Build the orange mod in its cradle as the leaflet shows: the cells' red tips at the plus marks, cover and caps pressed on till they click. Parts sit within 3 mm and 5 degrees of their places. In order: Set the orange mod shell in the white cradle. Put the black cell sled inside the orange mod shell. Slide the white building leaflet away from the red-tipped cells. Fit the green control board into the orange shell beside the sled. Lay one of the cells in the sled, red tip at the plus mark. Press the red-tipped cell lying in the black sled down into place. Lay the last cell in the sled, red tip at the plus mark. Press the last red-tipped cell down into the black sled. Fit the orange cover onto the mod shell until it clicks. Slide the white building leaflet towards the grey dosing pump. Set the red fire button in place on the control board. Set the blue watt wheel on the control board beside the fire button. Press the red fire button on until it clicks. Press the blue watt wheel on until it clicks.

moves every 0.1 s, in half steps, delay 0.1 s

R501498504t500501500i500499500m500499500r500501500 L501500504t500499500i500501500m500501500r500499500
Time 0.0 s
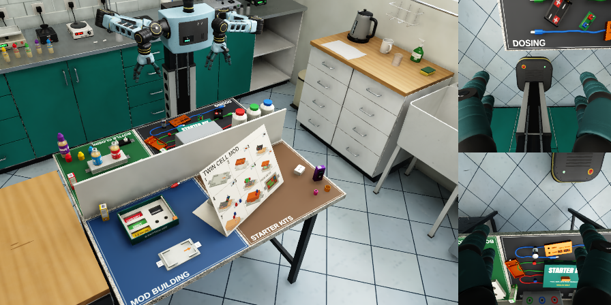C540 R402745690500600500585500553112t519434631i519566631m481566631r481434631e343690738 L496740725500600500415500447112t519566631i519434631m481434631r481566631e547703779

R502502500t500512500i500488500m500488500r500512500 L505502505t500488500i500512500m500512500r500488500
R505508495500498500500 L510506510500498500500r500488500e507494507
R511518486500494500500t500511500i500489500m500489500r500511500 L519510516500494500500t500489500i500511500m500511500r500489500e517486519
R517526477500492500500t500511499i500490499m500490499r500510499 L530516522500490500500t500490500i500511500m500511500r500489500e527490529
R524536468498486500500t500511500i500490500m500490500r500510500 L544522528500484500500t500494501i500508501m500508501r500492501
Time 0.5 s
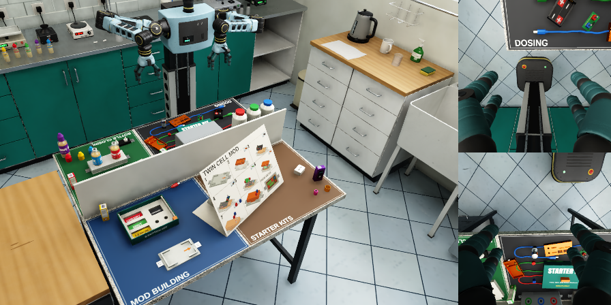C540 R404749687500600501583500556083t519451631i519550631m481550631r481450631e344693735 L500742727500600500417500444085t519550631i519449632m481449632r481551632e550702782

R530544459498480500500t500501500i500499500m500499500r500501500 L553530534500478500500t500481500i500529500m500529500r500471500
R532552451498476500500t500511500i500482500m500482500r500518500e526648426 L560534538500472500500t500497500i500505500m500505500r500495500
R532556447500474500500t500503500i500496500m500496500r500504500e542686427 L564536540500466500500t500483498i500525497m500525497r500475497
R530558449500476500500i500497499m500497499r500503499e553668443 L567538543500462500500t500507499i500489498m500489498r500511498
R535556452498474502500e557610454 L570542548500458500500i500489499m500489499r500511499
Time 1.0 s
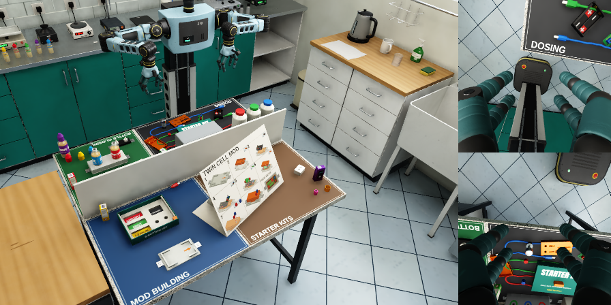C540 R410759676501600501572499569067t519458631i519541632m481541632r481459632e350721720 L512750734500600500431500428051t519536631i519469631m481469631r481531631e560705793

R537552456498476502500 L578544551500456500500t500511500
R532544461496480501500 L578544553500456500500
R524534468498486502500 L574542548500458500500
R517524477498490500500 L567538545502464500500
R511516486e514506490 L558534539502472500500i500499500m500499500r500501500
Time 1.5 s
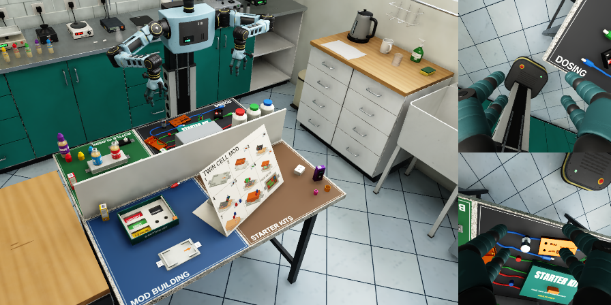C540 R417769667500600501562499579069t519458631i519543631m481543631r481457631e360733715 L530760746499600499460499408077t519547631i519454631m481454631r481546631e568711811

L549528534500478498500
L540524528500484498500
L529516520
L518510514500496500500
L509504508500498500500
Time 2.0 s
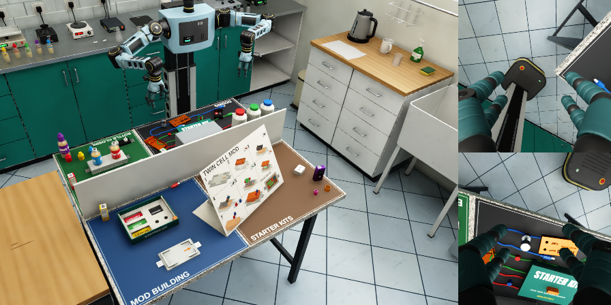C540 R417770667500600500561500579069t519458631i519543631m481543631r481457631e360732714 L537764750500600500469499405077t519547631i519453631m481453631r481547631e569713820

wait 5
R499498504
L499498504
hold
R499498504
hold
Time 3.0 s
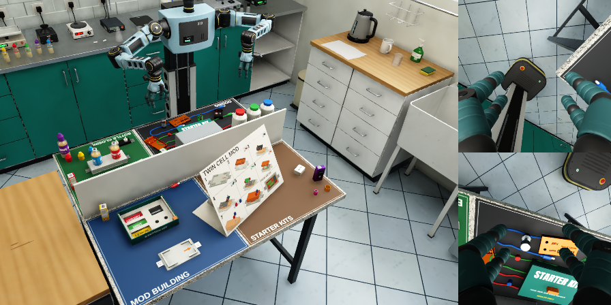C540 R417770667500600500561500579069t519458631i519543631m481543631r481457631e360732714 L537764751500600500469500405077t519547631i519453631m481453631r481547631e569713820

hold
hold
B505498501
B515493502
B527487504
R500504492 B538483506
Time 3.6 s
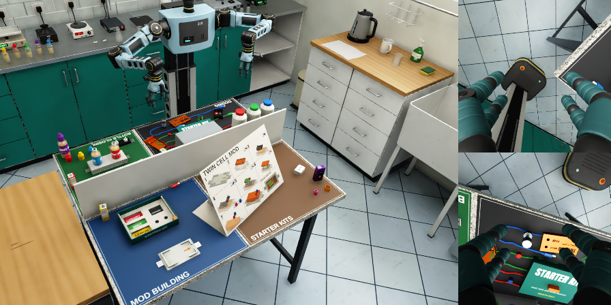C540 R420769659500600500561500580069t519458631i519543631m481543631r481457631e361732707 L539764744500600499470499405077t519547631i519453631m481453631r481547631e570713814

B545480507
B548479507
L500500502 B547479507
B542481506
B534485505
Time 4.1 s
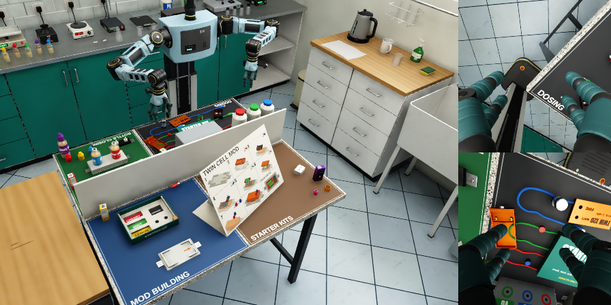C540 R427770632500600501559499581069t519458631i519543631m481543631r481457631e368732678 L544765719500600500472500404077t519547631i519453631m481453631r481547631e574713791

B524490503
B512495502
hold
hold
hold
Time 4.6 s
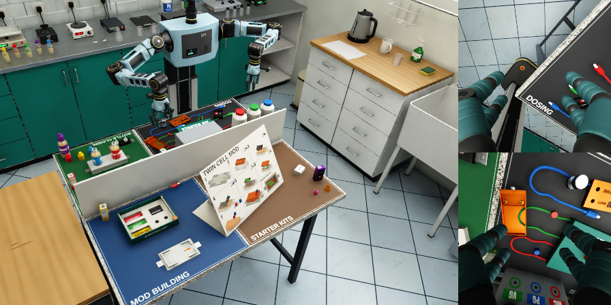C540 R429769626500600500558500581069t519458631i519543631m481543631r481457631e369732671 L546764714500600500473500404077t519547631i519453631m481453631r481547631e575713785

hold
hold
hold
hold
hold
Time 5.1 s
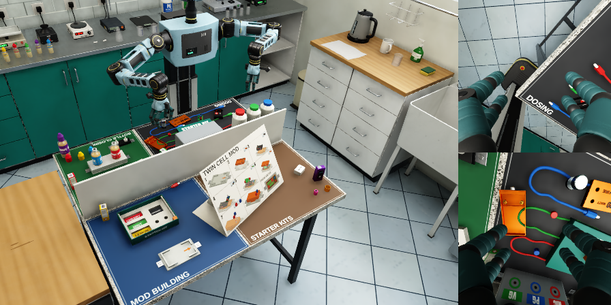C540 R429770625500600500558500581069t519458631i519543631m481543631r481457631e370732671 L546764714500600500473500404077t519547631i519453631m481453631r481547631e575713785

E504502
E524510
E551522
E574532
E576533
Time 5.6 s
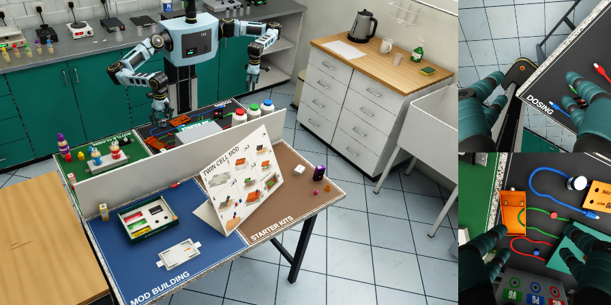C540 R429770625500600500558500581069t519458631i519543631m481543631r481457631e370732671 L546764714500600500473500404077t519547631i519453631m481453631r481547631e575713785

E556524
hold
hold
hold
hold
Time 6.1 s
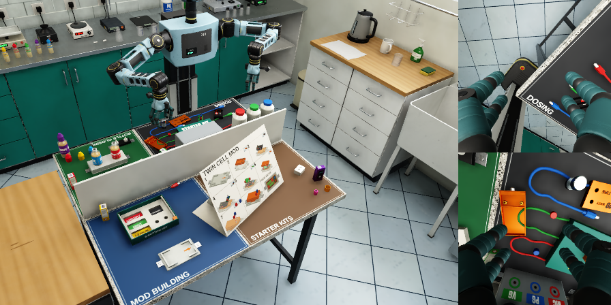C540 R429770625500600500558500581069t519458631i519543631m481543631r481457631e370732671 L546764714500600500473500404077t519547631i519453631m481453631r481547631e575713785

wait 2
L492502497
L484506492500498500500
L468510483500496500500
L456514475500494500500
L441520465500490500500
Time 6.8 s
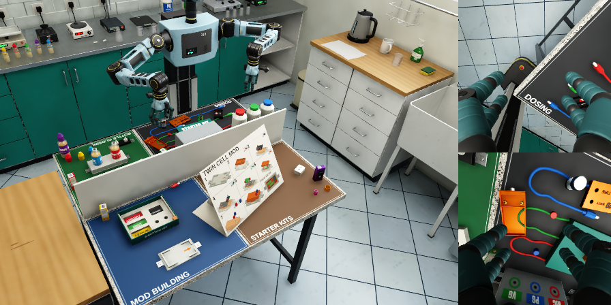C540 R429770626500600500558500581069t519458631i519543631m481543631r481457631e370732671 L542766712500600500474500403077t519547631i519453631m481453631r481547631e575713780

L428524457500486500500
L414530449500482500500
L404534443498478499500
L397538438497476501500
L397538438497476501500
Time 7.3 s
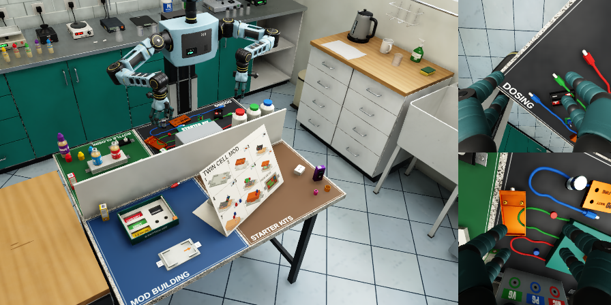C540 R429770625500600500558500581069t519458631i519543631m481543631r481457631e370732671 L525772700501600501487501401077t519547631i519453631m481453631r481547631e568717760

L407538445499478502500
L419536453499482502500
L435536464497488501500
L450532471497492501500e460508456
L469526482497494501500e473506472
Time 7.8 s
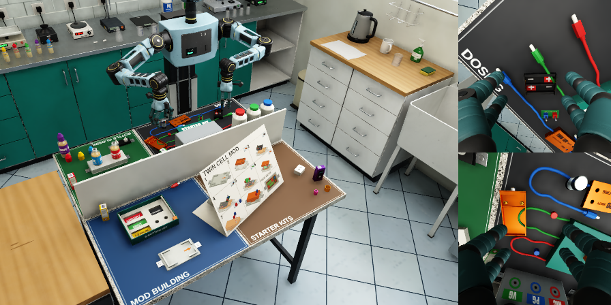C540 R429770625500600500558500581069t519458631i519543631m481543631r481457631e370732671 L505781688500600501501501400077t519547631i519453631m481453631r481547631e557721744

L482520491
L492512497
hold
hold
hold
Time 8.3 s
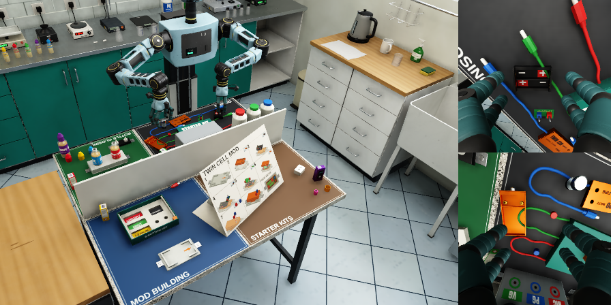C540 R429770625500600500558500581069t519458631i519543631m481543631r481457631e370732671 L503784686500600500503500400077t519547631i519453631m481453631r481547631e555722742

L498506503
L495512504
L488520507
L483526508
L483532508
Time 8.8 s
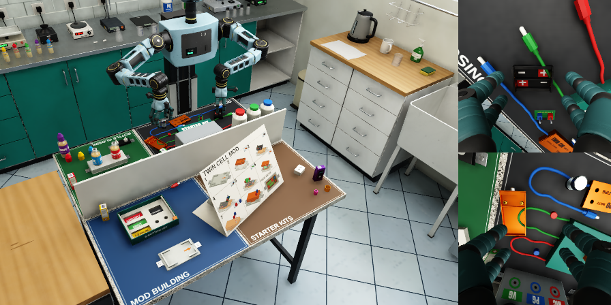C540 R429770625500600500558500581069t519458631i519543631m481543631r481457631e370732671 L500788687500600500503500400077t519547631i519453631m481453631r481547631e554724741

L488534507
L495536504
L498534503t500495500i500505500m500505500r500495500
L501528503
L501520503
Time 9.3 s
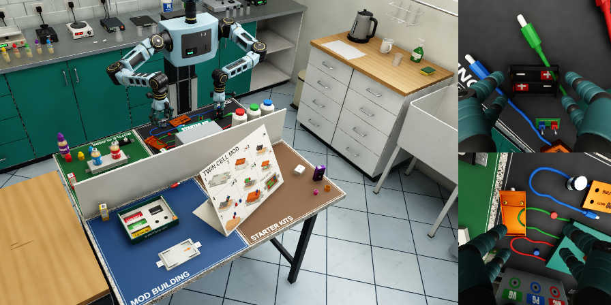C540 R429770625500600500558500581069t519458631i519543631m481543631r481457631e370732671 L499795687500600500503500400071t519543631i519456631m481456631r481544631e552727741

Lt500495500i500505500m500505500r500495500
L501504503t500498500i500504500m500504500r500496500
Lt500494500i500511500m500510500r500490500
Lt500489499i500517499m500517499r500483499
Lt500488499i500518498m500518498r500482498
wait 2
R497504498 L501492503
R493512493 L502480504
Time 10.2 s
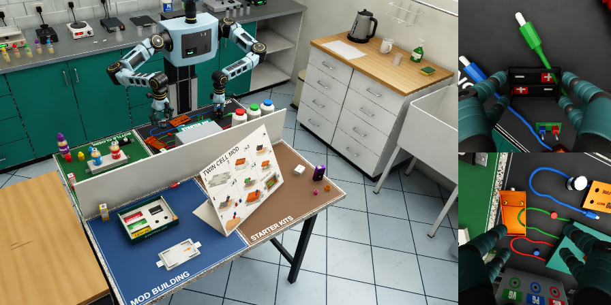C540 R429770625500600500558500581069t519458631i519543631m481543631r481457631e370732671 L499796687500600500503500400067t519541631i519458631m481458631r481541631e552728741

R486524486500502500500 L506462506
R480536479 L512450511
R476548472500504500500 L526438522
R475556469499504502500 L542430531
R477554473497504501500 L554428538
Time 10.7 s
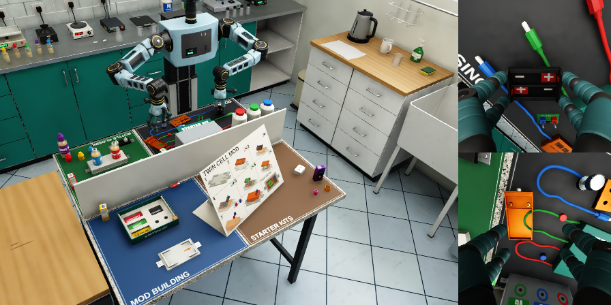C540 R425777620500600501559499580069t519458631i519543631m481543631r481457631e369733671 L502787689500600499503499400067t519541631i519458631m481458631r481541631e557723744

R483548479497504501500 L560430543
R489538488 L557440541
R493526496 L549450535
R497514501 L535464526
L524476518
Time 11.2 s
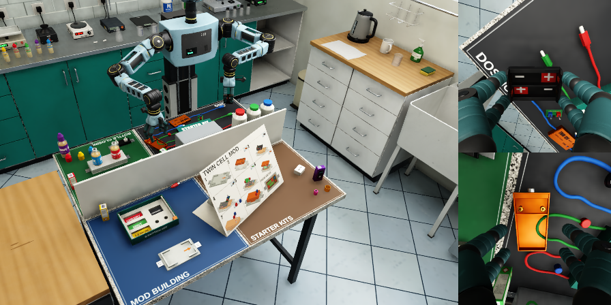C540 R422787616500600500561500579069t519458631i519543631m481543631r481457631e370735672 L514773697500600499503499400067t519541631i519458631m481458631r481541631e566717755

L514488512
hold
L502498504
hold
hold
R499504502
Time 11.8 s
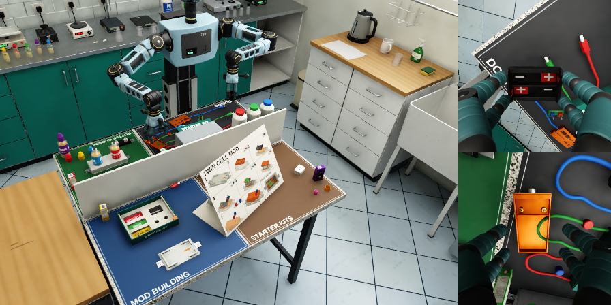C540 R422787616500600500561500579069t519458631i519543631m481543631r481457631e370735672 L516771699500600500503500400067t519541631i519458631m481458631r481541631e567716756

R496510502
R493518503500502500500
R491522503
R493528503
R498530503
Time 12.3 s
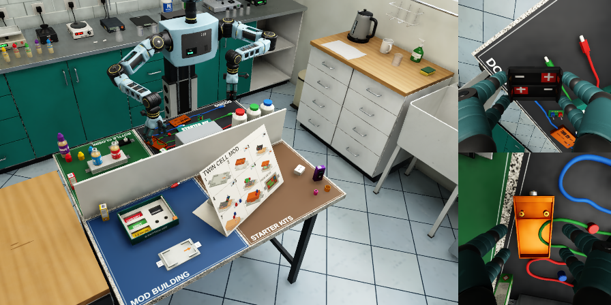C540 R421792616500600500562500579069t519458631i519543631m481543631r481457631e369736673 L516771699500600500503500400067t519541631i519458631m481458631r481541631e566716756

R501530503
R501526503t500505500i500493500m500493500r500507500
R501520503t500501500i500497500m500497500r500503500
R499514504t500506500i500490500m500490500r500510500
R499508504i500495500m500495500r500505500
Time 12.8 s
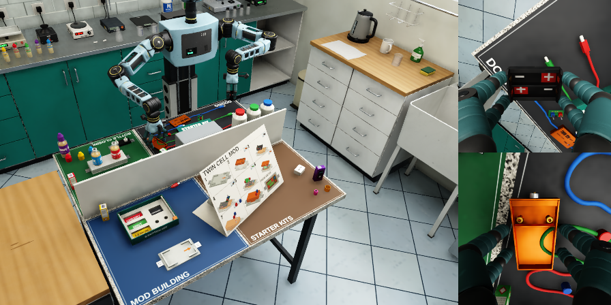C540 R421798616500600500562500579059t519462631i519537631m481537631r481463631e370738673 L516771699500600500503500400067t519541631i519458631m481458631r481541631e567716756

Rt500505500i500495500m500495500r500505500
R501500503t500505500i500500501m500500501r500500501
Rt500503500i500494500m500494500r500506500
Rt500508499i500486498m500486498r500514498
Rt500512497i500478495m500478495r500522495
Rt500513497i500478495m500478495
L502498504
R501488503 L506492506
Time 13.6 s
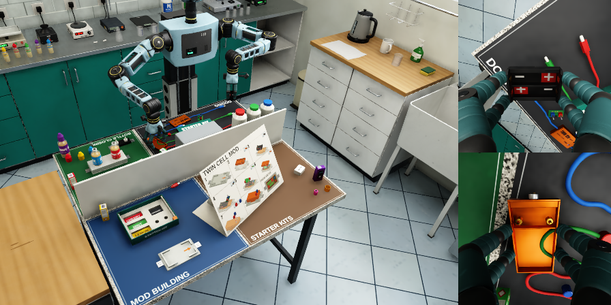C540 R421798616500600500562500579052t519466631i519534631m481534631r481466631e370738673 L516771699500600500503500400067t519541631i519458631m481458631r481541631e567716756

R501476503 L509482511500502500500
R504460508500498500500t500512498 L517468518500504500500
R509448516500494500500 L522456524500508500500
R520434528500488500500 L531442533500512500500
R529426539500482500500 L538430540500516500500
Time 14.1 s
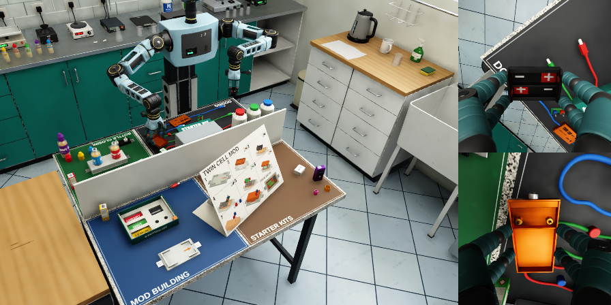C540 R422790618500600500559500581052t519466631i519534631m481534631r481466631e369735673 L520764702500600500498500400067t519541631i519458631m481458631r481541631e569713761

R540418551500474500500 L546416546500520500500
R547414563500466500500 L553404550500524500500
R553410569500460500500 L555398554501528498500
R556410571500456500500 L555400554503528499500
R557412572500454500500e523482477 L550408551503524499500
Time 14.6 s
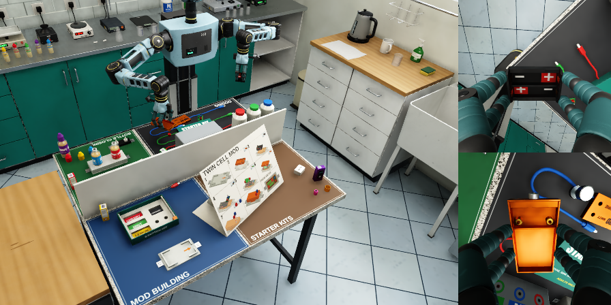C540 R434769632500600499534501594052t519466631i519534631m481534631r481466631e369732671 L532741714500600499478499402067t519541631i519458631m481458631r481541631e573706774

R556414571503452499500e525470473 L545416545502520501500e504464548
R556414571503452499500e530462470 L538430537500516500500e500460543
R555414573503452499500e537462467 L530442530500512500500e499468533
R555414573500452500500e542460466 L523460523e499478523
R556414574500452500500e549456466 L515472517e497484515
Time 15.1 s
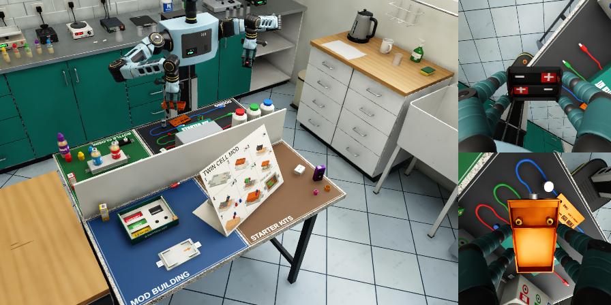C540 R445752646500600499501501600052t519466631i519534631m481534631r481466631e375724665 L539729720500600499469499405067t519541631i519458631m481458631r481541631e574699784

R557414572503454499500e555450465 Le497486508
R556416571503458499500e558442467
R552422566502464501500e557440473 L501498503e499502497
R546428560500470500500e552440480 Le499500497
R539438553501476498500e545446487
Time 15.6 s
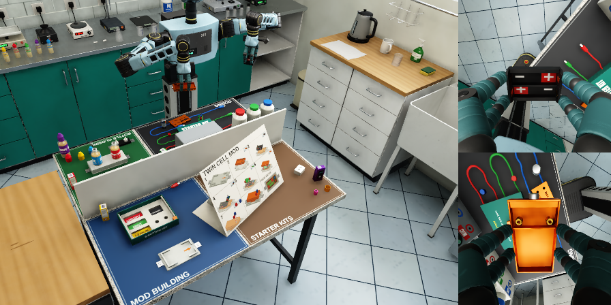C540 R456735661500600499471501596052t519466631i519534631m481534631r481466631e388712659 L540727721500600500469500405067t519541631i519458631m481458631r481541631e574698785

R531450543501482498500e539450492
R522464532e527462496 L498498503500502500500
R514476522500494500500e516472498
R507486512e510484499
L497500501
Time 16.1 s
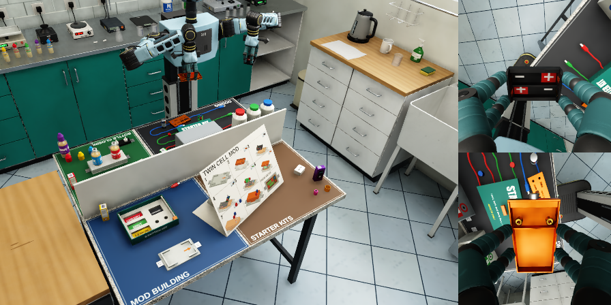C540 R462727668500600499463501593052t519466631i519534631m481534631r481466631e393704658 L540727721500600500468500405067t519541631i519458631m481458631r481541631e574698785

hold
R498500503503500499500
hold
hold
R499498502 B500501500
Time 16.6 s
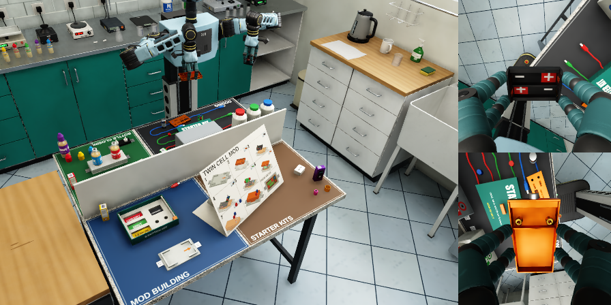C540 R462727668500600500463500593052t519466631i519534631m481534631r481466631e393704658 L540727721500600500468500405067t519541631i519458631m481458631r481541631e574698785

B499509500
L501498503 B497523500
B495537500
B493546500
B493550500
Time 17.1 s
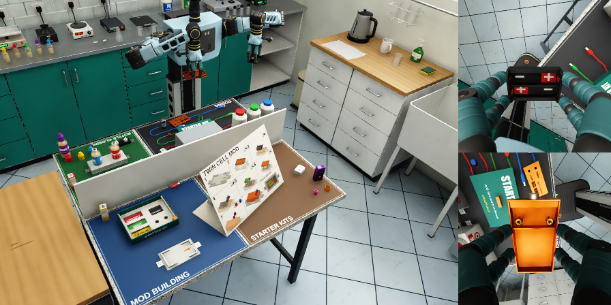C540 R472727677500600501463499593052t519466631i519534631m481534631r481466631e404704667 L550727730500600500468500405067t519541631i519458631m481458631r481541631e584698796

B494546500
B495536500
B497522500
B499508499
B500502495
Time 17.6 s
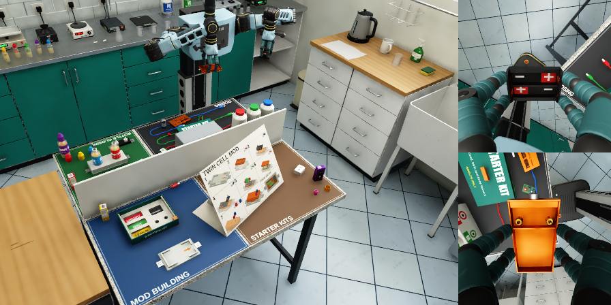C540 R485727689500600500463500593052t519466631i519534631m481534631r481466631e415704679 L563727742500600500468500405067t519541631i519458631m481458631r481541631e597697805

B500505489
B500512482
B501517475
B501522469
B501526463
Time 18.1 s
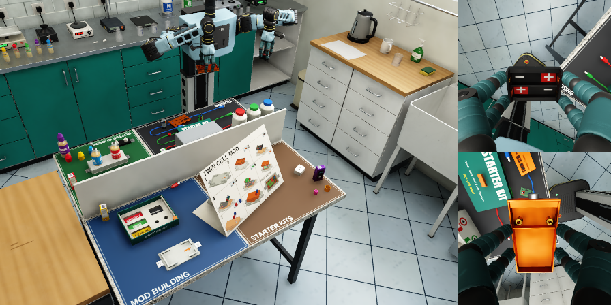C540 R483727692500600500470500595052t519466631i519534631m481534631r481466631e413704687 L565727739500600500461500408067t519541631i519458631m481458631r481541631e603698800

B501529456
B501532450
B502536445
B502539441
B502542436
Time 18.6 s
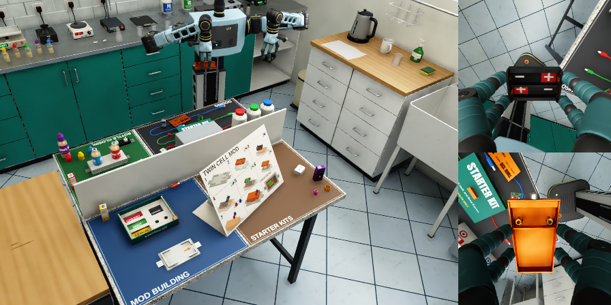C540 R478727700500600500490500599052t519466631i519534631m481534631r481466631e410704709 L568727730500600500444500417067t519541631i519458631m481458631r481541631e618698783

B503545432
B503548428
B503550425
B504552422
B504553419
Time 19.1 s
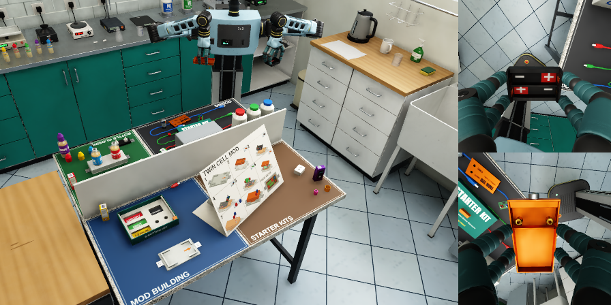C540 R477727715500600500520500598052t519466631i519534631m481534631r481466631e413704741 L572727716500600500421500439067t519541631i519458631m481458631r481541631e634698754

B504554418
B504555417
B505555416
B505555416
B504555417
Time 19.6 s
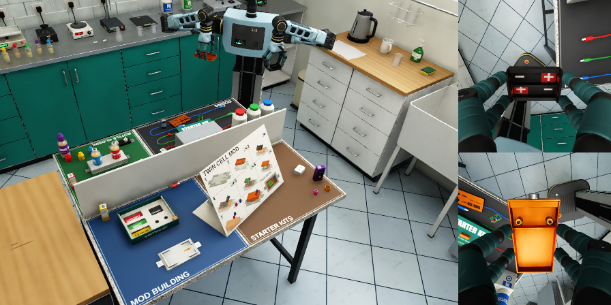C540 R479727728500600500547500588052t519466631i519534631m481534631r481466631e427704774 L571727703500600500407500464067t519541631i519458631m481458631r481541631e641698718

B504554418
B504553420
B504552422
B503550424
B503548427
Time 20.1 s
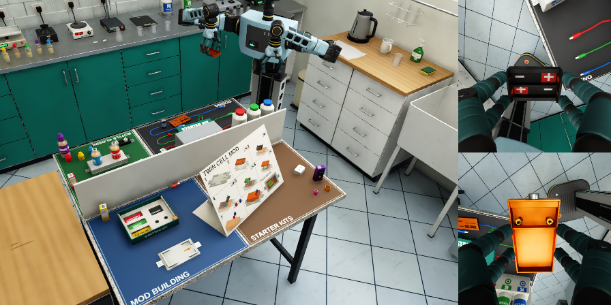C540 R486727741500600500572500570052t519466631i519534631m481534631r481466631e450704801 L565727689500600500400500493067t519541631i519458631m481458631r481541631e637698683

B503545431
B503543435
B502540439
B502537444
B502533450
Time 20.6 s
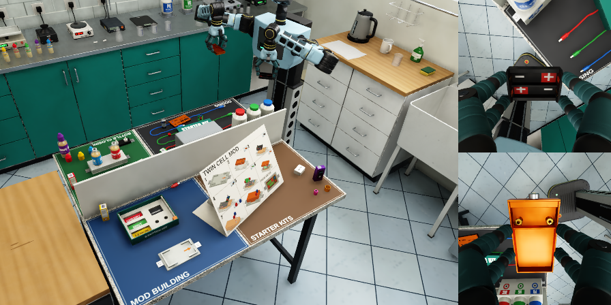C540 R494727750500600500587500549052t519466631i519534631m481534631r481466631e473704816 L557727679500600500402500520067t519541631i519458631m481458631r481541631e626698657

B501529456
B501525462
B501521467
B500517474
B500513480
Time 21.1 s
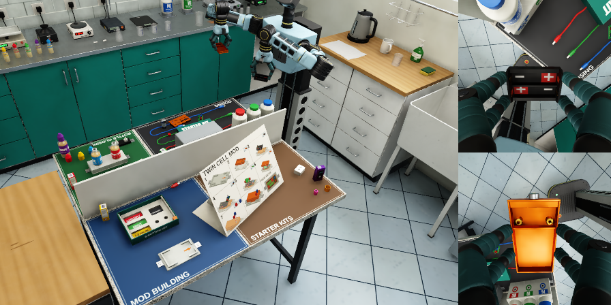C540 R499727754500600500593500537052t519466631i519534631m481534631r481466631e488704823 L553727675500600500405500532067t519541631i519458631m481458631r481541631e617698643

B500509487
B500504494
B500503499
B500506500
B500512500
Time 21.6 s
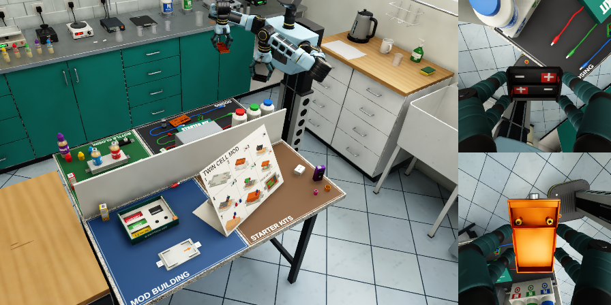C540 R500727754501600500593500535052t519466631i519534631m481534631r481466631e491704822 L552727675500600500406500534067t519541631i519458631m481458631r481541631e616698640

B500517500
B500523500
B500529500
B500534500
B500538501
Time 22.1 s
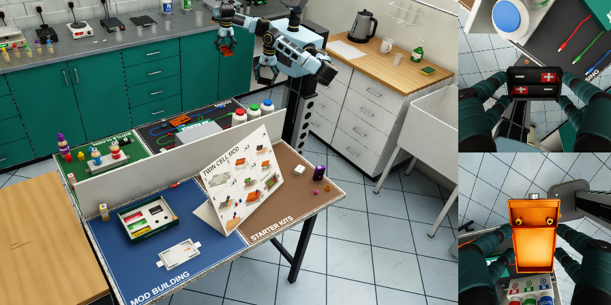C540 R507727743500600500593500536052t519466631i519534631m481534631r481466631e499704811 L560727663500600500406500534067t519541631i519458631m481458631r481541631e623698629

B500542501
B500547500
B500551500
B500555500
B500558500
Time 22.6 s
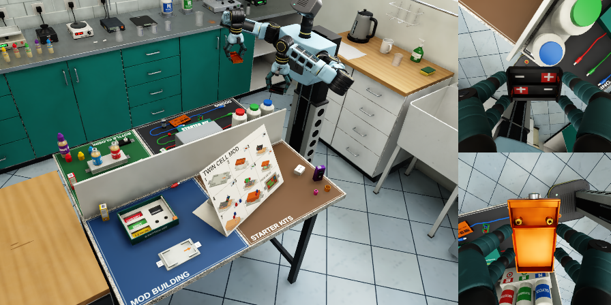C540 R522727721501600500593500536052t519466631i519534631m481534631r481466631e513704789 L574727641500600500406500533067t519541631i519458631m481458631r481541631e638698607

B500561500
B500563501
B500565501
B500567500
B500569500
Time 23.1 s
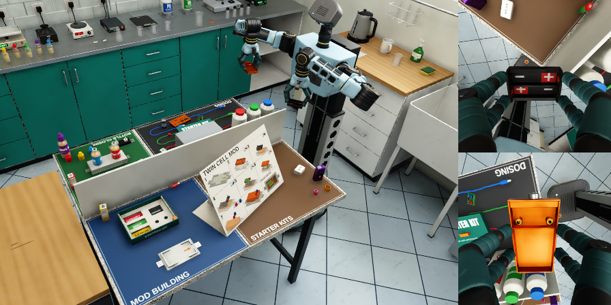C540 R544727688500600500593500536052t519466631i519534631m481534631r481466631e533704760 L596727609500600500406500533067t519541631i519458631m481458631r481541631e658698577

B500569500
B500569501
B500569501
B500569500
B500567500
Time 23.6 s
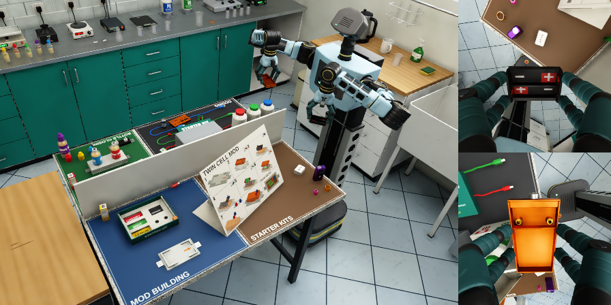C540 R565727656500600500593500536052t519466631i519534631m481534631r481466631e554704728 L617727577500600500406500533067t519541631i519458631m481458631r481541631e679698546

B500565500
B500564500
B500562500
B500558501
B500555501
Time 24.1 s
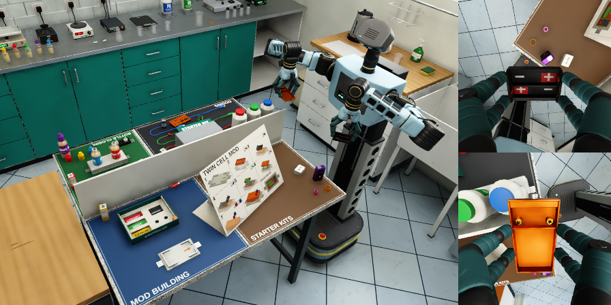C540 R584727627500600500593500536052t519466631i519534631m481534631r481466631e573704699 L637727548500600500406500533067t519541631i519458631m481458631r481541631e698698517

B500552500
B500548500
B500543500
B500539500
B500534500
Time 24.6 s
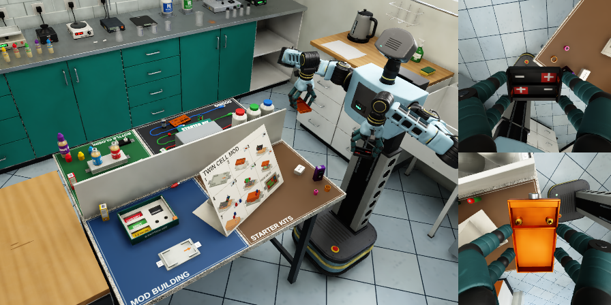C540 R597727607500600500593500536052t519466631i519534631m481534631r481466631e587704678 L650727528500600500406500533067t519541631i519458631m481458631r481541631e712698496

B500529500
B500524500
B500518500
B500513500
B500507500
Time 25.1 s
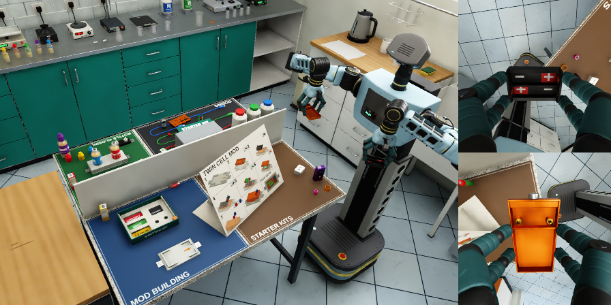C540 R603727598500600500593500536052t519466631i519534631m481534631r481466631e594704668 L656727519500600500406500533067t519541631i519458631m481458631r481541631e719698486

hold
hold
hold
B500502497
B500506492
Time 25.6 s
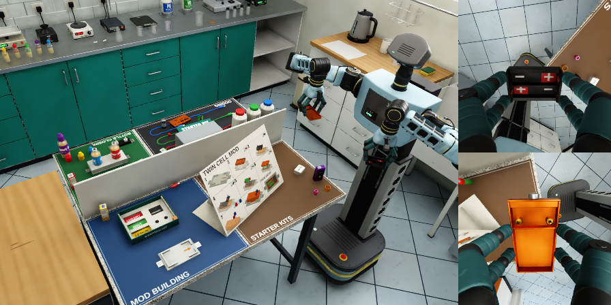C540 R603727599501600500593500536052t519466631i519534631m481534631r481466631e594704667 L656727520500600500406500533067t519541631i519458631m481458631r481541631e719698485

B500511485
B500515478
B500520471
B500524465
B501528459
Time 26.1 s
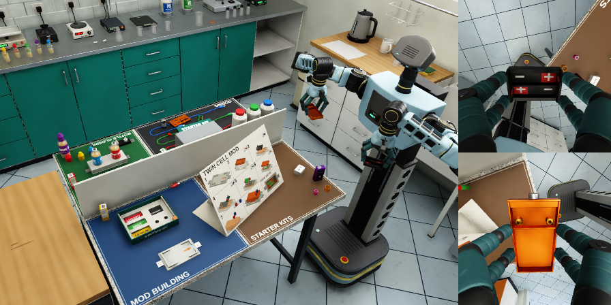C540 R608727601500600500597500526052t519466631i519534631m481534631r481466631e605704670 L652727517500600500410500543067t519541631i519458631m481458631r481541631e713698477

B501532453
B501536447
B501539442
B502542437
B502545433
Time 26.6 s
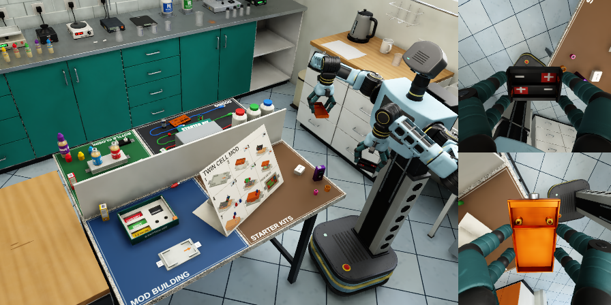C540 R619727604500600500600500504052t519466631i519534631m481534631r481466631e629704672 L643727513500600500421500562067t519541631i519458631m481458631r481541631e694698461

B503548429
B503551426
B503553423
B503554420
B503555418
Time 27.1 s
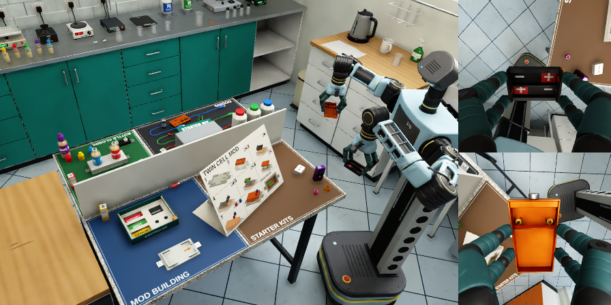C540 R631727605500600500598500478052t519466631i519534631m481534631r481466631e662704667 L631727510500600500440500580067t519541631i519458631m481458631r481541631e665698446

B503556417
B504556417
B504556417
B503556417
B503556417
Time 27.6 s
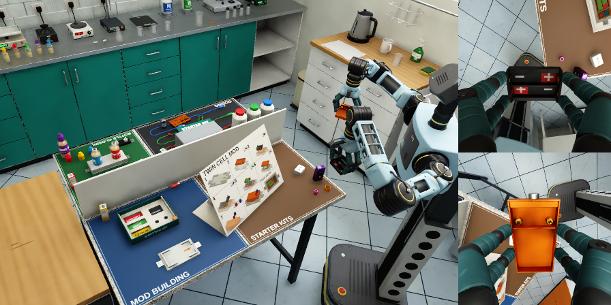C540 R647727601500600500586500448052t519466631i519534631m481534631r481466631e695704650 L616727511500600500468500595067t519541631i519458631m481458631r481541631e629698440

B503555419
B503553422
B503551424
B503549427
B502547431
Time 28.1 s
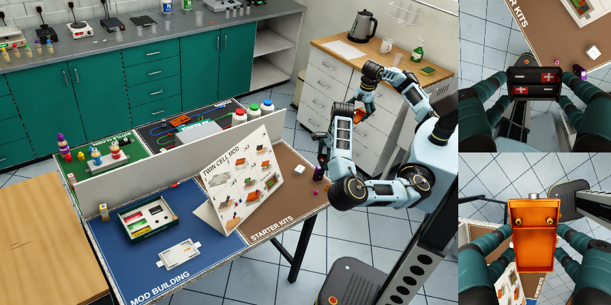C540 R660727592500600500565500424052t519466631i519534631m481534631r481466631e720704626 L603727516500600500500500600067t519541631i519458631m481458631r481541631e594698445

B502544435
B502540440
B502537445
B501534450
B500530456
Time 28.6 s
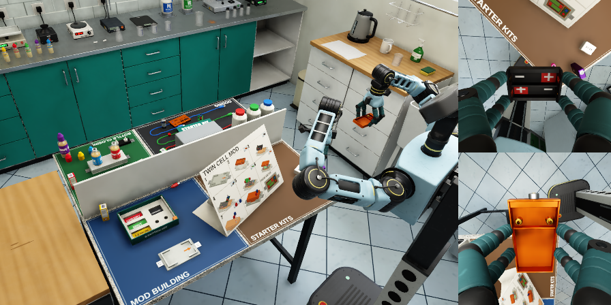C540 R667727585500600500547500412052t519466631i519534631m481534631r481466631e734704604 L595727523500600500521500598067t519541631i519458631m481458631r481541631e571698455

B500525462
B501521468
B501517475
B500513482
B499508488
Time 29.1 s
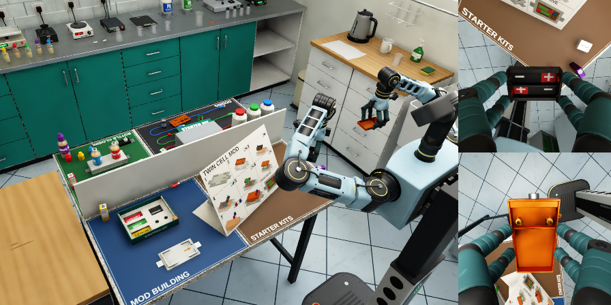C540 R669727581500600500538500408052t519466631i519534631m481534631r481466631e738704592 L592727526500600500531500595067t519541631i519458631m481458631r481541631e560698462

hold
B500503499
B500507500
B500513500
B500519500
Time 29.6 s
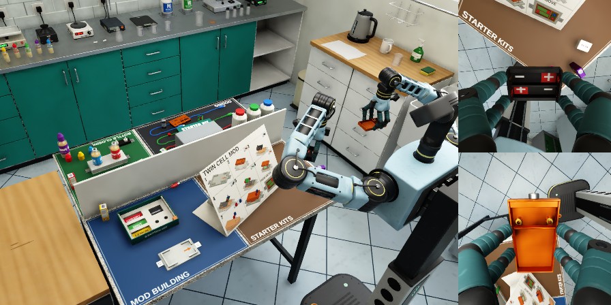C540 R668727579500600499537499407052t519466631i519534631m481534631r481466631e737704589 L590727525500600500532500595067t519541631i519458631m481458631r481541631e556698461

B500525500
B500531500
B500536500
B500540500
B500544500
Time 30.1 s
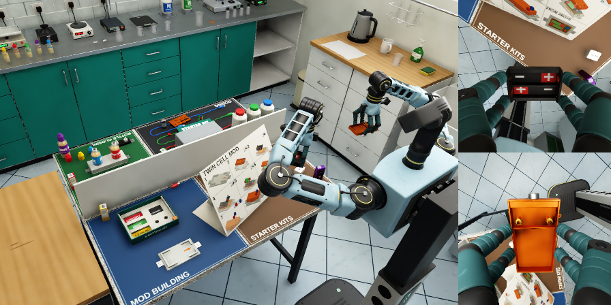C540 R652727567500600499537500407052t519466631i519534631m481534631r481466631e722704579 L574727514500600500532500595067t519541631i519458631m481458631r481541631e542698451

B500549500
B500553500
B500556501
B500559501
B500563500
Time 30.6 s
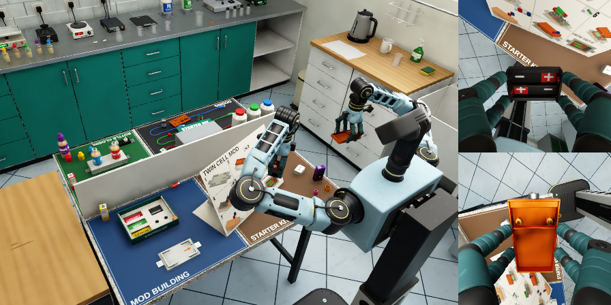C540 R629727552500600500538500407052t519466631i519534631m481534631r481466631e698704562 L551727498500600500531500595067t519541631i519458631m481458631r481541631e518698434

B500565500
B500566500
B500568500
B500569500
B500569500
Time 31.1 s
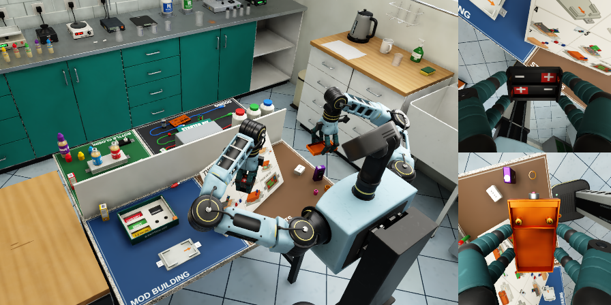C540 R599727531500600500537500407052t519466631i519534631m481534631r481466631e667704541 L521727477500600500532500595067t519541631i519458631m481458631r481541631e488698413

B500569500
B500568500
B500567500
B500566500
B500564500
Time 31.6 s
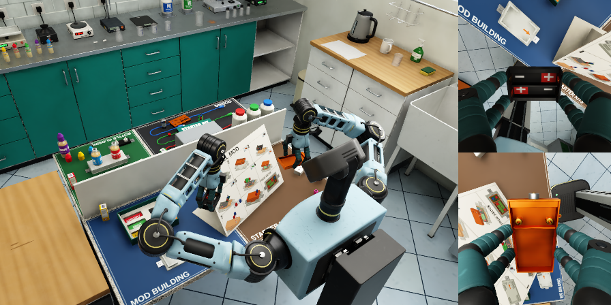C540 R565727508500600500537500407052t519466631i519534631m481534631r481466631e637704520 L487727454500600500532500595067t519541631i519458631m481458631r481541631e457698392

B500561500
B500559500
B500556500
B500551501
B500547501
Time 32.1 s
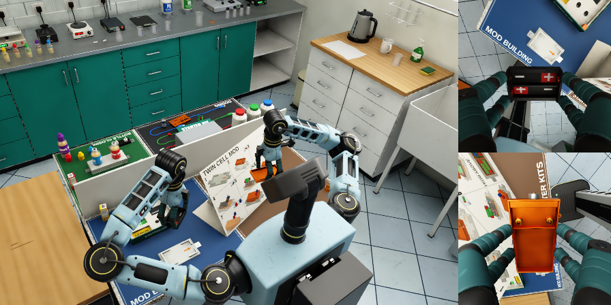C540 R539727490500600500538500407052t519466631i519534631m481534631r481466631e611704502 L461727436500600500531500595067t519541631i519458631m481458631r481541631e431698373

B500543500
B500539499
B500533500
B500528500
B500523500
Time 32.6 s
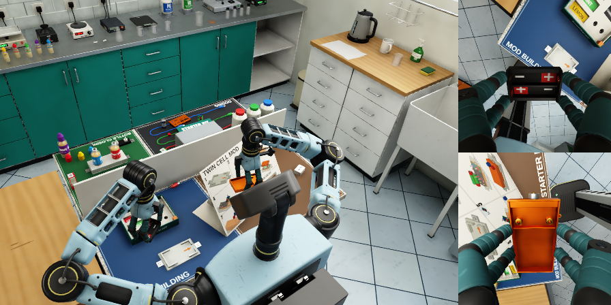C540 R524727479500600500538500407052t519466631i519534631m481534631r481466631e594704491 L446727425500600500531500595067t519541631i519458631m481458631r481541631e414698362

B500517500
B500511500
B500506500
hold
hold
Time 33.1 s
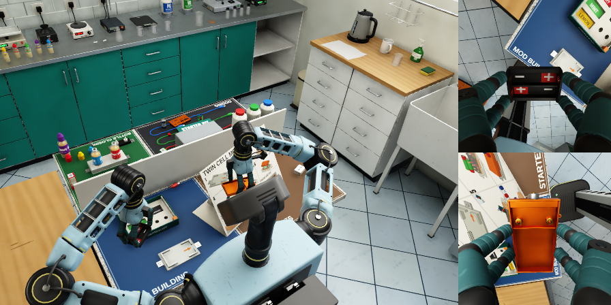C540 R521727477500600500538500407052t519466631i519534631m481534631r481466631e590704487 L443727423500600500531500595067t519541631i519458631m481458631r481541631e410698359

hold
hold
hold
hold
R495506494
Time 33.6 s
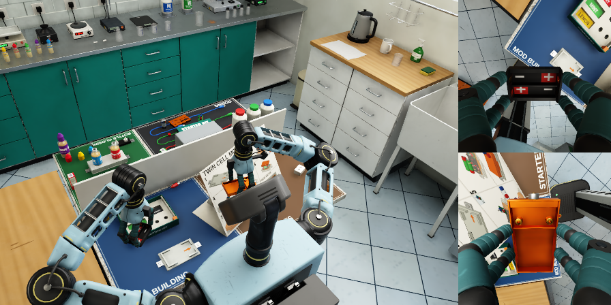C540 R521727477500600500538500407052t519466631i519534631m481534631r481466631e590704487 L443727423500600500531500595067t519541631i519458631m481458631r481541631e410698359

R488514492e494496501
R477526487500498500500e487488501
R465538484e482486502
R453552477500496500500e472490505
R441566472500494500500
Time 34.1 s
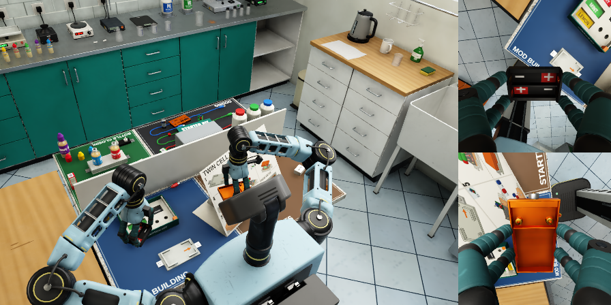C540 R514735474501600499539499408052t519466631i519534631m481534631r481466631e586702488 L443727423500600500531500595067t519541631i519458631m481458631r481541631e410698359

R428580468502492501500
R418592464502490501500
R411600461501488503500
R407604459501488503500
R407606456501488503500
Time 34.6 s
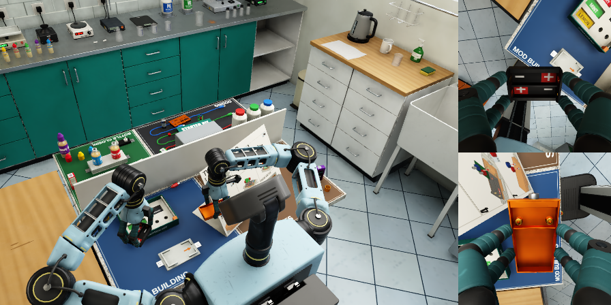C540 R497754467501600500546499411052t519466631i519534631m481534631r481466631e569707490 L443727423500600500531500595067t519541631i519458631m481458631r481541631e410698359

R407606456501488503500
R410606458501488503500
R415602461501490503500
R424594465501492503500
R436584469501492503500
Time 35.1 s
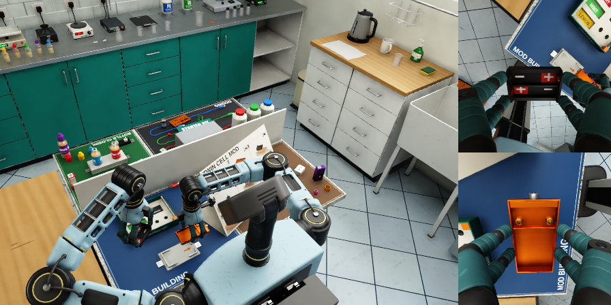C540 R475779458501600500553499415052t519466631i519534631m481534631r481466631e548718485 L443727423500600500531500595067t519541631i519458631m481458631r481541631e410698359

R451570476
R462558481502496504500
R477542487
R488530492
hold
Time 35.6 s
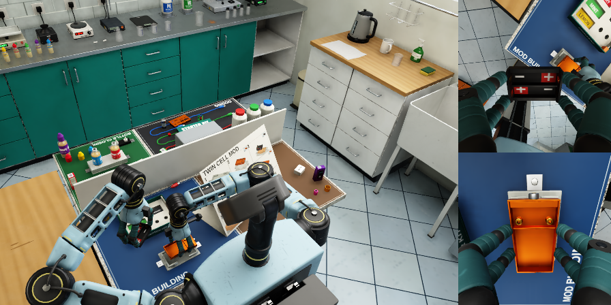C540 R469790454500600501555500417052t519466631i519534631m481534631r481466631e540724480 L443727423500600500531500595067t519541631i519458631m481458631r481541631e410698359

R500506500
hold
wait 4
R504498501
hold
hold
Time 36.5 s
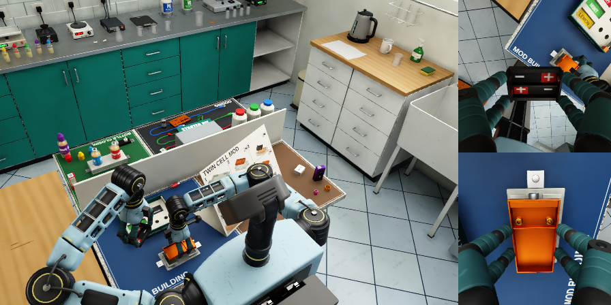C540 R468791455500600501555501417052t519466631i519534631m481534631r481466631e540724480 L443727423500600500531500595067t519541631i519458631m481458631r481541631e410698359

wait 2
R504502498503500499500
R502504497
R501506496506500499500
R501506496507500500500
R501506496509500501500
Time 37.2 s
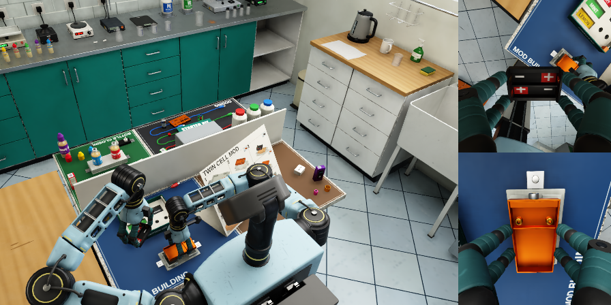C540 R468792454500600503555502417052t519466631i519534631m481534631r481466631e539724480 L443727423500600500531500595067t519541631i519458631m481458631r481541631e410698359

R502506497509500501500
R502506497
R502508497504500501500
R502508497
R502508497
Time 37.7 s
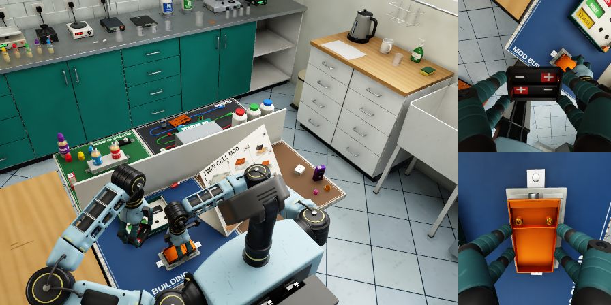C540 R468793454500600508555507417052t519466631i519534631m481534631r481466631e538725479 L443727423500600500531500595067t519541631i519458631m481458631r481541631e410698359

R502506497
R502504497
R503500495
R503500495
R502500497496500499500
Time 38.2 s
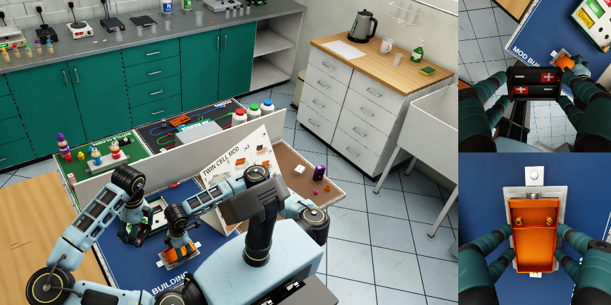C540 R468795453500600508555507417052t519466631i519534631m481534631r481466631e537725478 L443727423500600500531500595067t519541631i519458631m481458631r481541631e410698359

R503502499491500499500
R503504502488500499500
R503506502490500500500
R503506502
R503506502497500501500
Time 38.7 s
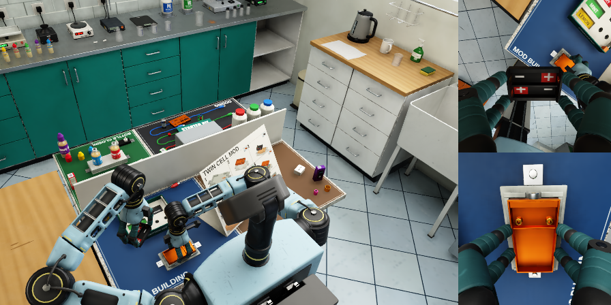C540 R468796453500600502555501417052t519465631i519534631m481534631r481466631e538727479 L443727423500600500531500595067t519541631i519458631m481458631r481541631e410698359

R503506499
R503504499
R503504499
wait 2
R503500499t500506499i500489498m500489498r500511498
Rt500499500i500499500m500500501r500500501
R503498499t500498500i500502500m500502500r500498500
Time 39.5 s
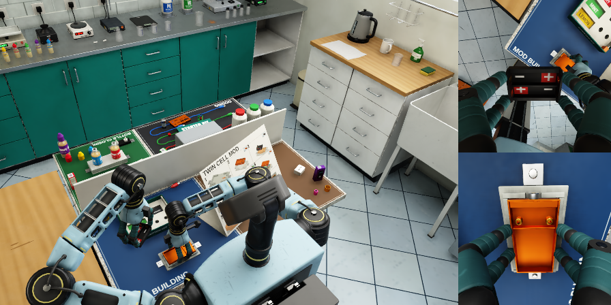C540 R468796453500600501555501417054t519465631i519534631m481535631r481465631e538727479 L443727423500600500531500595067t519541631i519458631m481458631r481541631e410698359

Rt500496500i500504500m500504500r500496500
Rt500496500i500505500m500504500r500496500
R504498498t500497500i500504500m500504500
R504490498t500499500i500503500r500498500
R503478499
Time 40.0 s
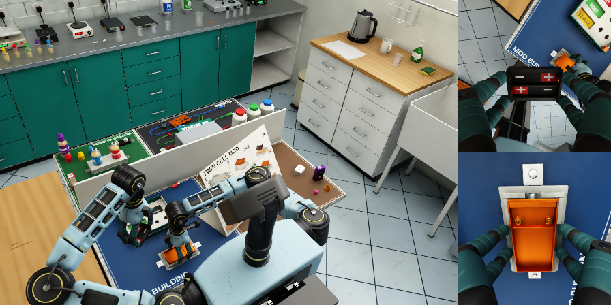C540 R468796453500600501555501417063t519460631i519539631m481539631r481460631e539727479 L443727423500600500531500595067t519541631i519458631m481458631r481541631e410698359

R507466500
R514456497500502500500
R528448490500506500500e519470515 L506506502
R546444485500512500500 L510514507500502500500
R565442479500518500500 L515526513500506500500
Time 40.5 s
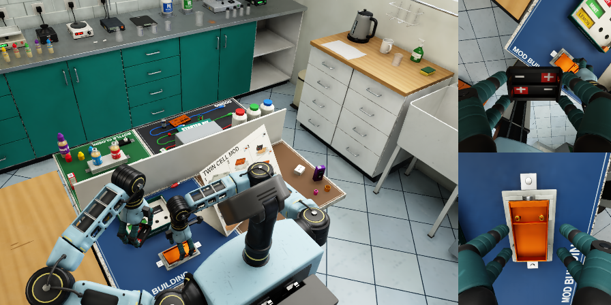C540 R472786452500600501552501415064t519460631i519540631m481540631r481460631e542721482 L443728423500600500532500595067t519541631i519458631m481458631r481541631e410698359

R580440475498524499500 L521538519500510500500
R594438472498528499500 L525552527500514500500
R600436471498530499500 L529566532502518501500
R598442470498528499500 L535578538502524501500
R588450470498526499500 L540586541502530501500
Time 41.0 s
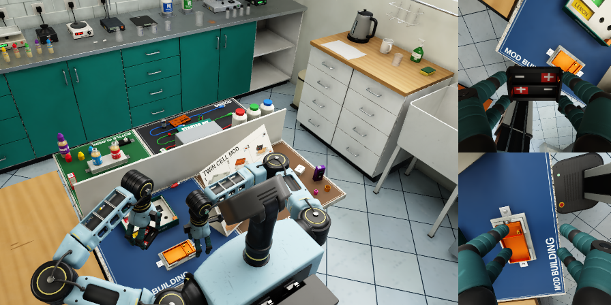C540 R493772446499600501533501405064t519460631i519540631m481540631r481460631e556716488 L449742431500600500545500590067t519541631i519458631m481458631r481541631e410702365

R575460476498520499500 L542592545500534500500
R561468481499514497500 L541598547502538501500
R545476484499508497500 L541600550502540501500
R530482489498506499500 L541600547503540499500
R517490492 L539598546503538499500e522534556
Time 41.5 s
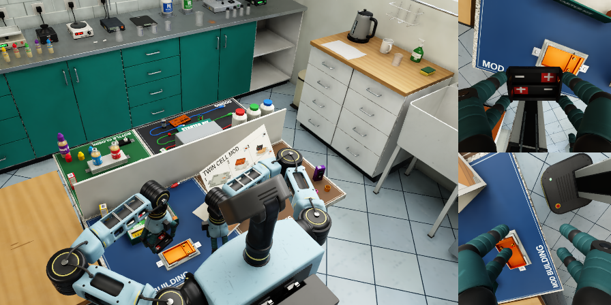C540 R504766443499600500524501403064t519460631i519540631m481540631r481460631e564713489 L457764441500600500568500573067t519541631i519458631m481458631r481541631e412710378

L537594542503534499500
L533586537502528501500
L529578532502524501500
L524566526503518499500
L516554518503514499500
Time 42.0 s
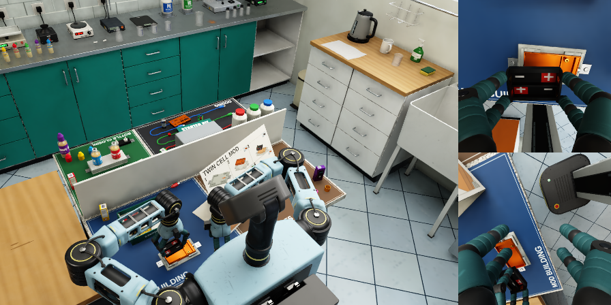C540 R505765442500600500523500403064t519460631i519540631m481540631r481460631e565713489 L464782449500600500581500558067t519541631i519458631m481458631r481541631e417717389

L509540511
L507528504502504501500
hold
L503504499500502500500
hold
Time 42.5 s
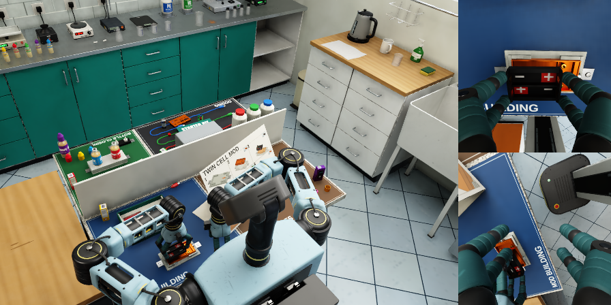C540 R505765442500600500523500403064t519460631i519540631m481540631r481460631e565713489 L465787451500600500583500556067t519541631i519458631m481458631r481541631e419720391

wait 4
R499500497
hold
hold
hold
L501500498
L501502498503500499500
L501504498506500499500
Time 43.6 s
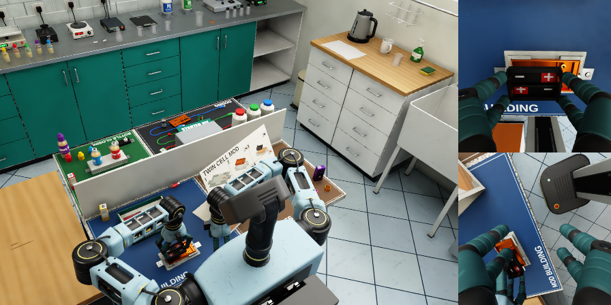C540 R504766442500600500523500403064t519460631i519540631m481540631r481460631e564713489 L465787451500600500583500556067t519541631i519458631m481458631r481541631e419720390

L501506498507500500500
L499506497507500500500
L501506496507500500500
L501506498507500500500
L501506498507500500500
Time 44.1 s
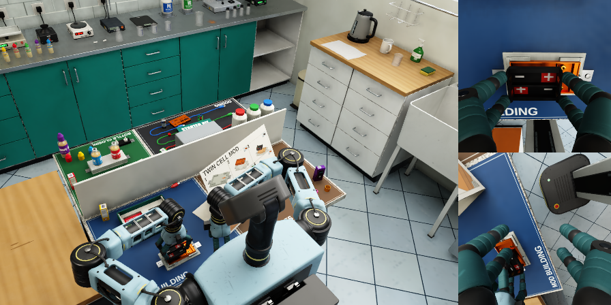C540 R504766442500600500523500403064t519460631i519540631m481540631r481460631e564713489 L465789451500600506583497555067t519541631i519458631m481458631r481541631e418721388

L501506498507500500500
L501506498
L501506498
L501508498
L501508498
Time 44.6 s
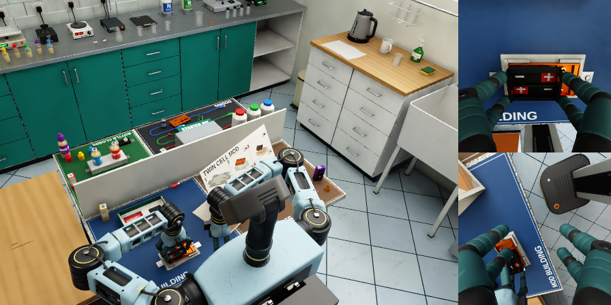C540 R504766442500600500523500403064t519460631i519540631m481540631r481460631e564713489 L465790451500600509583495555067t519541631i519458631m481458631r481541631e417722387

L501506496
L500504493
hold
hold
L501500498496500499500
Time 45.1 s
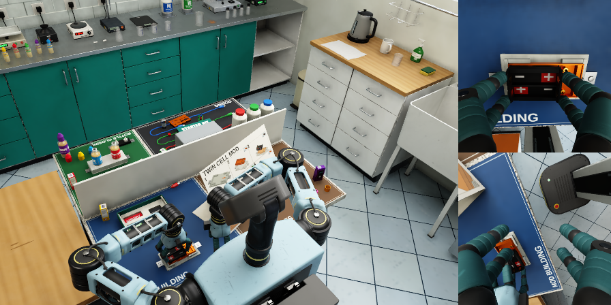C540 R504766442500600500523500403064t519460631i519540631m481540631r481460631e564713489 L464792450500600509583495555067t519541631i519458631m481458631r481541631e417722387

L501502498490500500500
L502504501487500501500
L501508503489500502500
L501510503
L502510501
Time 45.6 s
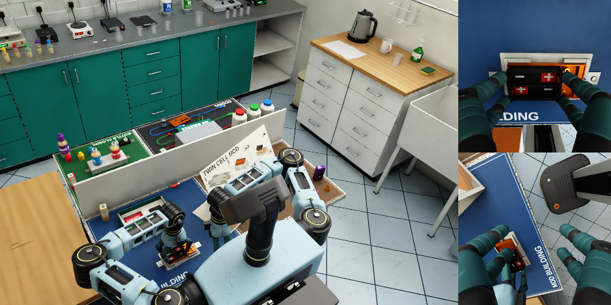C540 R504766442500600500523500403064t519460631i519540631m481540631r481460631e564713489 L464793451500600502583499555067t519541631i519458631m481458631r481541631e419723390

L500508500
L501506498500500500500
L501504498
hold
hold
R501494506t500512500i500488500m500488500r500512500 L501500498t500495500i500509500m500509500r500492500
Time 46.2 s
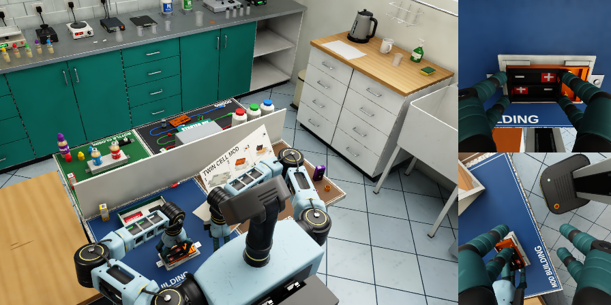C540 R504766442500600500523500403064t519460631i519540631m481540631r481460631e564713489 L465794451500600501583499555067t519541631i519458631m481458631r481541631e419724390

R504486512500502500500 Lt500501500i500501500m500501500r500500501
R505478525500504500500t500512500i500488500m500488500r500512500 L501498498t500502500i500498500m500498500r500502500
R507470536500506500500t500512500i500488500m500488500r500512500 Lt500504500i500496500m500496500r500504500
R509460547500508500500t500502500i500496499m500496499r500504499 Lt500506500i500495500m500495500r500506500
R511450558500512500500t500506498i500490497m500489497r500511497 L501498498t500506500r500506500
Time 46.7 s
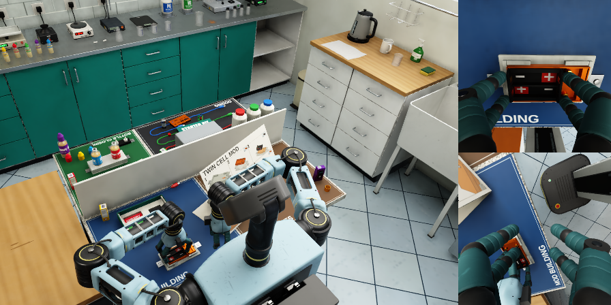C540 R505760448500600500520500402031t519477631i519524631m481524631r481475631e569711490 L464794451500600501583499555072t519543631i519455631m481455631r481543631e419723390

R512440571501516498500t500501500i500499500m500498500r500502500 L503492499t500506500i500498500m500498500r500507500
R514430582501520498500t500506499i500492498m500492498r500509498 L503480499t500506500r500507500
R516424591500522500500t500502501i500499501m500499501r500501501e545466494 L501464498t500506500
R516422593502524501500t500502500i500496500m500496499r500504499e541468494 L495448494500498500500t500494500i500506500m500506500r500495500
R515422592503524499500t500506498i500490497m500489497r500511497 L483432486500494500500t500489500i500512500m500512500r500489500
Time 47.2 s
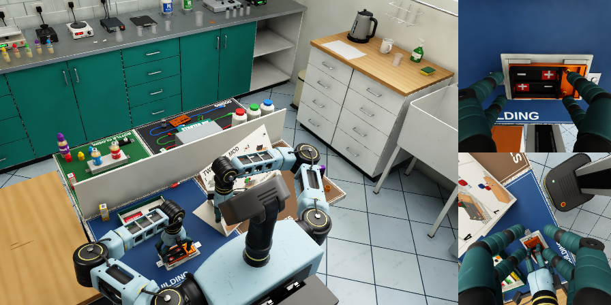C540 R508745467500600499505499400022t519481630i519519630m481518630r481482630e580705489 L464789451500600501583499556079t519548631i519454631m481454631r481549631e418721390

R514426587503522499500t500501500i500498500m500498500r500503500 L471420475500490500500t500488500i500512500m500512500r500489500
R512434578501518498500t500505499i500493498m500493498r500508498e514470493 L456410468500484500500t500488500i500512500m500512500r500489500
R510442567503516499500t500496502i500506503m500507503r500493503e511462491 L447402461498480499500t500488500i500512500m500512500r500488500
R509452554503512499500i500506502m500507502r500493502 L441394455498476499500t500488500i500512500m500512500r500488500
R507460543502508501500 L436390452498474499500t500490500i500507500m500507500r500488500
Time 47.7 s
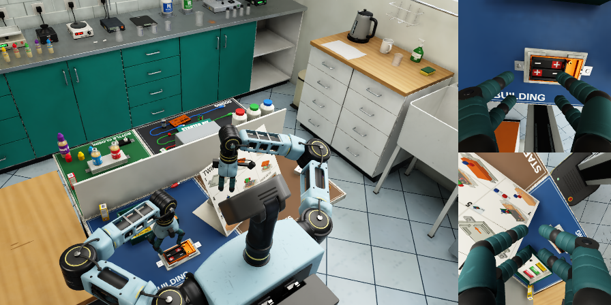C540 R510732483500600500492500400016t519483630i519515630m481514630r481486630e583698488 L456771445500600502577499564045t519531631i519470631m481470631r481533631e413712379

R506472531e499478494 L436392452497474501500t500495500i500505500m500505500r500495500
R504480522501504498500e499478494 L437398454497476501500t500496500i500504500m500504500r500494500
L442408458497480501500t500497499i500506499m500506499r500495499
L448420462498482499500t500499500i500502500m500502500r500497500
R501498498502500501500 L458432469498486499500
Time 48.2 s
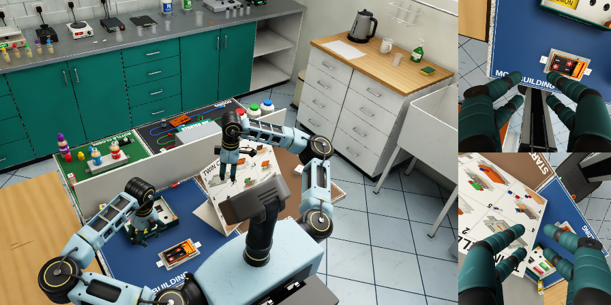C540 R511727489500600500489500401023t519480631i519519631m481519631r481481631e584695487 L441747434500600501563499578027t519522631i519479631m481479631r481522631e409705365

L466444475497490501500
L476460481
L486474485
L493486493500498500500
hold
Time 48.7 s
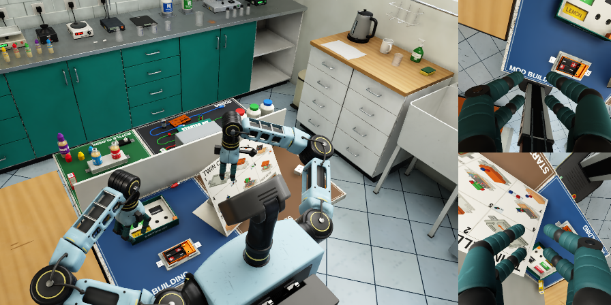C540 R511727489500600500489500401023t519480631i519519631m481519631r481481631e584695487 L436739431500600500560500580028t519522631i519478631m481478631r481522631e409703361

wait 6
L504500498
hold
hold
L501498498
hold
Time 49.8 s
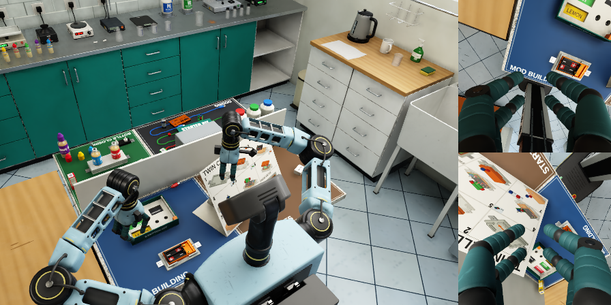C540 R511727489500600500489500401023t519480631i519519631m481519631r481481631e584695487 L436738431500600500559499581028t519522631i519478631m481478631r481522631e409703361

B500499500
B500495500
B500489500
B500483500
B501477500
B501472500
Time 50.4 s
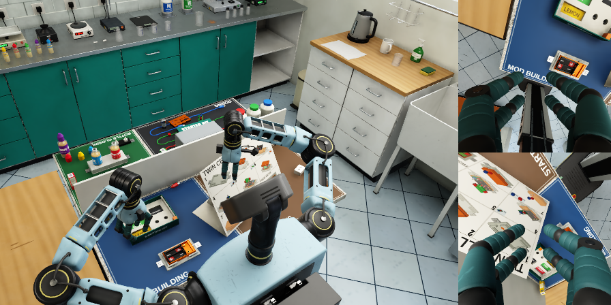C540 R516727493500600501489501401023t519480631i519519631m481519631r481481631e590695491 L441738434500600501559499581028t519522631i519478631m481478631r481522631e415703366

B501467500
B500462499
B501457499
B501453500
B501448500
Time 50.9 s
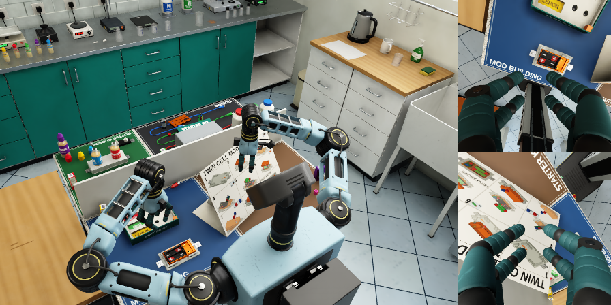C540 R532727504500600501489501401023t519480631i519519631m481519631r481481631e607695503 L457738446500600501559499581028t519522631i519478631m481478631r481522631e432703378

B501445500
B501442499
B501439499
B501435500
B501433500
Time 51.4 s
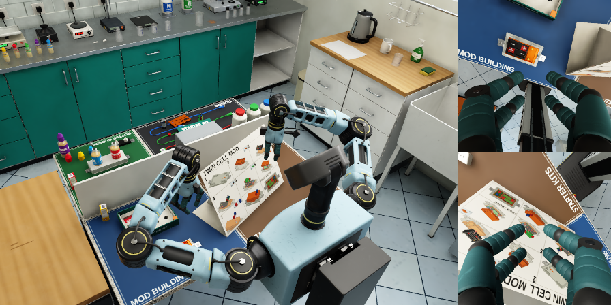C540 R560727525500600500489500401023t519480631i519519631m481519631r481481631e634695522 L485738467500600501559499581028t519522631i519478631m481478631r481522631e459703398

B501432499
B502432499
B502431500
B501430500
B501430499
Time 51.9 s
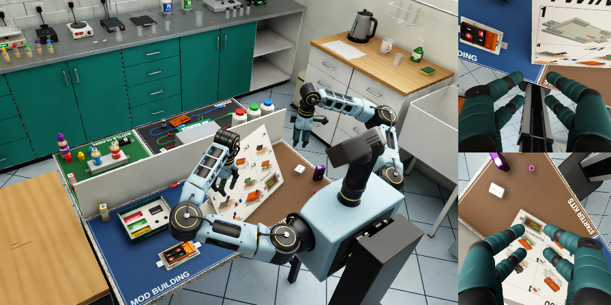C540 R589727545500600500488500401023t519480631i519519631m481519631r481481631e665695544 L513738487500600500559499580028t519522631i519478631m481478631r481522631e490703420

B501432499
B501433500
B501434500
B502436499
B502439499
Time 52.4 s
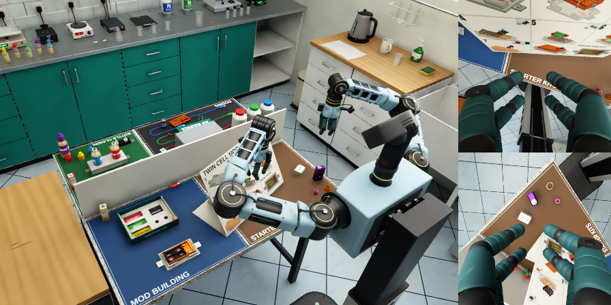C540 R622727569500600500488500401023t519480631i519519631m481519631r481481631e695695566 L547738511500600501560499580028t519522631i519478631m481478631r481522631e519703442

B501443500
B501446500
B501450500
B501454500
B501458499
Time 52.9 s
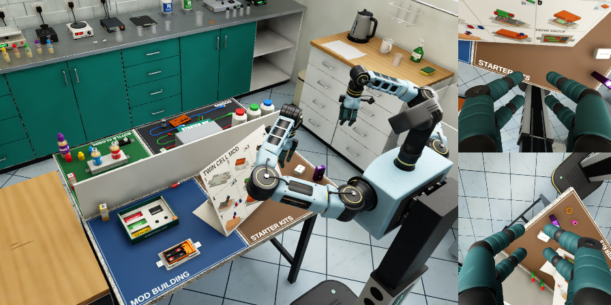C540 R646727586500600500488500401023t519480631i519519631m481519631r481481631e719695582 L571738528500600500560500580028t519522631i519478631m481478631r481522631e543703459

B501463499
B500468500
B500473500
B500479500
B500485500
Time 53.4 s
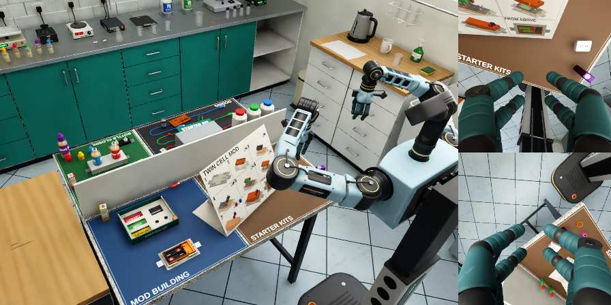C540 R659727595500600500488500401023t519480631i519519631m481519631r481481631e733695592 L584738537500600500560500580028t519522631i519478631m481478631r481522631e557703468

B500490500
hold
B501497503
B500495509
B500490516
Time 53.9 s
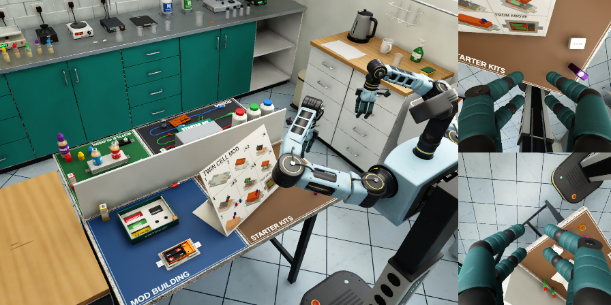C540 R661727597500600500489500401023t519480631i519519631m481519631r481481631e734695595 L586738538500600501559499581028t519522631i519478631m481478631r481522631e560703469

B500485522
B501480529
B501477535
B501473541
B501469547
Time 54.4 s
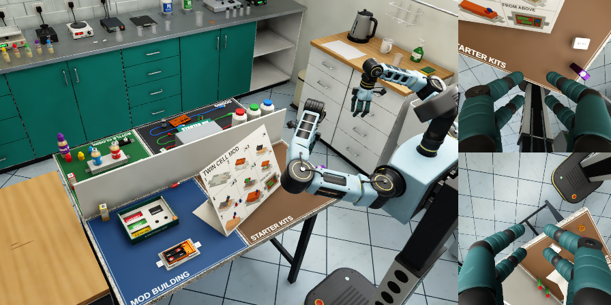C540 R657727600500600500499500400023t519480631i519519631m481519631r481481631e729695607 L589738534500600501551499586028t519522631i519478631m481478631r481522631e571703461

B502465553
B502462557
B502459562
B502456567
B503453571
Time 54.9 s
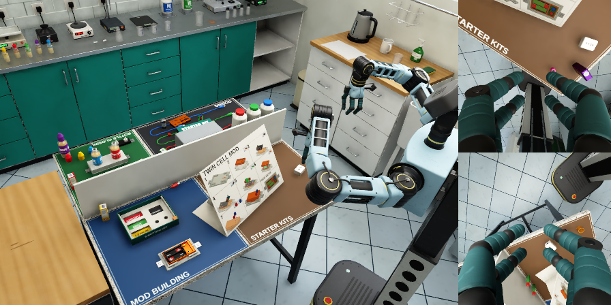C540 R646727605500600500523500403023t519480631i519519631m481519631r481481631e716695627 L596738524500600501528499596028t519522631i519478631m481478631r481522631e594703450

B504451574
B504450577
B504448579
B504446581
B504445583
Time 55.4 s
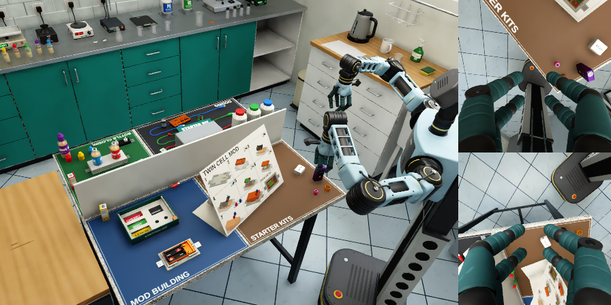C540 R632727607500600500551500414023t519480631i519519631m481519631r481481631e692695649 L607738515500600501499499600028t519522631i519478631m481478631r481522631e628703444

B504445584
B504445584
B504445583
B504446583
B504447582
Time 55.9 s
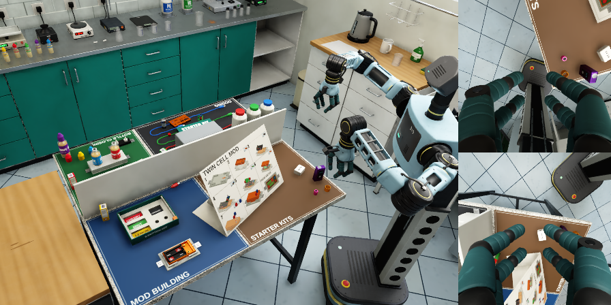C540 R618727606500600500573500432023t519480631i519519631m481519631r481481631e661695664 L621738511500600501470499595028t519522631i519478631m481478631r481522631e664703449

B504448580
B504449577
B504451574
B503453571
B502456567
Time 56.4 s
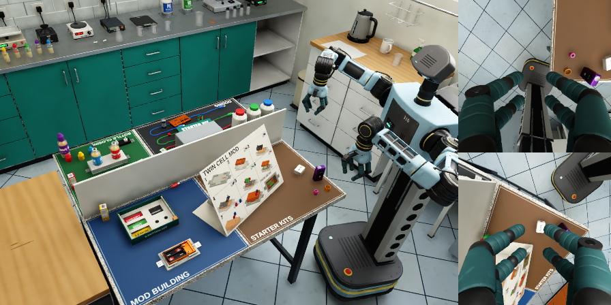C540 R605727600500600500590500456023t519480631i519519631m481519631r481481631e629695667 L635738510500600500444499583028t519522631i519478631m481478631r481522631e694703463

B502459562
B502462558
B502465553
B502469547
B501472541
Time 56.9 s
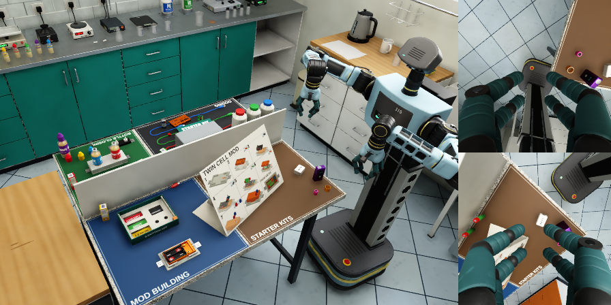C540 R596727592500600500598500479023t519480631i519519631m481519631r481481631e606695664 L647738512499600500425499567028t519522631i519478631m481478631r481522631e713703478

B500476536
B500481530
B501485523
B501489516
B500494509
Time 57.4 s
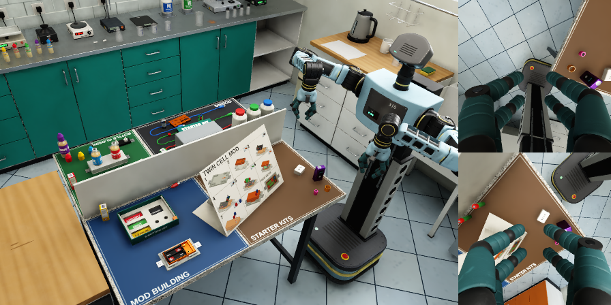C540 R593727589500600500599500489023t519480631i519519631m481519631r481481631e595695661 L652738514499600500419499559028t519522631i519478631m481478631r481522631e721703487

hold
hold
hold
B500497500
B500491500
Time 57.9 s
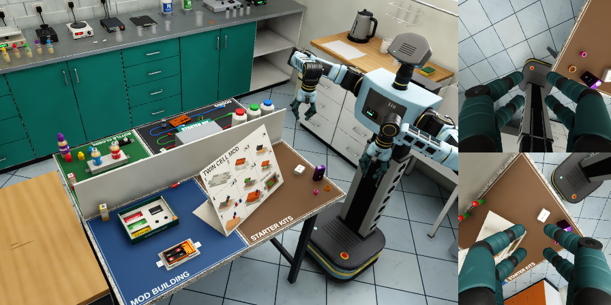C540 R593727588500600500600500490023t519480631i519519631m481519631r481481631e594695662 L652738514499600500419499558028t519522631i519478631m481478631r481522631e722703488

B500483500
B501476500
B501469500
B501462499
B501455499
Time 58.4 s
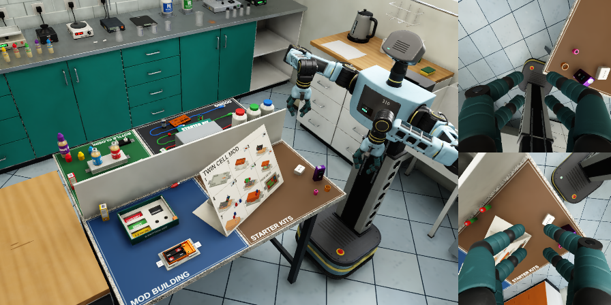C540 R584727600500600500599500490023t519480631i519519631m481519631r481481631e586695673 L643738525499600500419499558028t519522631i519478631m481478631r481522631e713703500

B501449499
B500445499
B501441499
B501438499
B501435499
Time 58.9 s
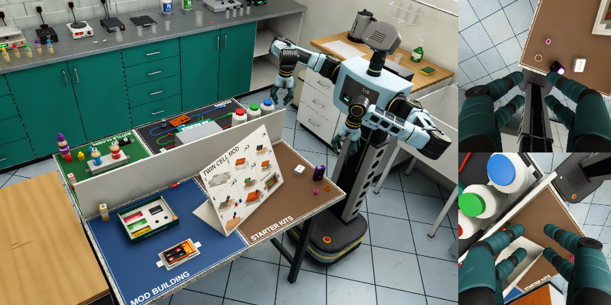C540 R568727622500600500599500490023t519480631i519519631m481519631r481481631e568695698 L627738548499600500419499558028t519522631i519478631m481478631r481522631e694703524

B501434499
B501433499
B501434498
B501435498
B501437499
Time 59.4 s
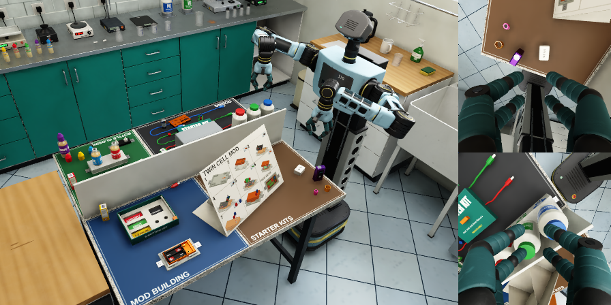C540 R546727653500600500599500489023t519480631i519519631m481519631r481481631e547695728 L605738578500600500419499559028t519522631i519478631m481478631r481522631e672703554

B501440499
B501444499
B501448499
B501454499
B501460499
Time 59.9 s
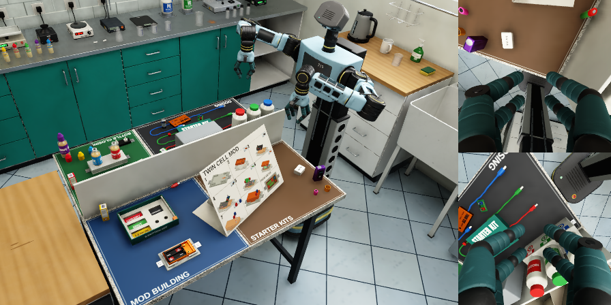C540 R527727678500600500599500489023t519480631i519519631m481519631r481481631e529695753 L586738603500600500419500559028t519522631i519478631m481478631r481522631e654703578

B501467500
B500474500
B500482500
B500489499
B502496500
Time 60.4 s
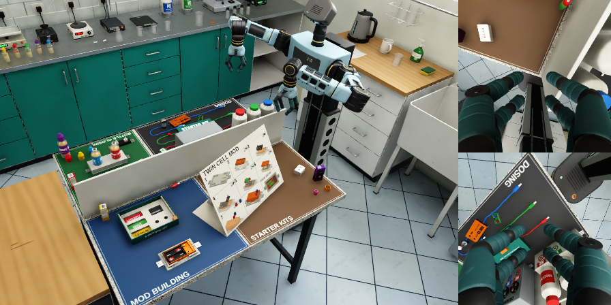C540 R518727691500600500599500489023t519480631i519519631m481519631r481481631e522695764 L577738616500600500420500559028t519522631i519478631m481478631r481522631e647703588

B510500500
B522501500
B531500500
B530500500
B522500500
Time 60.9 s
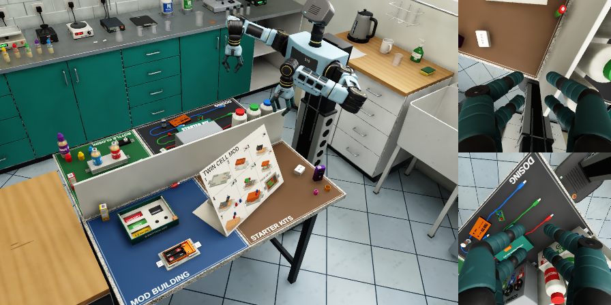C540 R509727683500600500599500488023t519480631i519519631m481519631r481481631e512695757 L567739608500600501420499559028t519522631i519478631m481478631r481522631e637703582

hold
hold
hold
hold
hold
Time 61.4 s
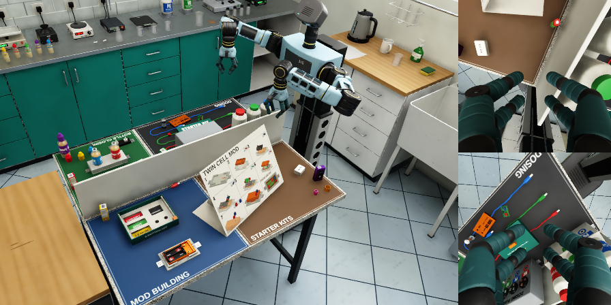C540 R509726684499600499599501489023t519480631i519519631m481519631r481481631e511695756 L568737609499600500419499559028t519522631i519478631m481478631r481522631e636703581

hold
hold
hold
hold
hold
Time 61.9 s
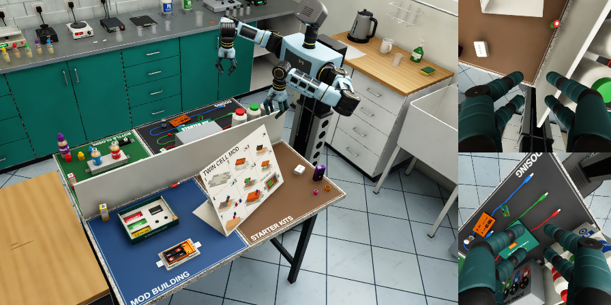C540 R507727683500600500599500489023t519480631i519519631m481519631r481481631e511695756 L566738608500600500419499559028t519522631i519478631m481478631r481522631e635703581

hold
hold
L499504494497502501500
L500506490493504500500
L501510481487508498500
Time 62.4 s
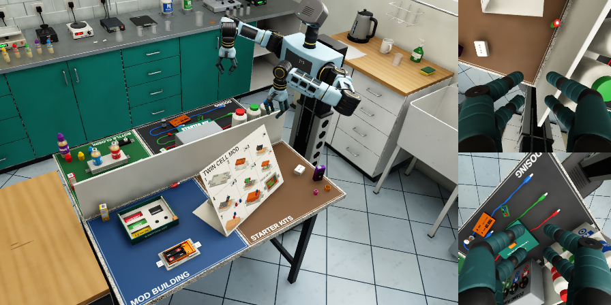C540 R507727683500600500599500489023t519480631i519519631m481519631r481481631e511695756 L566739607499600499420500560028t519522631i519478631m481478631r481522631e635703581

L500516476478510497500
L498520467468514498500
L496524463461518498500
L495528458452520499500
L496530456446522502500
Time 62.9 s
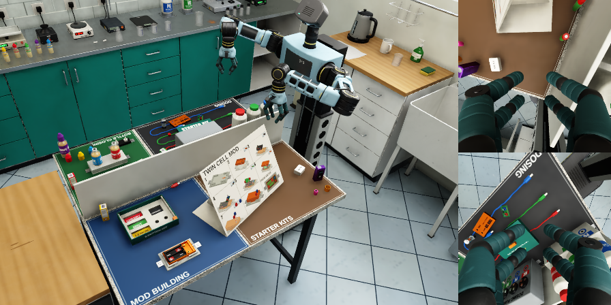C540 R507727683500600500599500489023t519480631i519519631m481519631r481481631e511695756 L565743600501598479426515566028t519522631i519478631m481478631r481522631e633703581

R503498502 L497532454441522506500
L497532454440520510500
L495532453442516514500
L495532453447514515500
L497530454453512516500
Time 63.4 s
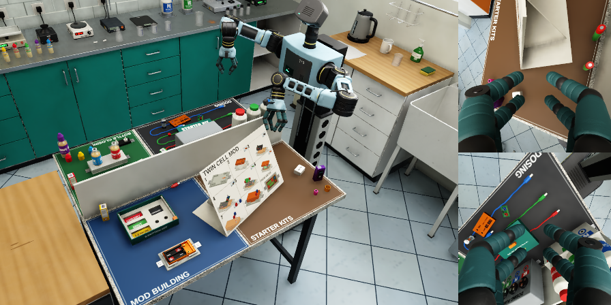C540 R508727683500600500599500489023t519480631i519519631m481519631r481481631e511695756 L563751587489577437435542563028t519522631i519478631m481478631r481522631e634705581

L498530457460508516500
L499526463468506515500
L500522468475504512500
L500516476483502510500
L500512483490502508500
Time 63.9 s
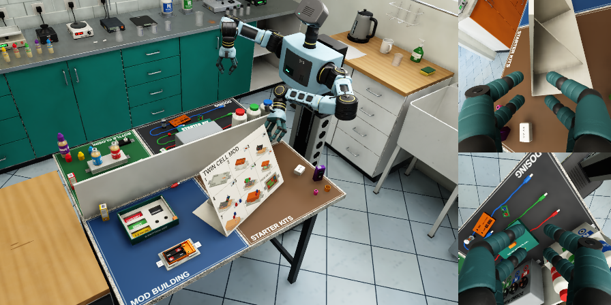C540 R508727683500600500599500489023t519480631i519519631m481519631r481481631e511695756 L562756578479558421433550555028t519522631i519478631m481478631r481522631e636709580

hold
hold
hold
L501502496
L498504489
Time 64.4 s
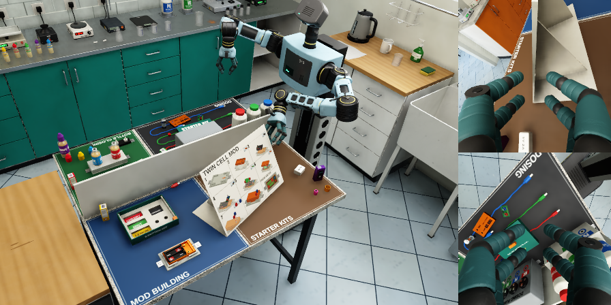C540 R507727683500600500599500489023t519480631i519519631m481519631r481481631e511695756 L562757576477556420432549554028t519522631i519478631m481478631r481522631e637710580

L496510481
L495514475
L493518471
L493518471
L494518474
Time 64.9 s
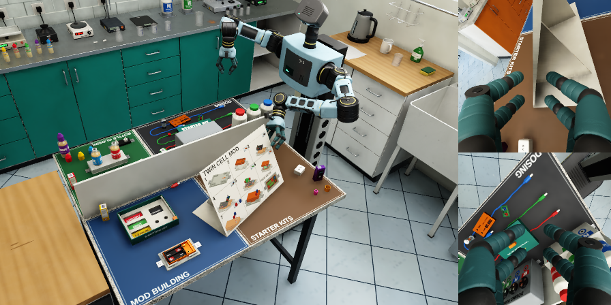C540 R507727683500600500599500489023t519480631i519519631m481519631r481481631e511695756 L560760571477556420432550554028t519522631i519478631m481478631r481522631e638711580

L494516477
L496514481
L498510484
L500506490
L499504494
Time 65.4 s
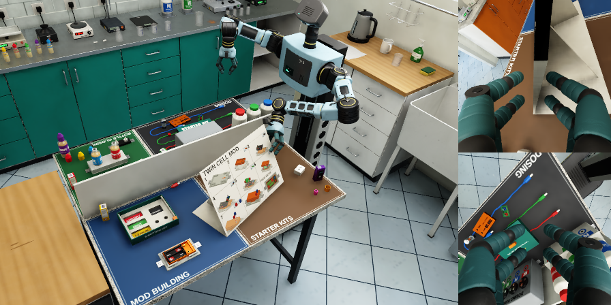C540 R507727683500600500599500489023t519480631i519519631m481519631r481481631e511695756 L559763566477556420432549554028t519522631i519478631m481478631r481522631e639712580

hold
hold
hold
Lt500495500i500505500m500505500r500494500
hold
Lt500495500i500505500m500505500r500494500
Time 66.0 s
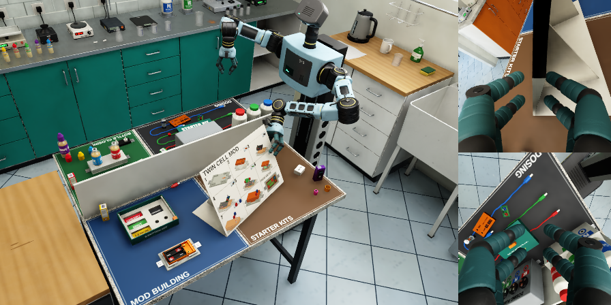C540 R507727683500600500599500489023t519480631i519519631m481519631r481481631e511695756 L559764566477556420432549554020t519518631i519482631m481482631r481518631e639712580

Lt500495500i500505500m500505500r500494500
Lt500495500i500505500m500505500r500494500
Lt500495500i500505500m500505500r500494500
Lt500494500i500505500m500505500r500494500
Lt500495500i500505500m500505500r500494500
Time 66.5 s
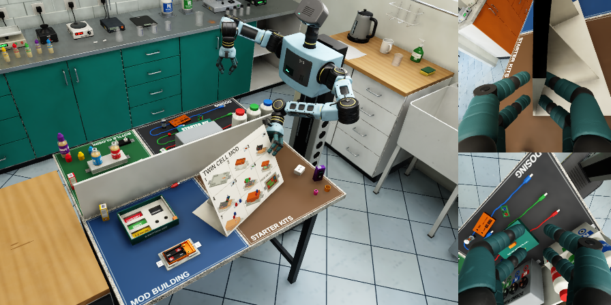C540 R508727683500600500599500489023t519480631i519519631m481519631r481481631e511695756 L559764566477556420432549554008t519511631i519488631m481488631r481510631e639712580

Lt500494500i500505500m500505500r500494500
Lt500494500i500505500m500505500
Lt500499499m500501499r500498499
Lt500492496i500512494m500513494r500487493
Lt500485491i500523486m500524486r500476486
Lt500480488i500530480m500531480r500469479
Lm500529481
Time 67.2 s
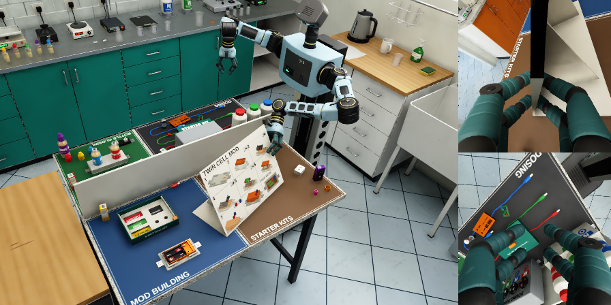C540 R507727683500600500599500489023t519480631i519519631m481519631r481481631e511695756 L559764566477556420432549554000t519506630i519493631m481493631r481506631e639712580

Li500528481
L502494501r500471480
L503488499501500498500
L506484494502502497500
L515486488502506497500e524488500
L525490481501510498500
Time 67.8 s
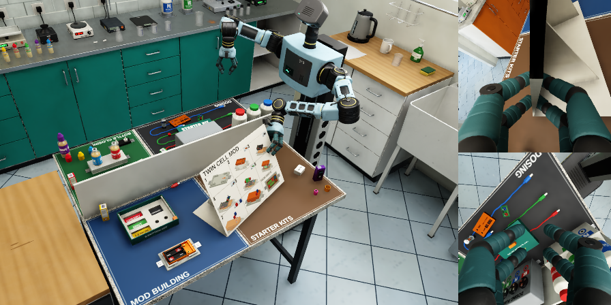C540 R507727683500600500599500489023t519480631i519519631m481519631r481481631e511695756 L559762565477557421433550555000t519506630i519493631m481493631r481505631e641711580

L537492474501512498500
L544494467500516500500
L550496461500518500500
L555498455500520500500
L558498450500522500500
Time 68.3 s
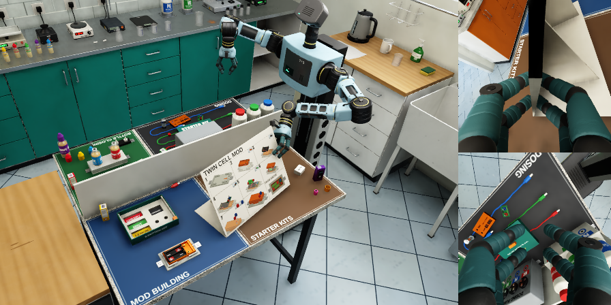C540 R508727683500600500599500489023t519480631i519519631m481519631r481481631e510695756 L569761557468558425441550564000t519506630i519493631m481493631r481505631e659712581

L559498445500524500500
L556498442500524500500
L551498443500522500500
L547498445498522499500
L542498449498520499500
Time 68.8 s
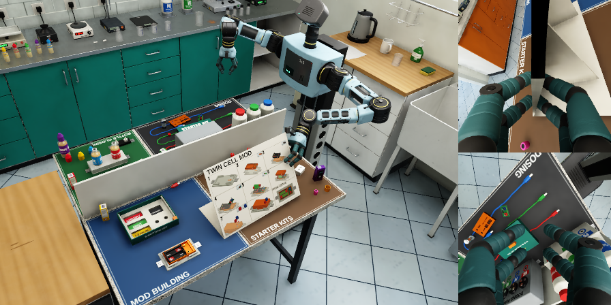C540 R508727683500600500599500489023t519480631i519519631m481519631r481481631e510695756 L579761546456558432452549573000t519506630i519493631m481493631r481505631e680716590

L537498453500518500500
L530500462499514502500
L526504472499510502500e522508517
L520508482498508503500e515510513
L514508493
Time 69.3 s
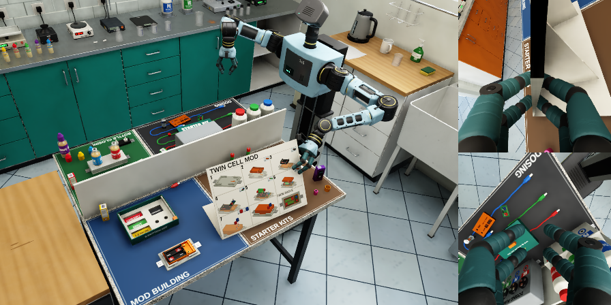C540 R508727683500600500599500488023t519480631i519519631m481519631r481481631e510695756 L587763536447557437461550578000t519506630i519493631m481493631r481505631e687717596

L507508500498502503500t500491496i500516492m500516492r500484492
Lt500499500i500499500m500501500r500501500
Lt500502500i500498500m500498500r500502500
Lt500504500i500496500m500496500r500504500
Lt500508499i500493499m500492499r500509499
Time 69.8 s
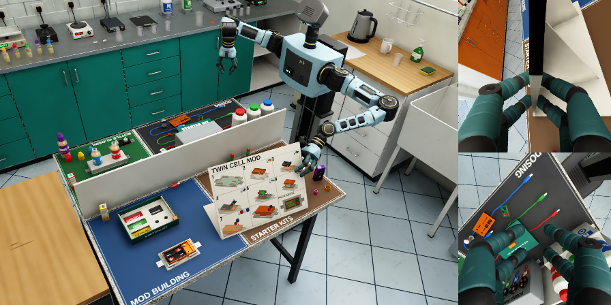C540 R508727683500600500599500489023t519480631i519519631m481519631r481481631e511695756 L587764535446556437461550578002t519509631i519490631m481490631r481508631e688718596

Lt500508500i500493500m500492500r500509500
Lt500505500i500495500m500496500r500506500
hold
Lt500503500i500496500m500497500r500503500
Li500497500
hold
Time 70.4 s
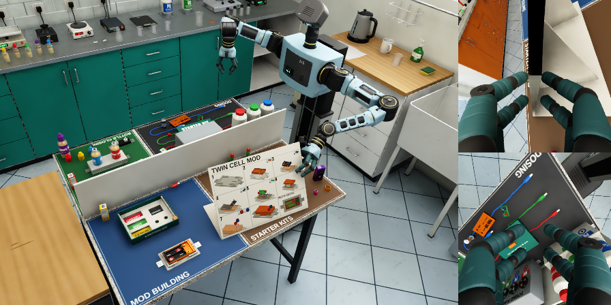C540 R508727683500600500599500489023t519480631i519519631m481519631r481481631e511695756 L587764535446556437461550578019t519517631i519483631m481483631r481517631e688718596

hold
L502498504t500504500i500497500m500497500r500504500
L506496506i500497500m500497500
L509490511
L513486516
L519480522
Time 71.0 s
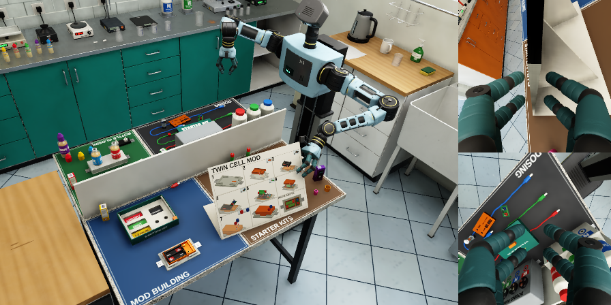C540 R508727683500600500599500489023t519480631i519519631m481519631r481481631e511695756 L588763536446556437461550578027t519522631i519479631m481479631r481522631e689718598

L524474528
L528472531
L528472531
L521478526
hold
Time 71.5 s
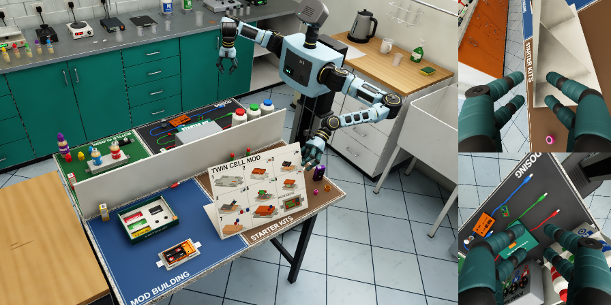C540 R508727683500600500599500489023t519480631i519519631m481519631r481481631e511695756 L594757543446555437461550577028t519522631i519478631m481478631r481522631e695719604

hold
hold
hold
hold
L506492509i500499500m500499500
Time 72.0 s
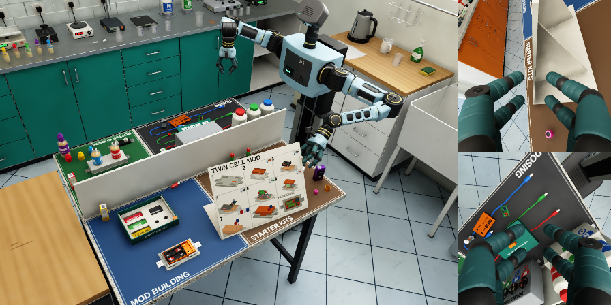C540 R508727683500600500599500489023t519480631i519519631m481519631r481481631e511695756 L594757543446556437461550578028t519522631i519478631m481478631r481522631e696719604

L510488517502498501500
L514484526506492502500
L510482536511484502500e506510506
L503480546517476504500
L496482553521468505500
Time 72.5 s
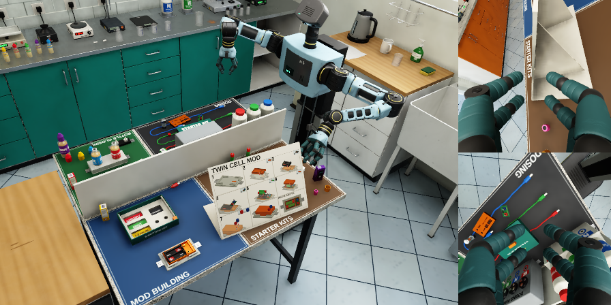C540 R508727683500600500599500489023t519480631i519519631m481519631r481481631e510695756 L596754548449558436456546577029t519522631i519478631m481477631r481522631e697720606

L488488557527460506500
L480492559529456507500
L475496555530452509500
L470498552530452509500
L468502548533450508500
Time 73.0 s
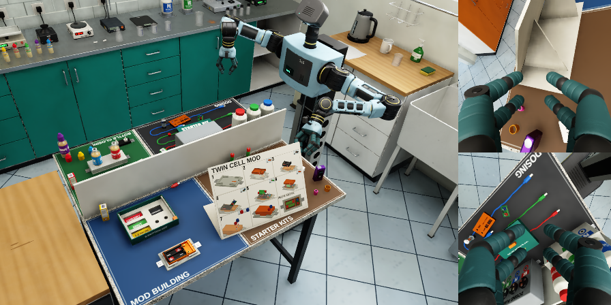C540 R508727683500600500599500489023t519480631i519519631m481519631r481481631e510695756 L593753560465569436431527567029t519522631i519477631m481477631r481522631e686717595

L465502544533450508500
L463504540533450508500
L462504535532450510500
L460506531532450510500
L459508528534450511500
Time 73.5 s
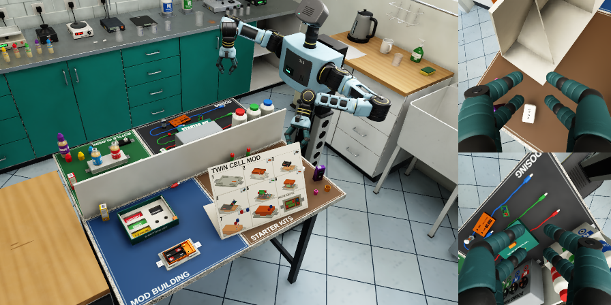C540 R508727683500600500599500489023t519480631i519519631m481519631r481481631e510695756 L585754568483582445408508539029t519522631i519477631m481477631r481522631e667710584

L459508525535450509500e424476480
L457510521535450509500e431478485
L457510517532450510500e435480490
L454510515532452510500
L453510512532452510500
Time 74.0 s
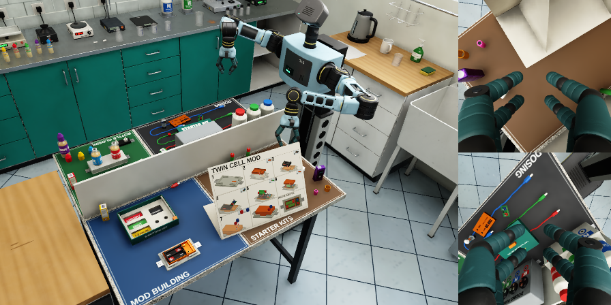C540 R507727683500600500599500489023t519480631i519519631m481519631r481481631e511695756 L574757574496594466400495498029t519522631i519477631m481477631r481522631e652706581

L453512509532452510500
L453514509532450510500
L451514508532450510500
L447516507531452511500
L445516506531454511500
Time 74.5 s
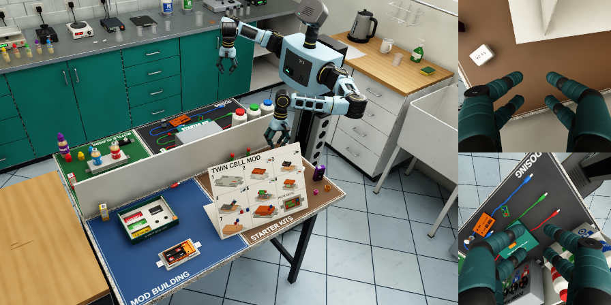C540 R508727683500600500599500489023t519480631i519519631m481519631r481481631e511695756 L563760576498599490409494459029t519522631i519477631m481477631r481522631e641706580

L445516506529456510500
L447516507528460509500
L451514508522466507500
L454514507517472507500
L454514507511482505500
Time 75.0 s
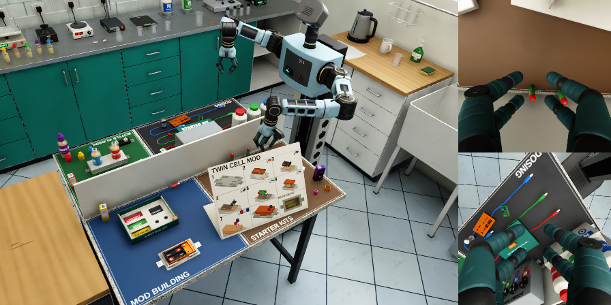C540 R507727683500600500599500489023t519480631i519519631m481519631r481481631e511695756 L551764577492599508425499433029t519522631i519477631m481477631r481522631e632709581

L450516510505490503500
L438522513
L424528516
L417538519
L417546519
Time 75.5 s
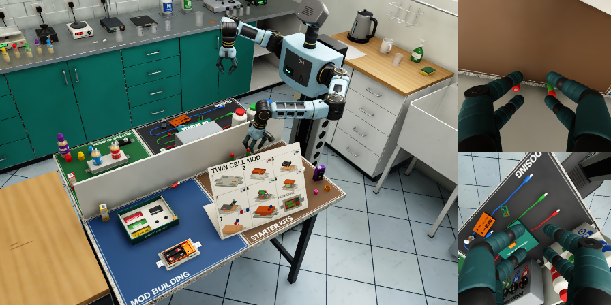C540 R508727683499600500599500489023t519480631i519519631m481519631r481481631e511695756 L538769579491599510428501430029t519522631i519477631m481477631r481522631e617711585

L432548519499500502500
L449544519
L467534514
L481524511
L491514506
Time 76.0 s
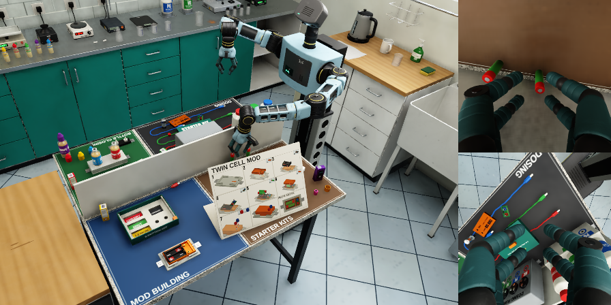C540 R507727683500600500599500489023t519480631i519519631m481519631r481481631e511695756 L524779583491599510429501430029t519522631i519477631m481477631r481522631e604716591

hold
hold
hold
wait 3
L504496501
hold
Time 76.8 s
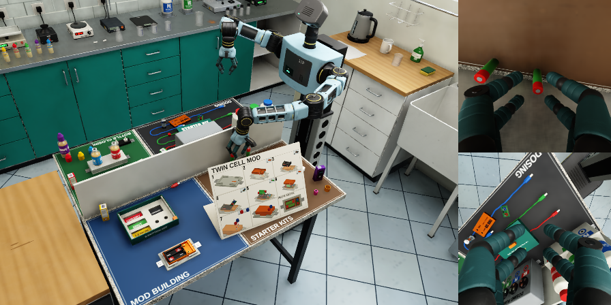C540 R507727683500600500599500489023t519480631i519519631m481519631r481481631e511695756 L523780583490599510428500430029t519522631i519477631m481477631r481522631e604716591

hold
hold
L502502501503500502500
L502506501506500506500
L500512500510500509500
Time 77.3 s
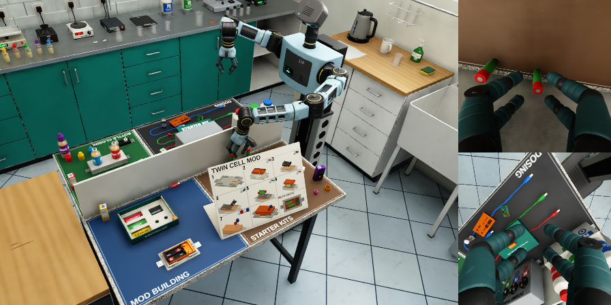C540 R507727683500600500599500489023t519480631i519519631m481519631r481481631e511695756 L523781583488599512428500430029t519522631i519477631m481477631r481522631e605717591

L501516498513500513500
L499520497518500517500
L499524497520500521500
L498528499523500523500
L498528499525500524500
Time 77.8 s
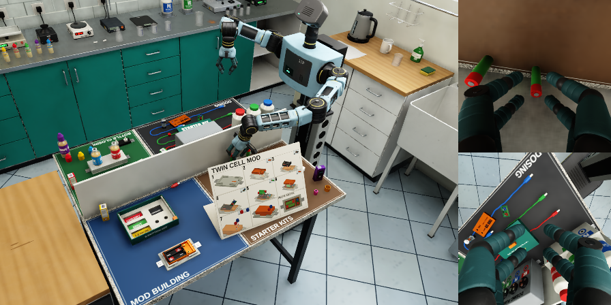C540 R507727683500600500599500489023t519480631i519519631m481519631r481481631e511695756 L522785582477594524428500430029t519522631i519477631m481477631r481522631e609722589

L501530498525500524500
L504530498525500524500
L506530499525500524500
L506528499523498523500
L506526499518498520500
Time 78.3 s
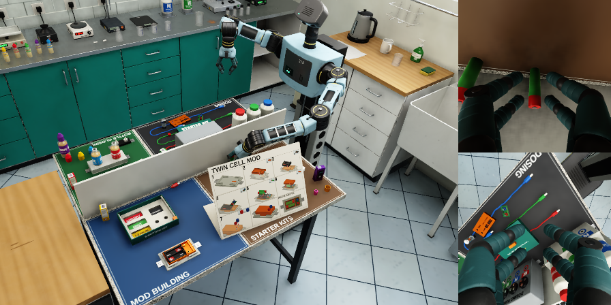C540 R507727683500600500599500489023t519480631i519519631m481519631r481481631e511695756 L522792582461582541428501430029t519522631i519477631m481477631r481522631e613730588

L503522499514500515500t500495500i500506500m500506500r500494500
L502518501t500490500i500510500m500511500
L502514504i500505500m500507500
Lt500496500i500505500m500505500r500494500
L503502502t500501500i500502499m500502499r500497499
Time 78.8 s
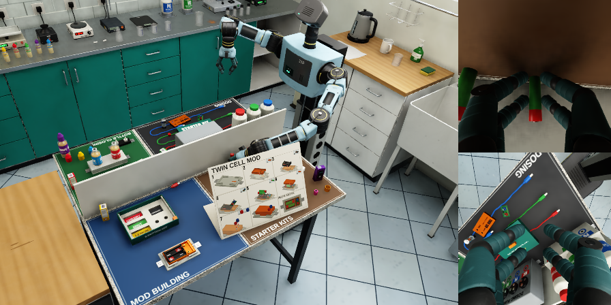C540 R507727683500600500599500489023t519480631i519519631m481519631r481481631e511695756 L522796582455577546428500430012t519513631i519485631m481485631r481516632e614734589

L503500502t500498499i500507498m500506498r500493498
hold
Lt500497499i500506498m500507498r500493498
Li500503499
hold
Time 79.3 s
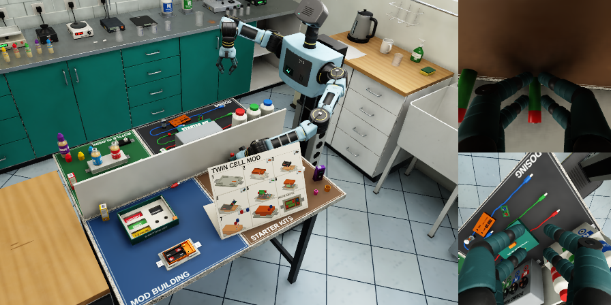C540 R507727683500600500599500489023t519480631i519519631m481519631r481481631e511695756 L522796582455577546428500430003t519511630i519492629m481486631r481515631e614734589

R502500501
R497508501 L502492501
R492516502 L503482502
R483530500500498500500 L503466502498502499500
R474544499 L509452501498506499500
R465560498500496500500 L518438502497510498500
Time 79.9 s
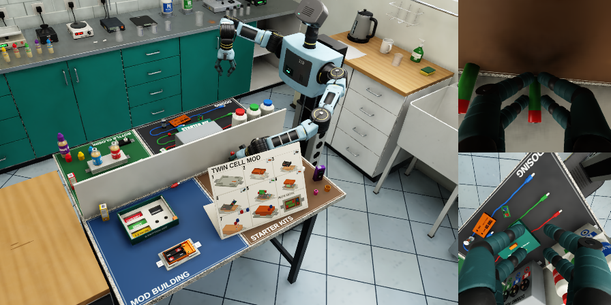C540 R504732682500600500599500489023t519480631i519519631m481519631r481481631e510697756 L522791582456577546427500431003t519511630i519492629m481486631r481515631e615732588

R456576497500494500500 L532432502495514497500
R446592495499492502500 L548426504492520494500e530456477
R438604495499492502500 L564426505490526493500
R431614495499490502500 L577432504490530491500
R430620493499490502500 L583438506490530491500
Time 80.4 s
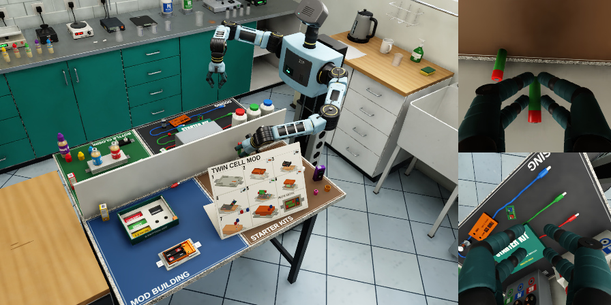C540 R492752681501600500600499495023t519480631i519519631m481519631r481481631e508705755 L533776583467582547418499443003t519511630i519492629m481486631r481515631e624723583

R430620493499488502500 L582450504491526492500
R434616494499490502500 L575458503492522494500
R442604497499492502500 L565468503493518496500
R452592496499494502500 L555474504495514497500
R463576497499494502500 L541482504
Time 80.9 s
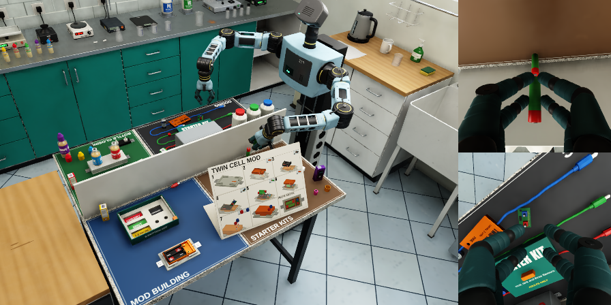C540 R477779679501600500600499502023t519480631i519519631m481519631r481481631e507715750 L550767583478586545410499457003t519511630i519492629m481486631r481515631e635718580

R472562498 L528488502
R484544499 L515494503501504498500
R492530502 L508496503
R496516502
L503498502500500500500
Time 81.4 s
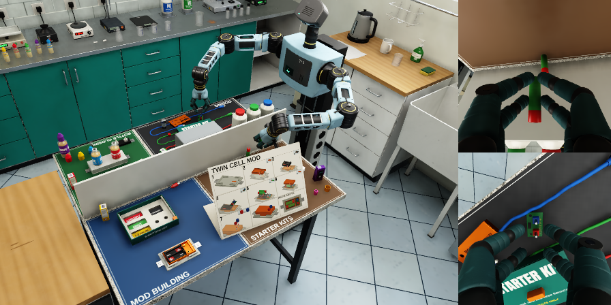C540 R473787679501600500600499504023t519480631i519519631m481519631r481481631e507719747 L552766583480586546409500459003t519511630i519492629m481486631r481515631e638718580

hold
hold
hold
R503504502
R504510501
R506518502 L501498503
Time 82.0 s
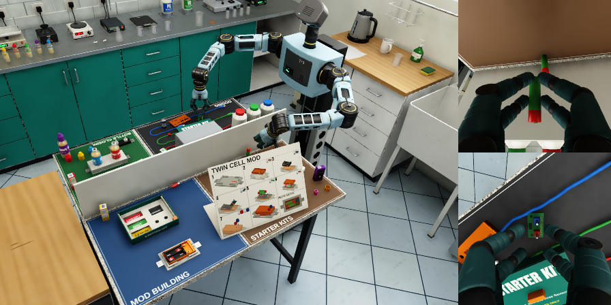C540 R473788679501600500600499504023t519480631i519519631m481519631r481481631e507719747 L552766583479586546409500459003t519511630i519492629m481486631r481515631e638718580

R508524503
R506530502
R506534502e501508491
R503534502
R502528501t500505500i500496500m500496500r500505500
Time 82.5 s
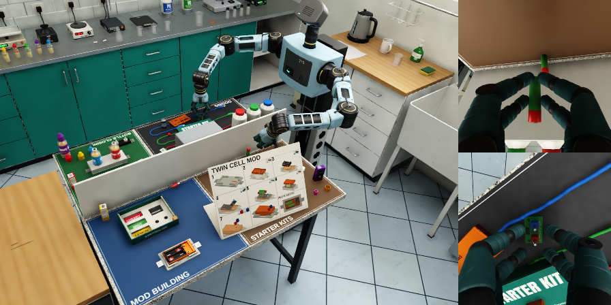C540 R475795679501600500600499504023t519480631i519519631m481519631r481481631e508721746 L552766583479586546409500459003t519511630i519492629m481486631r481515631e638718580

R501522503
R502514501t500505500i500496500m500496500
Rt500505500i500496500m500496500r500505500
Rt500505500i500496500m500496500r500505500
Rt500505500i500496500m500496500
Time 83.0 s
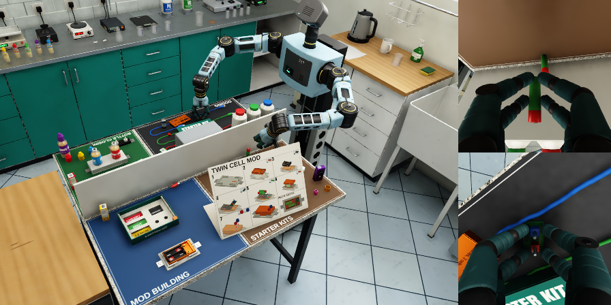C540 R474798679501600500600499504012t519487631i519515631m481515631r481487631e508723745 L552766583479586546409500459003t519511630i519492629m481486631r481515631e638718580

Rt500501500i500501500m500496500r500505500
R501500503t500503498i500496498m500496498r500504498
Rt500506497i500490496m500491496r500509496
Ri500489496
R503498502 L503498502
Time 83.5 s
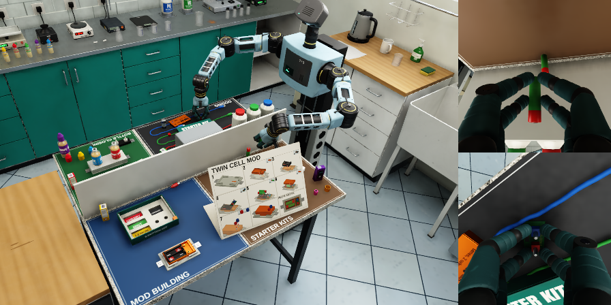C540 R474798679501600500600499504008t519489631i519513631m481513631r481489631e508723745 L552766583479586546409500459003t519511630i519492629m481486631r481515631e638718580

R503488502 L508492506
R503476502i500491497 L517486511500498500500
R505460503499496502500 L527474521500496500500
R509446504500492500500 L537464527500494500500
R518430505500486500500 L551450535500492500500
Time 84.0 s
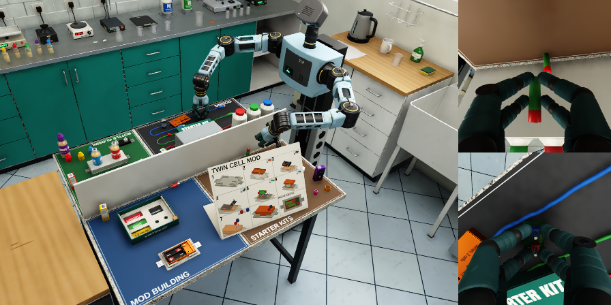C540 R475792679500600500600500506008t519489631i519513631m481513631r481489631e507720747 L556762586478587545410500457003t519511630i519492629m481486631r481515631e643717580

R528418505500478500500 L561440541500488500500
R537408506500468500500 L575428550500484500500
R544398506500460500500 L583420559500480500500
R548394508500454500500 L590414563501478498500
R549392509501450498500 L593412566503478499500
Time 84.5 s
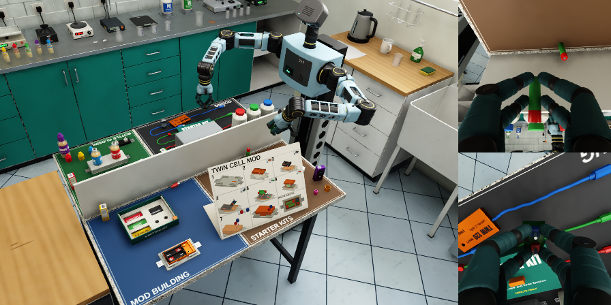C540 R482774680500600499596501526008t519489631i519513631m481513631r481489631e507712753 L570748595473587542415499447003t519511630i519492629m481486631r481515631e662712582

R550394508501448498500 L593412563503478499500
R550396508501446498500 L589416560503480499500
R550396508500446500500 L580424557502482497500
R550396508500446500500e507456504 L572432551501486498500
R552396509501448498500e506460502 L559444542501490498500
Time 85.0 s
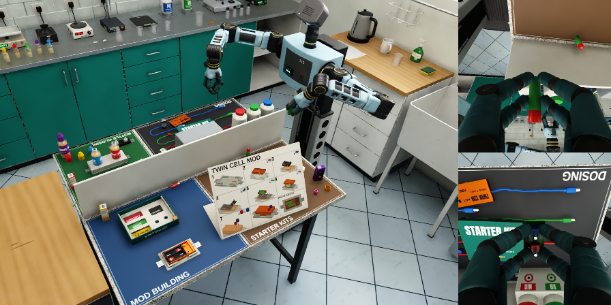C540 R493751681499600499579501562008t519489631i519513631m481513631r481489631e509704756 L589730608466587537425499434003t519511630i519492629m481486631r481515631e680710590

R550396508501452498500e506460494 L548454532503494499500
R548402508501458498500 L535466524503496499500
R544412506501464498500 L525476517
R537426506501472498500e508462491
R531438504501480498500e511458495 L506494506
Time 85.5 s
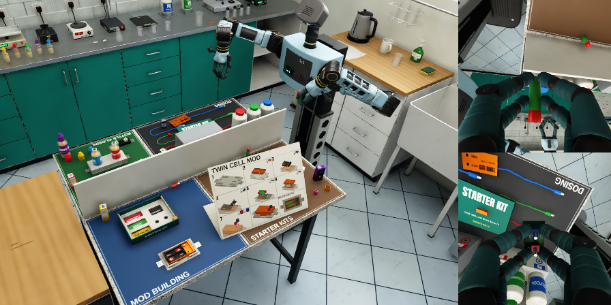C540 R504728683500600500552500585008t519489631i519513631m481513631r481489631e510696756 L597722614465586536428500430003t519511630i519492629m481486631r481515631e684711593

R523454506500486500500e511464498
R517468504500492500500e508474498
R509484504e506484499
R503492502
hold
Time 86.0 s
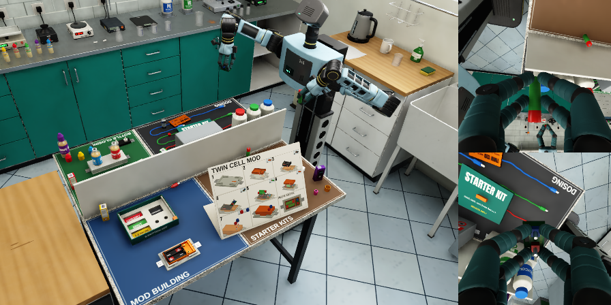C540 R507722683500600500547500588008t519489631i519513631m481513631r481489631e512691756 L597722615465586536428500430003t519511630i519492629m481486631r481515631e684711593

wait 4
L502498504
hold
hold
L501498503
hold
hold
hold
B499499500
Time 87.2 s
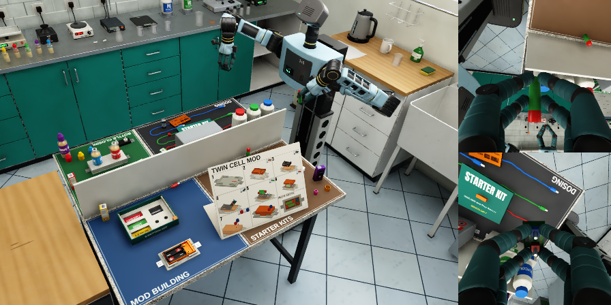C540 R507722683500600500547500588008t519489631i519513631m481513631r481489631e512690756 L597722615465586536428500430003t519511630i519492629m481486631r481515631e684711593

B497498500
B496497500
B495497499
B494496499
B493495499
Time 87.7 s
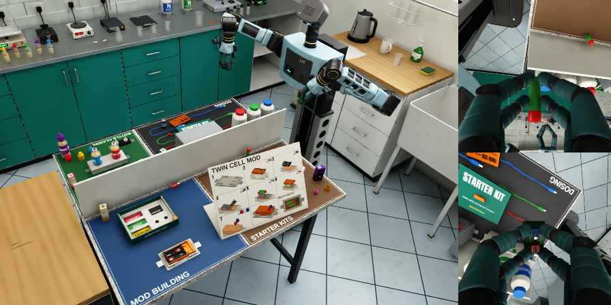C540 R508721686500600500547500588008t519489631i519513631m481513631r481489631e513690758 L598721617465586536428500430003t519511630i519492629m481486631r481515631e685711596

B492494500
B492494500
B492495499
B492495499
B492494499
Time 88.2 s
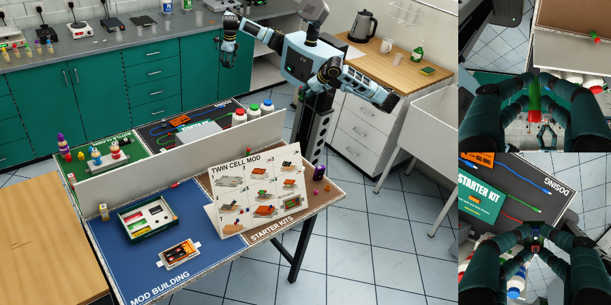C540 R510722691500600500547500588008t519489631i519513631m481513631r481489631e515690764 L600721622465586536428500431003t519511630i519492629m481486631r481515631e686711600

B492494499
B493495499
B494496500
B495497500
B496498500
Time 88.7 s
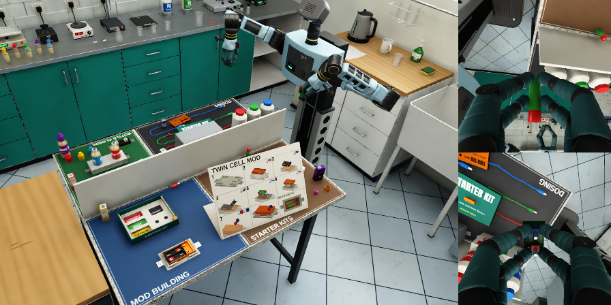C540 R511722696500600500547500588008t519489631i519513631m481513631r481489631e517690768 L601721627465586536428500431003t519511630i519492629m481486631r481515631e687711604

B497498500
hold
hold
B498499499
B496497499
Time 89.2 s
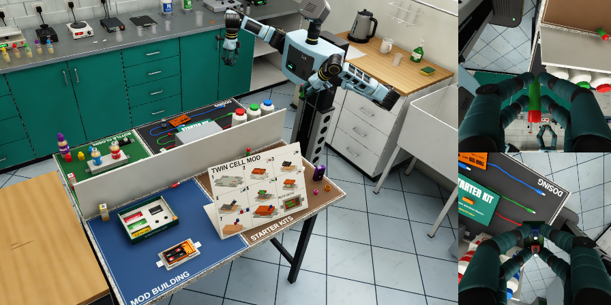C540 R511722697500600500548500588008t519489631i519513631m481513631r481489631e517690769 L601722628465586537428500431003t519511630i519492629m481486631r481515631e688711605

B494496499
B493495500
B492495500
B492495499
B493495499
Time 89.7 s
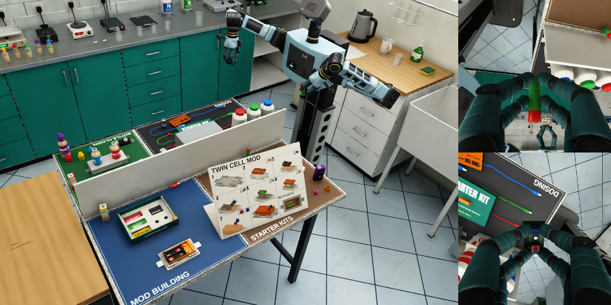C540 R514721702500600500548500588008t519489631i519513631m481513631r481489631e519690774 L603721633465586536428500431003t519511630i519492629m481486631r481515631e689711610

B494495499
B495496500
B496498500
hold
B497506500
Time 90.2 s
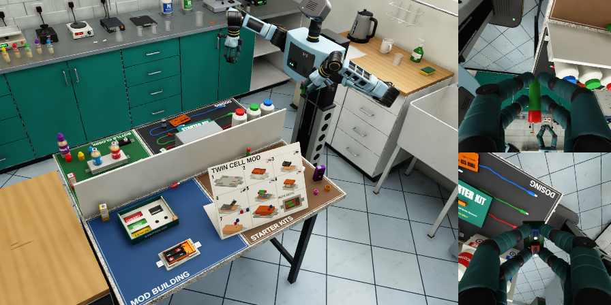C540 R514722704500600500548500588008t519489631i519513631m481513631r481489631e520690777 L604721635465586536427500431003t519511630i519492629m481486631r481515631e690711612

Rt500504499i500490496r500509496 B493518500
B487531500
B482541500
B478549501
B477554501
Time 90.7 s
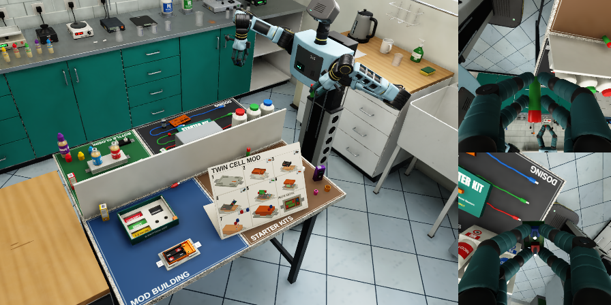C540 R534721692500600500548500588008t519489631i519513630m481513631r481489631e536690766 L624721623465586536428500431003t519511630i519492629m481486631r481515631e707711602

B477555500
B478551500
B480544500
B485535500
B490523500
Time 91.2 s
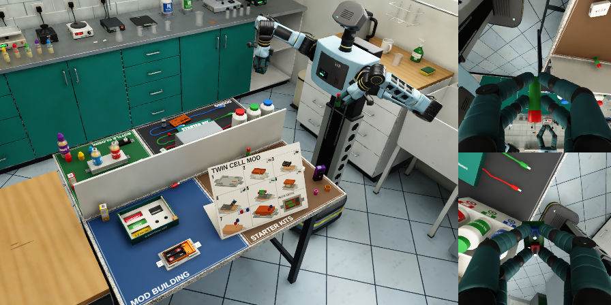C540 R556721677500600500548500588008t519489631i519513630m481513631r481489631e560691751 L646722608465586537428500431003t519511630i519492629m481486631r481515631e730711586

B496510500
B498503498
B498505494
B495510488
B493516482
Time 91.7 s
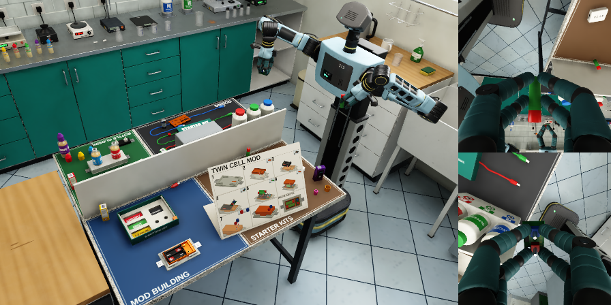C540 R557722679501600500549500587008t519489631i519513630m481513631r481489631e565691750 L645721608467587537426500432003t519511630i519492629m481486631r481515631e733711583

B490522477
B488527472
B487530468
B486534463
B484538458
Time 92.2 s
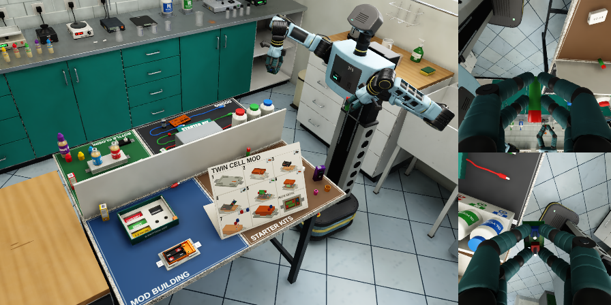C540 R572722683500600500560500580008t519489631i519513630m481513631r481489631e585690753 L650721601471587541418500442003t519511630i519492629m481486631r481515631e733711568

B482543453
B481547450
B480550446
B478553443
B477556440
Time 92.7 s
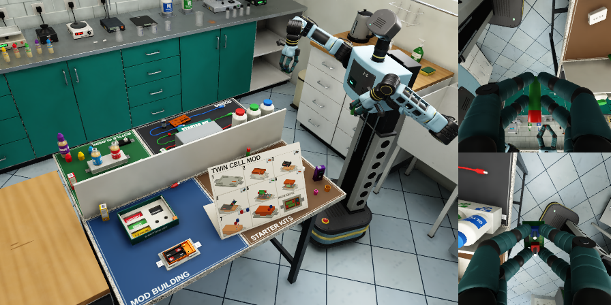C540 R594722686500600500575500566008t519489631i519513630m481513631r481489631e620690752 L655721590480586546408500460003t519511630i519492629m481486631r481515631e729711542

B477559437
B476562434
B475564431
B475565429
B474566428
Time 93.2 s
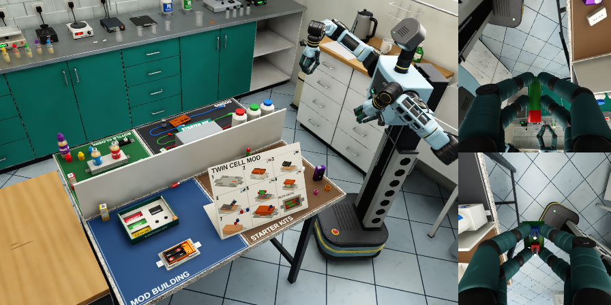C540 R623721684500600500590500544008t519489631i519513630m481513631r481489631e664691742 L656721576493586550401500485003t519511630i519492629m481486631r481515631e715711511

B474568428
B473569427
B473569426
B474568426
B474568427
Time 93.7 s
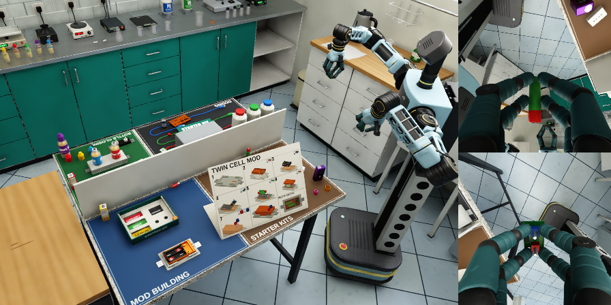C540 R649721675500600500598500521008t519489631i519513630m481513631r481489631e707691717 L654721561505586550401500511003t519511630i519492629m481486631r481515631e692711481

B474568428
B474567429
B475565430
B475562432
B476560435
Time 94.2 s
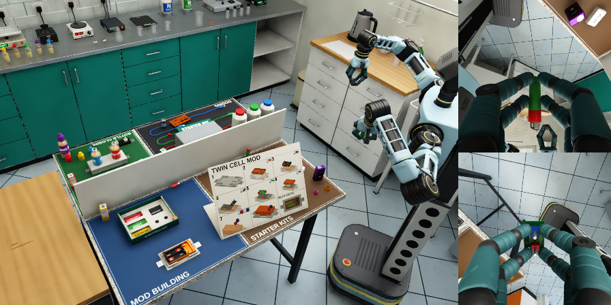C540 R675721656500600500600500491008t519489631i519513630m481513631r481489631e741691683 L647722546520586546408500539003t519511630i519492629m481486631r481515631e664711460

B477558438
B478556441
B479552444
Rt500506498i500492497 B480549447
B481545451
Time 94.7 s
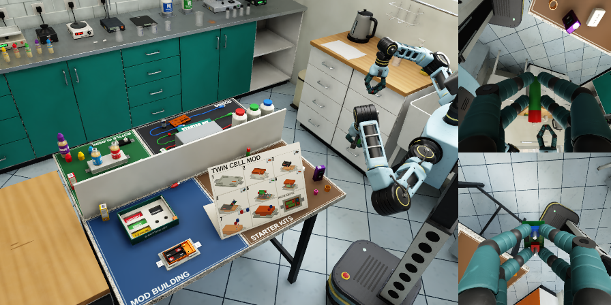C540 R689721640500600500596500472008t519489631i519513630m481513631r481489631e761691649 L640722537528586542417500556003t519511630i519492629m481486631r481515631e636711449

B483541455
B485537459
B486533464
B487529469
B489524474
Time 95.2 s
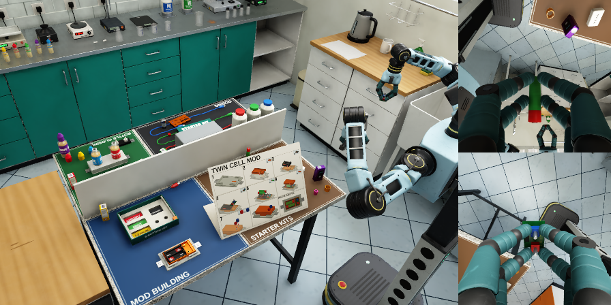C540 R697722626500600500591500458008t519489631i519513631m481513631r481489631e770691625 L634722532534586537427500568003t519511630i519492629m481486631r481515631e617711445

B492519479
B494514484
B496510489
B498505495
hold
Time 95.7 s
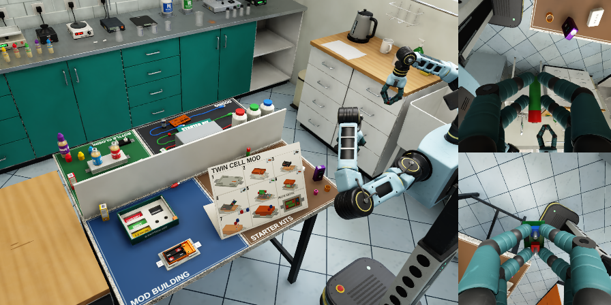C540 R700721621500600500588500453008t519489631i519513631m481513631r481489631e773691615 L631722530536586535431500572003t519511630i519492629m481486631r481515631e609711444

hold
hold
hold
hold
hold
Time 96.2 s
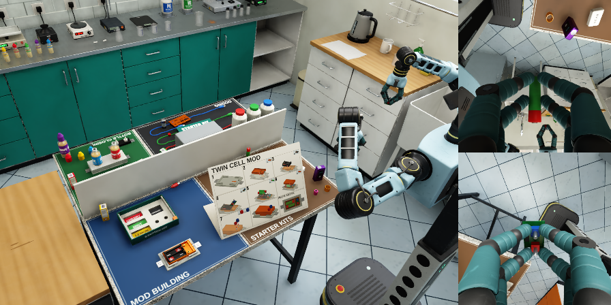C540 R700722621500600500588500453008t519489631i519513631m481513631r481489631e773690616 L632721530536586535431500572003t519511630i519492629m481486631r481515631e610711444

B500503500
B500507500
B500512500
B500516500
B500521500
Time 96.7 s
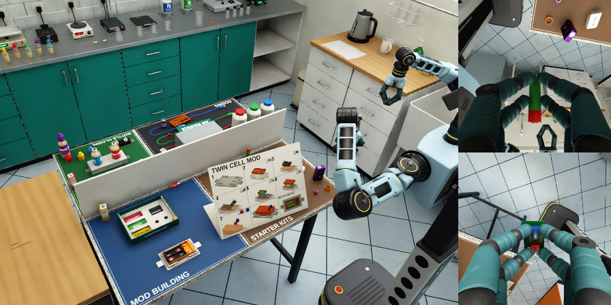C540 R697722618500600500588500453008t519489631i519513631m481513631r481489631e769690613 L628721528536587535431500572003t519511630i519492629m481486631r481515631e606711441

B500525500
B500530500
B500534500
B500537500
B500541499
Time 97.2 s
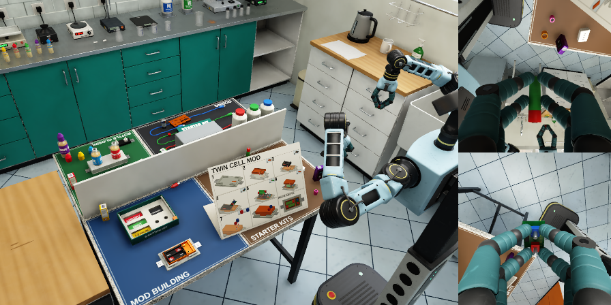C540 R681722607500600500588500453008t519489631i519513631m481513631r481489631e755690603 L612721517536586535431500572003t519511630i519492629m481486631r481515631e592711432

B500545499
B500548500
B500551500
B501554500
B501557500
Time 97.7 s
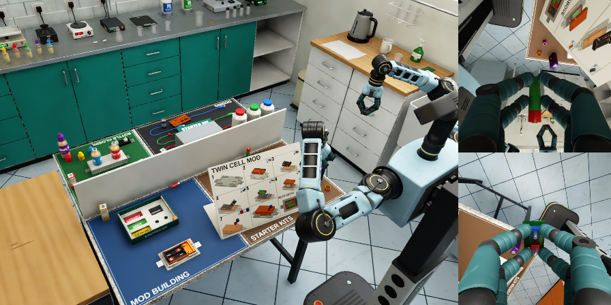C540 R660722594500600500588500453008t519489631i519513631m481513631r481489631e733690588 L592721503536586535431500572003t519511630i519492629m481486631r481515631e569711417

B500560500
B500562499
B500563499
B500565500
B500566500
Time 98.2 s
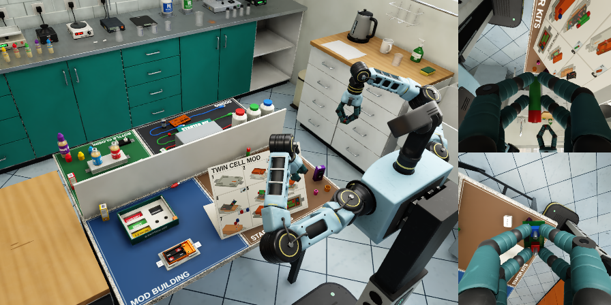C540 R629721572500600500588500453008t519489631i519513631m481513631r481489631e705690569 L560721482536586535431500572003t519511630i519492629m481486631r481515631e541711398

B500567500
B500568500
B500568500
B500568499
B500568499
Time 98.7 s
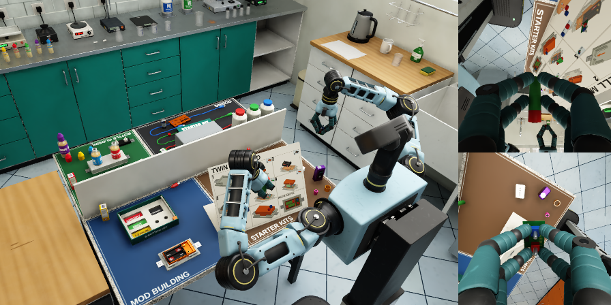C540 R598721551500600500588500452008t519489631i519513631m481513631r481489631e674690548 L529722461536586535431500572003t519511630i519492629m481486631r481515631e510711377

B500567500
B500566500
B501565500
B501564500
B500562500
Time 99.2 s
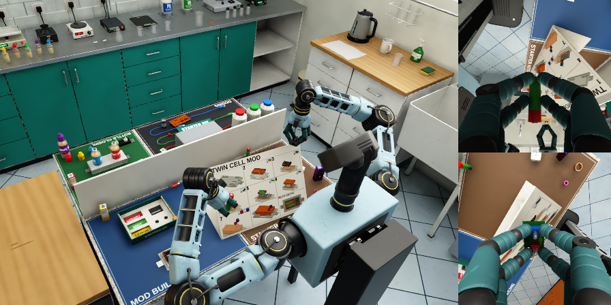C540 R571721533500600500588500452008t519489631i519513631m481513631r481489631e644690528 L502722443536586535431500572003t519511630i519492629m481486631r481515631e480711357

B500559499
B500557499
B500554500
B500551500
B500548500
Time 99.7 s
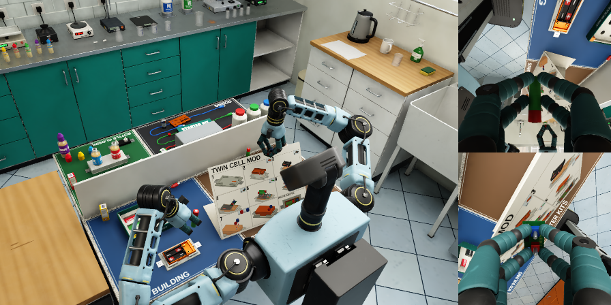C540 R544721514500600500588500452008t519489631i519513631m481513631r481489631e619690510 L475722424536586535431500572003t519511630i519492629m481486631r481515631e454711340

B500545500
B500541500
B500537500
B500533500
B500529500
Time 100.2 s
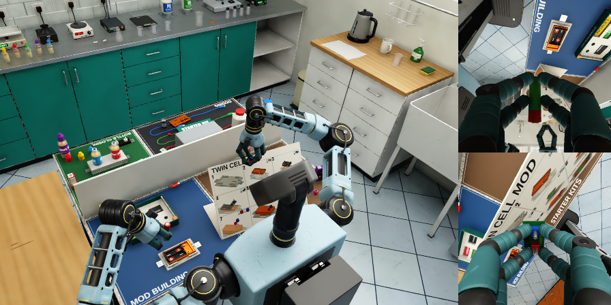C540 R526721502500600500588500452008t519489631i519513631m481513631r481489631e601691498 L457722413537586535431500572003t519511630i519492629m481486631r481515631e436711328

B500525499
B500521499
B500516500
B500512501
B500507500
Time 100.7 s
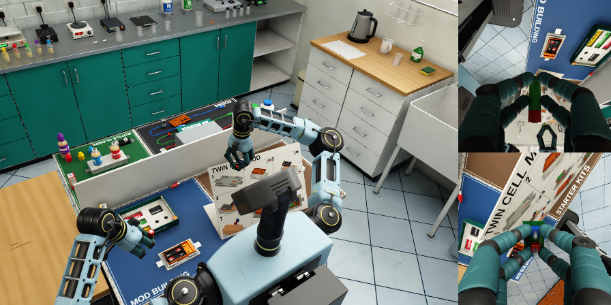C540 R519721497500600500588500452008t519489631i519513631m481513631r481489631e592691492 L449722407537586535431500572003t519511630i519492629m481486631r481515631e427711322

hold
hold
hold
hold
hold
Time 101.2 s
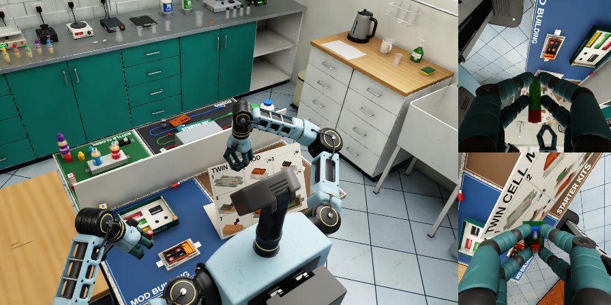C540 R519722498500600500588500452008t519489631i519513631m481513631r481489631e591690492 L450721408536586535431500572003t519511630i519492629m481486631r481515631e427711321

hold
R497506493500498500500
R494514491500496500500
R487524484500492500500
R478534478500490500500
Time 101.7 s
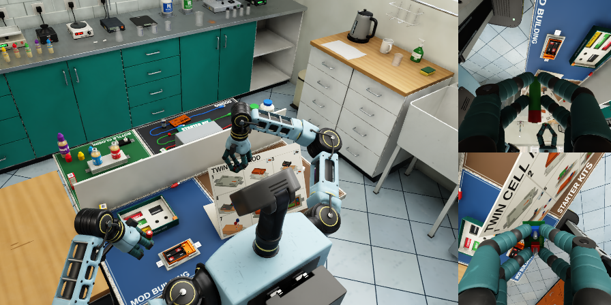C540 R517724496500600500589500455008t519489631i519513631m481513631r481489631e590691492 L450721408536586535431500572003t519511630i519492629m481486631r481515631e427711321

R469546470500484500500
R462554463500478500500
R457564457500470500500
R452572454499464502500
R448578451499460502500
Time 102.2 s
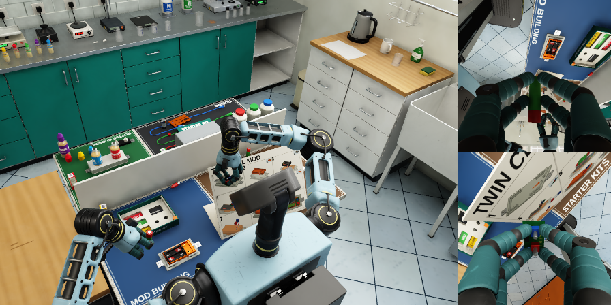C540 R507738487501600500597499474008t519489631i519513631m481513631r481489631e583695494 L450722407536586535431500572003t519511630i519492629m481486631r481515631e427711321

R445580449499456502500
R445580449501454503500
R446580448501452503500
R448580449501452503500e439526498
R448580449499450502500
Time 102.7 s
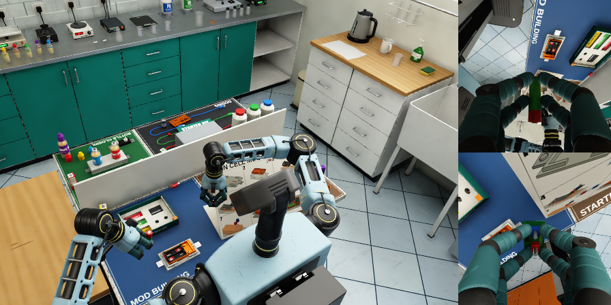C540 R496755477501600500600499506008t519489631i519513631m481513631r481489631e570701495 L450722407536586535431500572003t519511630i519492629m481486631r481515631e427711321

R447580450499452502500
R447580450499452502500
R448580451501456503500
R452580454501460503500
R455574459501466503500
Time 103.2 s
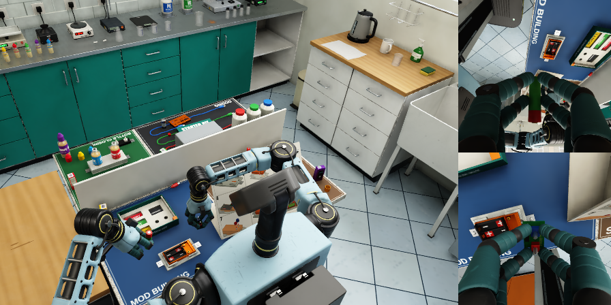C540 R484773466501600500592499540008t519489631i519513631m481513631r481489631e555709491 L449722407536586535431500572003t519511630i519492629m481486631r481515631e427711321

R461568465501472503500
R468558472501478503500
R477550477501484503500
R487538487500490500500
R494526491500494500500
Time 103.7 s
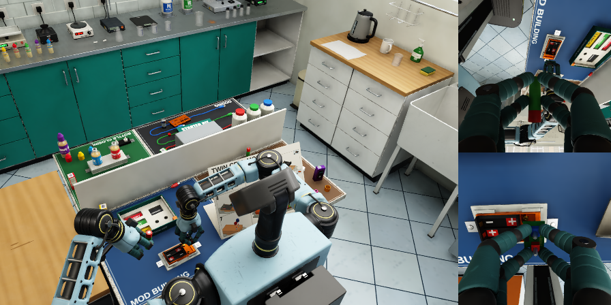C540 R476786459501600500583500555008t519489631i519513631m481513631r481489631e546716487 L449722407536586535431500572003t519511630i519492629m481486631r481515631e427711321

R499514497
hold
R503500499
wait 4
R504498501i500491497r500508497
hold
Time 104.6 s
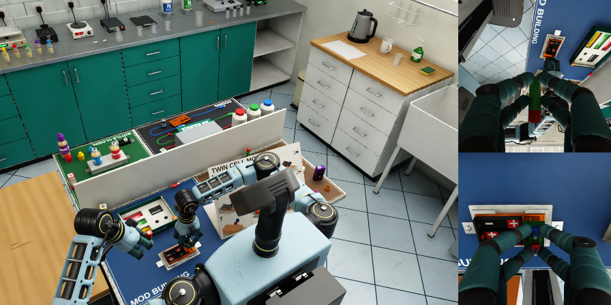C540 R476788459500600500583500556008t519489631i519513631m481513631r481489631e546717487 L449722407537586535431500572003t519511630i519492629m481486631r481515631e427711321

hold
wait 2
R503502499
R504506498
R504510498
R503510495
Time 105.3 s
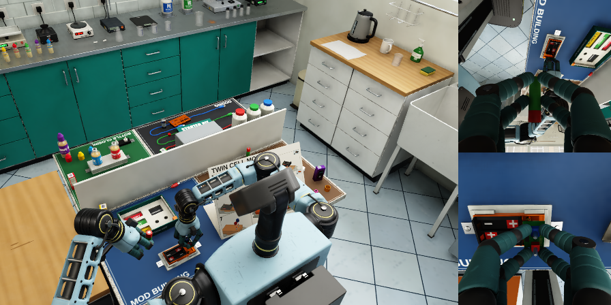C540 R476788459500600500583500556008t519489631i519513631m481513631r481489631e546717487 L449722407537586535431500572003t519511630i519492629m481486631r481515631e427711321

R502510497
R502510497
R504510498
R503510499
R504510501
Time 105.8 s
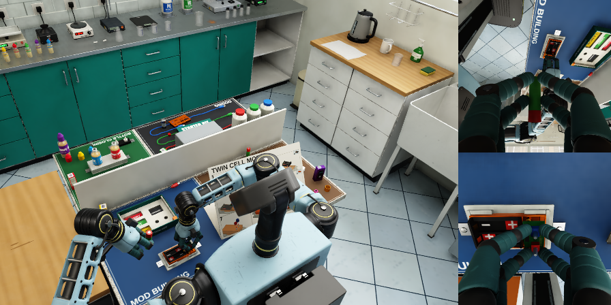C540 R476791459500600500583500556008t519489631i519513631m481513631r481489631e545718487 L449722407537586535431500572003t519511630i519492629m481486631r481515631e427711321

R503510499
R503510499
R503510499
R503510499
R504508498
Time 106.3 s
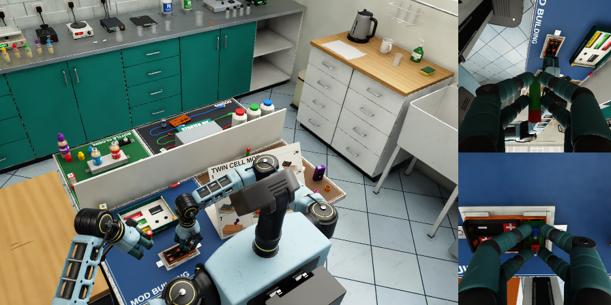C540 R476793459500600500583500556008t519489631i519513631m481513631r481489631e545719486 L450722407537586535431500572003t519511630i519492629m481486631r481515631e427711321

R503498499
Rt500505498i500490496
hold
hold
hold
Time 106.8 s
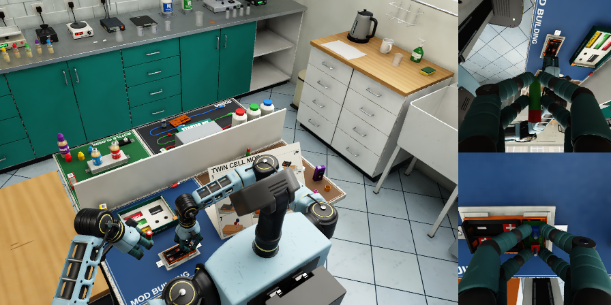C540 R476793459500600500583500556008t519489631i519513631m481513631r481489631e545719486 L449722407537586535431500572003t519511630i519492629m481486631r481515631e427711321

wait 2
R504496498
R504496498500498500500
hold
R504498498
hold
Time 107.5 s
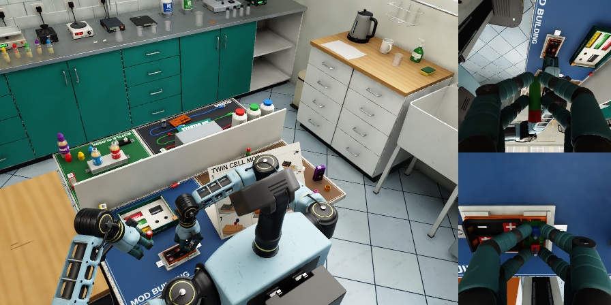C540 R476793459500600500582500557008t519489631i519513631m481513631r481489631e545719487 L450722407537586535431500572003t519511630i519492629m481486631r481515631e427711321

R504500498
hold
hold
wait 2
R503502499
R503506499
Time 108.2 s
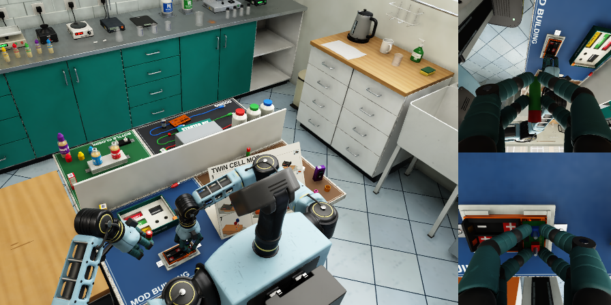C540 R476793459500600500583500557008t519489631i519513631m481513630r481489631e545719487 L449722407537586535431500572003t519511630i519492629m481486631r481515631e427711321

R503508499
R503508499
R503498499
hold
hold
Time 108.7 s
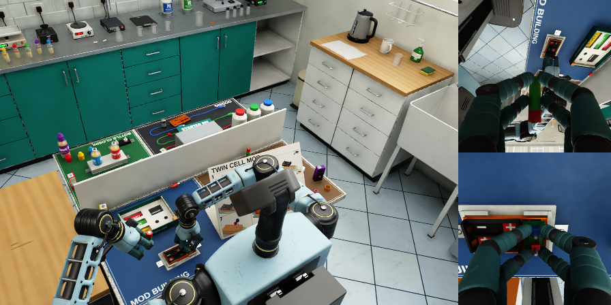C540 R476793459500600500583500557007t519489631i519513631m481513631r481490631e545719486 L449722407537586535431500572003t519511630i519492629m481486631r481515631e427711321

hold
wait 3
Rt500503499i500493497m500495498r500505498
Rt500501500i500498500m500499500r500501500
Rt500499500i500502500m500502500r500498500
Rt500496500i500504500m500504500r500496500
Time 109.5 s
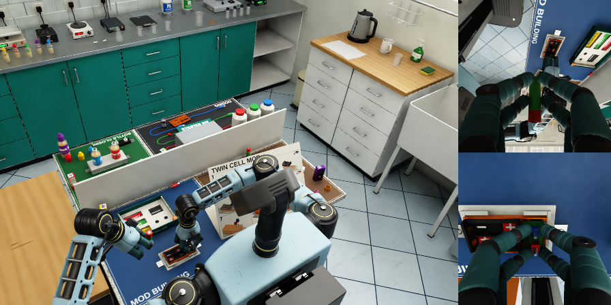C540 R476793459501600500582500557010t519488631i519515631m481514631r481488631e545719486 L450722407537586535431500572003t519511630i519492629m481486631r481515631e427711321

Ri500504500m500504500r500496500
Rm500502500
Rt500497500i500500499m500499500r500498500
Ri500499500m500499500r500498500
Rt500497500
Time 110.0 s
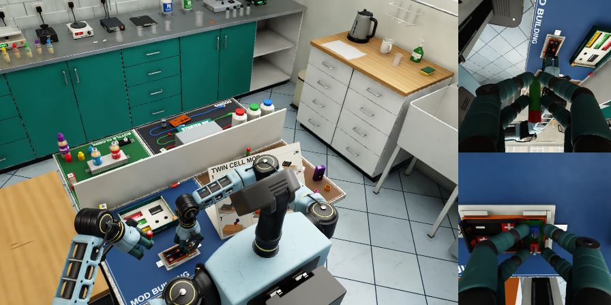C540 R477793459501600500583500556015t519486630i519516631m481516631r481485630e545719486 L450722407536586535431500572003t519511630i519492629m481486631r481515631e427711321

Rr500498500
R503498499t500497501
hold
Rt500497501r500498501
Rt500497501
hold
Rt500497501
hold
Rt500497501
R501498498 L501500498
R501488498 L494506498499500502500
R501476498t500490501i500505500m500505500r500492500 L485514497498500503500
R503458499t500489500r500493500 L473524497494502506500
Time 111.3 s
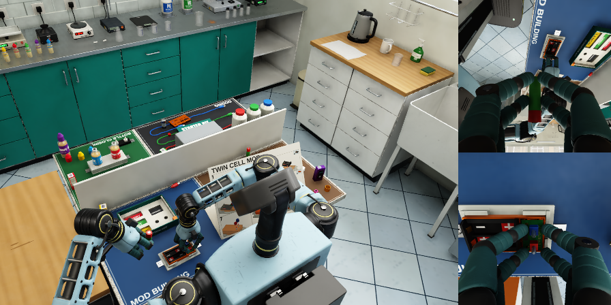C540 R477792459500600500583500557017t519483631i519516631m481516631r481484631e545718487 L449722407536587534431500573003t519511630i519492629m481486631r481515631e427711321

R511442502t500494500i500505500m500505500r500495500 L464532496492502509500
R525430509499504502500t500501499r500499500 L452542497487504516500
R543422519500508500500 L443552496484504521500
R565416529500512500500 L431560495478504526500
R583412538500516500500 L424566495476506529500
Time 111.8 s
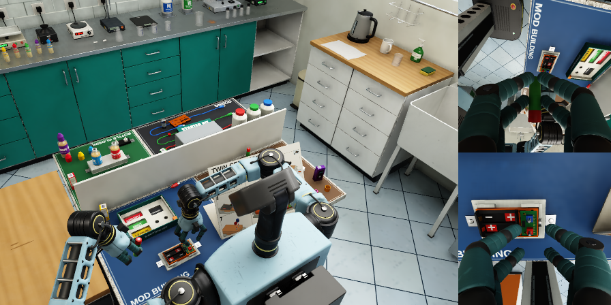C540 R481778461500600500584500554029t519477631i519522631m481521631r481478631e553711491 L438732406529592526433500574003t519511630i519492629m481486631r481515631e426711322

R597410542500520500500 L420570495474506533500
R605412548498522499500 L422570494474506533500
R609414548499522497500 L428564493477504531500
R611416549499522497500 L435556493481504526500
R611420547499522497500 L446546495487504520500
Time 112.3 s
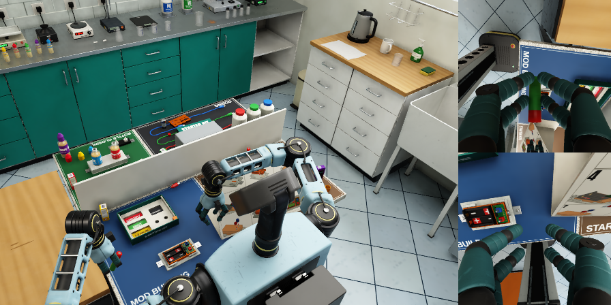C540 R504757472499600500592501539028t519477631i519522631m481522631r481478631e578703496 L418748405507600505437501577003t519511630i519492629m481486631r481515631e423711328

R606424546499520497500 L457538496490502515500
R597432542499518497500 L469528496495502511500
R584440536499514497500e583486480 L481518497
R569450529499510497500 L491508499
R555460522499508497500 L498502499499500502500
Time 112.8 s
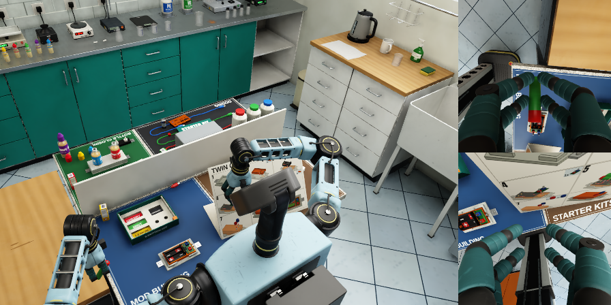C540 R523743480499600500596501528028t519477631i519522631m481522631r481478631e599700492 L411754404501600501438500578003t519511630i519492629m481486631r481515631e422712329

R539472516
R527482510
R516490505
R508496503500500500500 L501498498
hold
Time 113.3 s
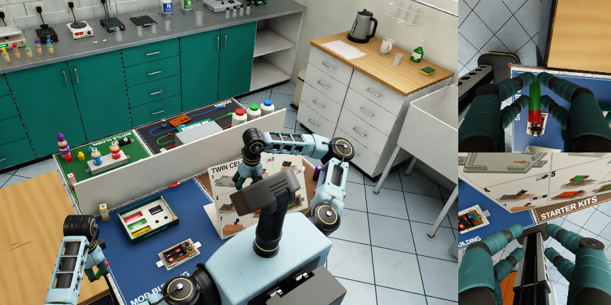C540 R530738484500600500597500525028t519477631i519522631m481522631r481478631e604700491 L411755404500600500438500578003t519511630i519492629m481486631r481515631e422712329

hold
hold
B500499500
B500493500
B500484500
B501473501
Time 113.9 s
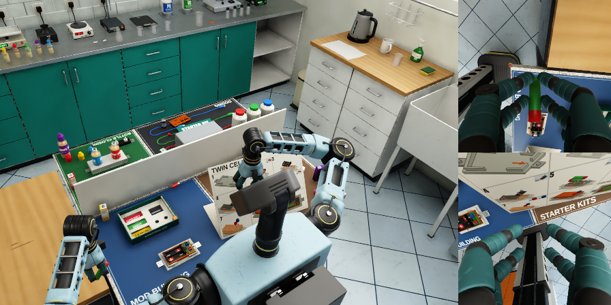C540 R530738484500600500597500525028t519477631i519522631m481522631r481478631e607700492 L412755404500600500438500578003t519511630i519492629m481486631r481515631e425712331

B501463501
B501455501
B501448500
B501442501
B501438501
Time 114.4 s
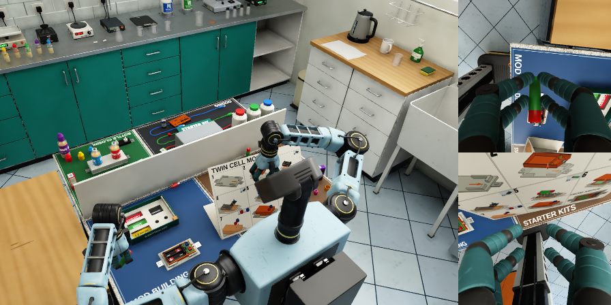C540 R553738500500600500597500526028t519477631i519522631m481522631r481478631e628700507 L434754420500600500437500578003t519511630i519492629m481486631r481515631e446712345

B502435501
B502434501
B502435501
B501437501
R501498496 B501441501
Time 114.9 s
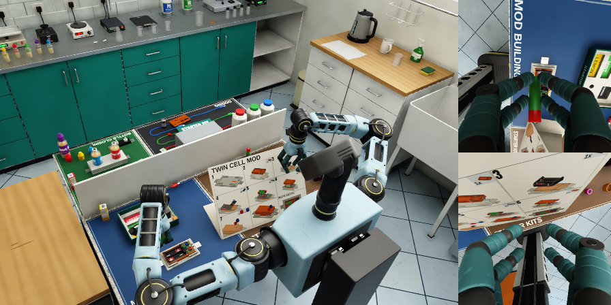C540 R579738519499600500597501526028t519477631i519522631m481522631r481478631e656700529 L461754439500600500437500578003t519511630i519492629m481486631r481515631e475712366

B501447501
B501454500
B501461500
B501470501
B501480501
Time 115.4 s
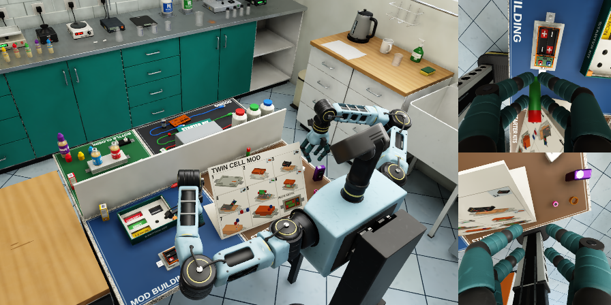C540 R600738535499600500596501526028t519477631i519522631m481522631r481478631e675700543 L482754454500600500437500578003t519511630i519492629m481486631r481515631e494712379

B500491500
hold
hold
hold
hold
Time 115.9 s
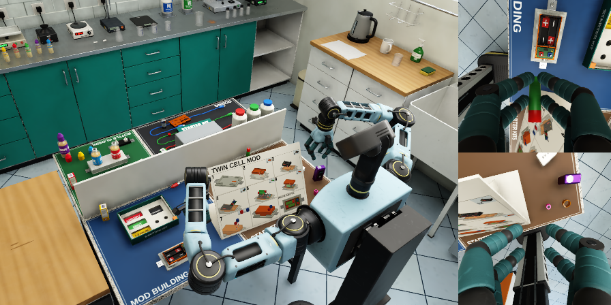C540 R602738536500600500596500526028t519477631i519522631m481522631r481478631e677700544 L484755455500600500437500578003t519511630i519492629m481486631r481515631e496712380

hold
hold
hold
hold
L495504497499500502500
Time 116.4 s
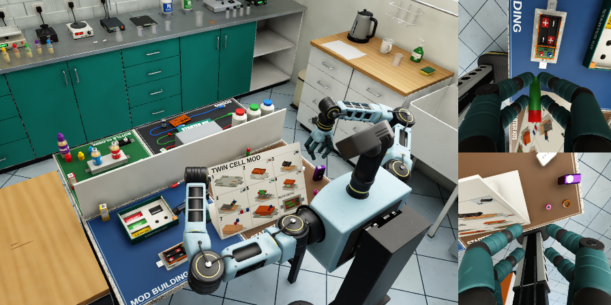C540 R602738536500600500596501526028t519477631i519522631m481522631r481478631e677700544 L484754455500600500437500578003t519511630i519492629m481486631r481515631e496712380

L492510497497500505500
L485520497494502508500
L478528497491502513500
L470536494486502517500
L464542493482502524500
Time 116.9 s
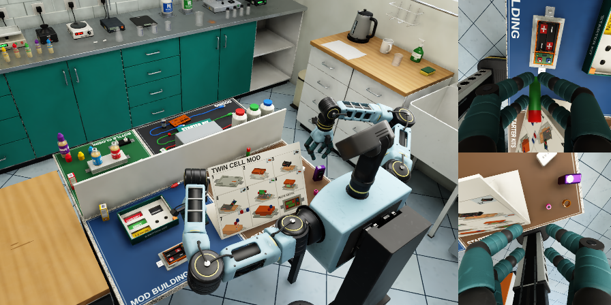C540 R602738536500600500596500526028t519477631i519522631m481522631r481478631e677700544 L480759455493600495438500578003t519511630i519492629m481486631r481515631e495713382

L460548492476504532500
L457554495473506537500
L457558495472506541500
L457558495472506541500
L460556495475506536500
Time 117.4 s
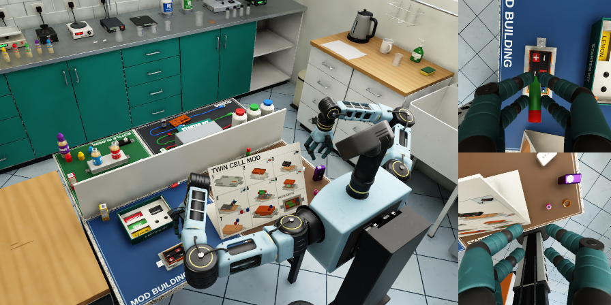C540 R602738536500600500596500526028t519477631i519522631m481522631r481478631e677700544 L469772453467591476441500580003t519511630i519492629m481486631r481515631e492717390

L464552493479504531500
L471546493483504525500
L479540495488504521500
L487532498493502514500
L494522498496502509500
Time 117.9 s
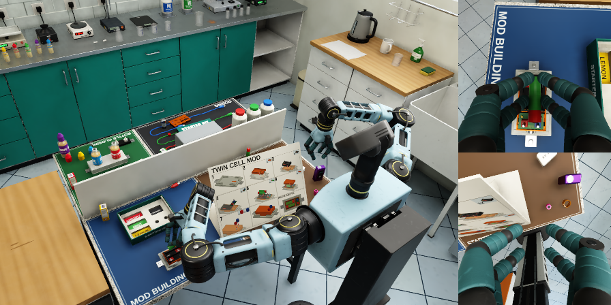C540 R602738536500600500596500526028t519477631i519522631m481522631r481478631e677700544 L463781452452581466443500582003t519511630i519492629m481486631r481515631e491721396

L498512499
hold
hold
L501498498
hold
hold
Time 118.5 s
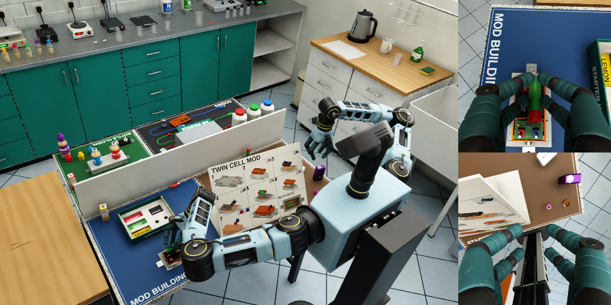C540 R602738536500600500596500526028t519477631i519522631m481522631r481478631e677700544 L462783452449579465443500582003t519511630i519492629m481486631r481515631e491722396

hold
L503500499
L503504499
L502508501
L500510500
L500510500499500502500
L500510500
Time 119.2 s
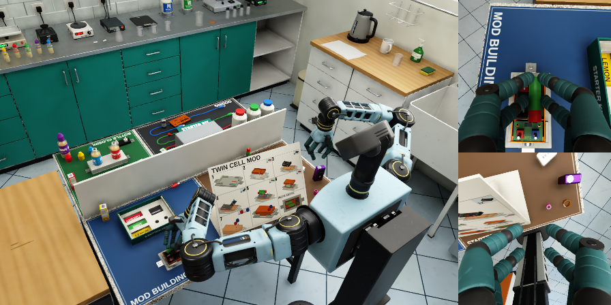C540 R602738536500600500596500526028t519477631i519522631m481522631r481478631e677700544 L462785452449579465443500582003t519511630i519492629m481486631r481515631e490723397

L502510501
L502510501
L502510501499500502500
L503508499496502507500
L503506499492502512500
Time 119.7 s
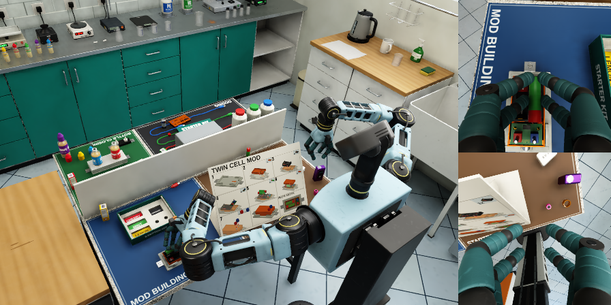C540 R602738536500600500596500526028t519477631i519522631m481522631r481478631e677700544 L461788452448578464443500582003t519511630i519492629m481486631r481515631e490724398

L503506499491500513500
L504508501493500514500
L504508501493500510500
L503504499496500507500
hold
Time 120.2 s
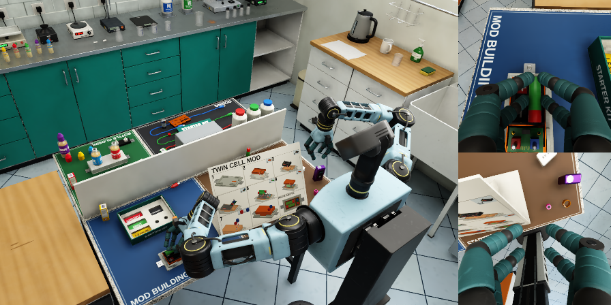C540 R602738536500600500596500526028t519477631i519522631m481522631r481478631e677700544 L462789452442571460444500583003t519511630i519492629m481486631r481515631e490726402

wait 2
Li500499500m500506498r500495498
Lt500504501i500495501m500501499r500499499
Lt500508502i500490502m500496500r500503500
Lt500508501i500489502m500494500r500504500
Lr500504500
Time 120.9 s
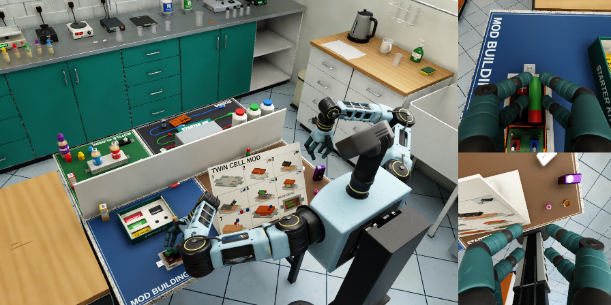C540 R602738536500600500596500526028t519477631i519522631m481522631r481478631e677700544 L461789452441570460444500583017t519518631i519484630m481483631r481518631e490726402

hold
Lt500501500m500499500
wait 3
L501494498
L499490497
L498488496
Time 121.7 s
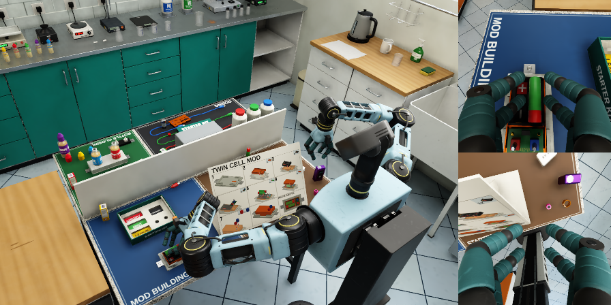C540 R602738536500600500596500526028t519477631i519522631m481522631r481478631e677700544 L461789452441570460444500583024t519520631i519480631m481480631r481520631e490726402

L498486496
L499486497t500496500i500505500m500505500r500495500
L501484498
L503484499t500496500i500505500m500505500r500495500
L503486499t500496500i500505500m500505500r500495500
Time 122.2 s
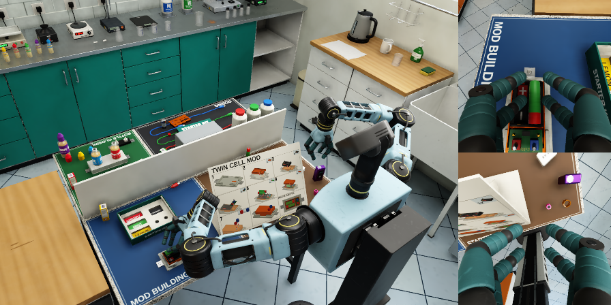C540 R602738536500600500596500526028t519477631i519522631m481522631r481478631e677700544 L461786452441570460444500583016t519516631i519484631m481484631r481516631e490725401

L501490498t500496500i500505500m500505500r500495500
Lt500496500i500505500m500505500r500495500
L501498498t500495500i500505500m500505500r500495500
L501504498t500496500i500505500m500505500r500495500
L501508498t500495500i500505500m500505500r500495500
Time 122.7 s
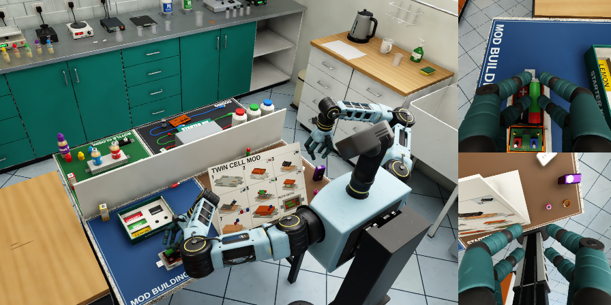C540 R602738536500600500596500526028t519477631i519522631m481522631r481478631e677700544 L461785452441570460444500583002t519510631i519491631m481491631r481509631e490725401

L503510499t500495500i500505500m500505500r500495500
L504510498t500499500i500501500m500501500r500498500
L504512498t500492496i500513493m500514493r500486493
L501512498t500494498i500510496m500510496r500490496
L501514498t500496499i500507498m500507497r500492497
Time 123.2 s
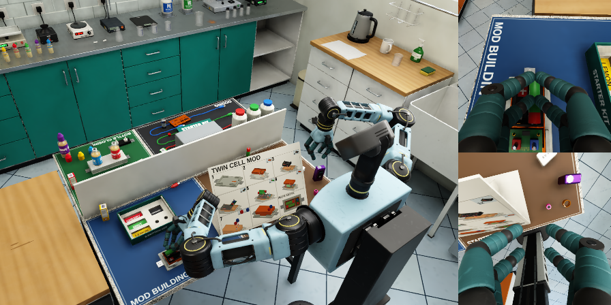C540 R602738536500600500596501526028t519477631i519522631m481522631r481478631e677700544 L461787452441570460444500583000t519506631i519494631m481493631r481507632e490725401

L501516498t500497499i500506498r500493497
L501518498i500505497
L501518498t500498498i500505497
L501516498
L498516499i500505498
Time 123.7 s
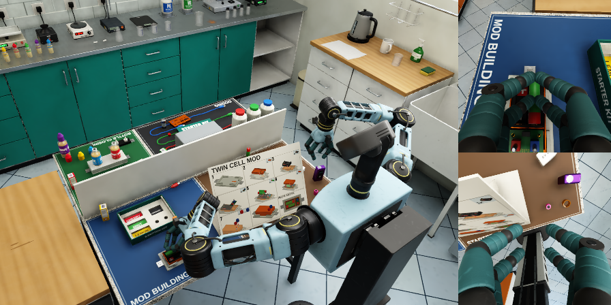C540 R603738536499600500596501526028t519477631i519522631m481522631r481478631e677700544 L461789452441570460443500582000t519507631i519494631m481493631r481508632e490726402

L498516499
L499516497
L499518497
L498518496i500504498e498498506
L498520496
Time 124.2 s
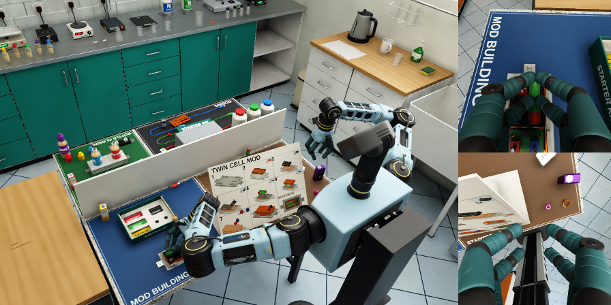C540 R603738536499600500596501526028t519477631i519522631m481522631r481478631e677700544 L461790452441570460444499583000t519507630i519494631m481492632r481508632e490726402

L498522496
L498524496t500498499
L497502498
hold
hold
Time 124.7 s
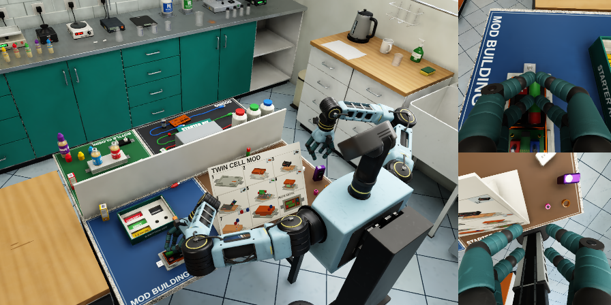C540 R603738536499600500596501526028t519477631i519522631m481522631r481478631e677700544 L461790452441570460444500583000t519507630i519494631m481492632r481508631e490726402

hold
hold
hold
L498496496
L498486496t500498499i500503498m500508497
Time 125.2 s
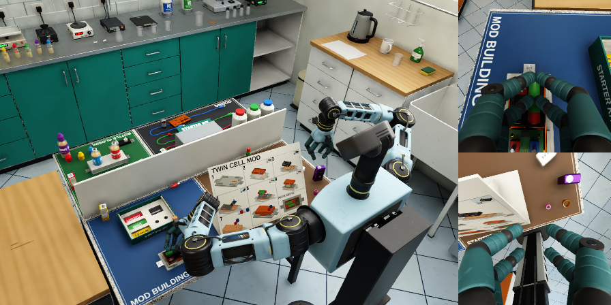C540 R602738536499600500596501526028t519477631i519522631m481522631r481478631e677700544 L461790452441570460444500583000t519507630i519494631m481492632r481507631e490726402

L498474496t500503500i500498499m500502498r500498498
L501466496501498498500t500511501i500489501m500492500r500509500
L505466496504492493500t500515501i500483501m500485500r500515500
R504500498 L505468496509486490500t500513500m500486500r500514500
L505472496514480483500t500507500
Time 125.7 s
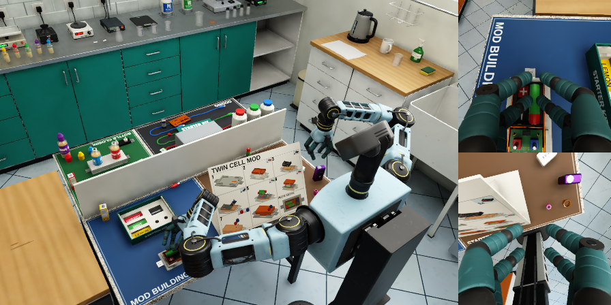C540 R602738536500600500596501526028t519477631i519522631m481522631r481478631e677700544 L461784452445573460440500580024t519521631i519481631m481482631r481518631e490723400

L506474494517476478500t500502500
L508474491522470474500r500502500
L508472488529464471500
L512472486536458469500
L516472484540456469500t500499500i500501500
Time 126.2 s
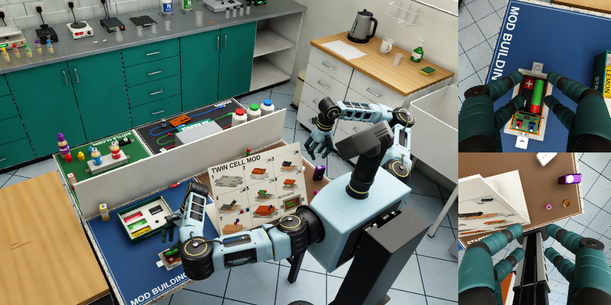C540 R602738536500600500596500526028t519477631i519522631m481522631r481478631e677700544 L463779450467587463425499566030t519523631i519477631m481478631r481522631e491719394

L516474484541456472500
L516476484541460475500
L516480484538464480500
L517482482533468484500
L516484484527474489500
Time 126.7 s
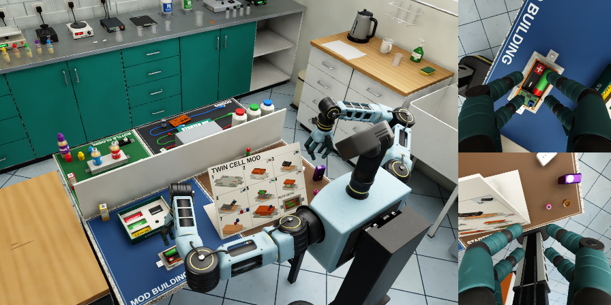C540 R602738536500600500596500526028t519477631i519522631m481522631r481478631e677700544 L467774447495599488407499538028t519522631i519478631m481478631r481522631e496715381

L515486486523480491500
L512490489516486494500
L510492492509490497500
hold
L504498498503498499500
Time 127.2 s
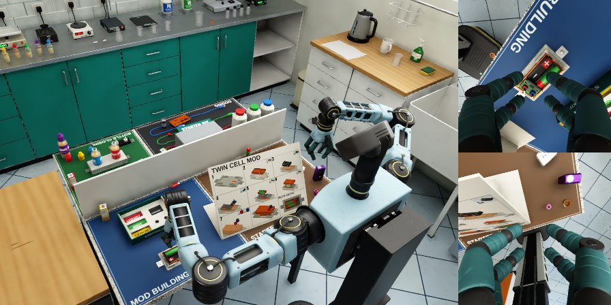C540 R602738536500600500596500526028t519477631i519522631m481522631r481478631e677700544 L469772445499600500404499527028t519522631i519478631m481478631r481522631e500712375

L503498499
hold
hold
B500496500
B500485500
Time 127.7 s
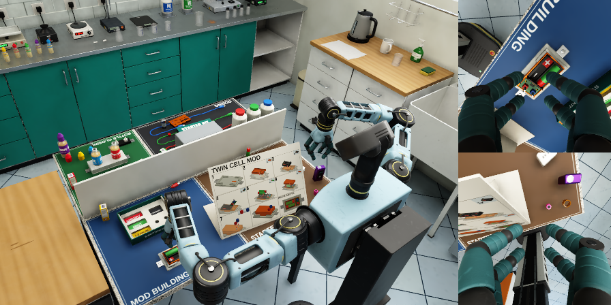C540 R602738536500600500596500526028t519477631i519522631m481522631r481478631e677700544 L470772446500600501404500527028t519522631i519478631m481478631r481522631e500712375

B499470500
B498456499
B498448499
B498445499
B498448500
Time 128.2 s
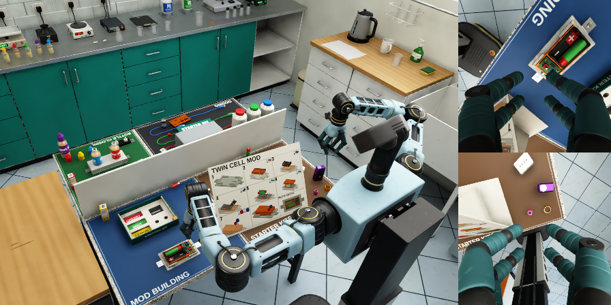C540 R624739550499600500597501526028t519477631i519522631m481522631r481478631e698700556 L491771459499600500404499527028t519522631i519478631m481478631r481522631e520712388

B499457500
B500470500
B500485500
B499494502
B498492508
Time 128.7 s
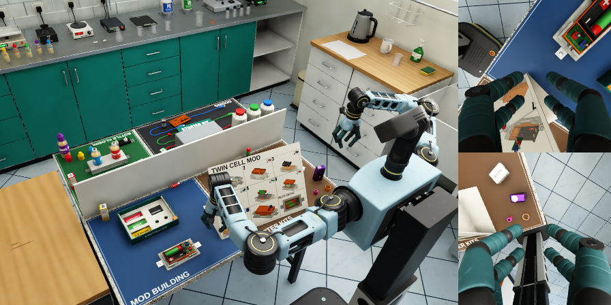C540 R634738557500600500596500527028t519477631i519522631m481522631r481478631e709700565 L502772466500600500404500527028t519522631i519478631m481478631r481522631e532712395

B497483517
B497473526
B496465533
B495457539
B495451545
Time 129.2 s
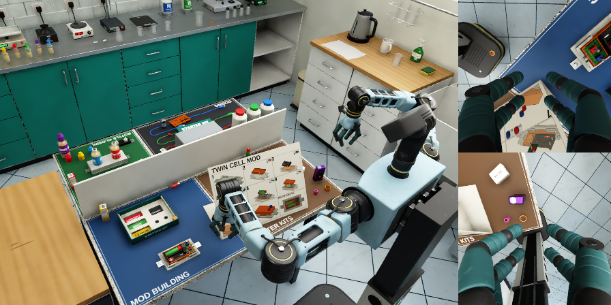C540 R638738563499600500593501536028t519477631i519522631m481522631r481478631e712700578 L515772459499600500401499517028t519522631i519478631m481478631r481522631e552712391

B495445551
B494441556
B494437560
B494434563
B494432564
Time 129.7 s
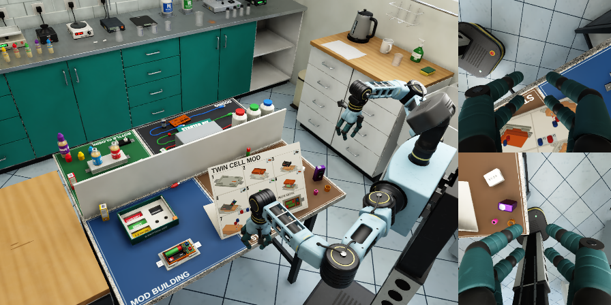C540 R642738575500600500583500555028t519477631i519522631m481522631r481478631e711700607 L545772447499600500400499495028t519522631i519478631m481478631r481522631e596712390

B494431565
B494432564
B494433563
L502500499 B494436560
B495440557
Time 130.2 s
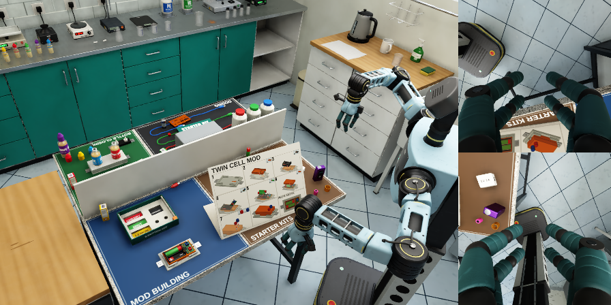C540 R644738593500600500566501575028t519477631i519522631m481522631r481478631e703700638 L584772444499600500405499469028t519522631i519478631m481478631r481522631e644712400

B495444553
B495450548
B495456541
B496464534
B496471527
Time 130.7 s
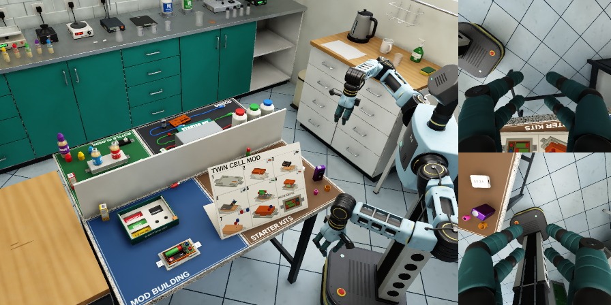C540 R643738603500600499553501585028t519477631i519522631m481522631r481478631e693700658 L607772447499600500411499454028t519522631i519478631m481478631r481522631e675712414

B497480520
B498488512
hold
hold
hold
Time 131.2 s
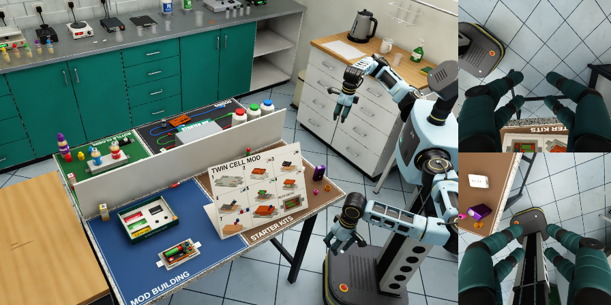C540 R642738604500600500550500586028t519477631i519522631m481522631r481478631e690700662 L611772447499600500412499452028t519522631i519478631m481478631r481522631e683712418

hold
hold
hold
hold
hold
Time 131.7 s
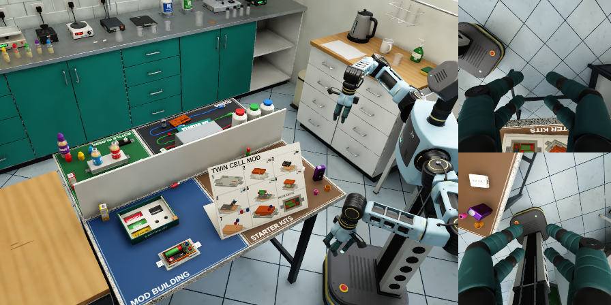C540 R643738605500600500550501586028t519477631i519522631m481522631r481478631e690700662 L611772447499600500412499452028t519522631i519478631m481478631r481522631e683712418

hold
hold
B500496502
B500492505
B500489508
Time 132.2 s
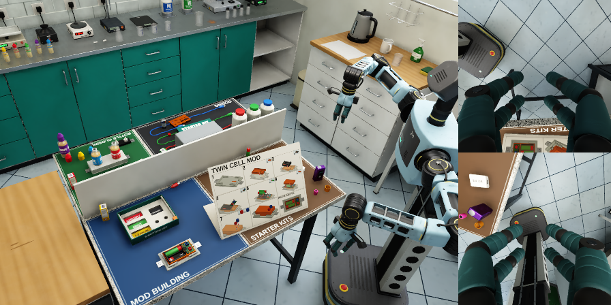C540 R642738605500600500550500587028t519477631i519522631m481522631r481478631e690700664 L612772447500600500413500451028t519522631i519478631m481478631r481522631e684712419

B500486509
B500483511
B500480513
B499476516
B499473518
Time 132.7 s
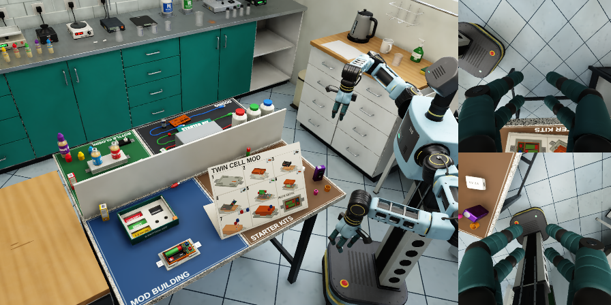C540 R641738611500600500546500589028t519477631i519522631m481522631r481478631e686700672 L618772452499600500415500447028t519522631i519478631m481478631r481522631e691712427

B500470520
B500467521
B500463523
B500460526
B500458528
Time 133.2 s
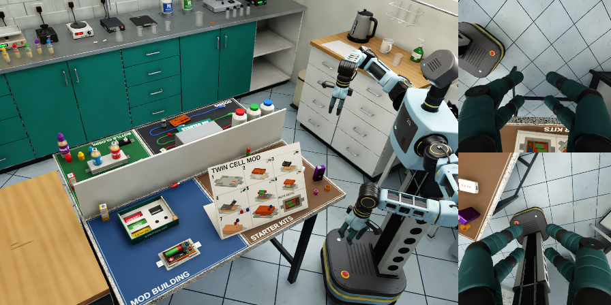C540 R639738623500600500538500593028t519477631i519522631m481522631r481478631e678700687 L630772462499600500420500440028t519522631i519478631m481478631r481522631e704712443

B500456529
B500453531
B501449533
B501447534
B501445536
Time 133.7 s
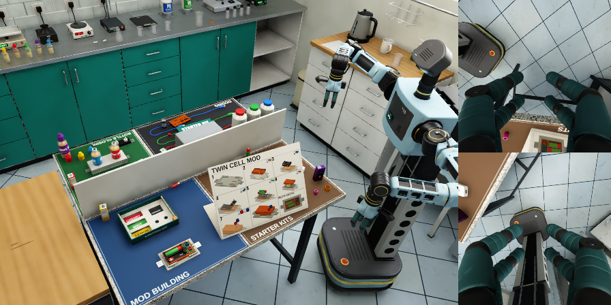C540 R633738638500600500526500596028t519477631i519522631m481522631r481478631e664700706 L644772477499600500428500431028t519522631i519478631m481478631r481522631e720712468

B500443538
B501440539
B501438540
B501437541
B501435543
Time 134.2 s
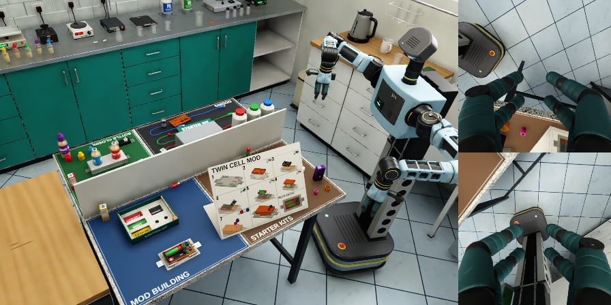C540 R623738658500600500510500600028t519477631i519522631m481522631r481478631e645700728 L660772501499600500440499420028t519522631i519478631m481478631r481522631e736712501

B501433544
B501432545
B501431545
B501429546
B502428547
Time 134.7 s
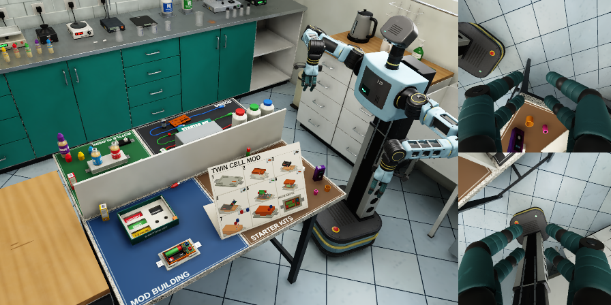C540 R609738676500600500493500600028t519477631i519522631m481522631r481478631e618700749 L673772529499600500455499411028t519522631i519478631m481478631r481522631e747712541

B502427548
B502426548
B501425548
B501425549
B502425549
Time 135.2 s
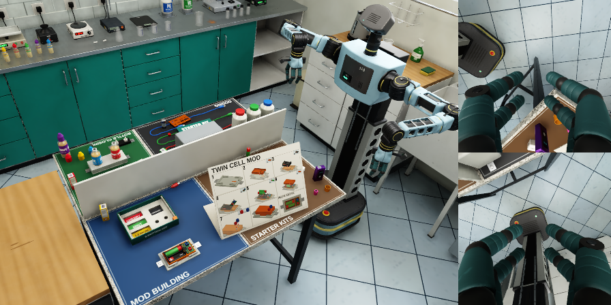C540 R590738694500600500474500597028t519477631i519522631m481522631r481478631e586700767 L681772560500600500473499404028t519522631i519478631m481478631r481522631e751712586

B502425549
B502425549
B502425549
B502425549
B501426549
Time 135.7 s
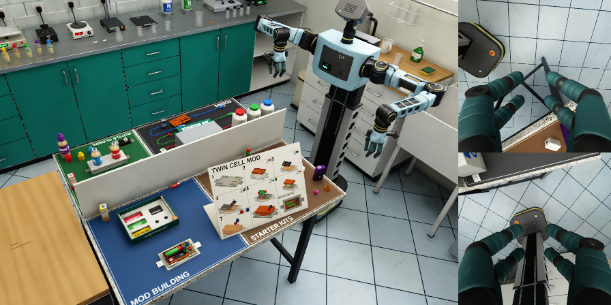C540 R569738707500600500457500590028t519477631i519522631m481522631r481478631e551700778 L682772592500600499491499400028t519522631i519478631m481478631r481522631e747712631

B501426549
B501427548
B502428547
B502429546
B501430546
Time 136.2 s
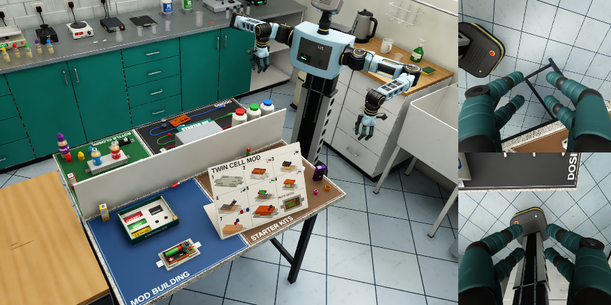C540 R546738715500600500441500581028t519477631i519522631m481522631r481478631e516700782 L678772624500600499509499400028t519522631i519478631m481478631r481522631e735712673

B501431545
B501432544
B501434543
B501436542
B501438540
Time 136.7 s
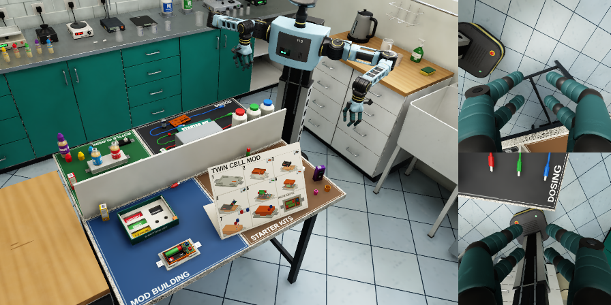C540 R524738720500600500428501570028t519477631i519522631m481522631r481478631e483700780 L670772651500600499526499403028t519522631i519478631m481478631r481522631e717712710

B501440539
B501442538
B501445537
B500447535
B500449533
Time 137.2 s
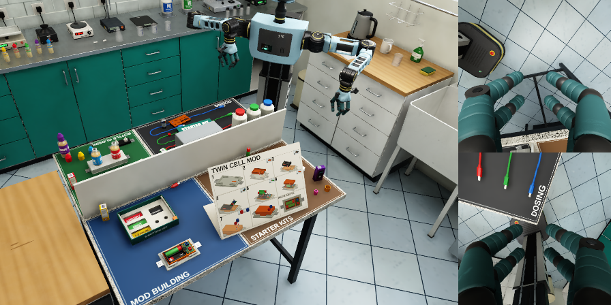C540 R507738720501600500420501560028t519477631i519522631m481522631r481478631e455700774 L660772671500600499538499407028t519522631i519478631m481478631r481522631e697712738

B500452531
B500455530
B500457528
B500459526
B500463524
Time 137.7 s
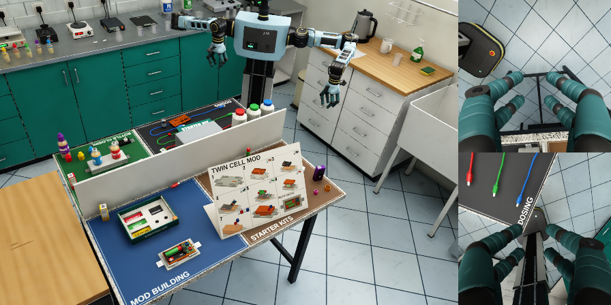C540 R492738719500600500414500551028t519477631i519522631m481522631r481478631e434700767 L650772687500600499548499412028t519522631i519478631m481478631r481522631e679712758

B500466522
B500469520
B500472518
B500475517
B500478514
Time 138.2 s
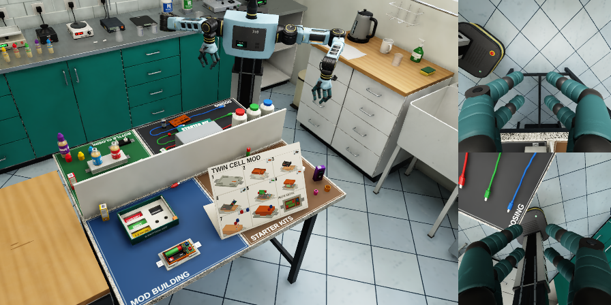C540 R481738717501600500410501544028t519477631i519522631m481522631r481478631e421700761 L641772698500600499555499416028t519522631i519478631m481478631r481522631e666712771

B500482512
B500486510
B500489508
B500492505
B500495503
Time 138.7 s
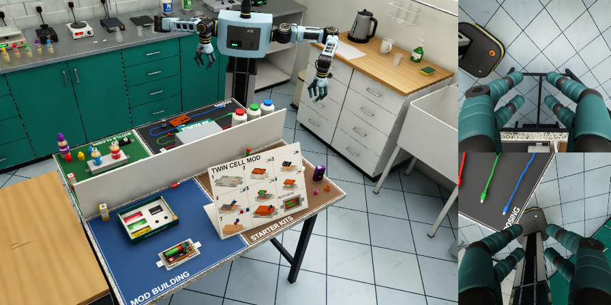C540 R478738716501600500409501541028t519477631i519522631m481522631r481478631e415700758 L638772702500600499557499418028t519522631i519478631m481478631r481522631e659712776

hold
hold
hold
R498506496t500492500i500509500m500509500r500491500
R491514489500502500500t500480500i500521500m500521500r500479500
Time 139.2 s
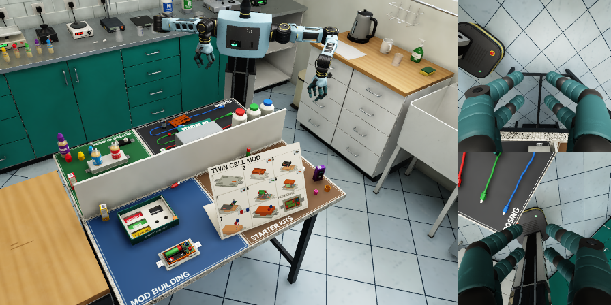C540 R477739716500600500409500541031t519476631i519523631m481523631r481477631e415700757 L638772702500600499557500418028t519522631i519478631m481478631r481522631e659712776

R484526477500504500500i500519500
R477536466500506500500t500488500
R471550452500510500500
R464560441498514500500
R459574429498520500500
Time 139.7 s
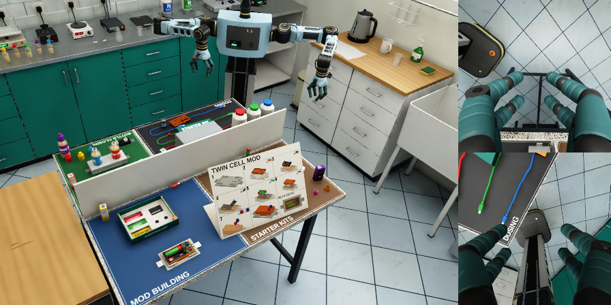C540 R472749706501600501412500547068t519458631i519542631m481542631r481458631e415704756 L638772702500600499557499418028t519522631i519478631m481478631r481522631e659712776

R452582420498524500500
R450590414498526500500
R448592413498526502500
R450592412498526502500
R452592416498526502500e528526461
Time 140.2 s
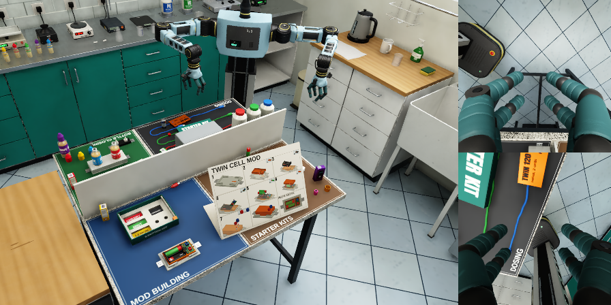C540 R462767688500600501422499562068t519458631i519542631m481542631r481457631e418710750 L638772702500600499557499418028t519522631i519478631m481478631r481522631e659712776

R457586426496522500500e529524463
R462576435496518500500
R469564449496514500500
R476554462496510500500
R484542477496506502500
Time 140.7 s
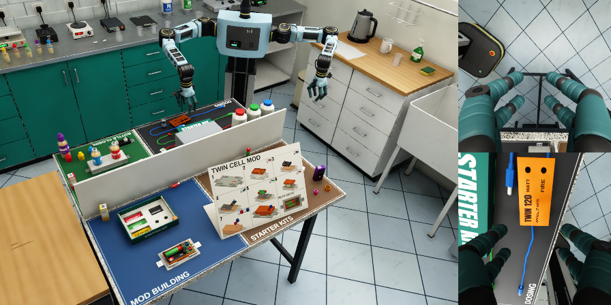C540 R455783674501600501431500572068t519458631i519542631m481542631r481457631e424716743 L638772702500600499557499418028t519522631i519478631m481478631r481522631e659712776

R491530487498504500500
hold
hold
hold
R498500502
hold
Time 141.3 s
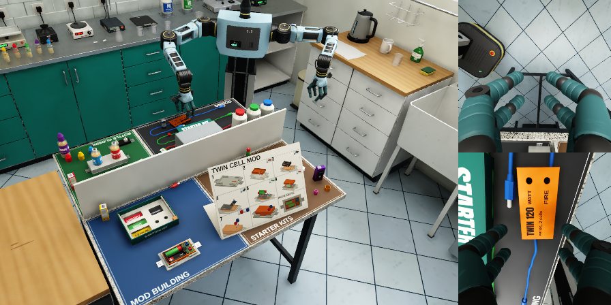C540 R454788672501600500432500573068t519458631i519542631m481542631r481457631e426718742 L638772702500600499557499418028t519522631i519478631m481478631r481522631e659712776

hold
R498504502
R496510502
R492518503
R490524505
R492530505
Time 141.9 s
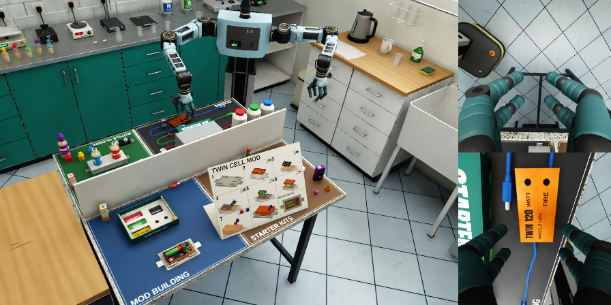C540 R453790672501600500432500573068t519458631i519542631m481542631r481457631e426719742 L638772702500600499557499418028t519522631i519478631m481478631r481522631e659712776

R494532505
R496532502
R498530502t500506500i500495500m500494500r500506500
R498522502t500502500i500498500m500497500r500502500
R500514502t500506500i500491500m500490500r500509500
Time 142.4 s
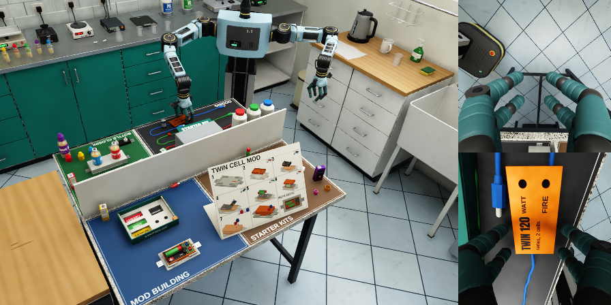C540 R452798672500600501432500573063t519461631i519540631m481539631r481460631e426722741 L638772702500600499557499418028t519522631i519478631m481478631r481522631e659712776

R500508502t500505500i500495500m500495500r500505500
Rt500505500i500495500m500495500r500505500
Rt500501500i500500499m500500501r500500499
Rt500505499i500492499m500491499r500508499
Rt500510498i500483497m500483497r500516497
Rt500514498i500478496m500477495r500522496
Rt500513498
R498498502m500479495 L498496502m500499500r500501500
R498490502 L498490502
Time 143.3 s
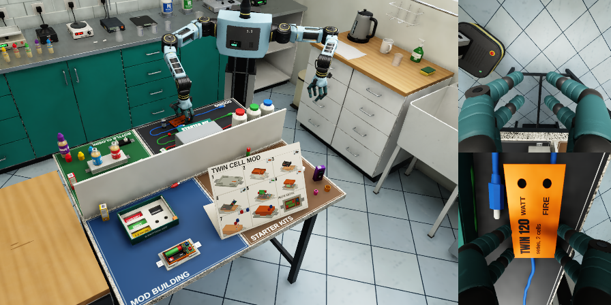C540 R452798672500600500432500573053t519466631i519534631m481534631r481465631e427722741 L638772702500600499557499418028t519522631i519478631m481478631r481522631e659712776

R498480502 L498478502
R500466504 L498462502
R501452508 L498446502
R500436516 L496432502
R500424524 L496422502
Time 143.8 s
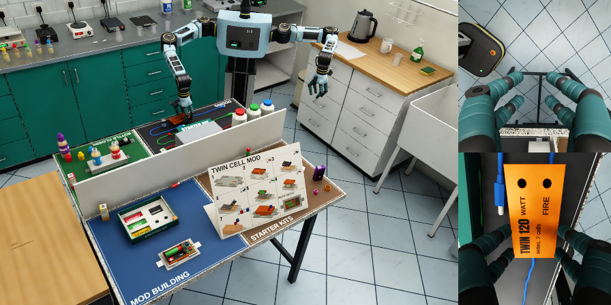C540 R452790673501600500432500573053t519466631i519534631m481534631r481465631e424719743 L637763702500600499557499418028t519522631i519478631m481477631r481523631e659712776

R501418530 L496424502
R501420534 L496434502502500500500
R501430532 L496450502
R500442526 L498466502
R502458520
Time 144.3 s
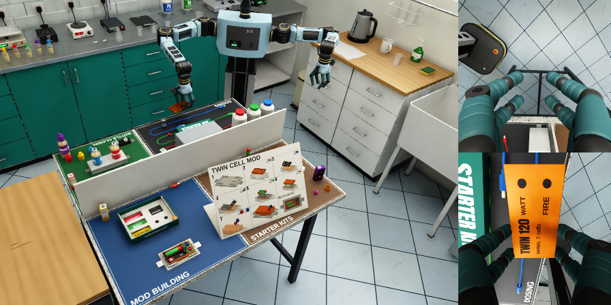C540 R453775679500600500432501573053t519466631i519534631m481534631r481465631e419713748 L637750702500600500557500418028t519522631i519478631m481477631r481523631e659711774

R501472514 L498492502
hold
R498492504
hold
hold
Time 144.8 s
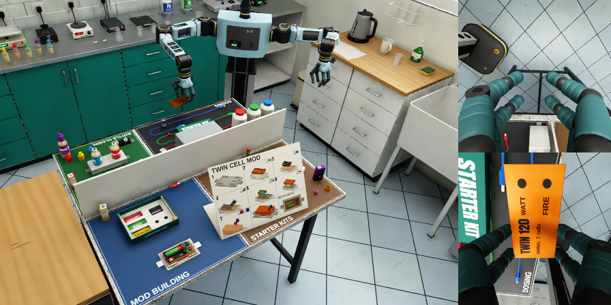C540 R453771681501600500432500573053t519466631i519534631m481534631r481465631e419712749 L637749702500600500557500418028t519522631i519478631m481477631r481523631e659711773

hold
B500501498
B500506491
R500500504 B500514480
B499522469
B499528459
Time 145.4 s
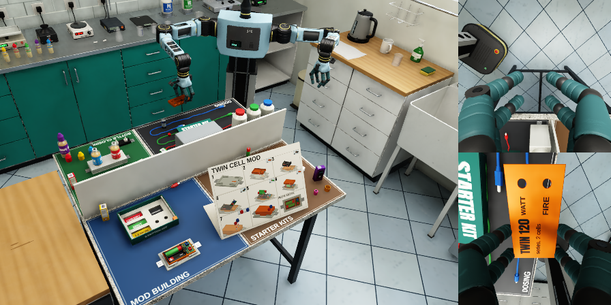C540 R451771685501600500436500577053t519466631i519534631m481534631r481465631e421712756 L635749696501600500553500415028t519522631i519478631m481477631r481523631e662711766

B500534450
B500540443
B500545436
L502500501 B501548430
B501551426
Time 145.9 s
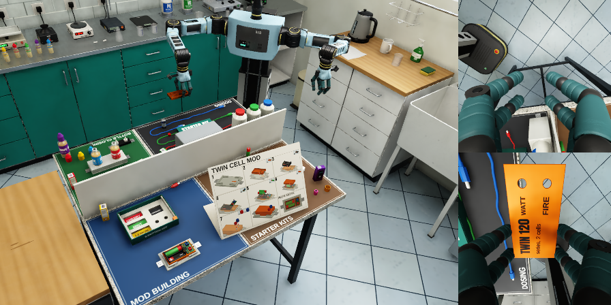C540 R449771701501600500452500588053t519466631i519534631m481534631r481465631e435712779 L632749675500600500535500406028t519522631i519478631m481477631r481523631e672712735

B501553423
B501554421
B502554421
B502553423
R498500501 B501551427
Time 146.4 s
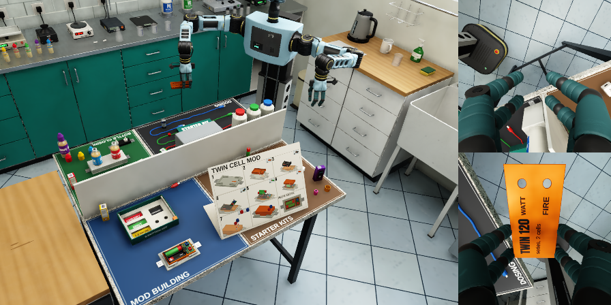C540 R451771725501600500480500598053t519466631i519534631m481534631r481465631e461712803 L619749647500600500506500400028t519522631i519478631m481477631r481523631e675712691

B500547431
B500543436
B500539443
B500533452
B500527461
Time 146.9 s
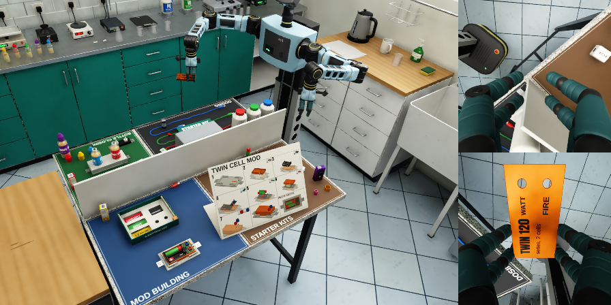C540 R459771744501600500506500600053t519466631i519534631m481534631r481465631e485712817 L601749625500600500480500402028t519522631i519478631m481477631r481523631e668711659

B500520470
B500513481
B500506491
B500506498
B500514500
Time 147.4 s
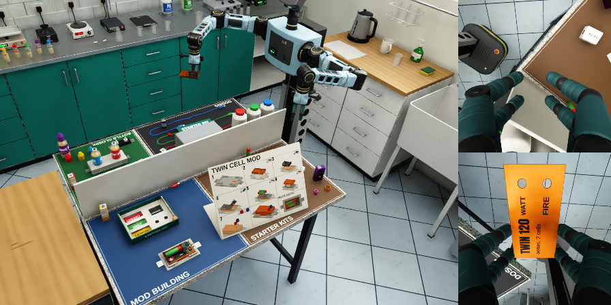C540 R461771749501600500513500599053t519466631i519534631m481534631r481465631e493712819 L595749621500600500474500404028t519522631i519478631m481477631r481523631e664711649

B500526500
B500537500
L511506488 B500546500
B500553500
B499557500
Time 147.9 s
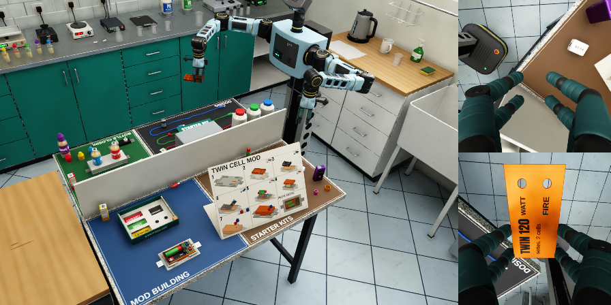C540 R474771731501600500513500599053t519466631i519534631m481534631r481465631e504712801 L608749603500600500474500404028t519522631i519478631m481477631r481523631e677711632

B499558500
B500557500
B501553500
B500548500
B500540500
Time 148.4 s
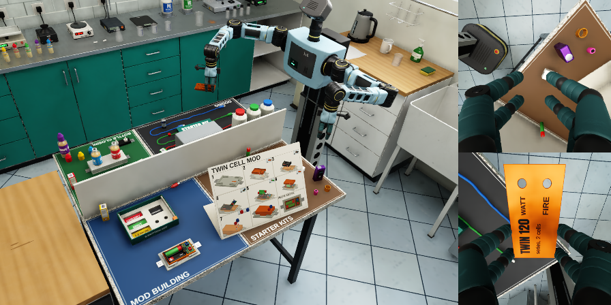C540 R491771706500600500513500599053t519466631i519534631m481534631r481465631e522712777 L625749578500600500474500404028t519522631i519478631m481477631r481523631e694711608

B500530500
B500519500
hold
hold
hold
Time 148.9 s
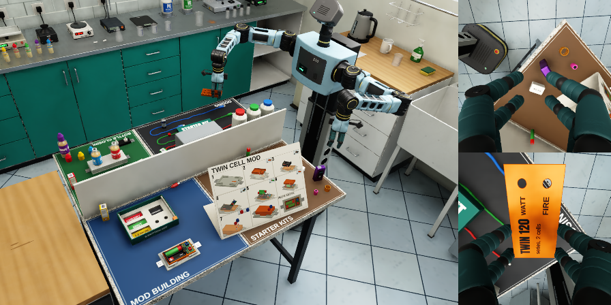C540 R496771699501600500513500599053t519466631i519534631m481534631r481465631e527712770 L630749571500600500474500404028t519522631i519478631m481477631r481523631e699711600

hold
hold
hold
hold
hold
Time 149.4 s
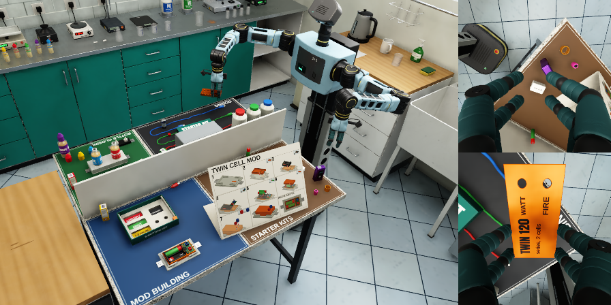C540 R496771699501600500513500599053t519466631i519534631m481534631r481465631e527712769 L630749571500600500474500404028t519522631i519478631m481477631r481523631e699711600

hold
L491500506
L483504508
L466510511500502500500
L451514515501504503500
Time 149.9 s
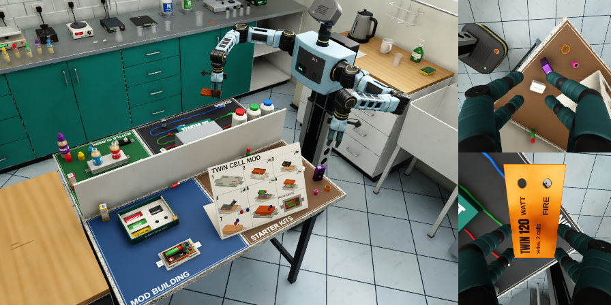C540 R496771699501600500513500599053t519466631i519534631m481534631r481465631e527712769 L627750572500600500473500404028t519522631i519478631m481477631r481523631e697712599

L432520521501506503500
L417524526501508503500
L401528532501512506500
L387532534501514506500
L376536536502516508500
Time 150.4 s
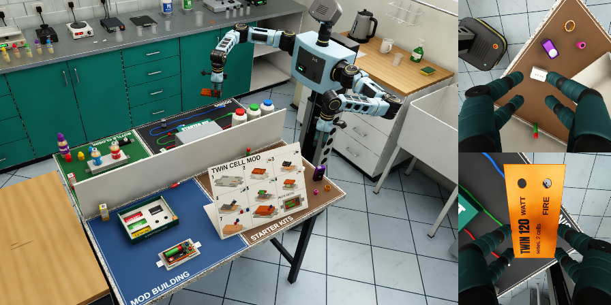C540 R496771699501600500513500599053t519466631i519534631m481534631r481465631e527712770 L610755576498600501468500405028t519522631i519478631m481477631r481523631e682716592

L372538538503516507500
L369538539502518508500
L368538541502520508500
L368538541502520508500
L369538539503518509500e382514514
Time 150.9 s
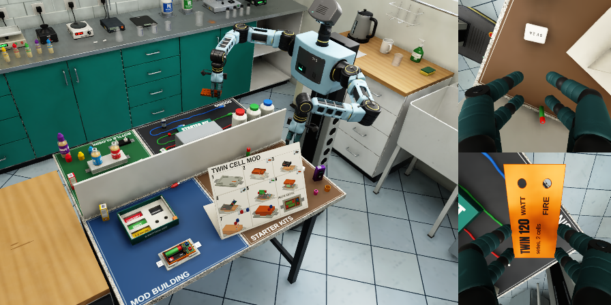C540 R496771699501600500513500599053t519466631i519534631m481534631r481465631e527712770 L581763584494600504455501411028t519522631i519478631m481477631r481523631e657722590

L372538538502516508500
L377538535502516508500
L391538532500514507500
L406536528501510506500
L427534522501506506500
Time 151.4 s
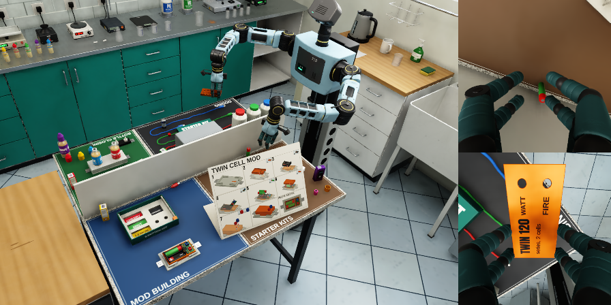C540 R496771699501600500513500599053t519466631i519534631m481534631r481465631e527712770 L554772592491599507444501417028t519522631i519478631m481477631r481523631e633725596

L443532517499504504500
L464528510499504504500
L479522505
hold
L500504500
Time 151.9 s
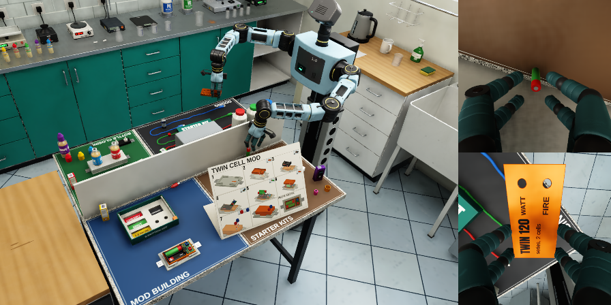C540 R496771699501600500513500599053t519466631i519534631m481534631r481465631e527712770 L543779595489599508442500419028t519522631i519478631m481477631r481523631e625726601

hold
hold
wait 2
L504498498
hold
hold
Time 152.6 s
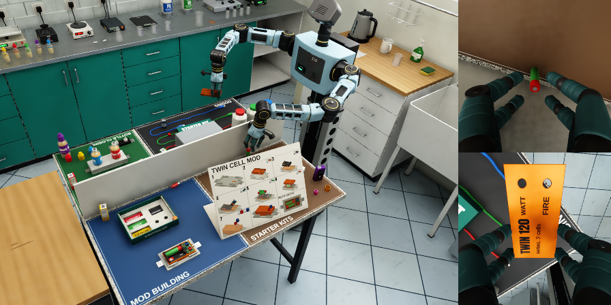C540 R496771699501600500513500599053t519466631i519534631m481534631r481465631e527712770 L543779594489599508442500419028t519522631i519478631m481477631r481523631e625726601

hold
L504502501502500504500
L504506501504500508500
L504512501508500513500
L503516499513500516500
L503522499519500522500
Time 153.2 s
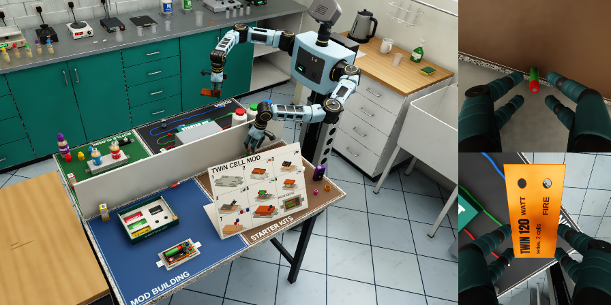C540 R496771699501600500513500599053t519466631i519534631m481534631r481465631e527712770 L543781594484598511442499419028t519522631i519478631m481477631r481523631e629729599

L502526501521500529500
L504528501522500532500
L506528499522500532500
L506528499523500530500
L504528501525500531500
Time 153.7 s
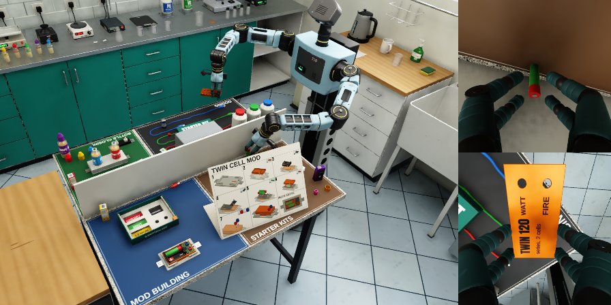C540 R496771699501600500513500599053t519466631i519534631m481534631r481465631e527712770 L542787594462588528442500419028t519522631i519478631m481477631r481523631e639736597

L504530501522500532500
L506530499520500531500
L504526498518500527500
L504522498515500520500t500494500i500506500m500506500r500494500
L503520499t500490500m500511500r500489500
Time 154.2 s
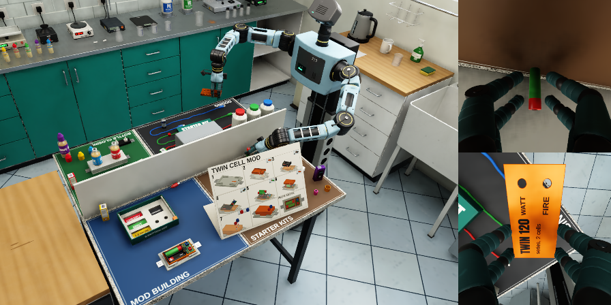C540 R496771699501600500513500599053t519466631i519534631m481534631r481465631e527712770 L543793594444573540442500419026t519521631i519479631m481478631r481522631e645744598

L502516501t500495500
Lt500495500i500506500m500505500r500495500
L503504502t500499499i500503499m500502499r500498499
Lt500496498i500506497m500506497r500494497
hold
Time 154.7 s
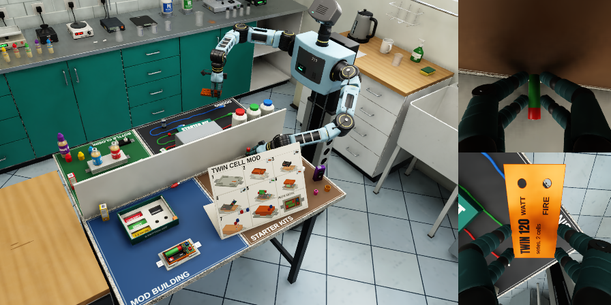C540 R496771699501600500513500599053t519466631i519534631m481534631r481465631e527712770 L543795594443571541442500419010t519513630i519487630m481485631r481515631e645745599

L502500501
Lt500499500i500502500
Li500501500
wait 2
R507490500 L502490501
R513480499500502500500 L505478503
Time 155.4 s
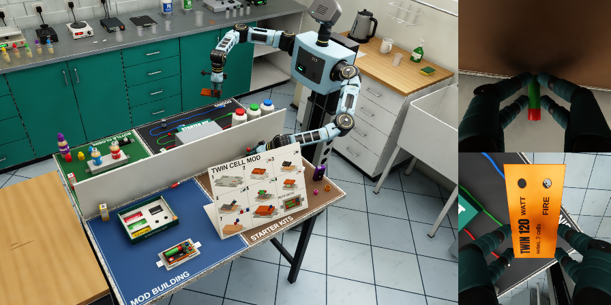C540 R496770699501600500513500599053t519466631i519534631m481534631r481465631e527712770 L542795594443571541442500419004t519511629i519490629m481485631r481515631e645745599

R522464496500504500500 L515462506
R531450494500508500500 L528450512
R540432491500512500500 L545438519498502499500
R548418489500516500500 L561428525497502498500
R557404488500520500500 L576416530496502495500
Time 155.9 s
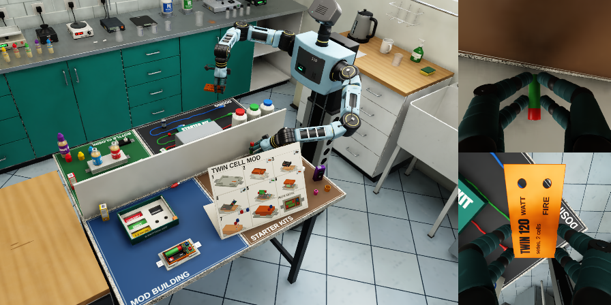C540 R503759698500600500520500598053t519466631i519534631m481534631r481465631e527708771 L549784597444572540441499419004t519510629i519490629m481485631r481515631e655741595

R562394487500524500500 L587406535497504493500
R567388487500526500500 L594398540496504492500
R567386487501528498500e504454481 L597396542494506491500
R562394487501524498500e504452476 L602396543495506489500
R555406487501520498500 L602396543495506489500
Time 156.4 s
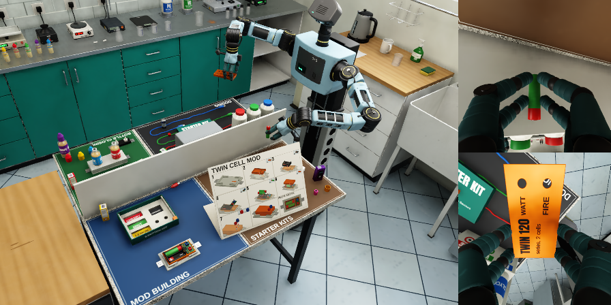C540 R516735695500600499538501592053t519466631i519534631m481534631r481465631e528699768 L569763605449577538440499420004t519510629i519490629m481485631r481515631e674728592

R546422490500514500500 L602396543495506489500
R536438493500510500500e506466480 L600396544493506488500
R527454496500508500500e509464487 L600396544493506488500
R518470498e508470491 L600394544492506490500
R512484501 L599396543494506491500
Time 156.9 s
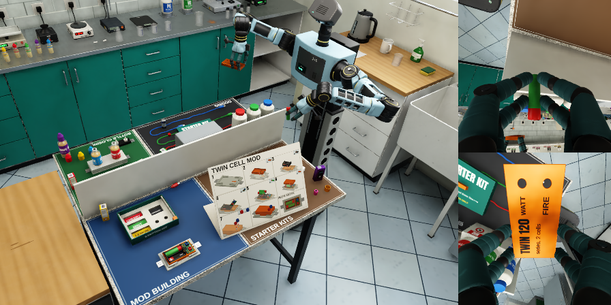C540 R524722693500600500546500589053t519466631i519534631m481534631r481465631e530691765 L594738615456583534437499422004t519510629i519490629m481485631r481515631e689715595

L596402541496506492500
L586412537497504493500
L577422533497504493500
L563436528499504494500
L550446522
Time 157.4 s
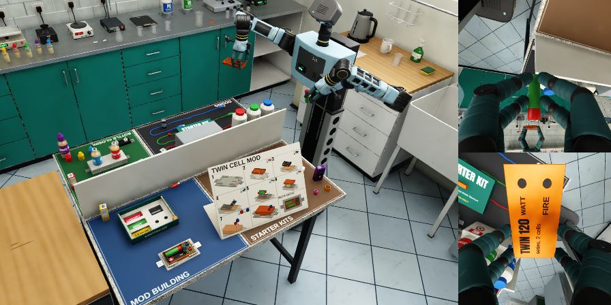C540 R525721693500600500546500589053t519466631i519534631m481534631r481465631e530691765 L610721622461586532436499423004t519510629i519490629m481485631r481515631e700708601

L536460515499502497500
R501498503 L525472510
L514484507
hold
hold
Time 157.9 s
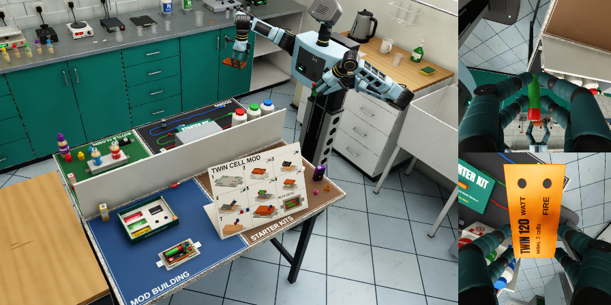C540 R524721693500600500546500589053t519466631i519534631m481534631r481465631e530691765 L615716624462587532435499424004t519510629i519490629m481485631r481515631e701708602

hold
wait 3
L499500504
hold
hold
hold
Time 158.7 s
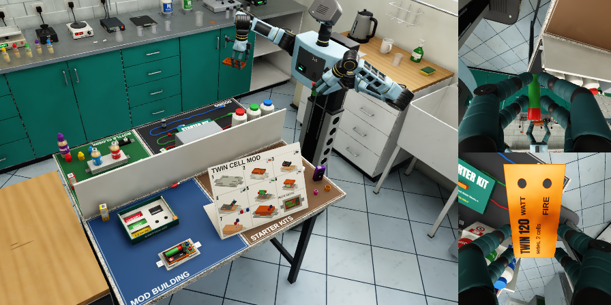C540 R524721693500600499546500589053t519466631i519534631m481534631r481465631e530691765 L614716625462587532435500424004t519510629i519490629m481485631r481515631e701708602

B500501500
B496508500
L503498502 B489520499
B481533498
B476543497
B474548497
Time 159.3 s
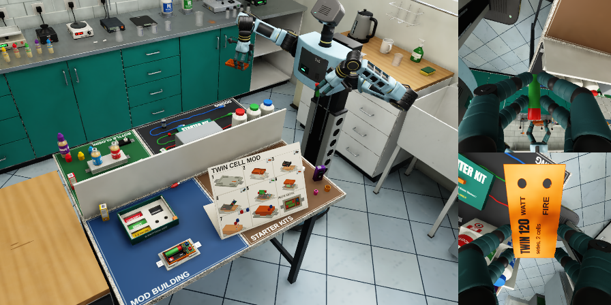C540 R533722689501600499546500589053t519466631i519534631m481534631r481465631e544691759 L623716620463587532435500424004t519510629i519490629m481485631r481515631e715707596

R508498496502500501500 B475546498
R494502501 B478539498
B484529498
B492515499
B498505498
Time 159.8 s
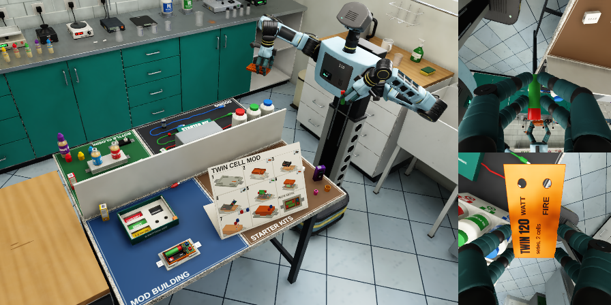C540 R557721678500600500547500588053t519466631i519534631m481534631r481465631e563691751 L647716608462587533434500425004t519510629i519490629m481485631r481515631e731708584

B498503495
B496508489
B493515484
B491521478
B489525473
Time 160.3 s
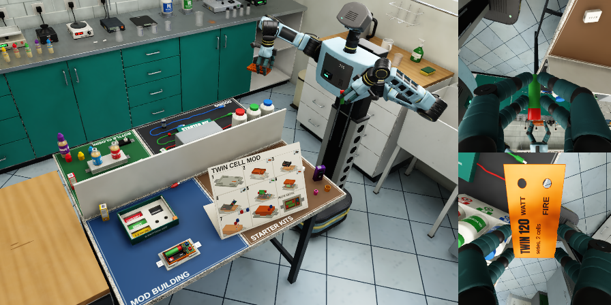C540 R560721681500600500551500586053t519466631i519534631m481534631r481465631e571691752 L646716608464587534431500428004t519510629i519490629m481485631r481515631e732707579

B487529468
B485533463
B484538458
B483542454
B481545450
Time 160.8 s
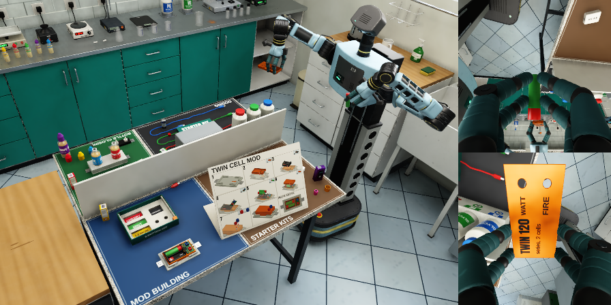C540 R576721686500600500563500577053t519466631i519534631m481534631r481465631e597691755 L650716601470587539421500439004t519510629i519490629m481485631r481515631e730708560

B479549446
B478553442
B477556439
B476558436
B476561433
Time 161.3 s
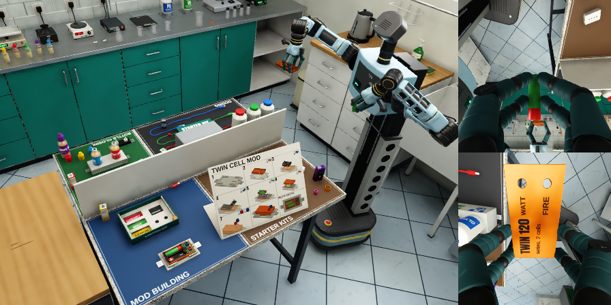C540 R598721689500600500577500563053t519466631i519534631m481534631r481465631e637691752 L654716591478587544410500456004t519510629i519490629m481485631r481515631e723708532

B475563431
B474565429
B474567428
B473568426
B473568425
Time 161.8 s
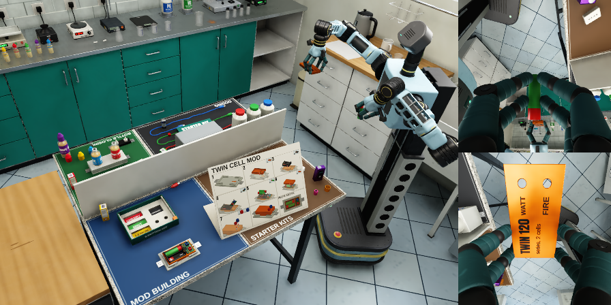C540 R628721686500600500592500540053t519466631i519534631m481534631r481465631e682691736 L655716576491587549402500482004t519510629i519490629m481485631r481515631e705708501

B473568425
B473569425
B473568426
B474568426
B474566428
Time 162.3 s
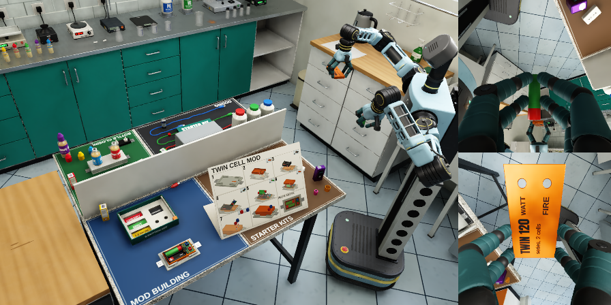C540 R660721673500600500600500510053t519466631i519534631m481534631r481465631e723691707 L652716560506587549401500513004t519510629i519490629m481485631r481515631e679708475

B474565429
B475563431
B476561433
B476558436
B477555440
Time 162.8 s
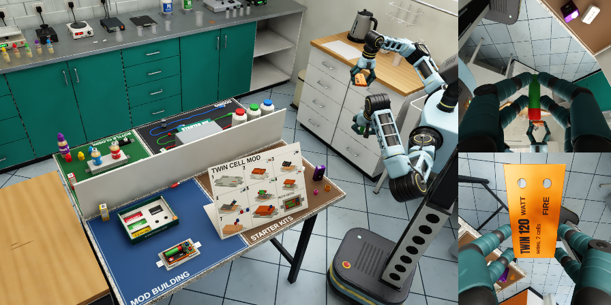C540 R682721655500600500599500484053t519466631i519534631m481534631r481465631e753691672 L645716548519587546408500538004t519510629i519490629m481485631r481515631e650708459

B479552443
B480549446
B481545450
B482541455
B484537459
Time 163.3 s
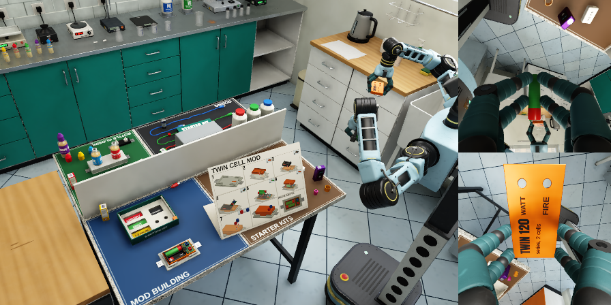C540 R694721639500600500594500466053t519466631i519534631m481534631r481465631e768691640 L639716541527587542416500555004t519510629i519490629m481485631r481515631e625708452

B486533464
B488528469
B489523474
B491519478
B494514484
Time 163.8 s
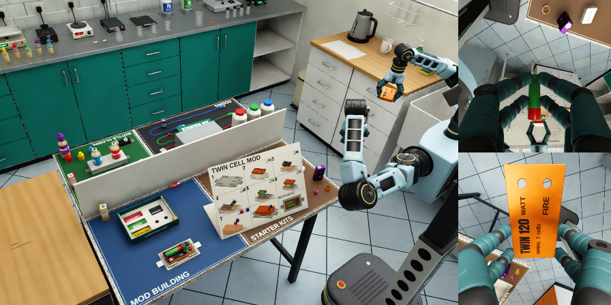C540 R702721626500600500589500454053t519466631i519534631m481534631r481465631e774691621 L633716536532587538424500565004t519510629i519490629m481485631r481515631e611708450

B496509490
B498504495
hold
hold
hold
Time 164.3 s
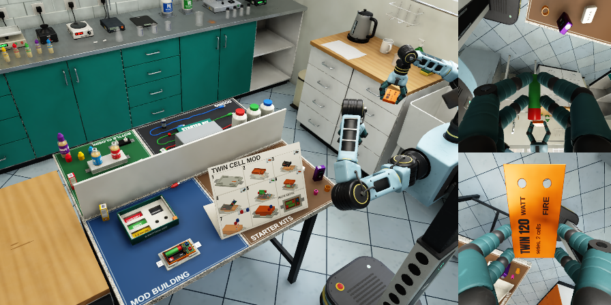C540 R703721625500600500588500452053t519466631i519534631m481534631r481465631e775691617 L633716536533587537425500566004t519510629i519490629m481485631r481515631e608708450

hold
hold
hold
hold
hold
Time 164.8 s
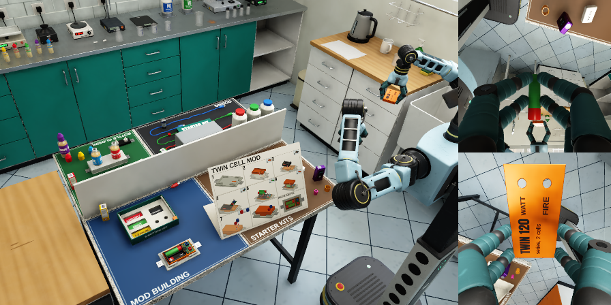C540 R703721625500600500588500452053t519466631i519534631m481534631r481465631e775691617 L633716536533587537425500566004t519510629i519490629m481485631r481515631e608708450

hold
B500503500
B500507500
Rm500478494r500520497 B500512500
B500516500
B500520500
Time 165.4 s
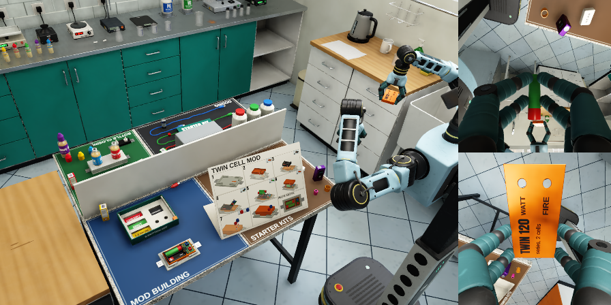C540 R699721622500600500588500452052t519466631i519534631m481533631r481465631e771691615 L629716534533587537425500566004t519510629i519490629m481485631r481515631e604708448

B500525501
B499529501
B499532500
B500536500
B500540501
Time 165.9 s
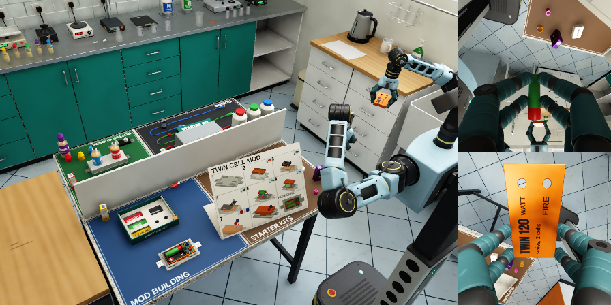C540 R686721613500600500588500452052t519466631i519534631m481533631r481465631e758691606 L616716524533587537425500566004t519510629i519490629m481485631r481515631e591708438

B499544501
B499547501
B499550501
B499553501
B500556500
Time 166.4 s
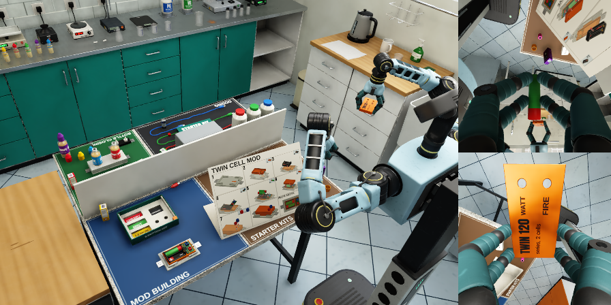C540 R663721598500600500588500453052t519466631i519534631m481533631r481465631e735691591 L594716509533587537425500566004t519510629i519490629m481485631r481515631e570708423

B500558500
B499560501
B499562501
B499564501
B499566501
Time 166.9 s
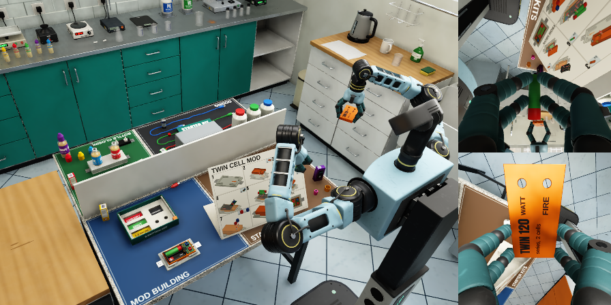C540 R632721577500600500588500453052t519466631i519534631m481533631r481465631e708691572 L563716487532587538425500566004t519510629i519490629m481485631r481515631e542708403

B499567501
B499567501
B499568501
B499568501
B499568501
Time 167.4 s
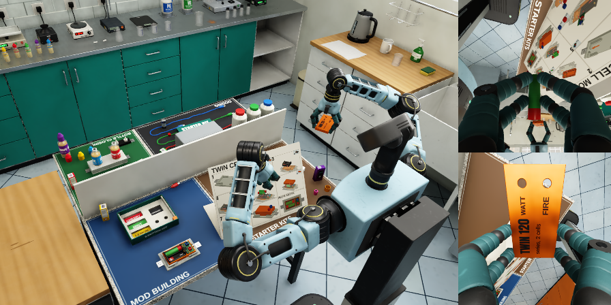C540 R601721555500600500588500453052t519466631i519534631m481533631r481465631e677691551 L532716465532587538424500566004t519510629i519490629m481485631r481515631e512708382

B499568501
B500568501
B500567501
B499565501
B499564501
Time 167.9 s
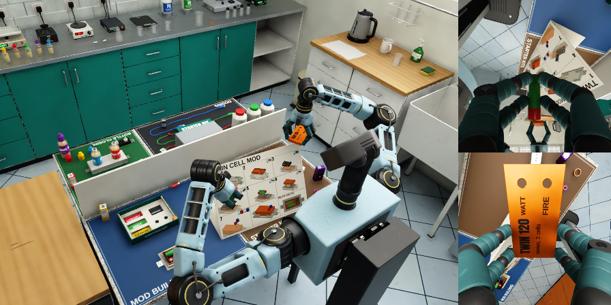C540 R570721534500600500589500454052t519466631i519534631m481533631r481465631e646691530 L502716444532587538424500565004t519510629i519490629m481485631r481515631e482708360

B499562501
B499561500
B499558500
B499556501
B500553501
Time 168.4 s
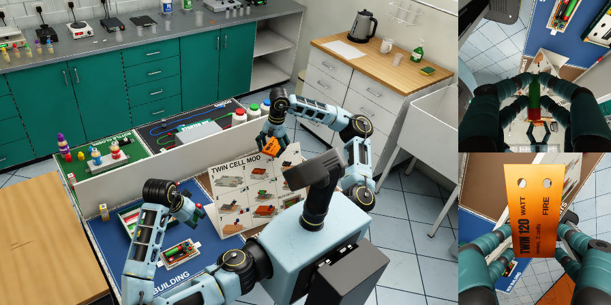C540 R544721515500600500589500454052t519466631i519534631m481533631r481465631e619691511 L476716425532587538424500565004t519510629i519490629m481485631r481515631e455708340

B500550501
B499547501
B499544501
B500540500
B500537500
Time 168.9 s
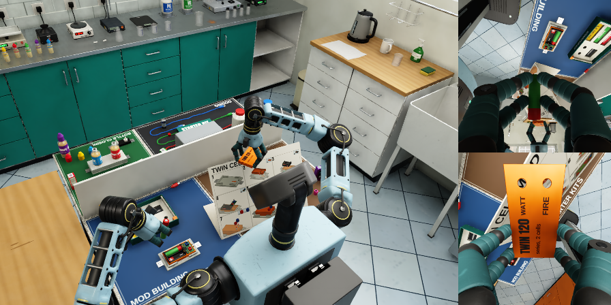C540 R524721500500600500589500454052t519466631i519534631m481533631r481465631e598691496 L456716410532587538424500565004t519510629i519490629m481485631r481515631e435708326

B499533500
B499529501
B500524501
B500520500
B500516500
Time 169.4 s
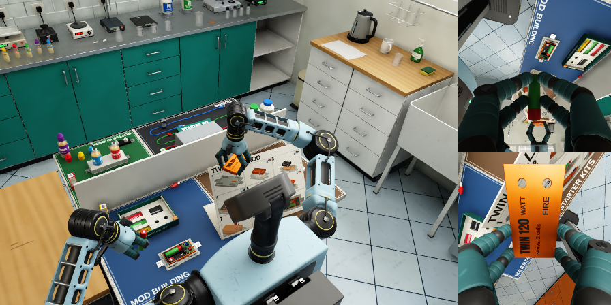C540 R512721492500600500589500454052t519466631i519534631m481533631r481465631e586691487 L444716402532587538424500565004t519510629i519490629m481485631r481515631e423708317

B500512500
B500508500
hold
hold
hold
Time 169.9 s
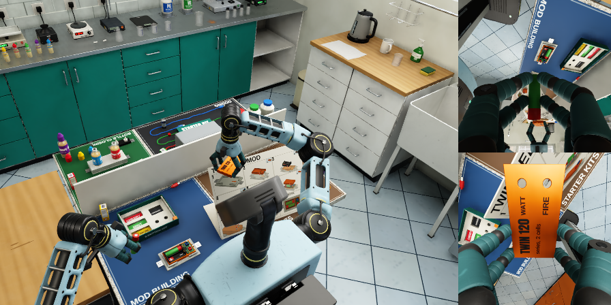C540 R510721491500600500589500454052t519466631i519534631m481533631r481465631e583691485 L442716401532587538424500565004t519510629i519490629m481485631r481515631e420708315

hold
hold
hold
hold
hold
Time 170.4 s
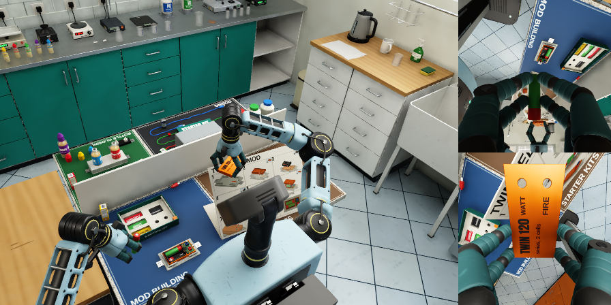C540 R510721491500600500589500454052t519466631i519534631m481533631r481465631e583691485 L442716401532587538424500565004t519510629i519490629m481485631r481515631e420708314

hold
L505504503499504502500
L507508507499508502500
L510516514498516503500
L511524520495522504500
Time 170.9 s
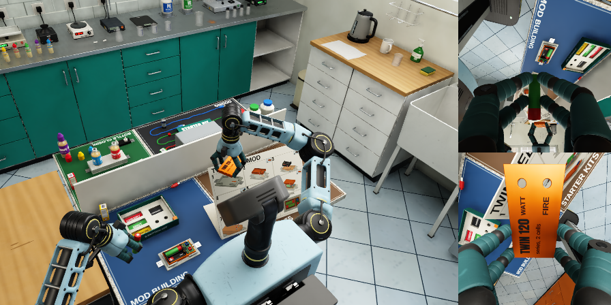C540 R510721491500600500589500454052t519466631i519534631m481533631r481465631e583691485 L443717402533587536427500568004t519510629i519490629m481485631r481515631e418709317

L515530525493530507500
L517536529492538512500
L521540534493548514500
L523544537491556516500
L523544537492562519500
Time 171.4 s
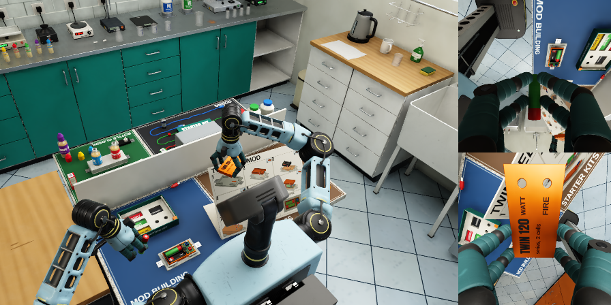C540 R510721491500600500589500454052t519466631i519534631m481533631r481465631e583691485 L447727409534592517456500590004t519510629i519490629m481485631r481515631e409716336

L523542537493566522500e485522611
L524540536494566523500e491498591
L522540535497566522500e497480575
L520540531501568523500e500468560
Re497502501 L518538530503568524500e502464550
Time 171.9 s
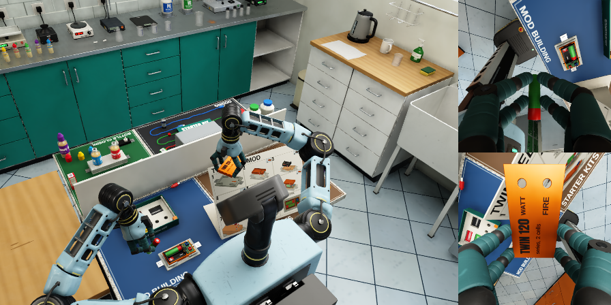C540 R510721491500600500589500454052t519466631i519534631m481533631r481465631e583690485 L450736417524597500501500600004t519510629i519490629m481485631r481515631e407716356

L520536528504568522500e503468548
L520536528507568522500e506470545
L520536528510568521500e506478541
L518536527511568520500
L519534525515568517500
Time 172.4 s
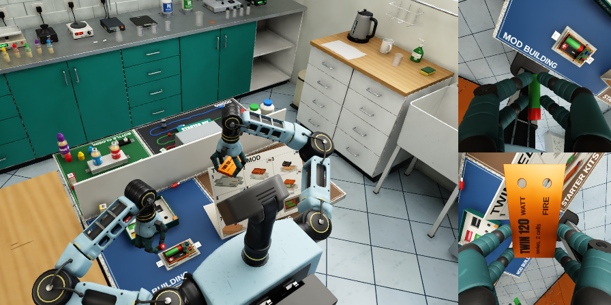C540 R511721491500600500589500454052t519466631i519534631m481533631r481465631e583691485 L454744423505600496552500585004t519510629i519490629m481485631r481515631e408710366

L517534524516568516500
L517536524517568514500
L517536524517568514500
L516536526521568512500
L517536524520568509500
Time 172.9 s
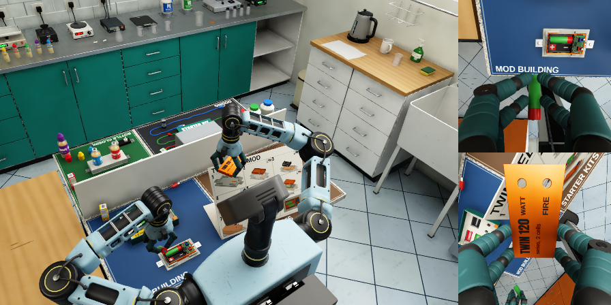C540 R511721491500600500589500454052t519466631i519534631m481533631r481465631e583691485 L457752430495599509588500547004t519510629i519490629m481485631r481515631e409714370

L516536523522568507500
L515536525523568506500
L515536525523570501500
L516538526523570499500
L515540527523568499500
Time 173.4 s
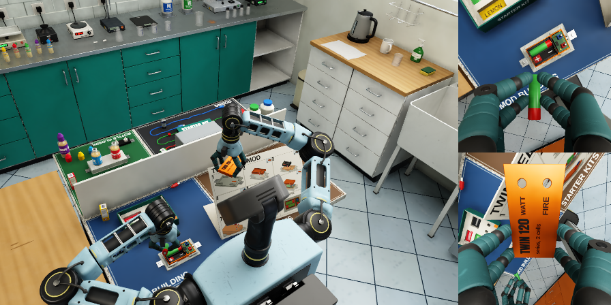C540 R511721491500600500589500454052t519466631i519534631m481533631r481465631e583691485 L461762437503596528600500490004t519510629i519490629m481485631r481515631e409719367

L514542529522566496500
L514544529522566493500
L513546531521566490500
L513546531520564489500
L513548531518562488500
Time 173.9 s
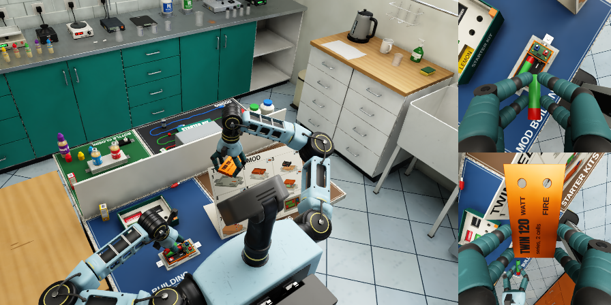C540 R511721491500600500589500454052t519466631i519534631m481533631r481465631e583691485 L465772445525590536582500443004t519510629i519490629m481485631r481515631e409726362

L513546531515554489500
L512544528512546489500
L510540521510538490500
L509534516507530493500
L506526509506520495500
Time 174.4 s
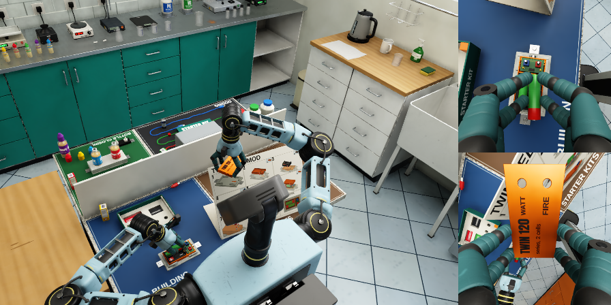C540 R511721491500600500589500454052t519466631i519534631m481533631r481465631e583691485 L467781450541585532561500421004t519510629i519490629m481485631r481515631e410732364

L504518505503514495500
L502510501
hold
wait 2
L499500497
L501504496
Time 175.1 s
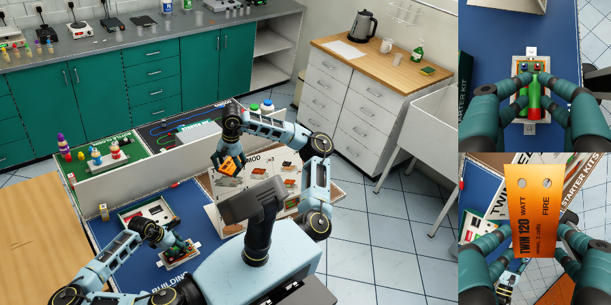C540 R511721491500600500589500454052t519466631i519534631m481533631r481465631e583691485 L468783451545584531556500417004t519510629i519490629m481485631r481515631e411733364

L499508494501500498500
L499510494
L499508494504500498500
L499508494
L499508494502500497500
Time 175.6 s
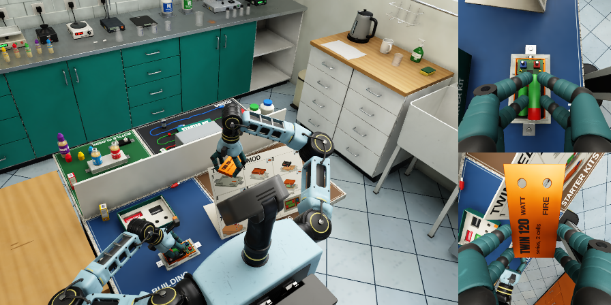C540 R511721491500600500589500454052t519466631i519534631m481533631r481465631e583691485 L467785450546583532556501417004t519510629i519490629m481485631r481515631e411734363

L499510494
L499510494501500498500
L501510496
L501508498502500497500
L501508498506500492500
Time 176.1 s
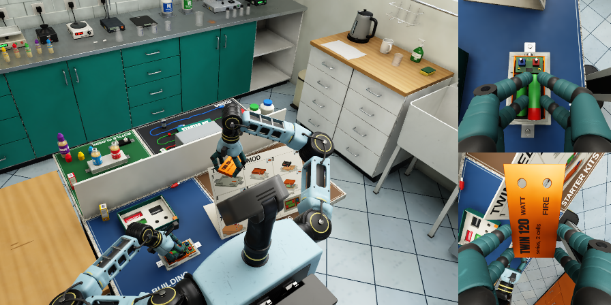C540 R511721491500600500589500454052t519466631i519534631m481533631r481465631e583691485 L467788449548582532556500417004t519510629i519490629m481485631r481515631e411735361

L499506497508500488500
L499504497509500487500
L499502497509500487500
L499504497507500490500
L499504497505498493500
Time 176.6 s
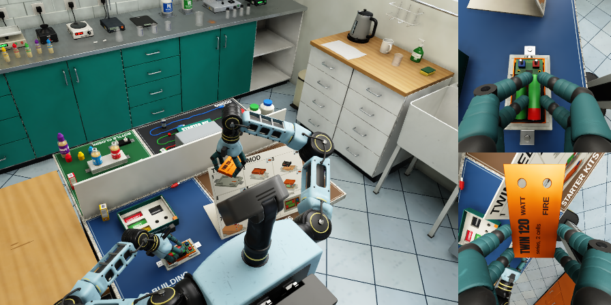C540 R510721491500600500589500454052t519466631i519534631m481533631r481465631e583691485 L467789449555574537556500417004t519510629i519490629m481485631r481515631e411737357

L499502497
L501500498501500498500
L501498498
hold
hold
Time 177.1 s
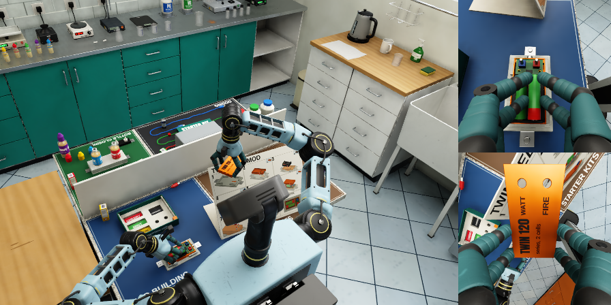C540 R511721491500600500589500454052t519466631i519534631m481533631r481465631e583691485 L467789449556574538556500417004t519510629i519490629m481485631r481515631e411737357

Lt500501500i500499500r500495498
Lt500504501i500495501m500501499r500499499
Lt500508501i500491502m500497500r500504500
Lt500508501i500491502m500495500r500505500
Lt500506501m500495501r500505501
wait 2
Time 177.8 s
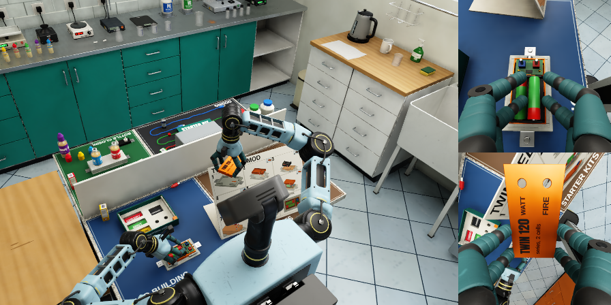C540 R511721491500600500589500454052t519466631i519534631m481533631r481465631e583691485 L467789449556574538556500417023t519520631i519480631m481482631r481520631e411737357

Lm500497501
L503498499m500496501
L506494502
L509492504m500496501
L509490504m500498500
L507488500m500501500
L504486498t500495500i500505500m500506500r500495500
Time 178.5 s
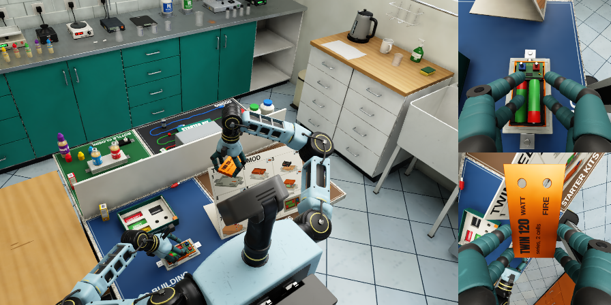C540 R511721491500600500589500454052t519466631i519534631m481533631r481465631e583691485 L468787450556574538556500417024t519520631i519480631m481478631r481520631e411737358

L499484497
L499484497t500495500m500506500r500495500
L501486498t500495500i500505500m500506500r500495500
L501490498t500495500i500505500m500506500r500495500
Lt500495500m500506500r500495500
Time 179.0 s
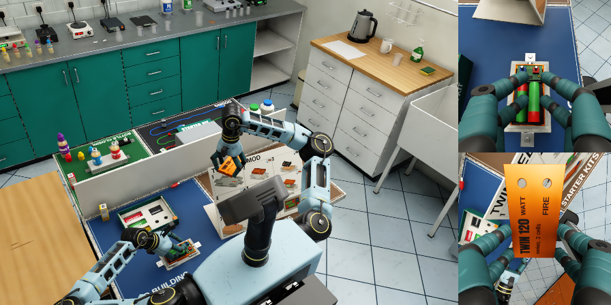C540 R511721491500600500589500454052t519466631i519534631m481533631r481465631e583691485 L468784450556574538556500417009t519512631i519487631m481487631r481513631e411736358

L501500498t500495500i500505500m500506500r500495500
L501506498t500495500i500505500m500506500r500495500
L501510498t500495500i500505500m500506500r500495500
L501512498i500505500r500495500
L502512497t500495498i500508497m500508496r500492497
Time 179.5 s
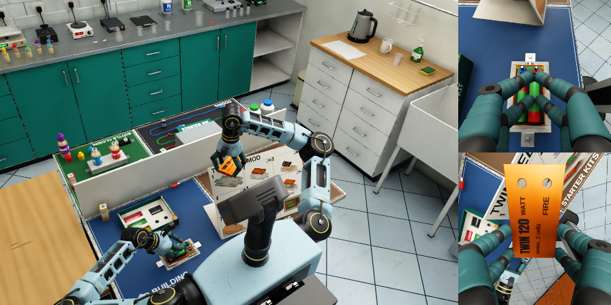C540 R511721491500600500589500454052t519466631i519534631m481533631r481465631e583691485 L468786450556574538556500417000t519506632i519492631m481494632r481508632e411737358

L502512497t500492496i500511495m500512494r500488494
L501512498t500495498i500505497m500507497r500494497
L501512498i500506498
L501514498i500506498
L501516498t500496498i500506497
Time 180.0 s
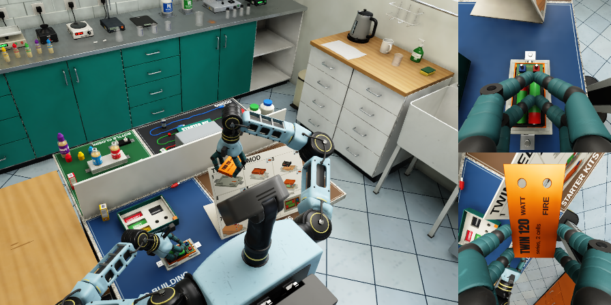C540 R511721491500600500589500454052t519466631i519534631m481533631r481465631e583691485 L468787450556574538556501417000t519505631i519493631m481494631r481507631e411737358

L501514498t500497498i500505497
L501512498
L501512498m500506497
L501514498i500505498
L503514499
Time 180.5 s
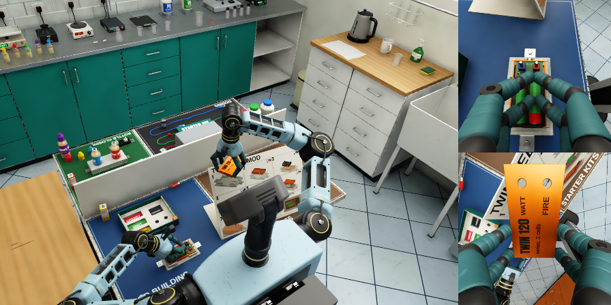C540 R511721491500600500589500454052t519466631i519534631m481533631r481465631e583691485 L468790450556574538556500417000t519505631i519493631m481494631r481508631e412738358

L503514499t500497499
L503516499m500507497
L501518498m500508497
L501520498i500504498r500492497
L501522498
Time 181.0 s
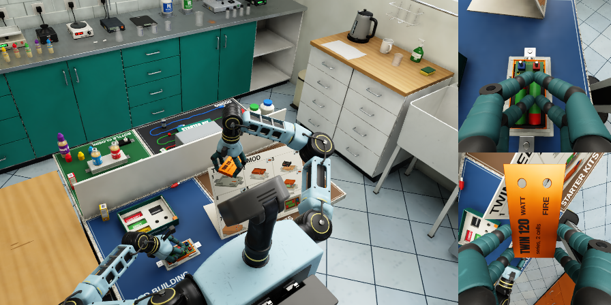C540 R511721491500600500589500454052t519466631i519534631m481533631r481465631e583691485 L468790450556574538556501417000t519505631i519493631m481493631r481509631e412738358

L501524498t500498498
L500500500500500500500
Lt500498499
hold
hold
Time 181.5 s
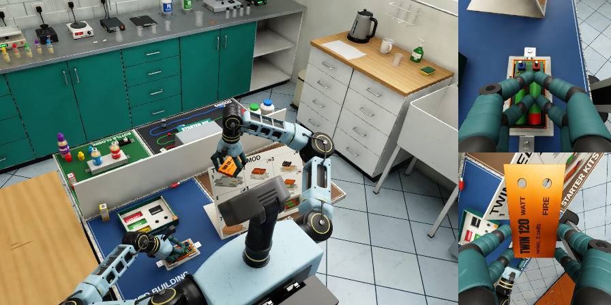C540 R510721491500600500589500454052t519466631i519534631m481533631r481465631e583691485 L468790450556574538556500417000t519506631i519493630m481494631r481509632e412738358

hold
hold
R496506495 L504494498
R488512489500502500500 L504484498t500498499
R478522480500504500500 L501472498500498500500t500503500i500498500m500502499r500497499
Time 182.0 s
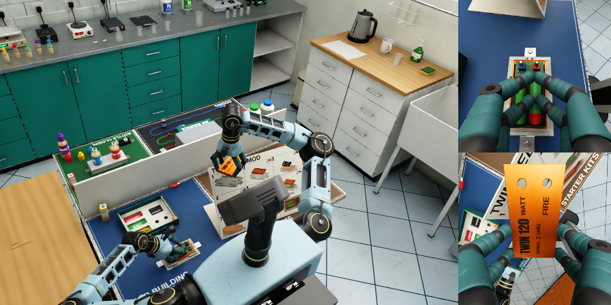C540 R510722491500600500589500454052t519466631i519534631m481533631r481465631e582691486 L468789450556574538556500417000t519506631i519493630m481494631r481507631e412738358

R470530470500506500500 L497462498499498502500t500512501i500489501m500491500r500508500
R458542459500508500500 L488460492497494505500t500517501i500484501m500484500r500514500
R446552451500510500500 L479462485494492508500t500514500r500514500
R435562443500514500500 L465464481491486513500
R428570436500518500500 L451468476487480515500
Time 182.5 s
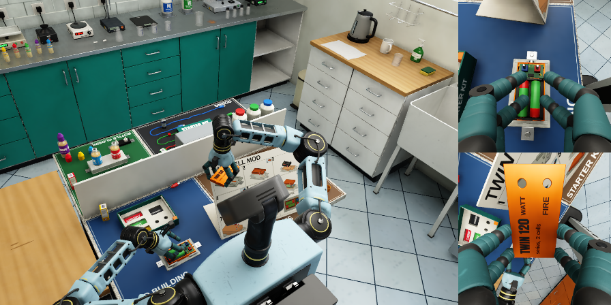C540 R501731483501600500586500449052t519466631i519534631m481533631r481465631e574692487 L465782449551577539559501420027t519522631i519479632m481481631r481519631e410733355

R422578430501522503500 L442472472481474521500
R419580427501524503500 L434474469477468523500t500499500
R419582427501526503500e412514491 L431478467472464527500t500499500i500501500
R418582429499526502500 L429480466469462527500
R419586430499526502500 L427482465465462527500t500499500
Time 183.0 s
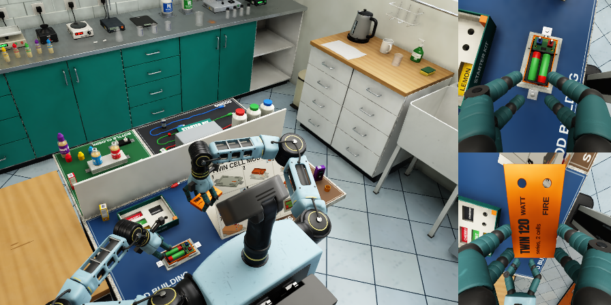C540 R483748468501600500576500435052t519466631i519534631m481533631r481465631e555695485 L451776442530589534576500435030t519523631i519477632m481478631r481522631e408727352

R421588431501526503500 L426482466464462524500
R428592436501524503500 L427484469465462522500
R435594443501522503500 L429486469465464520500
R448592452501518503500 L435488470467468516500
R460586463501516503500 L440490474472474512500
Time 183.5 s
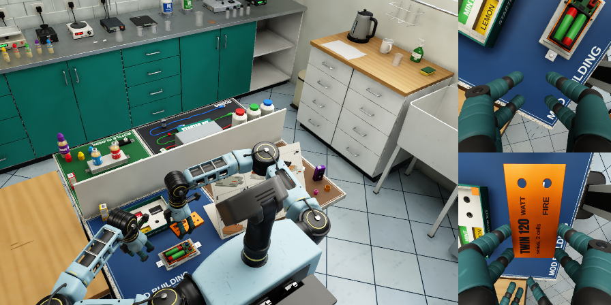C540 R465770453501600500562500421052t519466631i519534631m481533631r481465631e536704479 L432773434506599512592499461028t519522631i519478631m481478631r481522631e408723354

R475574476501512503500 L450490478479480510500
R486562485 L458492481484486506500e499488504
R493546493502504501500 L470494484489490505500e499486502
R498530496 L479496488493494503500e500494500
R501516498 L490498493496496502500e500500500
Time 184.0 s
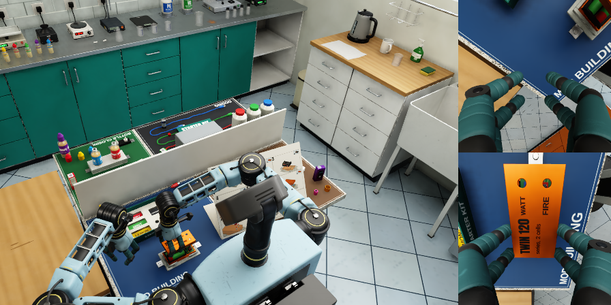C540 R461783449500600500557500418052t519466631i519534631m481533631r481465631e531710476 L423772430501600501596499472028t519522631i519478631m481478631r481522631e407720354

R503506499499502502500 Le501502503
hold
hold
hold
hold
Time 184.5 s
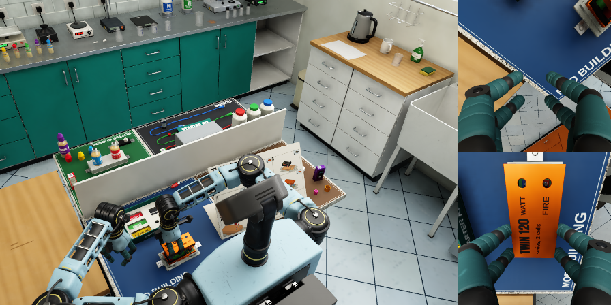C540 R461785449500600500556500417052t519466631i519534631m481533631r481465631e531710476 L422772429500600500596500473028t519522631i519478631m481478631r481522631e407720354

R504502498501500498500
R501506498
R501508498502500497500
R501508498
R503508499502500497500
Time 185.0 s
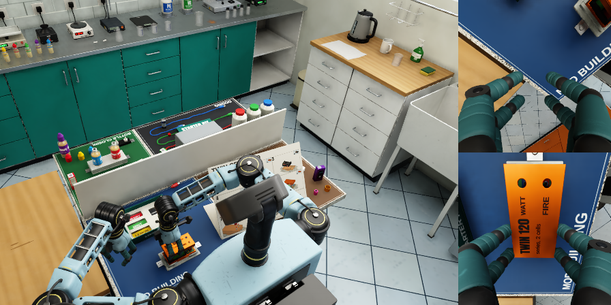C540 R461786449501600501556500417052t519466631i519534631m481533631r481465631e529711475 L422772429500600500596500473028t519522631i519478631m481478631r481522631e407720354

R502508497502500497500
R502508497503498495500
R501508498
R501508498504500498500
R501510498504500498500
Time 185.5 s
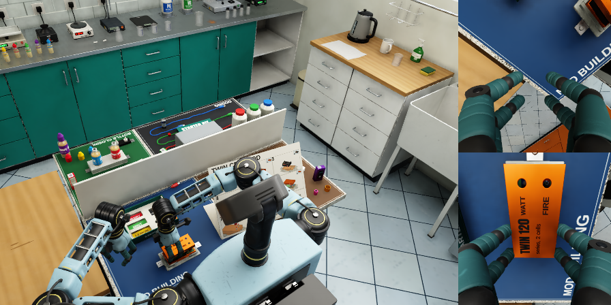C540 R461788449504600503557500418052t519466631i519534631m481533631r481465631e527712473 L422772429500600500596500473028t519522631i519478631m481478631r481522631e407720354

R501510498
R503510499501500498500
R503508499
R503508499
R504506501
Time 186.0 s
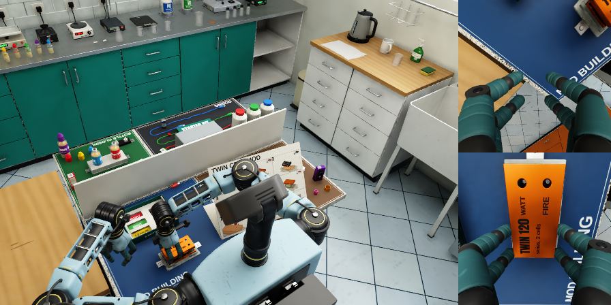C540 R460791449505600504557500418052t519466631i519534631m481533631r481465631e526713472 L422772429500600500596500473028t519522631i519478631m481478631r481522631e407720354

R504506501
R507502500499500502500
R507500500497500505500
R506500502494500508500
R506502502493500510500
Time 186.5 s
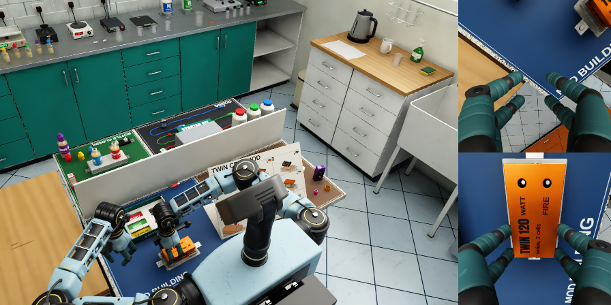C540 R461792449502600502557500418052t519466631i519534631m481533631r481465631e528714474 L422772429500600500596500473028t519522631i519478631m481478631r481522631e407720354

R504506501
R504508501
R503510499
R501508498
hold
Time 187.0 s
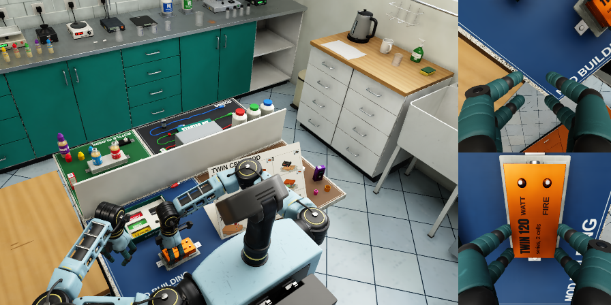C540 R461793449500600500557500418052t519466631i519534631m481533631r481465631e529715475 L422772429500600500596500473028t519522631i519478631m481478631r481522631e407720354

R503504499
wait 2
R503506499t500520496i500468491m500467489r500533490
R503508499t500531491i500454481m500454478r500547480
R503510499t500531490i500453480m500453477r500547479
R503512499t500531490r500547479
R503514499
R503518499
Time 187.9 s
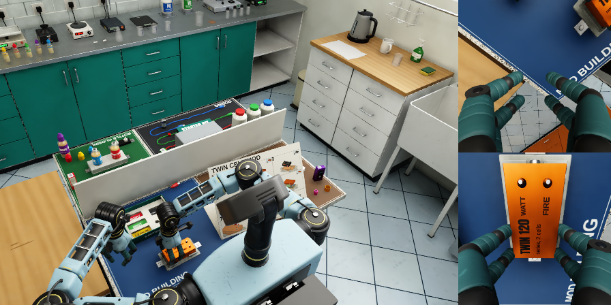C540 R461794449500600500557500418051t519467630i519534631m481533630r481466631e529715475 L422772429500600500596500473028t519522631i519478631m481478631r481522631e407720354

R503520499
R503522499t500531490i500453479m500454479
R503524499
R503526499
R503530499
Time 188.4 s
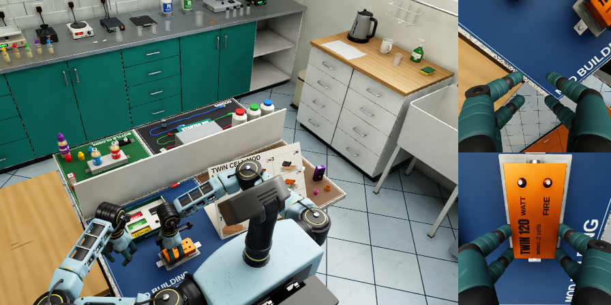C540 R461794449499600500557500418051t519467630i519534631m481533630r481466631e529715475 L422771429500600500596500473028t519522631i519478631m481478631r481522631e407720354

R500500500500500500500
hold
hold
hold
hold
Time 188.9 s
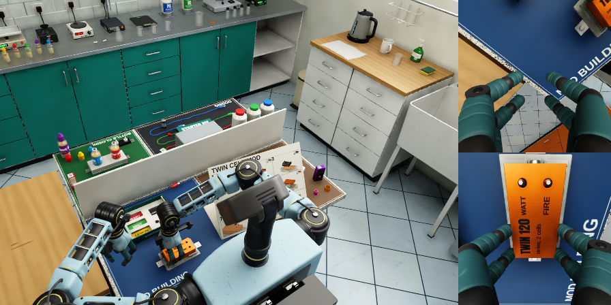C540 R461794449500600500557500418051t519467630i519534631m481533631r481466631e529715475 L422772429500600500596500473028t519522631i519478631m481478631r481522631e407721354

hold
R503498499
hold
hold
hold
hold
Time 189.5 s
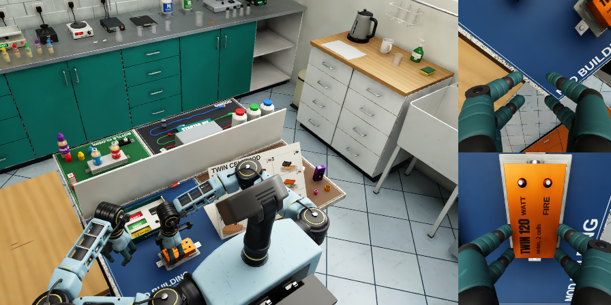C540 R461793449500600500557500418051t519467630i519534631m481533631r481466631e530715475 L422772429500600500596500473028t519522631i519478631m481478631r481522631e407720354

hold
L503500499
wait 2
R503500499t500518496i500472492m500472492r500528492 L500494493500498500500
R503502499t500502500i500497500m500497500r500503500 L496490485500494500500
Rt500498500i500502500m500502500r500498500 L489482473500490500500
Rt500496500i500503500m500503500r500496500 L483476464500484500500
Rt500495500i500504500m500505500r500495500 L476468454500476500500
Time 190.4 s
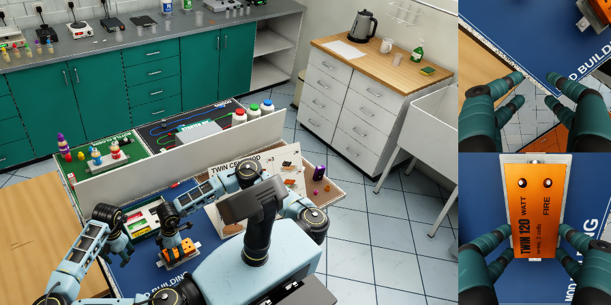C540 R461794449500600500557500418058t519463630i519537631m481537631r481463631e530715475 L419769424500600500598500480028t519522631i519478631m481478631r481522631e407719350

Rt500495500i500504500m500505500r500495500 L471462446500468500500
Rm500503500r500497500 L468456437499460502500
R504496498t500499500r500499500 L465452430499452502500
R504488498t500500501 L463450426500450500500
R503478499 L463452426498448499500
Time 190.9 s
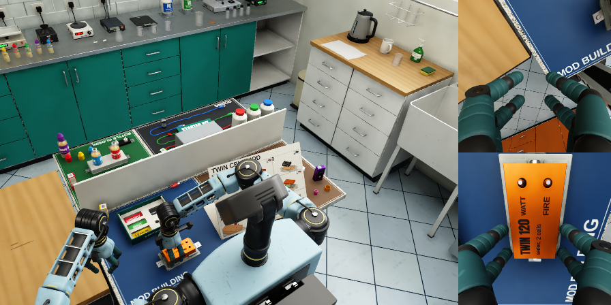C540 R461793449500600500557500418065t519460631i519540631m481540631r481460631e530715475 L412760411500600500600500509028t519522631i519478631m481478631r481522631e410715335

R504462501 L465454430498454499500
R508446503500502500500t500506500i500494500m500494500r500506500 L470458438497460501500
R520432509500504500500t500512500i500488500m500488500r500512500 L473464447499470502500
R539424514500506500500t500512500i500488500m500488500r500512500 L479470456499478502500
R558414525500508500500t500512500i500488500m500488500r500512500 L487476467500486500500
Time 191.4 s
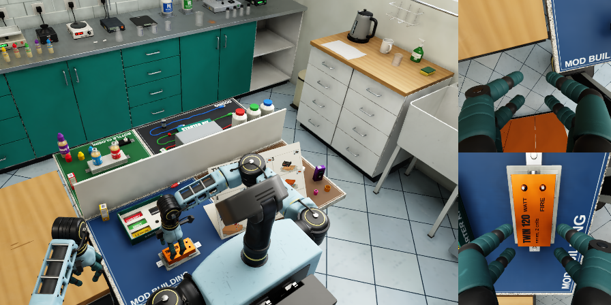C540 R464781450499600500555501417046t519469631i519532631m481531631r481468631e534708478 L405751398500600500593500537028t519522631i519478631m481478631r481522631e414712324

R577408533500512500500t500503499i500495499m500495499r500505499 L491484477500490500500
R589404539499516497500t500514496i500479494m500480494r500520494 L496490488
R597404542499518497500t500502500i500497500m500497500r500503500
R602406546499518497500t500512497i500483495m500484495r500517495
R605408545499520497500t500497501i500503502m500504502r500496502
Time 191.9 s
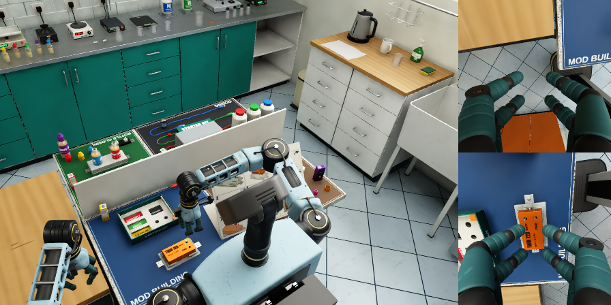C540 R482761459499600501545501411021t519481630i519517629m481517629r481482629e554698486 L403749395500600500591499541028t519522631i519478631m481478631r481522631e415712321

R608408545499520497500t500497501i500505502m500505502r500495502
R606408544499520497500r500492503
R603410544499518497500
R599414543499516497500
R589424539499514497500e586486484
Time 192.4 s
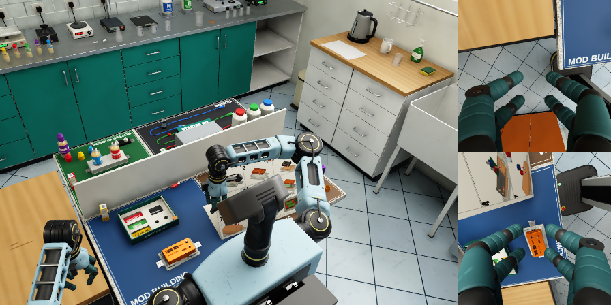C540 R507739470499600501531501405028t519478631i519522631m481522631r481478631e579692487 L403749395500600500591500541028t519522631i519478631m481478631r481522631e415712321

R580432535499512497500e573488482
R567444526499508497500
R553454522499506497500
R538468516
R526478511
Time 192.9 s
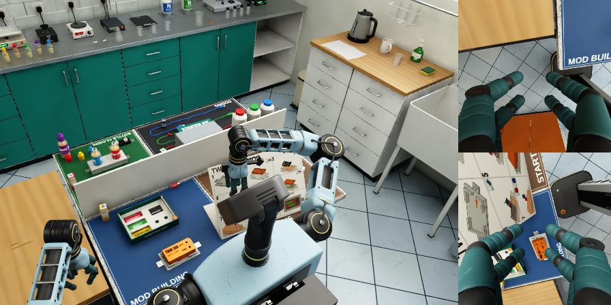C540 R518729476500600500526500403028t519478631i519522631m481522631r481478631e592691483 L403749395500600500591500541028t519522631i519478631m481478631r481522631e415712321

R515488506500502500500
hold
hold
hold
B500499500
B500495500
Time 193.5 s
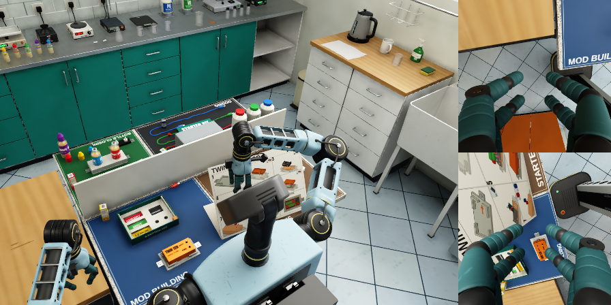C540 R520727477500600500525500403028t519478631i519522631m481522631r481478631e594691483 L403749395500600500591500541028t519522631i519478631m481478631r481522631e415712321

B500488500
B500482500
B500476500
R509500501500500500500 B501471500
B501465500
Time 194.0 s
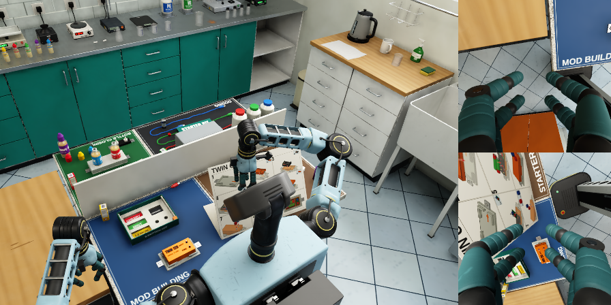C540 R527727482500600500525500403028t519478631i519522631m481522631r481478631e603691489 L411749400500600500591500541028t519522631i519478631m481478631r481522631e424712328

B500460499
B500455499
B501451500
B501446500
B501442500
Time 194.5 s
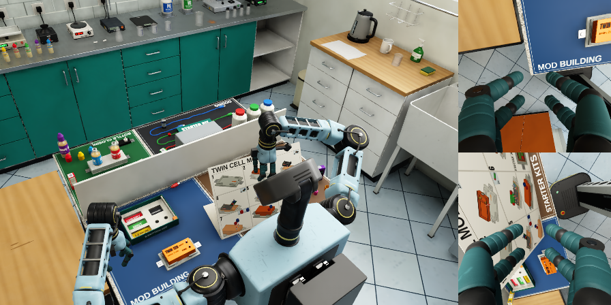C540 R547727495500600501525500403028t519478631i519522631m481522631r481478631e624691504 L430749414500600500591500541028t519522631i519478631m481478631r481522631e444712343

B501439499
B501436499
B500434500
B500432500
B501430499
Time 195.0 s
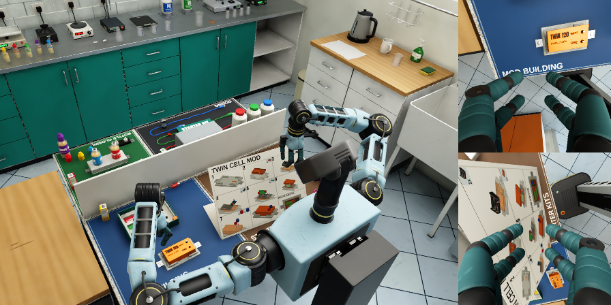C540 R575727516500600500525500403028t519478631i519522631m481522631r481478631e652691525 L458749435500600500591500541028t519522631i519478631m481478631r481522631e473712363

B501429499
B501428500
B501428500
B501429499
B501431499
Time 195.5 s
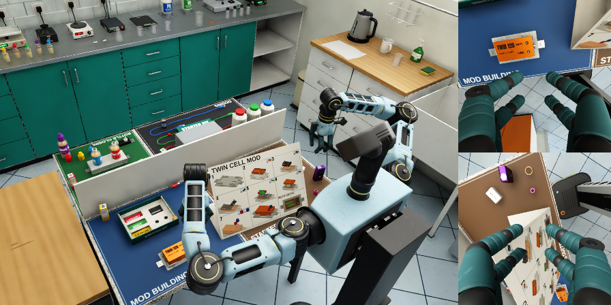C540 R611727541500600500524500403028t519478631i519522631m481522631r481478631e685691547 L494749461500600500591500541028t519522631i519478631m481478631r481522631e505712387

B501432500
B501434500
B500437499
B500440499
B501443500
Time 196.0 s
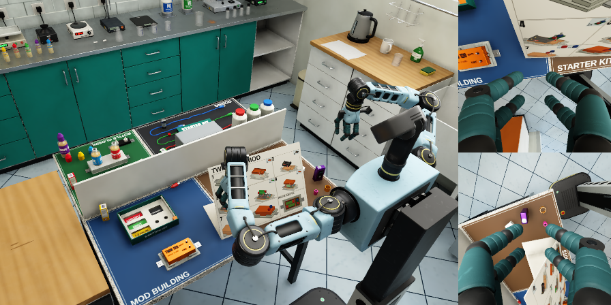C540 R640727562500600500524500403028t519478631i519522631m481522631r481478631e714691568 L523749482500600500591500540028t519522631i519478631m481478631r481522631e534712407

B501447500
B501452500
B500457500
B500461500
L499500494 B500466499
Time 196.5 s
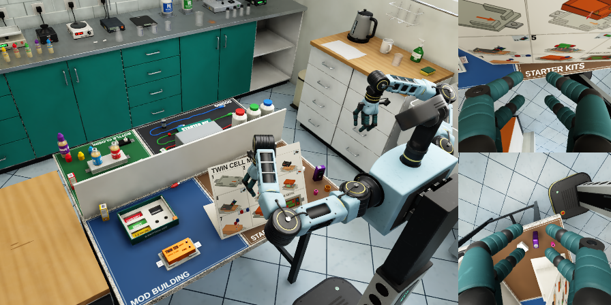C540 R660727576500600500524500403028t519478631i519522631m481522631r481478631e735691583 L543749495500600500591500540028t519522631i519478631m481478631r481522631e555712422

B501472499
B501478500
B500484500
B500490500
L499500494500500500500 B500495500
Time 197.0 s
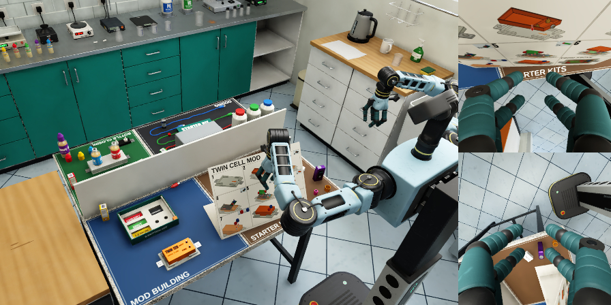C540 R671727584500600500524500403028t519478631i519522631m481522631r481478631e744691589 L553749503500600500592500540028t519522631i519478631m481478631r481522631e564712429

B500497503
B500495509
B500490516
B500485523
B500480529
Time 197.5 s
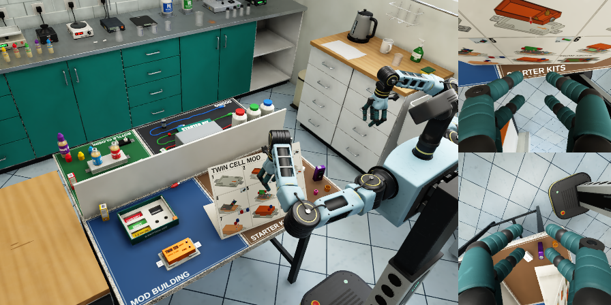C540 R669727584500600501528500404028t519478631i519522631m481522631r481478631e743691594 L555749499500600500590500544028t519522631i519478631m481478631r481522631e570712426

B501476535
R504500501 B501472541
B501468547
B502464553
B503461558
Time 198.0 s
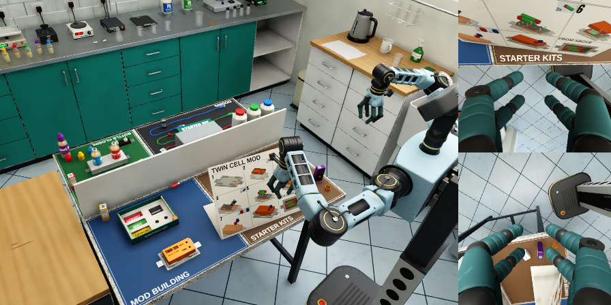C540 R664727591500600500544500410028t519478631i519522631m481522631r481478631e736691612 L566749488500600500581500559028t519522631i519478631m481478631r481522631e593712418

B503458563
B502455567
B503453571
B503451575
B504449578
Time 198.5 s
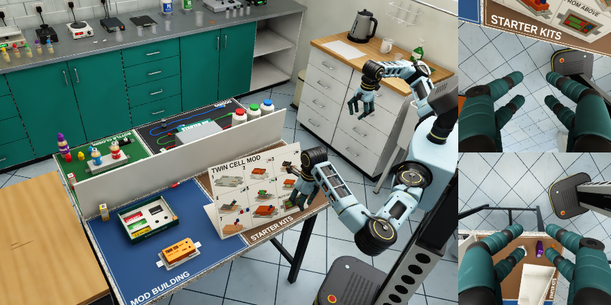C540 R656727598500600500563500423028t519478631i519522631m481522631r481478631e718691638 L585749475500600500565500576028t519522631i519478631m481478631r481522631e631712414

B504447580
B504445581
B504444583
B504444584
B504444584
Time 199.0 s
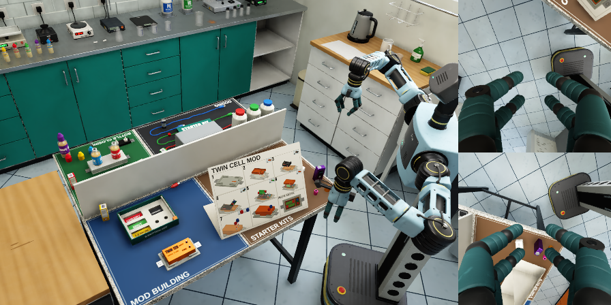C540 R642727605500600500586500449028t519478631i519522631m481522631r481478631e689691661 L616749465500600500536500593028t519522631i519478631m481478631r481522631e676712421

B505444583
B505445582
B504446581
B504448579
B504449577
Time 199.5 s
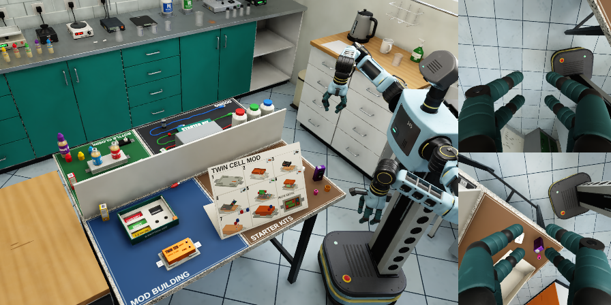C540 R626727607500600500597500478028t519478631i519522631m481522631r481478631e654691675 L645749466500600500506500600028t519522631i519478631m481478631r481522631e716712442

B503451574
B502453570
B503456565
B503459561
B502463557
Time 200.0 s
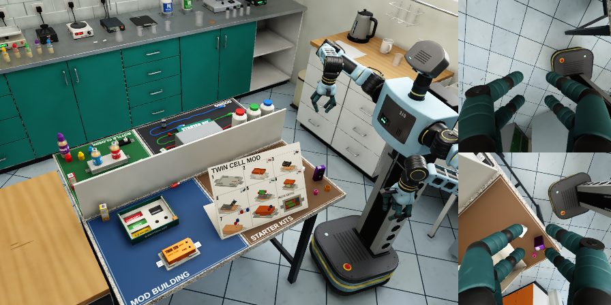C540 R615727605500600500600500501028t519478631i519522631m481522631r481478631e623691677 L667749472500600500482500598028t519522631i519478631m481478631r481522631e743712468

B501466551
B501470545
B501474540
B501478534
B500482527
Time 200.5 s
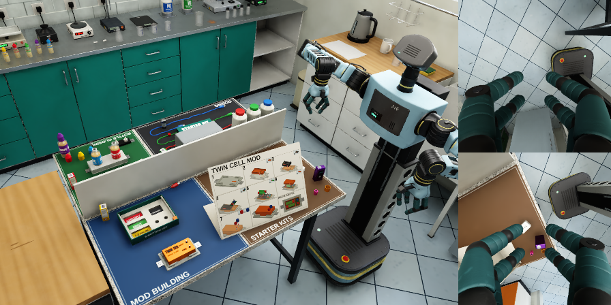C540 R607727601500600500598500520028t519478631i519522631m481522631r481478631e604691675 L683749481500600500463500593028t519522631i519478631m481478631r481522631e757712489

B500486520
B500490513
B500495507
B500497502
B500491500
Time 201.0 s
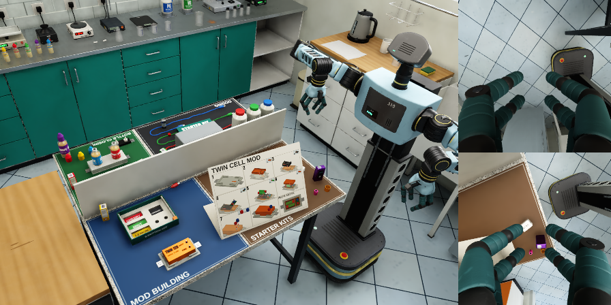C540 R605727600500600500597500525028t519478631i519522631m481522631r481478631e599691674 L686749483500600500459500591028t519522631i519478631m481478631r481522631e760712495

B499481500
B498471500
B498462500
B498454500
B498448500
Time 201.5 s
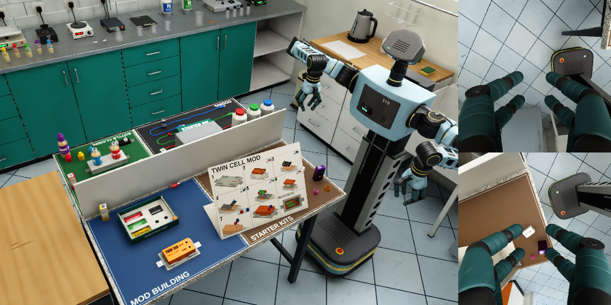C540 R598727612500600500597500525028t519478631i519522631m481522631r481478631e590691689 L679749495500600500459500591028t519522631i519478631m481478631r481522631e750712509

B497443500
L503500499 B497438500
B497435500
B496434500
B496434500
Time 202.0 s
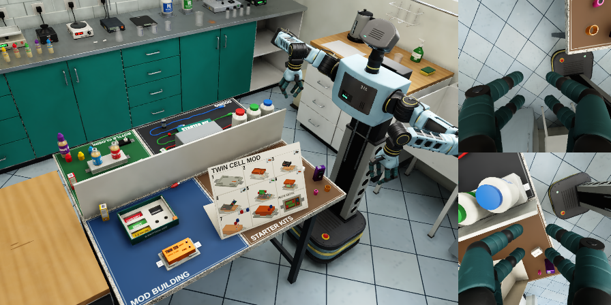C540 R578727643500600500597500525028t519478631i519522631m481522631r481478631e572691717 L659749526500600500459500591028t519522631i519478631m481478631r481522631e733712538

B497435500
B497438500
B497443500
B497448500
B498454500
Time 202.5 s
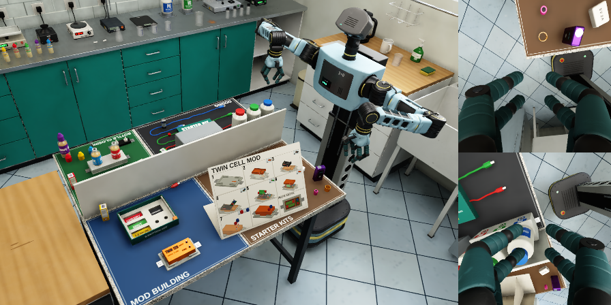C540 R561727669500600500597500525028t519478631i519522631m481522631r481478631e554691745 L643749553500600500459500591028t519522631i519478631m481478631r481522631e715712566

B498462501
B499471501
B499480500
B500489499
hold
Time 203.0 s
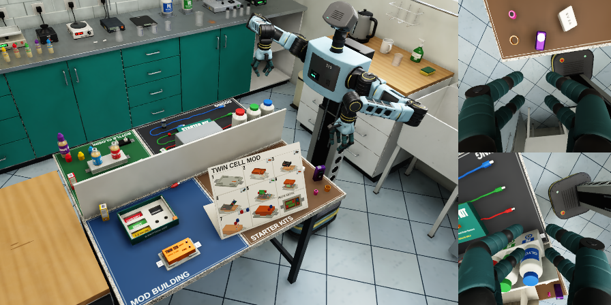C540 R552727684500600500597500525028t519478631i519522631m481522631r481478631e546691757 L633749567500600500459500591028t519522631i519478631m481478631r481522631e708712578

hold
hold
hold
hold
hold
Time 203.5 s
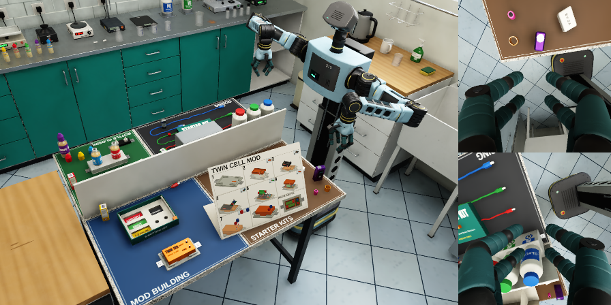C540 R553727683500600500597500525028t519478631i519522631m481522631r481478631e546691757 L634749566500600500459500591028t519522631i519478631m481478631r481522631e708712578

hold
hold
hold
L496500499497502501500
L488500497494502501500
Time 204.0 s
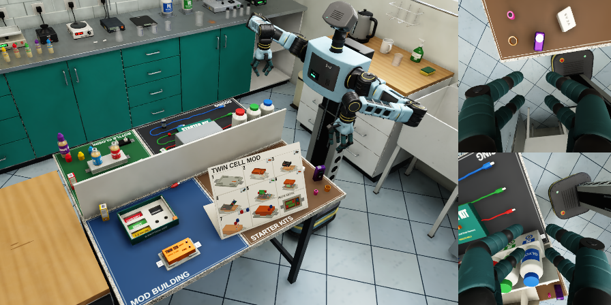C540 R553727683500600500597500525028t519478631i519522631m481522631r481478631e546691757 L634749566500600500459500591028t519522631i519478631m481478631r481522631e707712578

L480502491489504505500
L471504485486508507500
L464504482478510511500
L456506480471514514500
L451506476464514517500
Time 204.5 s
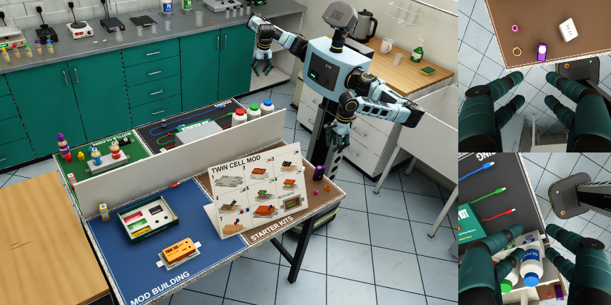C540 R553727683500600500597500525028t519478631i519522631m481522631r481478631e546691757 L628750563495599489464508593028t519522631i519478631m481478631r481522631e704712577

L448508474459516521500
L446510473456516526500
L444510472454516532500
L444510472455514534500
L444510472456512536500
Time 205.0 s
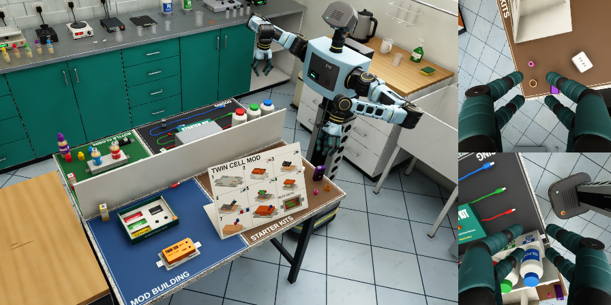C540 R553727683500600500597500525028t519478631i519522631m481522631r481478631e546691757 L614753555473587458471534589028t519522631i519478631m481478631r481522631e705713577

L444510472461510536500
L444510472466508535500
L449508472470506533500
L454508476476504527500
L459508479481502524500
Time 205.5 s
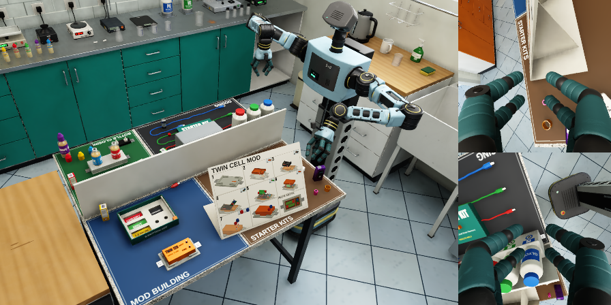C540 R553727683500600500597500525028t519478631i519522631m481522631r481478631e546691757 L602754548453567442466547581028t519522631i519478631m481478631r481522631e704715577

L465508484488502518500
L473504486491500513500
L482502490494500508500
L491500496
hold
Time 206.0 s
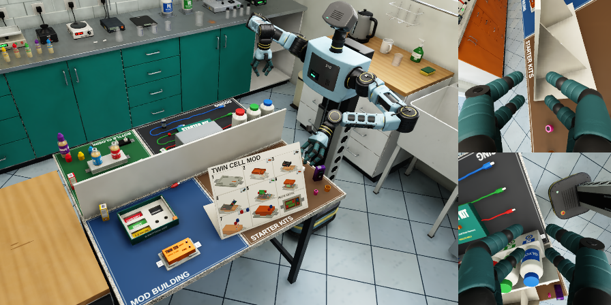C540 R553727683500600500597500525028t519478631i519522631m481522631r481478631e546691757 L595755544446556437461550578028t519522631i519478631m481478631r481522631e701718575

hold
hold
L496504495
L491510489
L484516482
L477522477
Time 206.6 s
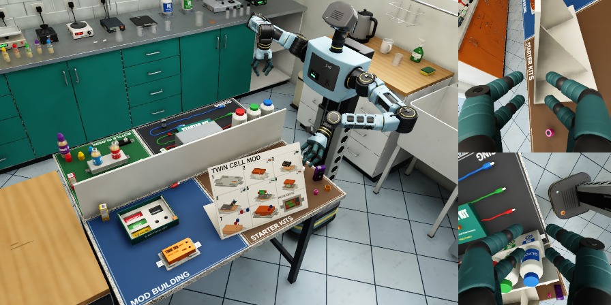C540 R553727684500600500597500525028t519478631i519522631m481522631r481478631e546691757 L594756543446556437461550577028t519522631i519478631m481478631r481522631e699718575

L475524473
L478524473
L480522476
L484518482
L487512487
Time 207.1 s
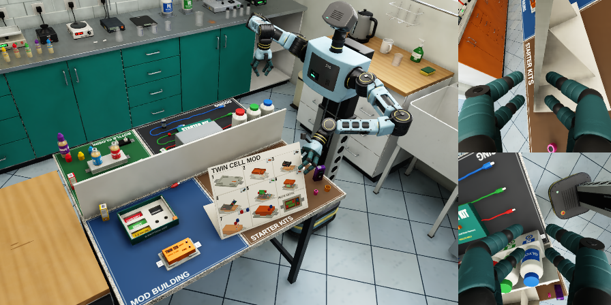C540 R553727683500600500597500525028t519478631i519522631m481522631r481478631e546691757 L588762536446556437461550578028t519522631i519478631m481478631r481522631e694721573

L491506492
hold
hold
hold
Lt500495500i500506500m500506500r500494500
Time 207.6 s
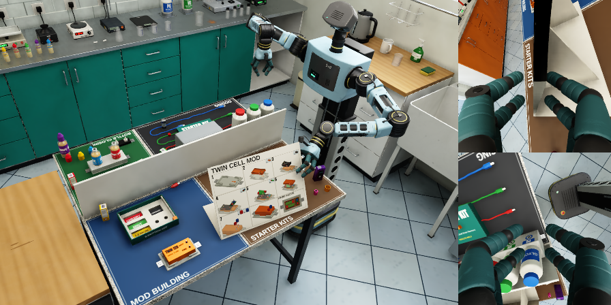C540 R553727684500600500597500525028t519478631i519522631m481522631r481478631e546691757 L587763535446556437461550578028t519522631i519478631m481478631r481522631e693722573

L502500501
Lt500495500i500506500
Lt500495500i500506500m500506500r500494500
Lt500495500i500506500m500506500r500495500
Lt500495500i500506500m500506500r500494500
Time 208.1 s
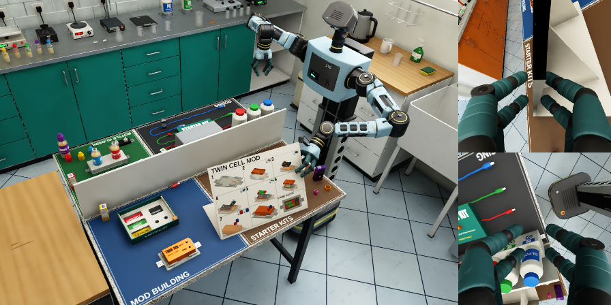C540 R553727683500600500597500525028t519478631i519522631m481522631r481478631e546691757 L587764535446556437461550578012t519514631i519486632m481487631r481514631e693722573

Lt500495500i500506500m500506500r500494500
Lt500495500i500506500m500506500r500494500
Lt500495500i500506500m500506500r500494500
Lt500495500m500501500r500495500
Lt500496498i500508496m500508496r500492496
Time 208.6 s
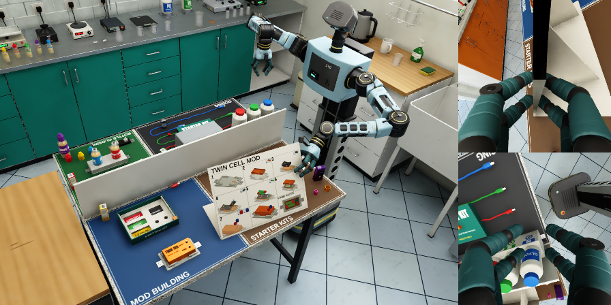C540 R553727684500600500597500525028t519478631i519522631m481522631r481478631e546691757 L587764535446556437461550577000t519508632i519492632m481492632r481508632e693722573

Lt500489494i500520489m500520489r500481489
Lt500482489i500530480m500530480r500472481
Lt500481489i500530479m500530480r500471480
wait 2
L498492503
L494488505502498497500
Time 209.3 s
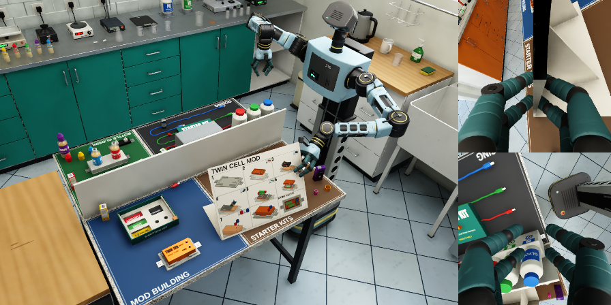C540 R553727683500600500597500525028t519478631i519522631m481522631r481478631e546691757 L587763535446556437461550577000t519507630i519494631m481494631r481506631e692722573

L489484512502496497500e477494494
L485486521502492497500
L479490531499490497500
L475494541499486497500
L469496549500484500500
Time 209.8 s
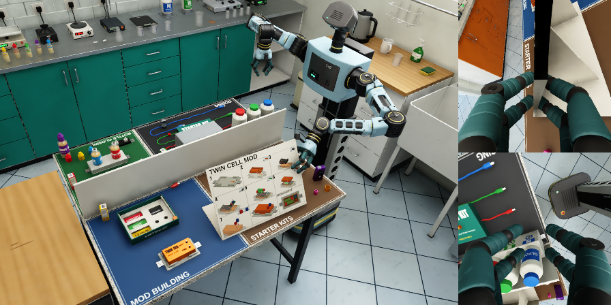C540 R553727683500600500597500525028t519478631i519522631m481522631r481478631e546691757 L582761540452557434456550575000t519507630i519494631m481494631r481506631e686722572

L463498555500480500500
L457498560500478500500
L451498561500476500500
L448498562500476500500
L447498560500476500500
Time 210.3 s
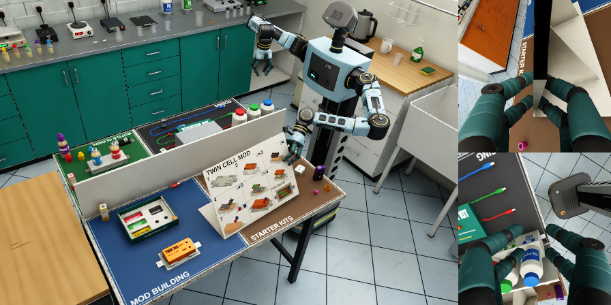C540 R553727684500600500597500525028t519478631i519522631m481522631r481478631e546691757 L573761551462557427445550567000t519507630i519494631m481494631r481506631e668727572

L447498556500478500500e397504524
L448498552500480500500e403488526
L454496543500482500500e414480526
L460496538500484500500e423478528
L469500532500486500500e439482526
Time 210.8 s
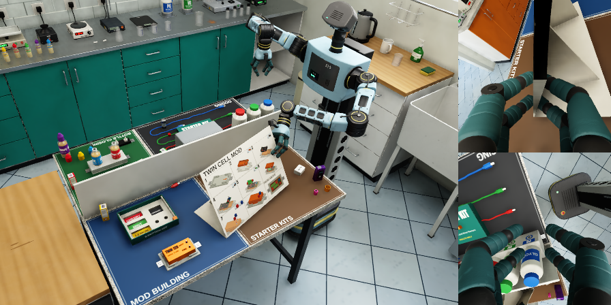C540 R553727684500600500597500525028t519478631i519522631m481522631r481478631e546691757 L561761562475557422435550557000t519507630i519494631m481494631r481506631e648725577

L478506526499490502500e454488522
L490510518499494502500e471492514
L498512511496498502500t500486493i500523486m500523487r500478487e486494507
Lt500495498i500508496m500508496r500492496
Lt500501500i500499500m500499500r500501500
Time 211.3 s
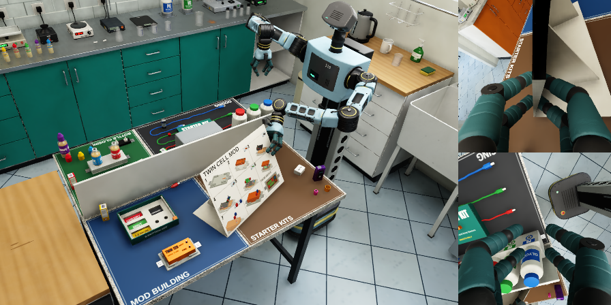C540 R553727684500600500597500525028t519478631i519522631m481522631r481478631e546691757 L559763565477555420432550554000t519508631i519493631m481493631r481507631e641723580

Lt500503500i500497500m500497500r500503500
Lt500505500i500495500m500495500r500505500
Lt500513499i500486499m500487499r500512499
Lt500510500i500489500m500489500r500511500
Lr500508500
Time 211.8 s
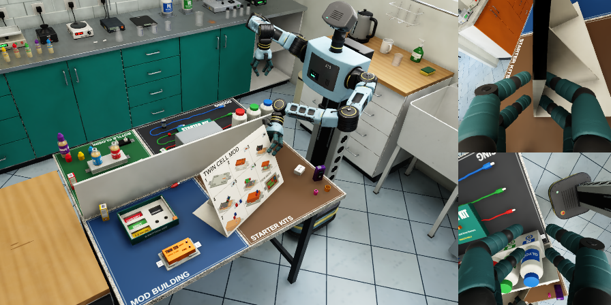C540 R553727684500600500597500525028t519478631i519522631m481522631r481478631e546691757 L558763565477555420432550554022t519520630i519481631m481482631r481519631e641723580

Lr500503500
Lm500499500
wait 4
L503500499
hold
hold
L505494506t500502501i500498500m500498500r500502500
L509486516e498484499
L513476531e493470500
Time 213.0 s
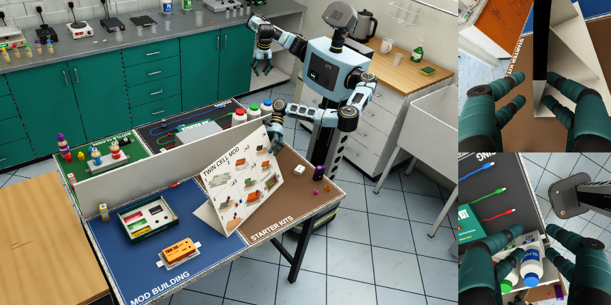C540 R553727684500600500597500525028t519478631i519522631m481522631r481478631e546691757 L559763566477555420432550554027t519521631i519479631m481479631r481521631e641723580

L514470543e489460502
L516462555e484452506
Re499498497 L518458558e482446509
L519460554503498499500e483448510
L517466543506498499500e485450511
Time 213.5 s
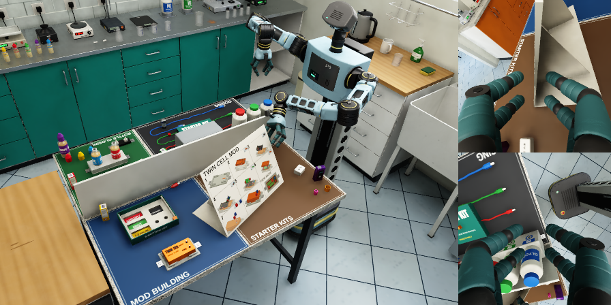C540 R553727684500600500597500525028t519478631i519522631m481522631r481478631e546691757 L562756576477555420432550554028t519522632i519478631m481478631r481522631e639712581

L516470533511498498500e495452507
L515470527518498495500e503458502
L516466523527498492500e511464498
L520462521536498490500
L522456517544498489500
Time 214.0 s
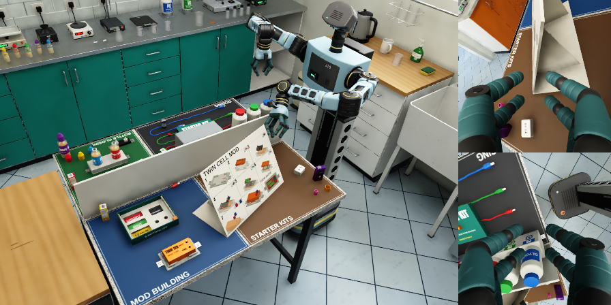C540 R552727684500600500597500525028t519478631i519522631m481522631r481478631e547691757 L565749583479566427433545560028t519522632i519478631m481478631r481522631e640703581

L525452512551496486500
L527450504556496485500
L527452499556496485500
L528452495556496485500
L527452492555496487500e519486494
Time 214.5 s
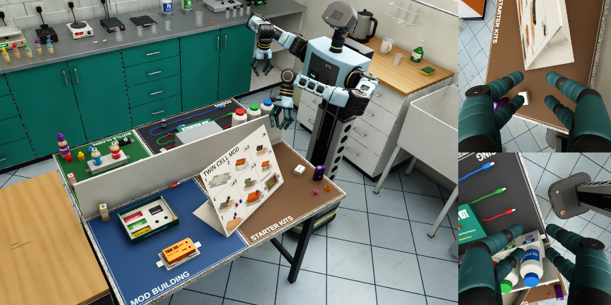C540 R553727684500600500597500525028t519478631i519522631m481522631r481478631e546691757 L570739586489590458435525572028t519522632i519478631m481478631r481522631e646701578

L527454489551498489500e521480495
L527456489546498490500e514482497
L524462492536498490500e512480501
L522466493527498492500e508478503
L517474497519498494500e507476505
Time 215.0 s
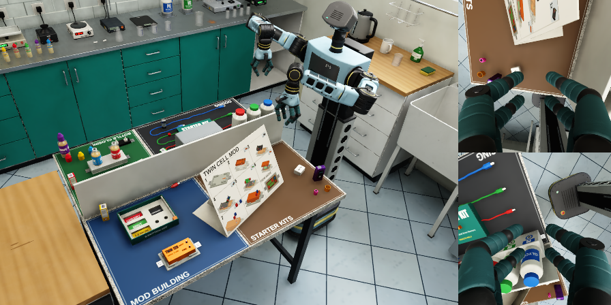C540 R553727684500600500597500525028t519478631i519522631m481522631r481478631e547691757 L576730585498600492435504576028t519522632i519478631m481478631r481522631e650696577

L513480499512500496500e502482504
L508488498507500497500
L506494499503500499500
hold
hold
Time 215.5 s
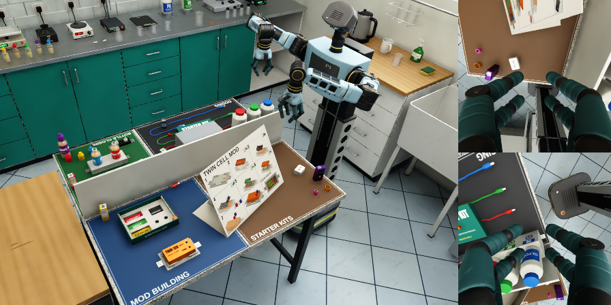C540 R553727684500600500597500525028t519478631i519522631m481522631r481478631e546691757 L578727584500600500435500576028t519522632i519478631m481478631r481522631e651694578

hold
B500495500
B501486500
B501476500
B501467499
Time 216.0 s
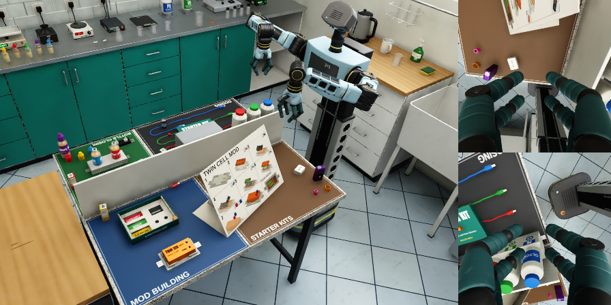C540 R549727688499600501597500525028t519478631i519522631m481522631r481478631e543691762 L574727589500600501435499576028t519522632i519478631m481478631r481522631e648694582

L494498513 B501458499
B502451499
B503445499
B503441499
B502439499
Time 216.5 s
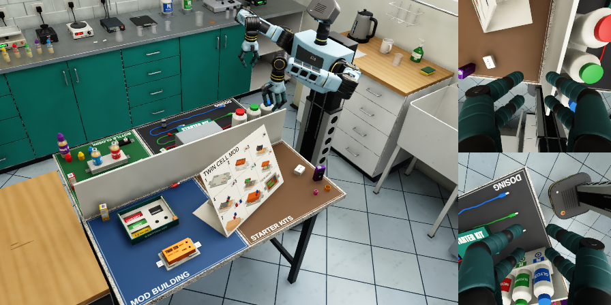C540 R531727713500600500597500524028t519478631i519522631m481522631r481478631e527691784 L555727613500600500435500576028t519522632i519478631m481478631r481522631e630694604

B502438499
B502438499
B503440499
B503444499
B502449500
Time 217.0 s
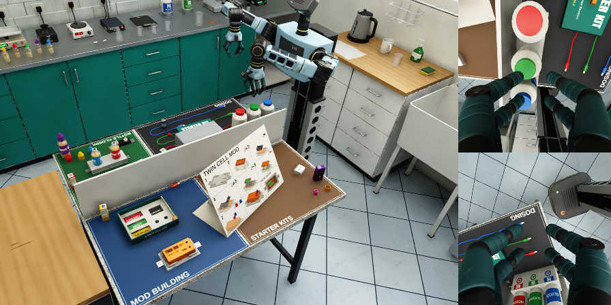C540 R511727740500600500597500524028t519478631i519522631m481522631r481478631e507691811 L535727641500600500436500576028t519522632i519478631m481478631r481522631e610694630

B501456500
B501464499
B501472499
B501482500
B501492500
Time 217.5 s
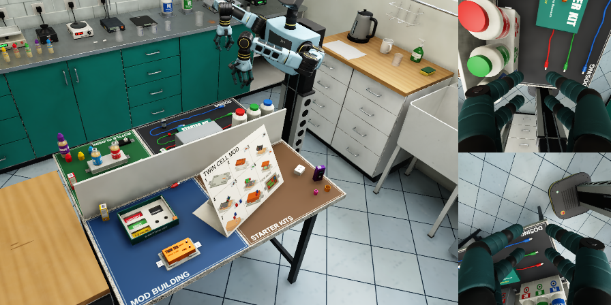C540 R502727753500600500597500524028t519478631i519522631m481522631r481478631e496691826 L526727653500600500436500577028t519522632i519478631m481478631r481522631e600694645

B500497502
B500495508
B500490516
B500485522
B500481528
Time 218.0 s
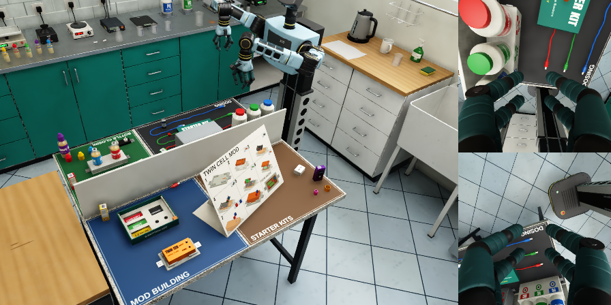C540 R501727750499600500596500528028t519478631i519522631m481522631r481478631e491691825 L529727652500600500432499574028t519522632i519478631m481478631r481522631e602694649

B501476535
B501472541
B501468547
B502465553
B503461558
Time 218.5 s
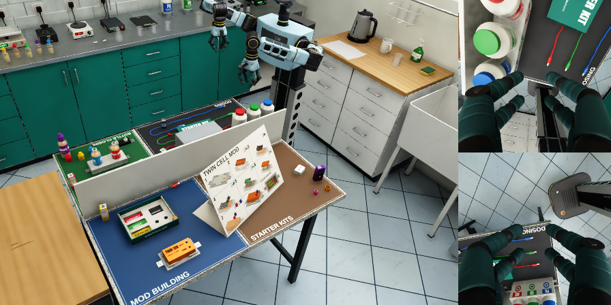C540 R494727746500600500590500543028t519478631i519522631m481522631r481478631e473691818 L538727654500600500421500562028t519522632i519478631m481478631r481522631e611694662

B502458562
B502455567
B503453571
B504450574
B504448577
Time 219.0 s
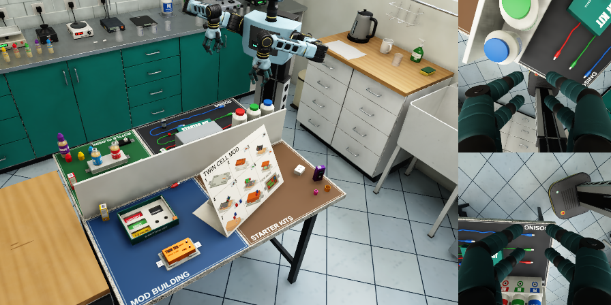C540 R485727736500600500574500567028t519478631i519522631m481522631r481478631e447691801 L554727660500600500407500537028t519522632i519478631m481478631r481522631e621694686

B504447580
B504446582
B504445583
B504444584
B505444584
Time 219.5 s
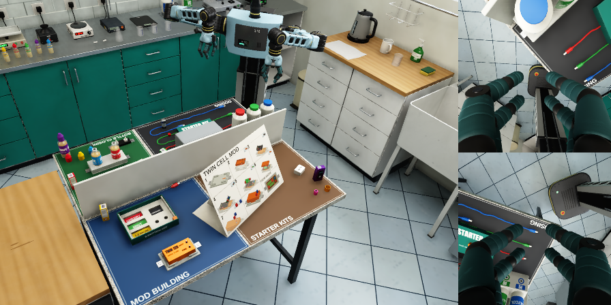C540 R480727724500600500552500585028t519478631i519522631m481522631r481478631e424691772 L567727670500600500400500509028t519522632i519478631m481478631r481522631e624694716

B505444583
B504445582
B504446581
B504447579
B503449576
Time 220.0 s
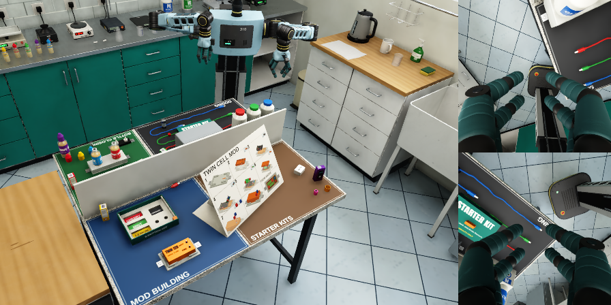C540 R478727708500600500523500597028t519478631i519522631m481522631r481478631e410691737 L577727684500600500403500478028t519522632i519478631m481478631r481522631e617694746

B503451573
B503453570
B503456566
B502459561
B502463556
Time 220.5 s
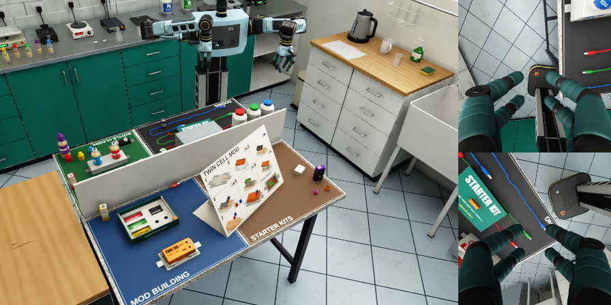C540 R480727696500600500497500600028t519478631i519522631m481522631r481478631e407691706 L582727698500600500412500453028t519522632i519478631m481478631r481522631e605694769

B502466551
B501470545
B501474539
B501478533
B500482527
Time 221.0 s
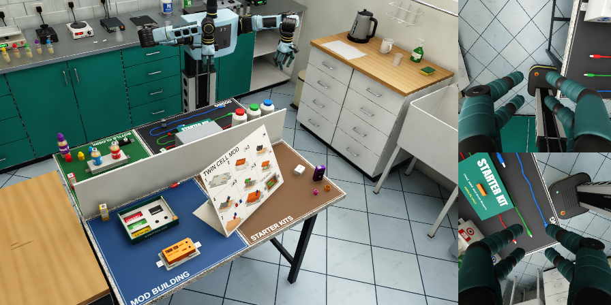C540 R483727688500600500480500598028t519478631i519522631m481522631r481478631e409691687 L584727709500600500421500439028t519522632i519478631m481478631r481522631e595694781

B500487520
B500491513
hold
B500496501
B500489500
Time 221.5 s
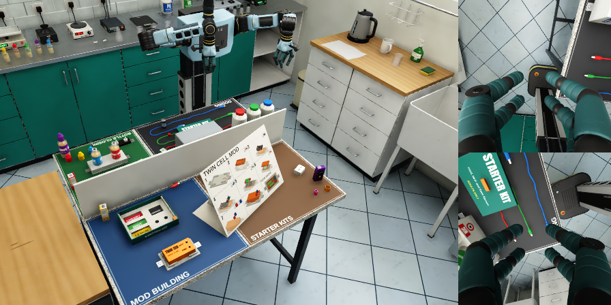C540 R484727687500600500477500597028t519478631i519522631m481522631r481478631e410691682 L584727710500600500423500436028t519522632i519478631m481478631r481522631e591694784

B500477501
B500467500
B500458500
B500450500
B500444500
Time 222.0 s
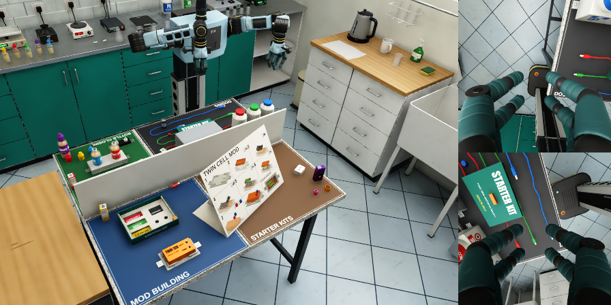C540 R468727676500600500476500597028t519478631i519522631m481522631r481478631e394691671 L568727700500600500423500436028t519522632i519478631m481478631r481522631e575694773

B500441500
B500440501
B500440501
B500441500
B500445500
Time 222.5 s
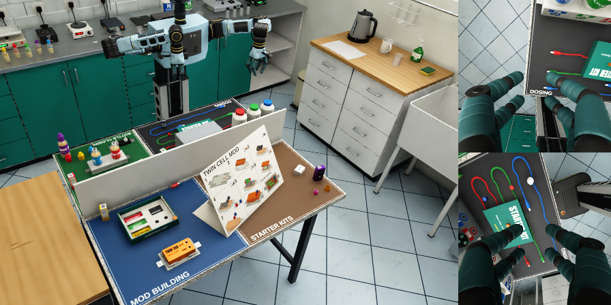C540 R441727658500600500476500597028t519478631i519522631m481522631r481478631e367691652 L541727681500600500423500436028t519522632i519478631m481478631r481522631e548694755

B500451500
B500458500
B500467500
B500477501
B500487500
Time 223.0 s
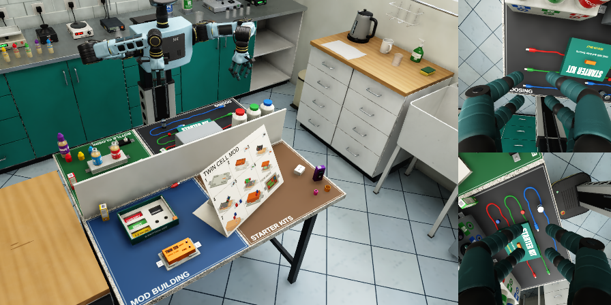C540 R423727645500600500476500597028t519478631i519522631m481522631r481478631e350691640 L523727669500600500423500436028t519522632i519478631m481478631r481522631e531694743

B501493500
B506488500
B512475500
B517462500
B521453500
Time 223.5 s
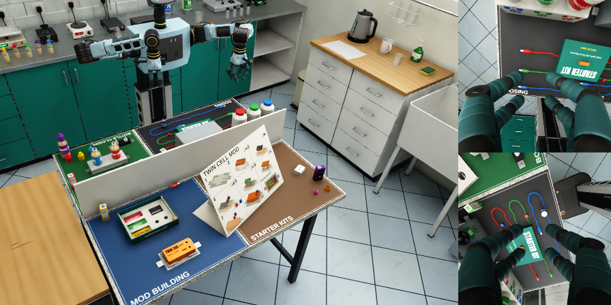C540 R417727635499600499476500597028t519478631i519522631m481522631r481478631e343691631 L517727658499600499423499436028t519522632i519478631m481478631r481522631e524694733

B523448500
B522449500
B520455500
B516465500
B510477500
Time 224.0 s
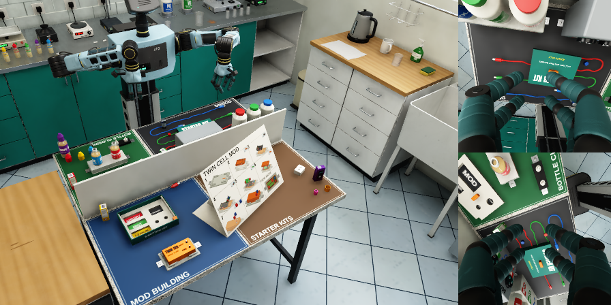C540 R402728612500600500476500597028t519478631i519522631m481522631r481478631e329691607 L502727635500600500423500436028t519522632i519478631m481478631r481522631e510694710

B504490500
hold
hold
hold
hold
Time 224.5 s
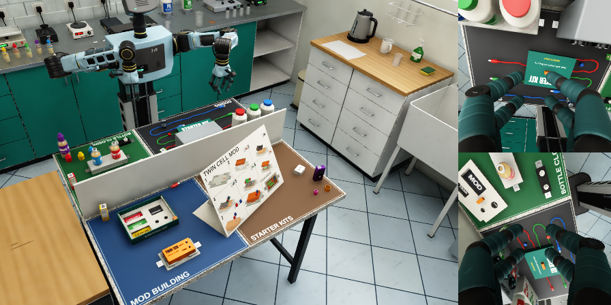C540 R402727611500600499476501597028t519478631i519522631m481522631r481478631e327691605 L501727635500600500423499436028t519522632i519478631m481478631r481522631e508694708

hold
hold
hold
hold
L494504506500498500500
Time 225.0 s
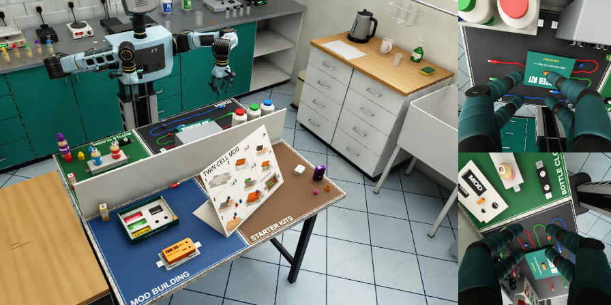C540 R401727610500600500476500597028t519478631i519522631m481522631r481478631e327691605 L501727634500600500423500436028t519522632i519478631m481478631r481522631e508694707

L486510503500494500500
L474520499500490500500
L464528500500486500500
L453536502500478500500
L445542504500470500500
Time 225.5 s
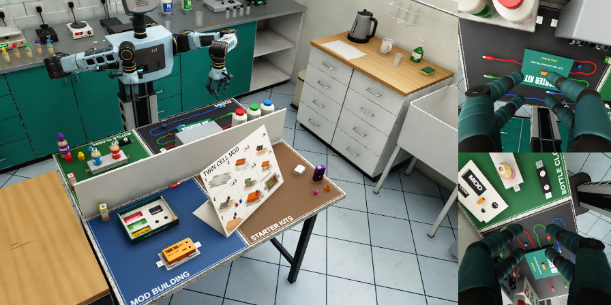C540 R401727610500600500476500597028t519478631i519522631m481522631r481478631e327691605 L495732634500600500429500429028t519522632i519478631m481478631r481522631e509695707

L436550503499462502500
L431556502499456502500
L427558502499450502500
L427558502500446500500
L427558502500444500500
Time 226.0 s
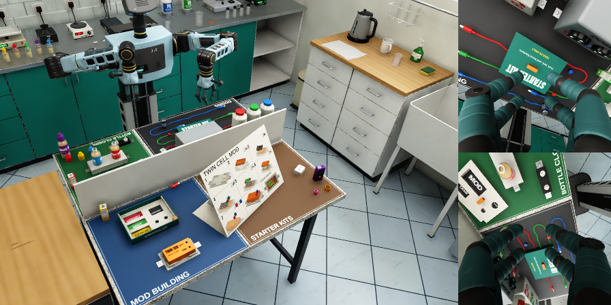C540 R401727610500600500476500597028t519478631i519522631m481522631r481478631e327691605 L480744634500600500457500410028t519522632i519478631m481478631r481522631e508699704

L428556503499442502500
L430554501499440502500
L431554502499440502500
L431554502499440502500e482508466
L431554502499440502500
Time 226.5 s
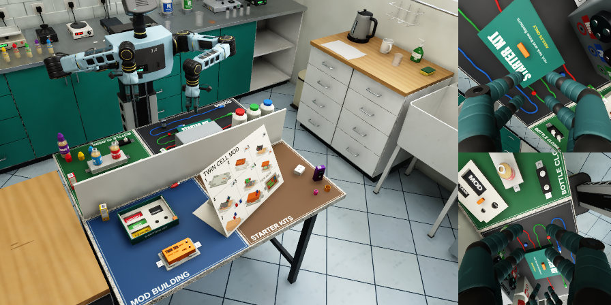C540 R401727610500600500476500597028t519478631i519522631m481522631r481478631e327691605 L464757633501600500501500400028t519522632i519478631m481478631r481522631e506701698

L431556502501440503500
L430556504499442502500
L430556504500442500500
L428558503500442500500
L430560501499446502500
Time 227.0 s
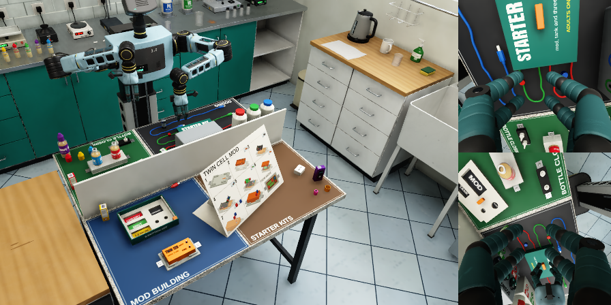C540 R401727610500600500476500597028t519478631i519522631m481522631r481478631e327691605 L449770633501600500545500411028t519522632i519478631m481478631r481522631e500705689

L431560502499450502500
L437558501499456502500
L446554502499464502500
L455548503499472502500
L464542503499480502500
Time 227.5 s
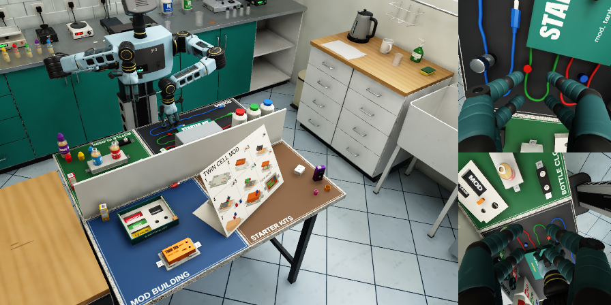C540 R401727610500600500476500597028t519478631i519522631m481522631r481478631e327691605 L435782633500600500571500430028t519522632i519478631m481478631r481522631e493711681

L478532504500486500500
L488522504500490500500
L493512503
hold
hold
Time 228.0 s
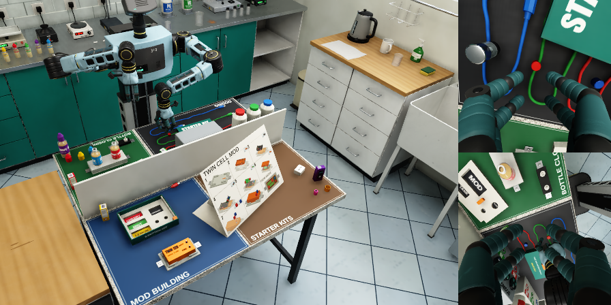C540 R401727610500600500476500597028t519478631i519522631m481522631r481478631e327691605 L432788633500600500576500435028t519522632i519478631m481478631r481522631e490713679

hold
L503504502
L503510502
L503520502
L503526502
L502532501
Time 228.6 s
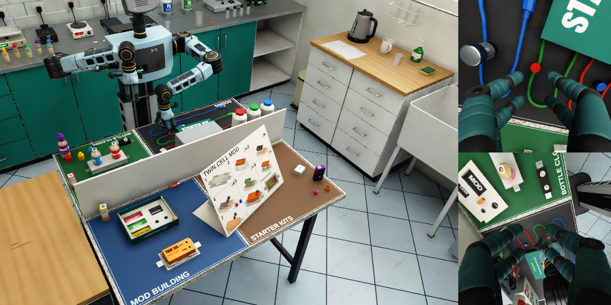C540 R401727610500600500476500597028t519478631i519522631m481522631r481478631e327691605 L432791633500600500576500435028t519522632i519478631m481478631r481522631e490715679

L502536501
L502534501
L501530503
L501522503
L501514503
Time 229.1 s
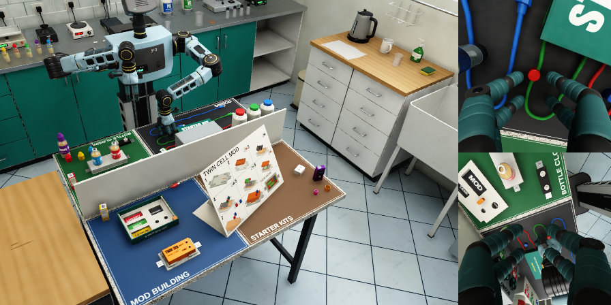C540 R401727610500600500476500597028t519478631i519522631m481522631r481478631e327691605 L432798632500600500576500435028t519522632i519478631m481478631r481522631e489719678

L501508503
hold
hold
Lt500494500i500506500m500506500r500494500
Lm500510500r500490500
Lt500494500m500505500r500495500
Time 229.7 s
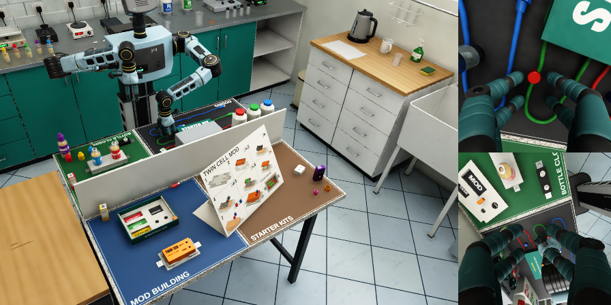C540 R401727610500600500476500597028t519478631i519522631m481522631r481478631e327691605 L432799632500600500576500435023t519520632i519480631m481480631r481520631e489719678

Lt500494500i500506500m500505500r500495500
Lt500497499i500504499m500503499r500497499
Lt500494498i500508498m500508498r500493498
Li500507497
Lr500495498
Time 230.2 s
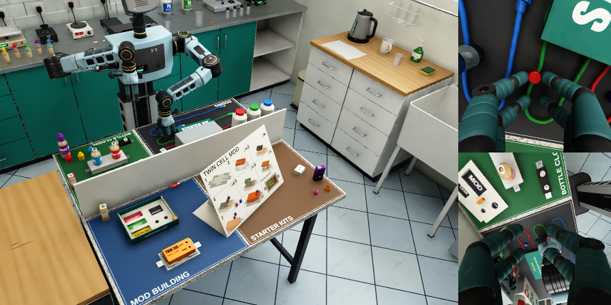C540 R401727610500600500476500597028t519478631i519522631m481522631r481478631e327691605 L432799633500600500576500435013t519515631i519486631m481490630r481510630e489719678

Lr500497499
Li500507498
hold
hold
L501492503
R502500504 L501482503
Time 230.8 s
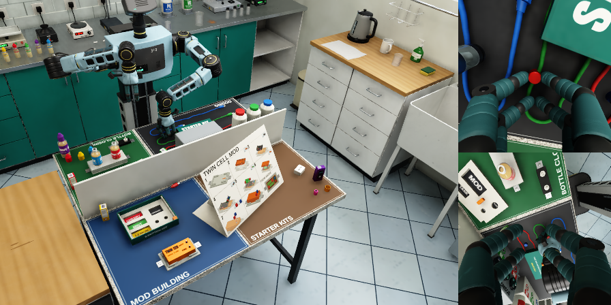C540 R401727610500600500476500597028t519478631i519522631m481522631r481478631e327691605 L432798632500600500576500435013t519514631i519485631m481492629r481508629e489719678

R508506503 L501470506498502499500
R514516504 L503462509
R527530503500502500500 L507456522500506500500
R538544504 L513452535500510500500e527468521
R553560504500504500500 L518448548500518500500e535460531
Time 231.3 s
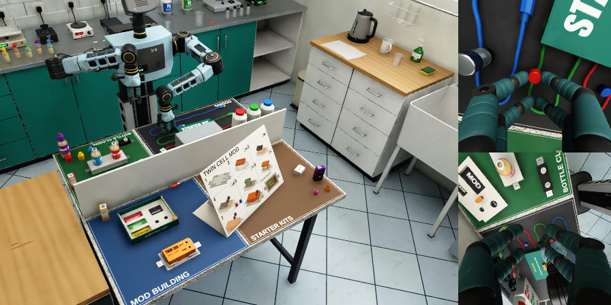C540 R405732610500600500477500597028t519478631i519522631m481522631r481478631e331692603 L433790635500600500574499433013t519514631i519485631m481492629r481508629e492714680

R566572506498506499500 L523446559500524500500
R579590504498508499500e573516481 L526444570502528501500
R590600505498510499500 L528442577502530501500
R596610504499510497500 L527446575502528501500
R598614505499512497500 L526452570501526498500
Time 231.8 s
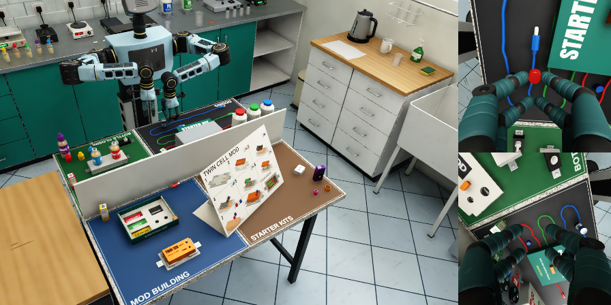C540 R425755611499600500484500599028t519478631i519522631m481522631r481478631e348696600 L439777651500600499557499418013t519514631i519485631m481492629r481508629e501706691

R596614504499512497500 L522460558503520499500
R593612504499510497500 L518468548503516499500
R582604504499508497500 L513476535
R570594503498508496500 L507484526500506500500
R554578502 L503492514
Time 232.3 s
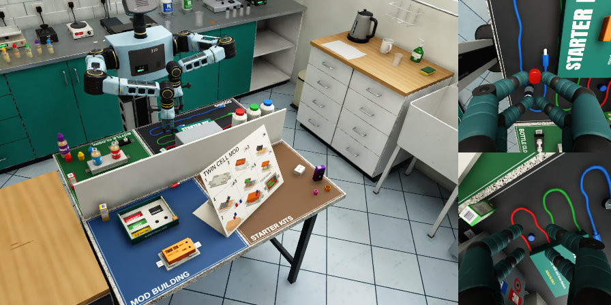C540 R442776611499600501490499600028t519478631i519522631m481522631r481478631e368706600 L443771660500600499550500413013t519514631i519485631m481492629r481508629e506702699

R541564503 L500496507
R525546502498502499500
R513532502
R504516501
hold
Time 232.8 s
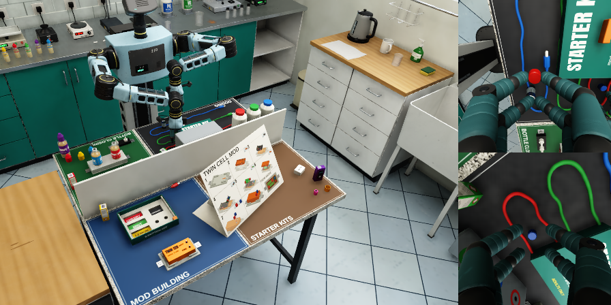C540 R448787611499600500492500600028t519478631i519522631m481522631r481478631e375712602 L443771660500600499549499413013t519514631i519485631m481492629r481508629e507702700

hold
R499500502
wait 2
R497504501
R496510499
R495518497
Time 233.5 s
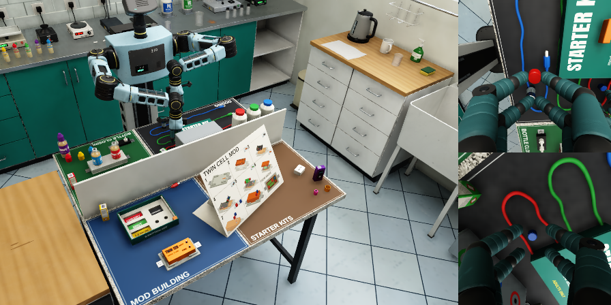C540 R448788611500600500492500600028t519478631i519522631m481522631r481478631e375712602 L443771660500600499549499413013t519514631i519485631m481492629r481508629e507702700

R496524495
R496532495
R497534498
R497534501
R499530502
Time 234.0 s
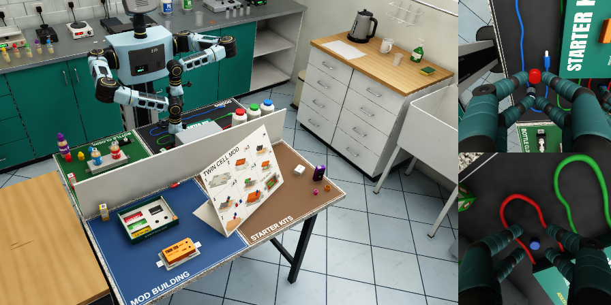C540 R448795610500600500492500600028t519478631i519522631m481522631r481478631e376716602 L443771660500600499549499413013t519514631i519485631m481492629r481508629e507702700

R497524501
R497516501
hold
hold
R499500502
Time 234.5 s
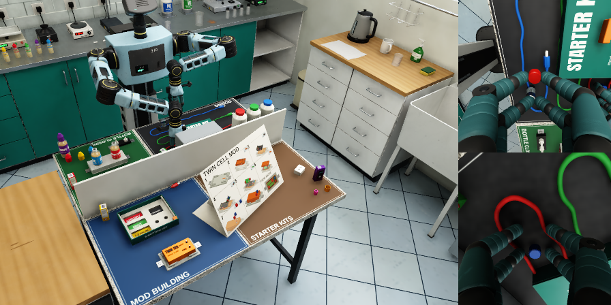C540 R448798610500600500492500600028t519478631i519522631m481522631r481478631e376717603 L443771660500600499549499413013t519514631i519485631m481492629r481508629e507702700

Rt500510500i500490500m500490500r500510500
Rt500502500i500495499m500496499r500504499
Rt500503500i500496500m500497500r500503500
Rt500504500i500495500m500496500r500504500
Rt500504501m500497501
Rt500504500m500496500
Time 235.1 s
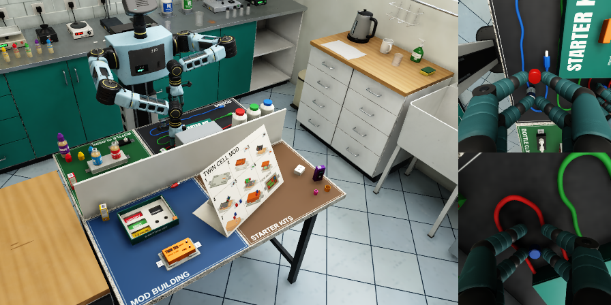C540 R448798610500600500492500600011t519486631i519513631m481516631r481485631e376717603 L443771660500600499549499413013t519514631i519485631m481492629r481508629e507702700

Rt500501499i500498499m500498499r500502499
Rt500503498i500495497m500494497r500506497
Ri500496498 Lt500496499i500508497
Rt500503499i500495498m500493498r500507498
hold
Ri500498500
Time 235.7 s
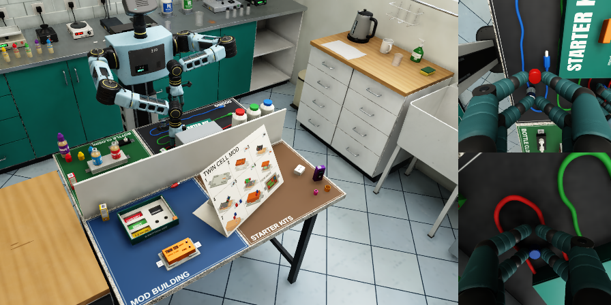C540 R448798610500600500492500600001t519490629i519507628m481515631r481486631e376717603 L443771660500600499549499413013t519515631i519486631m481492629r481508629e507702700

hold
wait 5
R501490503 L505492503
R498480503 L514484504
R498468503500498500500 L530472506
R493462503500492500500e493474496 L543460507
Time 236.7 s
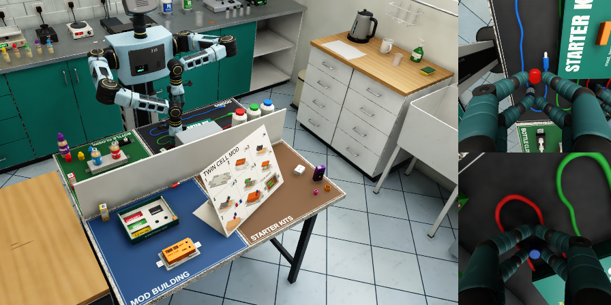C540 R448795610500600500492500600000t519490629i519507629m481515631r481486631e376716602 L445769661500600499549499413013t519515631i519486631m481492629r481508629e508701703

R488458504500482500500 L558446507
R481458507500472500500 L571432509
R473456508500462500500 L585420509
R467454509500452500500 L594412510501500498500
R463452512500444500500 L592414511
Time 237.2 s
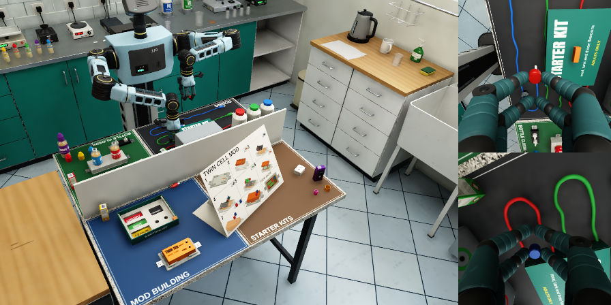C540 R444786612500600500469501595000t519490629i519507629m481515631r481486631e371710601 L462754662499600499549499413013t519515631i519486631m481492629r481508629e513698720

R461450512500438500500 L584422511
R461450512502434501500 L569434508
R459452511502432501500 L556446506
R462456511502430501500 L538462504
R462458511500430500500 L525474502
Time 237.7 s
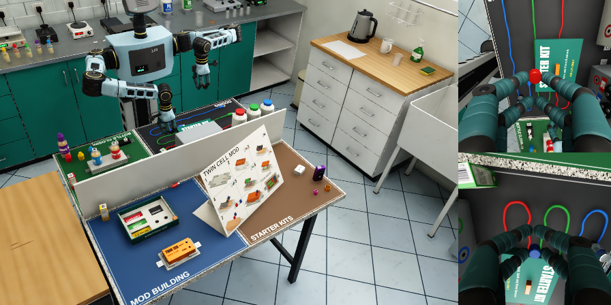C540 R435774614501600500423501564000t519490629i519507629m481515631r481486631e361705599 L478739664500600499549500413013t519515631i519486631m481492629r481508629e514697731

R463460512499430502500 L513486502
R463460512499430502500
R464460510499428502500
R464462510502428501500
R464462510502428501500e470482502
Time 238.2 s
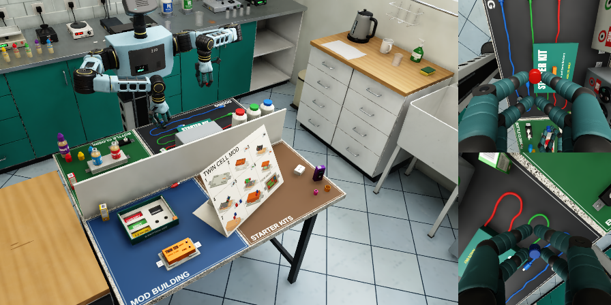C540 R427766616500600500401501514000t519490629i519507629m481515631r481486631e354702598 L480738664500600500549500413013t519515631i519486631m481492629r481508629e514697731

R464464510502430501500
R464464510500430500500
R466464511500428500500
R466464511500428500500
R466464511499428502500
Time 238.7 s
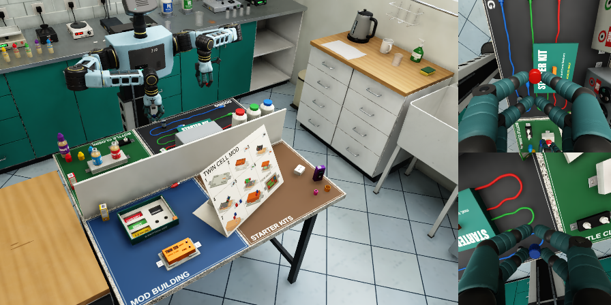C540 R420758618501600500408501460000t519490629i519507629m481515631r481486631e346700599 L480738664500600500549500413013t519515631i519486631m481492629r481508629e514697731

R464464510499430502500
R464464510502428501500
R464462510502428501500
R463462512502428501500
R463462512500430500500e473490508
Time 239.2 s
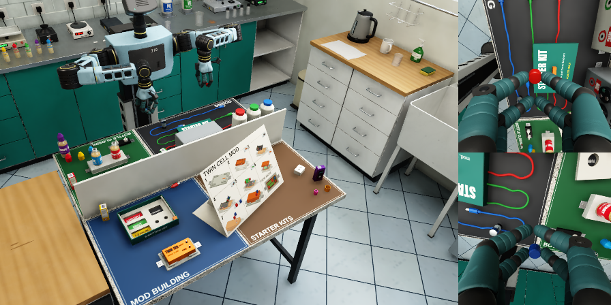C540 R412749620500600500443500418000t519490629i519507629m481515631r481486631e339699600 L479738664500600500549500413013t519515631i519486631m481492629r481508629e514697731

R463462512500430500500
R463460512500430500500
R463460512499430502500
R461458512499430502500
R459456511499432502500
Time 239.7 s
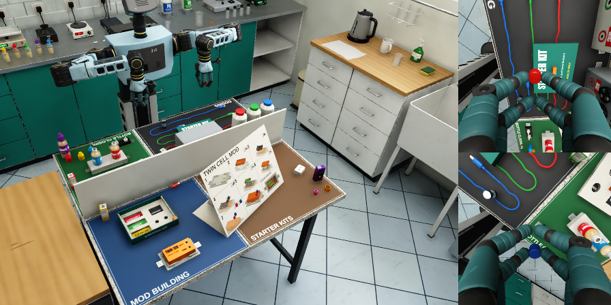C540 R404740622501600499493499400000t519490629i519507629m481515631r481486631e332698601 L479738664500600500549500413013t519515631i519486631m481492629r481508629e514697731

R458454513502434501500
R458454513502436501500
R460458514502444501500
R462462513499452502500e475492512
R467466509499462502500
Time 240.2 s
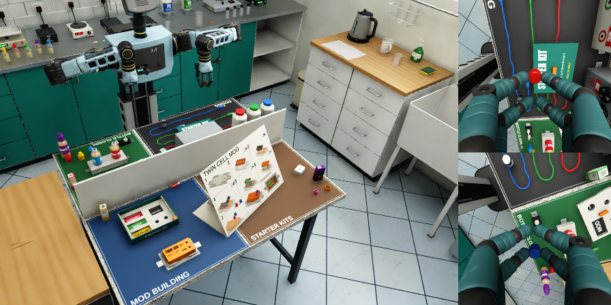C540 R395731625501600499537499407000t519490629i519507629m481515631r481486631e325697604 L479738664500600500549500413013t519515631i519486631m481492629r481508629e514697731

R473470508501470503500
R480476508502478501500
R486484507502486501500 L499498502
R491492503
hold
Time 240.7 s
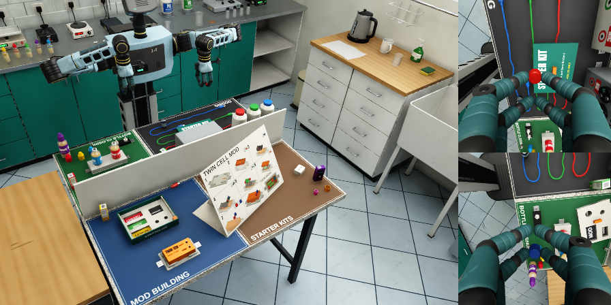C540 R391727626500600500549500413000t519490629i519507629m481515631r481486631e322696605 L479738664500600500549500413013t519515631i519486631m481492629r481508629e514697731

hold
hold
hold
B498506500
B496516500
B493527500
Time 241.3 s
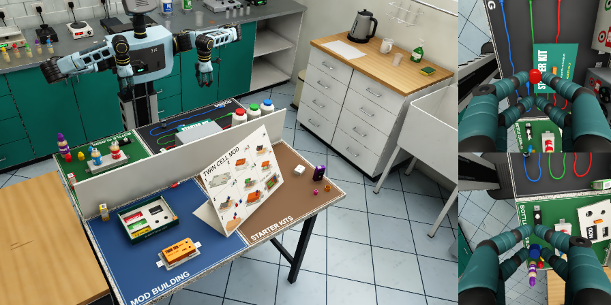C540 R393728628500600501549500413000t519490629i519507629m481515631r481486631e324697608 L481738666501600500549500413013t519515631i519486631m481492629r481508629e516697733

B490536500
B487545500
R504496508 B486552501
B485557501
B483560500
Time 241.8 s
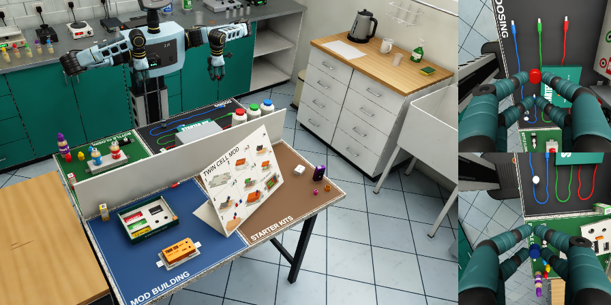C540 R413727651500600500549500413000t519490629i519507629m481515631r481486631e341696627 L501738689500600500549500413013t519515631i519486631m481492629r481508629e533697754

B483562500
B483561501
B484558501
B485553500
B487547500
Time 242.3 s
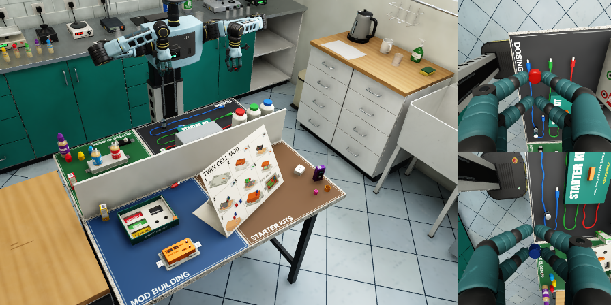C540 R435727676500600500549500413000t519490629i519507629m481515631r481486631e363696653 L523738715500600499549499413013t519515631i519486631m481492629r481508629e554697779

B490539500
B492529500
B495519500
hold
B500503499
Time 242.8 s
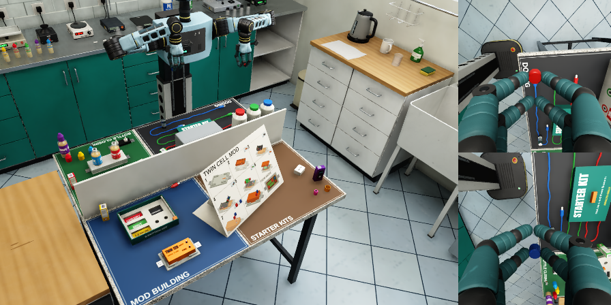C540 R442727685500600500549500413000t519490629i519507629m481515631r481486631e372697664 L530738724500600499549500413013t519515631i519486631m481492629r481508629e564697790

B500504497
B500508494
B500512491
B500517488
B500520485
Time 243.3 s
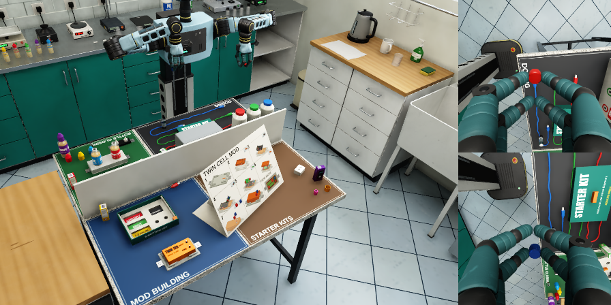C540 R444727688500600500546500411000t519490629i519507629m481515631r481486631e374696669 L533738724500600500546500411013t519515631i519486631m481492629r481508629e569697790

B500523483
B500527480
B501530477
B501533475
B501537473
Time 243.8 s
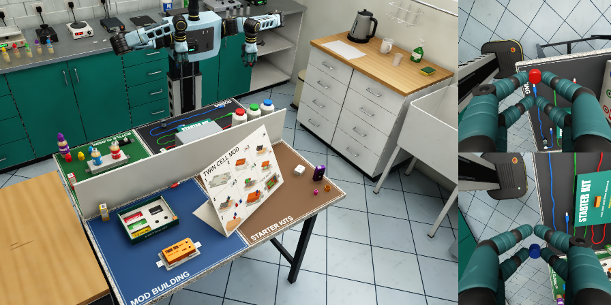C540 R449727695500600500539500408000t519490629i519507629m481515631r481486631e379696682 L541738724500600500540500408013t519515631i519486631m481492629r481508629e582697787

B501540471
B501543468
B501545466
B502548464
B502551462
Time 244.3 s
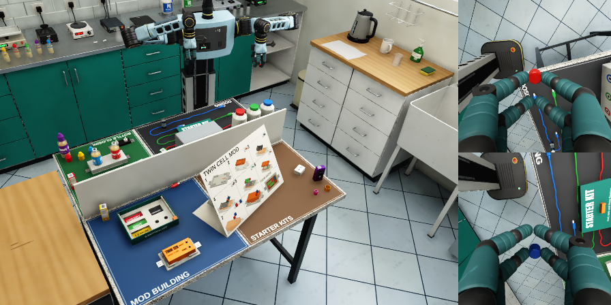C540 R462727708500600500526500404000t519490629i519507629m481515631r481486631e388696703 L556738724500600500527500404013t519515631i519486631m481492629r481508629e604697782

B502554460
B502556458
B503558456
B503560455
B502562454
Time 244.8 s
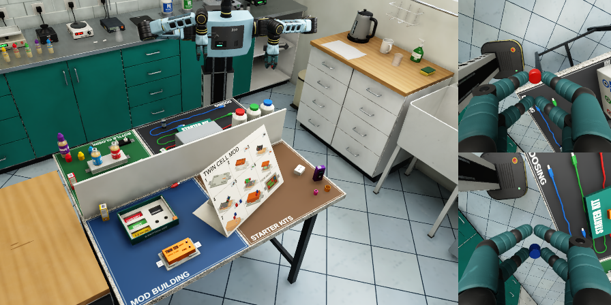C540 R478727721500600500510500400000t519490629i519507629m481515631r481486631e405696727 L575738721500600500510500401013t519515631i519486631m481492629r481508629e630697770

B502564453
B503565451
B503567450
B503568449
B504569448
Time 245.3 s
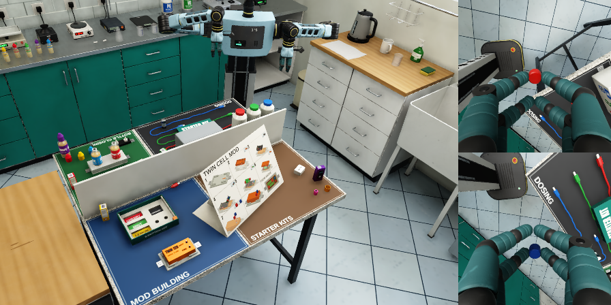C540 R498727731500600500493500400000t519490629i519507629m481515631r481486631e429696752 L592738715500600500493500400013t519515631i519486631m481492629r481508629e658697752

B504569448
B503570448
R500500502 B503571447
B504571447
B504571447
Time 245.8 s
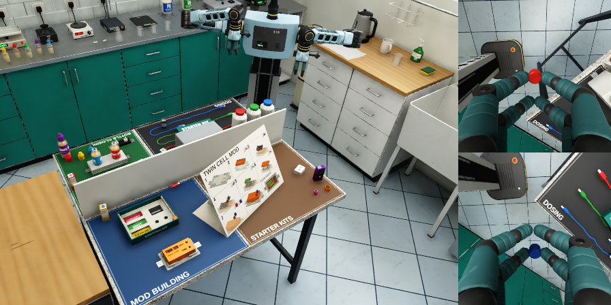C540 R525727739500600500471500404000t519490629i519507629m481515631r481486631e459696773 L614738703500600500471500404013t519515631i519486631m481492629r481508629e683697727

B503571447
B503570447
B503570448
B503569448
B503568449
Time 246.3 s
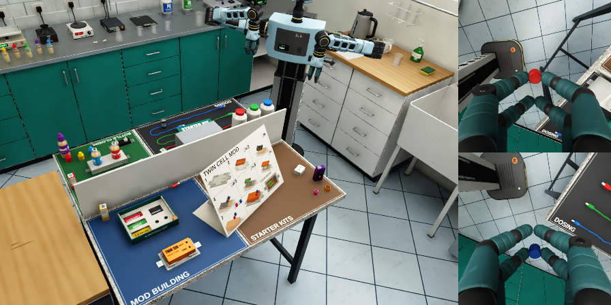C540 R550727741500600500452500412000t519490629i519507629m481515631r481486631e492696788 L630738688500600500453500412013t519515631i519486631m481492629r481508629e703697697

B503567450
B503566451
B503565452
B503563453
B503561454
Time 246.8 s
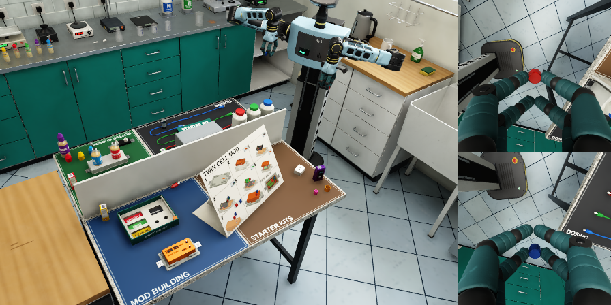C540 R574727738500600500437500422000t519490629i519507629m481515631r481486631e526696795 L642738671500600500437500422013t519515631i519486631m481492629r481508629e716697667

B503559456
B502556458
B502554459
B502552461
B502550463
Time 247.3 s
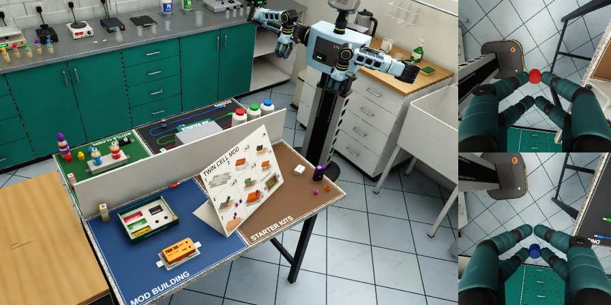C540 R593727733500600500426500433000t519490629i519507629m481515631r481486631e555696796 L649738655500600500426500433013t519515631i519486631m481492629r481508629e722697639

B501547465
B501544467
B501540470
B501537472
B501534474
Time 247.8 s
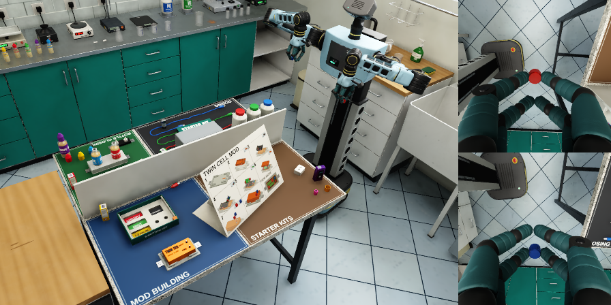C540 R606727726500600500418500442000t519490629i519507629m481515631r481486631e577696794 L654738643500600500418500442013t519515631i519486631m481492629r481508629e724697617

B501531477
B501528479
B500525482
B500521484
B500517487
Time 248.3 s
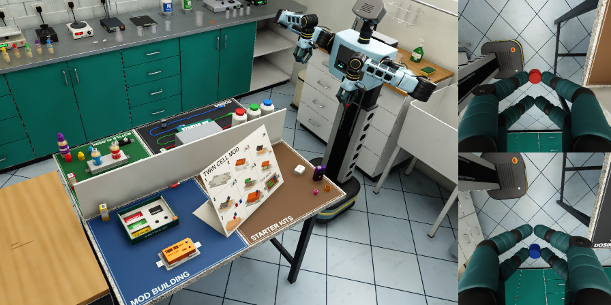C540 R614727722500600500414500448000t519490629i519507629m481515631r481486631e591696791 L655738635500600500414500448013t519515631i519486631m481492629r481508629e723697604

B500514490
B500510493
B500506495
hold
B500502498
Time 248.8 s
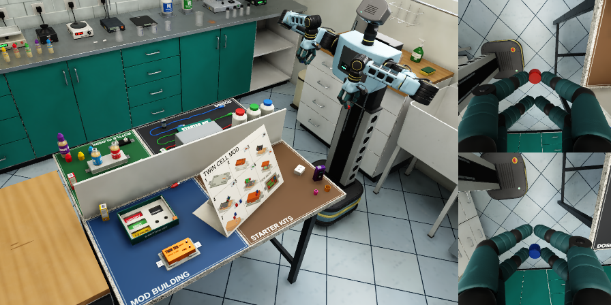C540 R616727720500600500413500450000t519490629i519507629m481515631r481486631e595696790 L656738633500600500413500450013t519515631i519486631m481492629r481508629e723697599

B500505497
B500509494
B500512491
B500516488
B500520485
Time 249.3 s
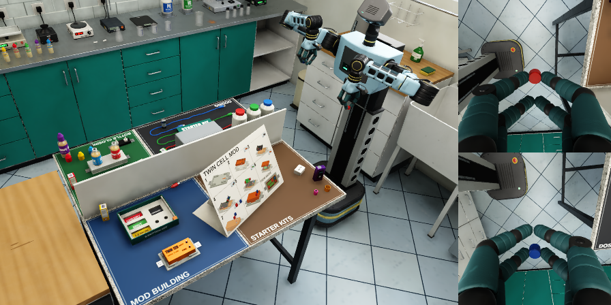C540 R619727719500600500412500453000t519490629i519507629m481515631r481486631e600696788 L656738630500600500412500452013t519515631i519486631m481492629r481508629e723697595

B501523483
B501526481
L503500499 B501530478
B500533475
B501536472
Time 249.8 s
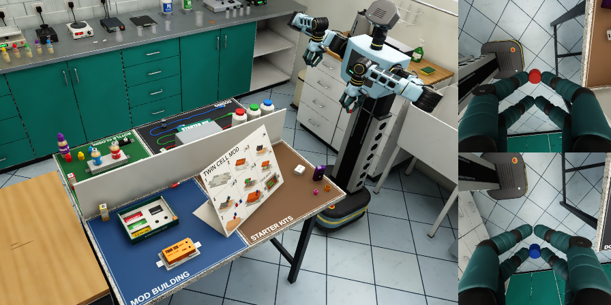C540 R627727713500600500408500460000t519490629i519507629m481515631r481486631e613696784 L657738622500600500409500459013t519515631i519486631m481492629r481508629e720697581

B501540470
B501543468
B501545467
B502548464
B502551462
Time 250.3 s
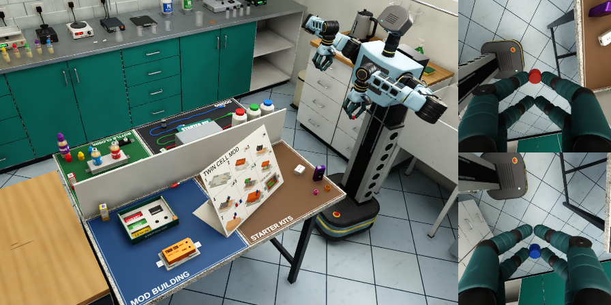C540 R639727702500600500404500471000t519490629i519507629m481515631r481486631e634696774 L657738608500600500404500471013t519515631i519486631m481492629r481508629e715697559

B502554460
B502556459
B502558457
B502560455
B503562453
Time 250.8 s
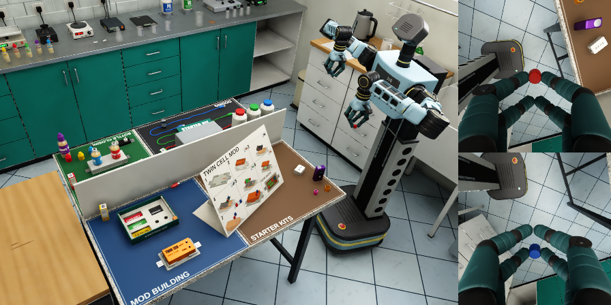C540 R652727686500600500401500487000t519490629i519507629m481515631r481486631e659696758 L655738590500600500401500487013t519515631i519486631m481492629r481508629e704697533

B503564452
B503565451
B503566450
B503568449
B503569449
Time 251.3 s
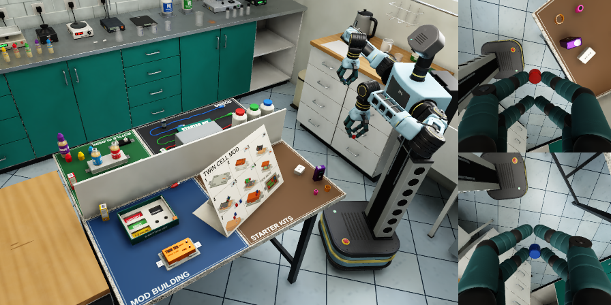C540 R664727663500600500400500508000t519490629i519507629m481515631r481486631e683696734 L647738568500600500400500508013t519515631i519486631m481492629r481508629e686697505

B504570448
B504571447
B503571447
B503571447
B504571447
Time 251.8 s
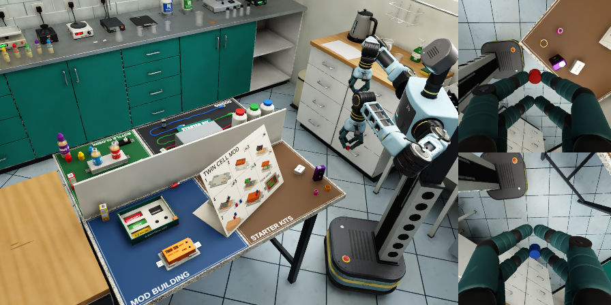C540 R671727638500600500404500528000t519490629i519507629m481515631r481486631e705696704 L636738549500600500404500528013t519515631i519486631m481492629r481508629e661697479

B504572446
B503571447
B503570447
B503570448
B503569448
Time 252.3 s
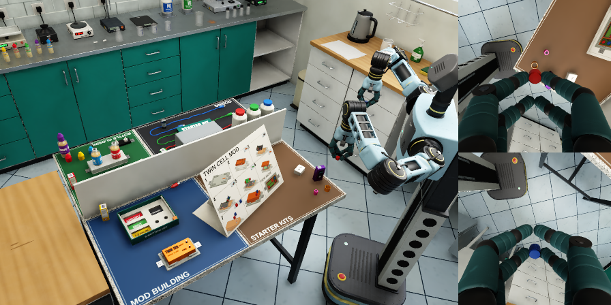C540 R674727612500600500412500547000t519490629i519507629m481515631r481486631e720696671 L621738532500600500412500547013t519515631i519486631m481492629r481508629e631697459

B503568449
B504567450
B503566451
B503564452
B503562454
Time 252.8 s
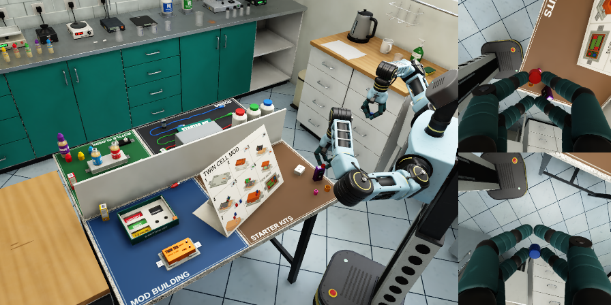C540 R671727589500600500422500563000t519490629i519507629m481515631r481486631e727696637 L604738520500600500422500562013t519515631i519486631m481492629r481508629e600697446

B502560455
B502558457
B502556458
B502554460
B502551462
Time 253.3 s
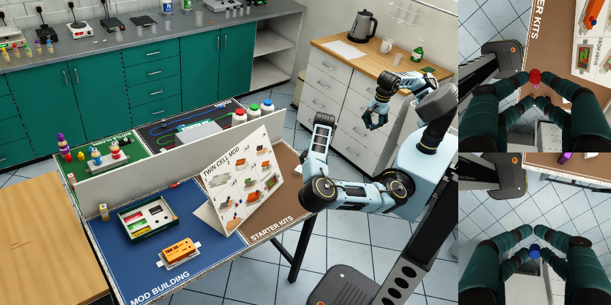C540 R665727569500600500433500574000t519490629i519507629m481515631r481486631e728696607 L588738512500600500433500574013t519515631i519486631m481492629r481508629e572697439

B502548464
B501545466
B501543468
B501540470
B501537472
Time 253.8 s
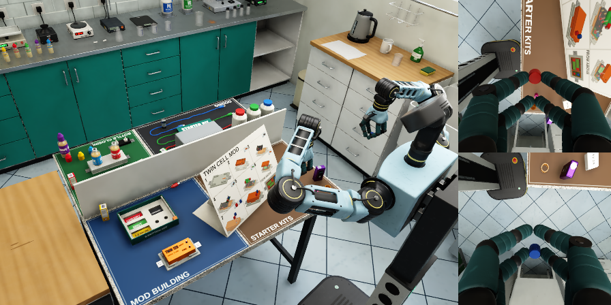C540 R659727555500600500443500582000t519490629i519507629m481515631r481486631e726696584 L575738508500600500443500582013t519515631i519486631m481492629r481508629e549697438

B501533475
B501530478
B500527480
B500523483
B500519485
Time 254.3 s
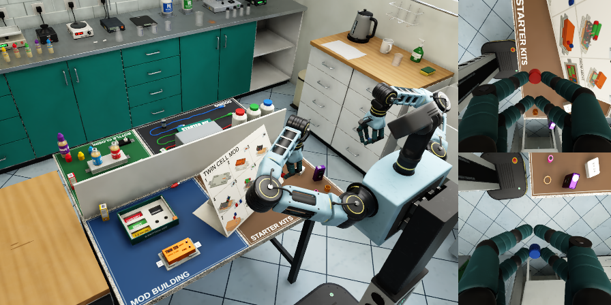C540 R654727547500600500449500586000t519490629i519507629m481515631r481486631e723696569 L567738506500600500449500586013t519515631i519486631m481492629r481508629e534697438

B501516488
B500513491
B500509494
B500505496
B500503498
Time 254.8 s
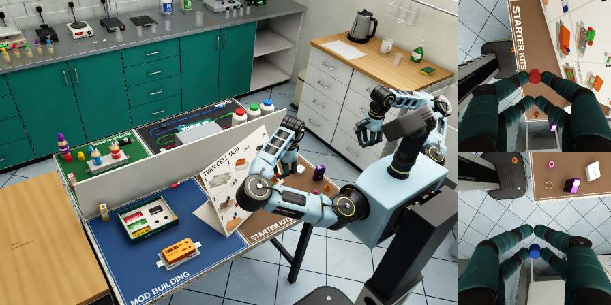C540 R651727543500600500452500588000t519490629i519507629m481515631r481486631e721696563 L563738505500600500452500587013t519515631i519486631m481492629r481508629e529697439

B500505500
B500510500
B501517500
B501525500
B501532500
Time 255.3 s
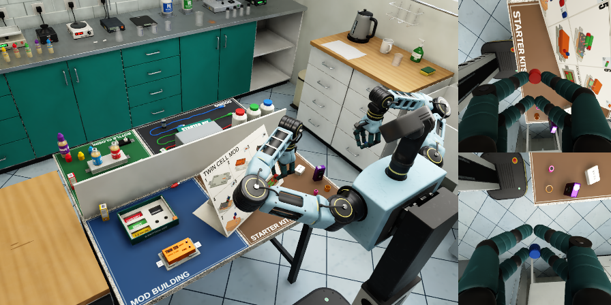C540 R645727539500600500452500588000t519490629i519507629m481515631r481486631e715696560 L556738501500600500452500587013t519515631i519486631m481492629r481508629e523697435

B500538500
B501543500
B501547500
B501552501
B501556501
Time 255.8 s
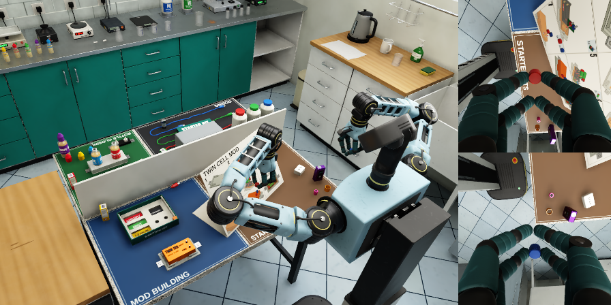C540 R626727527500600500452500588000t519490629i519507629m481515631r481486631e695696546 L537738489500600500451500587013t519515631i519486631m481492629r481508629e502697421

B502560500
B502563500
B501566500
B501567500
B501567500
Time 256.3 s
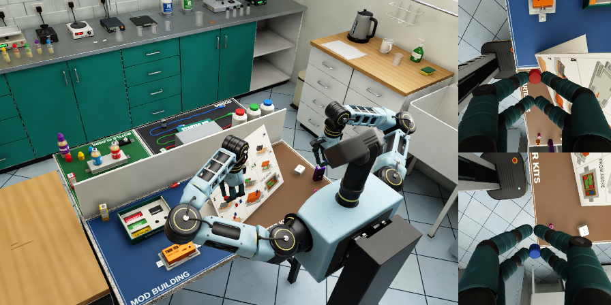C540 R596727508500600500452500588000t519490629i519507629m481515631r481486631e665696527 L508738469500600500451500587013t519515631i519486631m481492629r481508629e473697402

B502567501
B502567501
B501566500
B501564500
B501562500
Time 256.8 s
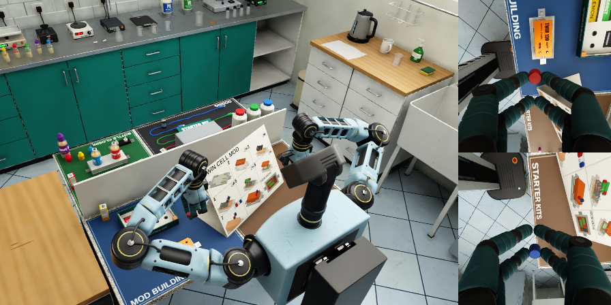C540 R565727488500600500452500587000t519490629i519507629m481515631r481486631e634696508 L477738449500600500451500587013t519515631i519486631m481492629r481508629e442697383

B501558500
B501554500
B502549501
B501545501
B501539500
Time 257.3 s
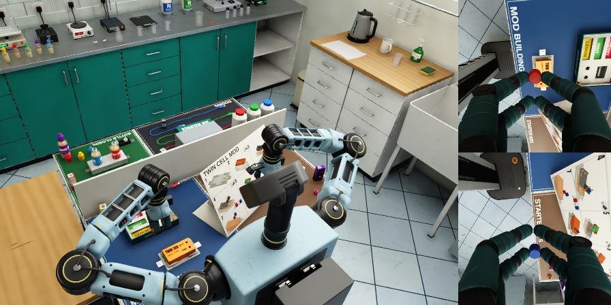C540 R540727472500600500451500587000t519490629i519507629m481515631r481486631e610696492 L452738433500600500451500587013t519515631i519486631m481492629r481508629e418697367

B501533500
B501527500
B500521500
B500514500
B500506500
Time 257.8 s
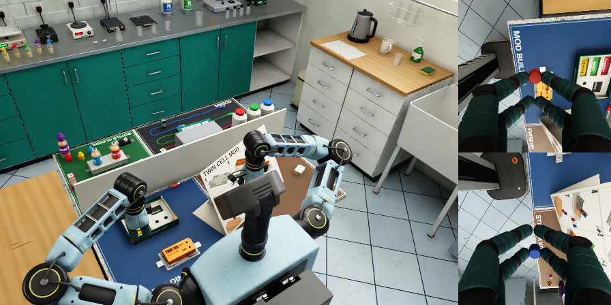C540 R529727464500600500451500587000t519490629i519507629m481515631r481486631e599696485 L441738426500600501451500587013t519515631i519486631m481492629r481508629e407697359

hold
hold
hold
hold
hold
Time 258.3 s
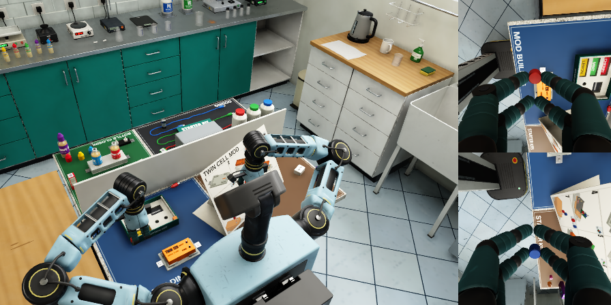C540 R529727465500600500451500587000t519490629i519507629m481515631r481486631e598696485 L441738426500600500451500587013t519515631i519486631m481492629r481508629e406697359

hold
hold
hold
L508504503500502500500
L513510506500506500500
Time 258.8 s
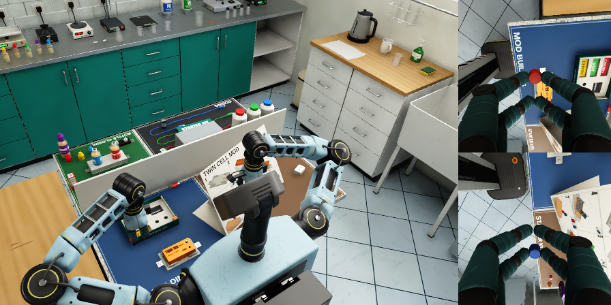C540 R529727464500600500451500587000t519490629i519507629m481515631r481486631e598696485 L441738426500600500452500588013t519515631i519486631m481492629r481508629e406697359

L521520512500510500500
L529528517500516500500
L539538524500522500500
L546544528500530500500
L553550533500538500500
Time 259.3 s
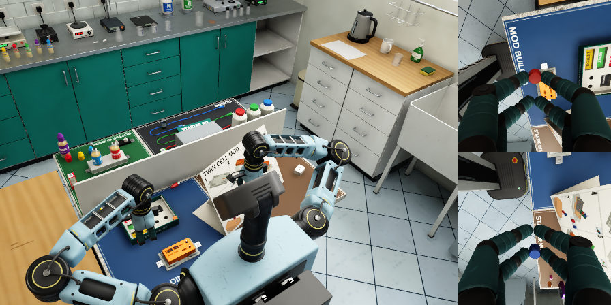C540 R529727464500600500451500587000t519490629i519507629m481515631r481486631e598696485 L449746432500600500466500594013t519515631i519486631m481492629r481508629e407698367

L558554536502546501500
L561558538503552499500
L561558538501556498500
L561558538501558498500
L559558537500560500500e527518571
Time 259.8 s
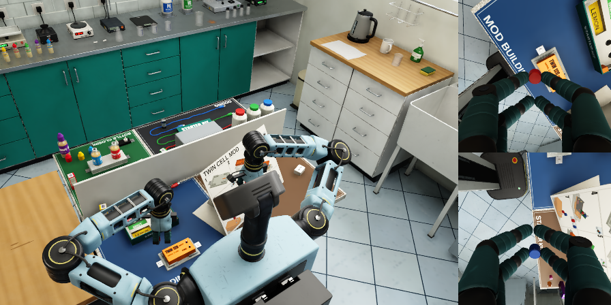C540 R529727465500600500451500587000t519490629i519507629m481515631r481486631e598696485 L460758440500600499502501600013t519515631i519486631m481492629r481508629e410702383

L559560537502560501500e529518568
L559560537503558499500
L559562537503556499500
L558562536501552498500
L553560533501546498500
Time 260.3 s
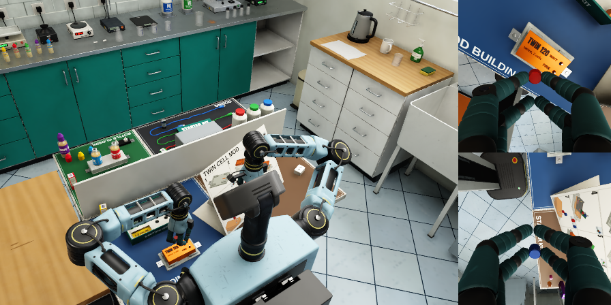C540 R529727465500600500451500587000t519490629i519507629m481515631r481486631e598696485 L475773450500600499548501588013t519515631i519486631m481492629r481508629e418707398

L545554530503538499500
L538548523503530499500
L528542516502522501500
L518532509502514501500
L510524507503508499500
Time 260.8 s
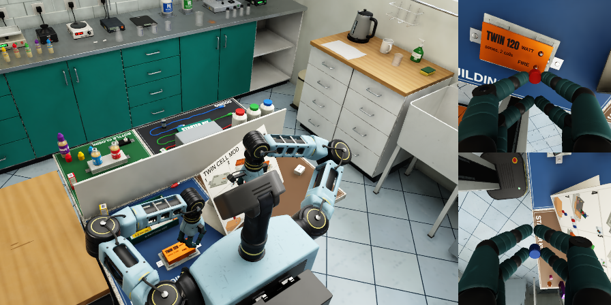C540 R529727465500600500451500587000t519490629i519507629m481515631r481486631e598696485 L482782454499600500563501577013t519515631i519486631m481492629r481508629e424712406

L503514502501504498500
hold
L499500497
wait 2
L499500497
L499504494
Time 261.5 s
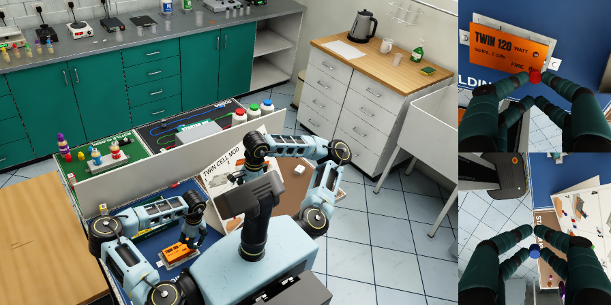C540 R529727465500600500451500587000t519490629i519507629m481515631r481486631e598696485 L482784455500600500565500576013t519515631i519486631m481492629r481508629e425714407

L499508494500502500500
L498508492
L498508492
L498508492500502500500
L498510492
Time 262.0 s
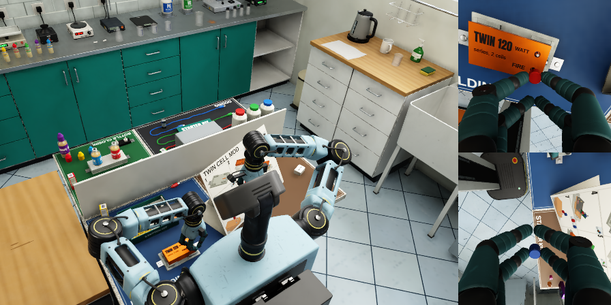C540 R529727465500600500451500587000t519490629i519507629m481515631r481486631e598696485 L482786454500600500566500575013t519515631i519486631m481492629r481508629e424714406

L498510492
L499510494
L498510496
L499510497
L499510497
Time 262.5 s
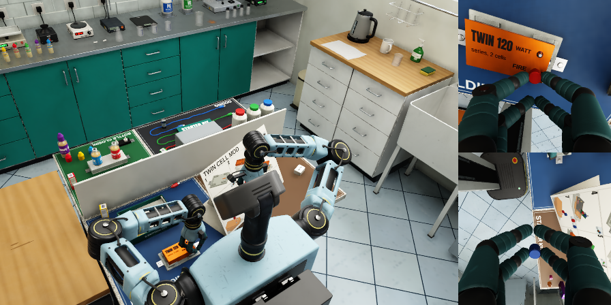C540 R529727465500600500451500587000t519490629i519507629m481515631r481486631e598696485 L482789453500600500566500575013t519515631i519486631m481492629r481508629e424716406

L499510497
L499510497
hold
hold
hold
Lt500498499i500503499
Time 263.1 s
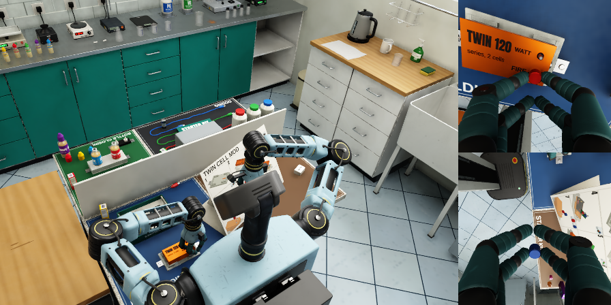C540 R529727465500600500451500587000t519490629i519507629m481515631r481486631e598696485 L482790453500600500566500575013t519515631i519486631m481492629r481508629e424716406

Lt500499500i500499500
L499498497t500502500i500498500m500498500r500502500
Lt500504500i500496500m500495500r500505500
Lt500505500i500496500m500494500r500506500
Lt500503500m500493501r500506501
L501496498m500494501r500506501
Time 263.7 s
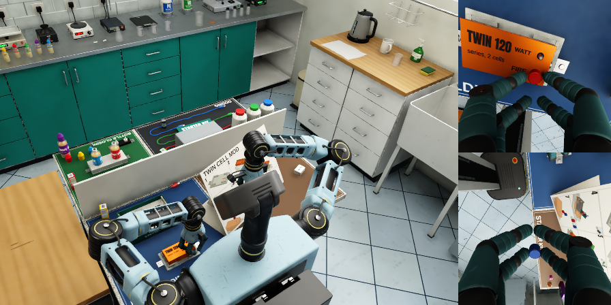C540 R529727465500600500451500587000t519490629i519507629m481515631r481486631e598696485 L482790453500600500566500575023t519520631i519481631m481486630r481514629e424716406

L501492498m500495501r500505502
L501488498m500496501r500504502
L499486497m500497501r500503501
L499486497t500494500i500505500m500503501r500496501
L499486497
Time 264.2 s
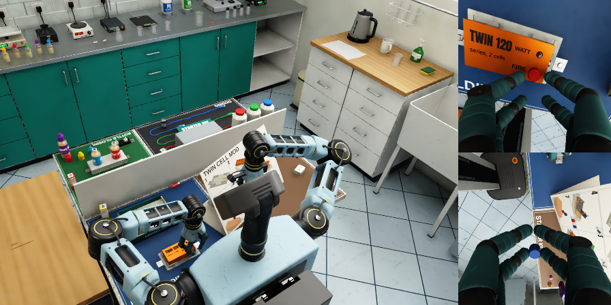C540 R529727465500600500451500587000t519490629i519507629m481515631r481486631e598696485 L482788453500600500566500575018t519517631i519482631m481483631r481516631e424715406

L499488497t500494500i500505500m500505500r500495500
L499490497t500494500i500505500m500505500r500494500
Lt500494500i500505500m500505500r500494500
Lt500494500i500505500m500505500r500495500
L499500497t500494500i500505500m500505500r500494500
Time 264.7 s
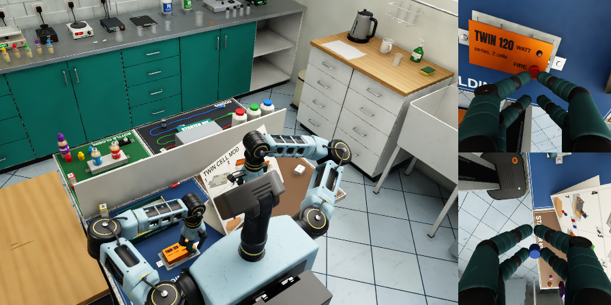C540 R529727465500600500451500587000t519490629i519507629m481515631r481486631e598696485 L482786453500600500566500575002t519508631i519490631m481490631r481509631e424715406

Li500505500m500505500r500495500
L499502497i500505500m500505500
L499504497t500496498i500505498m500505498r500495498
L499506497t500491496i500512494m500512494r500488494
L499508497t500496498i500505497m500505497r500494497
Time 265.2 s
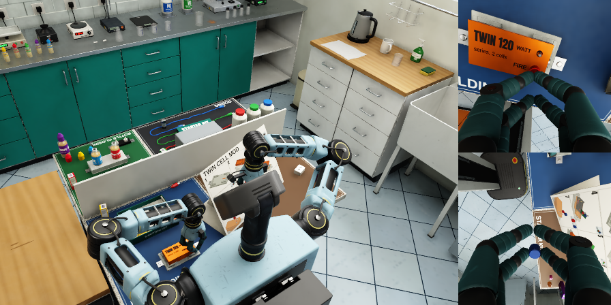C540 R529727465500600500451500587000t519490629i519507629m481515631r481486631e598696485 L482787453500600500566500575000t519504631i519493631m481494631r481505631e424715406

L499508497t500496499i500505498m500505498r500494498
L499512497t500494497i500509496m500509496r500491495
L499514497r500491496
L498516496t500494498
L498518496r500491496
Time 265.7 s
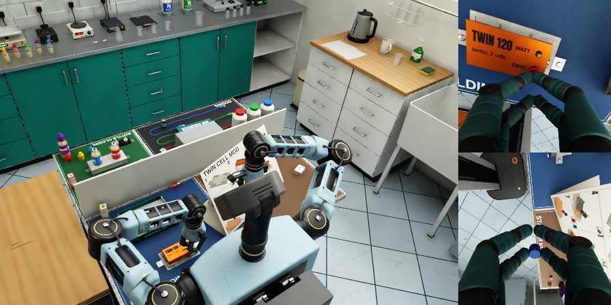C540 R529727464500600500451500587000t519490629i519507629m481515631r481486631e598696485 L482787453499600501566500575000t519504630i519491631m481493631r481505631e424715406

L498522496
L498524496
L498528496
L498500499500500500500
L497500498498500499500
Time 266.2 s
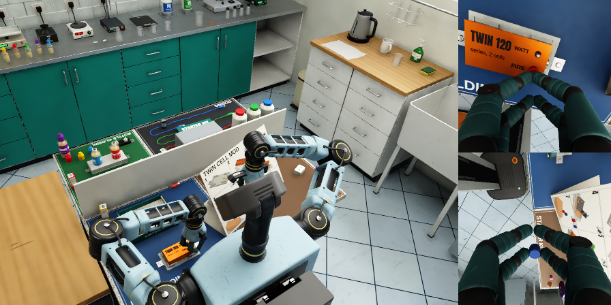C540 R529727464500600500451500587000t519490629i519507629m481515631r481486631e598696485 L482787454498600502566500575000t518503631i519491631m481493631r481505631e424715406

hold
hold
hold
hold
hold
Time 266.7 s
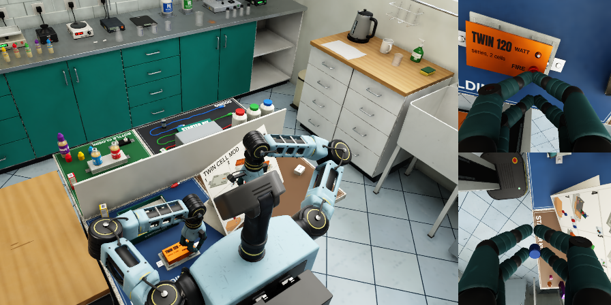C540 R529727465500600500451500587000t519490629i519507629m481515631r481486631e598696485 L482787454499600501566500575000t519503631i519491631m481493631r481505631e424715406

R498500496 L499500494498500499500
R492506497500502500500 L499494494
R485512497500506500500 L499484494m500508496
R475522498500512500500 L493472493498498499500t500500499i500504498m500503498r500497498
R465532498500516500500 L486464488498496499500t500511500i500494500m500493500r500508500
R453542498500524500500 L469466477500490500500t500517500i500487500m500486500r500516500
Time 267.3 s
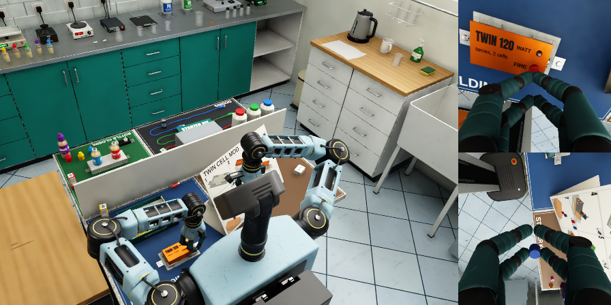C540 R526730465500600500456500590000t519490629i519507629m481515631r481486631e595697486 L481784453500600500566500576000t519505631i519492631m481493631r481506631e423713405

R443550498502532501500 L454468467500486500500t500516500i500487500m500486500r500516500
R436558498502542501500 L438474456500478500500r500511500
R432562498502550501500 L425476447498472499500
R429564498502556501500 L415478441497466501500
R429564498502560501500e432504512 L408480436497460501500
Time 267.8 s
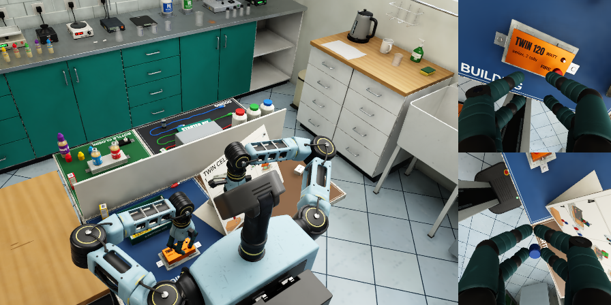C540 R511743465501600500488500599000t519490629i519507629m481515631r481486631e582698490 L467777444500600500551500586028t519522631i519479631m481478631r481522631e413710391

R429564498502562501500e431504509 L403482433497456501500
R431564499502562501500 L403484433499456502500
R432564498501562503500 L405484434499456502500
R432564501501564503500 L408486436497458501500
R432564501501564503500 L415486441498464499500
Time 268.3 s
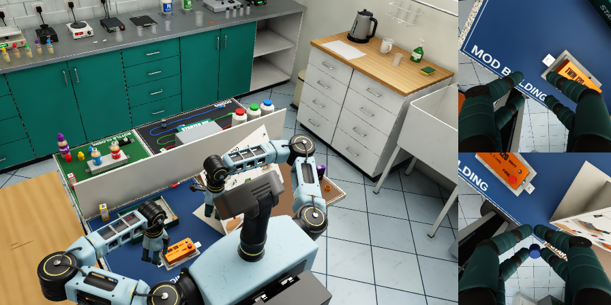C540 R497756465501600499530500595000t519490629i519507629m481515631r481486631e567701492 L448774431500600500523500597028t519522631i519478631m481478631r481522631e405709365

R432566501502562501500 L423488446498472499500
R432568501502558501500 L436490455499478502500
R434568502502556501500 L448492463499484502500
R438566502502550504500 L463494473499490502500
R446562502502542504500 L476494482499494502500
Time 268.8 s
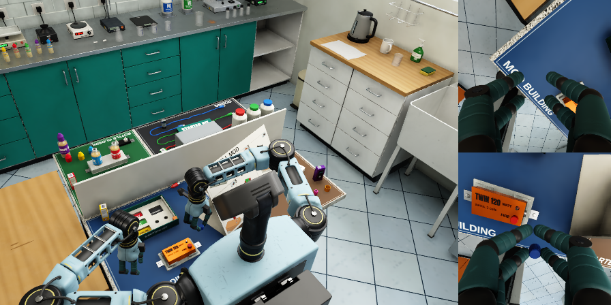C540 R480773465501600500571499570000t519490629i519507629m481515631r481486631e552707490 L432772419501600500504500600028t519522631i519478631m481478631r481522631e405711348

R456554502501532503500 L489496491
R466546501502524501500
R478536500502516501500
R488526499501510503500
R498514499501506503500
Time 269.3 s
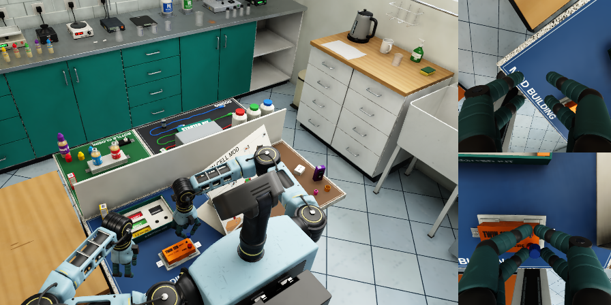C540 R473783466501600500583499556000t519490629i519507629m481515631r481486631e544712487 L430771418500600499503501600028t519522631i519478631m481478631r481522631e405711347

L503498499
hold
R503500499
hold
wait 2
L504500501
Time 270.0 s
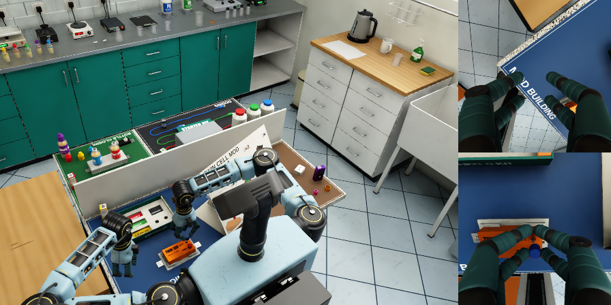C540 R472784466500600500584500555000t519490629i519507629m481515631r481486631e544712487 L430771418500600499503501600028t519522631i519478631m481478631r481522631e405711347

hold
L504498501
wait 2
R503500499
R501504498
R500508500
R500510500
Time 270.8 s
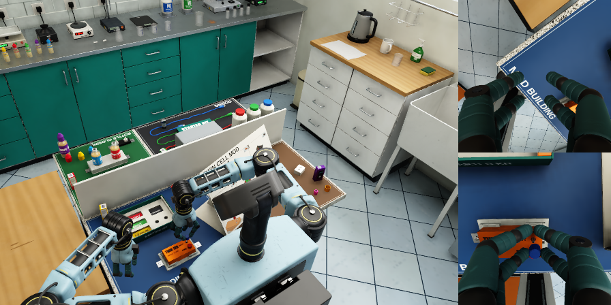C540 R472785466500600500584500555000t519490629i519507629m481515631r481486631e544713487 L430771419500600499503501600028t519522631i519478631m481478631r481522631e405711347

R500510500500498500500
R501510498
R501510498
R503510499
R503510499
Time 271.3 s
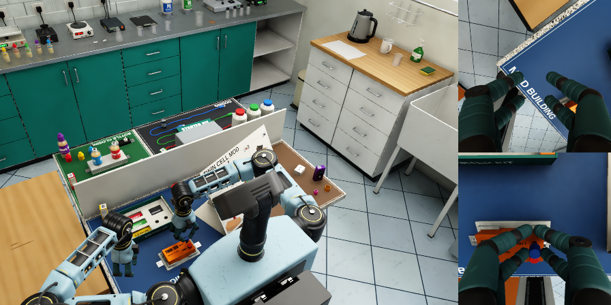C540 R472787466500600500583500556000t519490629i519507629m481515631r481486631e543714487 L430771419500600499503501600028t519522631i519478631m481478631r481522631e405711347

R503512499
R503512499
R503510499
R503508499
hold
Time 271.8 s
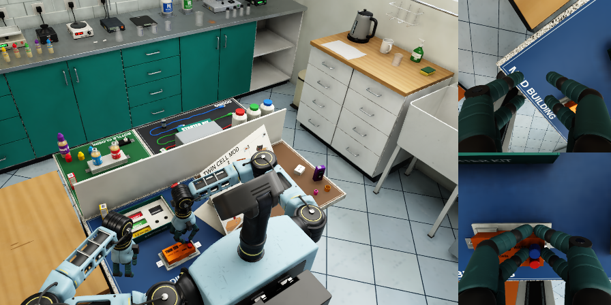C540 R472789466500600500583500556000t519490629i519507629m481515631r481486631e543715487 L430771419500600499503501600028t519522631i519478631m481478631r481522631e405711347

hold
R503498499
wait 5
Rt500499500i500501500m500495498r500506498
Rt500496501i500506501m500499499r500501499
Rt500492502i500511502m500503500r500497500
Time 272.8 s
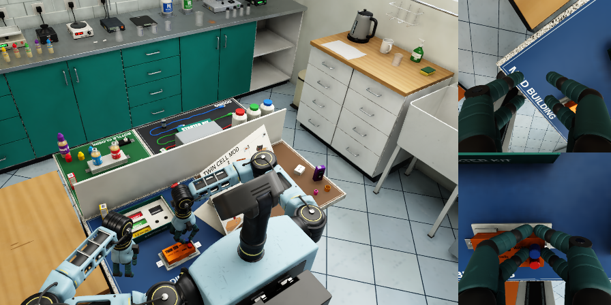C540 R472789466500600500583500556003t519489629i519508629m481515631r481485631e543715487 L430771419500600499503501600028t519522631i519478631m481478631r481522631e405711347

Rt500492501i500512502m500504500r500495500
Rt500494501m500504500r500495500
hold
Rr500499500
hold
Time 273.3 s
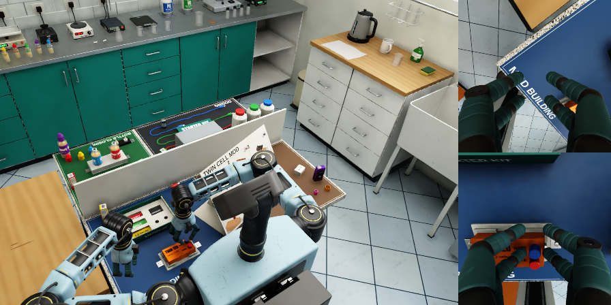C540 R472789466500600500583500556023t519481631i519520631m481520631r481480631e543715487 L430771419500600499503501600028t519522631i519478631m481478631r481522631e405711347

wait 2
R503496499
R503492499
R503488499
R501486498
R501486498t500505500i500495500m500496500r500504500
R503486499
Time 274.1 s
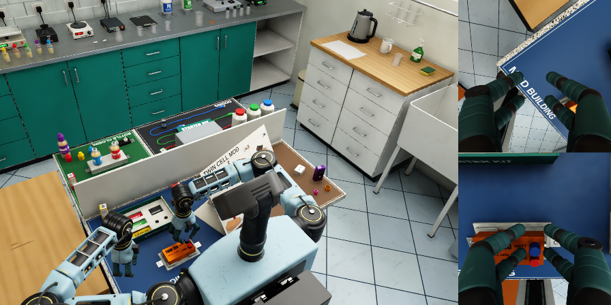C540 R472788466500600500583500556023t519481631i519520631m481520631r481481631e543714487 L430771419500600499503501600028t519522631i519478631m481478631r481522631e405711347

R503486499t500505500i500495500m500496500r500504500
R503488499t500505500i500495500m500496500r500504500
Rt500505500i500495500m500496500r500504500
Rt500505500i500495500m500496500r500504500
Rt500505500i500495500m500496500r500504500
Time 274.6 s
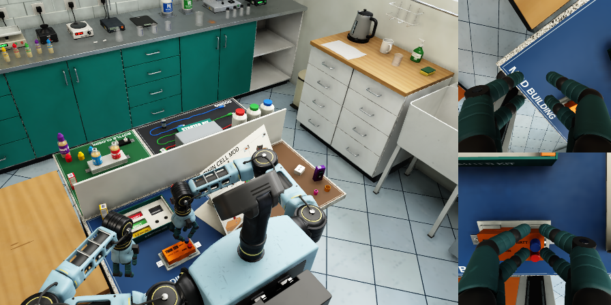C540 R472785466500600500583500556007t519489631i519512631m481514631r481487631e543713487 L430771419500600499503501600028t519522631i519478631m481478631r481522631e405711347

Rt500505500i500495500m500496500r500504500
R503502499t500505500i500495500m500496500r500504500
R503504499i500496500m500496500r500504500
R504506498i500496500m500496501r500504501
R504508498m500496500r500504500
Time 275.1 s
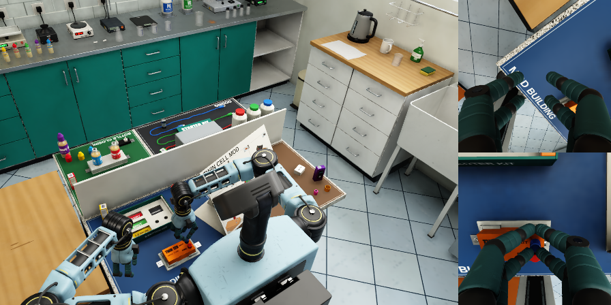C540 R472786466500600500583500556000t519494632i519508632m481508631r481493631e543714487 L430771419500600499503501600028t519522631i519478631m481478631r481522631e405711347

R503508499t500503498i500495498m500498499r500502499
R503510499t500506497i500493496m500495497r500505497
R502512501
R502514501i500493497m500495498
R504518501
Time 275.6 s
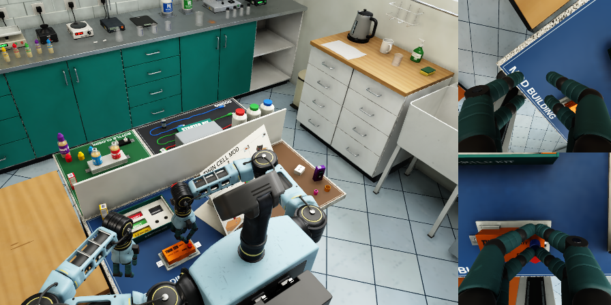C540 R472787465500600500583500556000t519495631i519507631m481509631r481493631e543714487 L430771418500600499503501600028t519522631i519478631m481478631r481522631e405711347

R504520501t500504498i500494497
R503522502
R502524501
R502526501
R503528499
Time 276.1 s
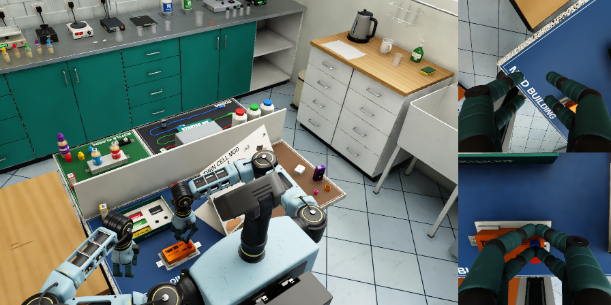C540 R472787465500600499583500556000t519495631i519507631m481509630r481493630e543715487 L430771418500600499503501600028t519522631i519478631m481478631r481522631e405711347

R502500501500500500500t500503499i500494498
hold
Ri500495498
hold
hold
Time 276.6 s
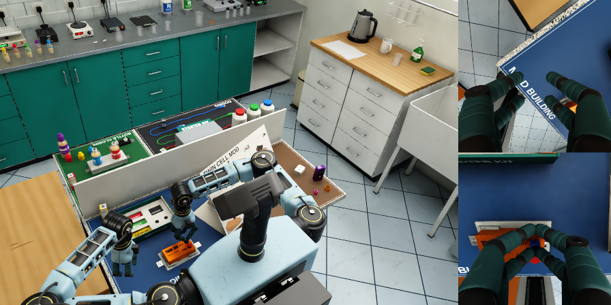C540 R472787466501600499583500556000t519495631i519507631m481509631r481492631e543714487 L430771419500600499503501600028t519522631i519478631m481478631r481522631e405711347

Rt500503498
R503502499502500501500
hold
R503494499 L503500499
R506484499t500502499i500496498r500504499
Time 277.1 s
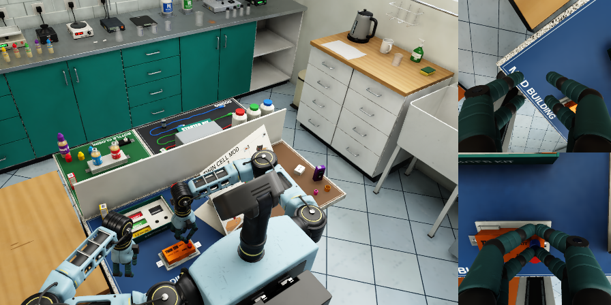C540 R472787465501600499583500556000t519495631i519507631m481508631r481492631e543714487 L430771419500600499503501600028t519522631i519478631m481478631r481522631e405711347

R508472498t500494501i500505500m500503500r500497500
R517462497t500478502i500520501m500518502r500481502
R533456491t500471500i500530500m500527500r500473500
R551456488t500475499m500524500r500476500
R568458485r500485499
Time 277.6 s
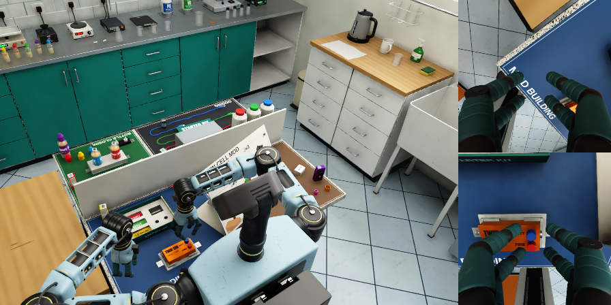C540 R478778464500600500583500556052t519465631i519533632m481531631r481469631e548710489 L430771419500600499503501600028t519522631i519478631m481478631r481522631e405711347

R577462482t500495499i500506499
R573468481t500499500
R563476484t500501500
R547482488
R532488492i500499500
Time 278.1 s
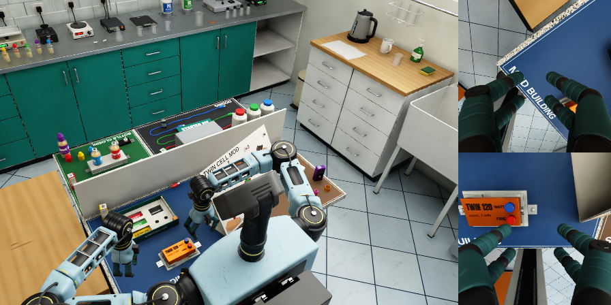C540 R491772461500600500583500556057t519463631i519537631m481535631r481465631e560706492 L430771419500600499503501600028t519522631i519478631m481478631r481522631e405711347

R518494495t500501500
hold
Ri500499500
hold
hold
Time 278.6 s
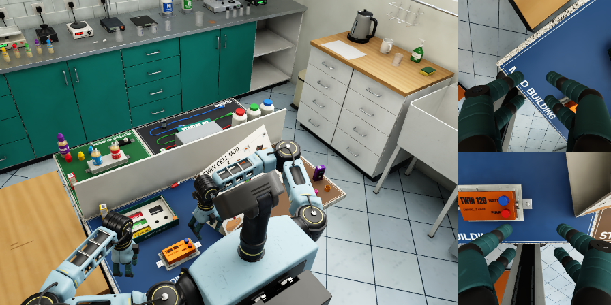C540 R492771461500600500583500556056t519464631i519536631m481535631r481465631e562706492 L430771419500600499503501600028t519522631i519478631m481478631r481522631e405711347

hold
hold
hold
hold
hold
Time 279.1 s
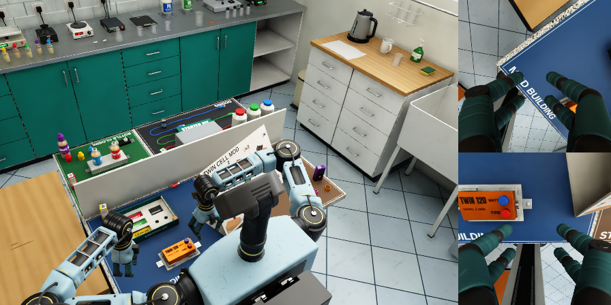C540 R492771461500600500583500556056t519464631i519536631m481535631r481465631e562706492 L430771419500600499503501600028t519522631i519478631m481478631r481522631e405711347

done
